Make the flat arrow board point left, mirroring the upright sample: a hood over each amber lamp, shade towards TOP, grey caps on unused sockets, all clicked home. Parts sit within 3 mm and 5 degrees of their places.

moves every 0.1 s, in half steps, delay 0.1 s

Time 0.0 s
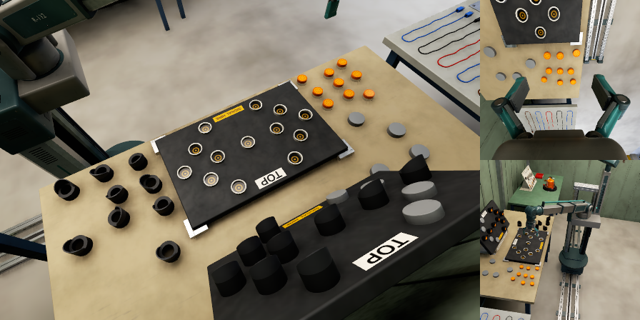C560 R537595407500600500453500588096e513546409

hold
B501500497
B503500489
B505500478
B508500466
B511500456
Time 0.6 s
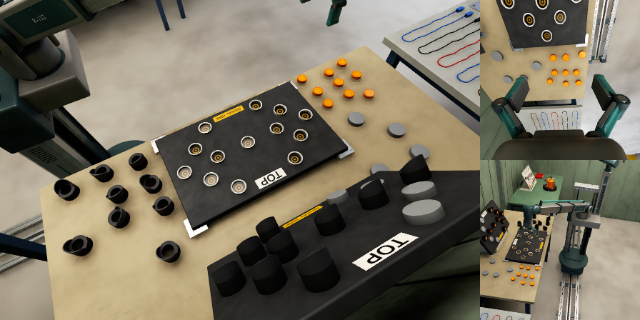C560 R537595400500600500455500590096e514546403

B514501447
B516502439
B518502432
B519503427
B519505424
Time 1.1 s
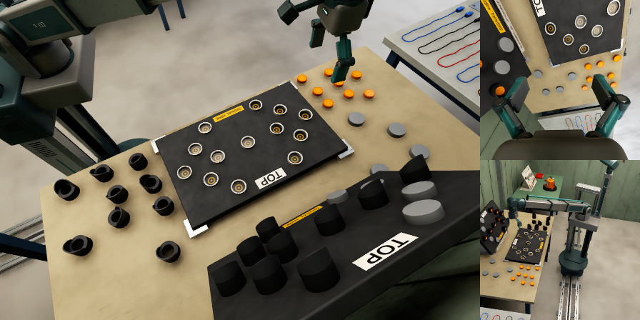C560 R534595351500600500478500597096e513546364

B520506422
B520507421
B518508423
B517509426
B515509431
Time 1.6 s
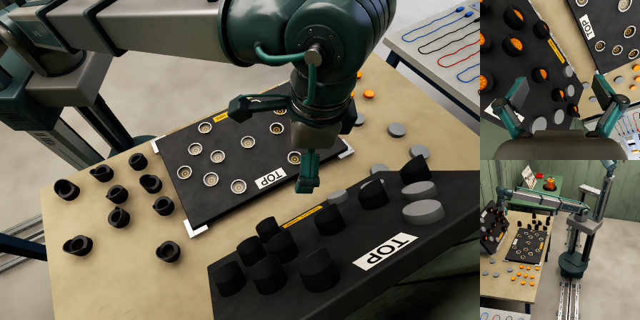C560 R514595297500600500507500600096e497546315

B514509437
B511508444
B509508453
B507506463
B505504474
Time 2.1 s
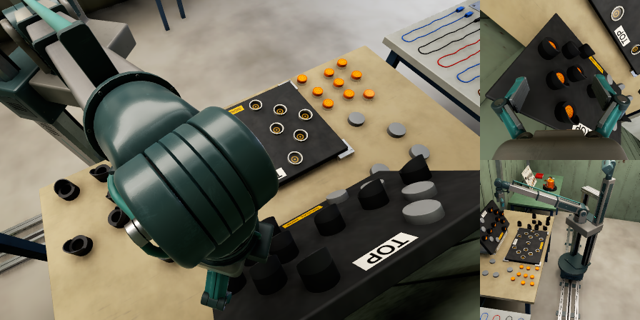C560 R488595264500600500528500596096e475546283

B502503485
hold
hold
hold
hold
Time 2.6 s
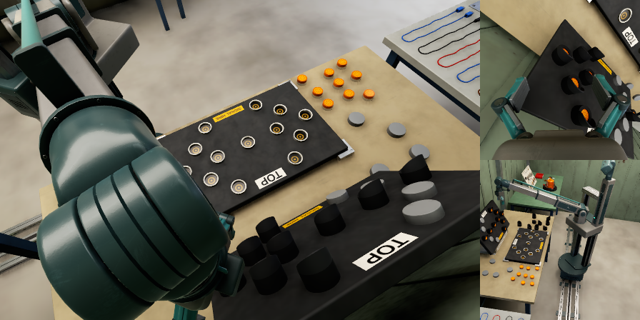C560 R483595259500600500532500595096e468546277

hold
R510488513500500500476
R522478526
R543476555
R559486579
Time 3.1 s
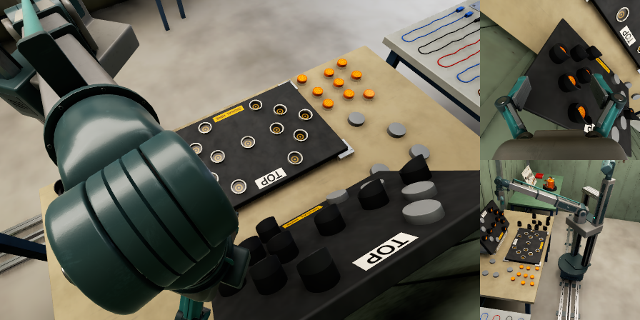C560 R485593261500600500532500595087e470544279

R574494595
R582498605
R582498609
R584500610
R584500610
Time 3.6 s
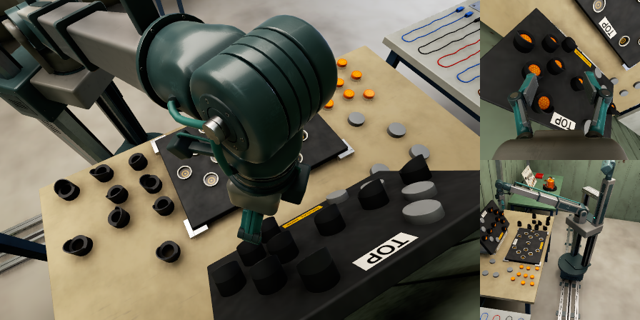C560 R502592282500600500532500595072e483543296

R586500611
R584500610
R584500610
R584500610
R586500611
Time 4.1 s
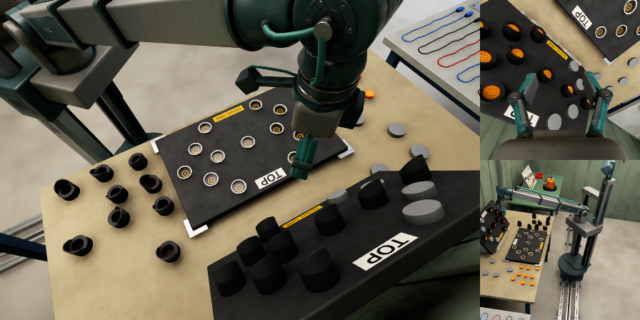C560 R520592306500600500532500595072e499543318

R586500611
R586500611
R584500610
R584500610
R584500610
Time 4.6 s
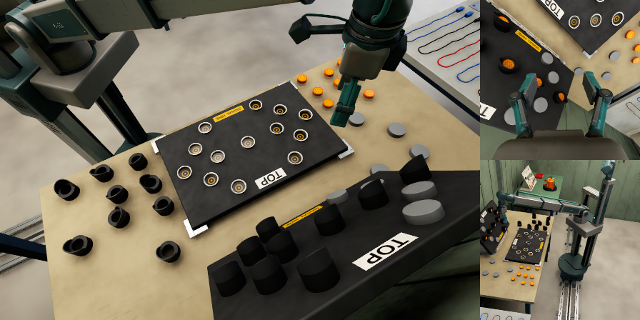C560 R539592329500600500532500595072e516543338

R584500610
R584500610
R586500611
R586500611
R587500609
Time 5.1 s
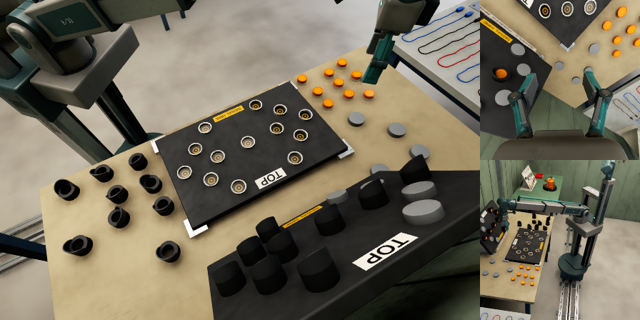C560 R557592353500600500532500595072e533542359

R585500608
R583502607
R579518606
R572540597
R557574574
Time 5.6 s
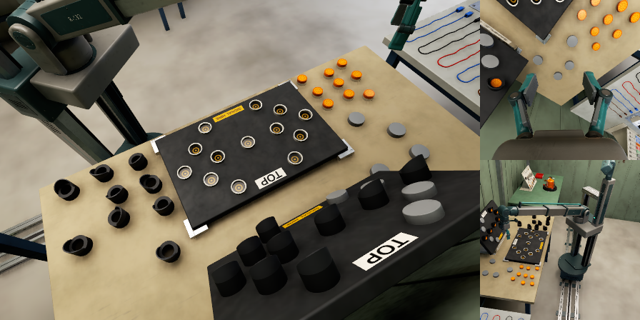C560 R575593376500600500532500595072e551543380

R539604549
R523626528
R513634516
R505638508
R502638505
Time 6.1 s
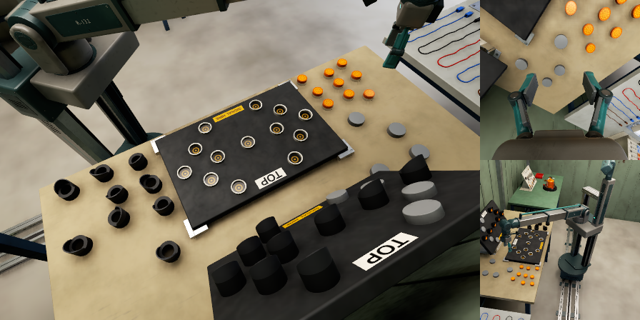C560 R582614385500600500532500595072e559562389

R501638503
R502636501
R500632500
R500622500
R500602500
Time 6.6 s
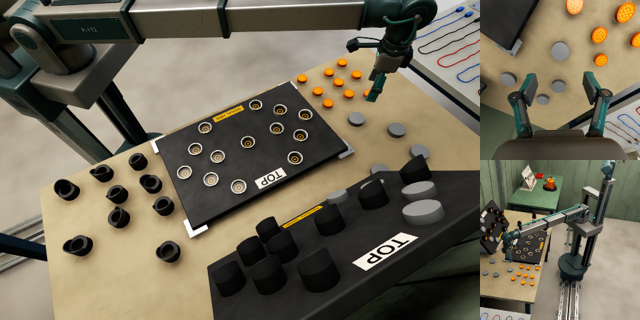C560 R583644385500600500532500595072e559589390

R500576500
R500546500
hold
hold
hold
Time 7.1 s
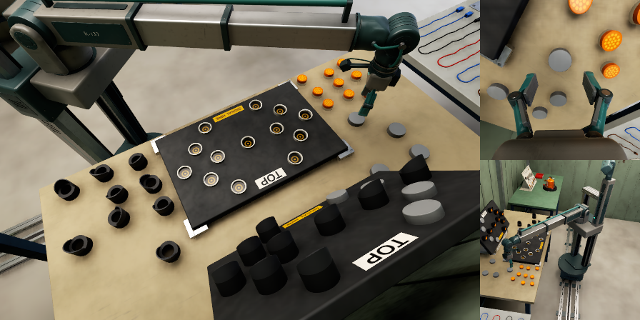C560 R583659385500600500532500595072e558603390

hold
R500524500
R500548500
R500570500
R501574498
R500566500
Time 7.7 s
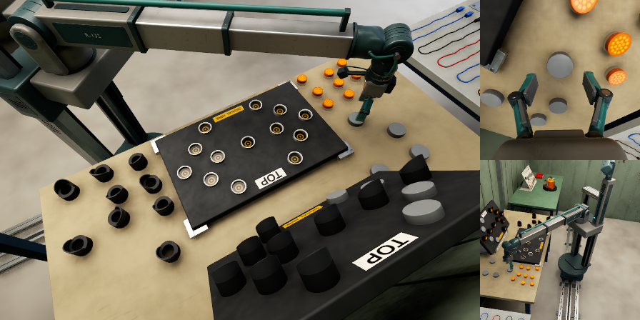C560 R583666385500600500532500595072e558608390

R500552500
R500536500
R500522500
R500510500
hold
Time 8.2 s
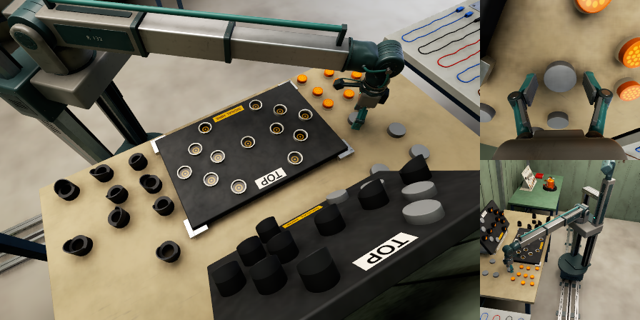C560 R583677385500600500532500595072e559618390

R500502500500500500469
hold
hold
hold
hold
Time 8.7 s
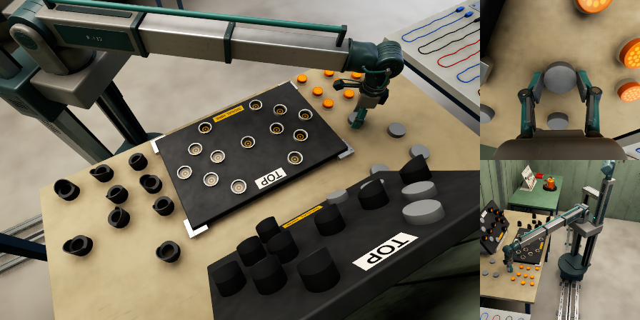C560 R583677385500600500532500595051e559619390

hold
hold
hold
R500478500
R500452500
R496420500500502500500
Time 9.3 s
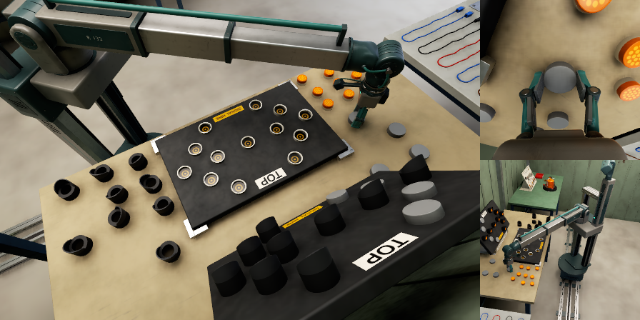C560 R583676385500600500532500595050e559618390

R487402499
R458406497500502500500
R424422492500504500500
R392454490
R375478490500504500500
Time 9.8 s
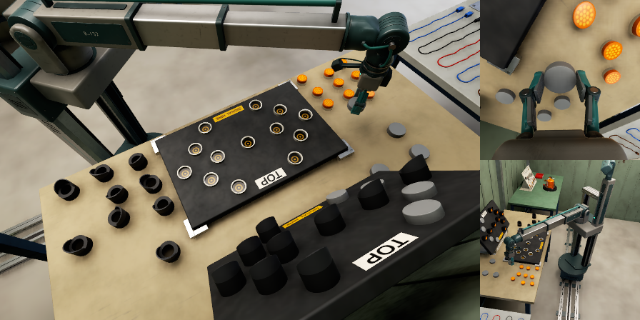C560 R575657385500600500533500594050e553602390

R371494491
R369500490500502500500
R367500489500504500500
R367500489
R367500489
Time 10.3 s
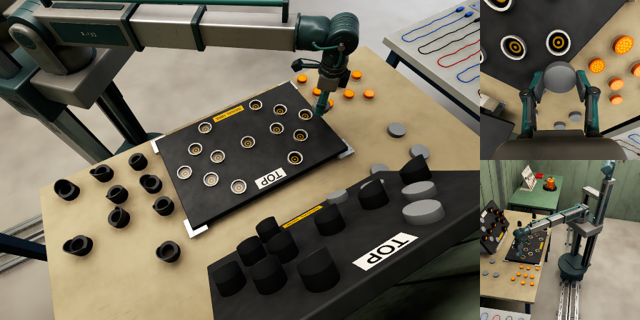C560 R547656383501600500536500593050e525600388

R369500490499502502500
R367500489499504502500
R367500489
R367500489500504500500
R367500489
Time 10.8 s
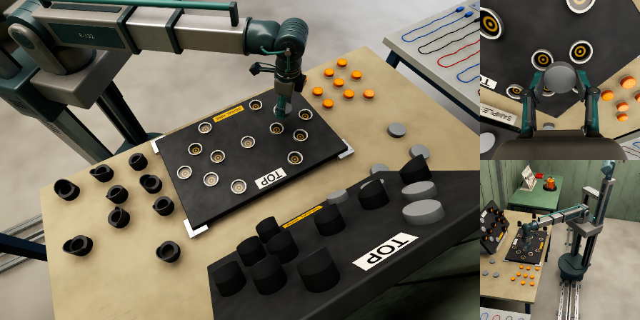C560 R518656381500600500538500593050e497600387

R367500489500504500500
R367500489
R367500489
R367500489501504503500
R366500491
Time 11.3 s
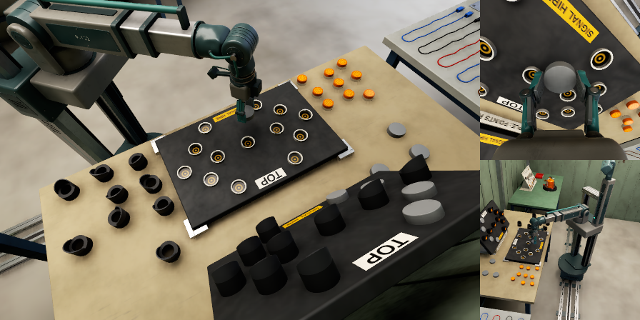C560 R489656378501600500540500592050e468600387

R369502490499504502500
R375504490
R386510490
R415522493500502500500
R446532496
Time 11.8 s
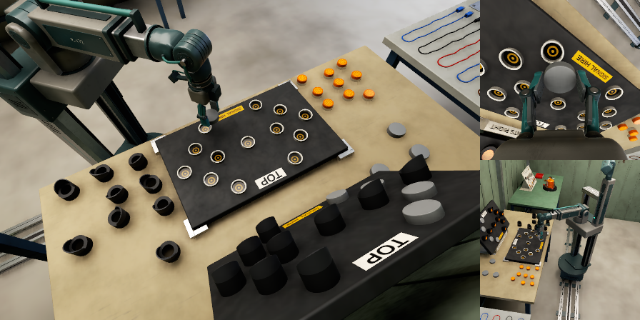C560 R462657376501600500542500591050e441601387

R475528499
hold
hold
hold
hold
R502512501
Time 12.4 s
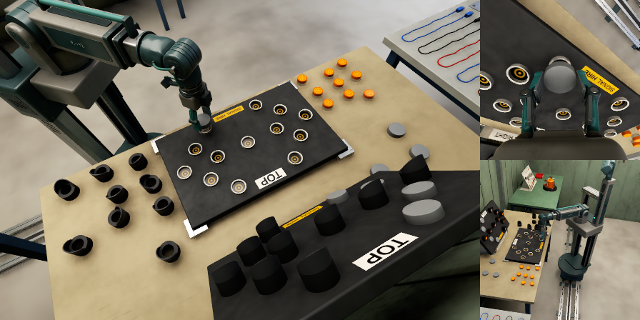C560 R457661376501600500542500591050e435605387

R502524501
R501534498
R501536498
R500534500
R500530500
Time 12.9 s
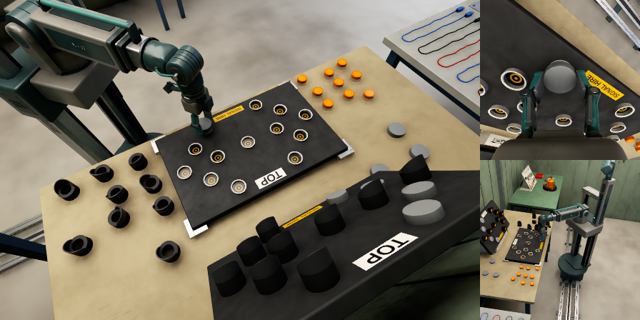C560 R458667376500600500542500591050e435608387

R500524500
R500520500
R500514500
hold
R500510500
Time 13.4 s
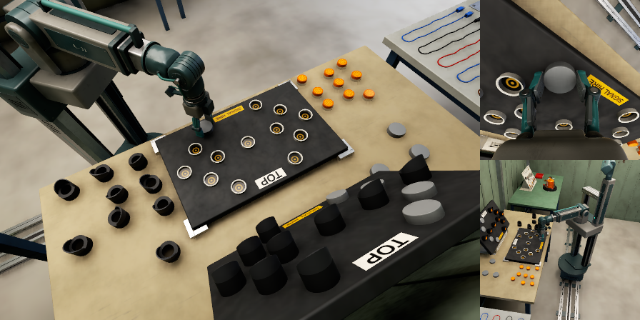C560 R458670376501600500542500591050e435612387

R500506500499500502507
hold
R500504500
R500500500
R500496500
R500494500
hold
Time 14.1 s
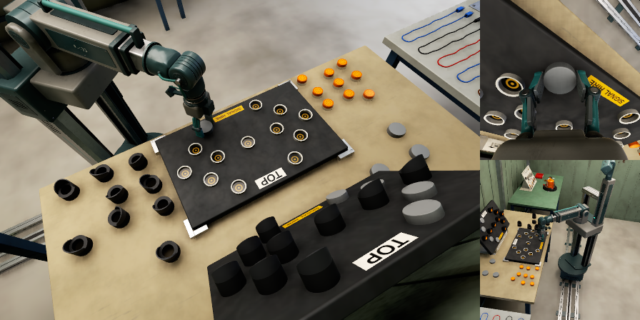C560 R458670376500600500543500590050e435612387

hold
R500498500
R500502500500500500515
R500504500
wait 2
R500496500
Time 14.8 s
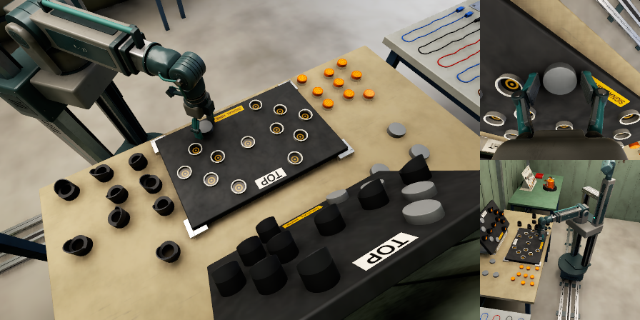C560 R458670376500600500543500590065e435612387

R500474500500498500500
R505450504500496500491
R529442520500492500500
R558452540500488500500
R585472557502482501500
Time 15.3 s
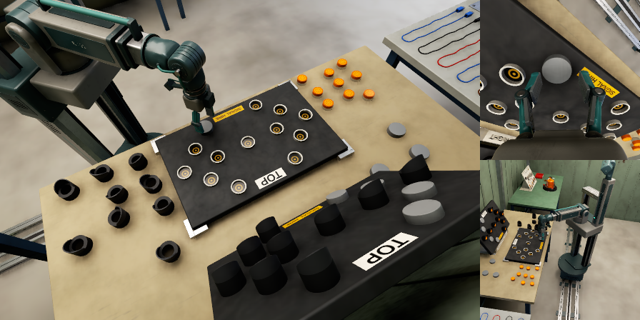C560 R460663378500600500540500592056e436607388

R602488570502480501500
R608496574502480501500
R612500576500480500500
R612500576501480498500
R612500576501478498500
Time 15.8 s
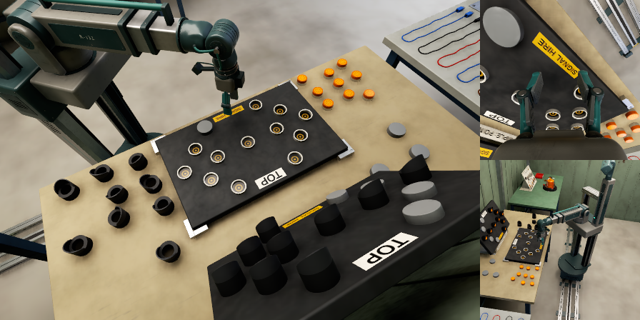C560 R482660392499600500526501596056e456604398

R612500576501478498500
R612500576500478500500
R610500575500480500500
R610500575503480499500
R610500575503480499500
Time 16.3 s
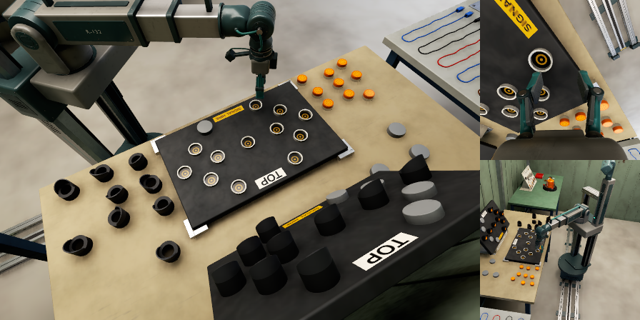C560 R507660408500600499511501599056e480604411

R612500576501480498500
R612500576500478500500
R610500575500480500500
R605502571500480500500
R595508565501482498500
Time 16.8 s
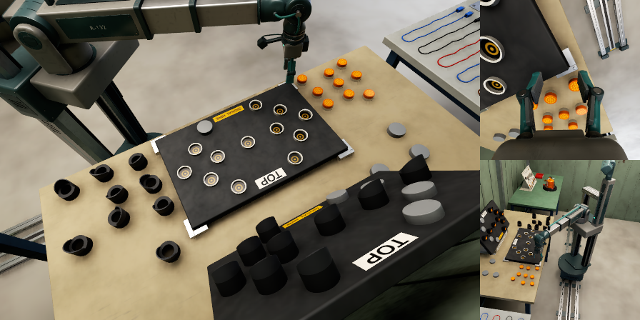C560 R531660424499600500495500600056e504604424

R572522547501484498500
R544532530501488498500
R521528512
hold
hold
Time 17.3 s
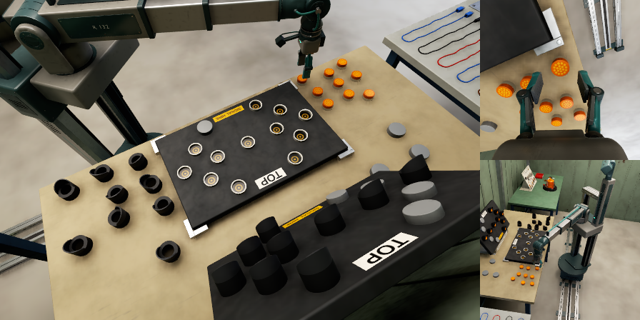C560 R543665432500600500486500599056e518607432

hold
hold
R502518501
R502534501
R502546501
R502542501
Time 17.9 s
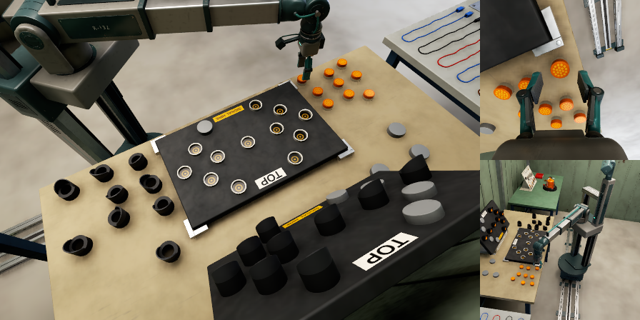C560 R543667432500600500486500599056e518610432

R500534500
R500524500
R500514500
hold
hold
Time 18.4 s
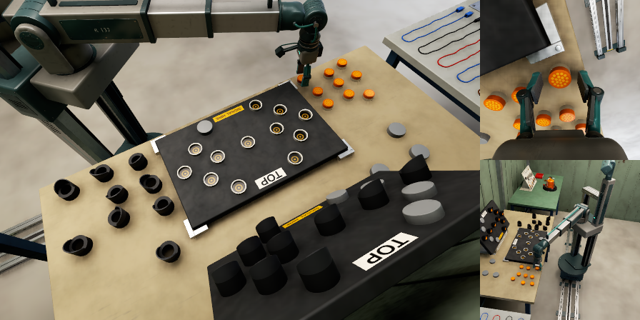C560 R543675432500600500486500599056e518616432

R500500500500500500469
hold
hold
hold
hold
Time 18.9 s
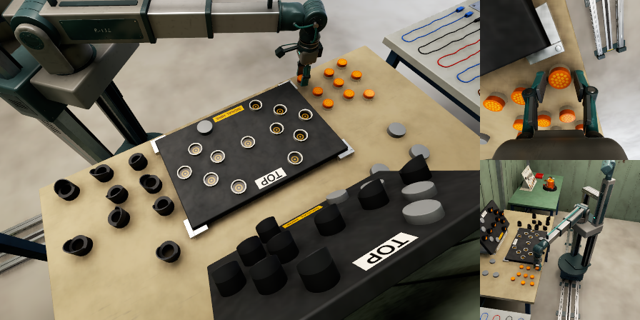C560 R543675432500600500486500599039e518616432

hold
hold
hold
R500478500
R500454500
R496424499
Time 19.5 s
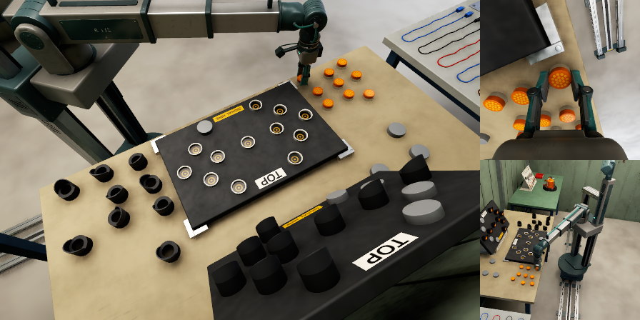C560 R543674432500600500486500599034e518616432

R490408492
R465416474
R440436451
R417464433
R405486424
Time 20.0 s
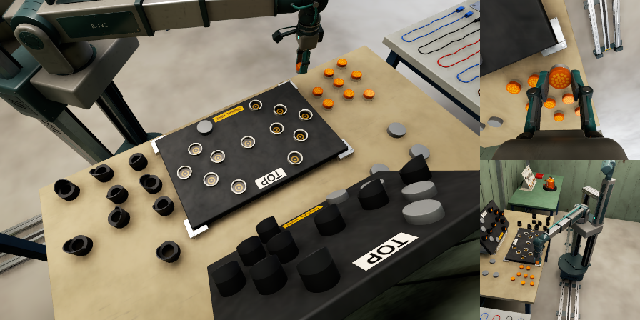C560 R540659430501600500486500599034e513601429

R401496423
R399500422
R399500422
R399500422
R405502424
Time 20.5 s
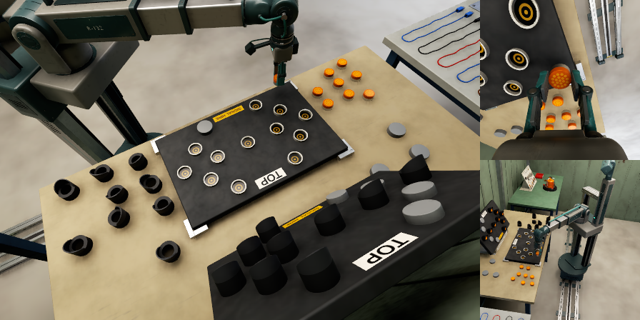C560 R517656412501600500486500599034e492600415

R413504432
R434516449
R457526466
R481524484
hold
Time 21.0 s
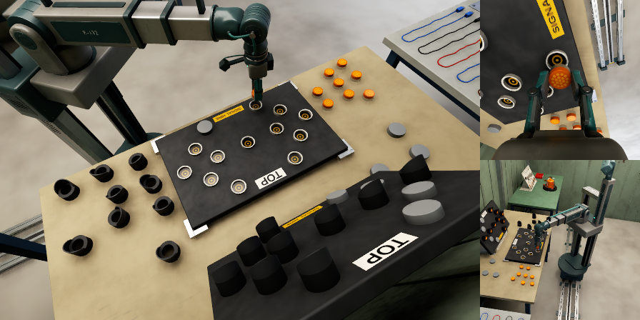C560 R501657400501600500486500599034e476602404

hold
hold
R500510500
R501520498
R501530498
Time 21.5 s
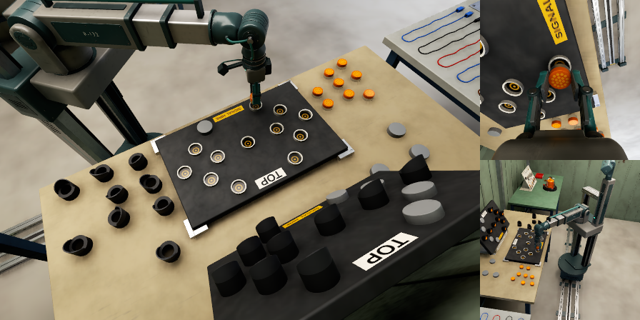C560 R500661399500600500486500599034e475604404

R501532498
R500528500
R500524500
R500516500
R500510500
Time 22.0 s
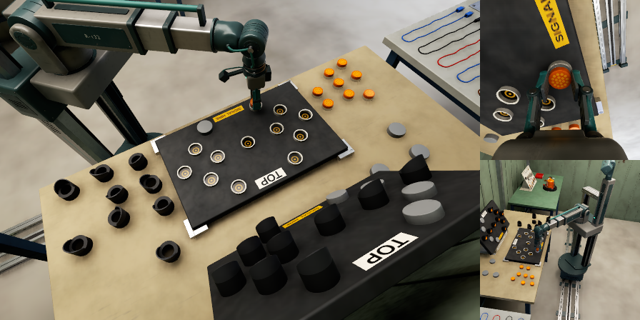C560 R500667398500600500486500599034e475609403

R500506500
hold
hold
R500504500502500501515
hold
hold
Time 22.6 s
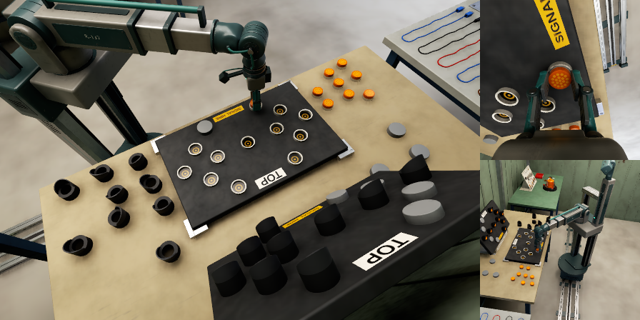C560 R500668398500600500486500599037e475610403

hold
hold
hold
R500488500
R500466500
R515454510500500500507
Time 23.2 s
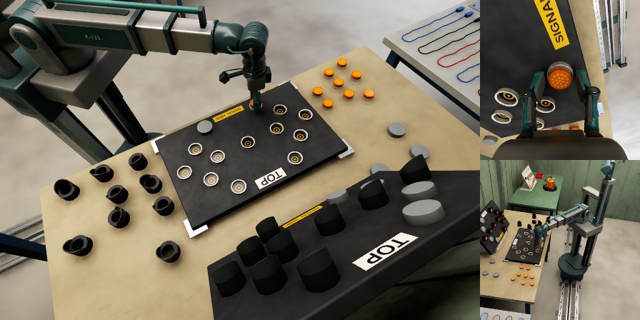C560 R500667398500600501486499599050e475610403

R544458530
R576474549
R596486561
R605494567
R608498570
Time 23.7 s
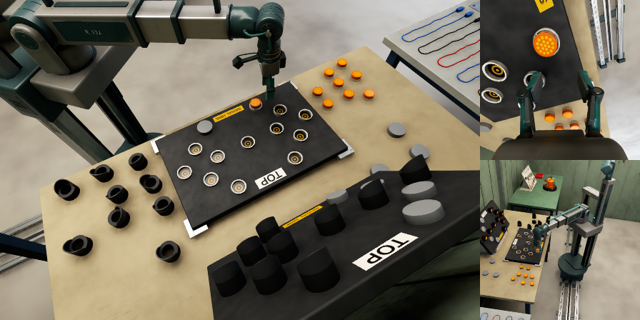C560 R510660405500600500486500599056e485604408

R607500572
R607500572
R608500570500500500500
R608500570
R608500570
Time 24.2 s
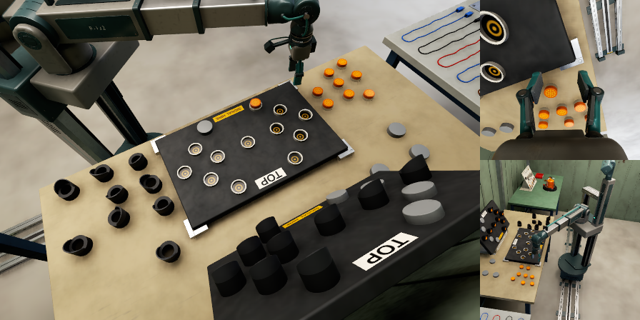C560 R536660421500600500486500599056e509603421

R607500572
R608500570
R610500571
R610500571
R607500572
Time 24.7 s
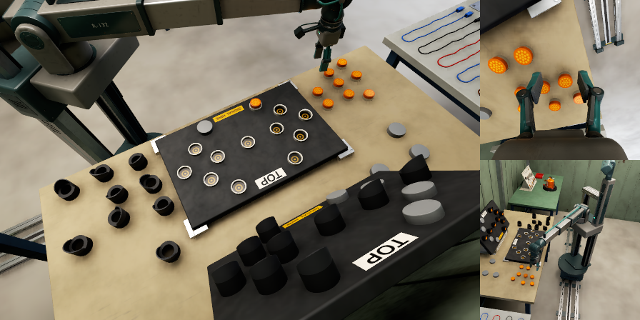C560 R557660435500600500486500599056e532603434

R604502568
R599506564
R582516553
R555530536
R527532519
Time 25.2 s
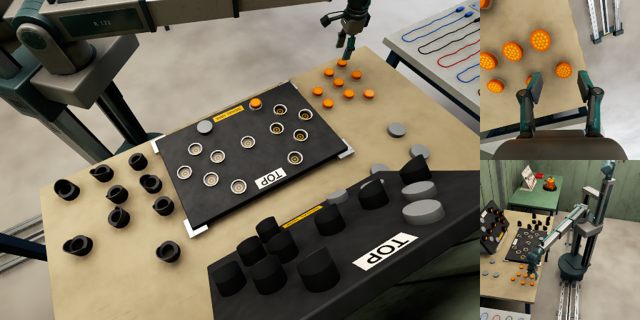C560 R580662450500600500486500599056e554604447

R510522506
hold
hold
hold
R500520500
R502536501
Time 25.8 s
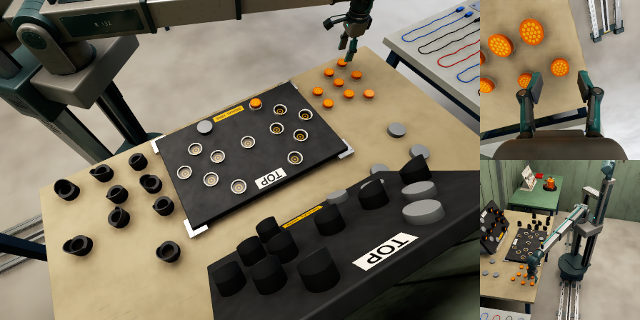C560 R583665451500600500486500599056e558608449

R502548501
R502544501
R500534500
R500524500
R500514500
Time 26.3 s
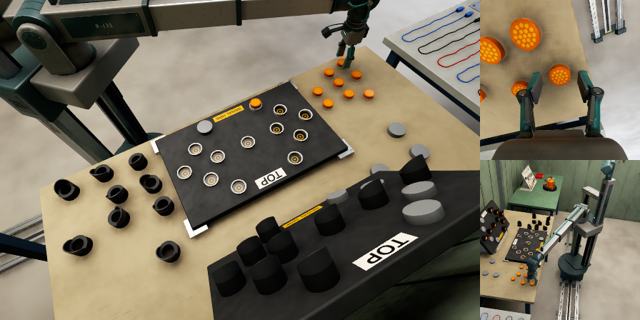C560 R583673451500600500486500599057e558615449

hold
hold
R500500500500500500469
hold
hold
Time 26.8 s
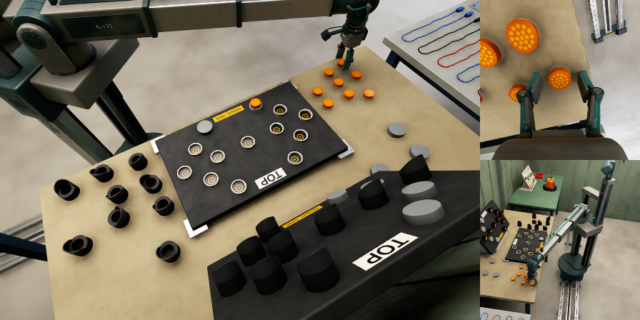C560 R583675451500600500486500599056e558617449

hold
hold
hold
hold
hold
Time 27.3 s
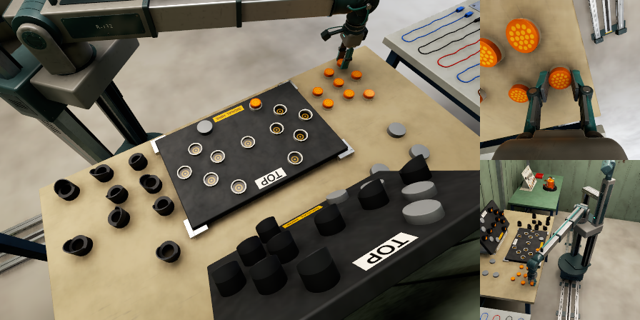C560 R583675451500600500486500599034e558617449

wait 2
R501476498
R499450497
R496416494
R485400488
R461410463
R432436437
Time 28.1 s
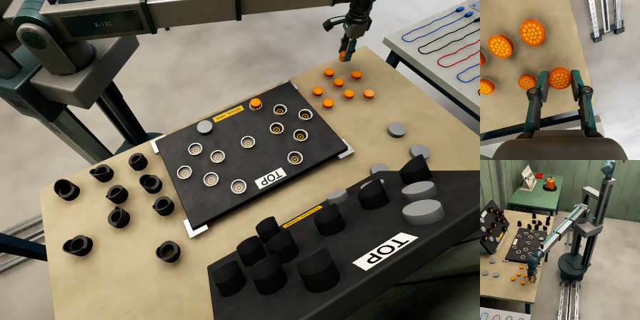C560 R582663450500600500486500599034e557606448

R410466416
R401486408
R398496403
R398500403
R398500403
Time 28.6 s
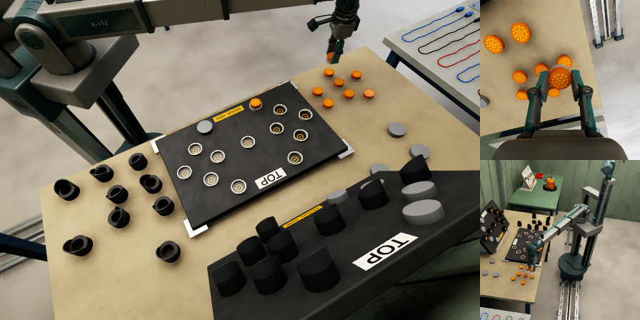C560 R564655434500600501486499599034e539599433

R398500404
R398500404
R398500403
R398500403
R398500404
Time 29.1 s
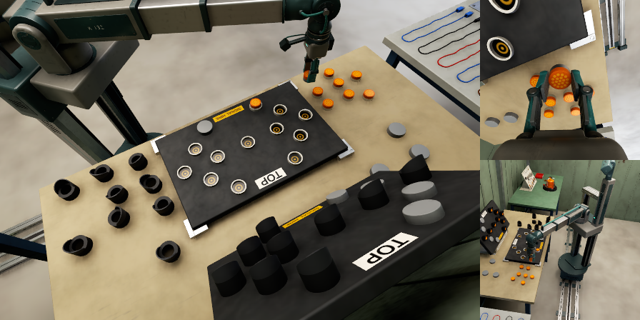C560 R544655415500600501486499599034e517599415

R403502408
R412508417
R434522438
R459532463
R479528481
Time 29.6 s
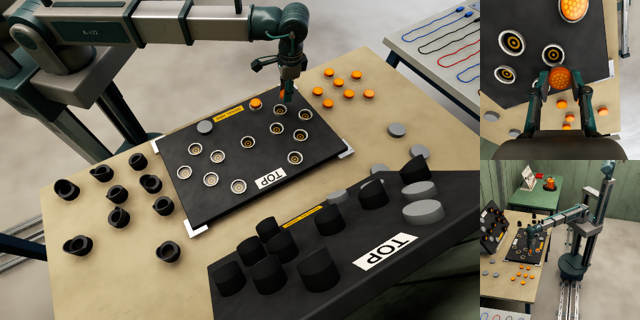C560 R522656395500600501486499599034e498601399

hold
hold
hold
hold
R502510501
R503520499
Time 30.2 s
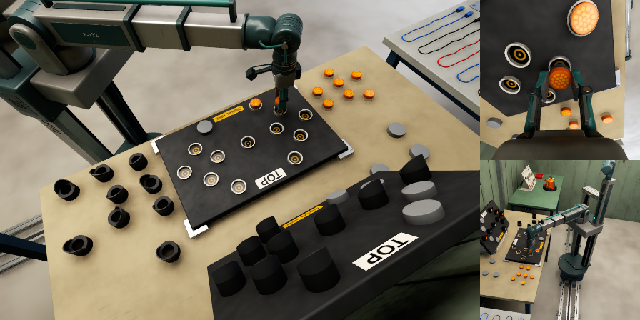C560 R520660392500600500486500599034e495604397

R503530499
R503532499
R500530500
R500524500
R500518500
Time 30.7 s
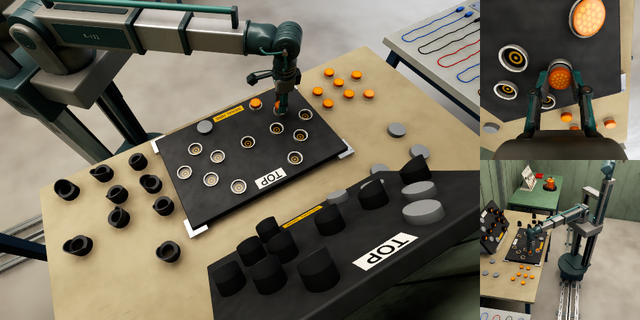C560 R520666392500600500486500599034e496608397

R500510500
hold
hold
R500504500500500500514
hold
hold
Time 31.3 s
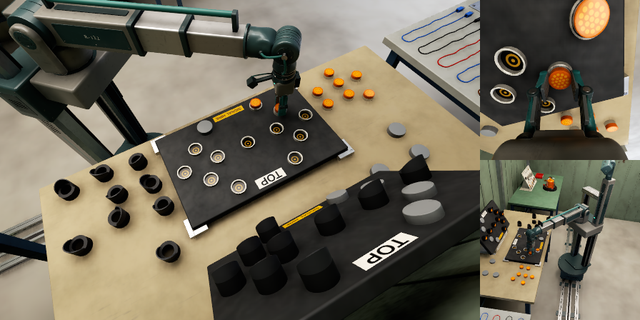C560 R520668392500600500486500599034e496610397

hold
hold
hold
R500486500
R500466500
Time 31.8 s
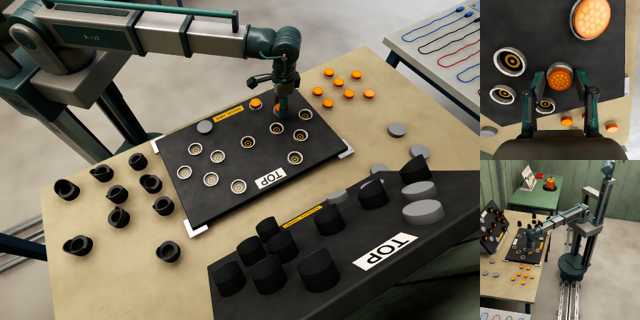C560 R520668392500600500486500599049e496611397

R490444494500504500523
R471430480500508500500
R445438459500512500500
R419458438500512500500
R400482425500514500500
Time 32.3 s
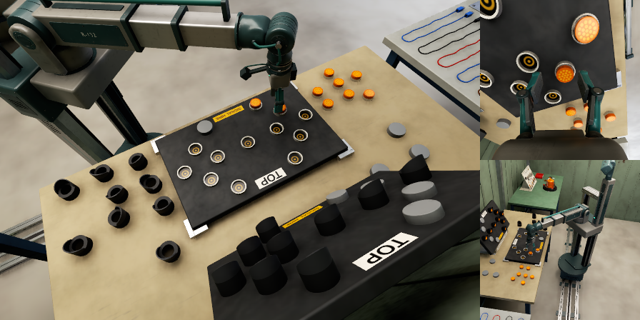C560 R514656388500600500491500600063e491601395

R393494418500514500500
R389500416500514500500
R389500416499514502500
R388500418499514502500
R390500419497514501500
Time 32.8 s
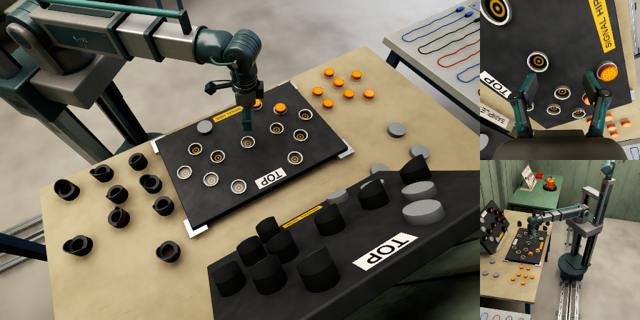C560 R491655370500600501501499600072e470599381

R390502419498514499500
R391502417500516500500
R391500417499516502500
R391500417499514502500
R391500417499514502500
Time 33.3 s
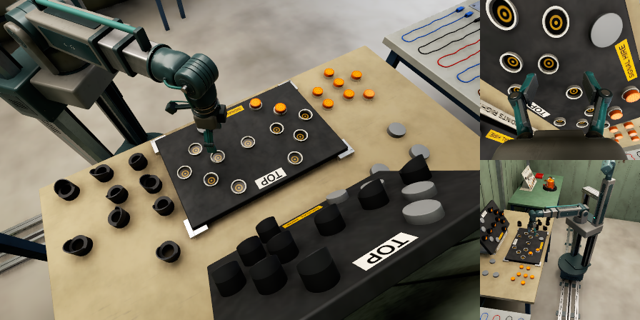C560 R467655353500600501512499599072e448600367

R389500416499514502500
R389500416497514501500
R390500419497514501500
R390500419498516499500
R391500417500516500500
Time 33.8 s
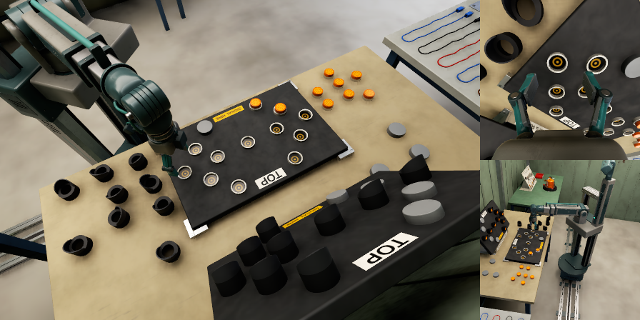C560 R443655335500600500522500597072e427600354

R389500416499514502500
R391500417499514502500
R391500417499514502500
R391500417499514502500
R393502418499514502500
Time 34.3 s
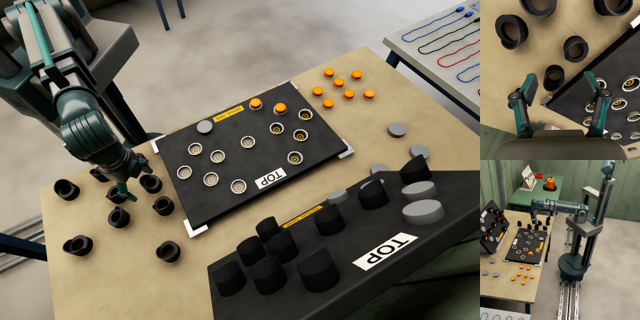C560 R419655317501600501533499594072e407600340

R399506424499514502500
R417514438497512501500
R442528456497510501500
R469532475
hold
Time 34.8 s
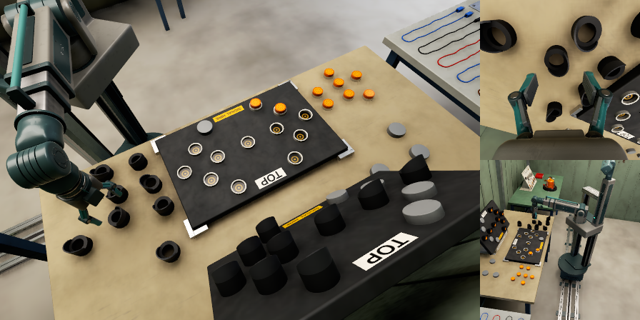C560 R401658304501600500542500591072e391601327

R497510497
hold
hold
R500500500
R500504500
R500522500
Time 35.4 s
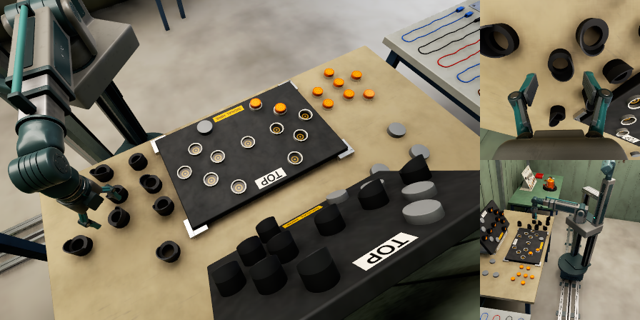C560 R400660303500600500542500591072e390604326

R502542501
R502560501
R503566499
R500560500
R500548500
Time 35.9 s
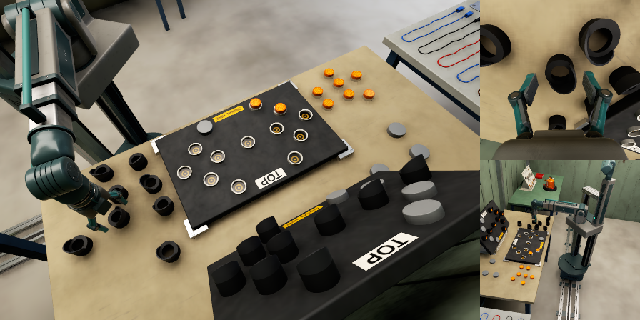C560 R400671303500600500542500591072e390611326

R500532500
R500520500
R500510500
hold
hold
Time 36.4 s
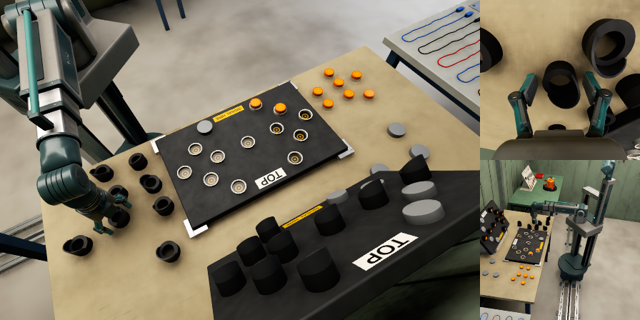C560 R400676303500600500542500591072e390617326

R500500500500500500470
hold
hold
hold
hold
hold
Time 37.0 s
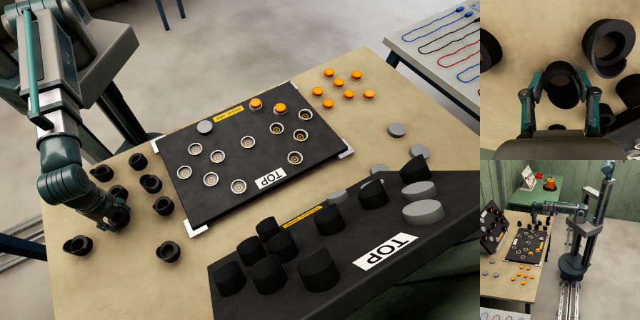C560 R400676303500600500542500591050e390617326

hold
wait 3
R500478500500504500500
R500452500500508500500
R502420501500516500500
R508402507502522501500
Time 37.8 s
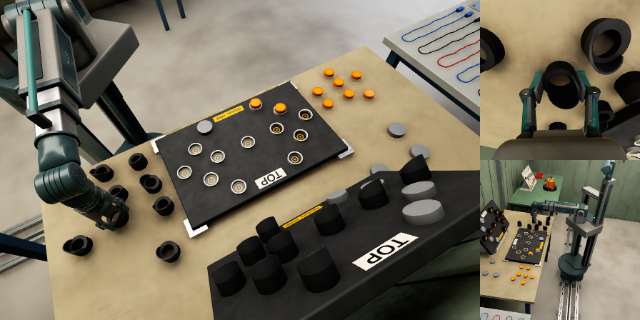C560 R400675303500600500543500590050e390614326

R532402523502528501500
R556416543500530500500
R581446562500532500500
R598474574501532498500
R606492580501534498500
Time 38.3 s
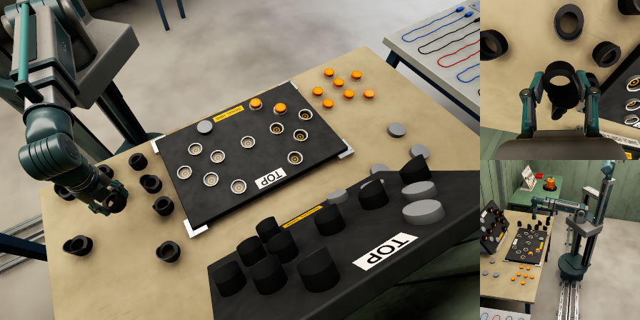C560 R408655309500600500560501580050e397599331

R607498582501534498500
R607500582501532498500
R607500582501532498500
R607500582501532498500
R607500582503534499500
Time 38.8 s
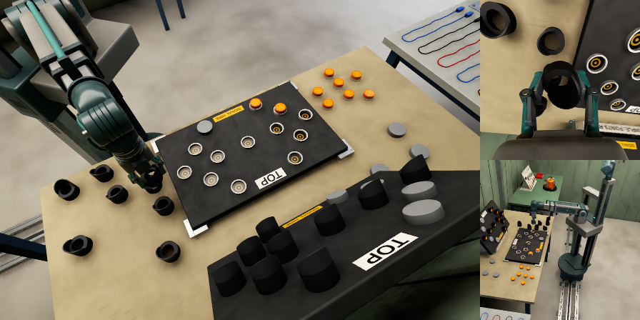C560 R431654326500600499578501563050e415599346

R607500582503532499500
R608500581503532499500
R607500582501532498500
R607500582501534498500
R607500582501534498500
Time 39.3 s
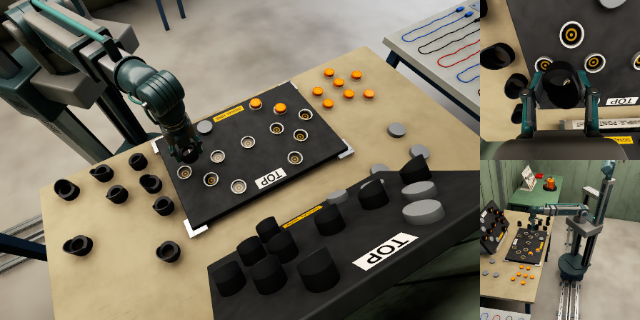C560 R454654344500600500591500542050e435599359

R608500581501532498500
R608500581500532500500
R608500581500532500500
R607500582503532499500
R607500582503532499500
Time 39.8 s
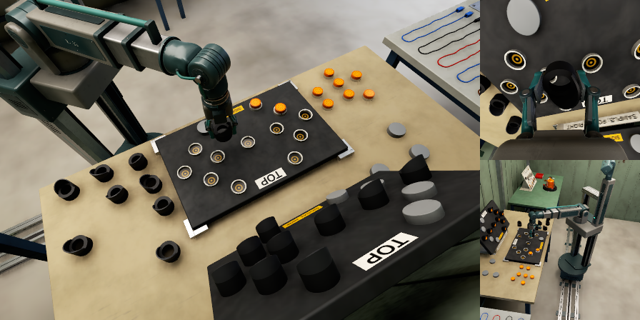C560 R478654361500600499598501518050e456598373

R607500582501532498500
R607500582501534498500
R607500582501534498500
R606500580501532498500
R603502577502530501500
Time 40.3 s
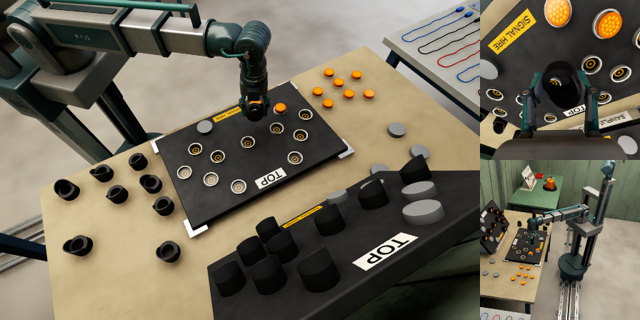C560 R501654379500600500600500493050e477598386

R593508570502528501500
R568522552500524500500
R541532533501518498500
R519528516501512498500
hold
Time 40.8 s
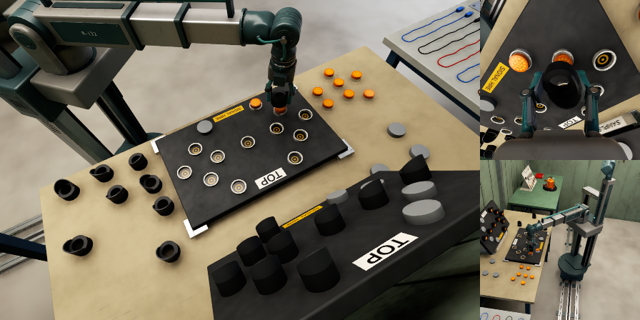C560 R519657392500600500597500474050e495601397

hold
hold
hold
R514486497500496500500
R533476493500494500500
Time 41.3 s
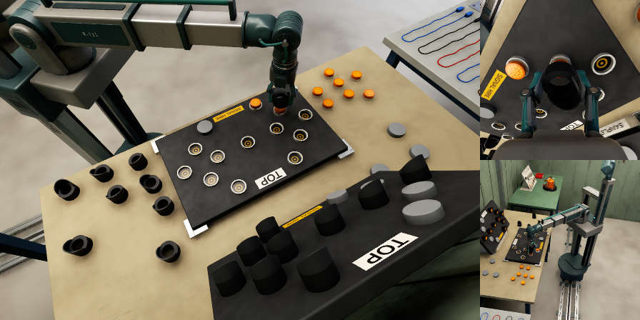C560 R520659392500600500596500471050e495602398

R567476487499490502500
R596486484497488501500
R621494481497486501500
R633498479498486499500
R638500476498486499500
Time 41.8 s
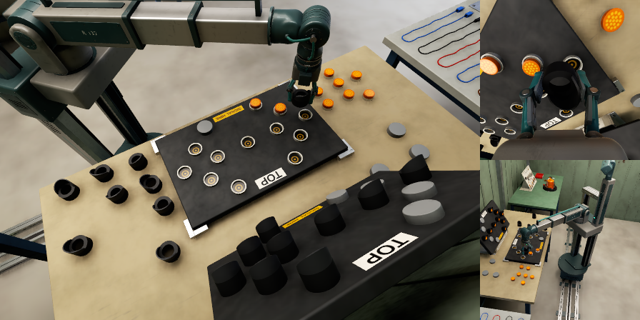C560 R537655389499600499598500479050e510599395

R638502476498484499500
R635508477498484499500
R628520479498484499500
R596550484498486499500
R560578489498486499500
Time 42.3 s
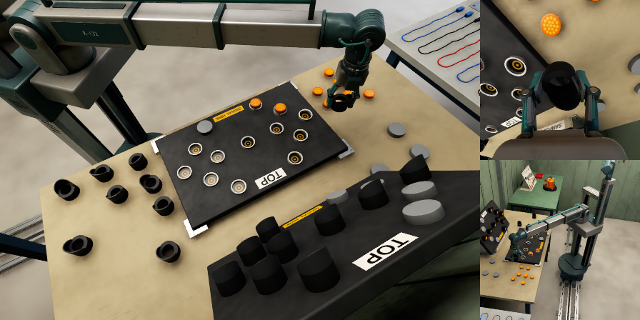C560 R564656385499600498599500489050e539600391

R526586495498490499500
R510574497498492499500
R502546501
R500522500
hold
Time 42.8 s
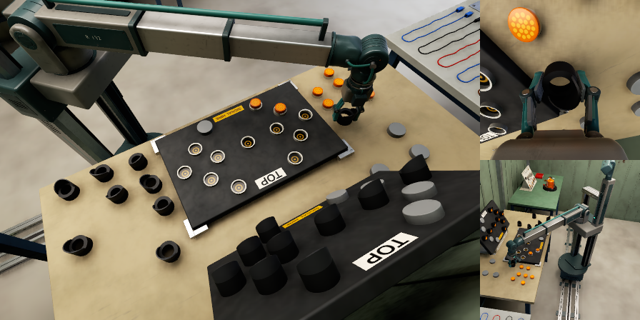C560 R572672383500600497600500497050e547614390

hold
hold
R500510500
R502518501
R502522501
R502518501
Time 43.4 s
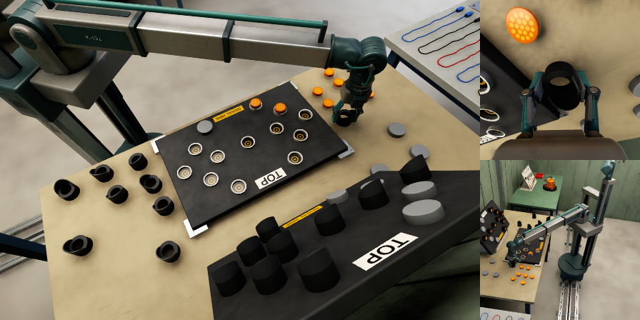C560 R571674383500600497600500497050e547616390

R500512500
R500510500
hold
hold
hold
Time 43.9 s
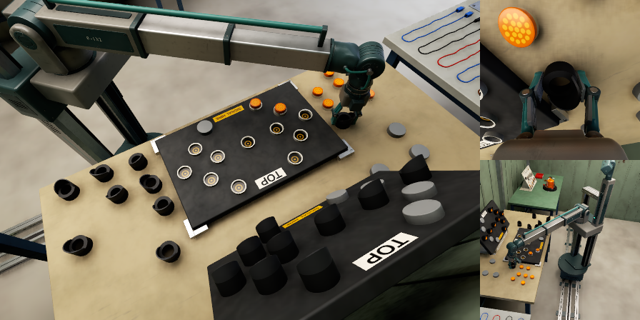C560 R572677383500600497600500497050e547618390

hold
R500500500500498500516
hold
hold
hold
hold
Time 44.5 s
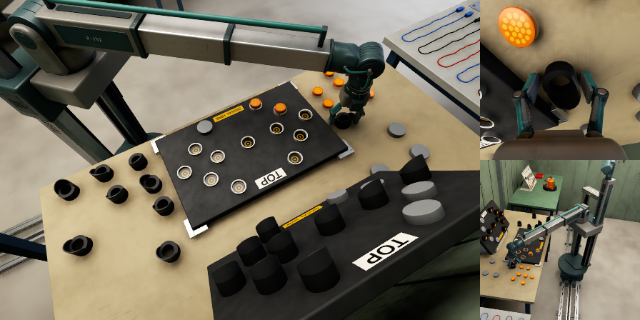C560 R572677383500600497600500498066e547618390

hold
R500490500
R500472500
R499450502
R499428502
R499424502503500499506
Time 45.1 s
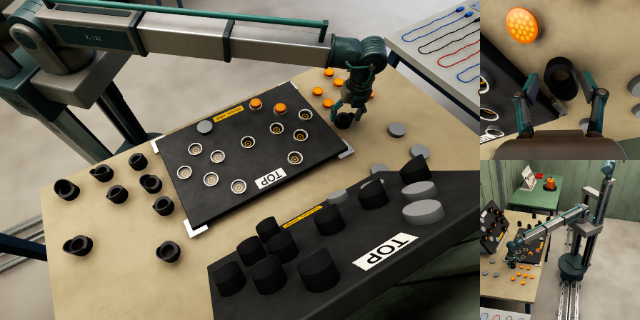C560 R572671383500600497600500498066e547615390

R499432497504500500500
R500452496506500500500
R499474497
hold
hold
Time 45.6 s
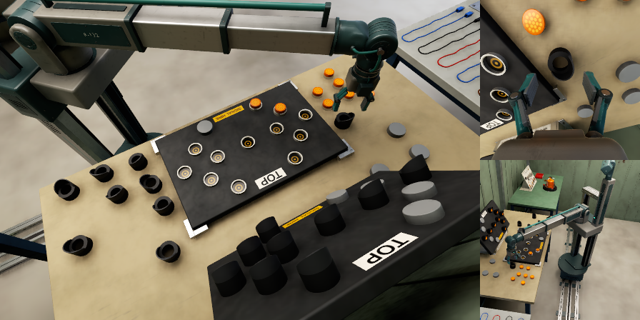C560 R571660383500600500600500498072e547604388

R500500500
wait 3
R500522500
R500544500
R502564501
R502570501
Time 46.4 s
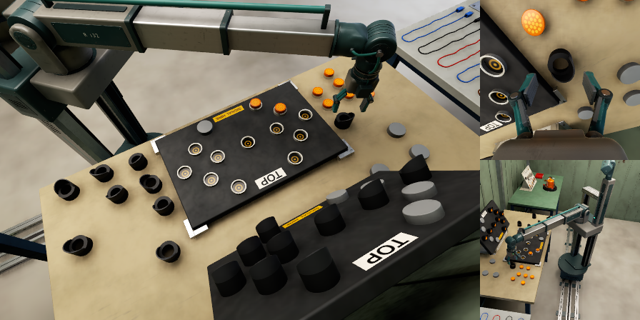C560 R571663383500600500600500498072e547606388

R500562500
R500548500
R500534500
R500522500
R500512500
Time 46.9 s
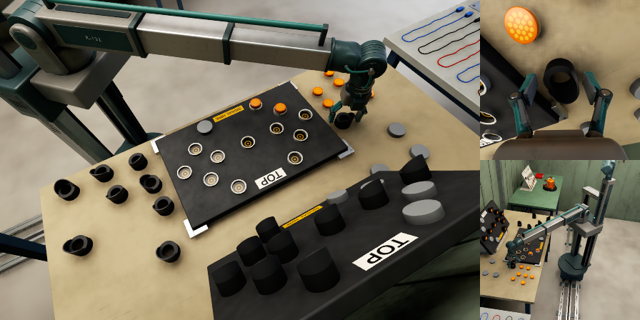C560 R572674383500600500600500498072e547617388

hold
hold
R500500500500500500469
hold
hold
hold
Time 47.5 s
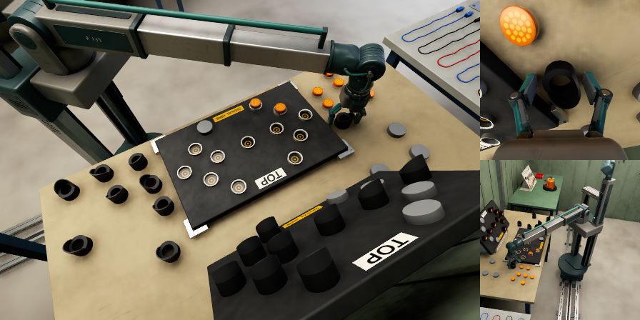C560 R572677383500600500600500498072e547618388

hold
hold
hold
hold
hold
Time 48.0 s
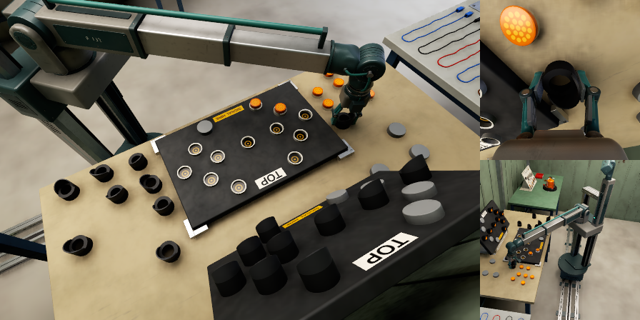C560 R572677383500600500600500498050e547618388

hold
R500478500500502500500
R500454500500504500500
R498424499500506500500
R491406501500510500500
R468406505500512500500
R438418510500512500500
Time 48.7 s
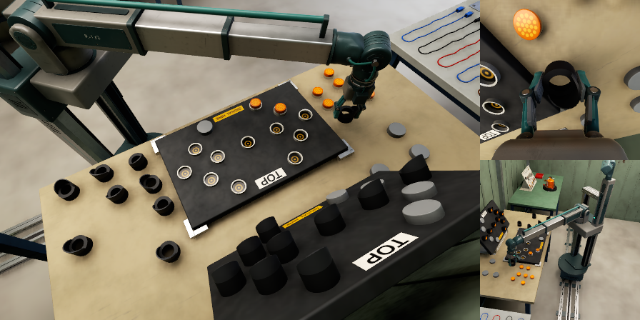C560 R571668383500600500600500495050e547609388

R408450516500514500500
R390476519500514500500
R378494521500514500500
R376498521500514500500
R376500521500514500500
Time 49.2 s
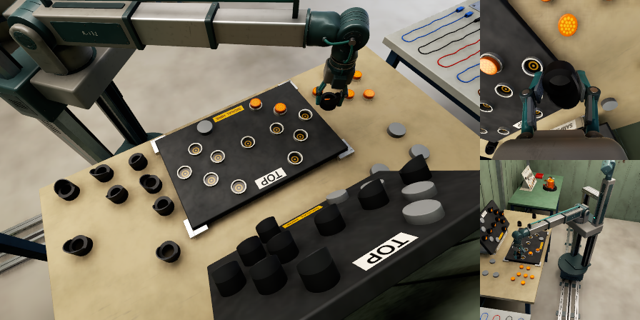C560 R553655386500600500599500485050e528599392

R378500521502514501500
R382502521502512501500
R392504518500512500500
R418516513499510502500
R445524509499508502500
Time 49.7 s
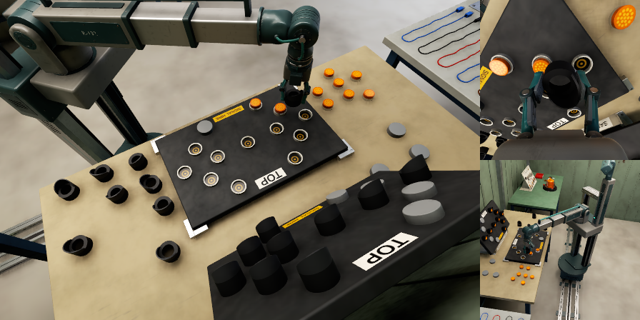C560 R529655391501600500597499476050e502600396

R473522504
hold
hold
R500502500
hold
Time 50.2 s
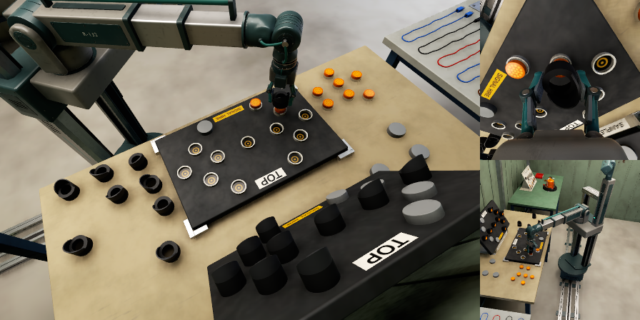C560 R520659392500600500596500472050e495602397

hold
R502516501
R503530499
R503544499
R500546500
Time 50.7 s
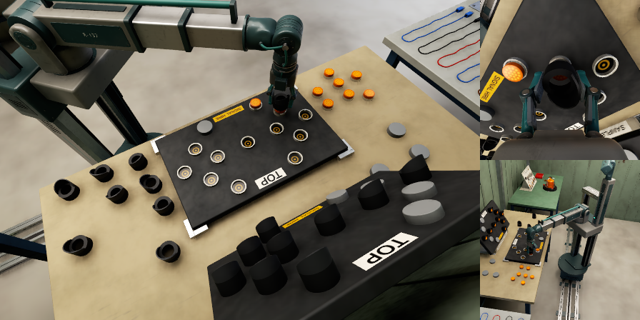C560 R520662392500600500596500472050e496605397

R500542500
R500534500
R500530500
R500530500
R500530500
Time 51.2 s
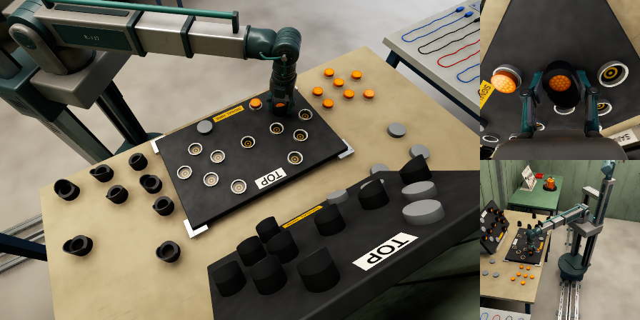C560 R520669392500600500596500472050e496611397

R500528500
R500514500
R500500500500500500507
R500498500
hold
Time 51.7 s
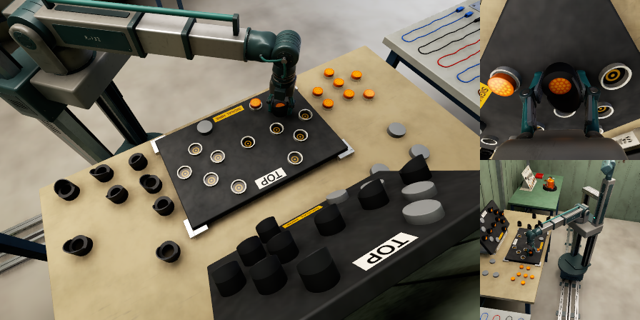C560 R520671392500600500596500472050e496613397

R500492500
R500488500
hold
hold
hold
hold
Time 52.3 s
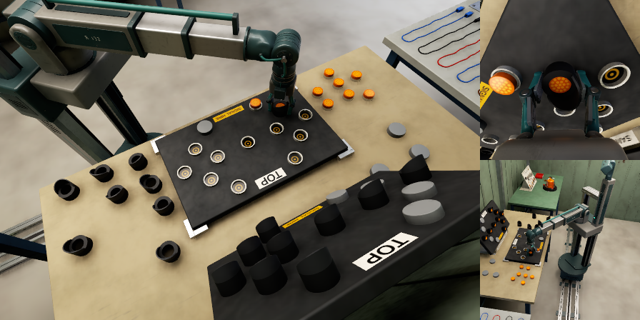C560 R520670392500600500596500472050e495612397

R500500500
R500504500500500500515
R500506500
hold
hold
hold
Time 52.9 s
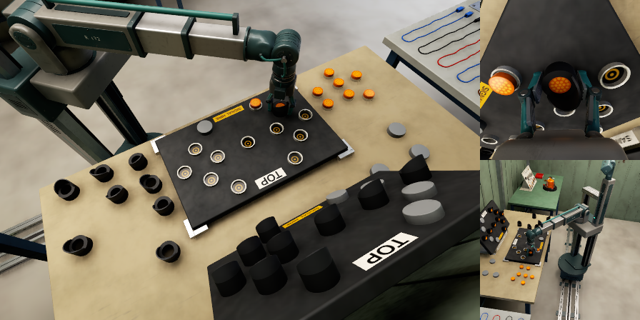C560 R520670392500600500596500472057e496612397

hold
R500496500
R500472500
R498442499
R495414496
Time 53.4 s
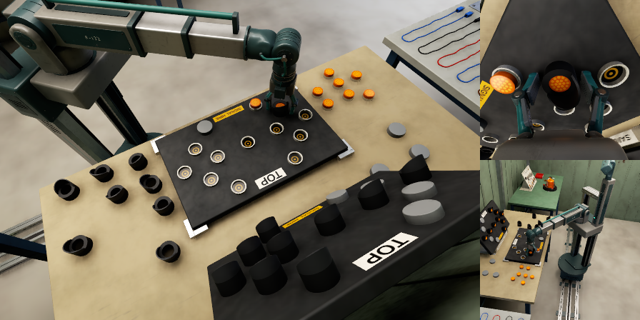C560 R520669392500600500596500472065e496611397

R484402487500498500507
R454426465
R422458442
R399486424500498500500
R393496418
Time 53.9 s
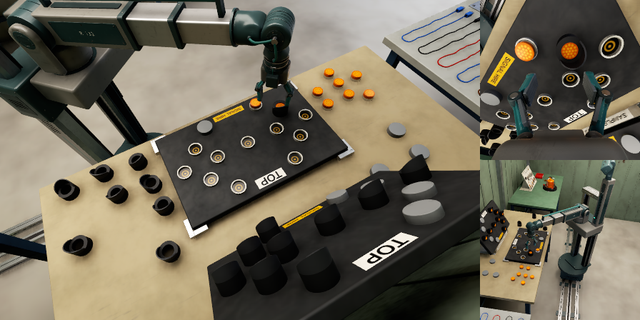C560 R511653386500600500596500472072e489598393

R391500417500496500500
R391500417
R391500417
R391500415499498502500
R391500415
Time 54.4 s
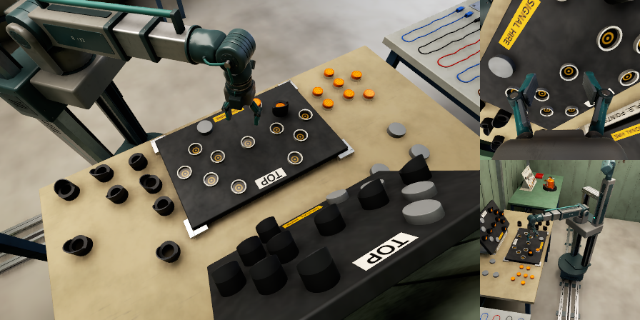C560 R487653368501600500597500474072e466598379

R391500415499496502500
R391500417
R391500417
R391500417498498499500
R391500417
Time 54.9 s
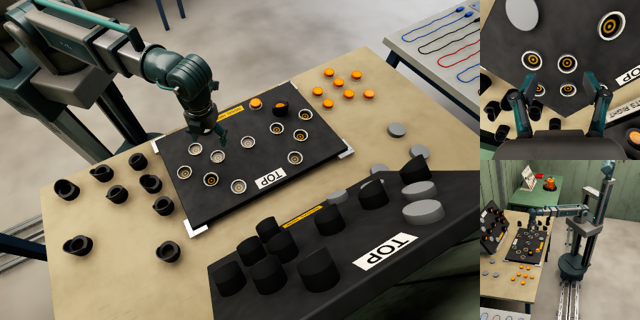C560 R464653350500600501597500476072e445598365

R391500417499498502500
R391500417499498502500
R391500415499496502500
R391500417
R391500415
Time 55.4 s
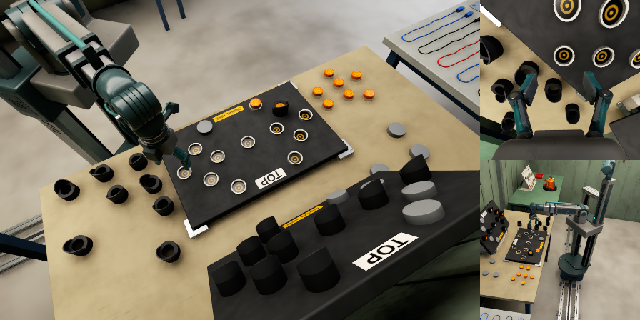C560 R440653332501600501598500478072e425598351

R391502417499498502500
R391502415
R389500416499498502500
R391500415497498501500
R391500417497498501500
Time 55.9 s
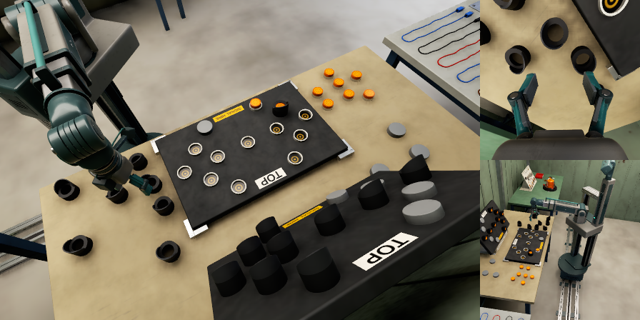C560 R416653314500600501598500480072e405598336

R391500415497496501500
R391500415
R391500415
R393502418499498502500
R397508422
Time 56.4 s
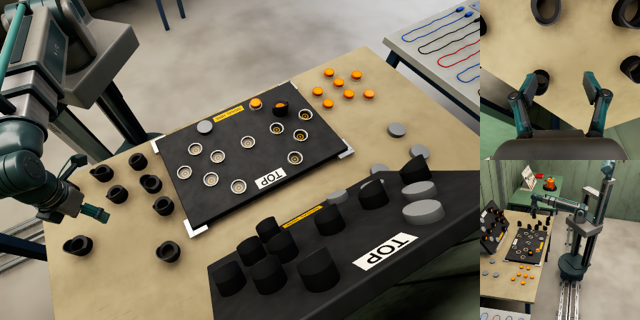C560 R395653298501600500598499482072e386598321

R407518430499498502500
R436534449
R465544474500498500500
R488536491
hold
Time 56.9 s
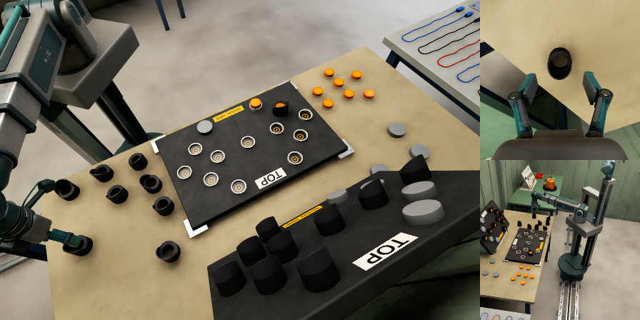C560 R377659284501600500599499483072e372602309

R500506500
R500502500
hold
hold
R502522501
R503544499
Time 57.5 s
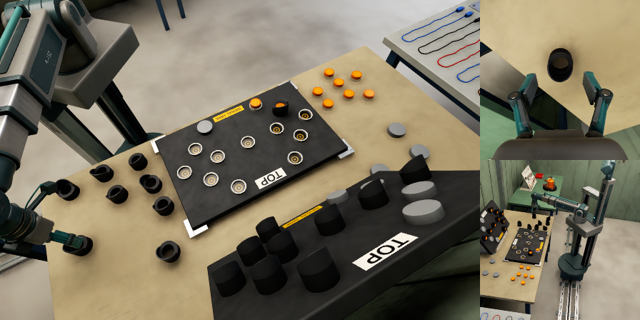C560 R377660284500600500599500483072e372604309

R503562499
R501566498
R500560500
R500548500
R500532500
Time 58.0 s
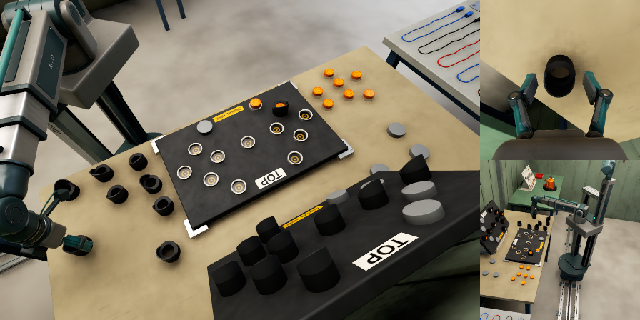C560 R378672284500600500599500483072e372613308

R500522500
hold
hold
hold
R500500500500500500469
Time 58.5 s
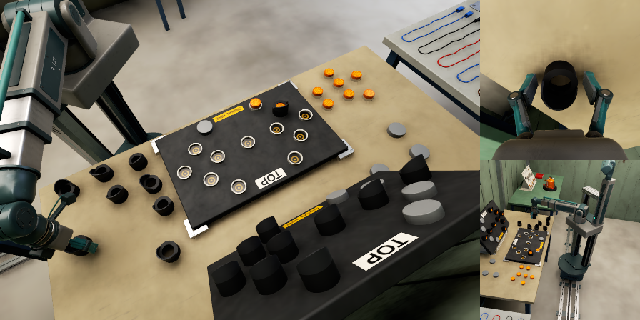C560 R378676284500600500599500483072e372617308

hold
hold
hold
hold
hold
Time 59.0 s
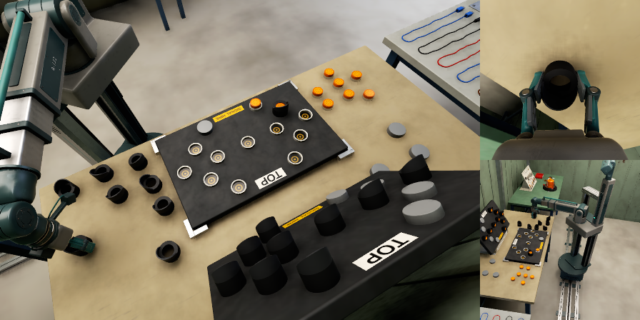C560 R378676284500600500599500483050e372617308

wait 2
R500476500500498500500
R500450500500496500500
R503418503500490500500
R509400510500486500500
R531402529500482500500
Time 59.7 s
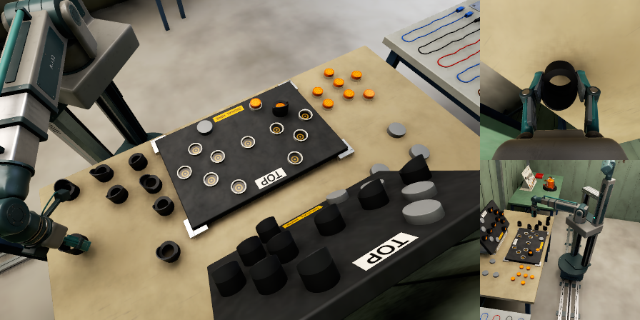C560 R378669284500600500599500486049e372612309

R554418553500480500500
R580450576500480500500
R592476589500480500500
R598494596500480500500
R600500597500478500500
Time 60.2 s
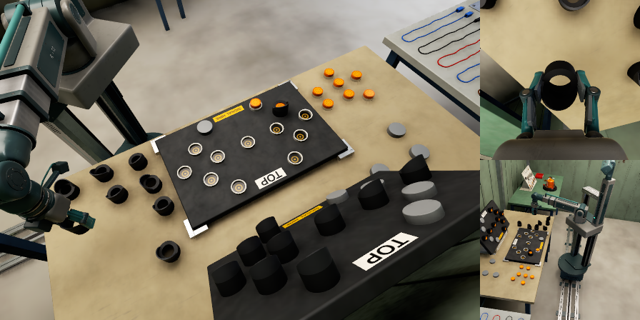C560 R390654295500600500600500500049e382599319

R602500597500478500500
R602500597503478499500
R600500597503480499500
R600500597501480498500
R600500597501480498500
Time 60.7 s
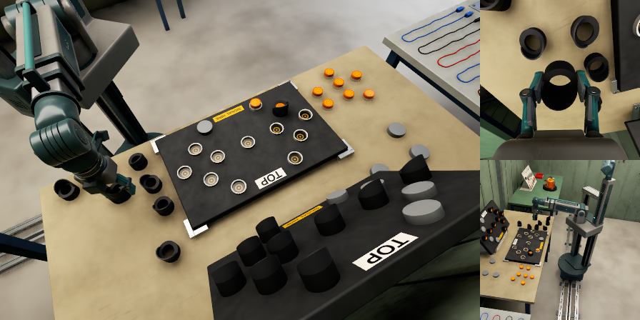C560 R409654314499600500599501514049e400599338

R602500597501478498500
R600500595501478498500
R600500595501478498500
R600500595503480499500
R602500597503480499500
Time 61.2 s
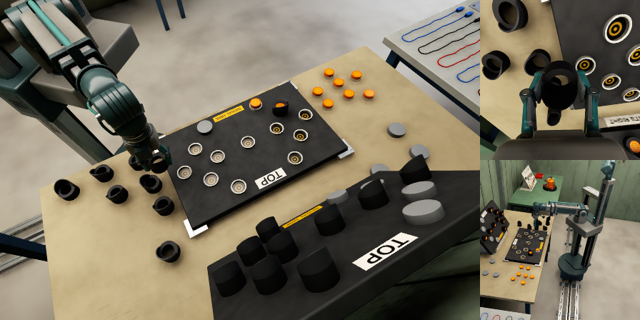C560 R433654337500600499595500531049e416599355

R602500597503480499500
R602500597501478498500
R600500595500478500500
R600500595500480500500
R602500596503480499500
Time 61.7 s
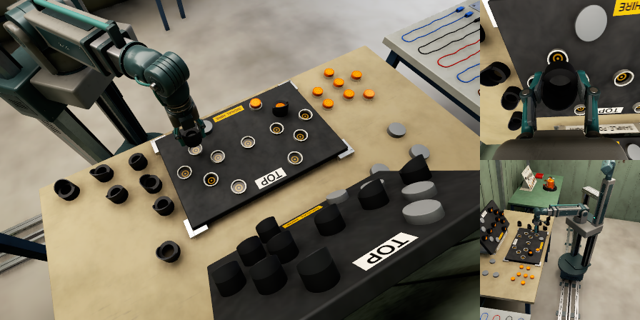C560 R455654357500600499589500546049e435599371

R602500597503480499500
R602500597501478498500
R600500597501478498500
R600498597501480498500
R600500595503480499500
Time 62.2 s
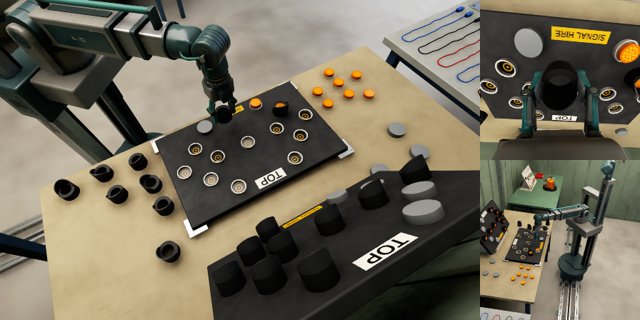C560 R475654376500600499582501557049e454599387

R596502591502480501500
R588508583500482500500
R564522561500484500500
R541532539501488498500
R519528518
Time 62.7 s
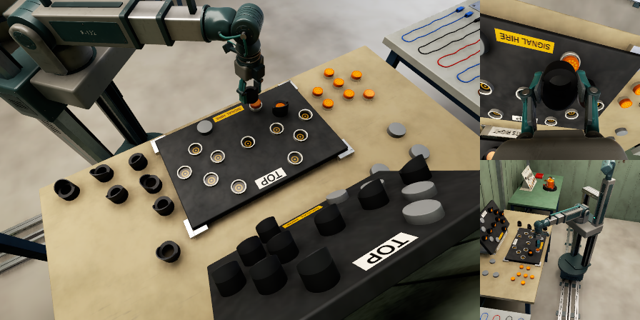C560 R497655396500600499572501570049e473600402

hold
hold
R500502500
hold
hold
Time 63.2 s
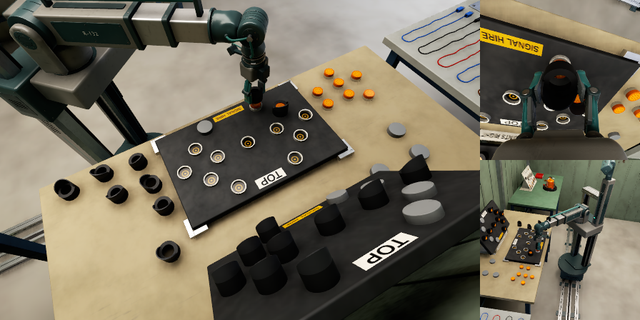C560 R499659399500600500570500572049e475603404

R501514498
R503530497
R503542497
R503546499
R500540500
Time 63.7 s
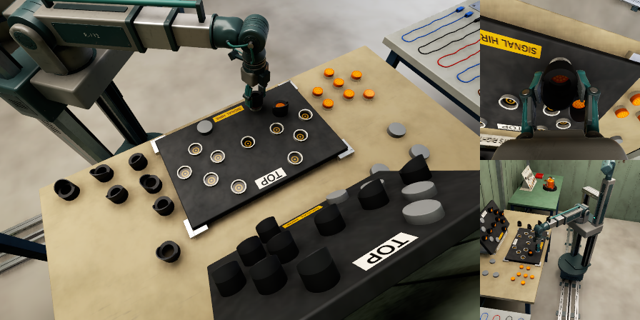C560 R500663398500600500570500572049e475606403

R500534500
R500530500
R500528500
R500526500
hold
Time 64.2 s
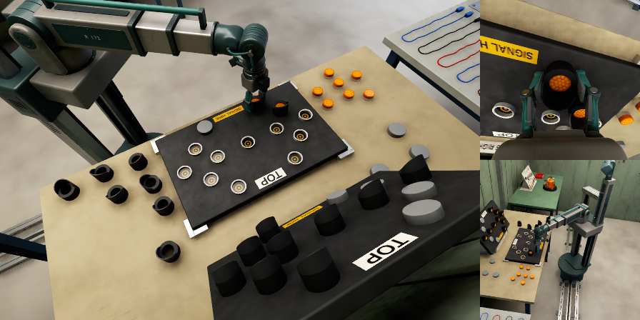C560 R500669398501600500570499571050e475611403

R500512500
R500502500499498502506
hold
R500500500
R500494500
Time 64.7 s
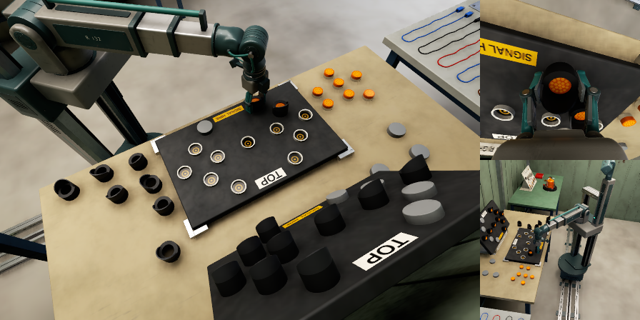C560 R500670398501600500570500571050e475612403

R500490500
hold
hold
R500498500500500500500
R500512500500500500515
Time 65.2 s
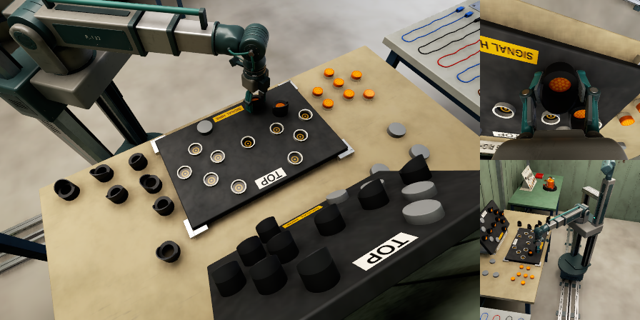C560 R500669398500600500570500572050e475611403

R500514500
hold
hold
hold
hold
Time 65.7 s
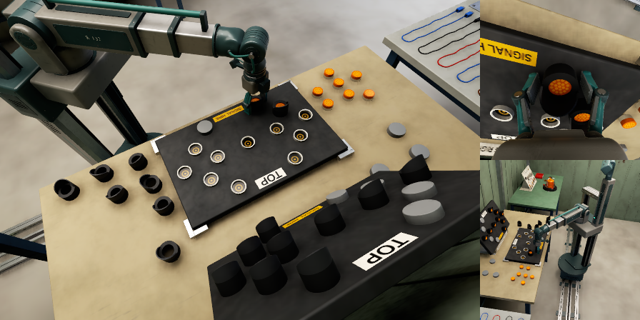C560 R500671398500600500570500572065e475613403

R500494500
R500470500
R500440500
R500410500
R502394494500500500507
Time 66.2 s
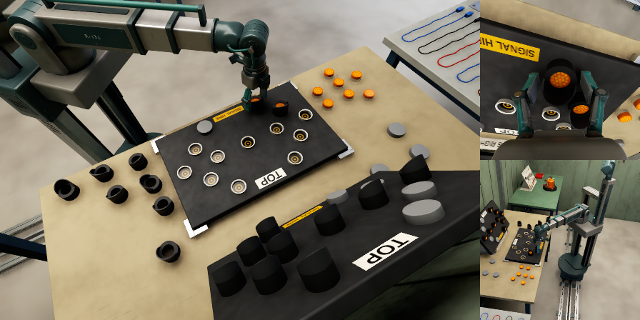C560 R500665398500600500570500572065e475609403

R512406464
R522428427
R534460395
R539482378
R541496372
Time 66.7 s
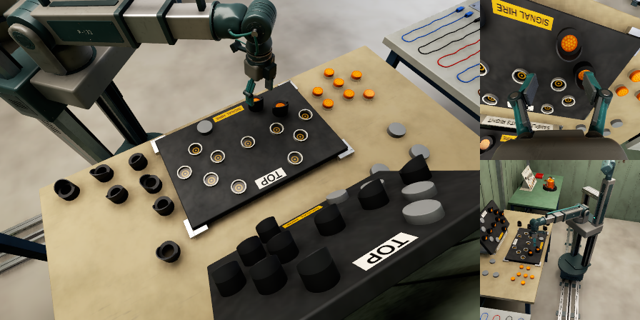C560 R503649389500600500570500572072e478594395

R542500370
R542500370
R542500370
R542500370
R542500370
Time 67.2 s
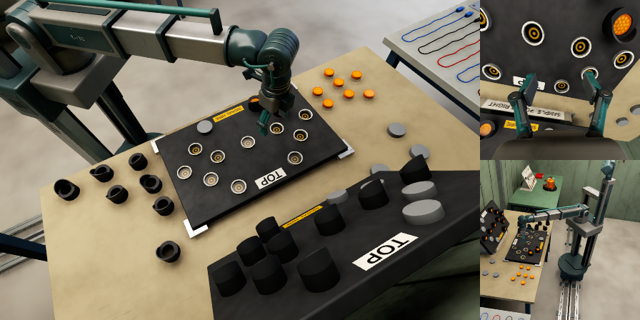C560 R512648358500600500570500572072e488593370

R542500370
R542500370
R540502376
R537508388
R526522418
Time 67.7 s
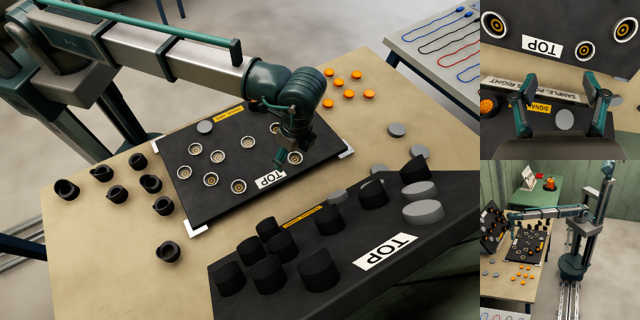C560 R521648330500600500570500572072e499593345

R518532449
R507528477
hold
hold
R500500500
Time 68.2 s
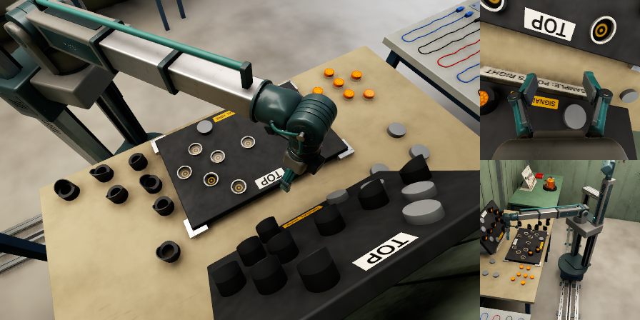C560 R524653321500600500570500572072e503597334

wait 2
R500500500 B502501500
B506506500
B512513500
B519520500
B526527500
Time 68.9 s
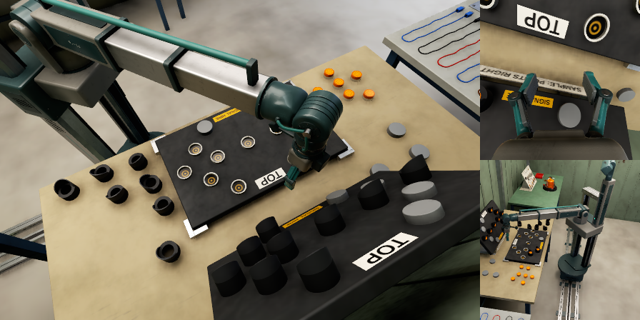C560 R528653324500600500570500572072e506597336

B531533500
B536538500
B540542500
B543545500
B545547500
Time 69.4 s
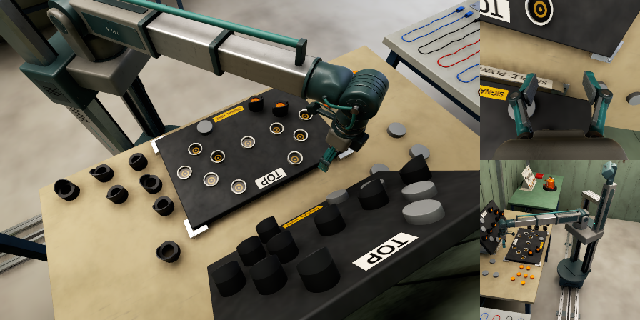C560 R549653335500600500570500572072e528597348

B547549500
B548550500
B547550500
B545549500
B543546500
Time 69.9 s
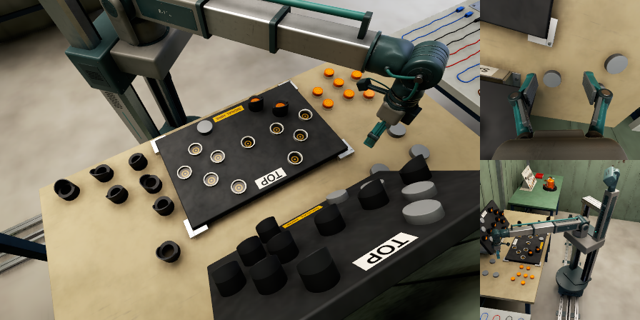C560 R585653354500600500570500572072e561597365

B541542500
B537538500
B531533500
B526527500
B520521500
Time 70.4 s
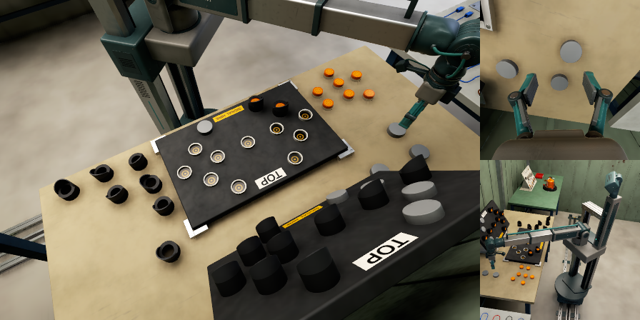C560 R611653368500600500570500572072e588597380

B514515500
B507508500
hold
hold
hold
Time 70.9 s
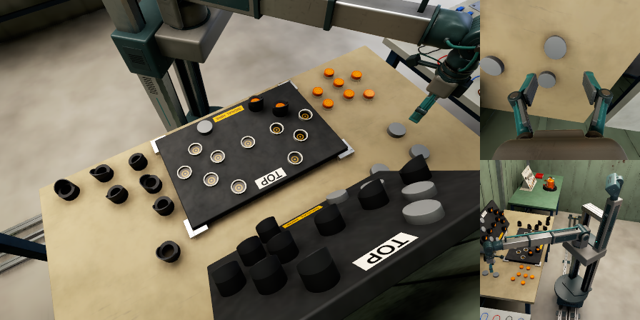C560 R617653371500600500570500572072e596597384

hold
hold
hold
R483498506
R467502513
R463528512
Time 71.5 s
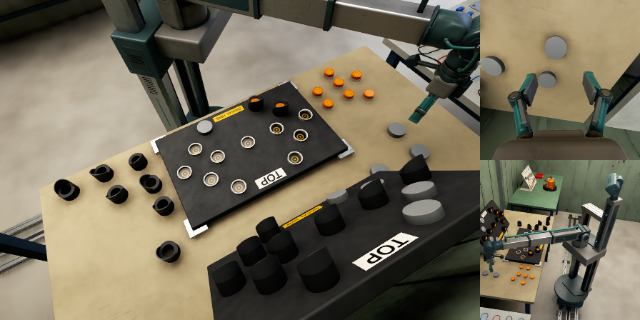C560 R617653371500600500570500572072e595597384

R475560510
R488574504
R497566501
R498540499
hold
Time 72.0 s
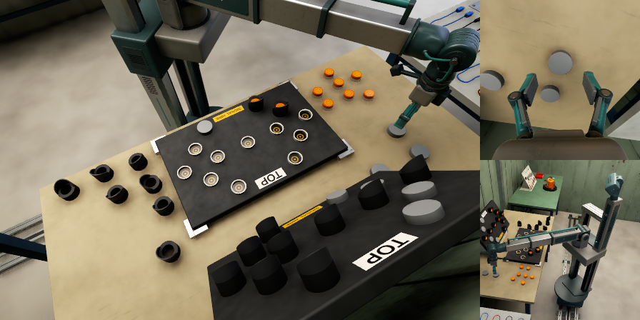C560 R612663373500600500570500572072e590606386

hold
hold
hold
R502520501
R502540501
R502554501
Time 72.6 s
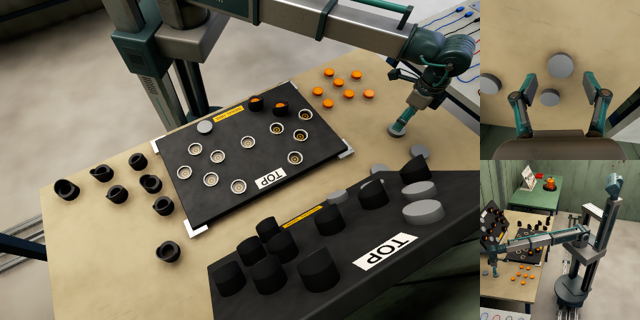C560 R612666373500600500570500572072e590609386

R503550499
R500540500
R500528500
hold
hold
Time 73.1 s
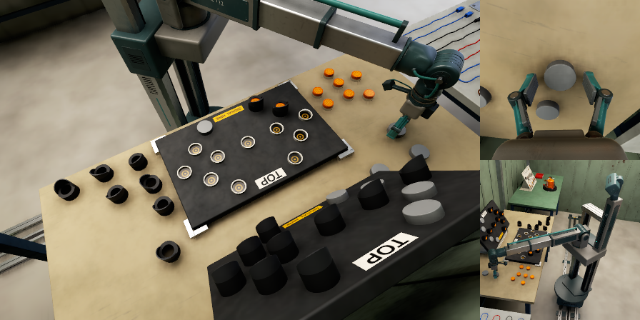C560 R612676373500600500570500572072e591617386

hold
R500500500500500500469
hold
hold
hold
hold
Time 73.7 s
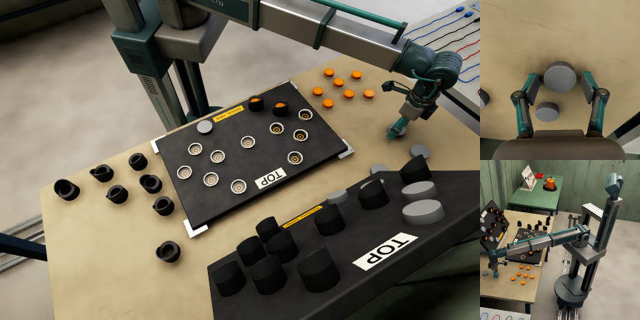C560 R612677373500600500570500572062e591618386

hold
hold
hold
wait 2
R500478500
R500452500
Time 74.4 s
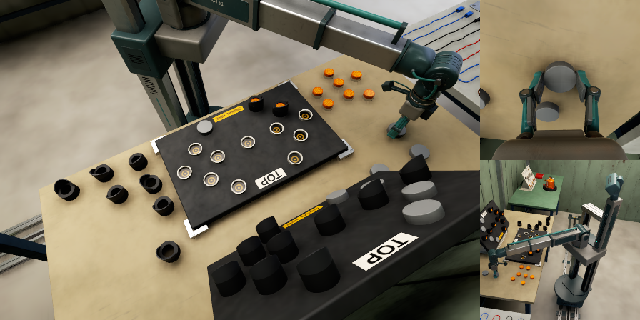C560 R612677373500600500570500572050e591618386

R496418499
R486400497
R456406487
R423426477
R393456465
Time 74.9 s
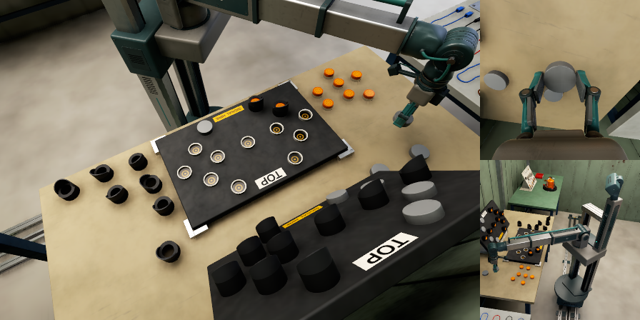C560 R609661373500600500570500572050e588604386

R378480461
R371494461
R370500460
R370500460
R370500458
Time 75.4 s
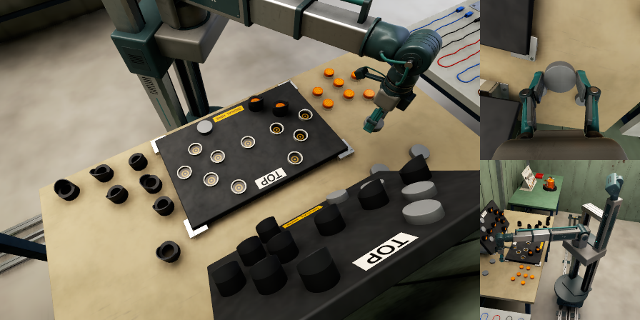C560 R584656365500600500570500572050e564600380

R370500460
R370500460
R370500460
R370500460
R370500460
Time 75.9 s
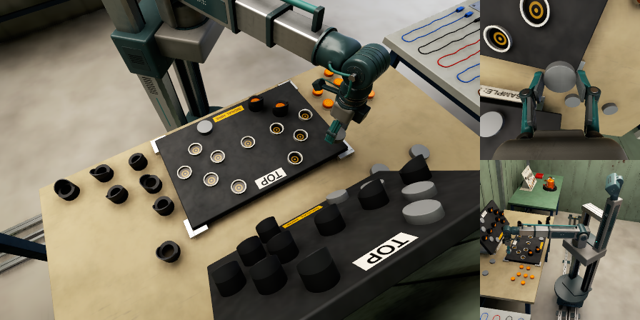C560 R553656355501600500570500572050e539600374

R370500460
R370500458
R370500458
R370500460
R370500460
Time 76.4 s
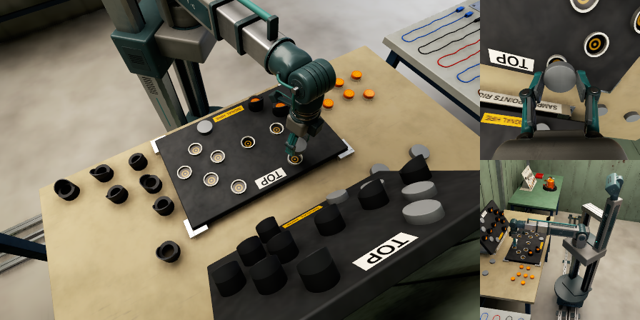C560 R528656348501600500570499572050e514600368

R370500460
R370500460
R370500460
R370500460
R370500460
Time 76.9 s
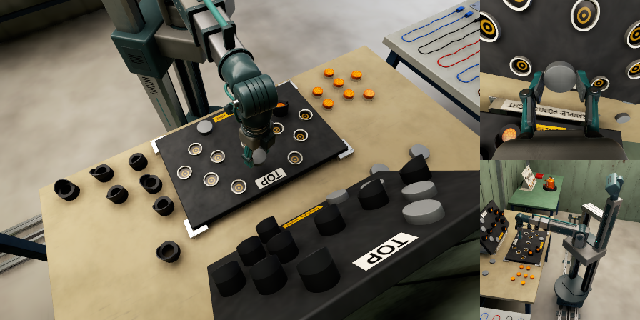C560 R500656339501600500570499572050e490600362

R370500460
R376502460
R387508465
R418522474
R448532484
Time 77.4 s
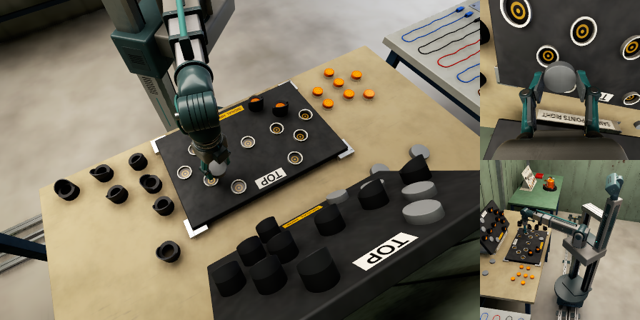C560 R472656331501600500570499572050e467600355

R475528492
hold
hold
hold
hold
R502512501
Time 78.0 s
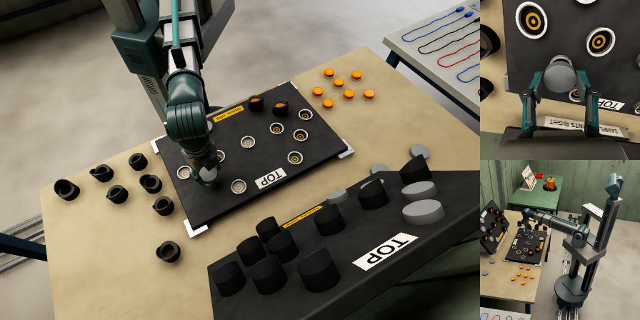C560 R466660329500600500570500572050e461604354

R501524503
R501536503
R500538500
R500536500
R500530500
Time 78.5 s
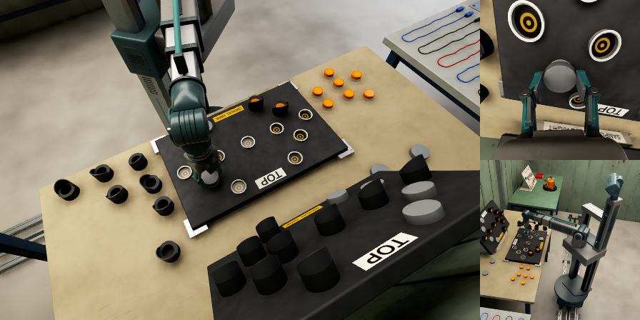C560 R466666329500600500570500572050e461608354

R500526500
R500524500
R500520500
hold
R500512500
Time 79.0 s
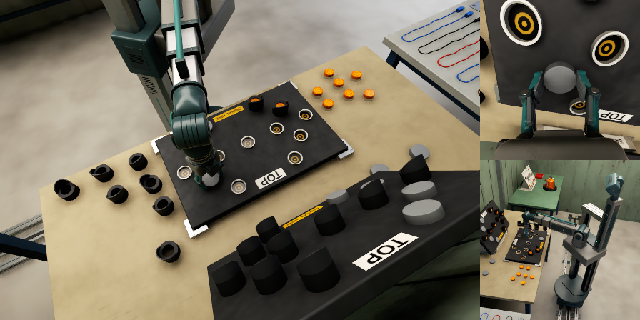C560 R466670329500600500570500571051e461612354

R500506500500500500507
hold
R500504500
R500500500
R500494500
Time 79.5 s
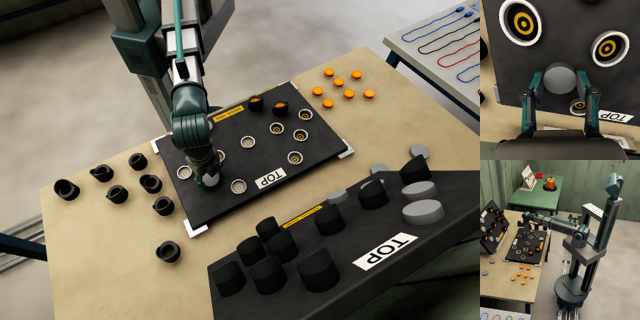C560 R466670329500600500570500571051e461612354

hold
hold
R500498500
R500504500500498500514
hold
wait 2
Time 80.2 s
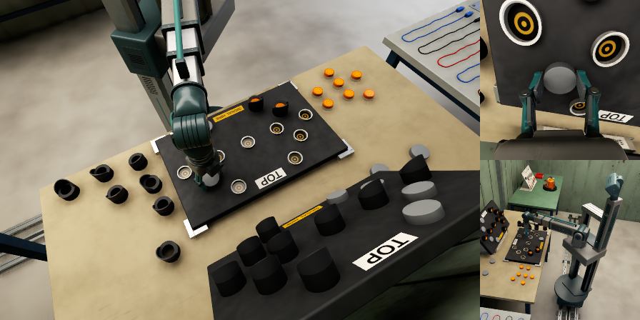C560 R466670329500600500570500572051e461612354

hold
R500500500
R500496500
R500472500
R506446500500500500507
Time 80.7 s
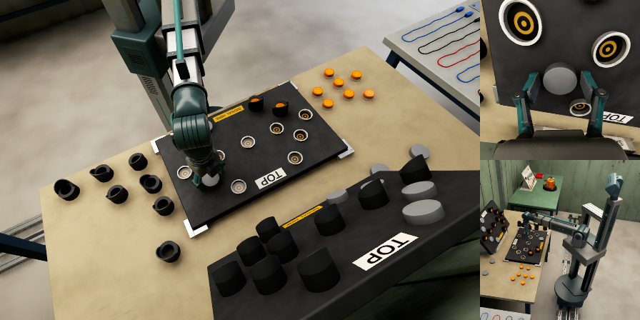C560 R466670329500600500570500572065e461612354

R540442507
R579456511
R616478517
R632490519
R638496521
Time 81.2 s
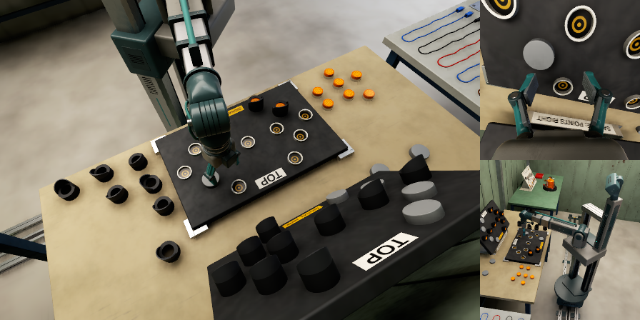C560 R479661331500600499570500572072e471605355

R639500522
R641500523
R641500523
R641500523
R640500520
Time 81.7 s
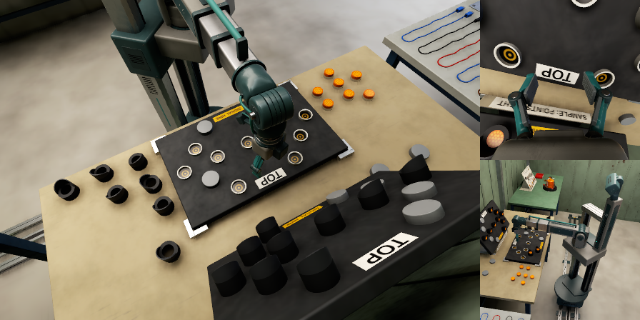C560 R510661336500600499570501572072e496604358

R640500520
R642500521
R641500523
R641500523
R640500522
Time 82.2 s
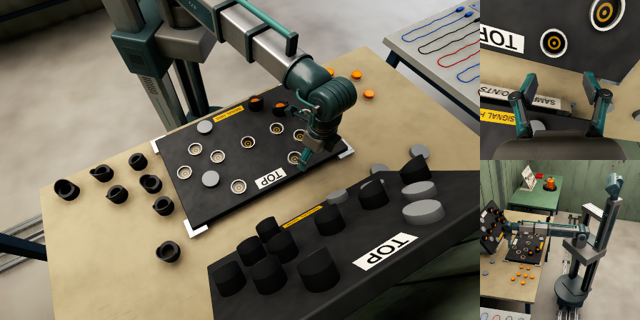C560 R537661339500600499570501572072e523604360

R640500522
R640500520
R642500521
R642500521
R641500523
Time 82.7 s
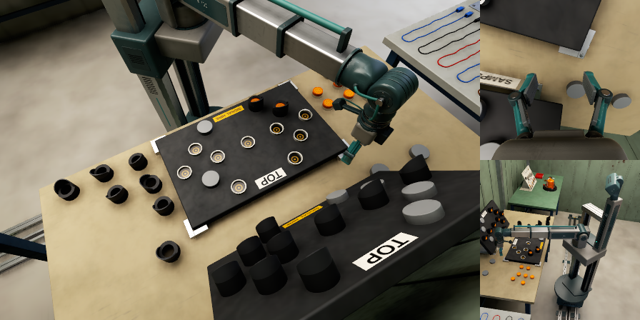C560 R568661344500600499570501572072e551604362

R640500522
R640500522
R640500520
R640500522
R636504521
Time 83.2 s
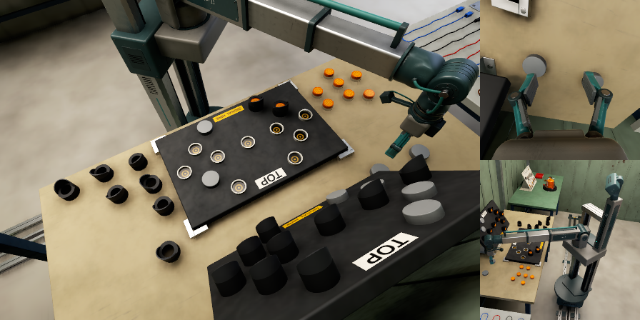C560 R601661349500600499570501572072e579604364

R621508519
R591522514
R558532510
R526528504
R510516502
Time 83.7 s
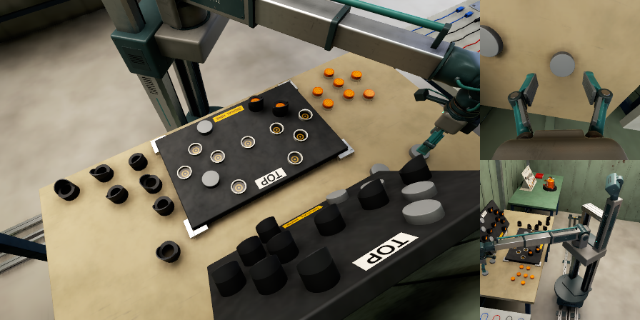C560 R622664352500600499570501572072e601607366

hold
hold
hold
R500522500
R500542500
R500554500
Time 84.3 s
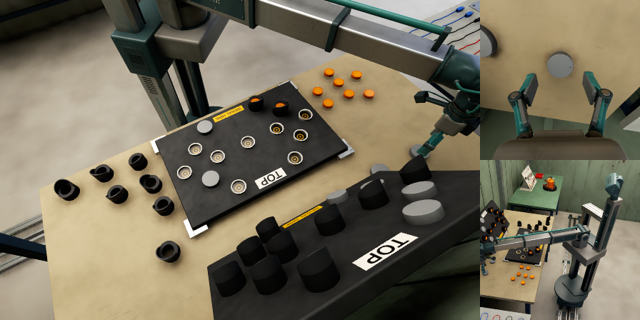C560 R623666352500600500570500572072e602609366

R502550501
R500540500
R500528500
R500514500
R500506500
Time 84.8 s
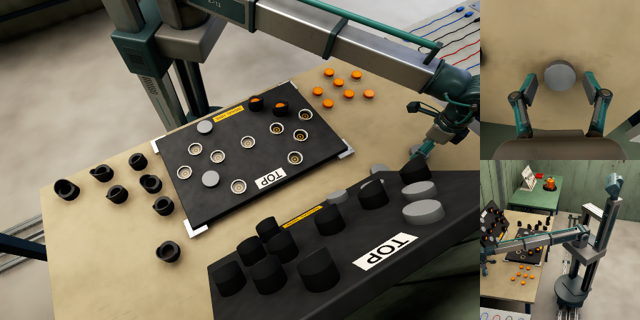C560 R623676352500600500570500572072e602618366

hold
R500500500500500500469
R500500500
hold
hold
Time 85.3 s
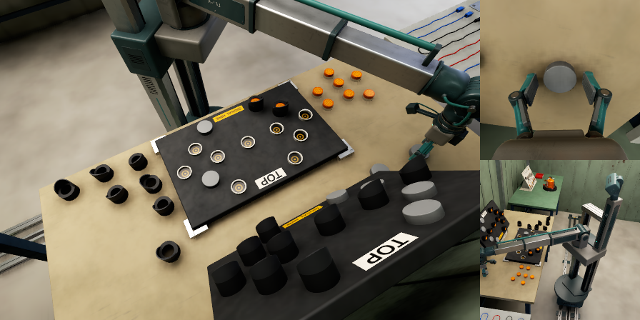C560 R623677352500600500570500572067e602618366

hold
hold
hold
hold
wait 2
R500478500
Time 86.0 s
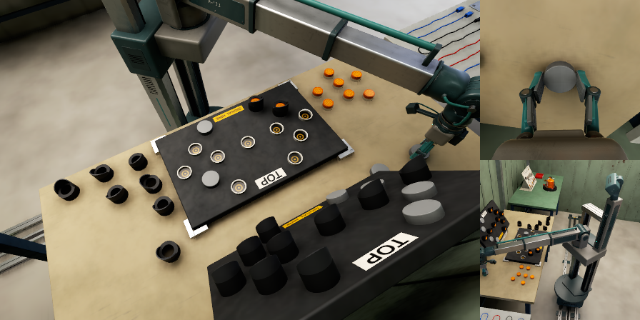C560 R623677352500600500570500572050e602618366

R500450500
R496416500
R485396501
R450406502
R411428502
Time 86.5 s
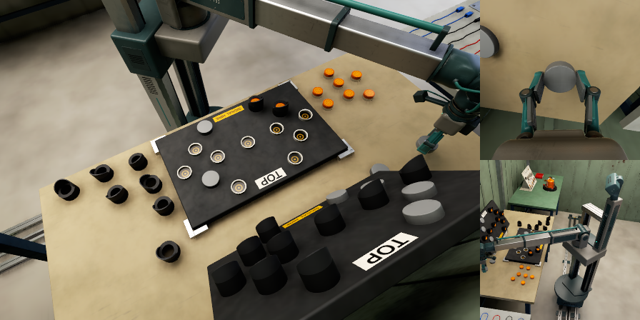C560 R621663352500600499570500572050e601608366

R379460502
R364482501
R360494501
R360498501
R360500501
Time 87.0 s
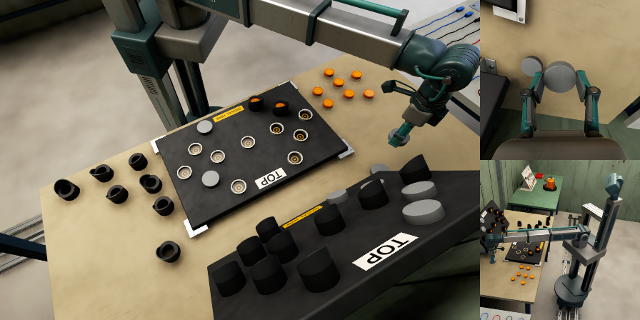C560 R595656352501600500570500572050e578600368

R358500501
R358500501
R357500503
R359500503
R359500503
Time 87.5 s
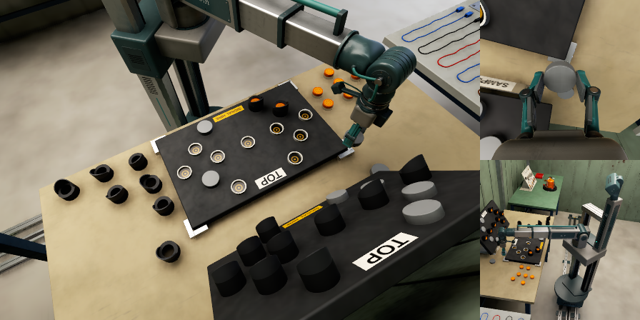C560 R565656353501600500570500572050e550600371

R360500501
R358500501
R358500501
R357500503
R359500503
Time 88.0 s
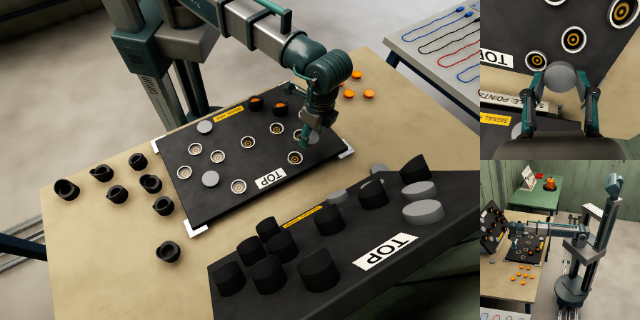C560 R534656354501600500570500572050e522600373

R359500503
R359500503
R357500503
R358500501
R358500501
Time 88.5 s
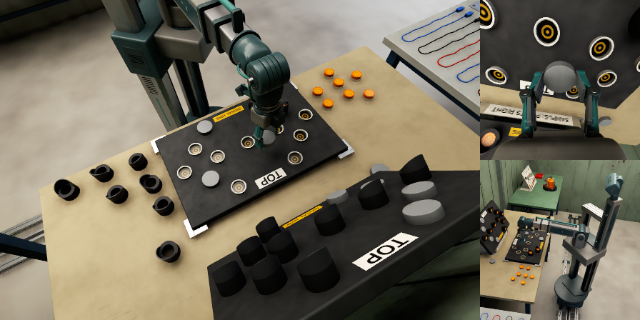C560 R504656354501600500569500572050e494600377

R360500501
R359500503
R359500503
R360502501
R364504501
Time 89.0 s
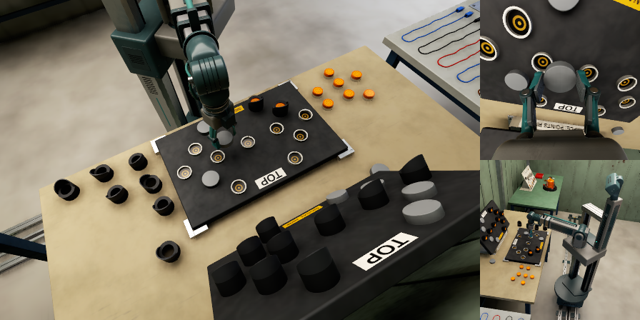C560 R473656355501600500569499572050e469600379

R377508502
R409522501
R442532501
R472528500
hold
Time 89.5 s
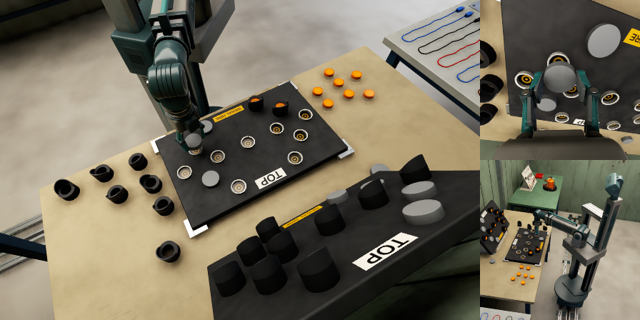C560 R452660356501600500570500572050e450603381

R498504499
hold
hold
R502514501
R502526501
R502536501
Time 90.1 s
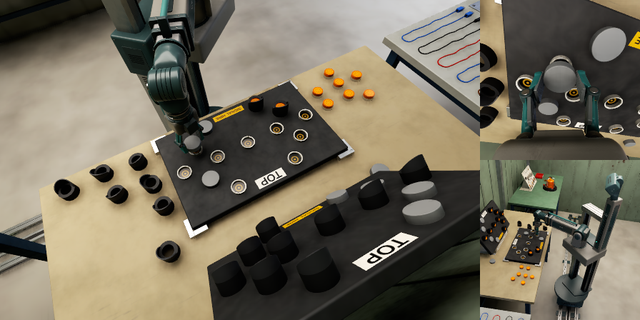C560 R451662356500600500570500572050e449605381

R502538501
R502536501
R500530500
R500524500
R500520500
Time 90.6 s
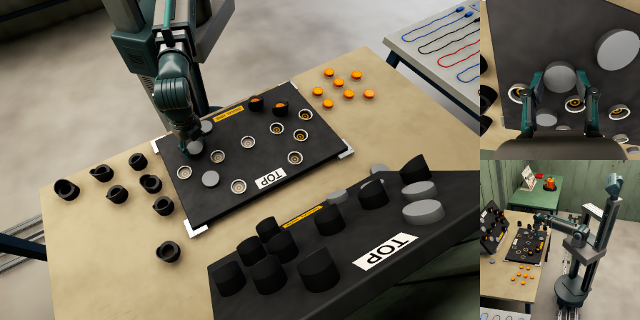C560 R452669356500600500570500572050e449611381

R501518498
hold
R501512498
R501508498500502500507
hold
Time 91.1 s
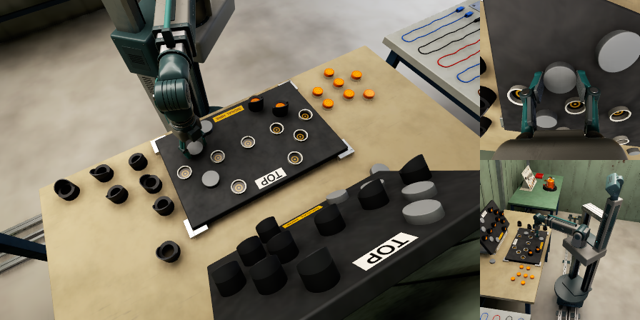C560 R452670356500600500569500572050e449612381

hold
R501502498
R501498498
R501496498
hold
hold
R501500498
R501504498500500500515
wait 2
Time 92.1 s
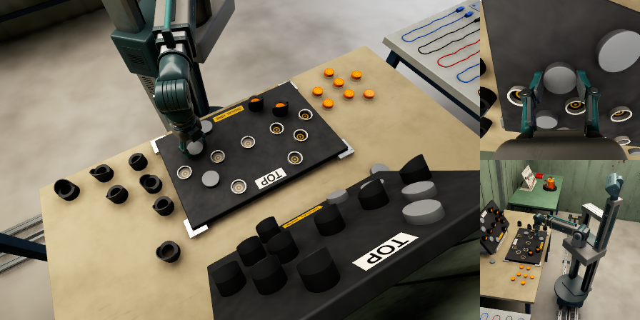C560 R452670356500600500570500571050e449612381

hold
R499502502
hold
R500496500
R500472500
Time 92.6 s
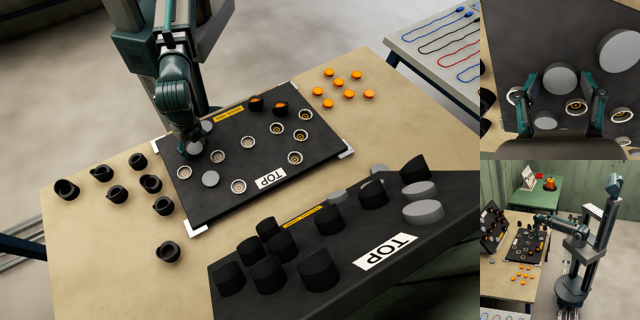C560 R452671356500600500570500571065e449612381

R506448500500502500507
R536442497498510499500
R572452491499516497500
R606472487497522497500
R624488486497524497500
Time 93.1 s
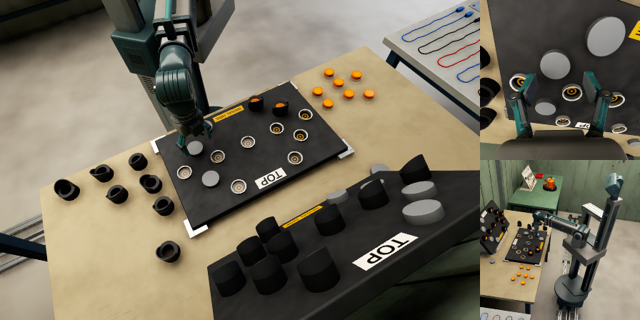C560 R457662355500600499573500568072e453605380

R632498485495524496500
R635500484495524496500
R637500485495524496500
R637500485496526494500
R637500485496526494500
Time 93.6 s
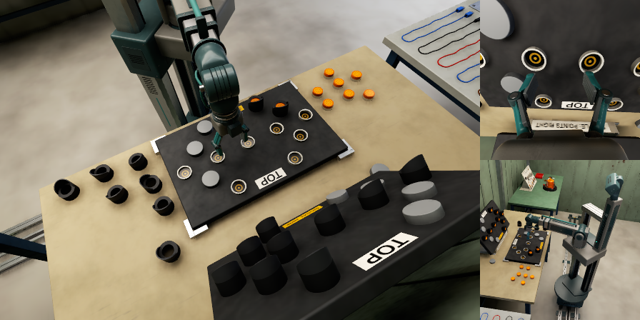C560 R484660351502600495584501554072e475604378

R637500485495526496500
R637500485495524496500
R637500485495524496500
R635500484495524496500
R635500484495526496500
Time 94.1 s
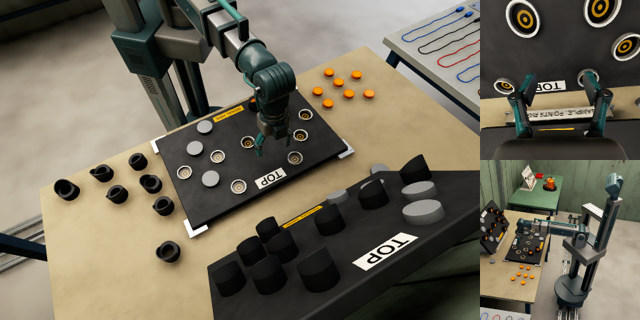C560 R514660348503600491593501537072e500604374

R637500485494526498500
R637500485494524498500
R637500485494524498500
R635500484494524498500
R634500486494524498500
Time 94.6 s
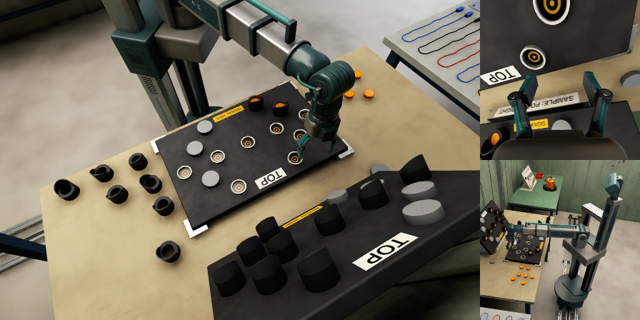C560 R543660344502599487598501519072e527604371

R634500486494524498500
R636500486494526498500
R635500484494526498500
R628502485496524499500
R617508485496522499500
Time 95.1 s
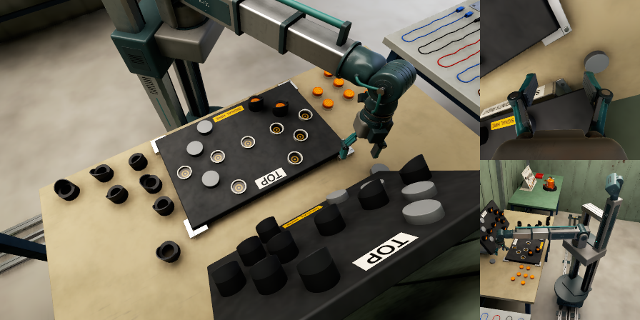C560 R572660341500598482600500500072e555605368

R585522490496518500500
R554532493496514500500
R525528497
R509516499
hold
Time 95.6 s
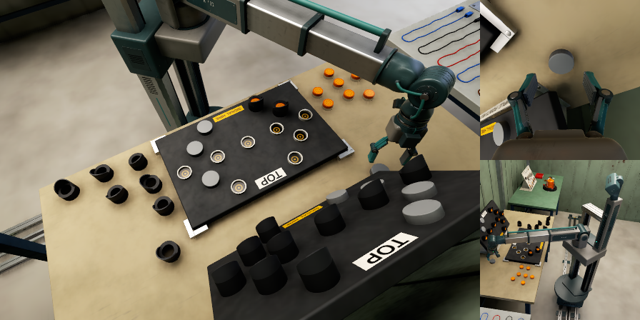C560 R590665338497598480599501487072e572609366

hold
hold
R500520496
R499540491
R498552489
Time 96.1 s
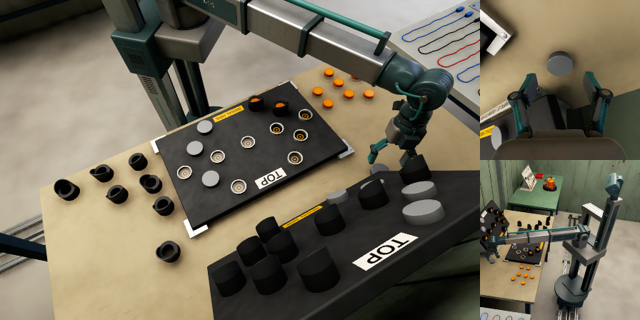C560 R590667338497598480599500487072e573610366

R500550489
R499538491
R500526494
R499516497
hold
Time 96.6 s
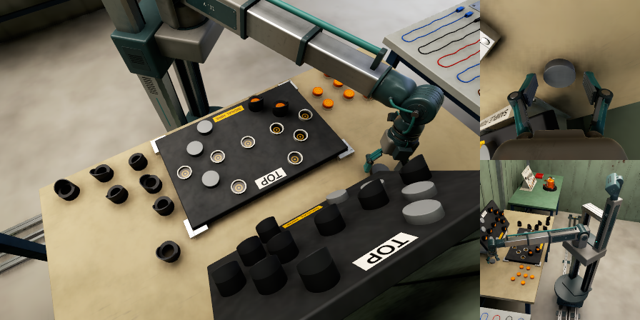C560 R590676336497598480599500487072e573618364

hold
R500500500500500500469
hold
hold
hold
hold
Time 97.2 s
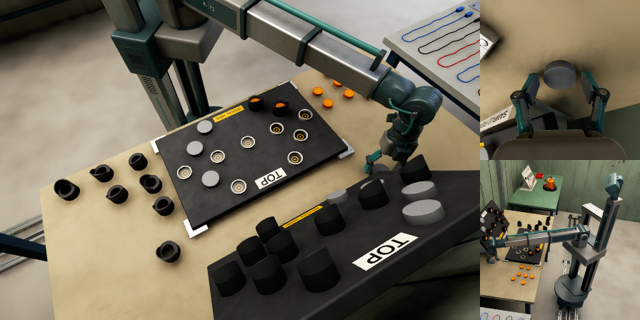C560 R590676336497598480599500487062e573619364

hold
hold
hold
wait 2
R501488520
R503472537
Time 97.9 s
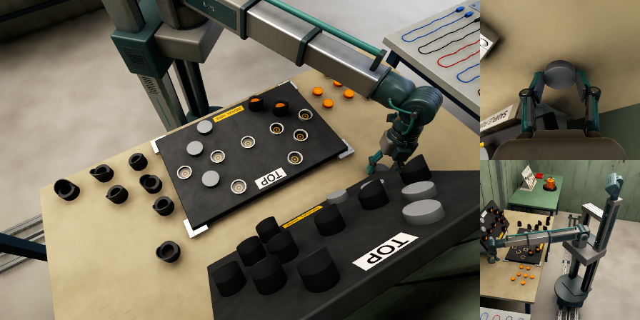C560 R590676336497598480599500487051e573619364

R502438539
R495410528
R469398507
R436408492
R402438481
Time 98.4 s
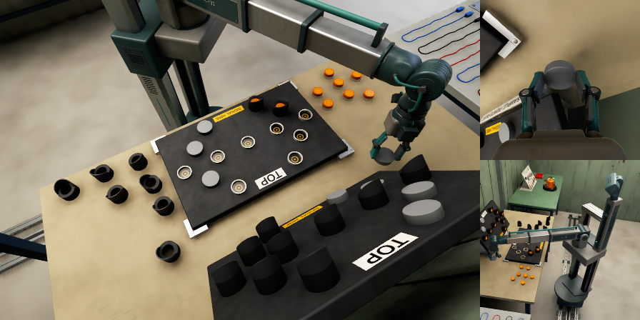C560 R588661342497598480599500487051e571607370

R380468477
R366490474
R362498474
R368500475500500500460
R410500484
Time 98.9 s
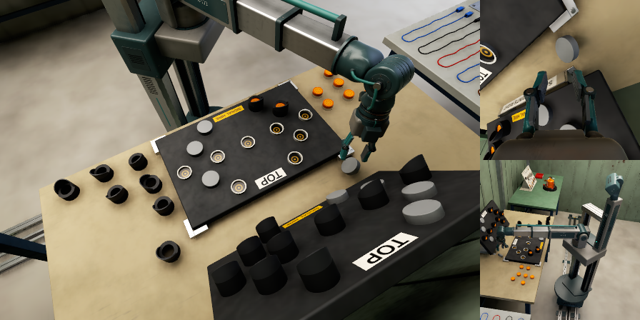C560 R564655337497598480599500487041e548600367

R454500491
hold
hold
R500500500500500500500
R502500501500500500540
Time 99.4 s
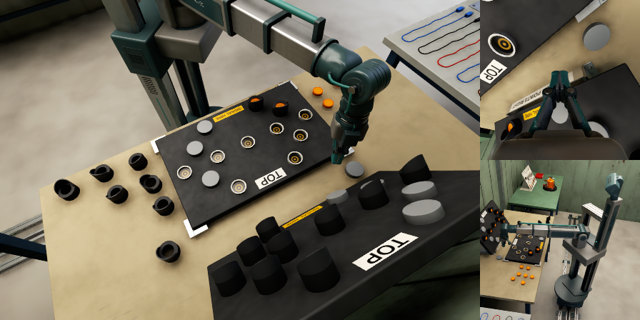C560 R552655335498598480599500487000e537600366

R510494502503494499540
R522488504506488500540
R545486507511478500540
R567492511513470501540
R583502513514462501540
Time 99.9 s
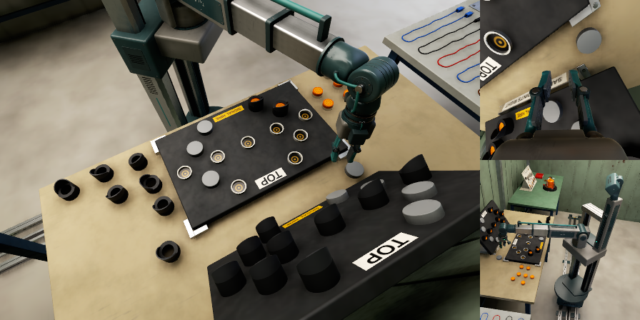C560 R557653336499599484600500495035e540599364

R587512512516460502530
R568534512518460503500
R542556508516462502500
R516564504514468501500
R504556501512476502500
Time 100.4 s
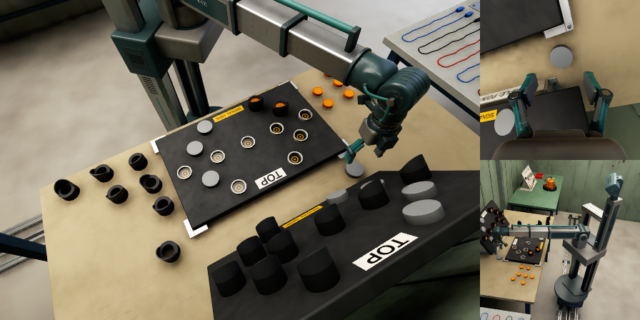C560 R571658338501600495598501521072e554602359

R500536500508484501500
R500518500
hold
hold
hold
R500522500
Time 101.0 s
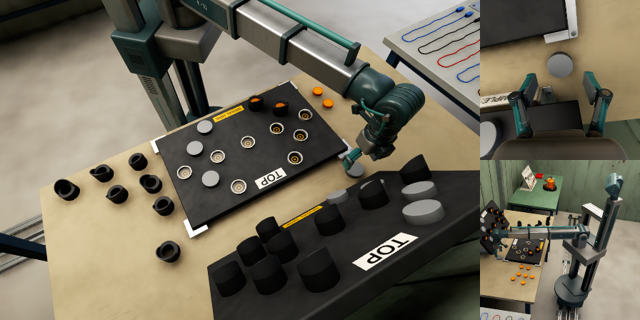C560 R572666338500600500594500533072e554608356

R502542501
R502554501
R502550501
R500540500
R500528500
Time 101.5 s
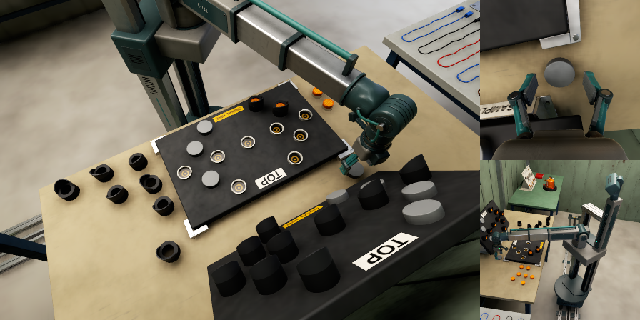C560 R572673339500600500594500533072e555615356

hold
hold
R500502500
R500502500500500500469
hold
hold
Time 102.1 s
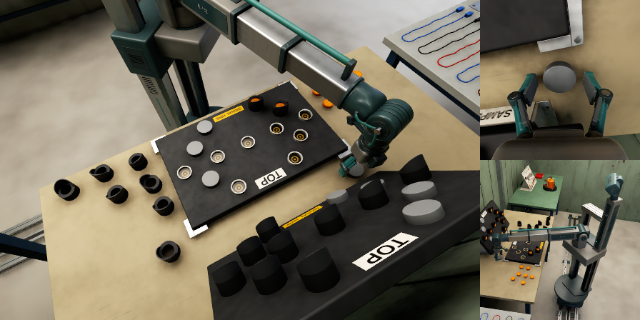C560 R572677339500600500594500533072e555618356

hold
hold
hold
hold
hold
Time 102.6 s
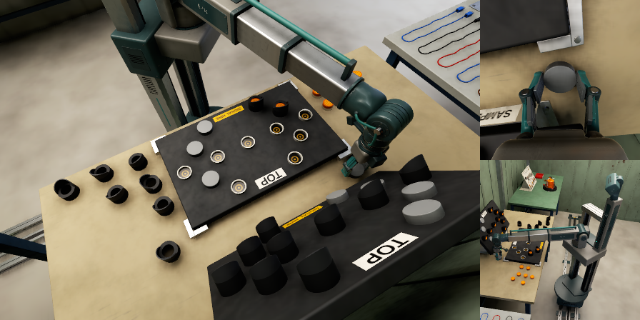C560 R572677338500600500594500533051e555618356

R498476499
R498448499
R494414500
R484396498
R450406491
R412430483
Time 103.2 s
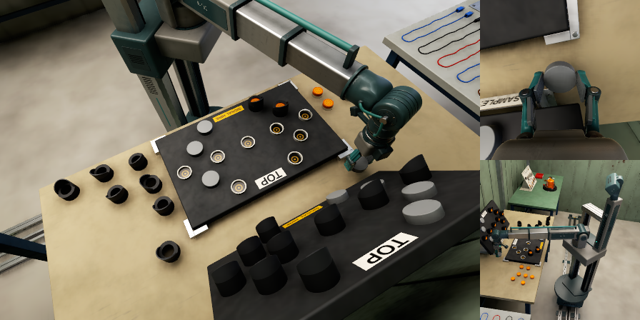C560 R571667338500600500594500533050e554608356

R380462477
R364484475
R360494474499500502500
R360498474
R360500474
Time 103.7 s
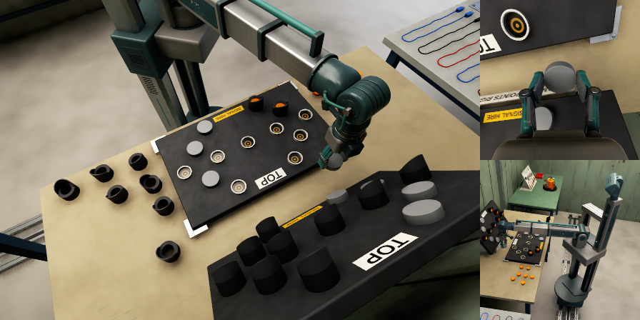C560 R550656335501600501594499533051e532600354

R359500475
R359500475
R359500475
R358500473
R360500474
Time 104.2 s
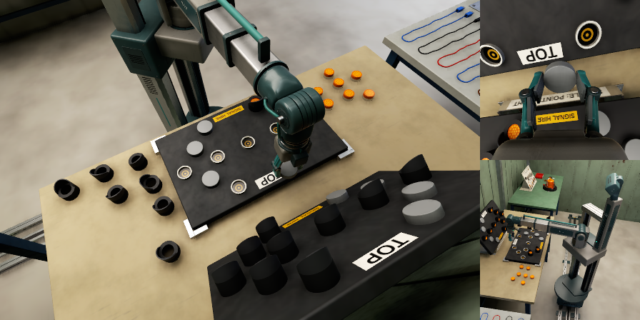C560 R517656329500600500594499533050e505600351

R366502474
R378508478
R410522484
R442534490
R474528494
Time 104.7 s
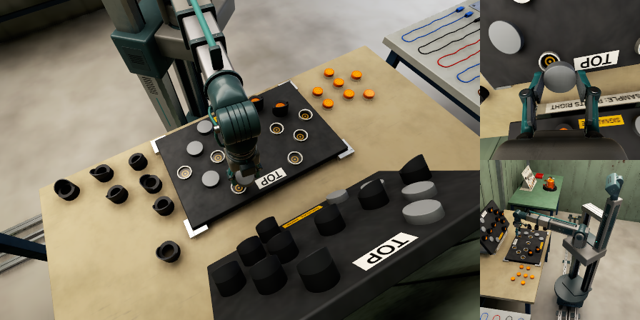C560 R489657324500600500594499533050e482601347

R491516496
hold
hold
hold
R500512500
R500524500
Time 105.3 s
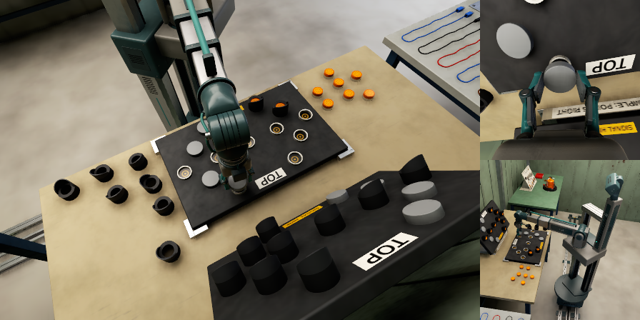C560 R486661323500600500594500533050e479604347

R500536500
R500538500
R500536500
R500532500
R500528500
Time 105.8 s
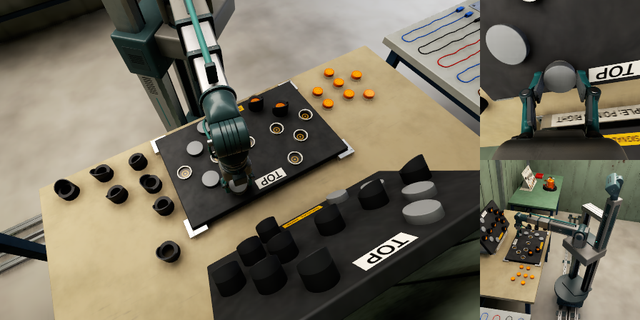C560 R486667323500600500594500533050e479610347

R500526500
hold
hold
R500512500
R500508500500500500507
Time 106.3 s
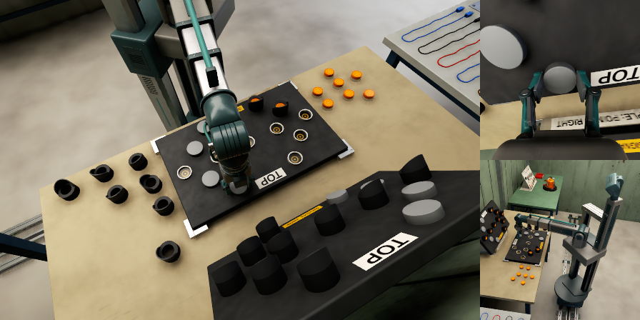C560 R486670323500600500594500533051e479612347

R500506500
R500504500
R500498500
R500494500
hold
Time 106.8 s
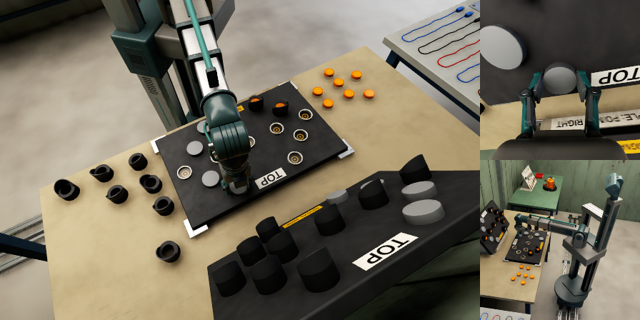C560 R486670323500600500594500533051e479612347

R500492500
hold
hold
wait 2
R500500500
R500504500500500500514
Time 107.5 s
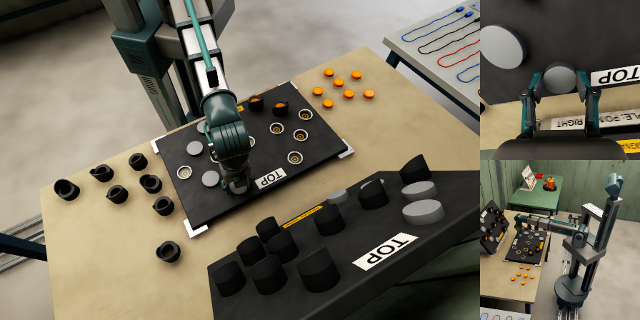C560 R486670323500600500594500533051e479612347

hold
hold
hold
hold
hold
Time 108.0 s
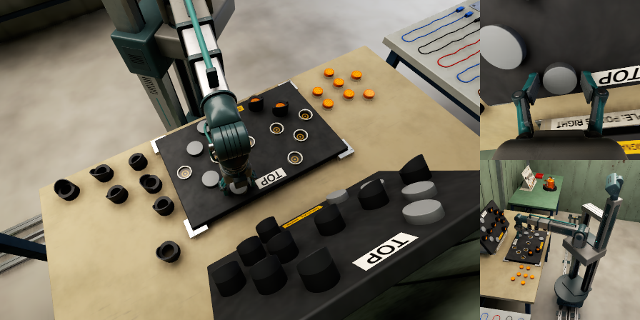C560 R486670323500600500594500533065e479612347

R499496502
R499472502
R504448506500500500491
R526442527
R554452555
R578474582
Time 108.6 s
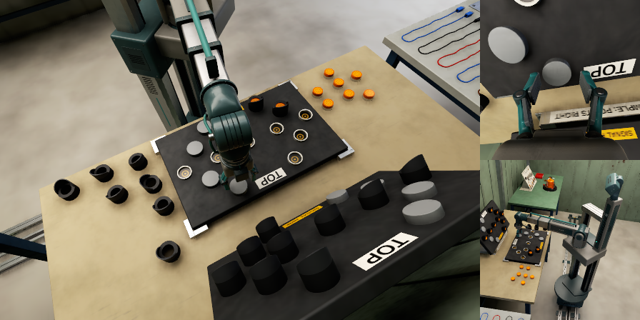C560 R488663326500600500594500533058e480607348

R592488596
R596496602
R598500602
R599500603
R599500603
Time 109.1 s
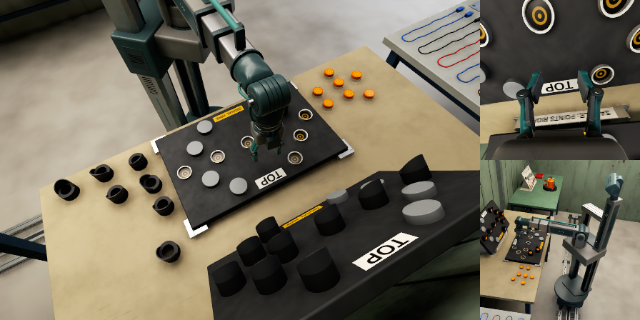C560 R508660346500600500594501533056e495604366

R599500605
R597500604
R598500602
R598500602
R599500603
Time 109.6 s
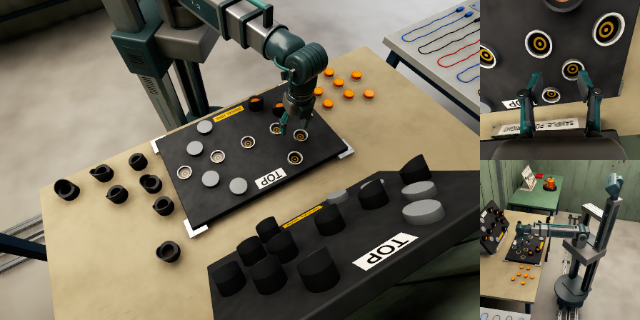C560 R530660368499600499594501533056e512604386

R599500605
R599500603
R598502602
R593504596
R586508589
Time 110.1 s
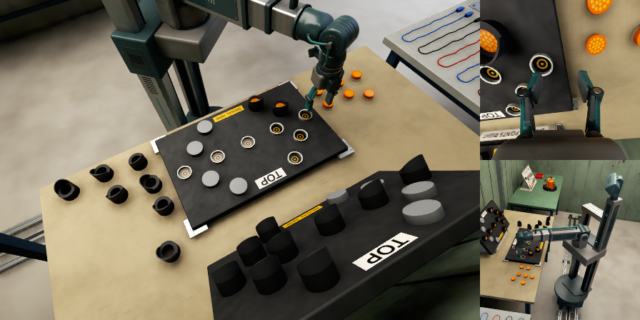C560 R551660390499600499594501533056e530604404

R565522566
R540532541
R518528520
hold
hold
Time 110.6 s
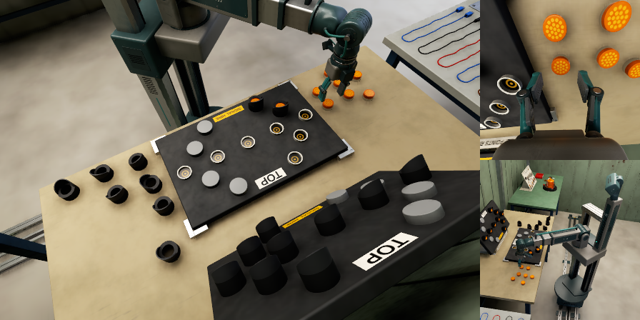C560 R562665401500600500594501533056e541608415

hold
hold
R500518500
R502536501
R502546501
R500542500
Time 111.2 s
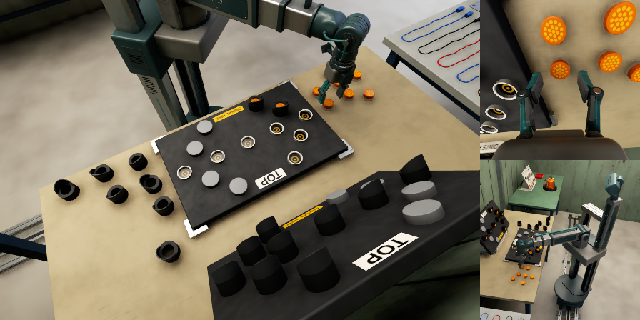C560 R562669401500600500594500533056e541610415

R500534500
R500524500
hold
hold
hold
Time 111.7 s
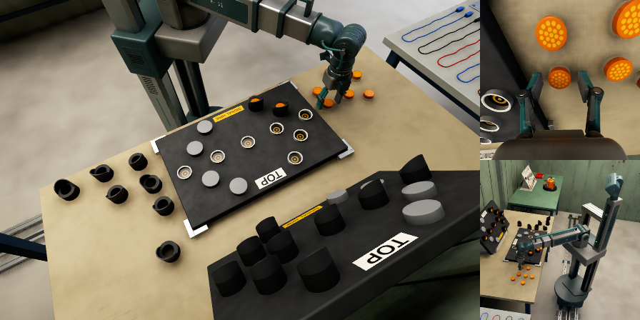C560 R562675401500600500594500533056e541616415

R500500500500500500469
hold
hold
hold
hold
hold
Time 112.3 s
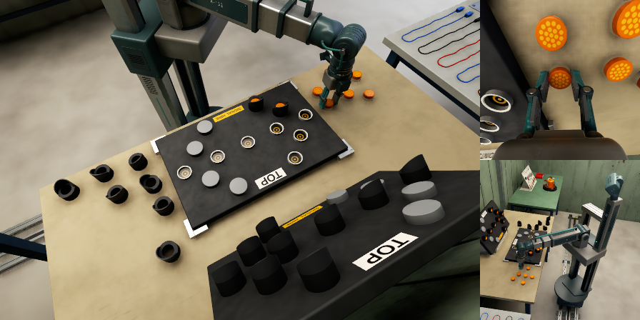C560 R562675401500600500594500533035e541616415

hold
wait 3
R500476500
R498450499
R493418495
R485402490
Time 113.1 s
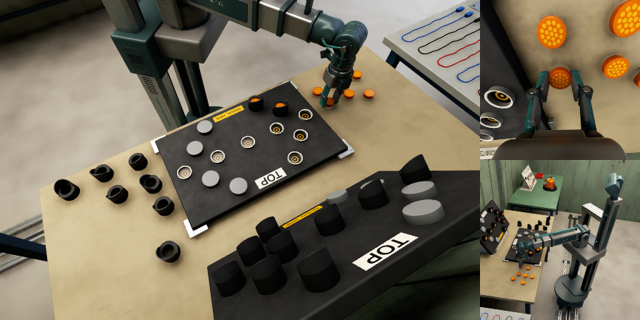C560 R562673401500600500594500533034e541613415

R456412470
R423436449
R398466432
R387486426
R383496425
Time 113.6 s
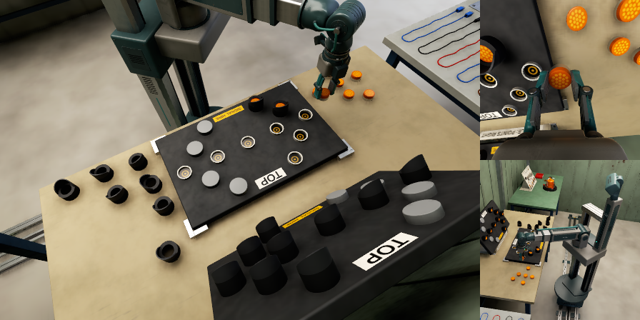C560 R551655394500600500594500533034e531600409

R383500425
R381500424
R381500426
R381500426
R380500428
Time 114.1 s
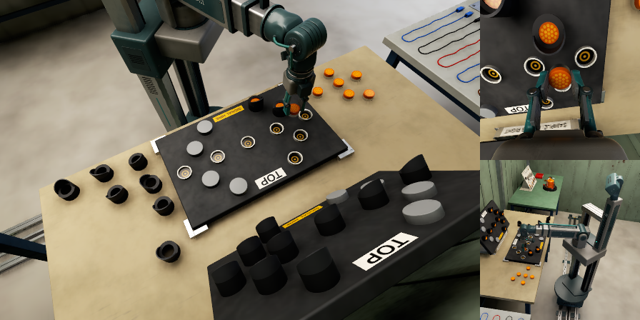C560 R528655380501600500594499533034e509600397

R380500428
R379500430
R377500429
R377500431
R376500433
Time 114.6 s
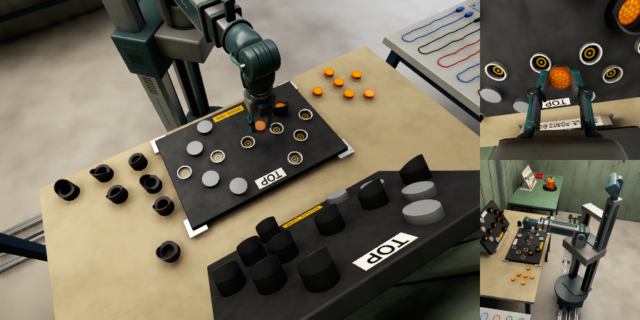C560 R500655363501600500594499533034e488600385

R377500435
R377500435
R375500434
R375500436
R375502436
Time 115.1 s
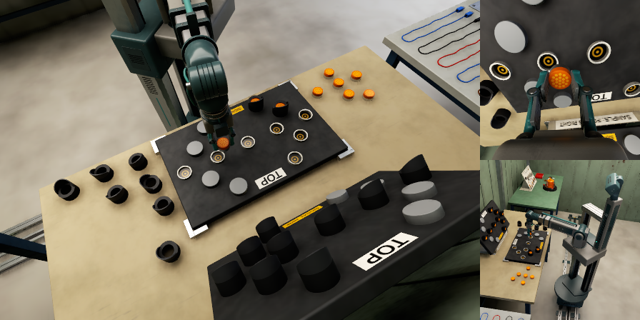C560 R476655350501600500594499533034e467600373

R381504441
R392508447
R419520460
R449532476
R476528489
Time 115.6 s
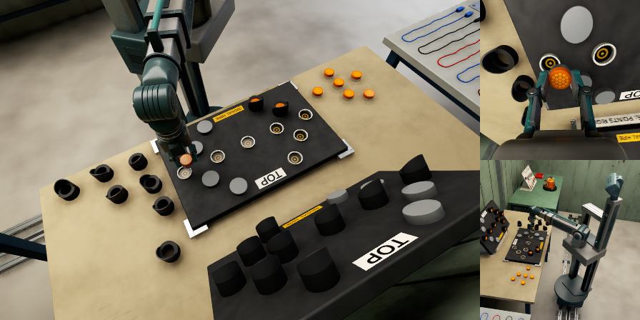C560 R450656338501600500594499533034e447601362

R491516495
hold
hold
hold
R500510500
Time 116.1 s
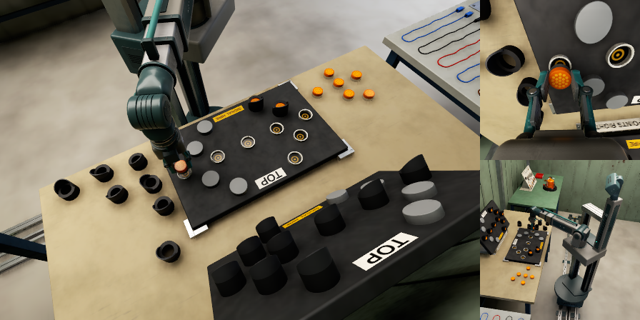C560 R445660335500600500594500533034e445604360

R500520500
R500528500
R500530500
R500528500
R500524500
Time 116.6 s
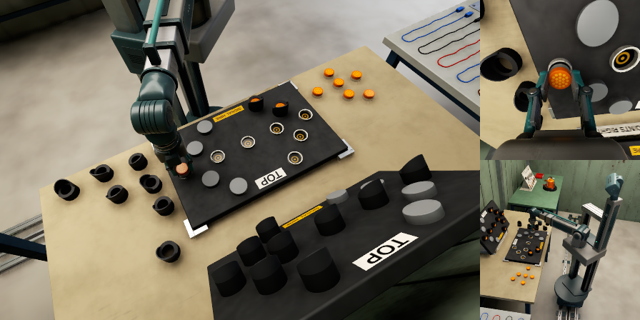C560 R445665335500600500594500533034e445607360

R500516500
R500510500
hold
hold
R500502500500500500515
hold
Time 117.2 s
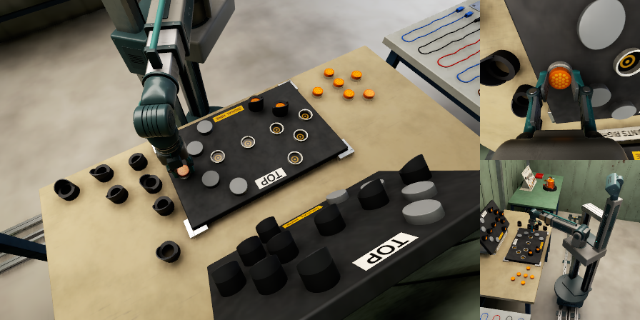C560 R445667336500600500594500533034e445610360

hold
hold
R500496500
R500478500
R503454503500500500507
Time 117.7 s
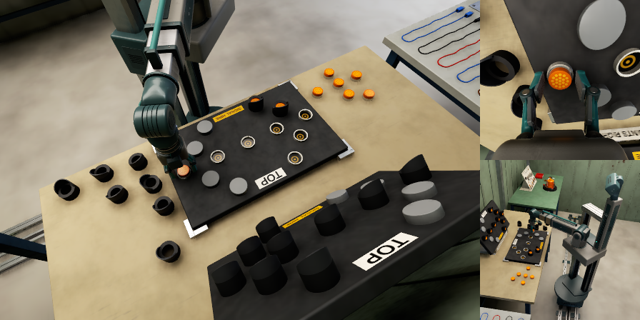C560 R445668336500600500594500533050e445610361

R521436517
R545432534
R573450554
R595474571
R606492580
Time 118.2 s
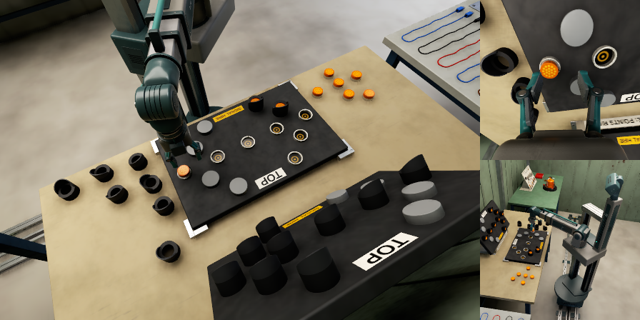C560 R450657339500600500594500533057e450600365

R611498584
R611500584
R613500585
R613500585
R614500583
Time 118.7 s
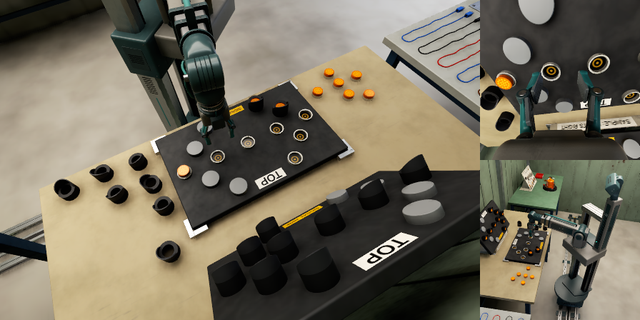C560 R475655358499600500594501533056e469600382

R612500582
R612500582
R613500585
R613500585
R613500585
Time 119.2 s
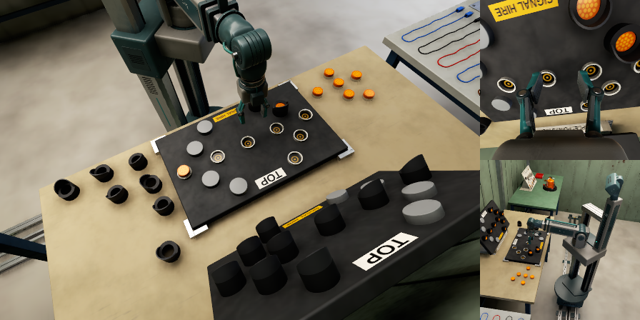C560 R500655375499600500594501533056e488600397

R614500583
R614500583
R614500583
R614500583
R614500583
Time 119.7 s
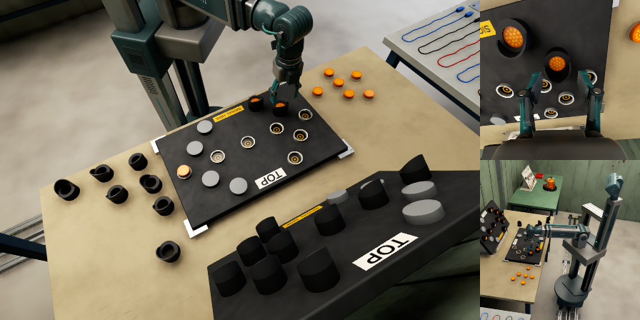C560 R524655393499600499594501533056e507600411

R614500583
R612504582
R602520574
R587538564
R558554540
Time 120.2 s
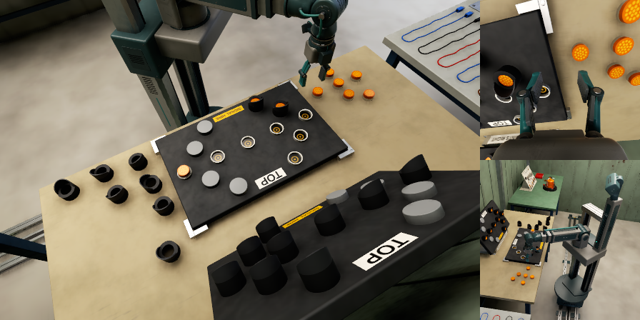C560 R546655409499600499594501533056e527600424

R529556520
R509540505
R502520501
hold
hold
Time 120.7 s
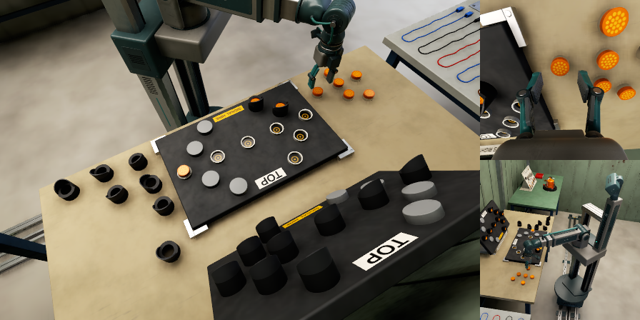C560 R555665416500600500594500533057e533608428

hold
R500518500
R498534499
R498544499
R501542498
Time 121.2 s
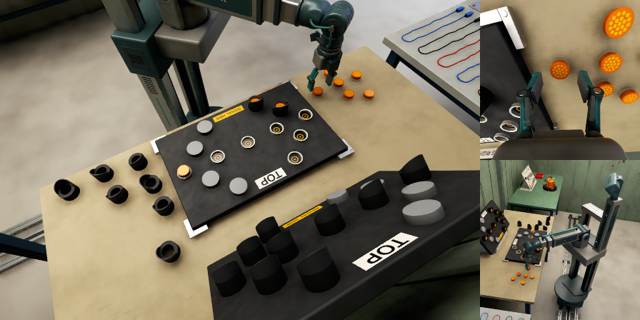C560 R555668416500600500594500533056e533610428

R500534500
R500524500
R500514500
hold
hold
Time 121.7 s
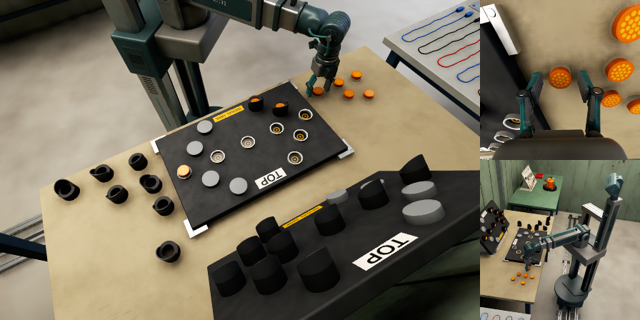C560 R555675416500600500594500533057e533616428

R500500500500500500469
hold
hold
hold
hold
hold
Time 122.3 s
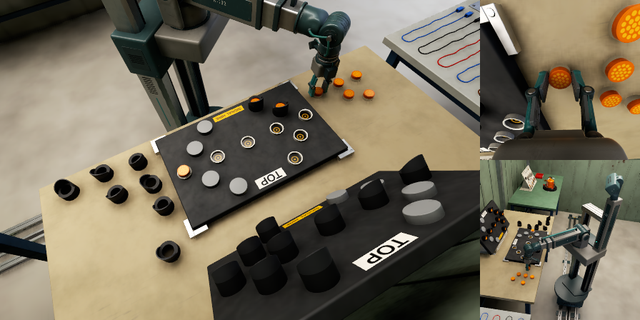C560 R555675416500600500594500533035e533616428

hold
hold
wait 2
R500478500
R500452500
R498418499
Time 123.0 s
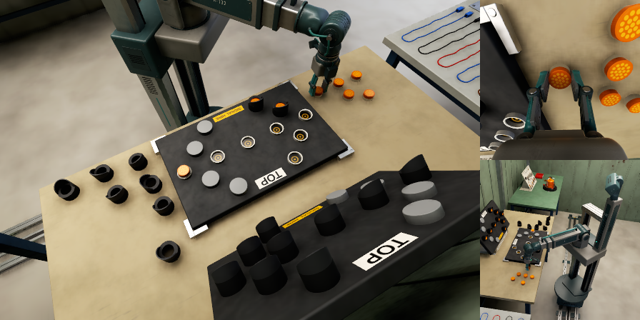C560 R555673416500600500594500533034e533615428

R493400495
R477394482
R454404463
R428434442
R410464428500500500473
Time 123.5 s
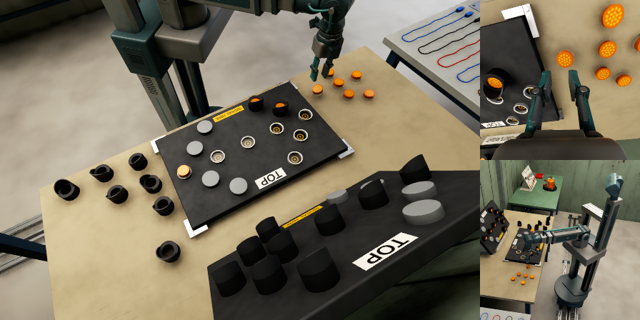C560 R551653412500600500594500533025e530599426

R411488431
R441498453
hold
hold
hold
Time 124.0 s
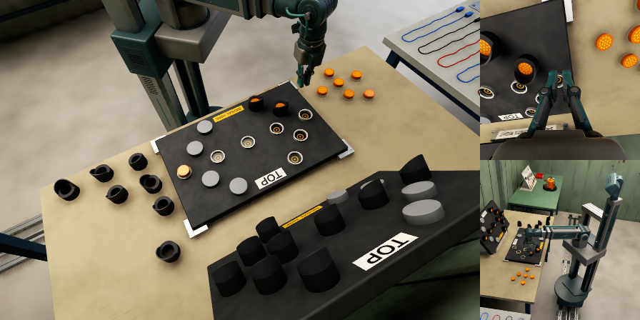C560 R537650402501600500594499533008e517596417

R513490510500500500540
R530480522500500500540
R558482540500500500540
R580492555499500502540
R595508565500500500540
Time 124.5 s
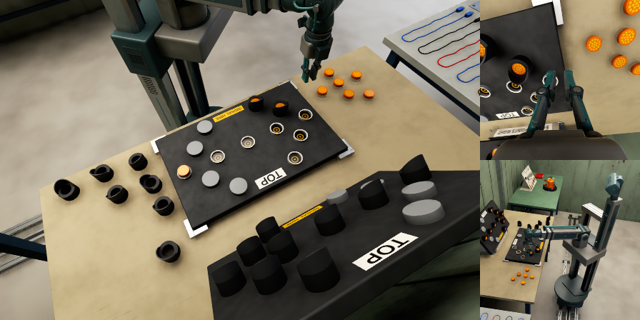C560 R542648405500600500594500533014e521594419

R596524567500500500529
R569556548
R539584528
R513590510
R503574503
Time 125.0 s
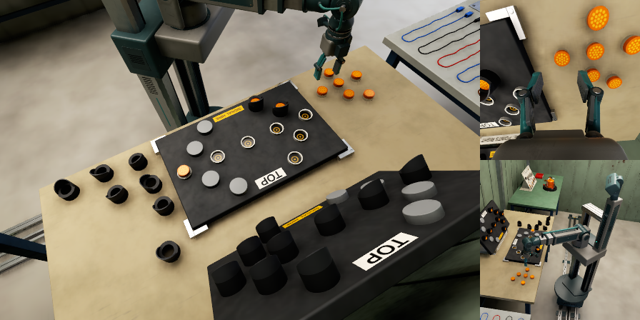C560 R559658416500600499594501533056e537600428

R502544501
R500520500
hold
hold
hold
R502518501
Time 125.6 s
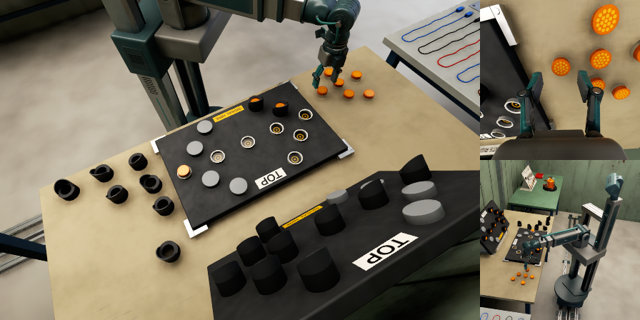C560 R559665416500600500594500533056e537608428

R503536503
R503546503
R502542501
R500532500
R500524500
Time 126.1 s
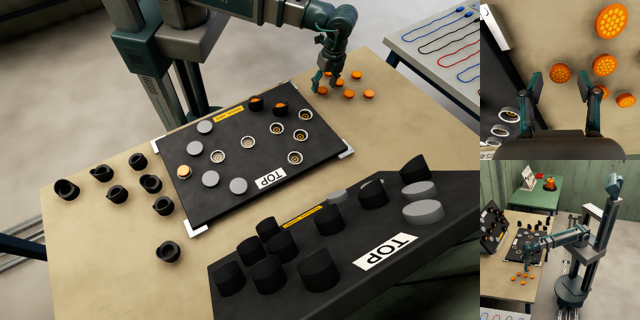C560 R559672417500600500594500533056e537613428

hold
R500506500
hold
R500500500500500500469
hold
hold
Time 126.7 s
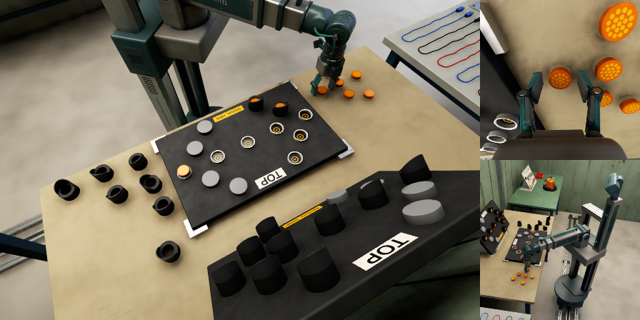C560 R559675417500600500594500533056e537616428

hold
hold
hold
hold
hold
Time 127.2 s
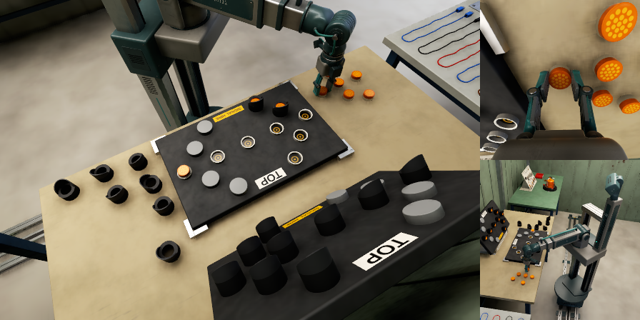C560 R559675417500600500594500533034e537616428

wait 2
R500476500
R500450500
R498418499
R493398495
R474394479
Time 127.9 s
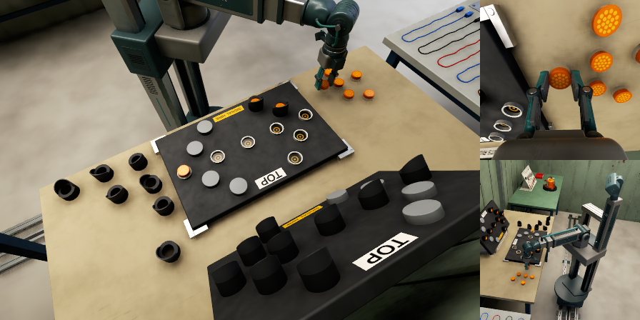C560 R559666417500600500594500533034e537610428

R451404462
R423434440
R404466426
R393490418
R390498414
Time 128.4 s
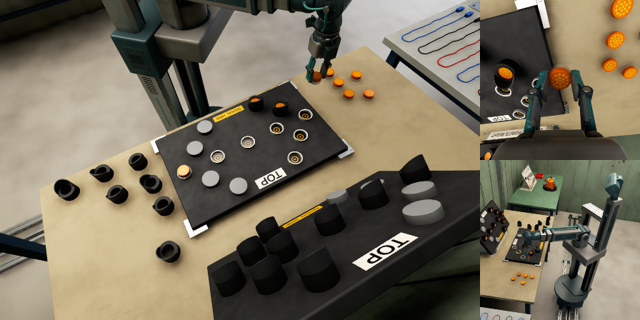C560 R548650408500600500594500533034e527596422

R388500413
R388500413
R389500416
R390500414
R390500414
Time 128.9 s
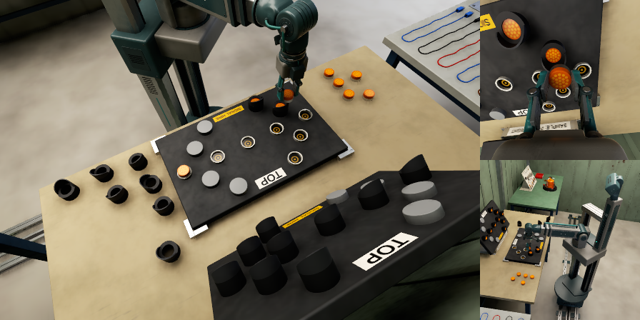C560 R522650388501600500594499533034e507596408

R388500413
R388500413
R390500414
R390502414
R390502414
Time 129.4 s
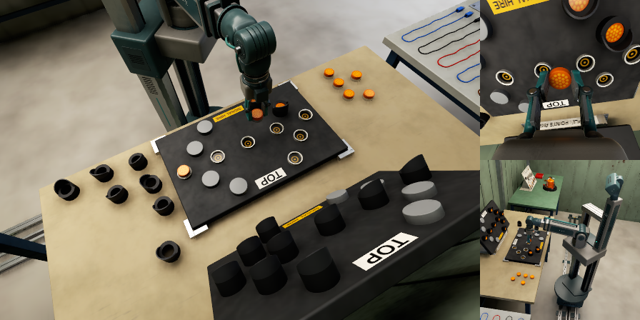C560 R500650372501600500594499533034e488596393

R388502413
R390504414
R399518422
R416534435
R446550457
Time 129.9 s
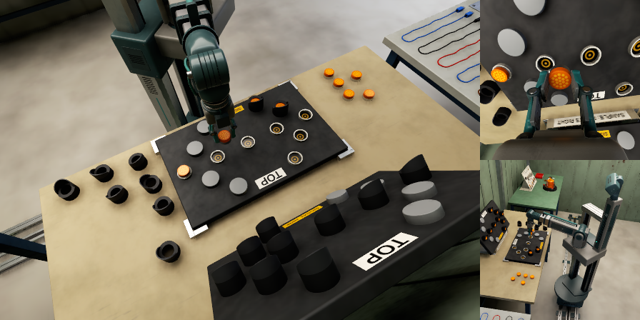C560 R475651353501600500594499533034e470596378

R472556478
R492540493
R498520499
hold
R500502500
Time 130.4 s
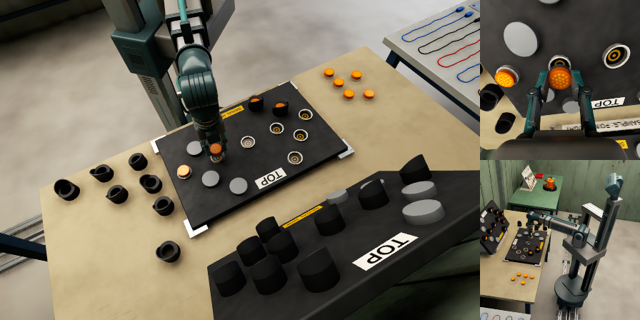C560 R470660349500600500594500533034e464603373

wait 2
R500510500
R498520499
R498528499
R500532500
R500528500
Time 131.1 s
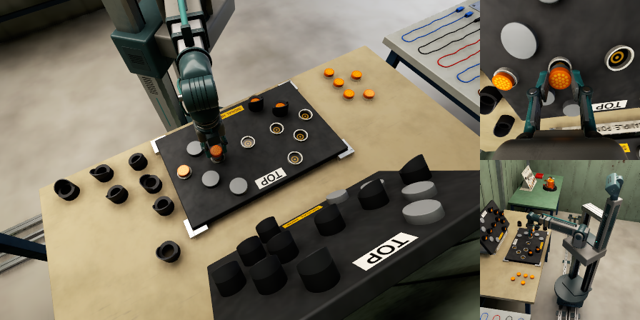C560 R470662349500600500594500533034e464606373

R500524500
R500516500
R500510500
R500506500
hold
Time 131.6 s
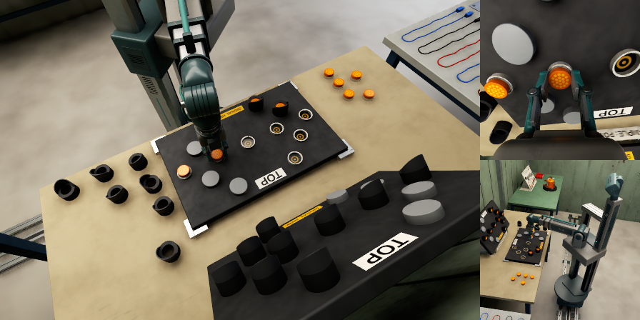C560 R470667349500600500594500533034e464610373

hold
R500504500500500500515
hold
hold
hold
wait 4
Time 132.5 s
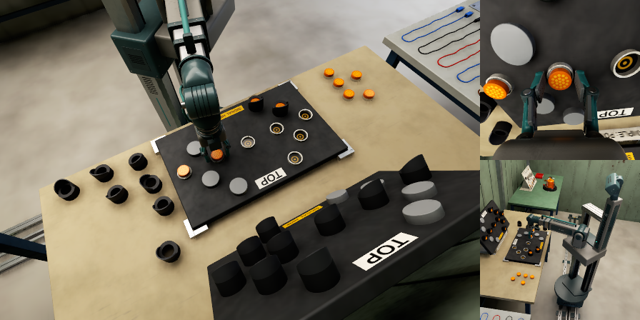C560 R470668349500600500594500533050e464610373

R500488500
R500466500
R520454510500498500507
R551458528500496500500
R584474548500494500500
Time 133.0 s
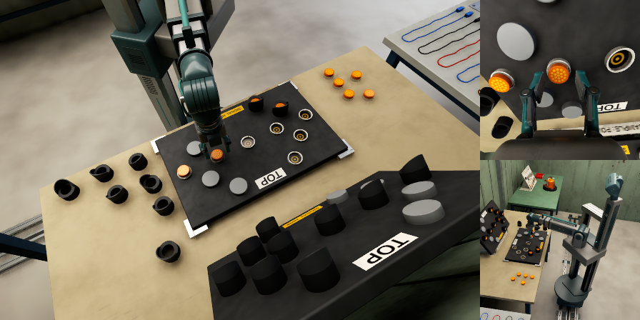C560 R471662349500600500594500534049e465607373

R605486560500494500500
R615496568500494500500
R617500569502494501500
R619500570503494499500
R620500568501492498500
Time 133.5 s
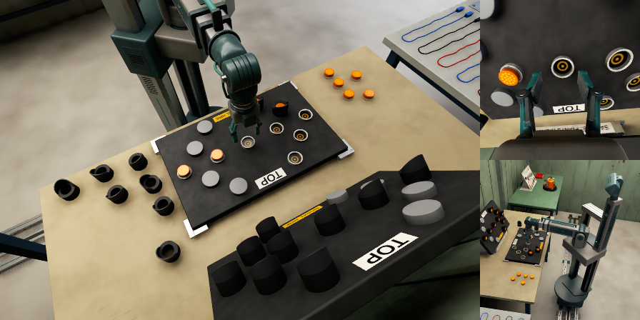C560 R492660361499600499593501537056e482604384

R620500568501492498500
R620500568501492498500
R618500567501494498500
R618502567501494498500
R620502568501494498500
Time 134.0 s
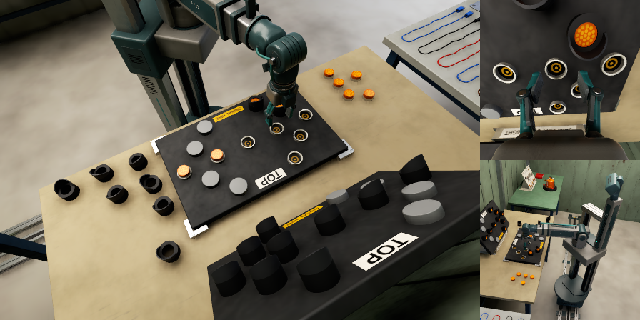C560 R517660375499600500591501542056e503604395

R619500570501492498500
R619500570501492498500
R619500570501492498500
R620500568
R620500568503494499500
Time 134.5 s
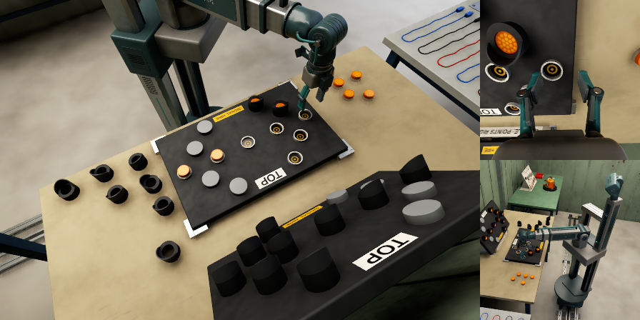C560 R543660390500600499588501547056e524604407

R618500567502494501500
R618500567500492500500
R616502566501492498500
R609506562501494498500
R589516552501494498500
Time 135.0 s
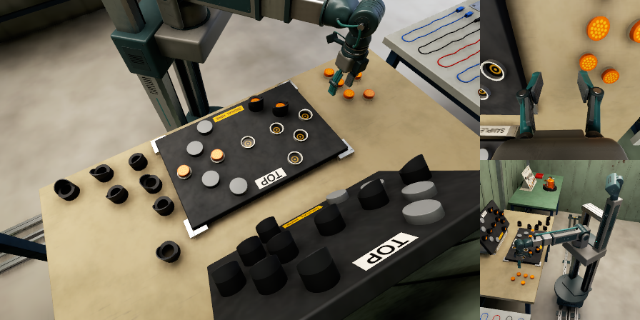C560 R571660406500600500586501552056e547604417

R562530535
R533532519
R514522508
hold
hold
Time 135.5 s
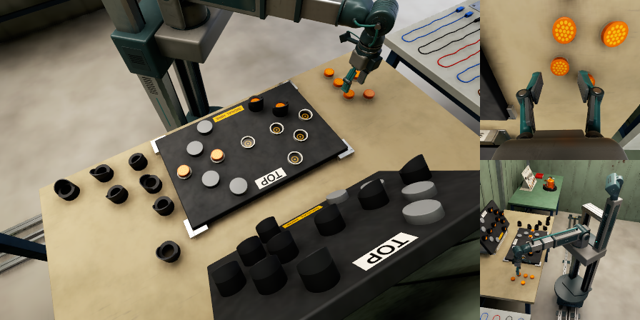C560 R582665411500600500584500554056e559608422

hold
R498518499
R498534499
R498546499
R500542500
R500534500
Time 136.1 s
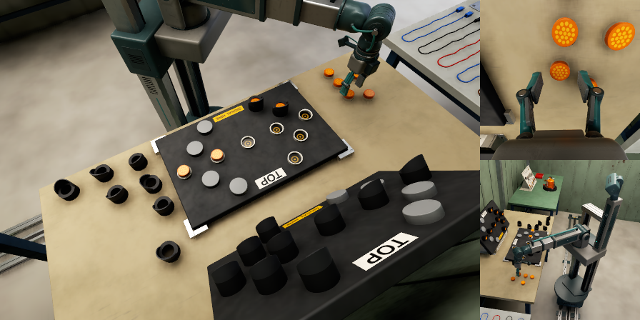C560 R581670411500600500584500554056e559612422

R500524500
hold
hold
hold
R500500500500500500469
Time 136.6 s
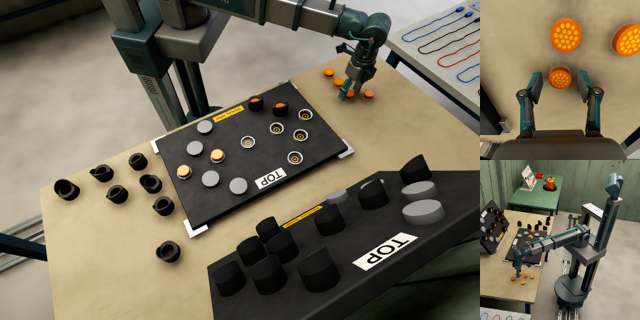C560 R581675411500600500584500554056e559616422

hold
hold
hold
hold
hold
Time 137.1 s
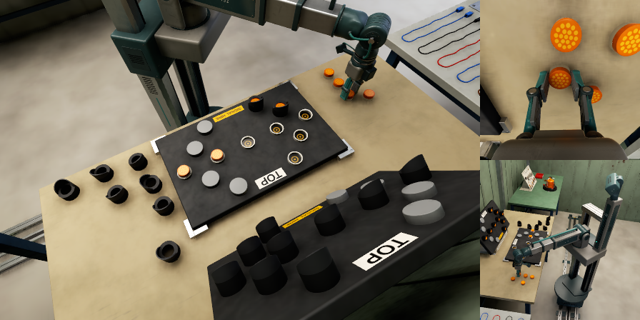C560 R581675411500600500584500554035e559616422

hold
hold
R500478500
R498454499
R496422499
R488404491
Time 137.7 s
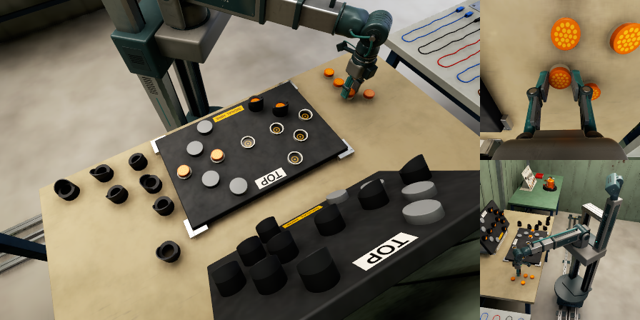C560 R581672411500600500584500554034e559613422

R463412473
R435432453
R411462437
R397482428
R392494426
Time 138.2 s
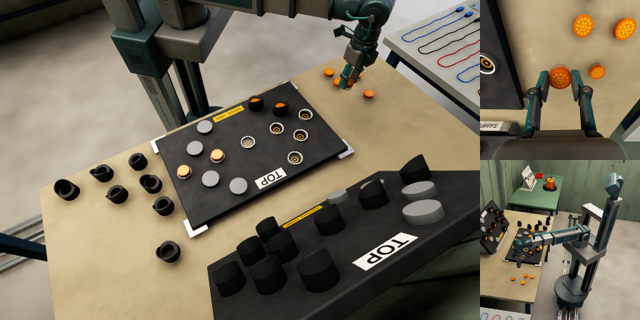C560 R572655405501600500584500554034e550600417

R391500428
R390500429
R389500431
R388500431
R387500432
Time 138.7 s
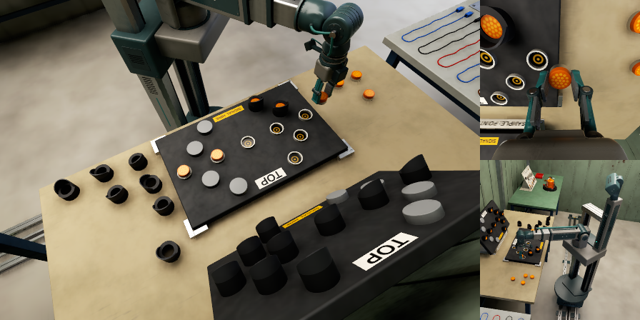C560 R551655391501600500584499554034e529599405

R386500434
R385500436
R385500438
R384500440
R383500442
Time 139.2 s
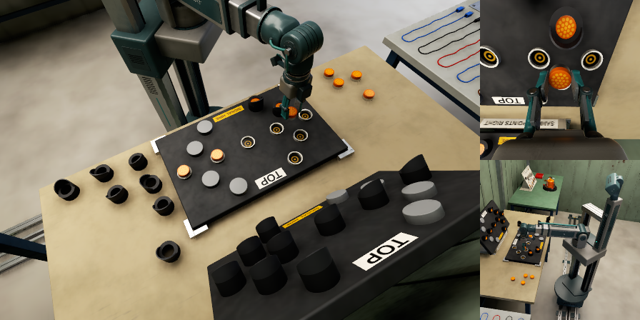C560 R524655376501600500584499554034e508600395

R383500442
R388502446
R397508451
R424522464
R453532477
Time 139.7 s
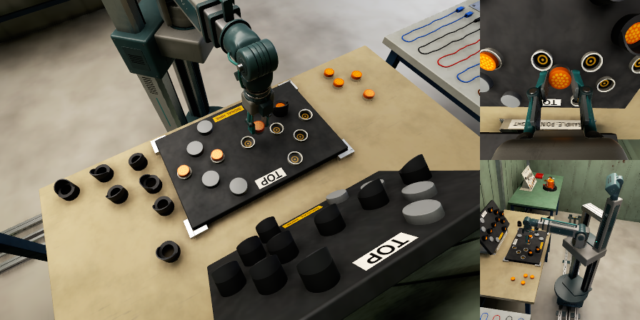C560 R499655364501600500584499554034e487600386

R478528489
hold
R498504499
hold
hold
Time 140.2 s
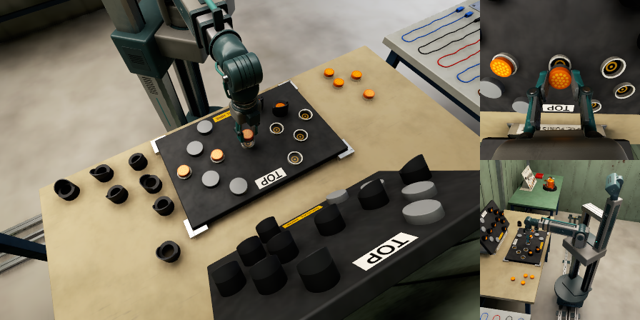C560 R493660361500600500584500554034e483604384

R500510500
R500520500
R500530500
R500532500
R500528500
R500524500
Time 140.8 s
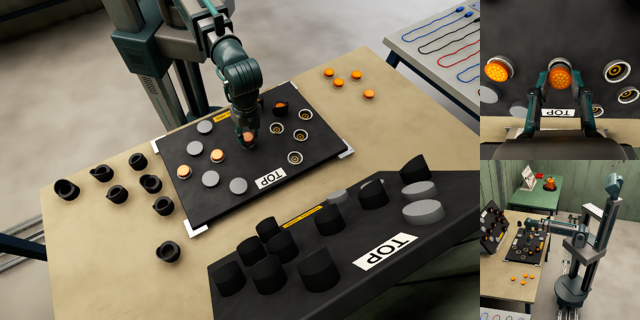C560 R493664361500600500584500554034e483607384

R500516500
R500510500
hold
hold
R500504500500500500515
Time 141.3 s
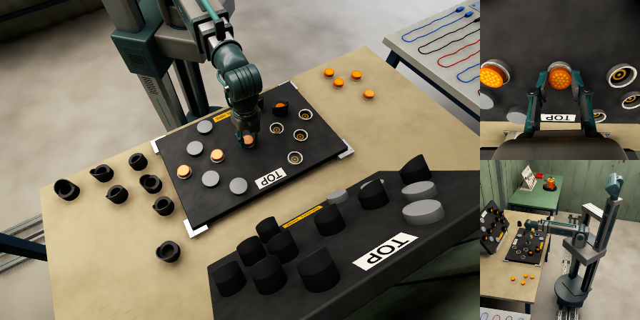C560 R493667361500600500584500554034e483610384

hold
hold
hold
hold
hold
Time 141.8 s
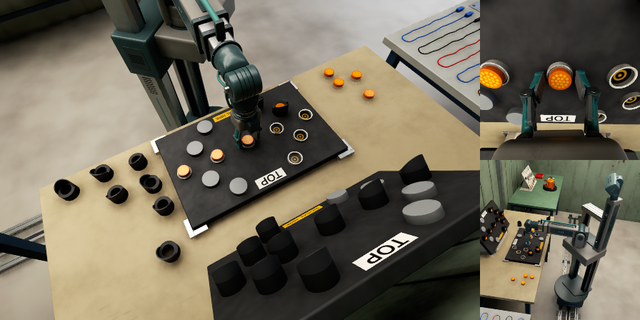C560 R493668361500600500584500554049e483610384

R500496500
R500476500
R507456505500500500507
R536454518
R569466538
R599482554
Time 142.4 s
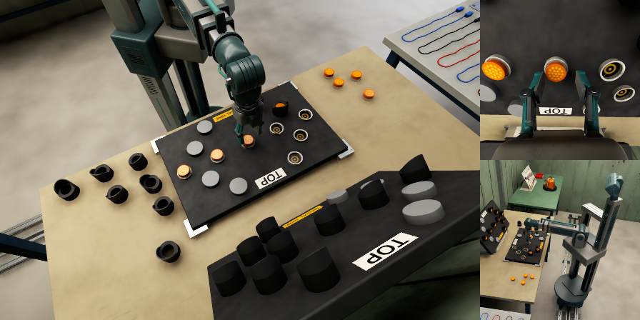C560 R496662363500600500584500554053e484606385

R613492563
R617498569
R618500572
R617500575
R616500577
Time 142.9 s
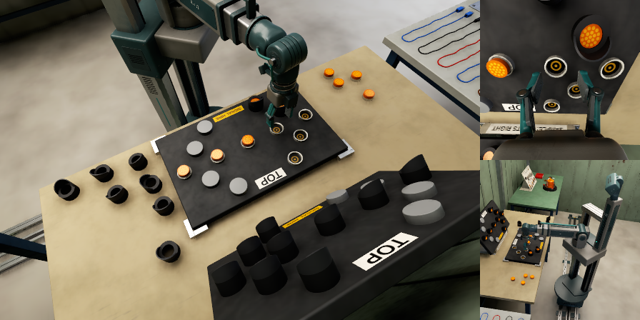C560 R520660376500600499584501554056e503604395

R613500580
R609502583
R605502588
R604500592
R600500595
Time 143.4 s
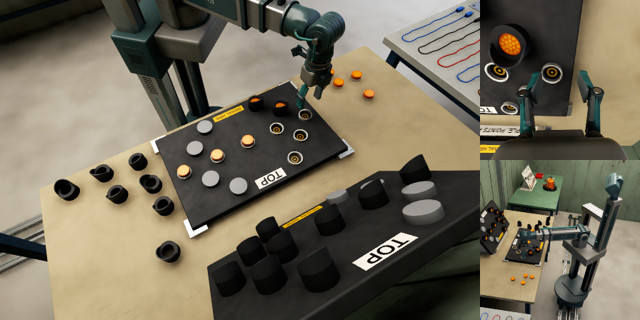C560 R544660394500600499584501554056e523604408

R600500597
R596500600
R593502598
R587504596
R577510588
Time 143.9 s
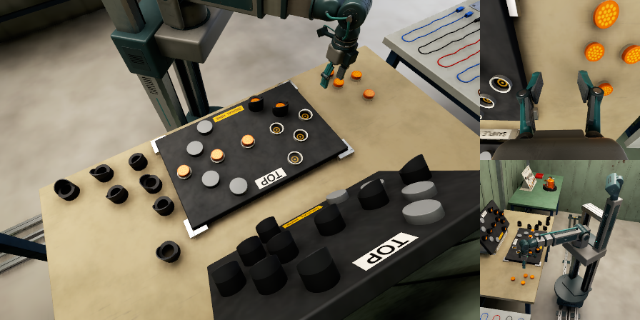C560 R563660413500600499584501554056e541604425

R558522567
R535534542
R516530519
hold
hold
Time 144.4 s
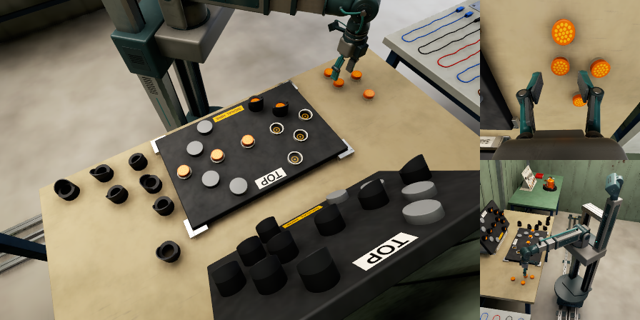C560 R575665426500600499584500554056e552608435

hold
hold
R501516498
R501534498
R501544498
R500542500
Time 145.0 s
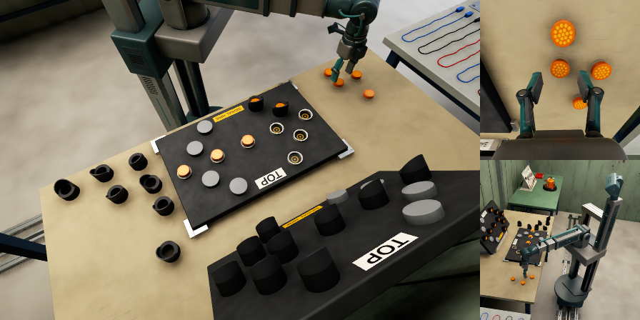C560 R575668426500600500584500554056e552610435

R498534499
R500524500
hold
R500506500
hold
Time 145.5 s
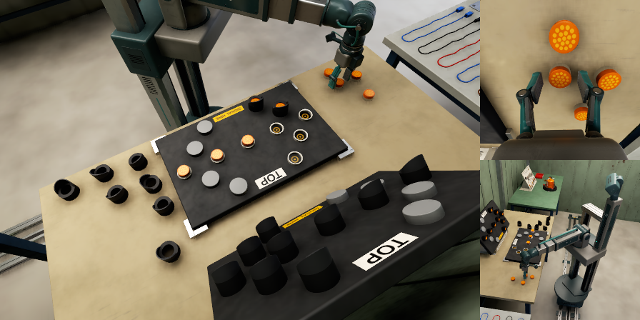C560 R575674426500600500584500554056e552616435

R500500500500500500469
hold
hold
hold
hold
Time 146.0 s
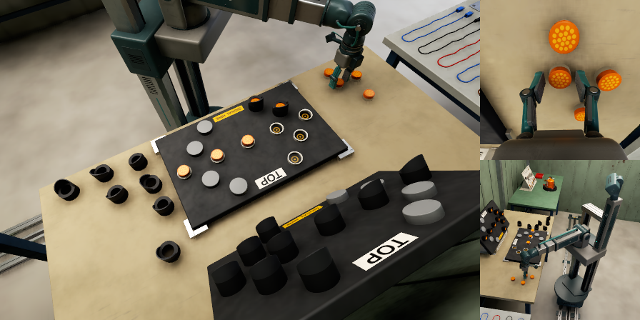C560 R575675426500600500584500554044e552616435

hold
hold
hold
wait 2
R500478500
R498452499
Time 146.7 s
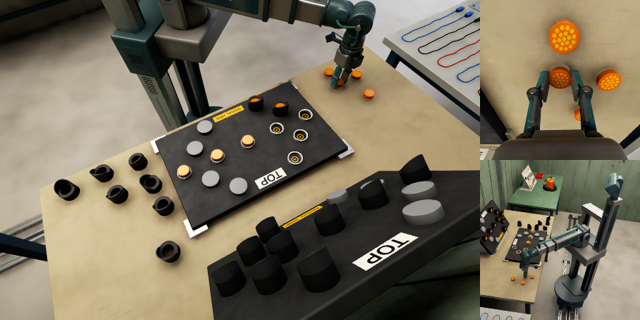C560 R575675426500600500584500554034e552616435

R497420497
R492404486
R475412458
R457434428
R443462403
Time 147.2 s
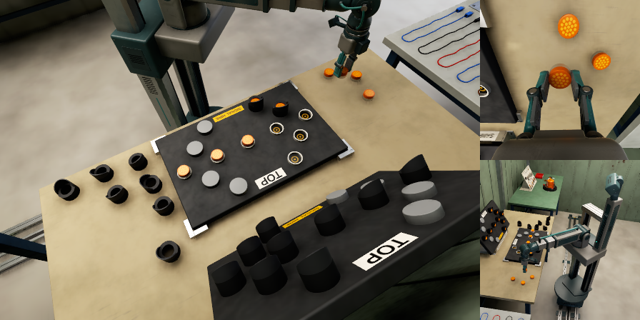C560 R573658422500600500584500554034e550603433

R436484389
R433496384
R432500383
R433500384
R433500384
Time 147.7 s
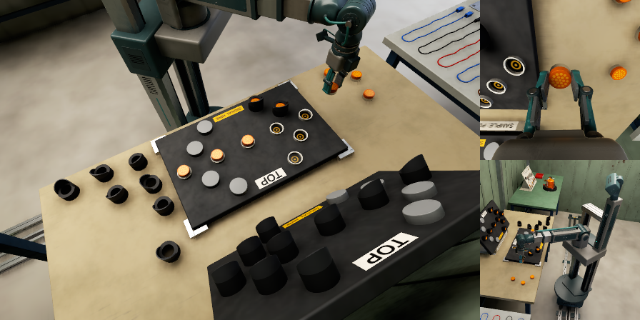C560 R559655398501600500584499554034e539599414

R433500384
R432500381
R432500383
R433500384
R433500384
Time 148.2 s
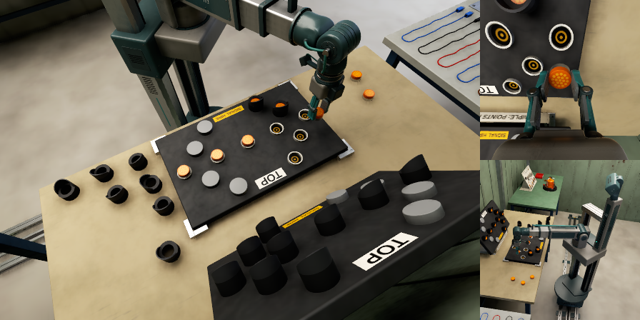C560 R546655375501600500584499554034e528599393

R433500384
R436504389
R442508400
R458522426499500502500
R473532453
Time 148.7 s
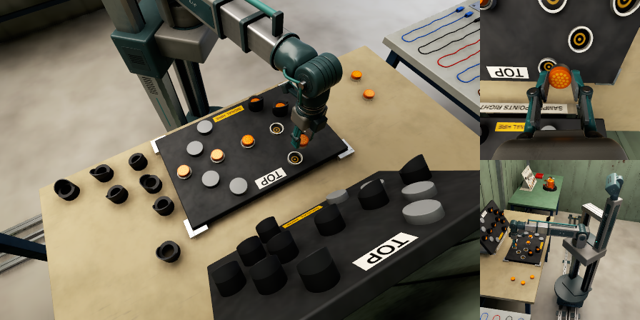C560 R531656350501600500584499554034e517600372

R487528478
hold
hold
hold
R500510500
R499520502
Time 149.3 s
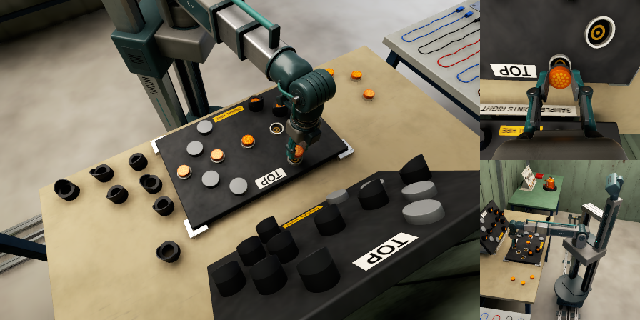C560 R528660345500600500584500554034e514603366

R499528502
R500530500
R500528500
R500524500
R500518500
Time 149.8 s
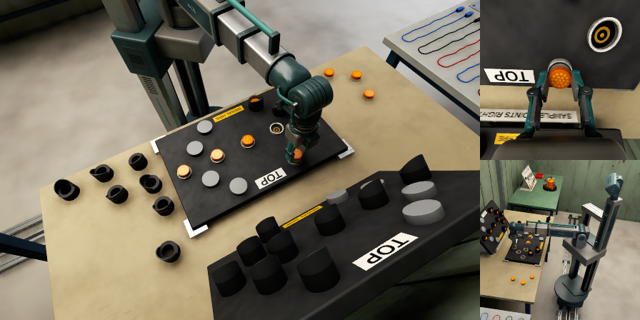C560 R528664345500600500584500554034e514608366

R500510500
hold
hold
R500502500500500500515
hold
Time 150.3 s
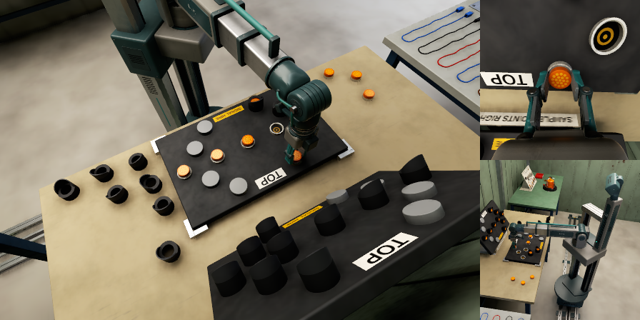C560 R528667346500600500584500554034e514610366

hold
hold
hold
hold
R500488500
R500466500
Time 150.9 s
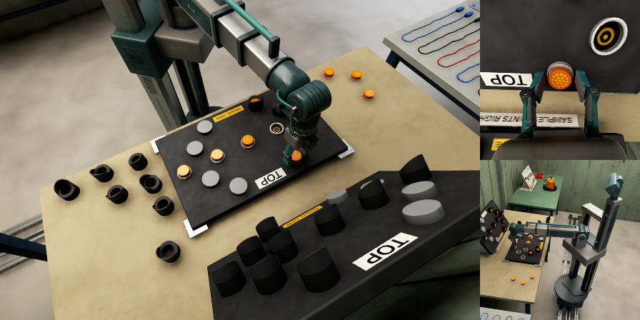C560 R528668346500600500584500554049e514610366

R518454515500500500507
R545458543
R574474569
R591488585
R599496594
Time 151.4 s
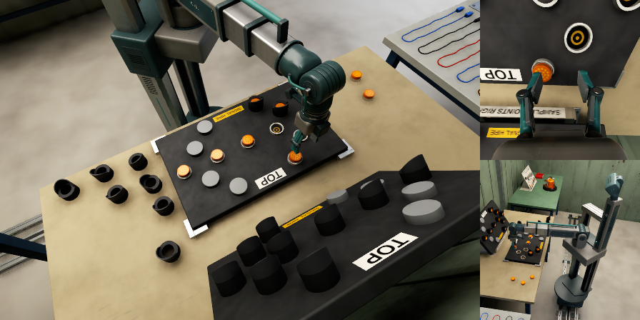C560 R536660353500600500584500554056e519604371

R602500597
R602500597
R602500596
R602500596
R602500596
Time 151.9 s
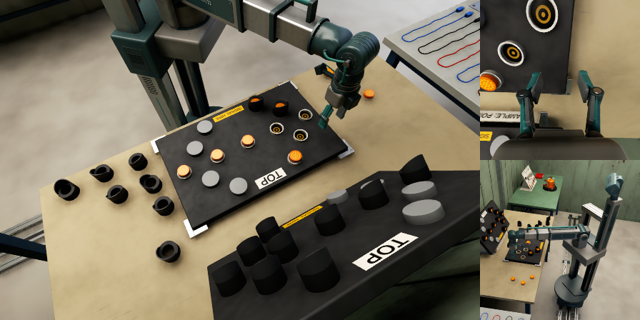C560 R558660373499600499584501554056e538603389

R602500597
R602500597
R603500598
R604500596
R601502593
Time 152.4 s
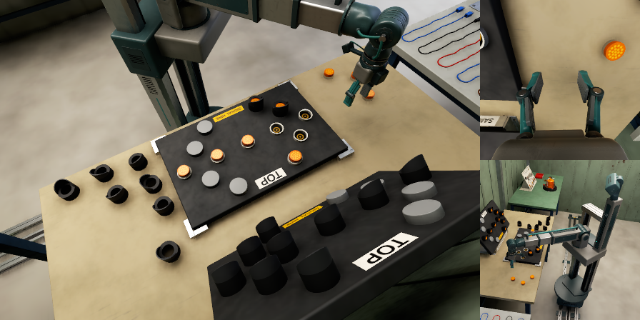C560 R581660394499600499584501554056e557603406

R594506588
R577518573
R551532550
R527534525
R511522511
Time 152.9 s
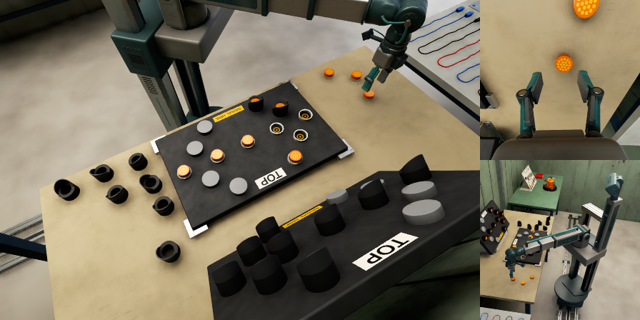C560 R598663410499600499584501554056e574606420

R503510503
hold
hold
hold
R500518500
R500534500
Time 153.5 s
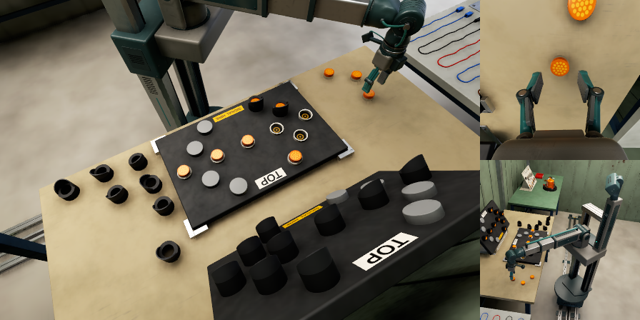C560 R598665411500600500584500554056e575608421

R500546500
R500542500
R500534500
R500524500
hold
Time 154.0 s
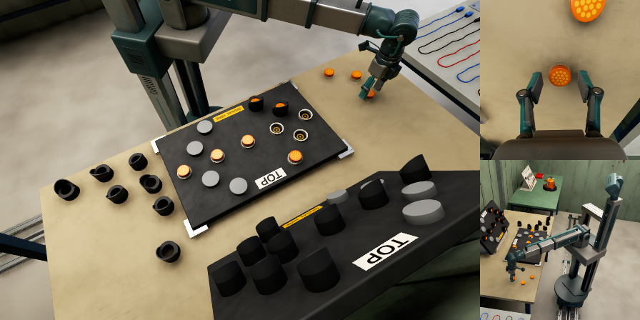C560 R598674411500600500584500554056e576615421

hold
hold
R500500500500500500469
hold
hold
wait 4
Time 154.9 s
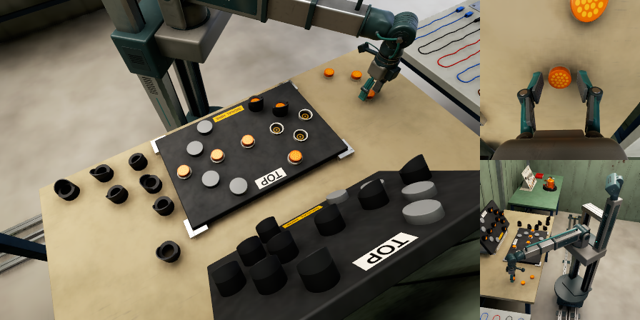C560 R598675411500600500584500554054e576616421

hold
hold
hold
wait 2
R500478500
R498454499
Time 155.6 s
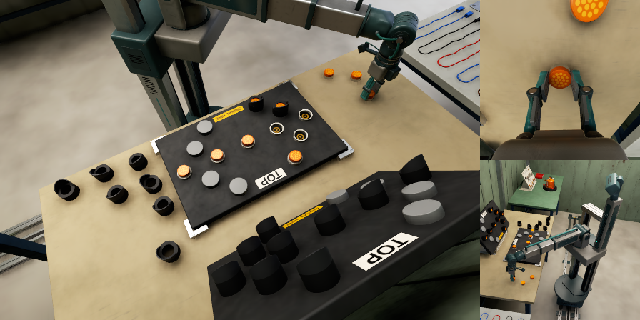C560 R598675411500600500584500554034e576616421

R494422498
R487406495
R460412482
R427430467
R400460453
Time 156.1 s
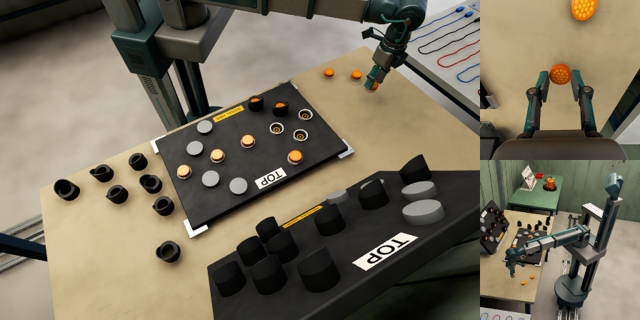C560 R596660410500600500584500554035e573603420

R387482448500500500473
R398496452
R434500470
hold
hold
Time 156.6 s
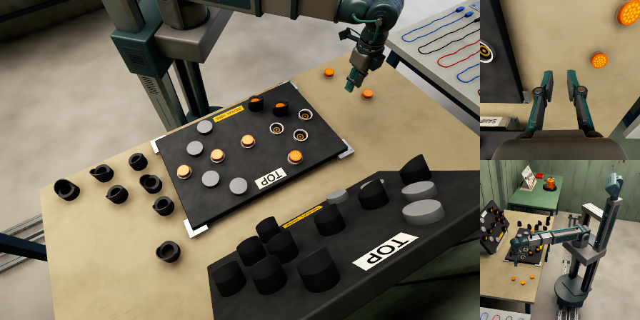C560 R577655401500600500584500554023e554599413

hold
R512490507500500500540
R527482515500500500540
R554482527500500500540
R575490538500500500540
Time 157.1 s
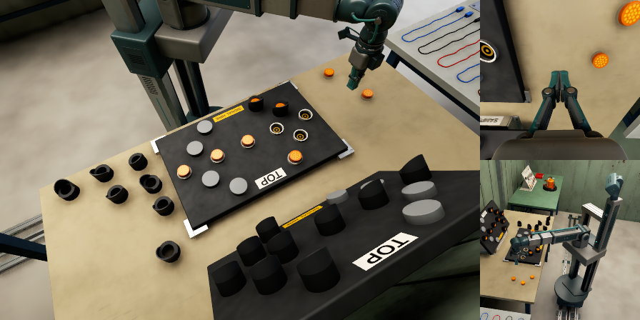C560 R576653401500600500584500554003e555598413

R593498547500500500540
R596508550500500500528
R577534540
R550560526
R524572511
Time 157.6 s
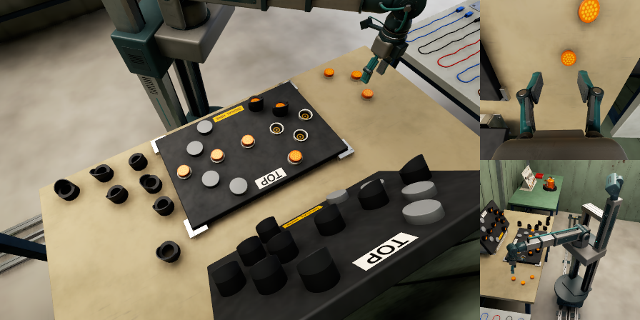C560 R594654410500600500584500554056e571598420

R509562504
R502540501
hold
hold
hold
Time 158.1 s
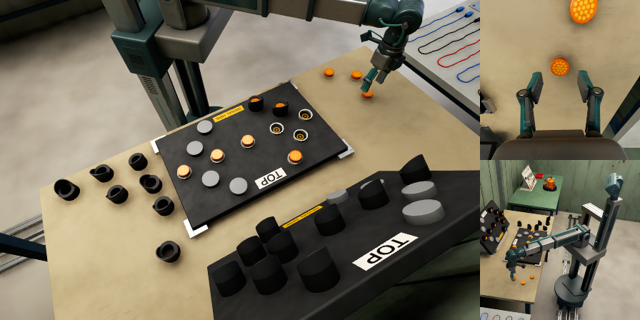C560 R597665411500600500584500554056e574608421

hold
R500518500
R500534500
R500546500
R500542500
R500534500
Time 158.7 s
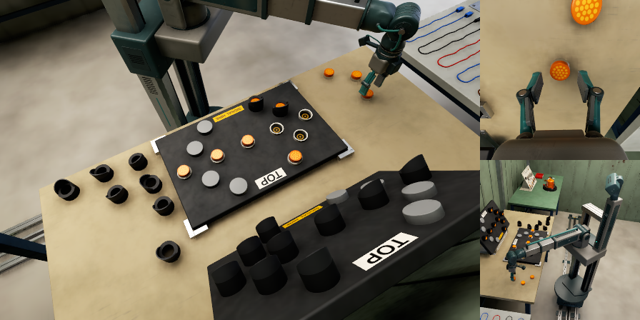C560 R597669411500600500584500554056e574612421

R500524500
hold
hold
hold
R498500499500500500469
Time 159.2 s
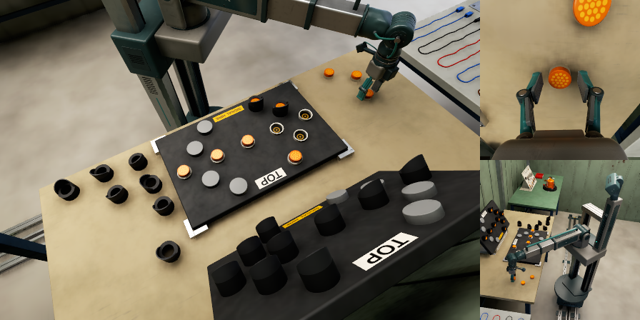C560 R597675411500600500584500554056e574616421

hold
hold
hold
hold
hold
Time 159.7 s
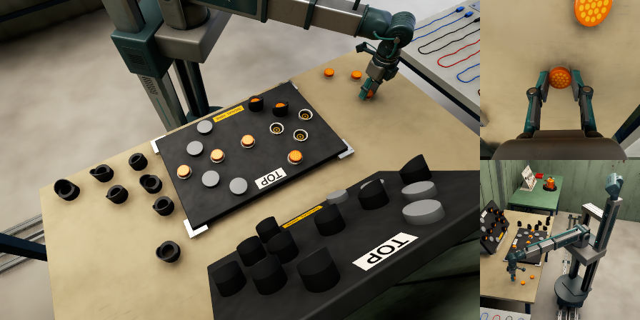C560 R597675411500600500584500554035e574616421

hold
hold
R500480500
R500454500
R498422499
R489404496
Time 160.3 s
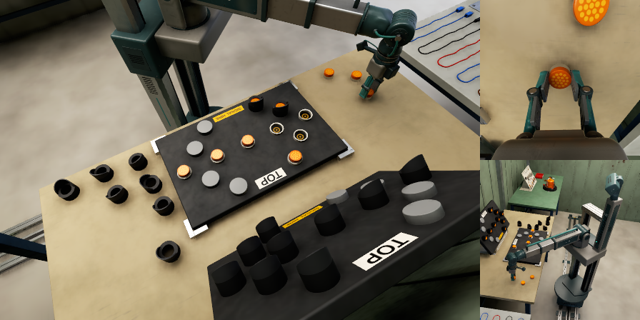C560 R597672411500600500584500554034e574614421

R460412482
R429430466
R402460453
R389482448
R384494446
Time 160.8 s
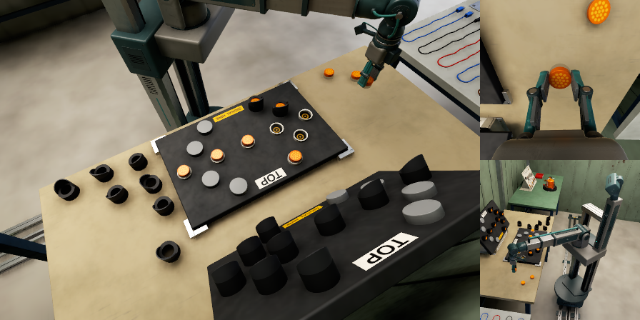C560 R589656407500600500584500554034e565600417

R382500445
R382500444
R382500444
R382500444
R382500444
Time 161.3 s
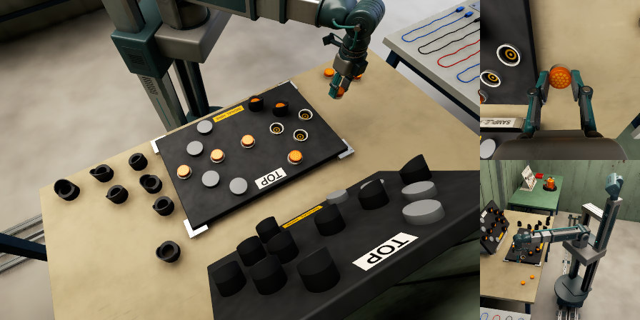C560 R562655395501600500584499554034e541599409

R382500444
R382500444
R382500445
R384500446
R389504448
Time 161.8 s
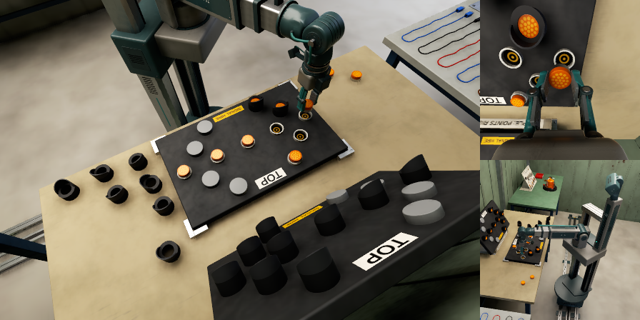C560 R539655384501600500584499554034e518599400

R398510452
R426522465
R453532477
R478528489
hold
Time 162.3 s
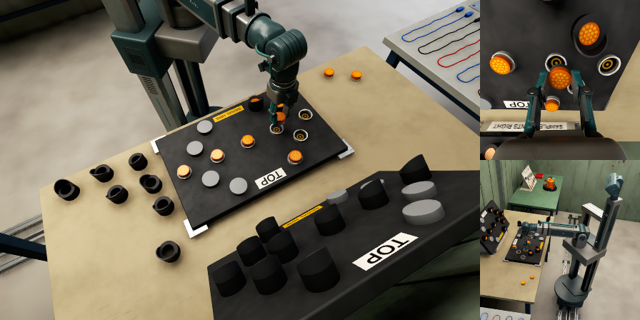C560 R518657374501600500584499554034e502602394

hold
hold
hold
R502510501
R503520499
R503528499
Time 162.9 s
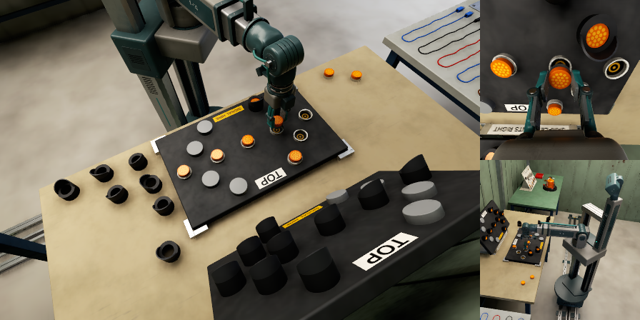C560 R516661373500600500584500554034e501604394

R502530501
R500528500
R500524500
R500516500
R500510500
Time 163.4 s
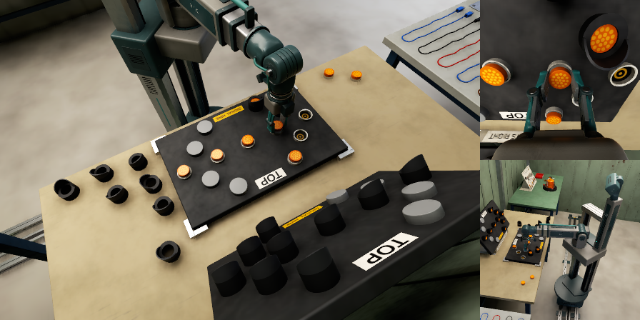C560 R516667373500600500584500554034e501609393

hold
hold
R500502500500500500515
hold
hold
hold
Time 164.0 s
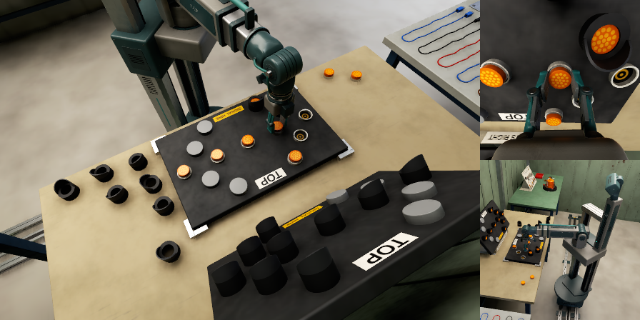C560 R516667373500600500584500554037e501610394

hold
hold
R500498500
R500480500
R506460502500500500507
R532454517
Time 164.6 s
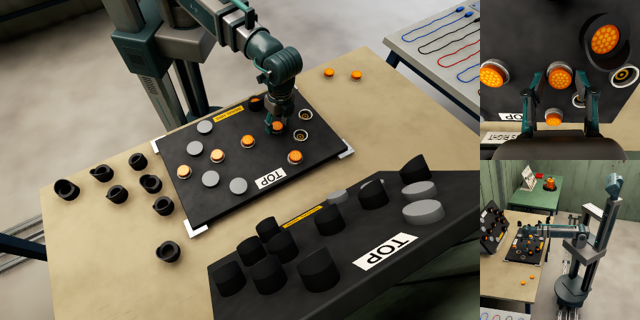C560 R516667373500600500584500554049e501609394

R563464537
R590480554
R602490563
R605498571
R604500575
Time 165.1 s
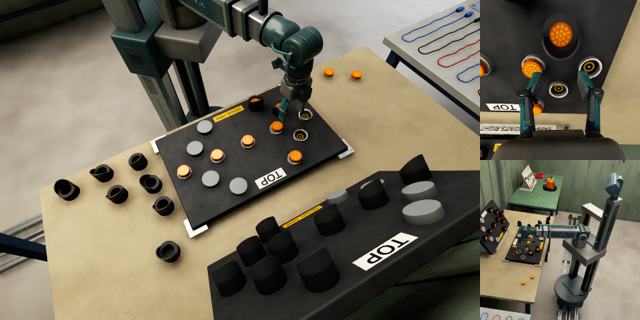C560 R529660381500600500584500554056e513604400

R600500584
R594500590
R585500597
R578500603
R569500610
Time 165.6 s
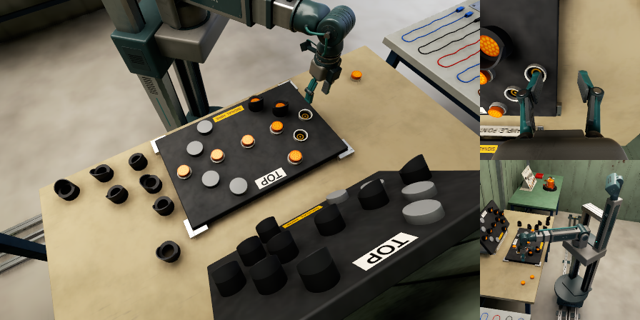C560 R551660399500600499584501554056e531603414

R560500616
R552500619
R545502621
R539504616
R532512607
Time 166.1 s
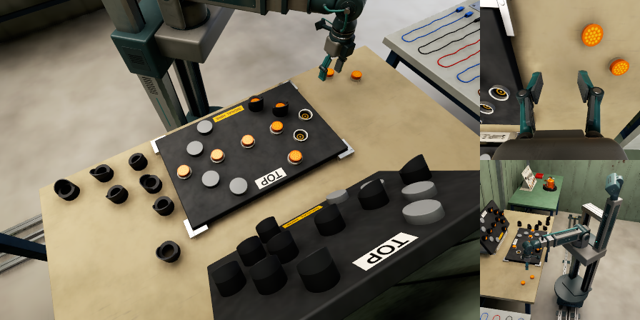C560 R563660421500600499584501554056e541603434

R522524577
R512536547
R505530521
hold
hold
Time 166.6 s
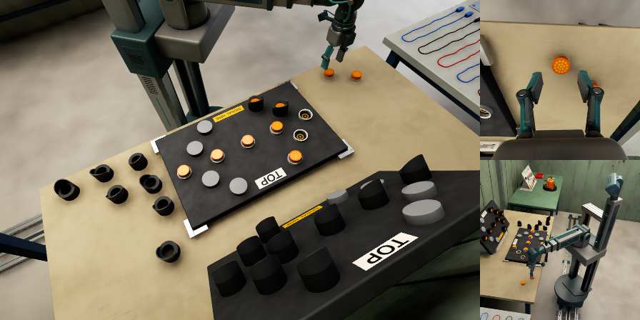C560 R569665439500600499584500554056e545608446

hold
hold
R503518499
R503534499
R503544499
R500542500
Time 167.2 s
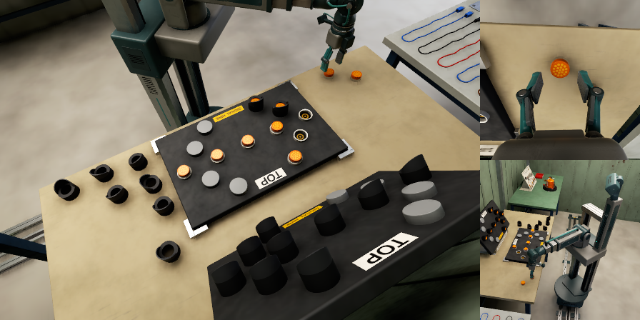C560 R569668439500600500584500554056e545610446

R500534500
R500524500
R500514500
hold
hold
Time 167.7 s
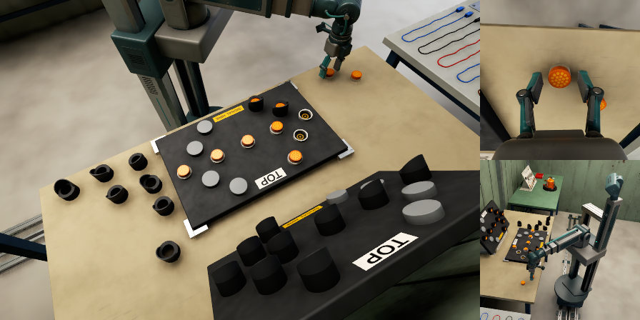C560 R569674439500600500584500554056e545616446

R500500500500500500469
hold
hold
hold
hold
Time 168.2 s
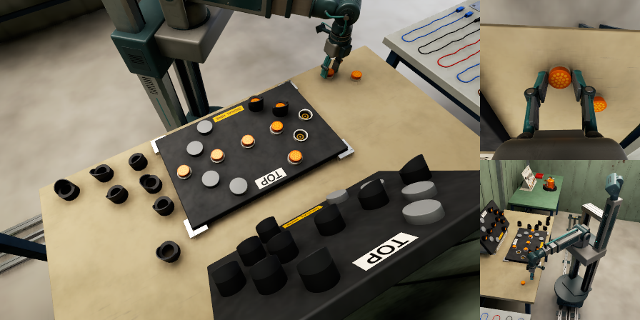C560 R569675439500600500584500554040e545616446

hold
hold
hold
R500478500
R500452500
R497420497
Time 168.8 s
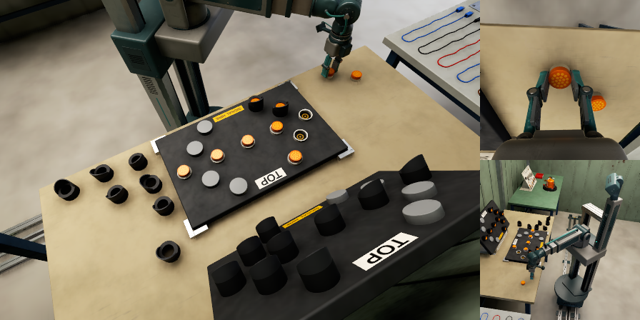C560 R569673439500600500584500554034e545615446

R492404486
R479412455
R465434424
R452462398
R446484385
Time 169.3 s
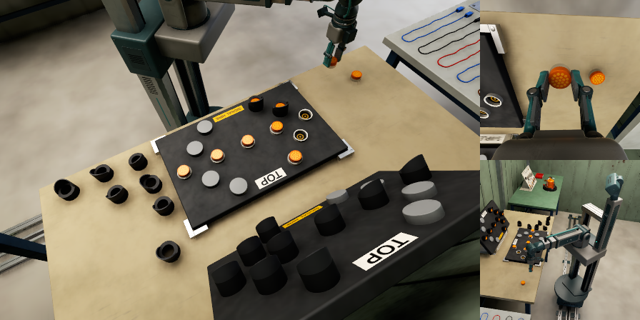C560 R565656431501600500584499554034e542601441

R444496379
R443500377
R443500377
R443500377
R445500378
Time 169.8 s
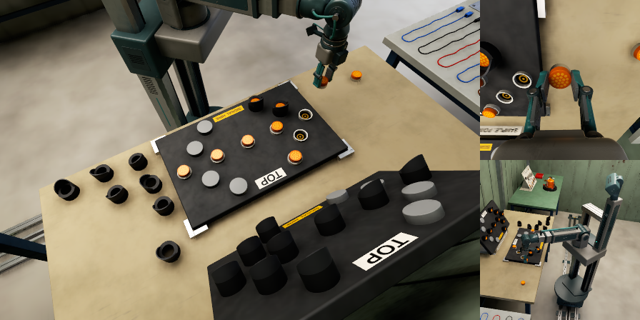C560 R554655408500600501584499554034e533599420

R445500378
R444500379
R444502379
R446504385
R451508395
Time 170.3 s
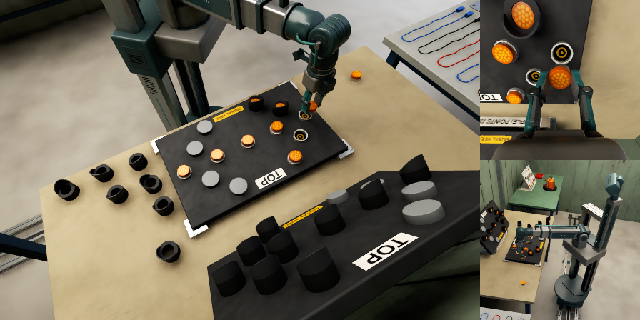C560 R542655382501600501584499554034e523599399

R463522423
R478532453
R489528479
hold
R499504497
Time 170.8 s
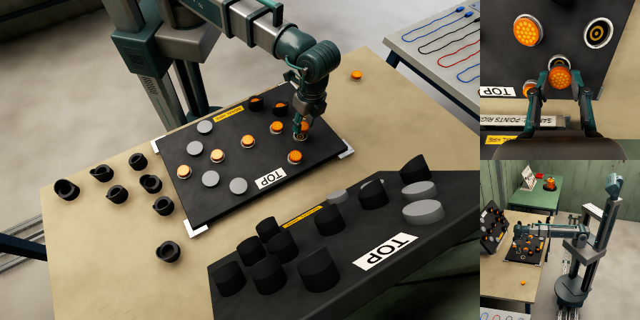C560 R534660366500600500584500554034e518603385

hold
hold
R500510500
R500520500
R501530498
R501532498
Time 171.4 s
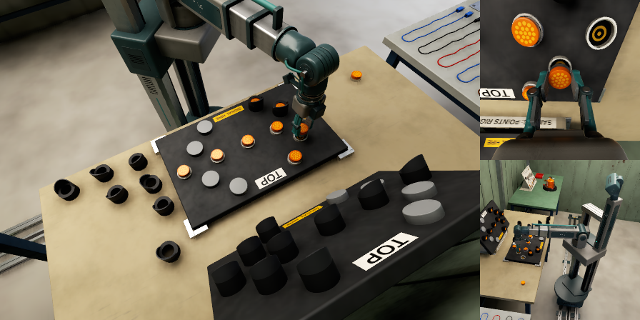C560 R534661366500600500584500554034e518605385

R500528500
R500524500
R500516500
R502510501
R500506500
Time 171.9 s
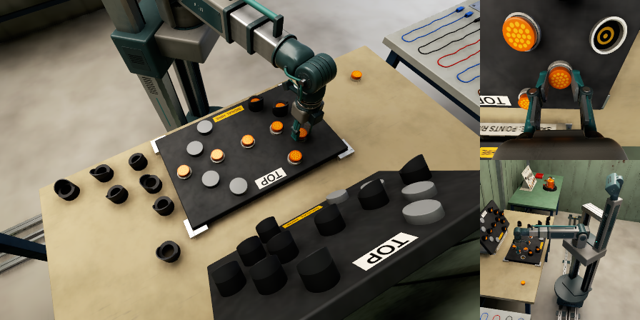C560 R534667366500600500584500554034e518610385

hold
hold
R500504500500500500515
hold
hold
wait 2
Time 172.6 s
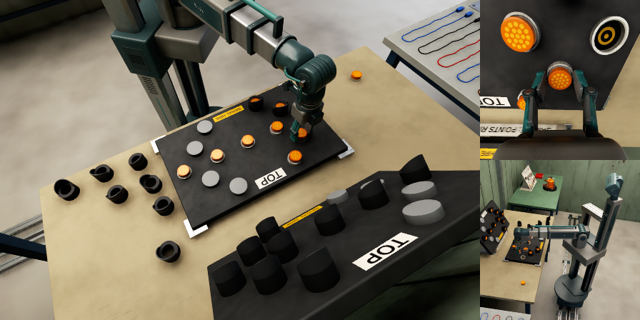C560 R534668366500600500584500554044e518610385

hold
R500488500
R500466500
R513454516500500500507
R536458544
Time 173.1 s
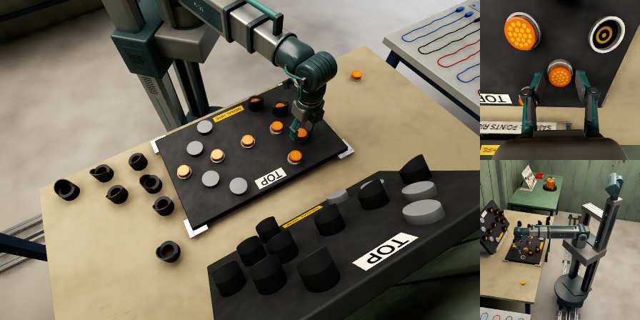C560 R534665366500600500584500554049e518609385

R560474573
R577486590
R582494598
R585498602
R584500604
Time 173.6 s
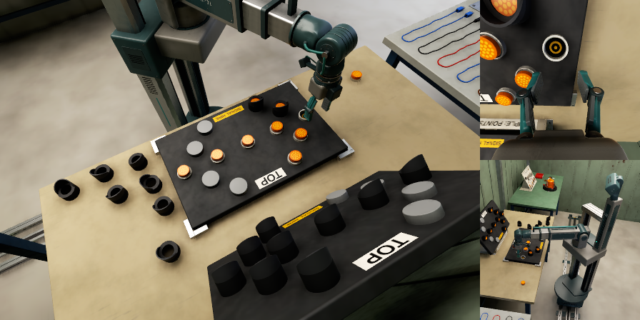C560 R546660380500600499584500554056e528604397

R585502602
R585502602
R587500602
R587500602
R587500602
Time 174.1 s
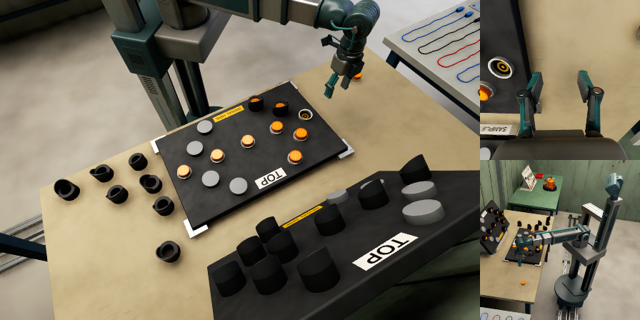C560 R567660404500600499584501554056e544604415

R585500602
R585500602
R581502600
R579506595
R565516577
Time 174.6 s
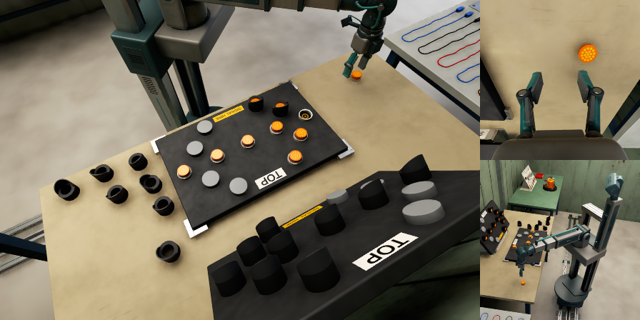C560 R584660423500600499584501554056e560604433

R544530552
R521532528
R508522512
hold
hold
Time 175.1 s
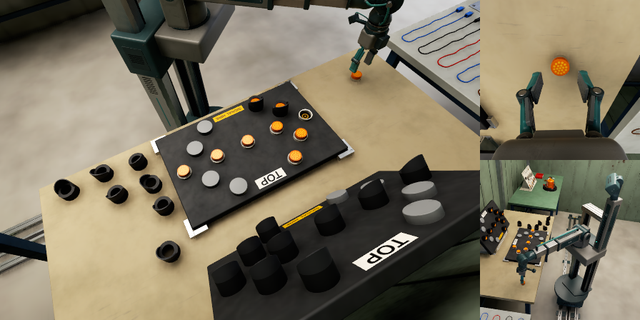C560 R593665434500600499584500554056e569608441

hold
R500518500
R500536500
R500546500
R500542500
R500534500
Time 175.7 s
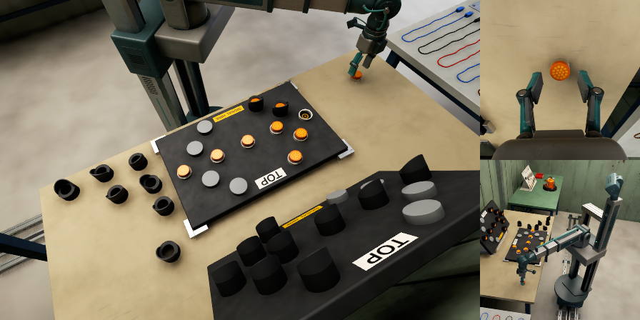C560 R593670434500600500584500554056e569612441

R500524500
hold
hold
hold
R500500500500500500469
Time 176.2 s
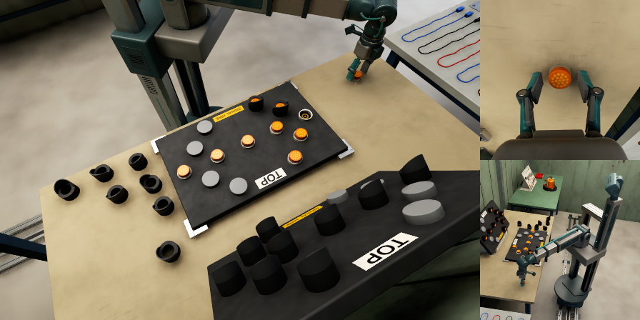C560 R593675434500600500584500554056e569616441

hold
hold
hold
hold
hold
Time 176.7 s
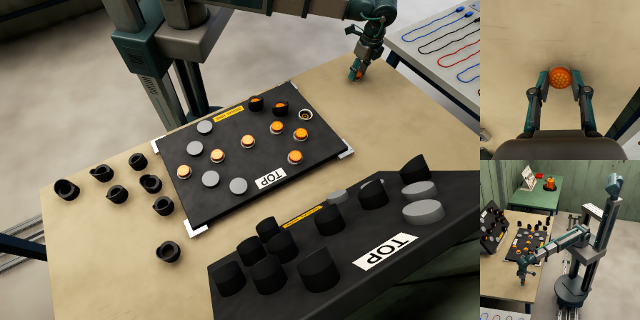C560 R593675434500600500584500554035e569616441

hold
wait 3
R500478500
R500452500
R497418497
R489402489
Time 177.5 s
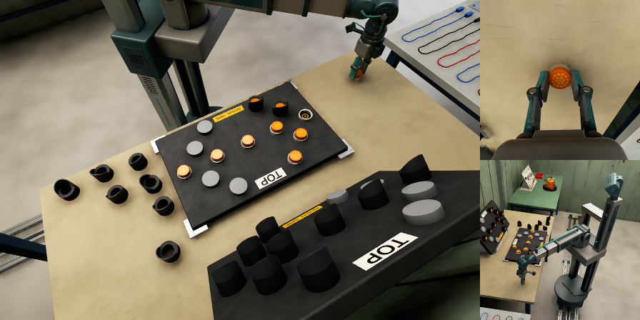C560 R593673434500600500584500554034e569613441

R464412467
R435434440
R413464419
R404484409
R401496408
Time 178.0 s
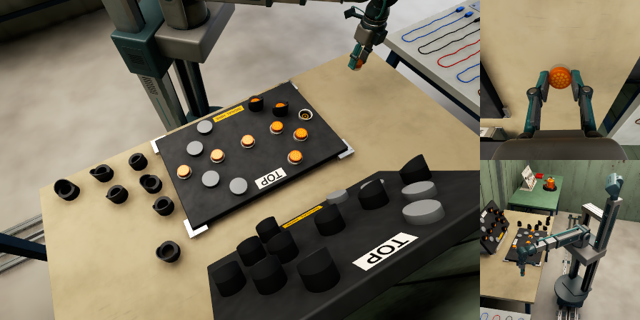C560 R584655426501600500584500554034e560600434

R401500408
R401500408
R401500408
R399500407
R401500408
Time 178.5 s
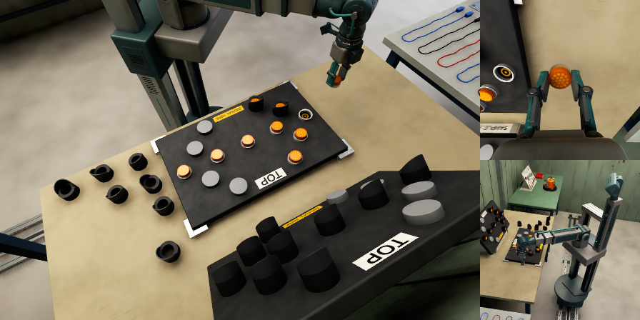C560 R562655406501600500584499554034e540599419

R404504411
R413508419
R436522439
R461532461
R483528483
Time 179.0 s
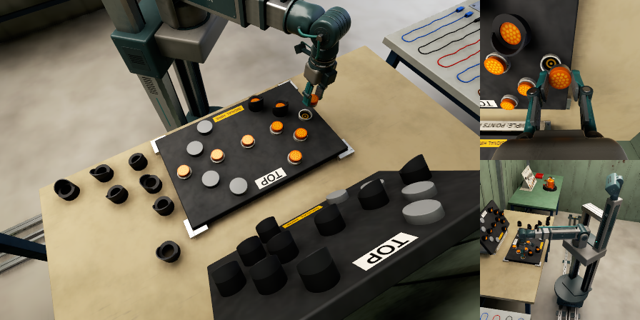C560 R543656388501600500584499554034e524601405

hold
R498504499
hold
hold
R500510500
R498520499
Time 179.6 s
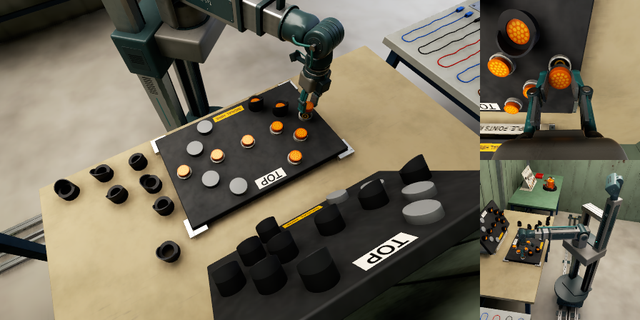C560 R540660386500600500584500554034e522604403

R498530499
R500532500
R500528500
R500524500
R500516500
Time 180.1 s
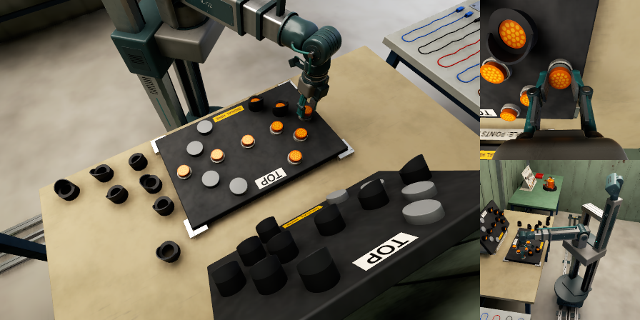C560 R540665386500600500584500554034e522608403

R500510500
hold
R500504500
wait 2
R500504500500500500515
hold
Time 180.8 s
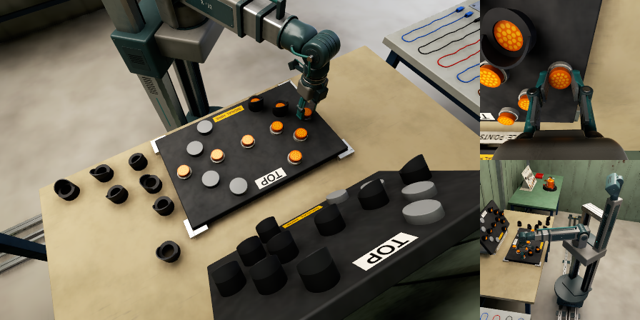C560 R540667386500600500584500554034e522610403

hold
hold
hold
hold
R500488500
R500466500
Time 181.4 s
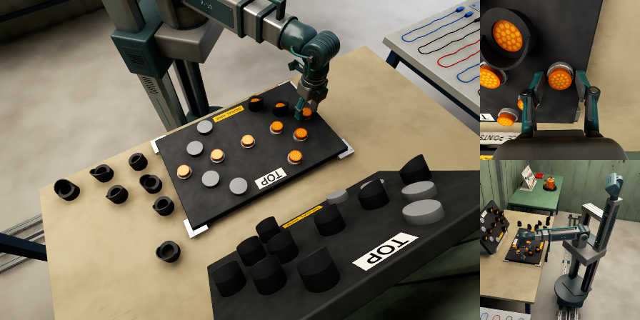C560 R540668386500600500584500554050e522610403

R491444490500500500523
R478430474500502500500
R455438450
R433460429
R416484412502502501500
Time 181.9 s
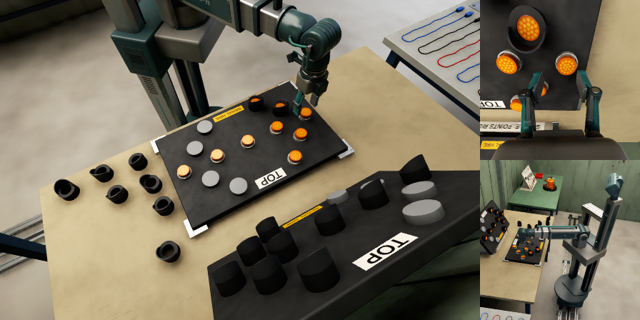C560 R537657382500600500585500553058e519601400

R411496403502504501500
R408500400
R407500402497504501500
R407500402
R407500402497504501500
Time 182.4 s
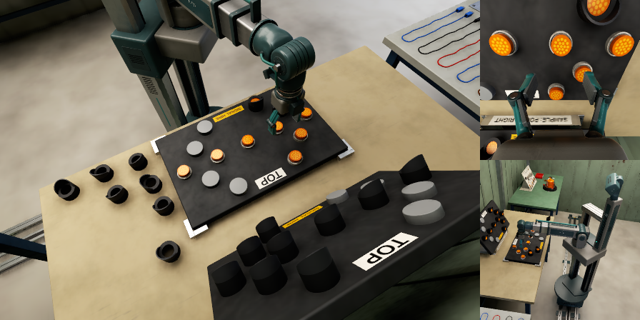C560 R518655362501600501586499551072e504600383

R410500401
R410502401
R407502402499502502500
R407500402499504502500
R407500402
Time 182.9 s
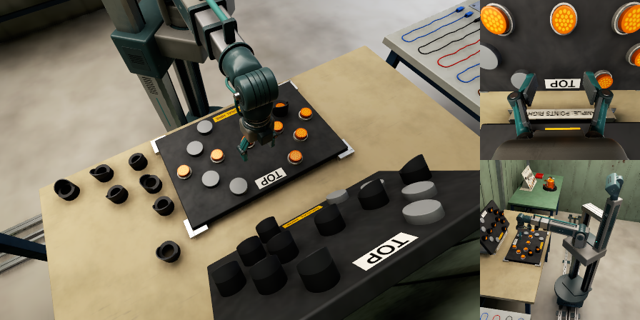C560 R500655343501600500587499550072e488600364

R409500402
R409500402499502502500
R409500402499504502500
R408500400
R408500400500504500500
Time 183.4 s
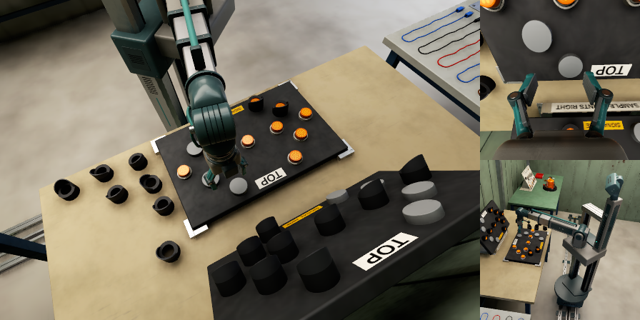C560 R480655322500600500588500548072e472599345

R408500400
R409500402
R409500402499504502500
R407500402
R410502405
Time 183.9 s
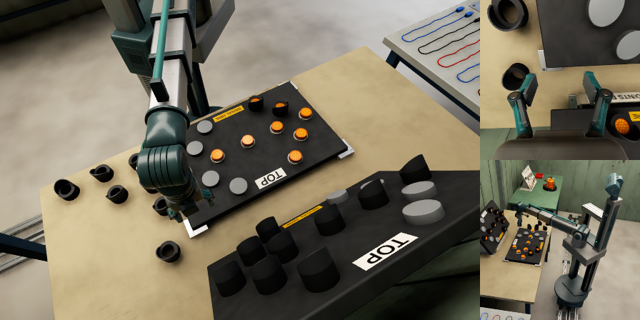C560 R458655299500600501589499546072e456599324

R415504409498502499500
R430514426498502499500
R451528449
R474532473499502502500
hold
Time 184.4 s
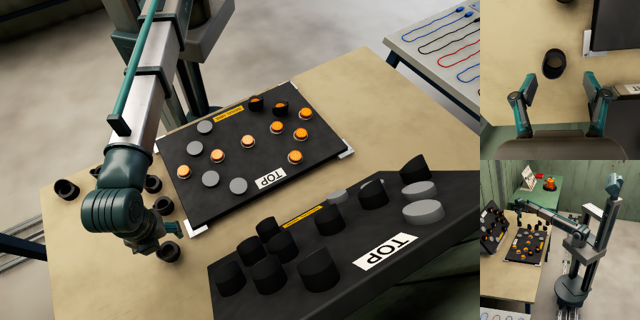C560 R441657282501600500590499544072e441601306

R497510497
hold
hold
hold
R502520501
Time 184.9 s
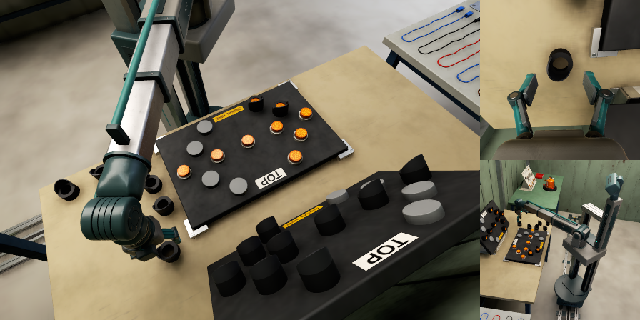C560 R440660280500600500590500544072e440604305

R503542499
R503562499
R501568498
R500562500
R500548500
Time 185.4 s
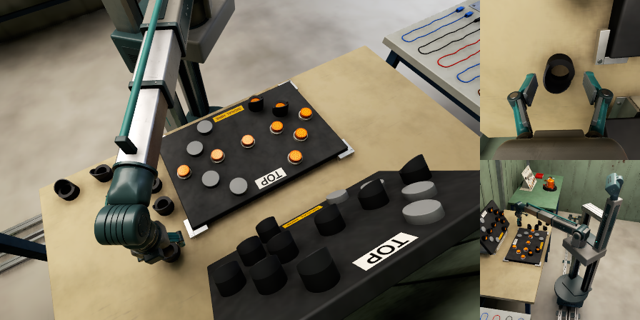C560 R440669280500600500590500544072e441611305

R499534502
R500520500
R500510500
hold
R500502500
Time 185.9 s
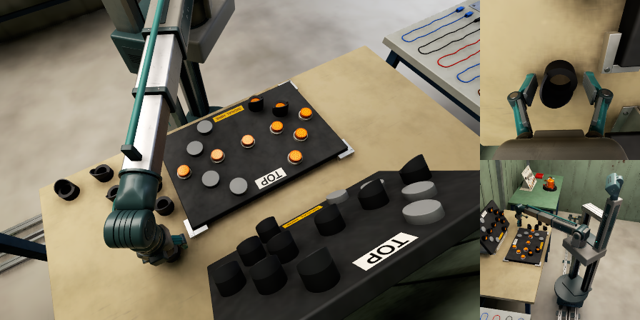C560 R440676280500600500590500544072e440618305

R500502500500500500469
hold
R500500500
hold
hold
hold
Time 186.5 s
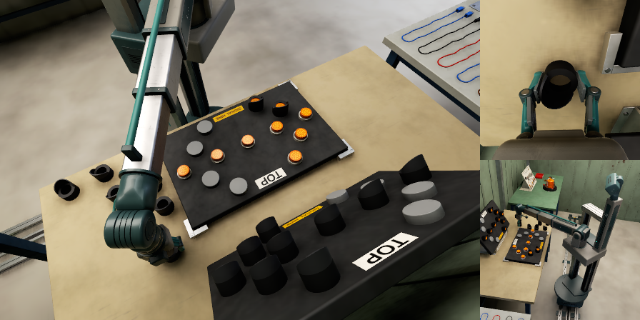C560 R440676280500600500590500544051e440618305

hold
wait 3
R500476500500498500500
R500450500500496500500
R501416503500490500500
R507396509500486500500
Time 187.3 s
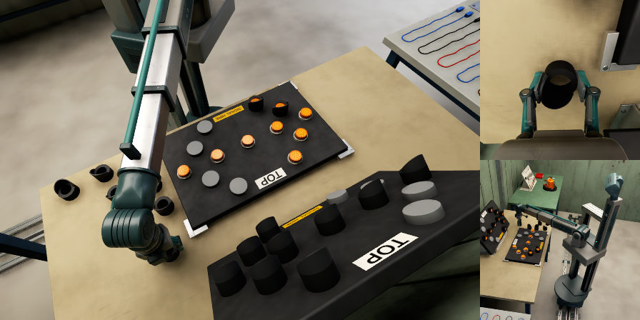C560 R440673280500600500590500544050e440615305

R530400533500482500500
R556418560500482500500
R577450584500480500500
R589478597500480500500
R593494603501480498500
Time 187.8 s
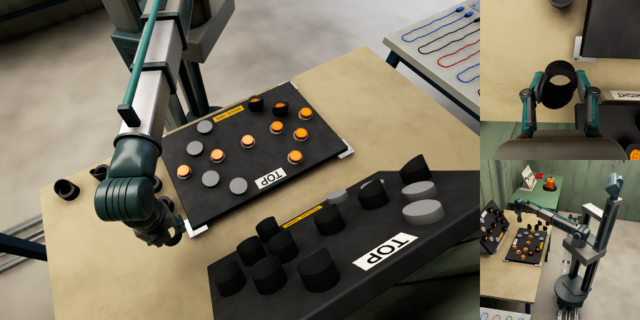C560 R448655288500600500584500555050e447599314

R597500604503480499500
R597500604503480499500
R597500604500480500500
R595500603500480500500
R595500603500478500500
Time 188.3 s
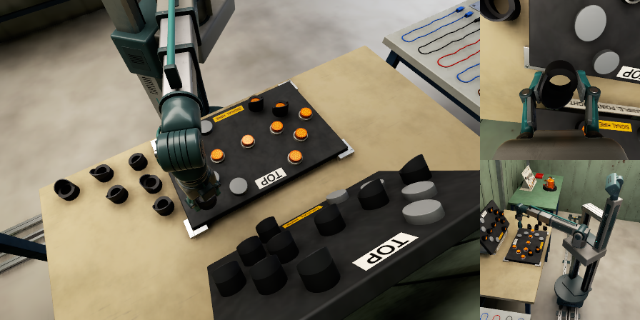C560 R469654310500600500574500567050e465598335

R595500603501478498500
R597500604501480498500
R597500604501480498500
R597500604500480500500
R595500603500480500500
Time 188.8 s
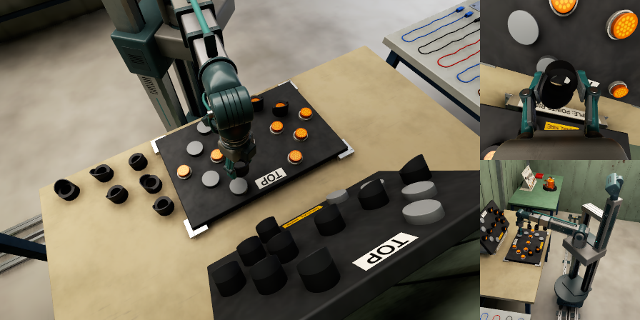C560 R490654333500600500563500578050e482598356

R595500603501480498500
R595500603503480499500
R597500604503480499500
R597500604501480498500
R597500604501480498500
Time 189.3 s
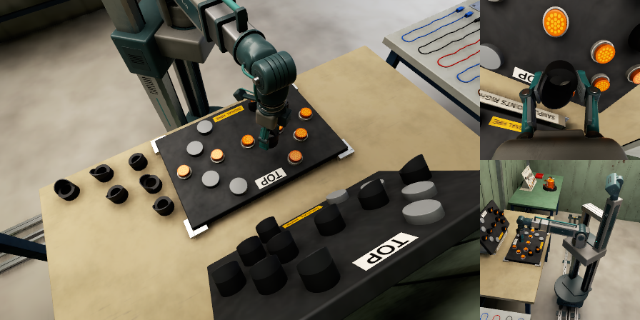C560 R509654353500600500552500585050e499599377

R595498603501480498500
R595500603500480500500
R591502598500480500500
R583508590503482499500
R562520567503484499500
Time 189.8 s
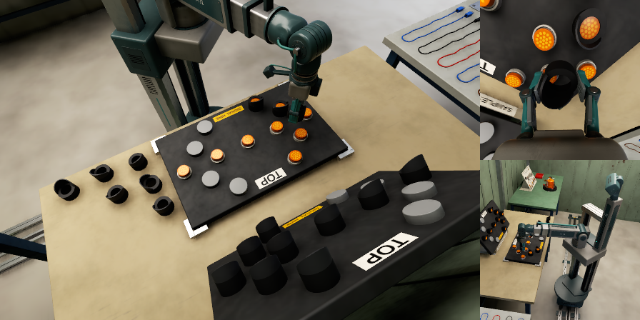C560 R532654377499600499537501593050e515599396

R539532543503488499500
R518528520
hold
hold
hold
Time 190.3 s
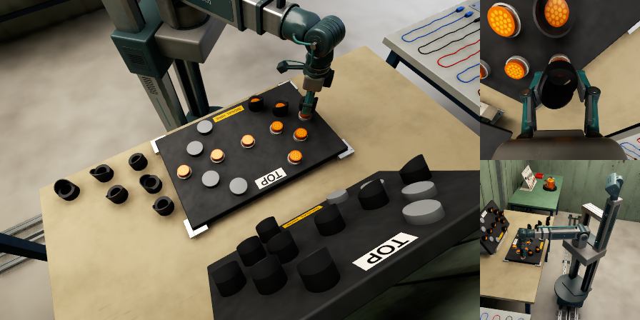C560 R540658386500600500529500596050e522603403

R501516498
R501532498
R501544498
R500548500
R500540500
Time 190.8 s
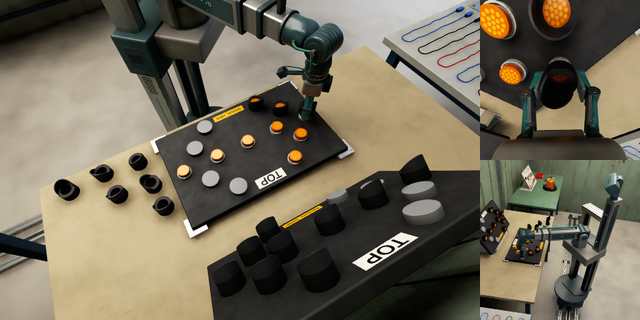C560 R540664386500600501529499596050e522606403

R500534500
R500528500
R500526500
R500524500
R500522500
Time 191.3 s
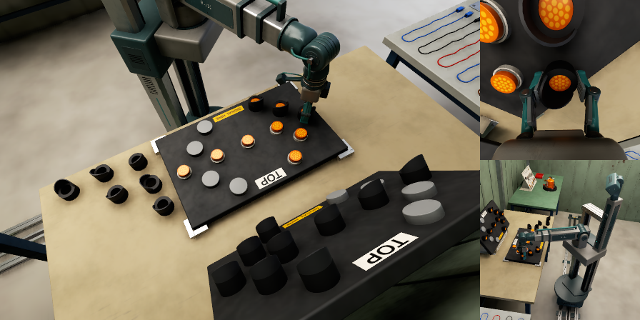C560 R540669386500600500529500596050e522611403

R500512500
R500502500500500500506
R500500500
hold
R500496500
R500492500
R500490500
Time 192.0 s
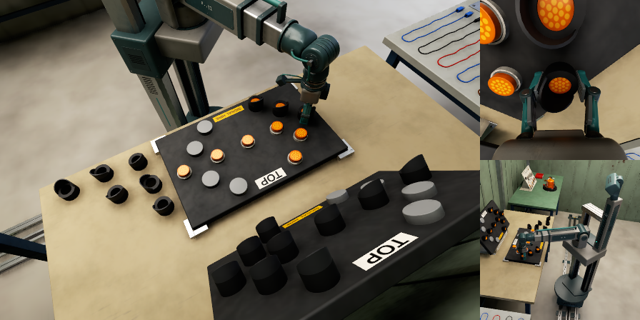C560 R540670386500600500529500596050e522612403

hold
hold
R500498500
R500504500500500500515
hold
hold
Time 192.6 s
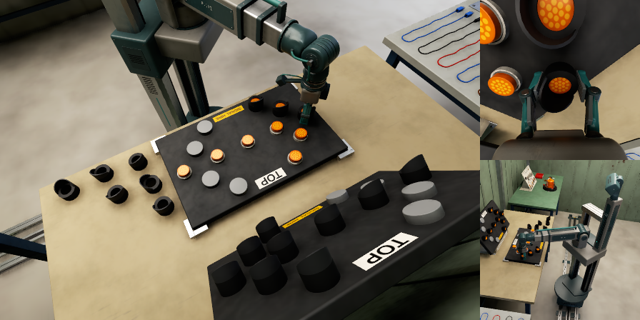C560 R540670386500600500529500596051e522612403

hold
R499496502
R500472500
R498442499
R493412495
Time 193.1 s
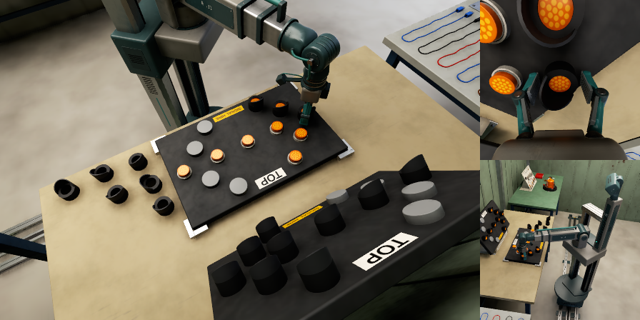C560 R540668386500600500529500596065e522611403

R483404489500498500507
R453426467500496500500
R420458445500494500500
R396486430500494500500
R387496422500494500500
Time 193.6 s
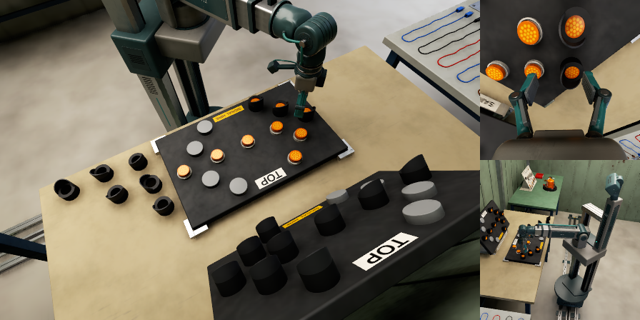C560 R531653380500600500527500596072e516598399

R385500421499494502500
R385500421499492502500
R387500422499492502500
R387500422499494502500
R387500422499494502500
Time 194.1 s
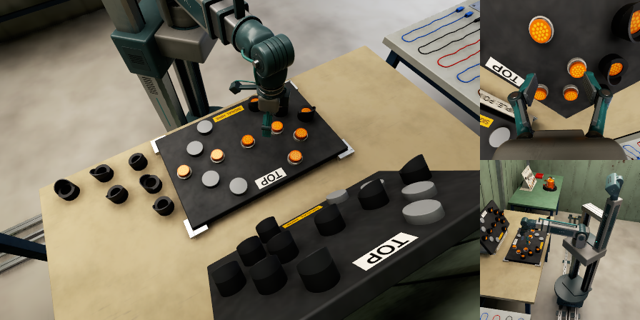C560 R507653363501600501522499598072e496598386

R385502421499494502500
R386502419499494502500
R386500419497494501500
R387500420497492501500
R387500422499492502500
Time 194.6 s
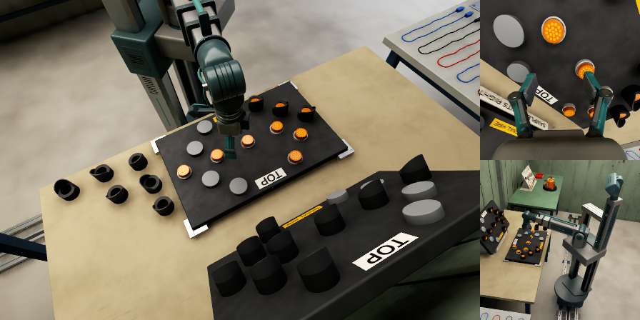C560 R482653346501600500518500598072e476598371

R387500422499494502500
R387500422499494502500
R387500422500494500500
R387500422500492500500
R387500420
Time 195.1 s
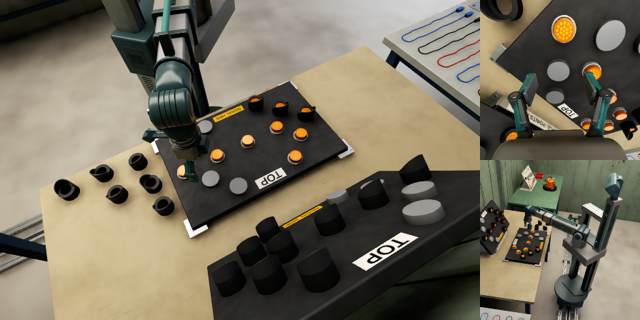C560 R458653330501600501513499599072e456598356

R387502422499494502500
R393508426499494502500
R405518435499494502500
R435534453499494502500
R463544473
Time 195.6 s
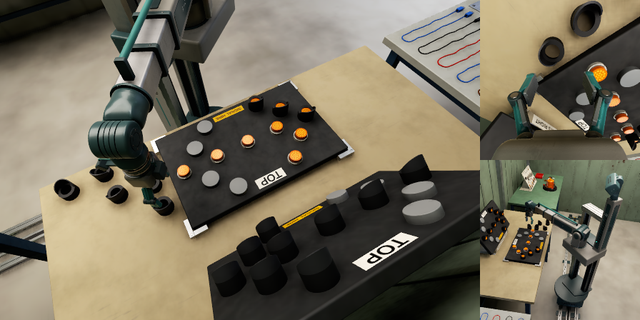C560 R435655314501600501508499600072e437599340

R487536490
hold
hold
hold
R500500500
hold
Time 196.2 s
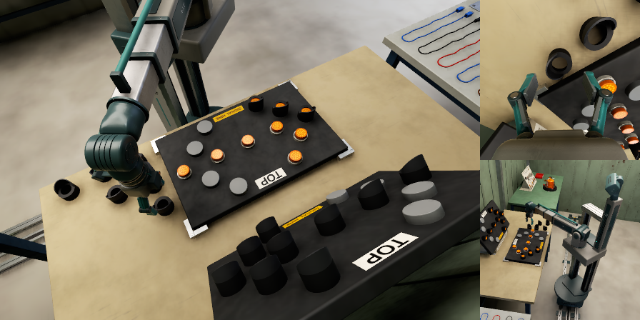C560 R432660312500600500507500600072e433604337

R500512500
R500532500
R501552498
R501566498
R500564500
R500554500
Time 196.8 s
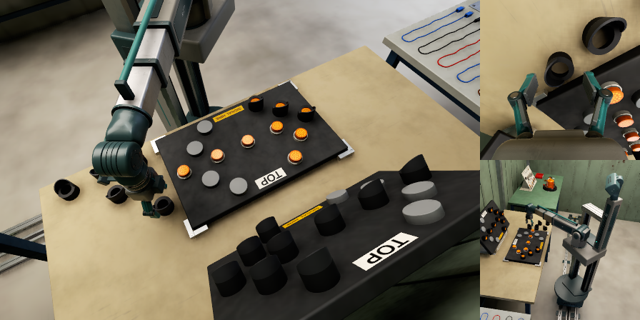C560 R432666312500600500507500600072e433610336

R500540500
R500526500
R500516500
hold
hold
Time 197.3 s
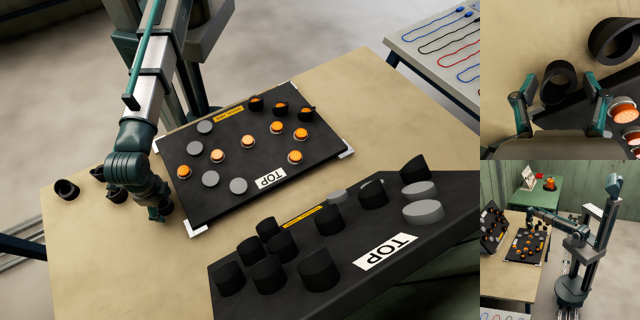C560 R432676312500600500507500600072e433617336

hold
R500500500500500500469
hold
hold
hold
hold
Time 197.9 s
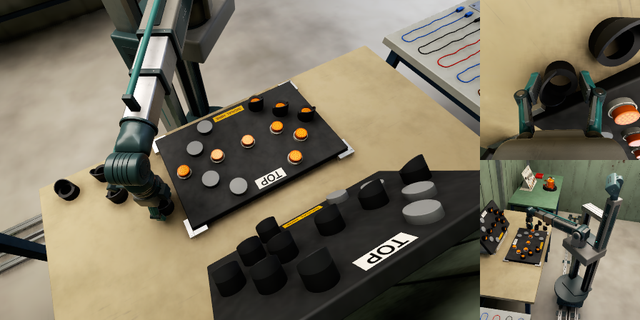C560 R432676312500600500507500600054e433618336

hold
hold
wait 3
R500478500
R500452500500498500500
R504418501500496500500
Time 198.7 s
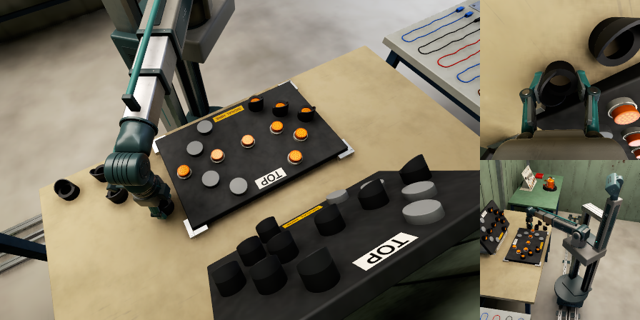C560 R432676312500600500507500600049e433617336

R509400505500492500500
R535402520500492500500
R563418535500490500500
R592448551500490500500
R608474559500490500500
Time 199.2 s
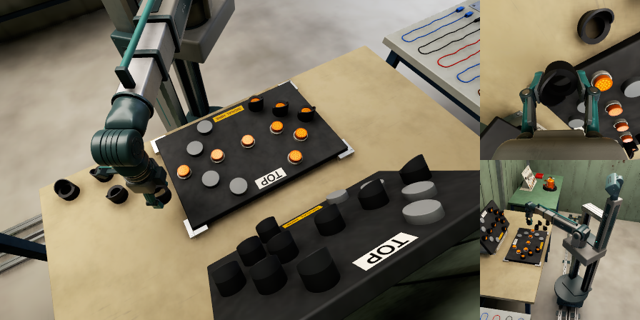C560 R435659313500600500503500600049e437601339

R617492563501490498500
R621498564501490498500
R621500564501490498500
R618500565501492498500
R618500565501492498500
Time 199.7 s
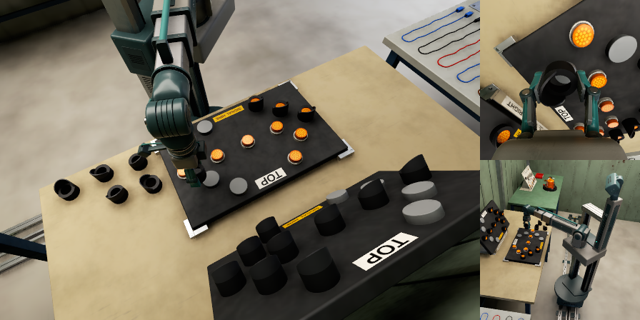C560 R461654327500600500494500600049e458598352

R618500565500490500500
R621500564500490500500
R621500564501490498500
R618500565501490498500
R618500565501490498500
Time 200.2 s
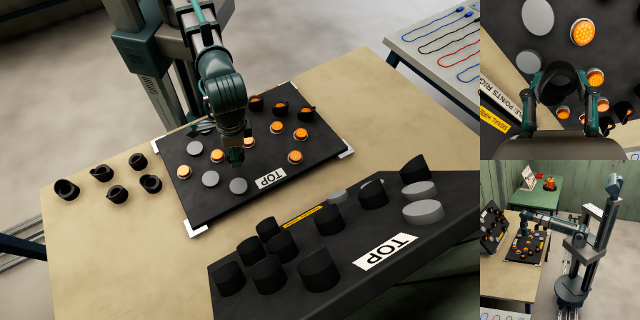C560 R487654341499600500487500599049e480599365

R618500565501490498500
R621500564501492498500
R619500563501492498500
R619500563501490498500
R614502561501490498500
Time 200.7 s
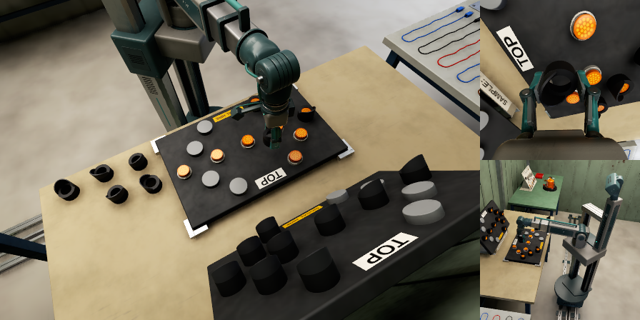C560 R513654355500600500481500598049e501599376

R602508557500492500500
R576522542500494500500
R547532527501494498500
R522528511
hold
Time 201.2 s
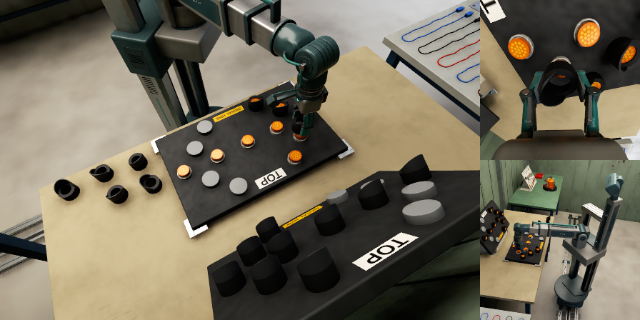C560 R533657365500600500475500597049e517601385

R502504501500500500500
hold
hold
R500516500
R501530498
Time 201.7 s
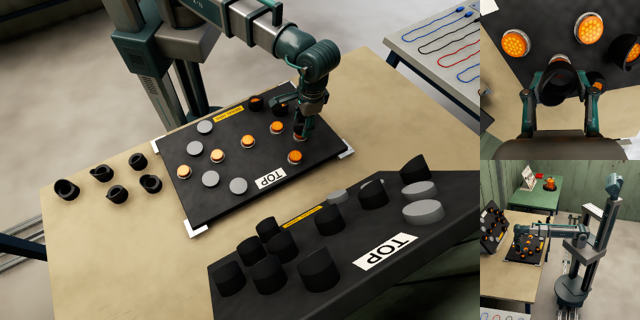C560 R534659366500600500474500597049e518603385

R501544498
R500546500
R500540500
R500534500
R500528500
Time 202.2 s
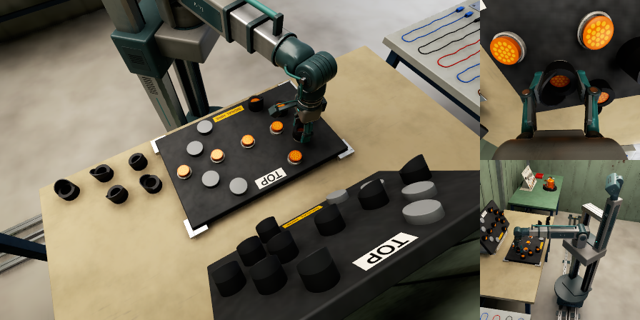C560 R534667366500600500474500597049e518609385

R500526500
R500524500
hold
R500516500
R500508500500498500506
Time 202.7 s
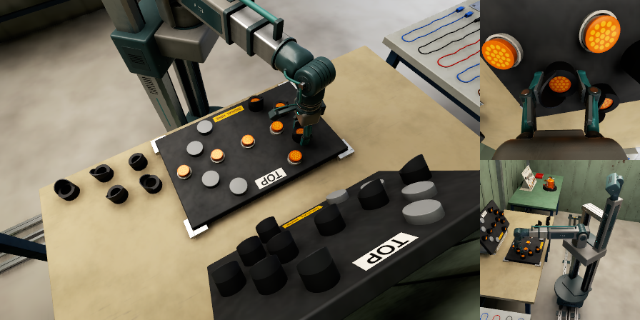C560 R534669366500600500474500597050e518612385

R500506500500498500500
hold
R500502500
R500496500
hold
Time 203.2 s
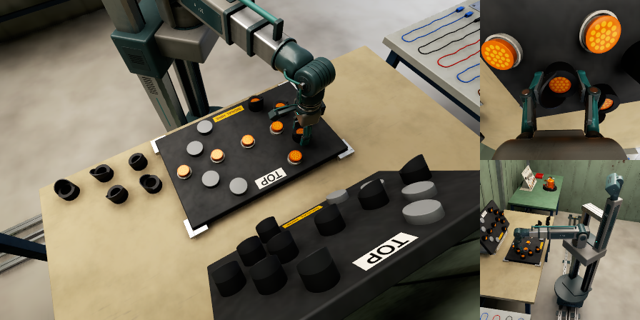C560 R534670366500600500474500597050e518612385

hold
hold
R500500500
R500504500500498500515
hold
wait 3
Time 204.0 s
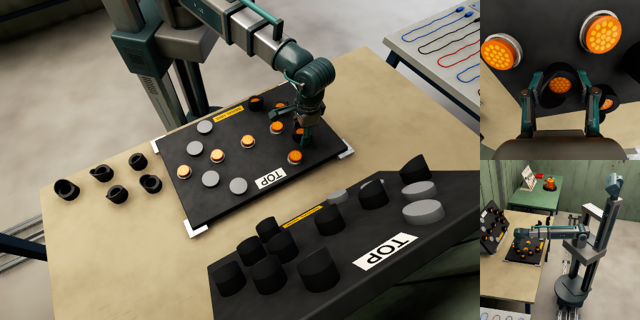C560 R534670366500600500474500597052e518612385

hold
R500496500
R500474500
R498446499
R492418499500502500500
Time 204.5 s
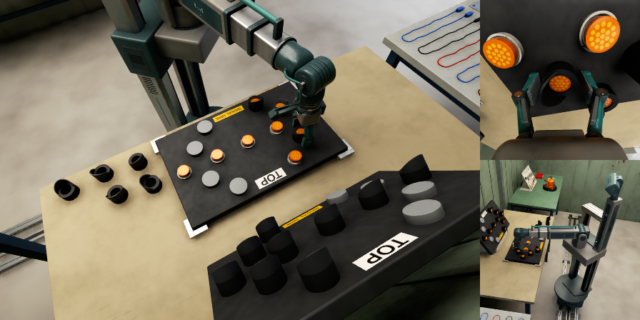C560 R534668366500600500474500596065e518611385

R480406496500506500507
R443426493500512500500
R406458489500516500500
R375484484500518500500
R365496482500520500500
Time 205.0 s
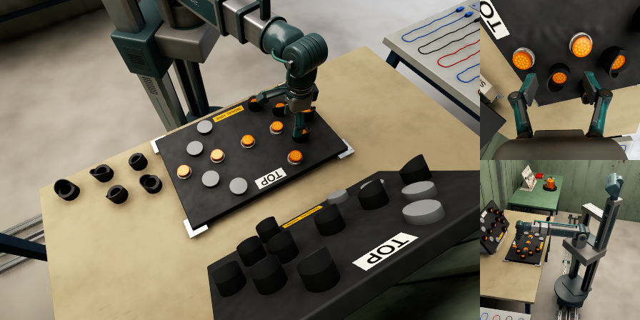C560 R523653364500600500480500598072e511598384

R364500481499520502500
R364500481499520502500
R364500481499520502500
R364500481500520500500
R365500482499520502500
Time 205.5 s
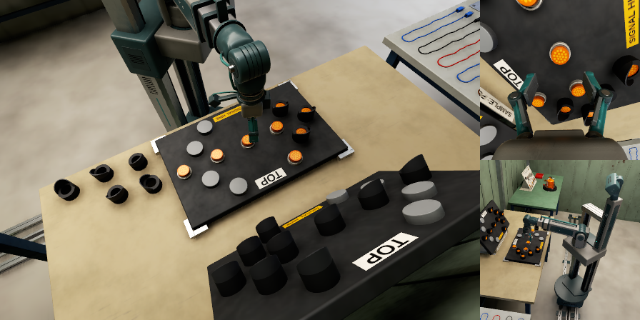C560 R494653360501600500495500600072e486598383

R364500481499520502500
R364500481499520502500
R364502481499520502500
R364502481501520503500
R364502481501520503500
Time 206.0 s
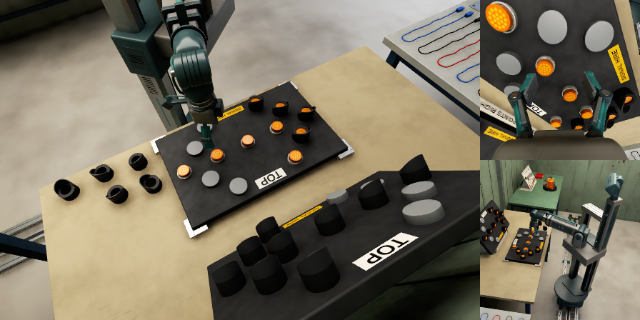C560 R465653357501600500510500599072e462598382

R364500481501520503500
R364500481499520502500
R365500482499520502500
R364500481499520502500
R364500479499520502500
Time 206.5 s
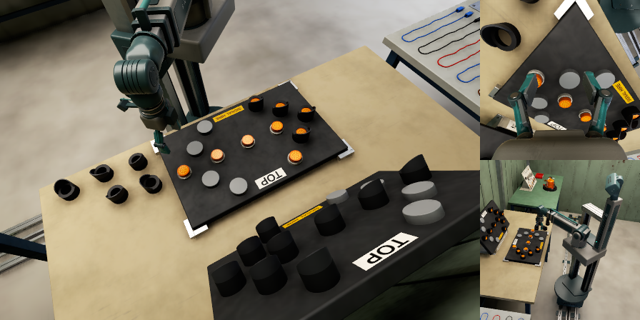C560 R438653354501600500523500597072e438598378

R364502479499520502500
R372508480499518502500
R386518484499518502500
R421532489501514503500
R455544493502512501500
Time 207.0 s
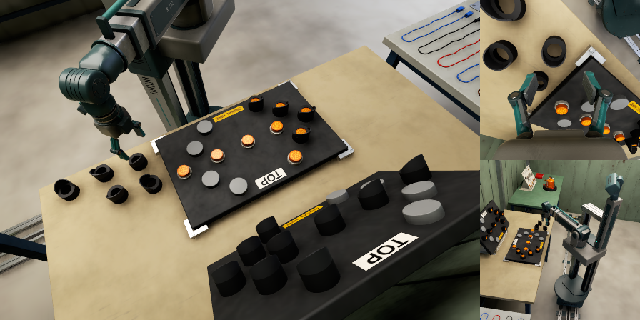C560 R408655350501600500538500592072e416599374

R482536497
hold
hold
hold
R502522501
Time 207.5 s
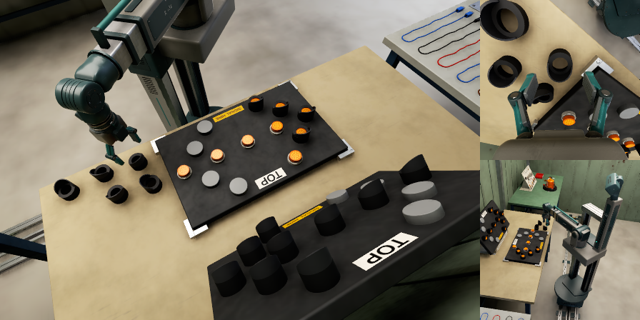C560 R404660349501600501542499591072e411604373

R502544501
R502564501
R500568500
R500560500
R500548500
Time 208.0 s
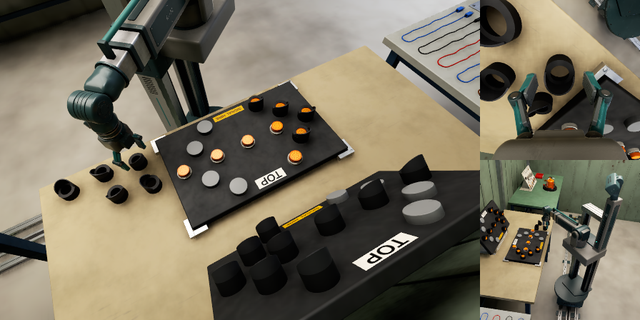C560 R405671349500600501542499591072e411611373

R500532500
R500520500
R500510500
hold
hold
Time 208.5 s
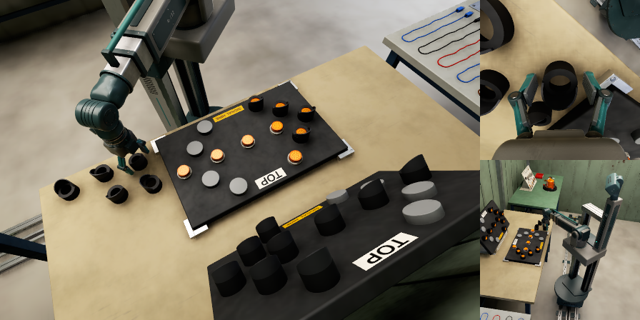C560 R404676349500600501542499591072e411617373

R500500500499500502469
hold
hold
hold
hold
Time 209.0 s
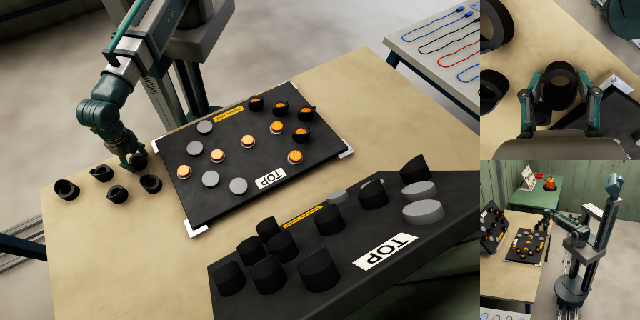C560 R404676349500600500542500591054e411617373

hold
hold
hold
R500478500
R500452500500502500500
R502420501500506500500
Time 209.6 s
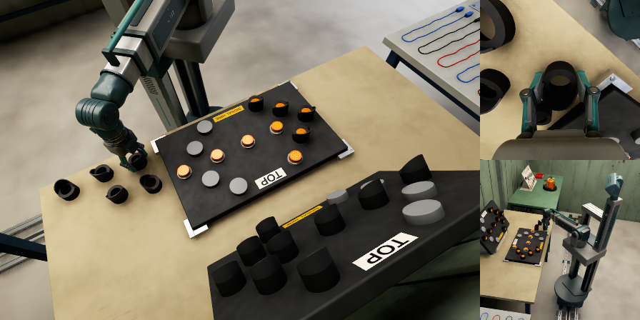C560 R404675349500600500542500591049e411617373

R509402504501508498500
R538402508501510498500
R569416516500512500500
R601446522500512500500
R618474527500512500500
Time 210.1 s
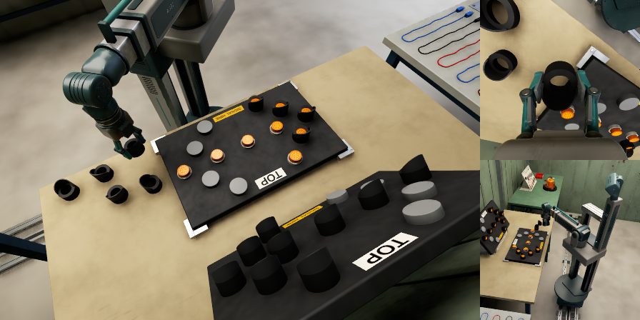C560 R412656351500600500548500588049e416601374

R628492530501512498500
R631498532501512498500
R631500532501512498500
R632500530499512497500
R632500530499512497500
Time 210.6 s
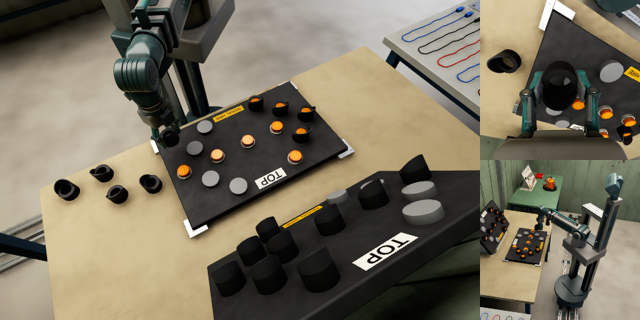C560 R439654357499600500556500583049e437599381

R632500530501512498500
R632500530501512498500
R632500530501512498500
R632500530501512498500
R632500530501512498500
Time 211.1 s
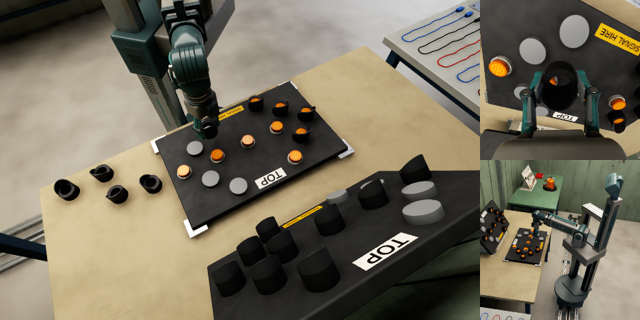C560 R467654363499600500563500578049e460599387

R632500530501512498500
R632500530501512498500
R632500530501512498500
R630502529501512498500
R625504527501512498500
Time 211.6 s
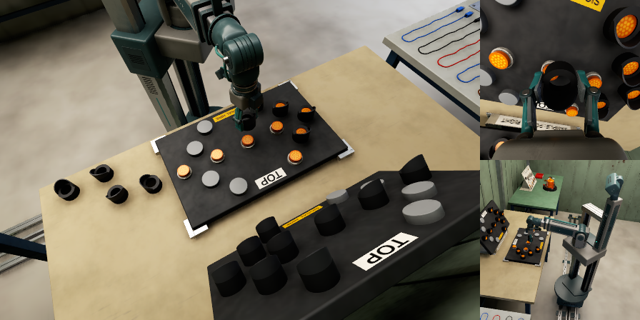C560 R493654368499600500569500572049e482599391

R615508525501510498500
R585522520501508498500
R553532512501506498500
R526528506
R510516502
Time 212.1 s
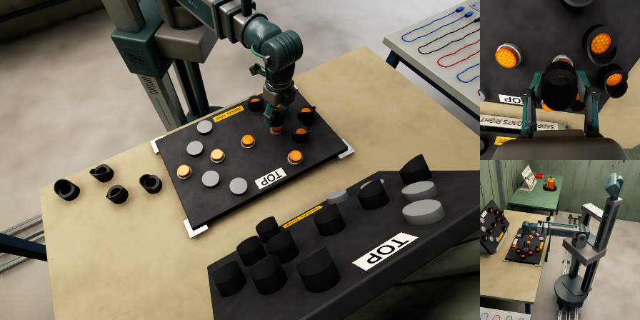C560 R515658373500600500574500567049e500601394

R504504501500502500500
hold
R500500500
hold
R501508498
R501522498
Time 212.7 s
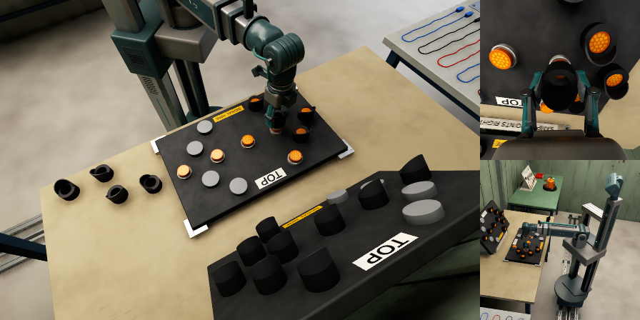C560 R516659374500600500575500566049e501603394

R501536498
R500546500
R500544500
R500538500
R500530500
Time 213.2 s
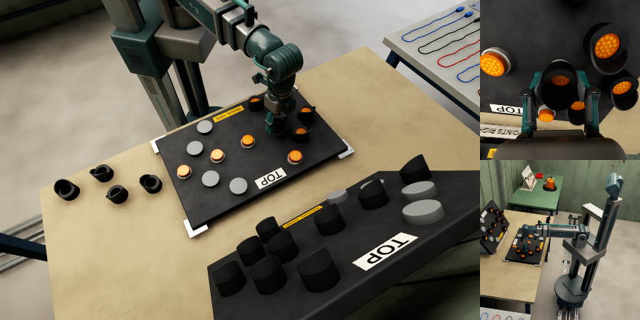C560 R516666373500600500575500566049e501609393

R500526500
R500522500
hold
R500518500
R500512500
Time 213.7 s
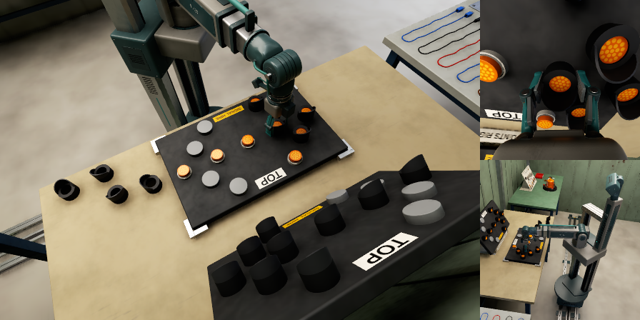C560 R516669373500600500574500567050e501611393

R500510500500502500507
hold
R500506500
R500498500
R500496500
hold
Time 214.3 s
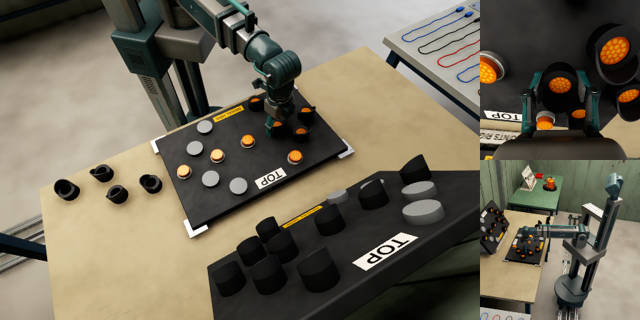C560 R516670373500600500575500567050e501612394

hold
R500500500
R500504500500500500515
hold
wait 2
R500496500
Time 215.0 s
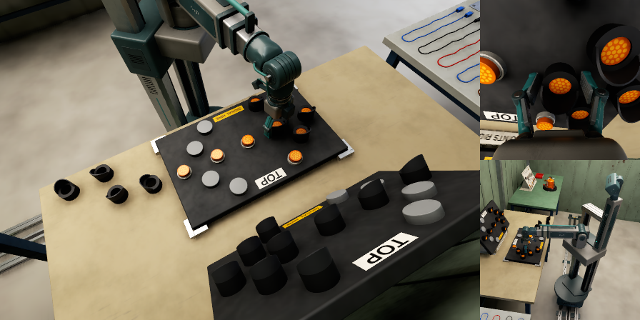C560 R516670373500600500575500567065e501612394

R500472500
R498444499
R492416499
R478406496500502500507
R444428485
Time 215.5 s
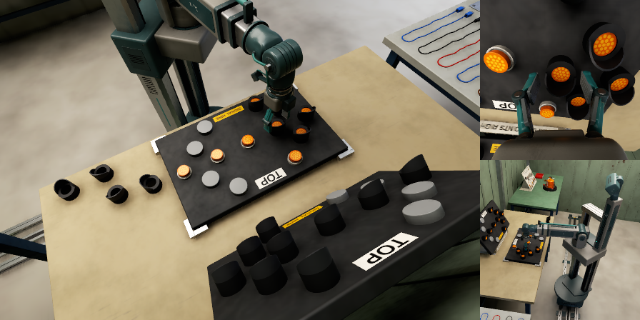C560 R515660373500600500575500566065e501606394

R405460474
R376486465502504501500
R366496463
R365500461499504502500
R365500461
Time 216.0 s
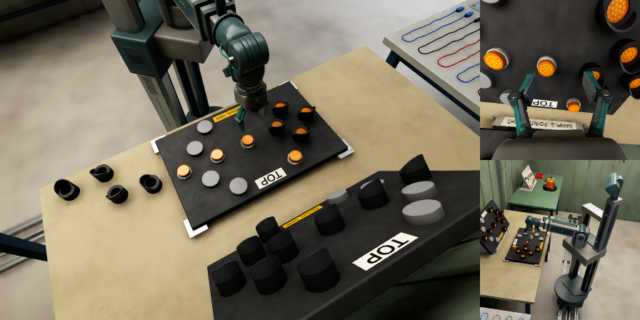C560 R494653367501600501576499565072e485598390

R367500457499504502500
R367500455
R368502453499504502500
R367502450
R368502447499504502500
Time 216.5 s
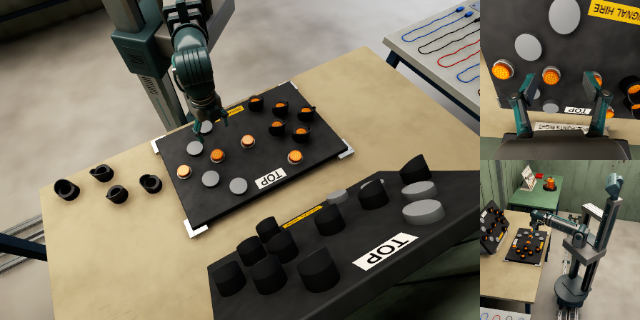C560 R468653359501600500578499563072e462598383

R370500443
R372500442499504502500
R373502440
R375502436499504502500
R375502434
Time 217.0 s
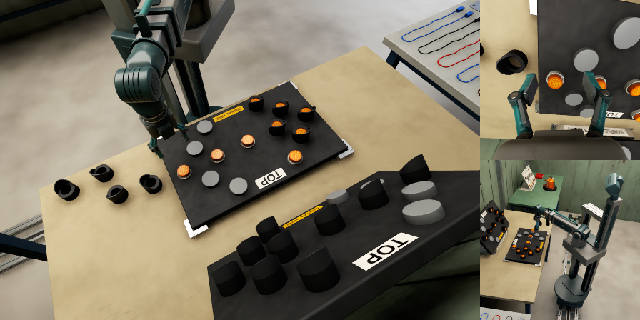C560 R438653346501600500579499561072e440598372

R377500431499504502500
R377500431
R379500430499504502500
R382502428
R389508431
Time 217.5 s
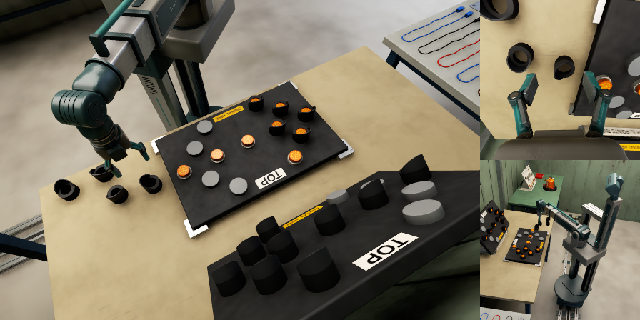C560 R411653332501600500581499559072e418598358

R400516437499502502500
R429532455499504502500
R460544476
R486536492
hold
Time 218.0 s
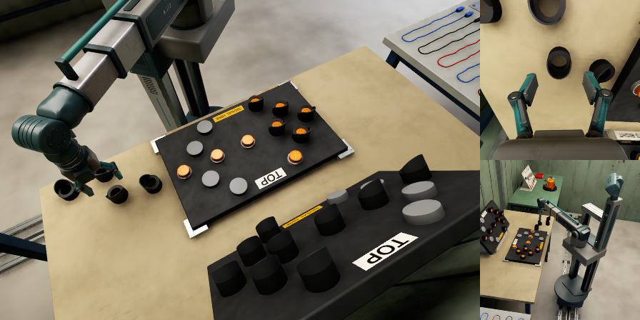C560 R395659321500600500582500557072e402602346

R500506500
hold
hold
hold
R500522500
R502544501
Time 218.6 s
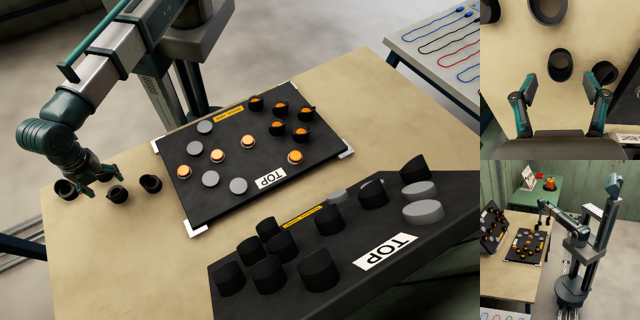C560 R394660321500600500582500557072e402604346

R502562501
R501566498
R500560500
R500548500
R500532500
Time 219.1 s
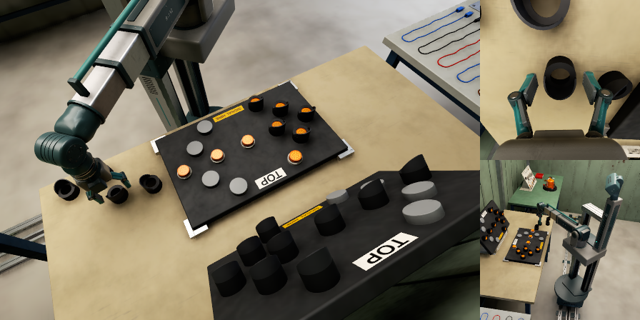C560 R395673321500600500582500557072e402614345

R500520500
hold
hold
R500502500
R500500500500500500469
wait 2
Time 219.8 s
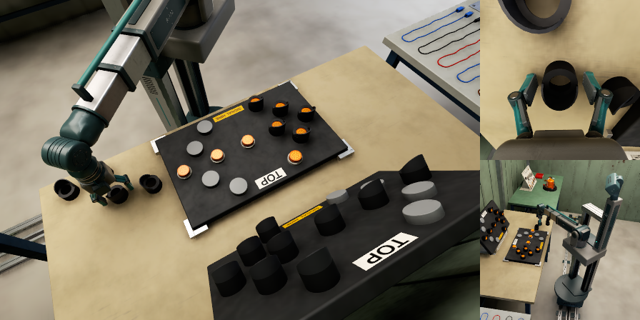C560 R395676321500600500582500557072e402618346

R500500500
hold
hold
hold
hold
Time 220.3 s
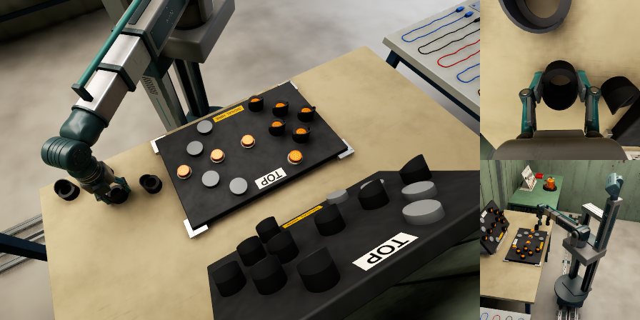C560 R395676321500600500582500557050e402617346

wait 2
R500476500
R500450500
R504416501
R514396503
R546400509
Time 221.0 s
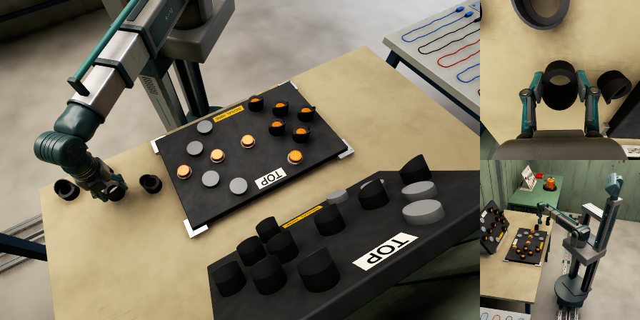C560 R395671321500600500582500557050e402611346

R582420517
R614452523
R632478525
R638494526
R640500526
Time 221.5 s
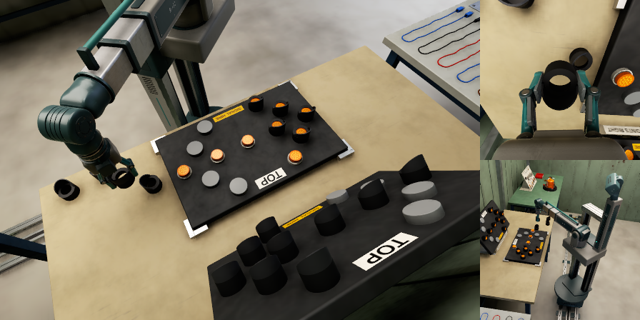C560 R409654324499600499582501557050e417598349

R640500526501498498500
R642500527
R642500527
R642500527
R640500526
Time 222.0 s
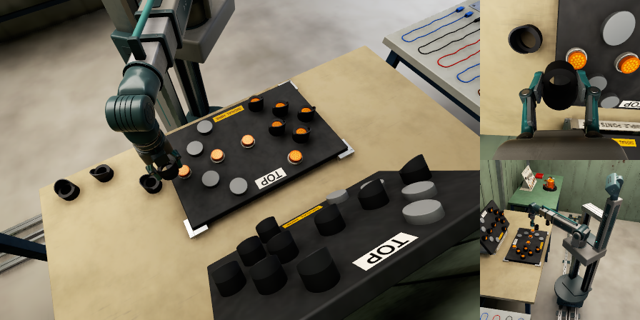C560 R442654330499600500582501558050e442598355

R640500526
R640500526
R642500527
R641500529
R642500527
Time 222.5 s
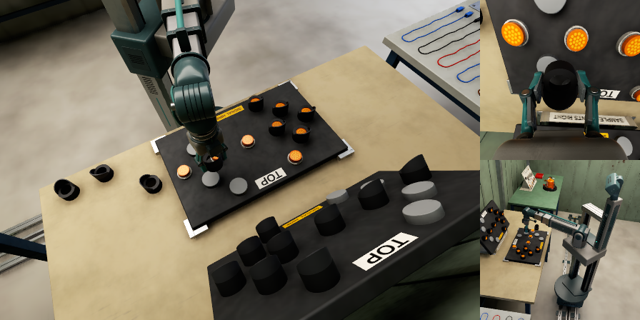C560 R470654335499600500582501558050e468598360

R640500526
R640500526
R640500526
R640500526
R634502526
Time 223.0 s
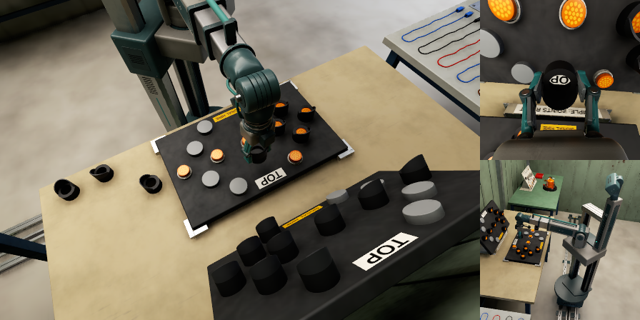C560 R503654341499600500582501558050e493598364

R622508524
R590522518
R558532512
R528528506
hold
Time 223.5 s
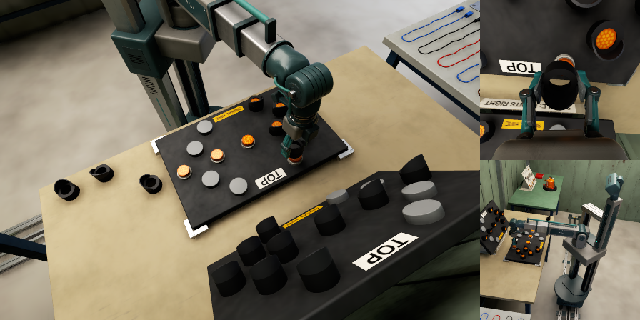C560 R526657345499600500582501558050e513601367

hold
hold
R501516498
R501532498
R501544498
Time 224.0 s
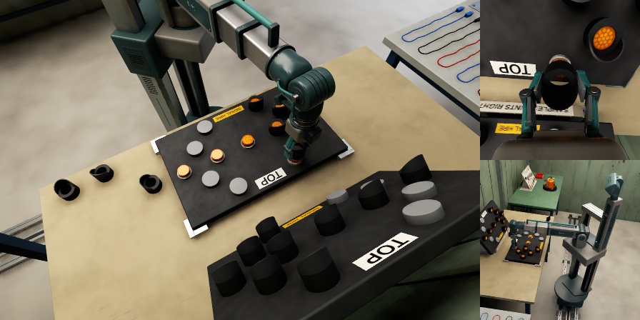C560 R528660346500600500582500558050e514603367

R500546500
R500540500
R500534500
R500530500
R500528500
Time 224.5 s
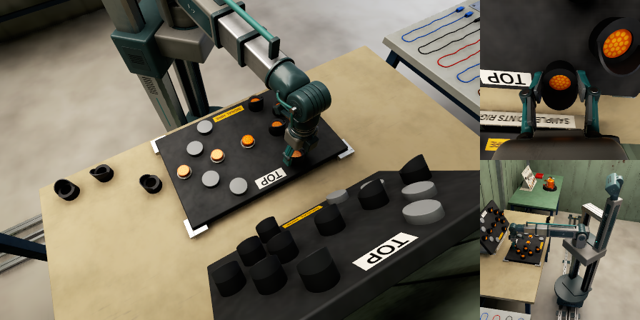C560 R528669346500600500582500558050e514610366

R500528500
R500524500
R500514500502500501500
R500504500502500501506
R500502500
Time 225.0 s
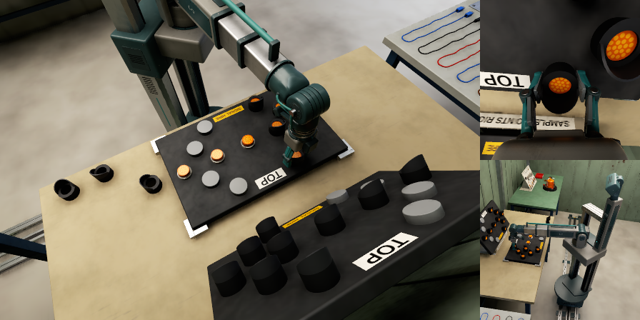C560 R528670345500600499581500558050e514612366

hold
R500496500
R500492500
hold
hold
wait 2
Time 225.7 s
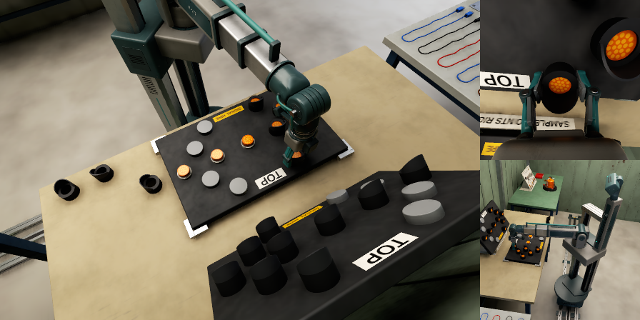C560 R528670345500600500581500558050e514612366

R500498500
R500504500500500500514
hold
hold
R500504500
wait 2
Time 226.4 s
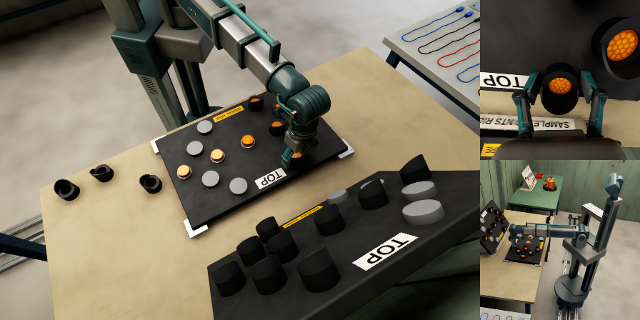C560 R528671345500600500581500558065e514613366

R500496500
R500470500
R497438501
R491412501500502500500
R475404499500504500507
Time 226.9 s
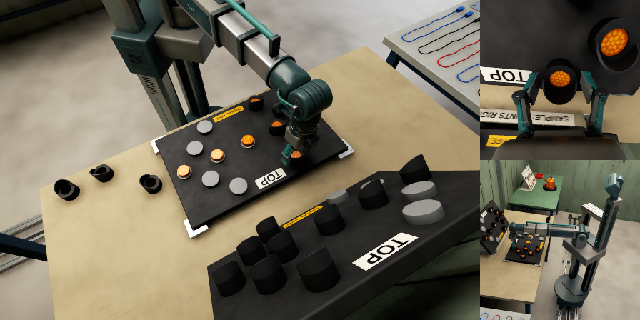C560 R528664345500600500581500558065e514609366

R437428497500508500500
R397460494500510500500
R367486494500512500500
R357496494500512500500
R357498494500512500500
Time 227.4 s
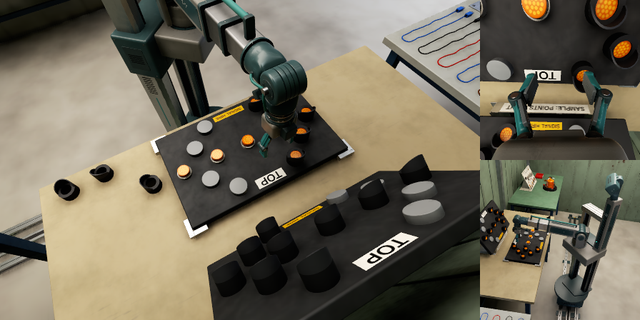C560 R510653345500600500585500553072e501598367

R357500494500512500500
R357500494499512502500
R357500494499512502500
R357500494499512502500
R357500492499512502500
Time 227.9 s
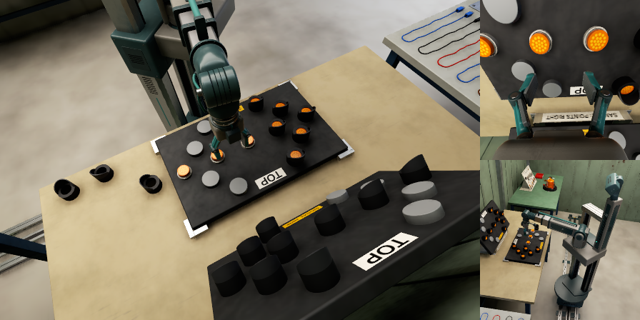C560 R479653344501600500589499545072e474598367

R357500492499512502500
R357500494499512502500
R357500494500512500500
R355500493500512500500
R355500491501512503500
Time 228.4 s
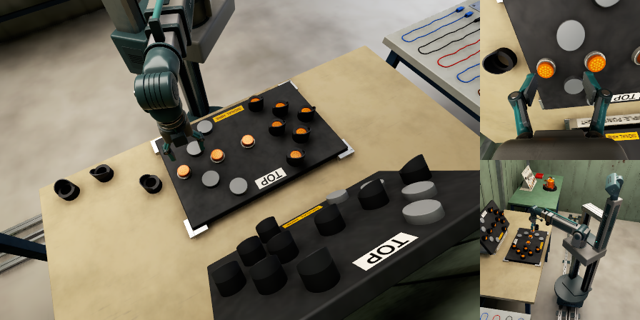C560 R451653342501600500593499538072e449598367

R357500492501512503500
R357500494501514503500
R357500494499514502500
R357500494499512502500
R357502492499512502500
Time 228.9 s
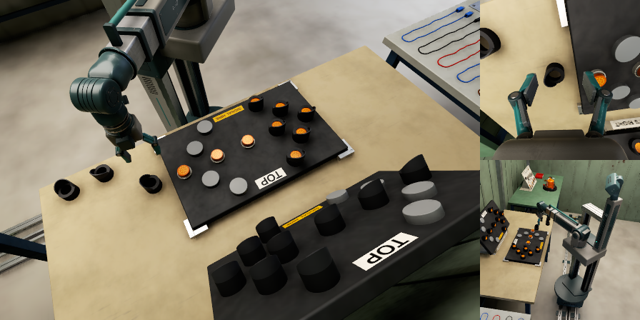C560 R417653341501600500596499528072e423598366

R357502492499512502500
R357502492501512503500
R365508493501512503500
R378516493501510503500
R415534497499510502500
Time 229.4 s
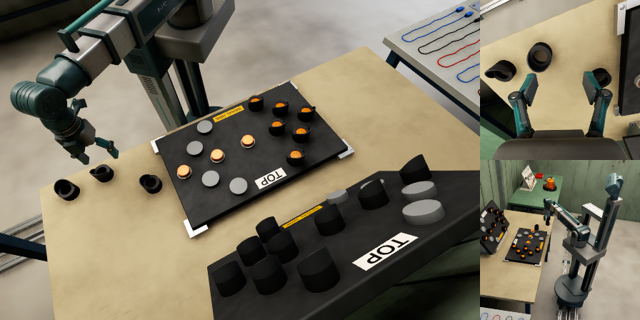C560 R387654340500600500598499519072e398598363

R451544498
R483538500500504500500
hold
hold
hold
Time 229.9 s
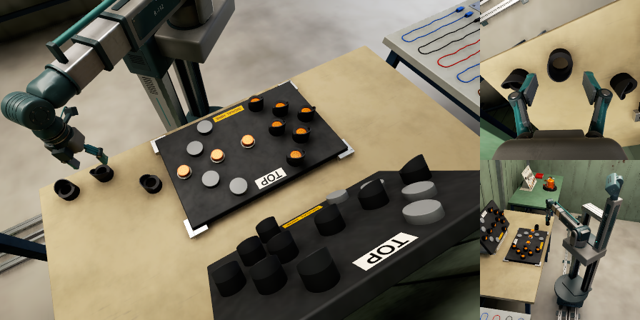C560 R378660340500600500599499516072e388604362

hold
R500522500
R503544499
R503562499
R503566499
R500560500
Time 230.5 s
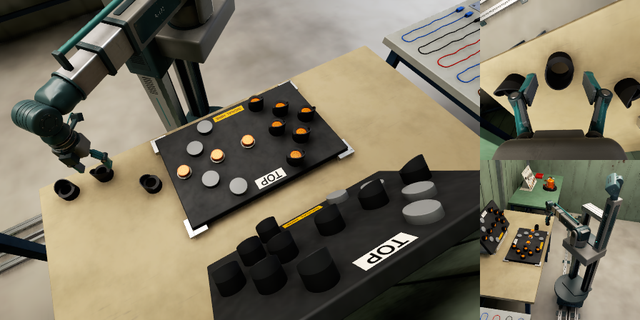C560 R379668339500600500599500516072e389609362

R500548500
R500532500
R500520500
R500512500
hold
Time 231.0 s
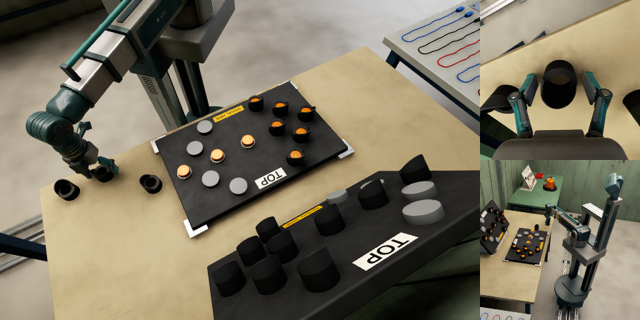C560 R379676339500600500599500516072e389617362

hold
R500500500500500500470
hold
hold
hold
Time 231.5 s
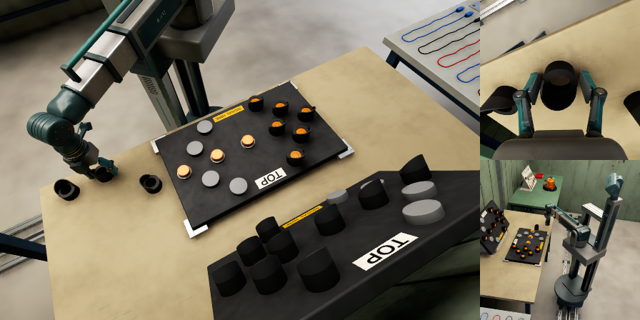C560 R379677339500600500599500516057e389618362

hold
hold
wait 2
R500476500
R500450500500496500500
R502418501500490500500
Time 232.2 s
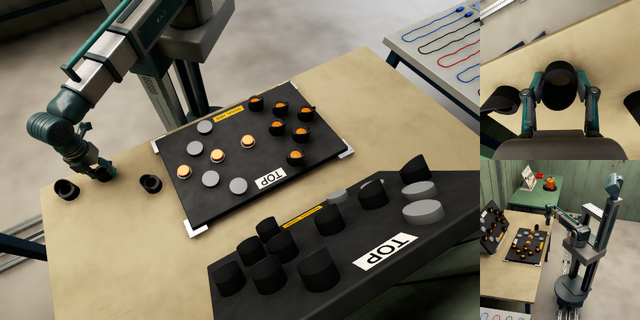C560 R379676339500600500599500516050e389617362

R510402502500484500500
R539402509500482500500
R573418516500480500500
R605448522500478500500
R624476524500478500500
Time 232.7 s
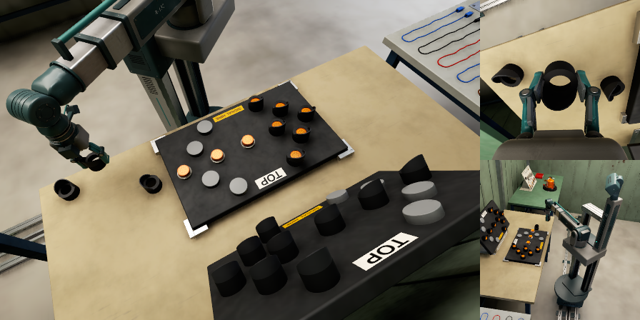C560 R382659340500600500597500524050e394601363

R631494527500478500500
R634500526500478500500
R634500526501478498500
R634500526501478498500
R634500526501478498500
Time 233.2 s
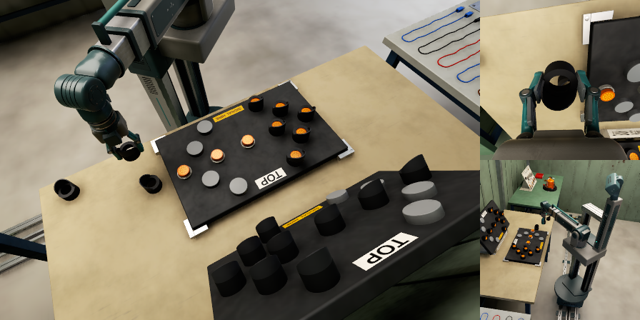C560 R412654346499600500591501542050e417599370

R633500528501478498500
R633500528499478497500
R633500528499478497500
R634500526501478498500
R634500526501478498500
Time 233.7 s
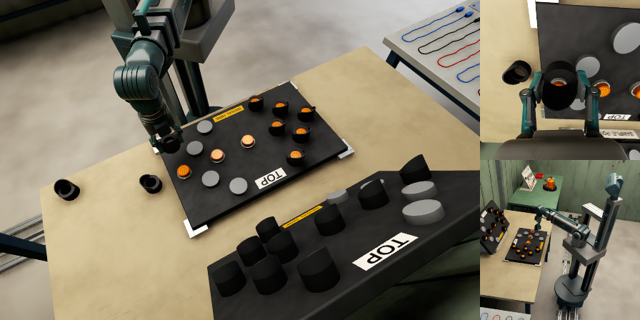C560 R440654351500600500583500556050e441599376

R634500526501478498500
R634500526501478498500
R634498526501478498500
R634500526501480498500
R627502526501480498500
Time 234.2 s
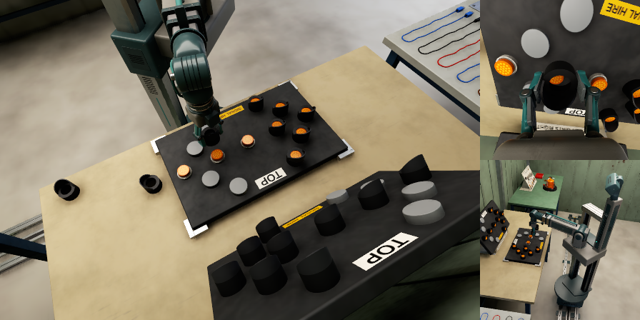C560 R466654356500600500574500568050e464599381

R615508523501482498500
R586522516501484498500
R554532510498488499500
R526528504
R510516502500496500500
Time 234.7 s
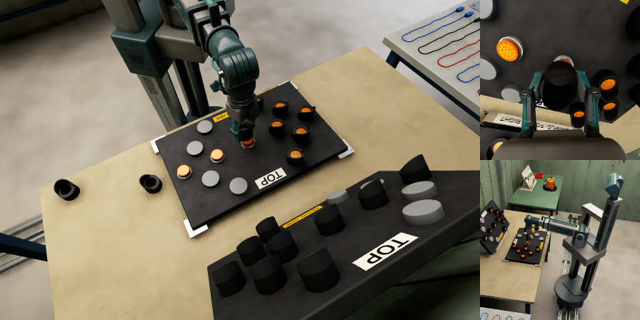C560 R491657361500600500563500578050e482601384

hold
hold
hold
R500514500
R500530500
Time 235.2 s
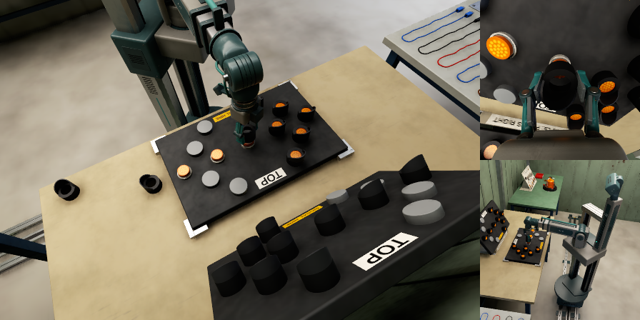C560 R493659361500600500562500579050e483603384

R500542500500502500500
R500546500
R500540500
R500534500
R500528500
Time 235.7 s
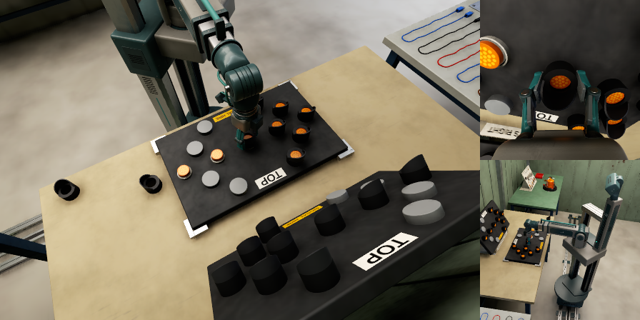C560 R493668361500600500562500578050e483609384

R500524500
R500522500
R500520500
R499512502
R500506500500498500506
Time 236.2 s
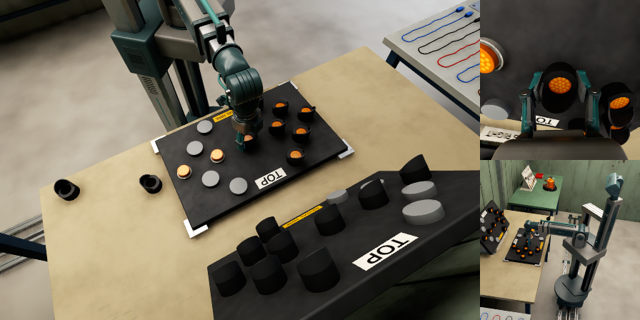C560 R493670361500600500563500578051e483612383

R500504500
hold
R500500500
R500494500
hold
hold
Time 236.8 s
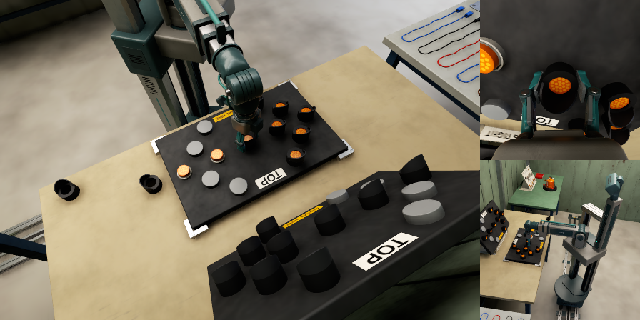C560 R493670361500600500563500578051e483612384

hold
R500498500
R500504500500498500514
hold
hold
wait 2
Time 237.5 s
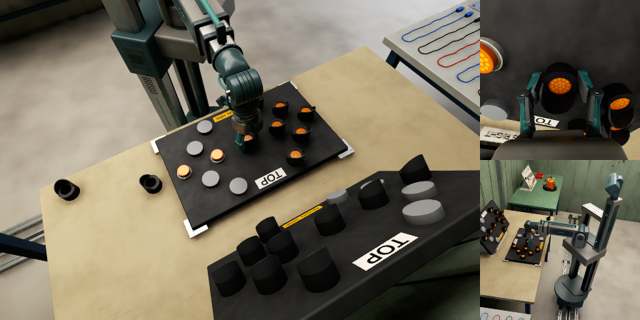C560 R493671361500600500562500578061e483612384

hold
R500496500
R500474500
R497446501
R494416498500502500500
R485406494500506500500
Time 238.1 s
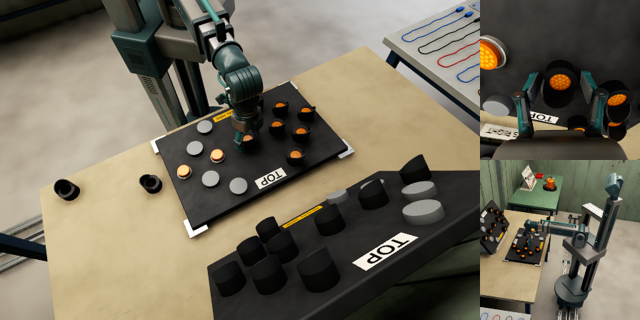C560 R493667361500600500562500578065e483609384

R452426479500514500500
R418458464500520500500
R390484451500524500500
R381496447500526500500
R379498447500526500500
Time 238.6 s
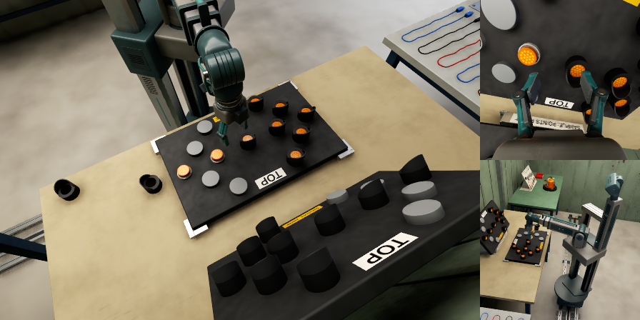C560 R484653357500600500568500573065e473598380

R379500447500526500500
R379500447500526500500
R377500446499526502500
R377500446501524503500
R378500444501524503500
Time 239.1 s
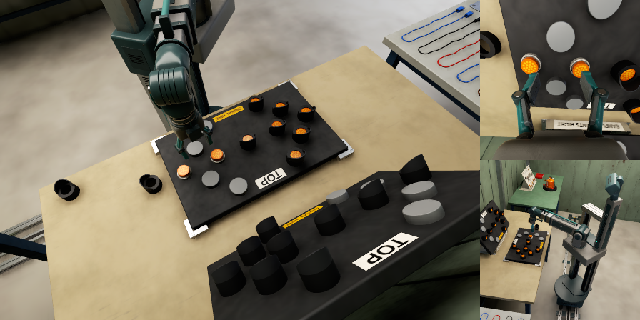C560 R458653346501600500581499558065e452598369

R380502445499526502500
R381502447499526502500
R386508451499524502500
R400518455499522502500
R429534468499518502500
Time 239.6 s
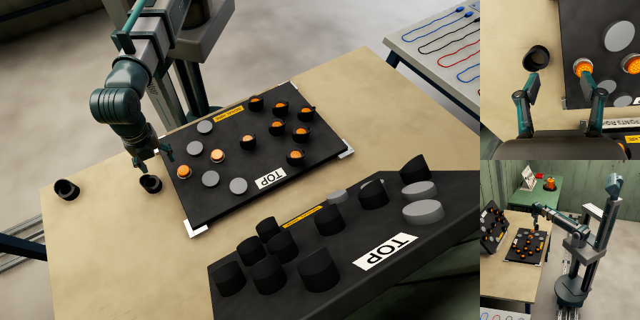C560 R429653333501600500591499541065e431598358

R462542483499514502500
R485534494500510500500
hold
R500506500
hold
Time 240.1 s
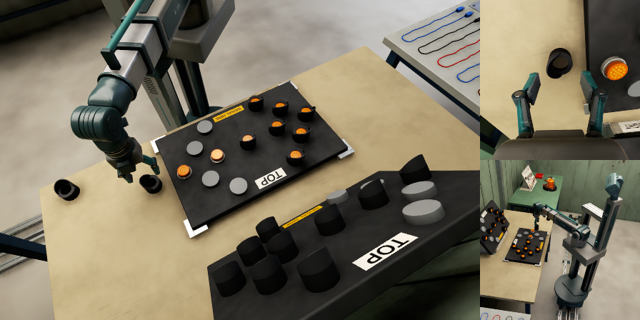C560 R420660329500600500595500531065e423604354

hold
hold
R500522500
R502544501
R502562501
R503566499
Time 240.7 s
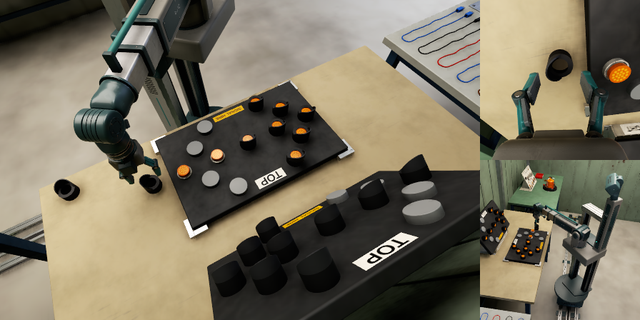C560 R420662329500600500595500531065e423606354

R500560500
R500548500
R500532500
R500522500
hold
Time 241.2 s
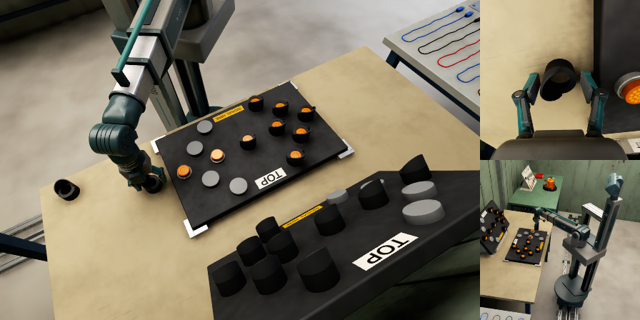C560 R420675329500600500595500531065e423616354

hold
hold
R500500500500500500476
hold
hold
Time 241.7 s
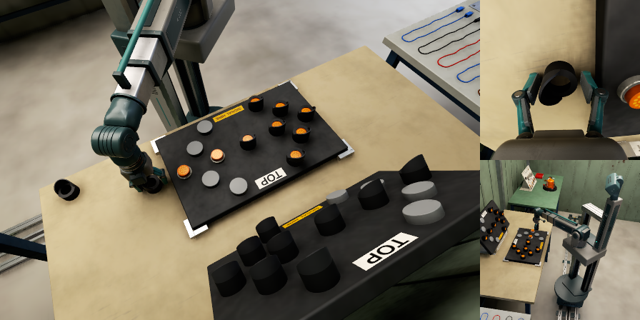C560 R420676329500600500595500531065e423617354

hold
hold
hold
hold
hold
R500484500500496500500
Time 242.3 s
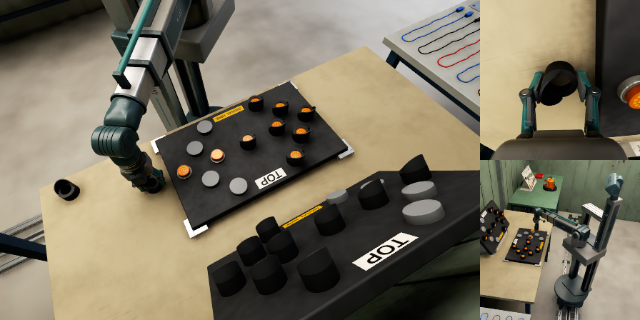C560 R420676329500600500595500531051e423617354

R500466500500490500500
R500450500500480500500
R500444500500468500500
R502440501500460500500
R504438501500456500500
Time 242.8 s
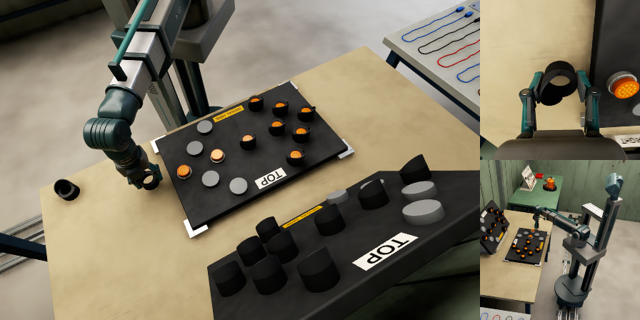C560 R420669329500600500591500541050e423612354

R513438505500456500500
R522444509500454500500
R537458514500454500500
R548474521500454500500
R555486524500454500500
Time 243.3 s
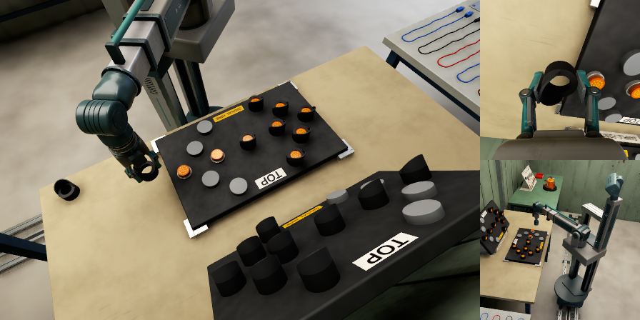C560 R425656331500600500570500571050e426601355

R559494525500454500500
R560498523500454500500
R562500524500454500500
R562500524500454500500
R561500526500454500500
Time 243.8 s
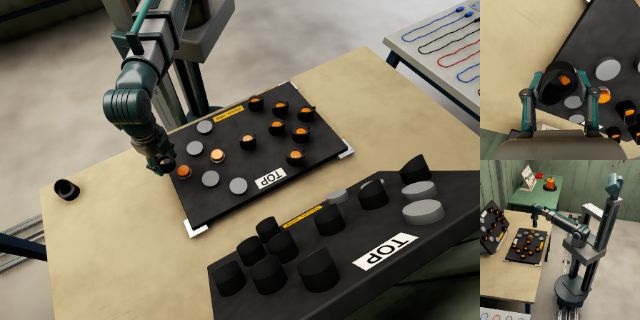C560 R436655335500600500545500589050e437600360

R561500526500454500500
R559500525501454498500
R562500524501454498500
R560500523501456498500
R562500524500454500500
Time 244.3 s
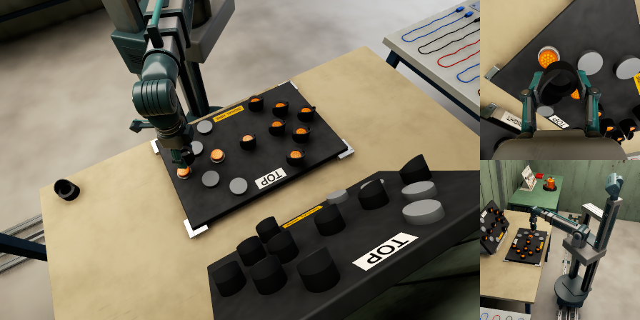C560 R451655341500600500509500600050e448600365

R562500524500454500500
R562500524500454500500
R560502523500456500500
R555506524501458498500
R550510521501460498500
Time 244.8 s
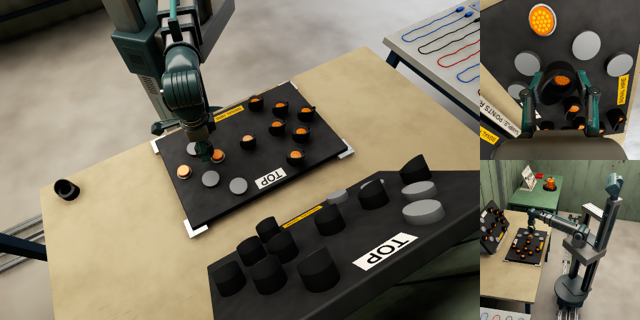C560 R464655346499600500475500597050e459600370

R535516514501466498500
R521522508500474500500
R507518503500484500500
hold
R500502500
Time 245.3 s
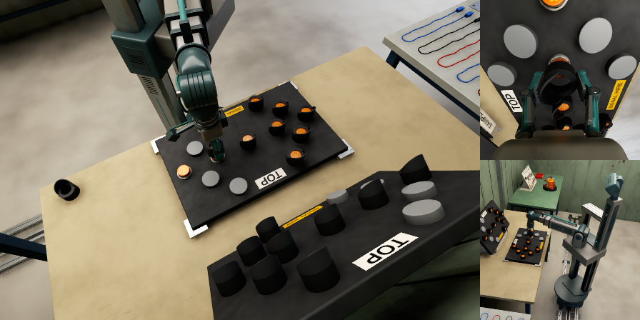C560 R470659349500600500455500590050e464603373

hold
hold
R500514500
R500528500
R501542498
R500546500
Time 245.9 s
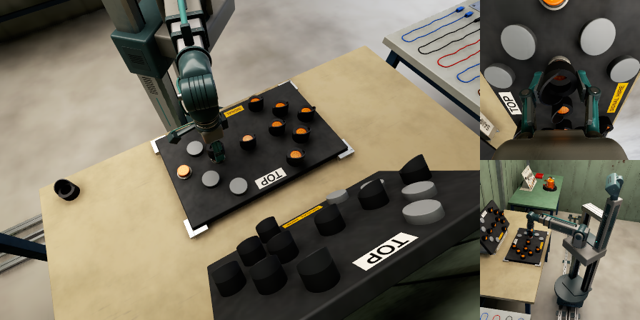C560 R470662349500600500455500589050e464605373

R500540500
R500534500
R500528500
R500524500
R500520500
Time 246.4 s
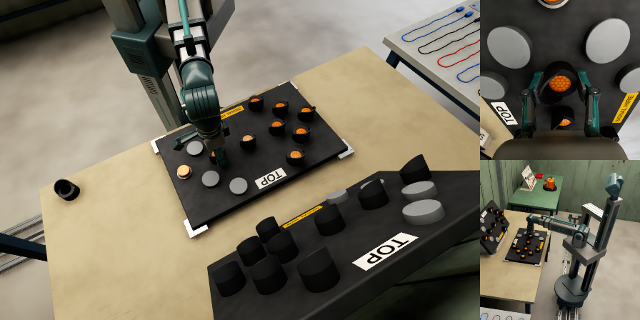C560 R470669348500600500455500589051e464611373

hold
R500514500
R500508500500500500506
R500506500
hold
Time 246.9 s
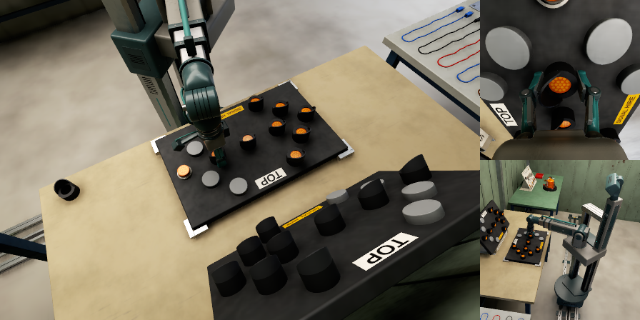C560 R470670348500600500455500589051e464612373

R500500500
R500496500
R500494500
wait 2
R500498500
R500502500500500500514
R500504500
hold
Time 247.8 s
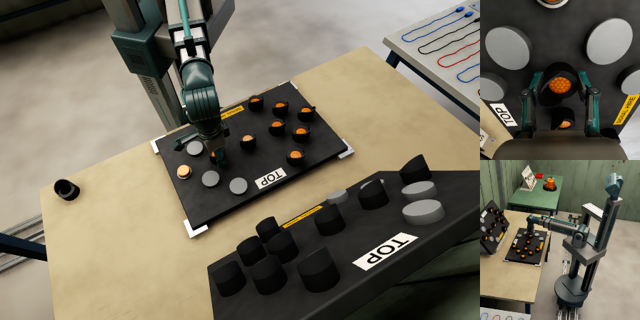C560 R470670348500600500455500589051e464612373

hold
hold
hold
R500496500
R500472500
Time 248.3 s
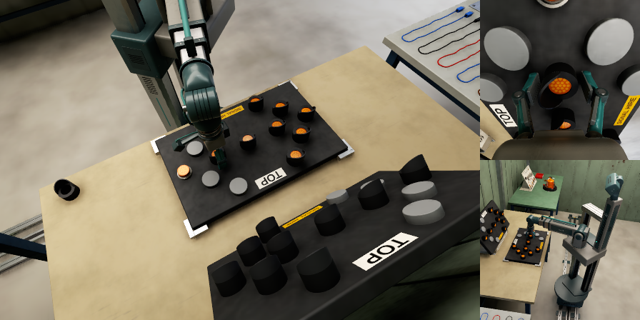C560 R470670348500600500455500589065e464612373

R498444499
R494418500
R482408497500502500507
R447428488500504500500
R407458479500506500500
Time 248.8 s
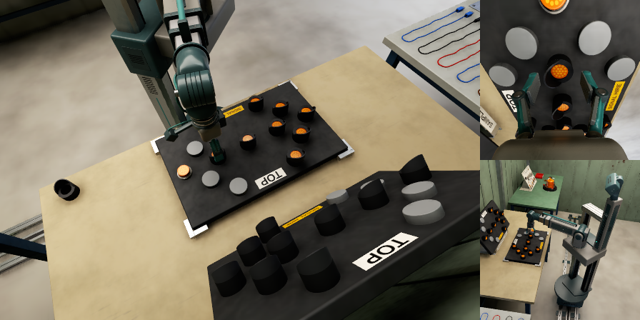C560 R468656348500600500456500590067e463602373

R380484473502508501500
R370496471500508500500
R367498472500506500500
R367500472499506502500
R365500471499508502500
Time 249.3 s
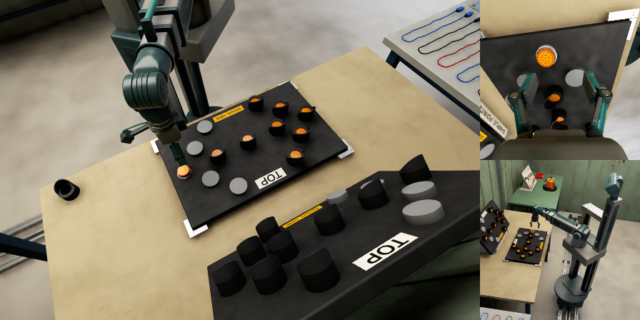C560 R442653343501600500460500592072e444598368

R365502471501508503500
R365500471501508503500
R367500472499506502500
R367500472499506502500
R367500472500508500500
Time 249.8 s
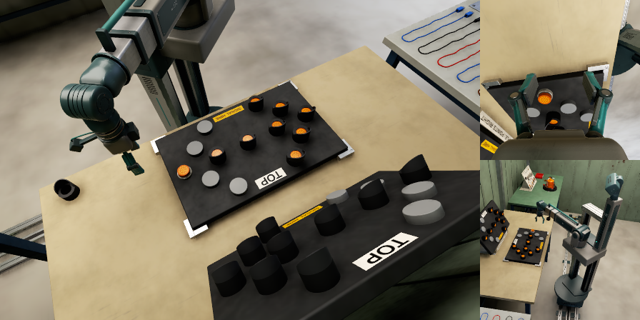C560 R414653337500600500465500594072e420598362

R368500470500508500500
R368500470499508502500
R368500470499508502500
R367500472
R367500472499508502500
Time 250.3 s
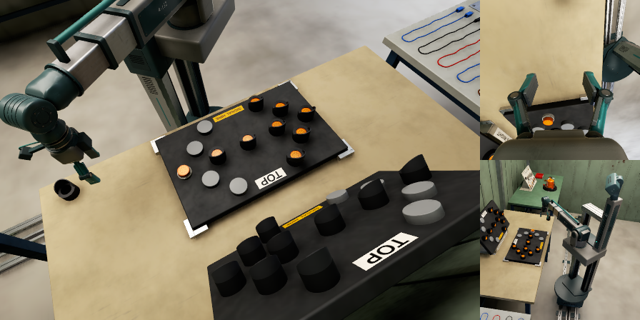C560 R388653331501600500470500595072e396598355

R369502473501508503500
R375508473501508503500
R389518476500506500500
R423534483500504500500
R459544490500504500500
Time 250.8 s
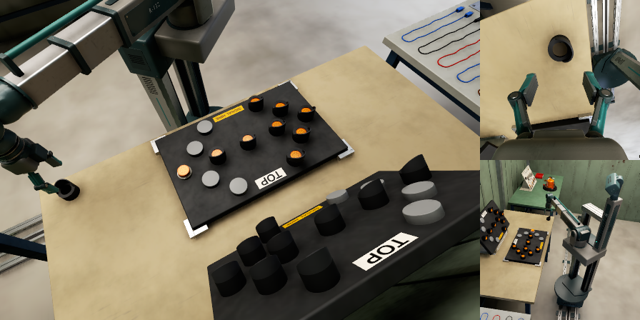C560 R360654326500600500475500597072e372599348

R484536496
hold
hold
hold
hold
R502522501
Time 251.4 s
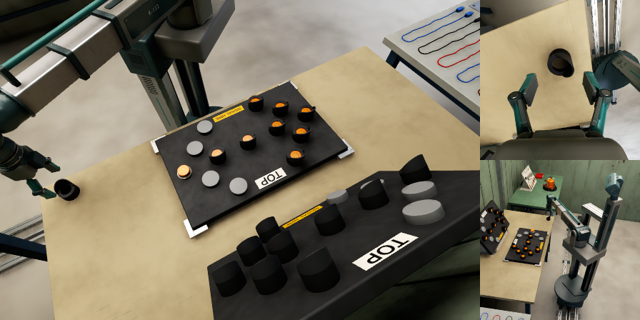C560 R355660324500600500477500597072e367604346

R502544501
R502562501
R500566500
R500560500
R500548500
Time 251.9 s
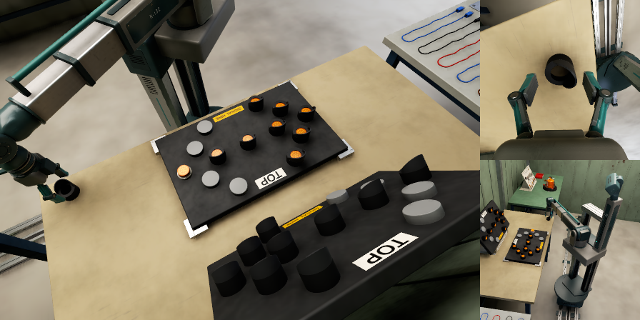C560 R355670325500600500477500597072e367611346

R500534500
R500520500
R500510500
hold
hold
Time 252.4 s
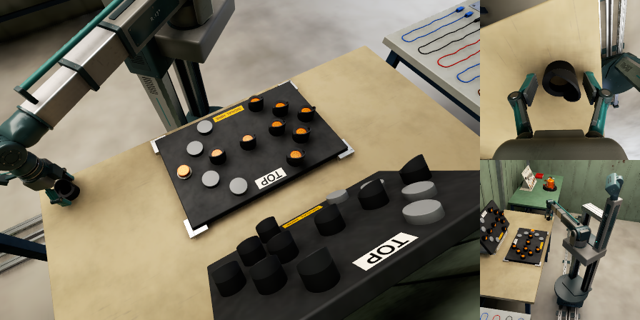C560 R355676325500600500477500597072e367618346

R500500500500500500469
hold
hold
hold
hold
hold
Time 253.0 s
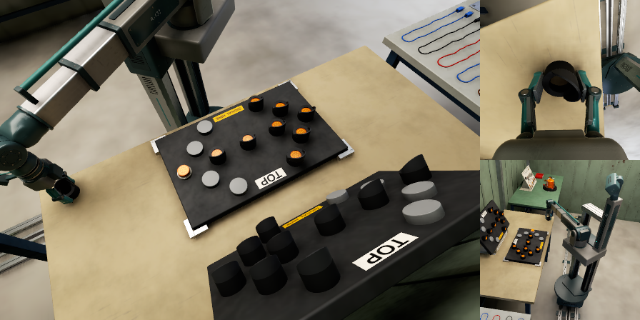C560 R355676324500600500477500597050e367618346

hold
hold
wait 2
R500484500500504500500
R500468500500510500500
R500452500500522500500
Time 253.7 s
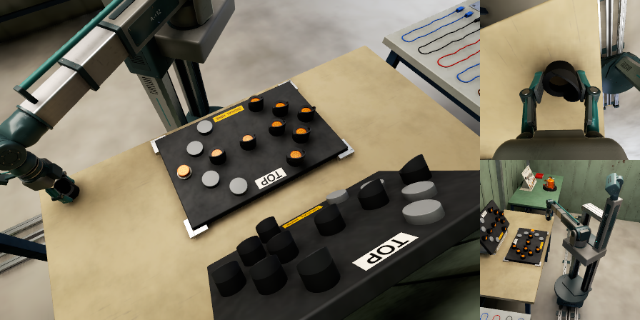C560 R355676324500600500478500597049e367617346

R502448501500534500500
R502444501500542500500
R504444501500546500500
R506442500500548500500
R514444501500550500500
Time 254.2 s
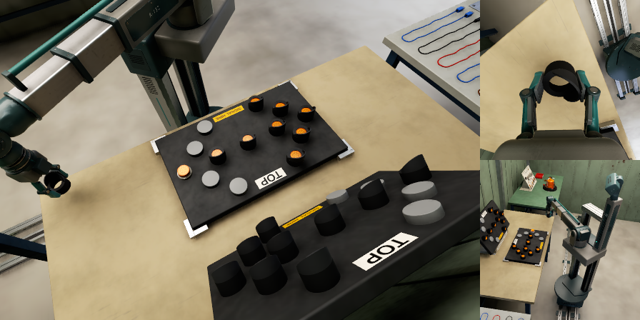C560 R355663325500600500505500600049e367608347

R525452503500550500500
R536460506500550500500
R547474507500548500500
R554482506500548500500
R557492507500548500500
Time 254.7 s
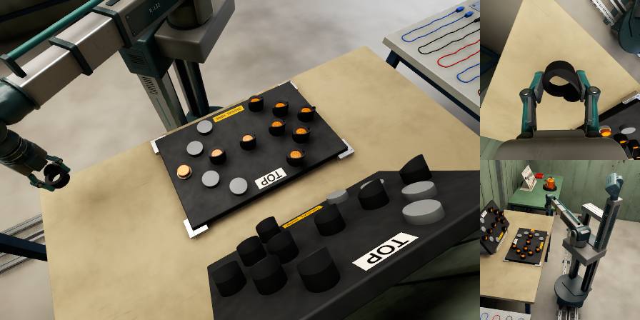C560 R362654325500600500541500591049e373599348

R557496507501550498500
R559500508501550498500
R559500508501548498500
R559500508500548500500
R559500508500548500500
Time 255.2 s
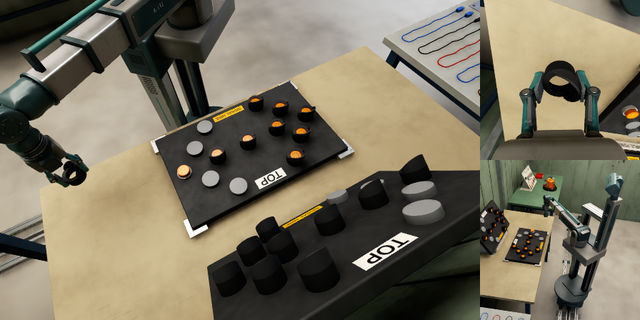C560 R375654327500600500571500570049e384598350

R559500508500550500500
R559500508500550500500
R557500507501550498500
R557500507501548498500
R559500508501548498500
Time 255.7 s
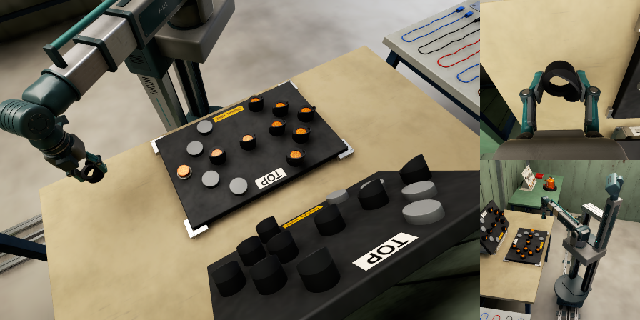C560 R388654329500600500592500540049e395598352

R559500508500548500500
R559500508500550500500
R557500507500550500500
R559500508500550500500
R559500508500548500500
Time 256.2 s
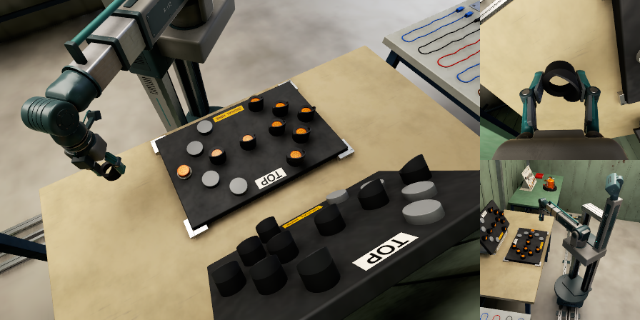C560 R400654330500600500600500504049e406598354

R559500508500548500500
R557500507498548499500
R557500507499550497500
R557500507501550498500
R559500508501550498500
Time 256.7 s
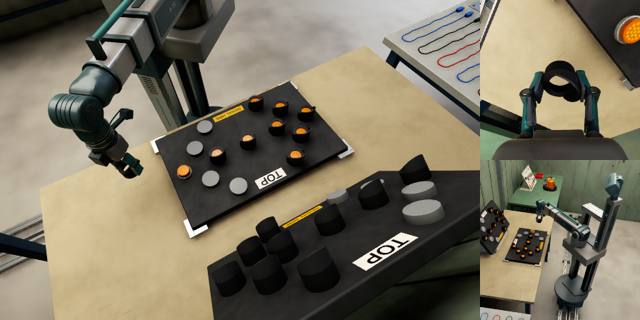C560 R412654331500600500596500471049e416599356

R559500508500548500500
R559500508500548500500
R559500508500548500500
R559500508500550500500
R559500508500550500500
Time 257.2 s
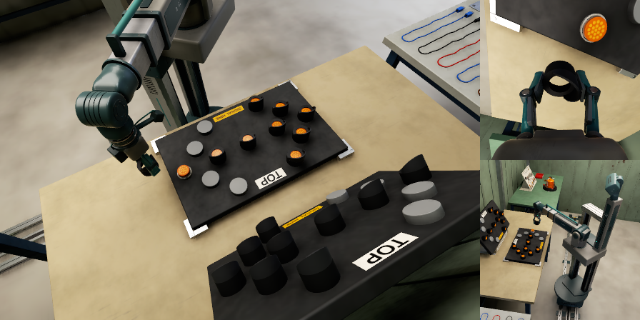C560 R424654333500600500579500439049e427599358

R557500507501550498500
R557500507501548498500
R557502507501548498500
R559504508500548500500
R553510508500546500500
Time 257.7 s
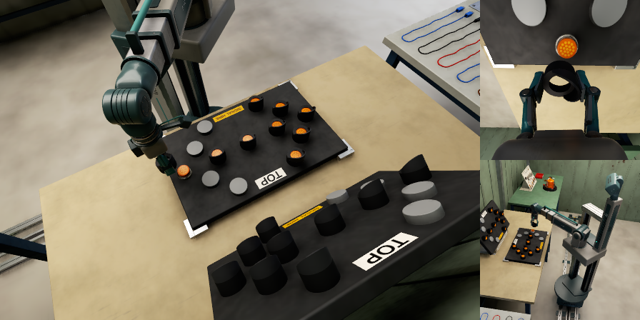C560 R438654335500600500548500413049e437599359

R545518507500544500500
R526524504500536500500
R514524501500528500500
R504516500
R500508500498508499500
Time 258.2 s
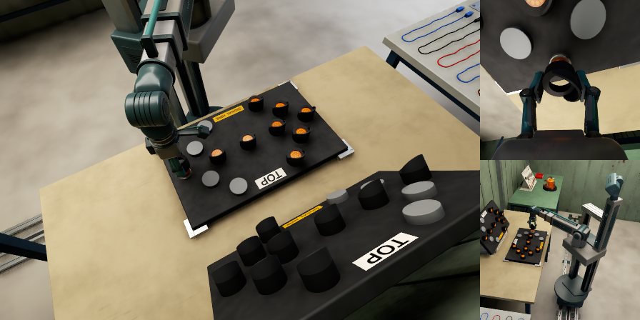C560 R445658336500600500524501403049e445602360

hold
hold
R500500500
hold
R500508500
R500522500
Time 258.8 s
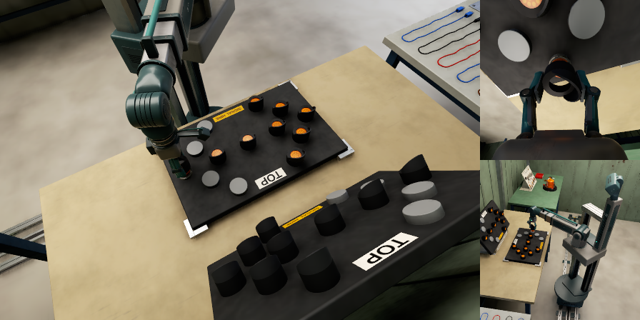C560 R445659336500600500520500402049e444603361

R502536501
R502544501
R500542500
R500536500
R500530500
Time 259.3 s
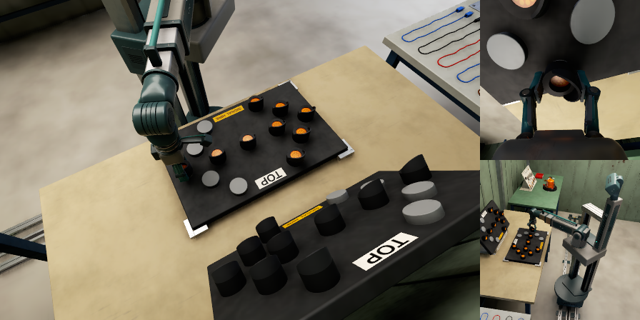C560 R446667336500600500520500402049e445608361

R500528500
R500524500
hold
R500520500
R500508500
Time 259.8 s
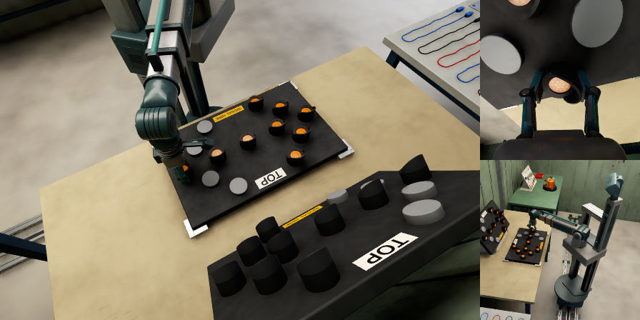C560 R446670336500600500521500402050e445612360

R500504500500502500507
hold
R500502500
R500496500
R500494500
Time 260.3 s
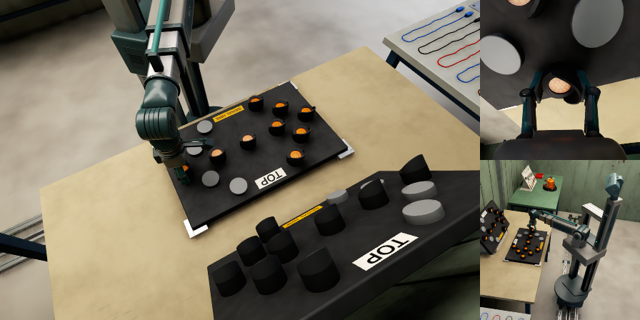C560 R446670336500600500521500402050e445612360

hold
hold
R500498500
R500504500500502500515
hold
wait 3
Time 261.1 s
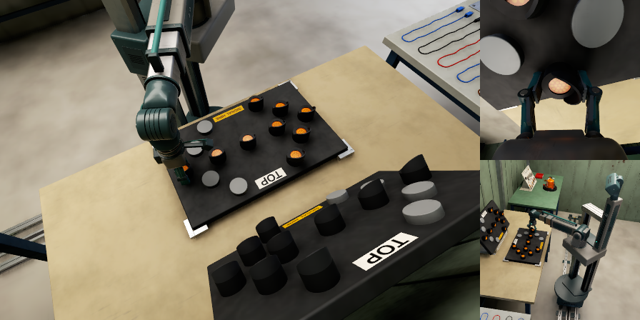C560 R446670335500600500520500402058e445612360

hold
R500496500
R500474500
R500446500
R500418500
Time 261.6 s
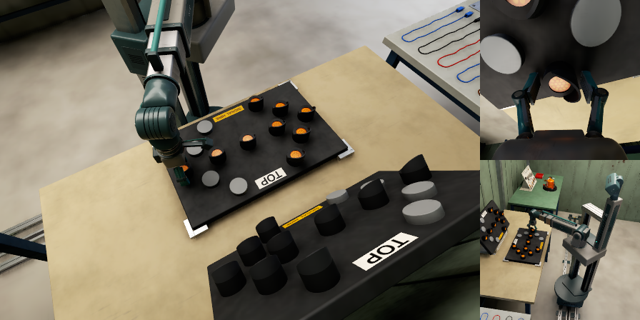C560 R446668335500600500520500402065e445611360

R494406504500500500507
R469422524
R440448545
R419474561
R415490564
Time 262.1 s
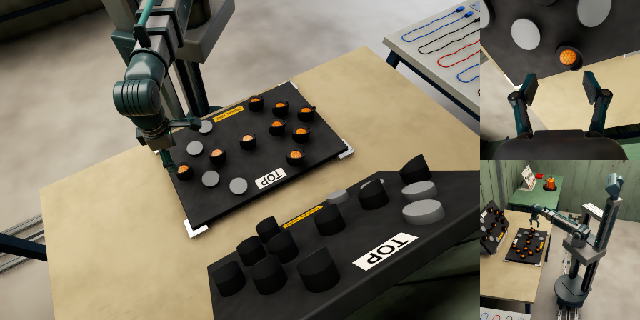C560 R439652340500600500520500402072e441598364

R430504552
R449512538
R470512521
hold
R497502503
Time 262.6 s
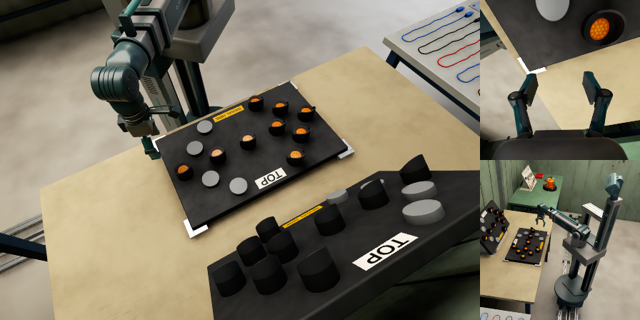C560 R427653349500600500520500402072e430598374

hold
hold
B502501500
B507507500
B513515500
B521522500
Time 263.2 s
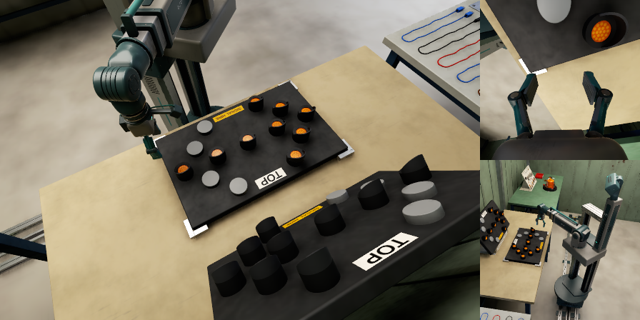C560 R429653350500600500520500402072e431598375

B528529499
B534535499
B538540499
B541544500
B545547500
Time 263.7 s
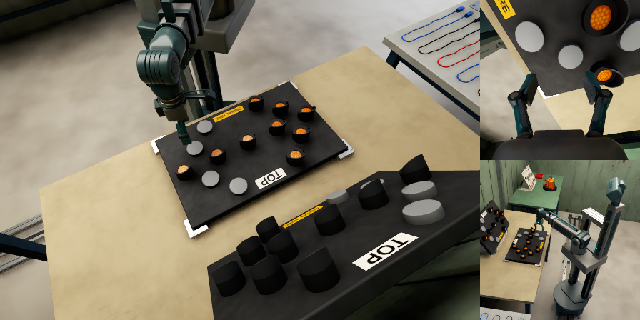C560 R451653362500600500520500402072e451598385

B546549499
B546549499
B546548499
B543546499
B540543499
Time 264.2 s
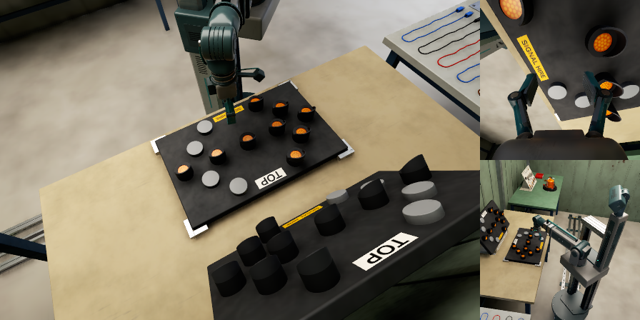C560 R483653379500600500519500402072e482598402

B536538500
B531533500
B525527499
B519520499
B512512500
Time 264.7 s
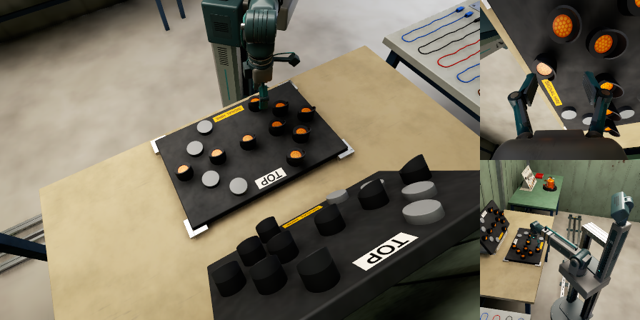C560 R503653391500600500519500402072e506598415

hold
hold
hold
hold
hold
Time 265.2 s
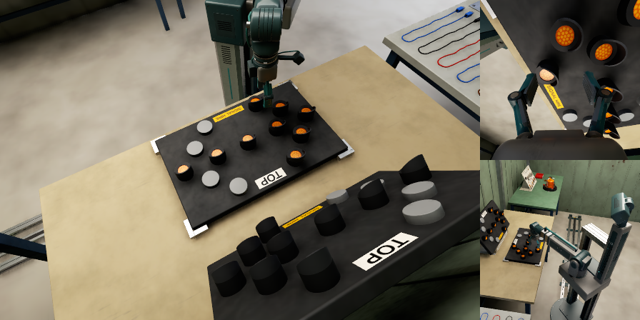C560 R507653392500600500519500402072e510598417

hold
hold
R487496512500494500493
R472492524500486500500
R460494532500482500500
R460500532500482500500
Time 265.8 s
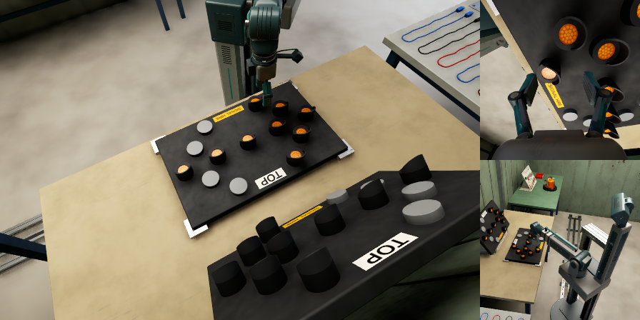C560 R506653393500600500521500402072e508598419

R472504524500488500500
hold
hold
hold
hold
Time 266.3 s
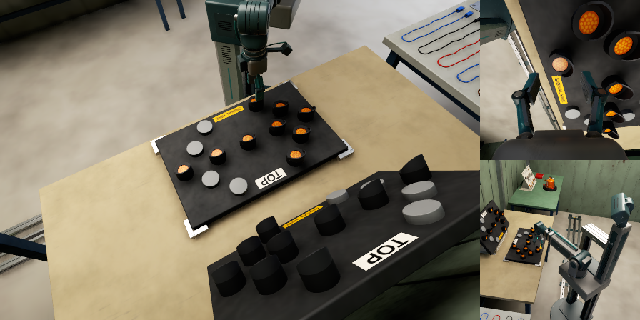C560 R500653399500600500530500405065e504598423

R500524500
R500548500
R500564500
R500564500
R500554500
R500542500
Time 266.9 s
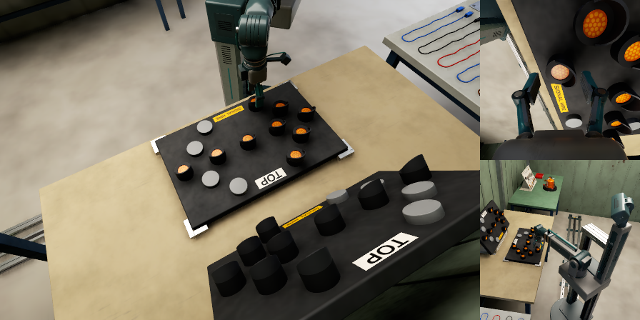C560 R500662398500600500530500405065e504605423

R500530500
R500518500
R500510500
hold
hold
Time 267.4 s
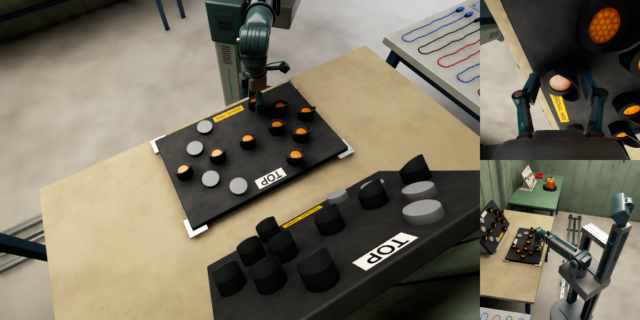C560 R500668399500600500530500405065e504610423

R500500500500500500476
hold
hold
hold
hold
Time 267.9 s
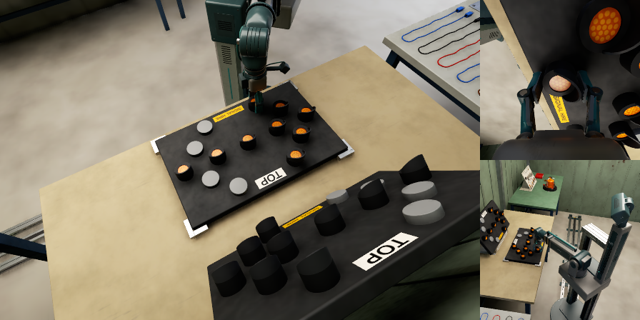C560 R500669398500600500530500405050e504611423

hold
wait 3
R500498500
R500490500
R500480500
R500468500
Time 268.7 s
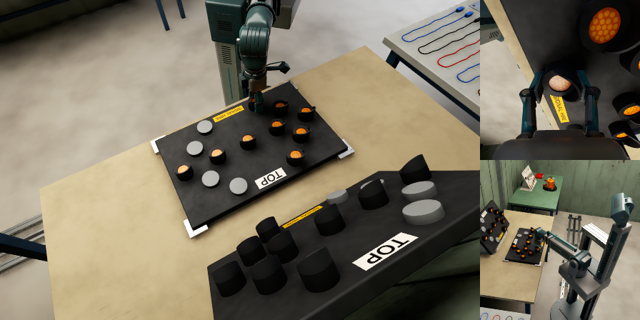C560 R500668398500600500530500405050e504610423

R500458500
R500456500500502500500
R500462500
R500476500
R500490500500502500500
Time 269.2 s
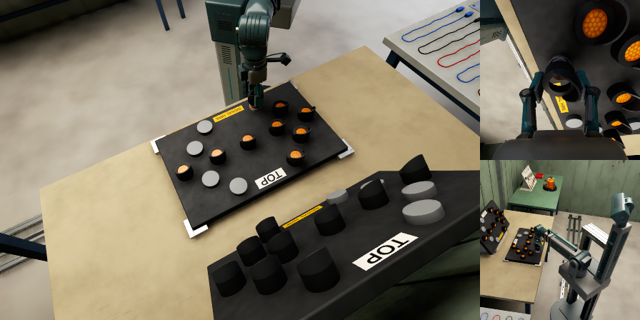C560 R500660399500600500530500404050e504604423

hold
hold
hold
R500514500
R500530500
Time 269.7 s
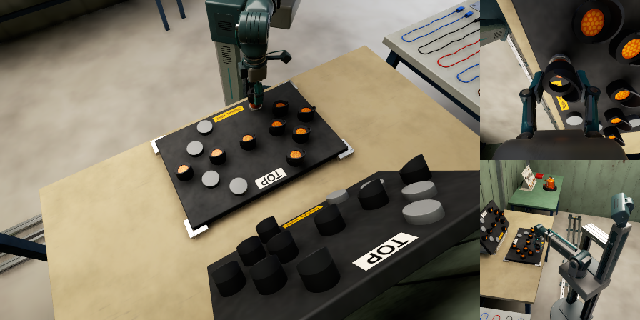C560 R500659399500600500529500404050e504603423

R500542500
R500546500
R500540500
R500534500
R500526500
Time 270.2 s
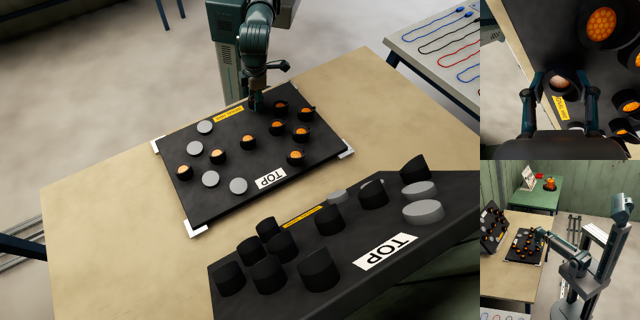C560 R500667399500600500529500404050e504609423

R500524500
hold
hold
hold
R500512500502500501507
hold
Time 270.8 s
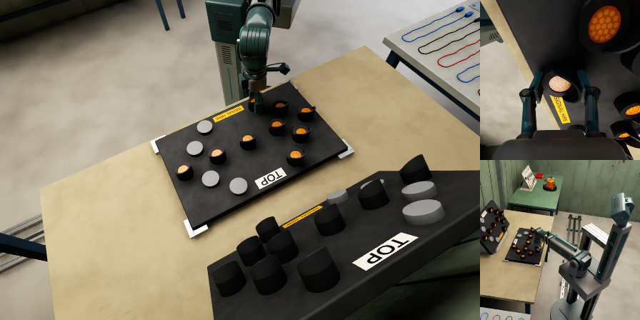C560 R500669398500600500528500404050e504611423

hold
R500502500
R500496500
hold
R500494500500498500500
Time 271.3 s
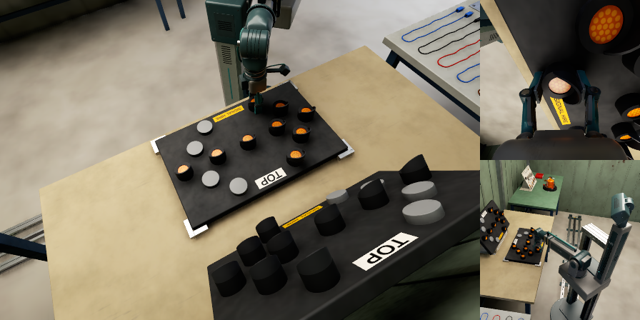C560 R500670398500600500528500404050e504612423

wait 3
R500500500
R500502500500498500515
R500504500
hold
hold
R501496503
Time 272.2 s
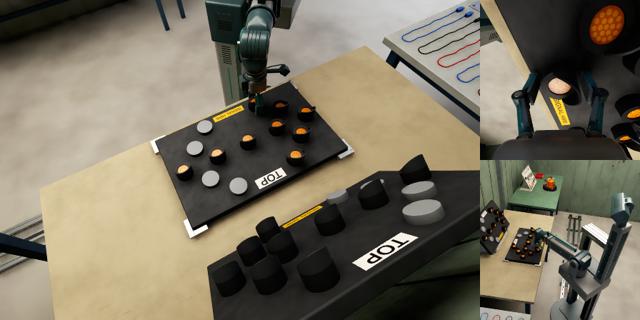C560 R500670398500600501529501404065e504612423

R501474503
R500444500
R500414500500498500500
R500394500500496500515
R502380501500490500500
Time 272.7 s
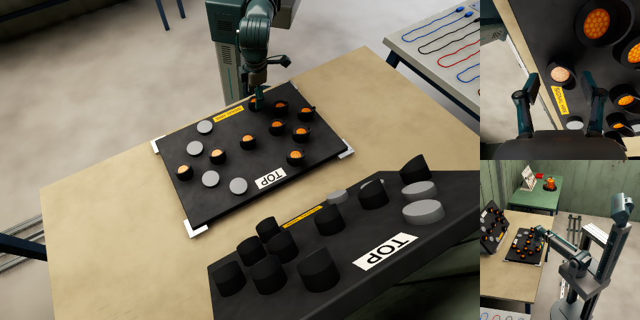C560 R500660399500600500530500404065e504606423

R506374500500484500500
R530384501500480500500
R559402501500478500500
R595438504500478500500
R618470504501478498500
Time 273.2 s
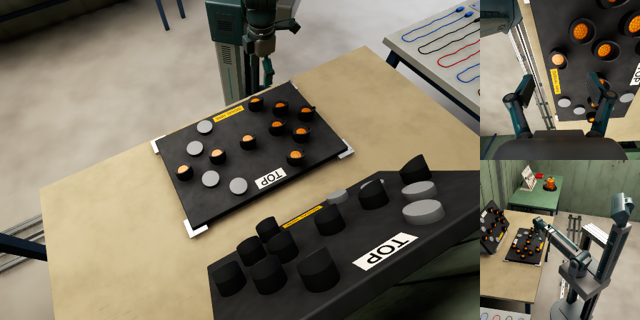C560 R506636399499600500541500409080e508586423

R633492506501480498500
R635500506501480498500
R630500507500480500500
R619504507501480498500
R592512505501484498500
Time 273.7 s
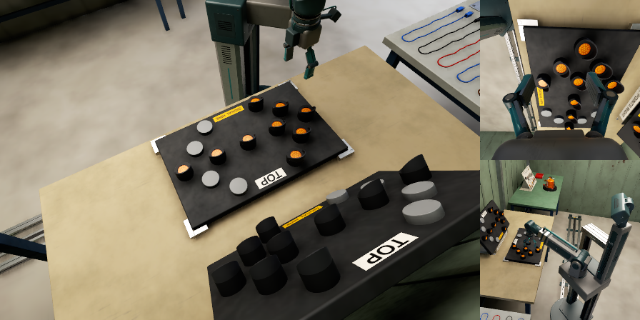C560 R533634400499600500555500416080e529583424

R563522503501488498500
R534520500
hold
R504504500
hold
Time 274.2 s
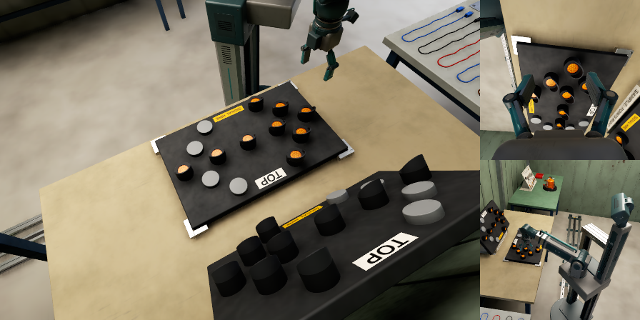C560 R544637400500600500560500420080e540585424

hold
hold
hold
hold
hold
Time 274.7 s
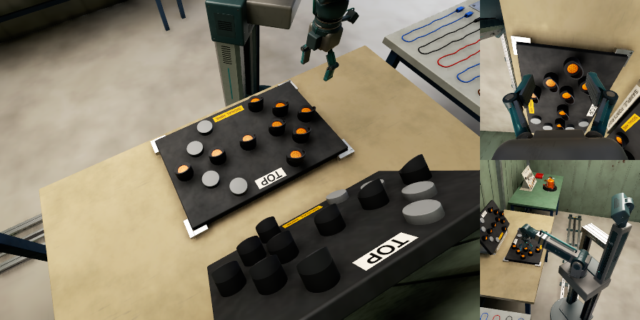C560 R544637400500600500560500420080e540585424

hold
hold
hold
hold
hold
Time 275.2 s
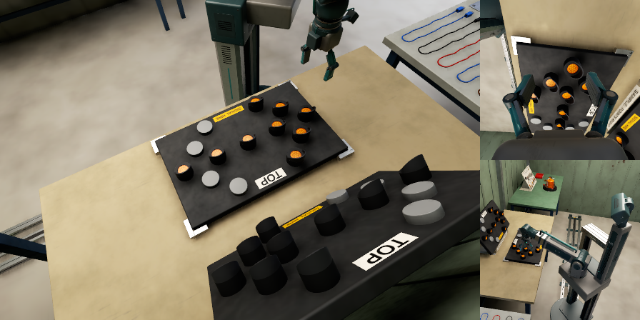C560 R544637400500600500560500420080e540585424

done
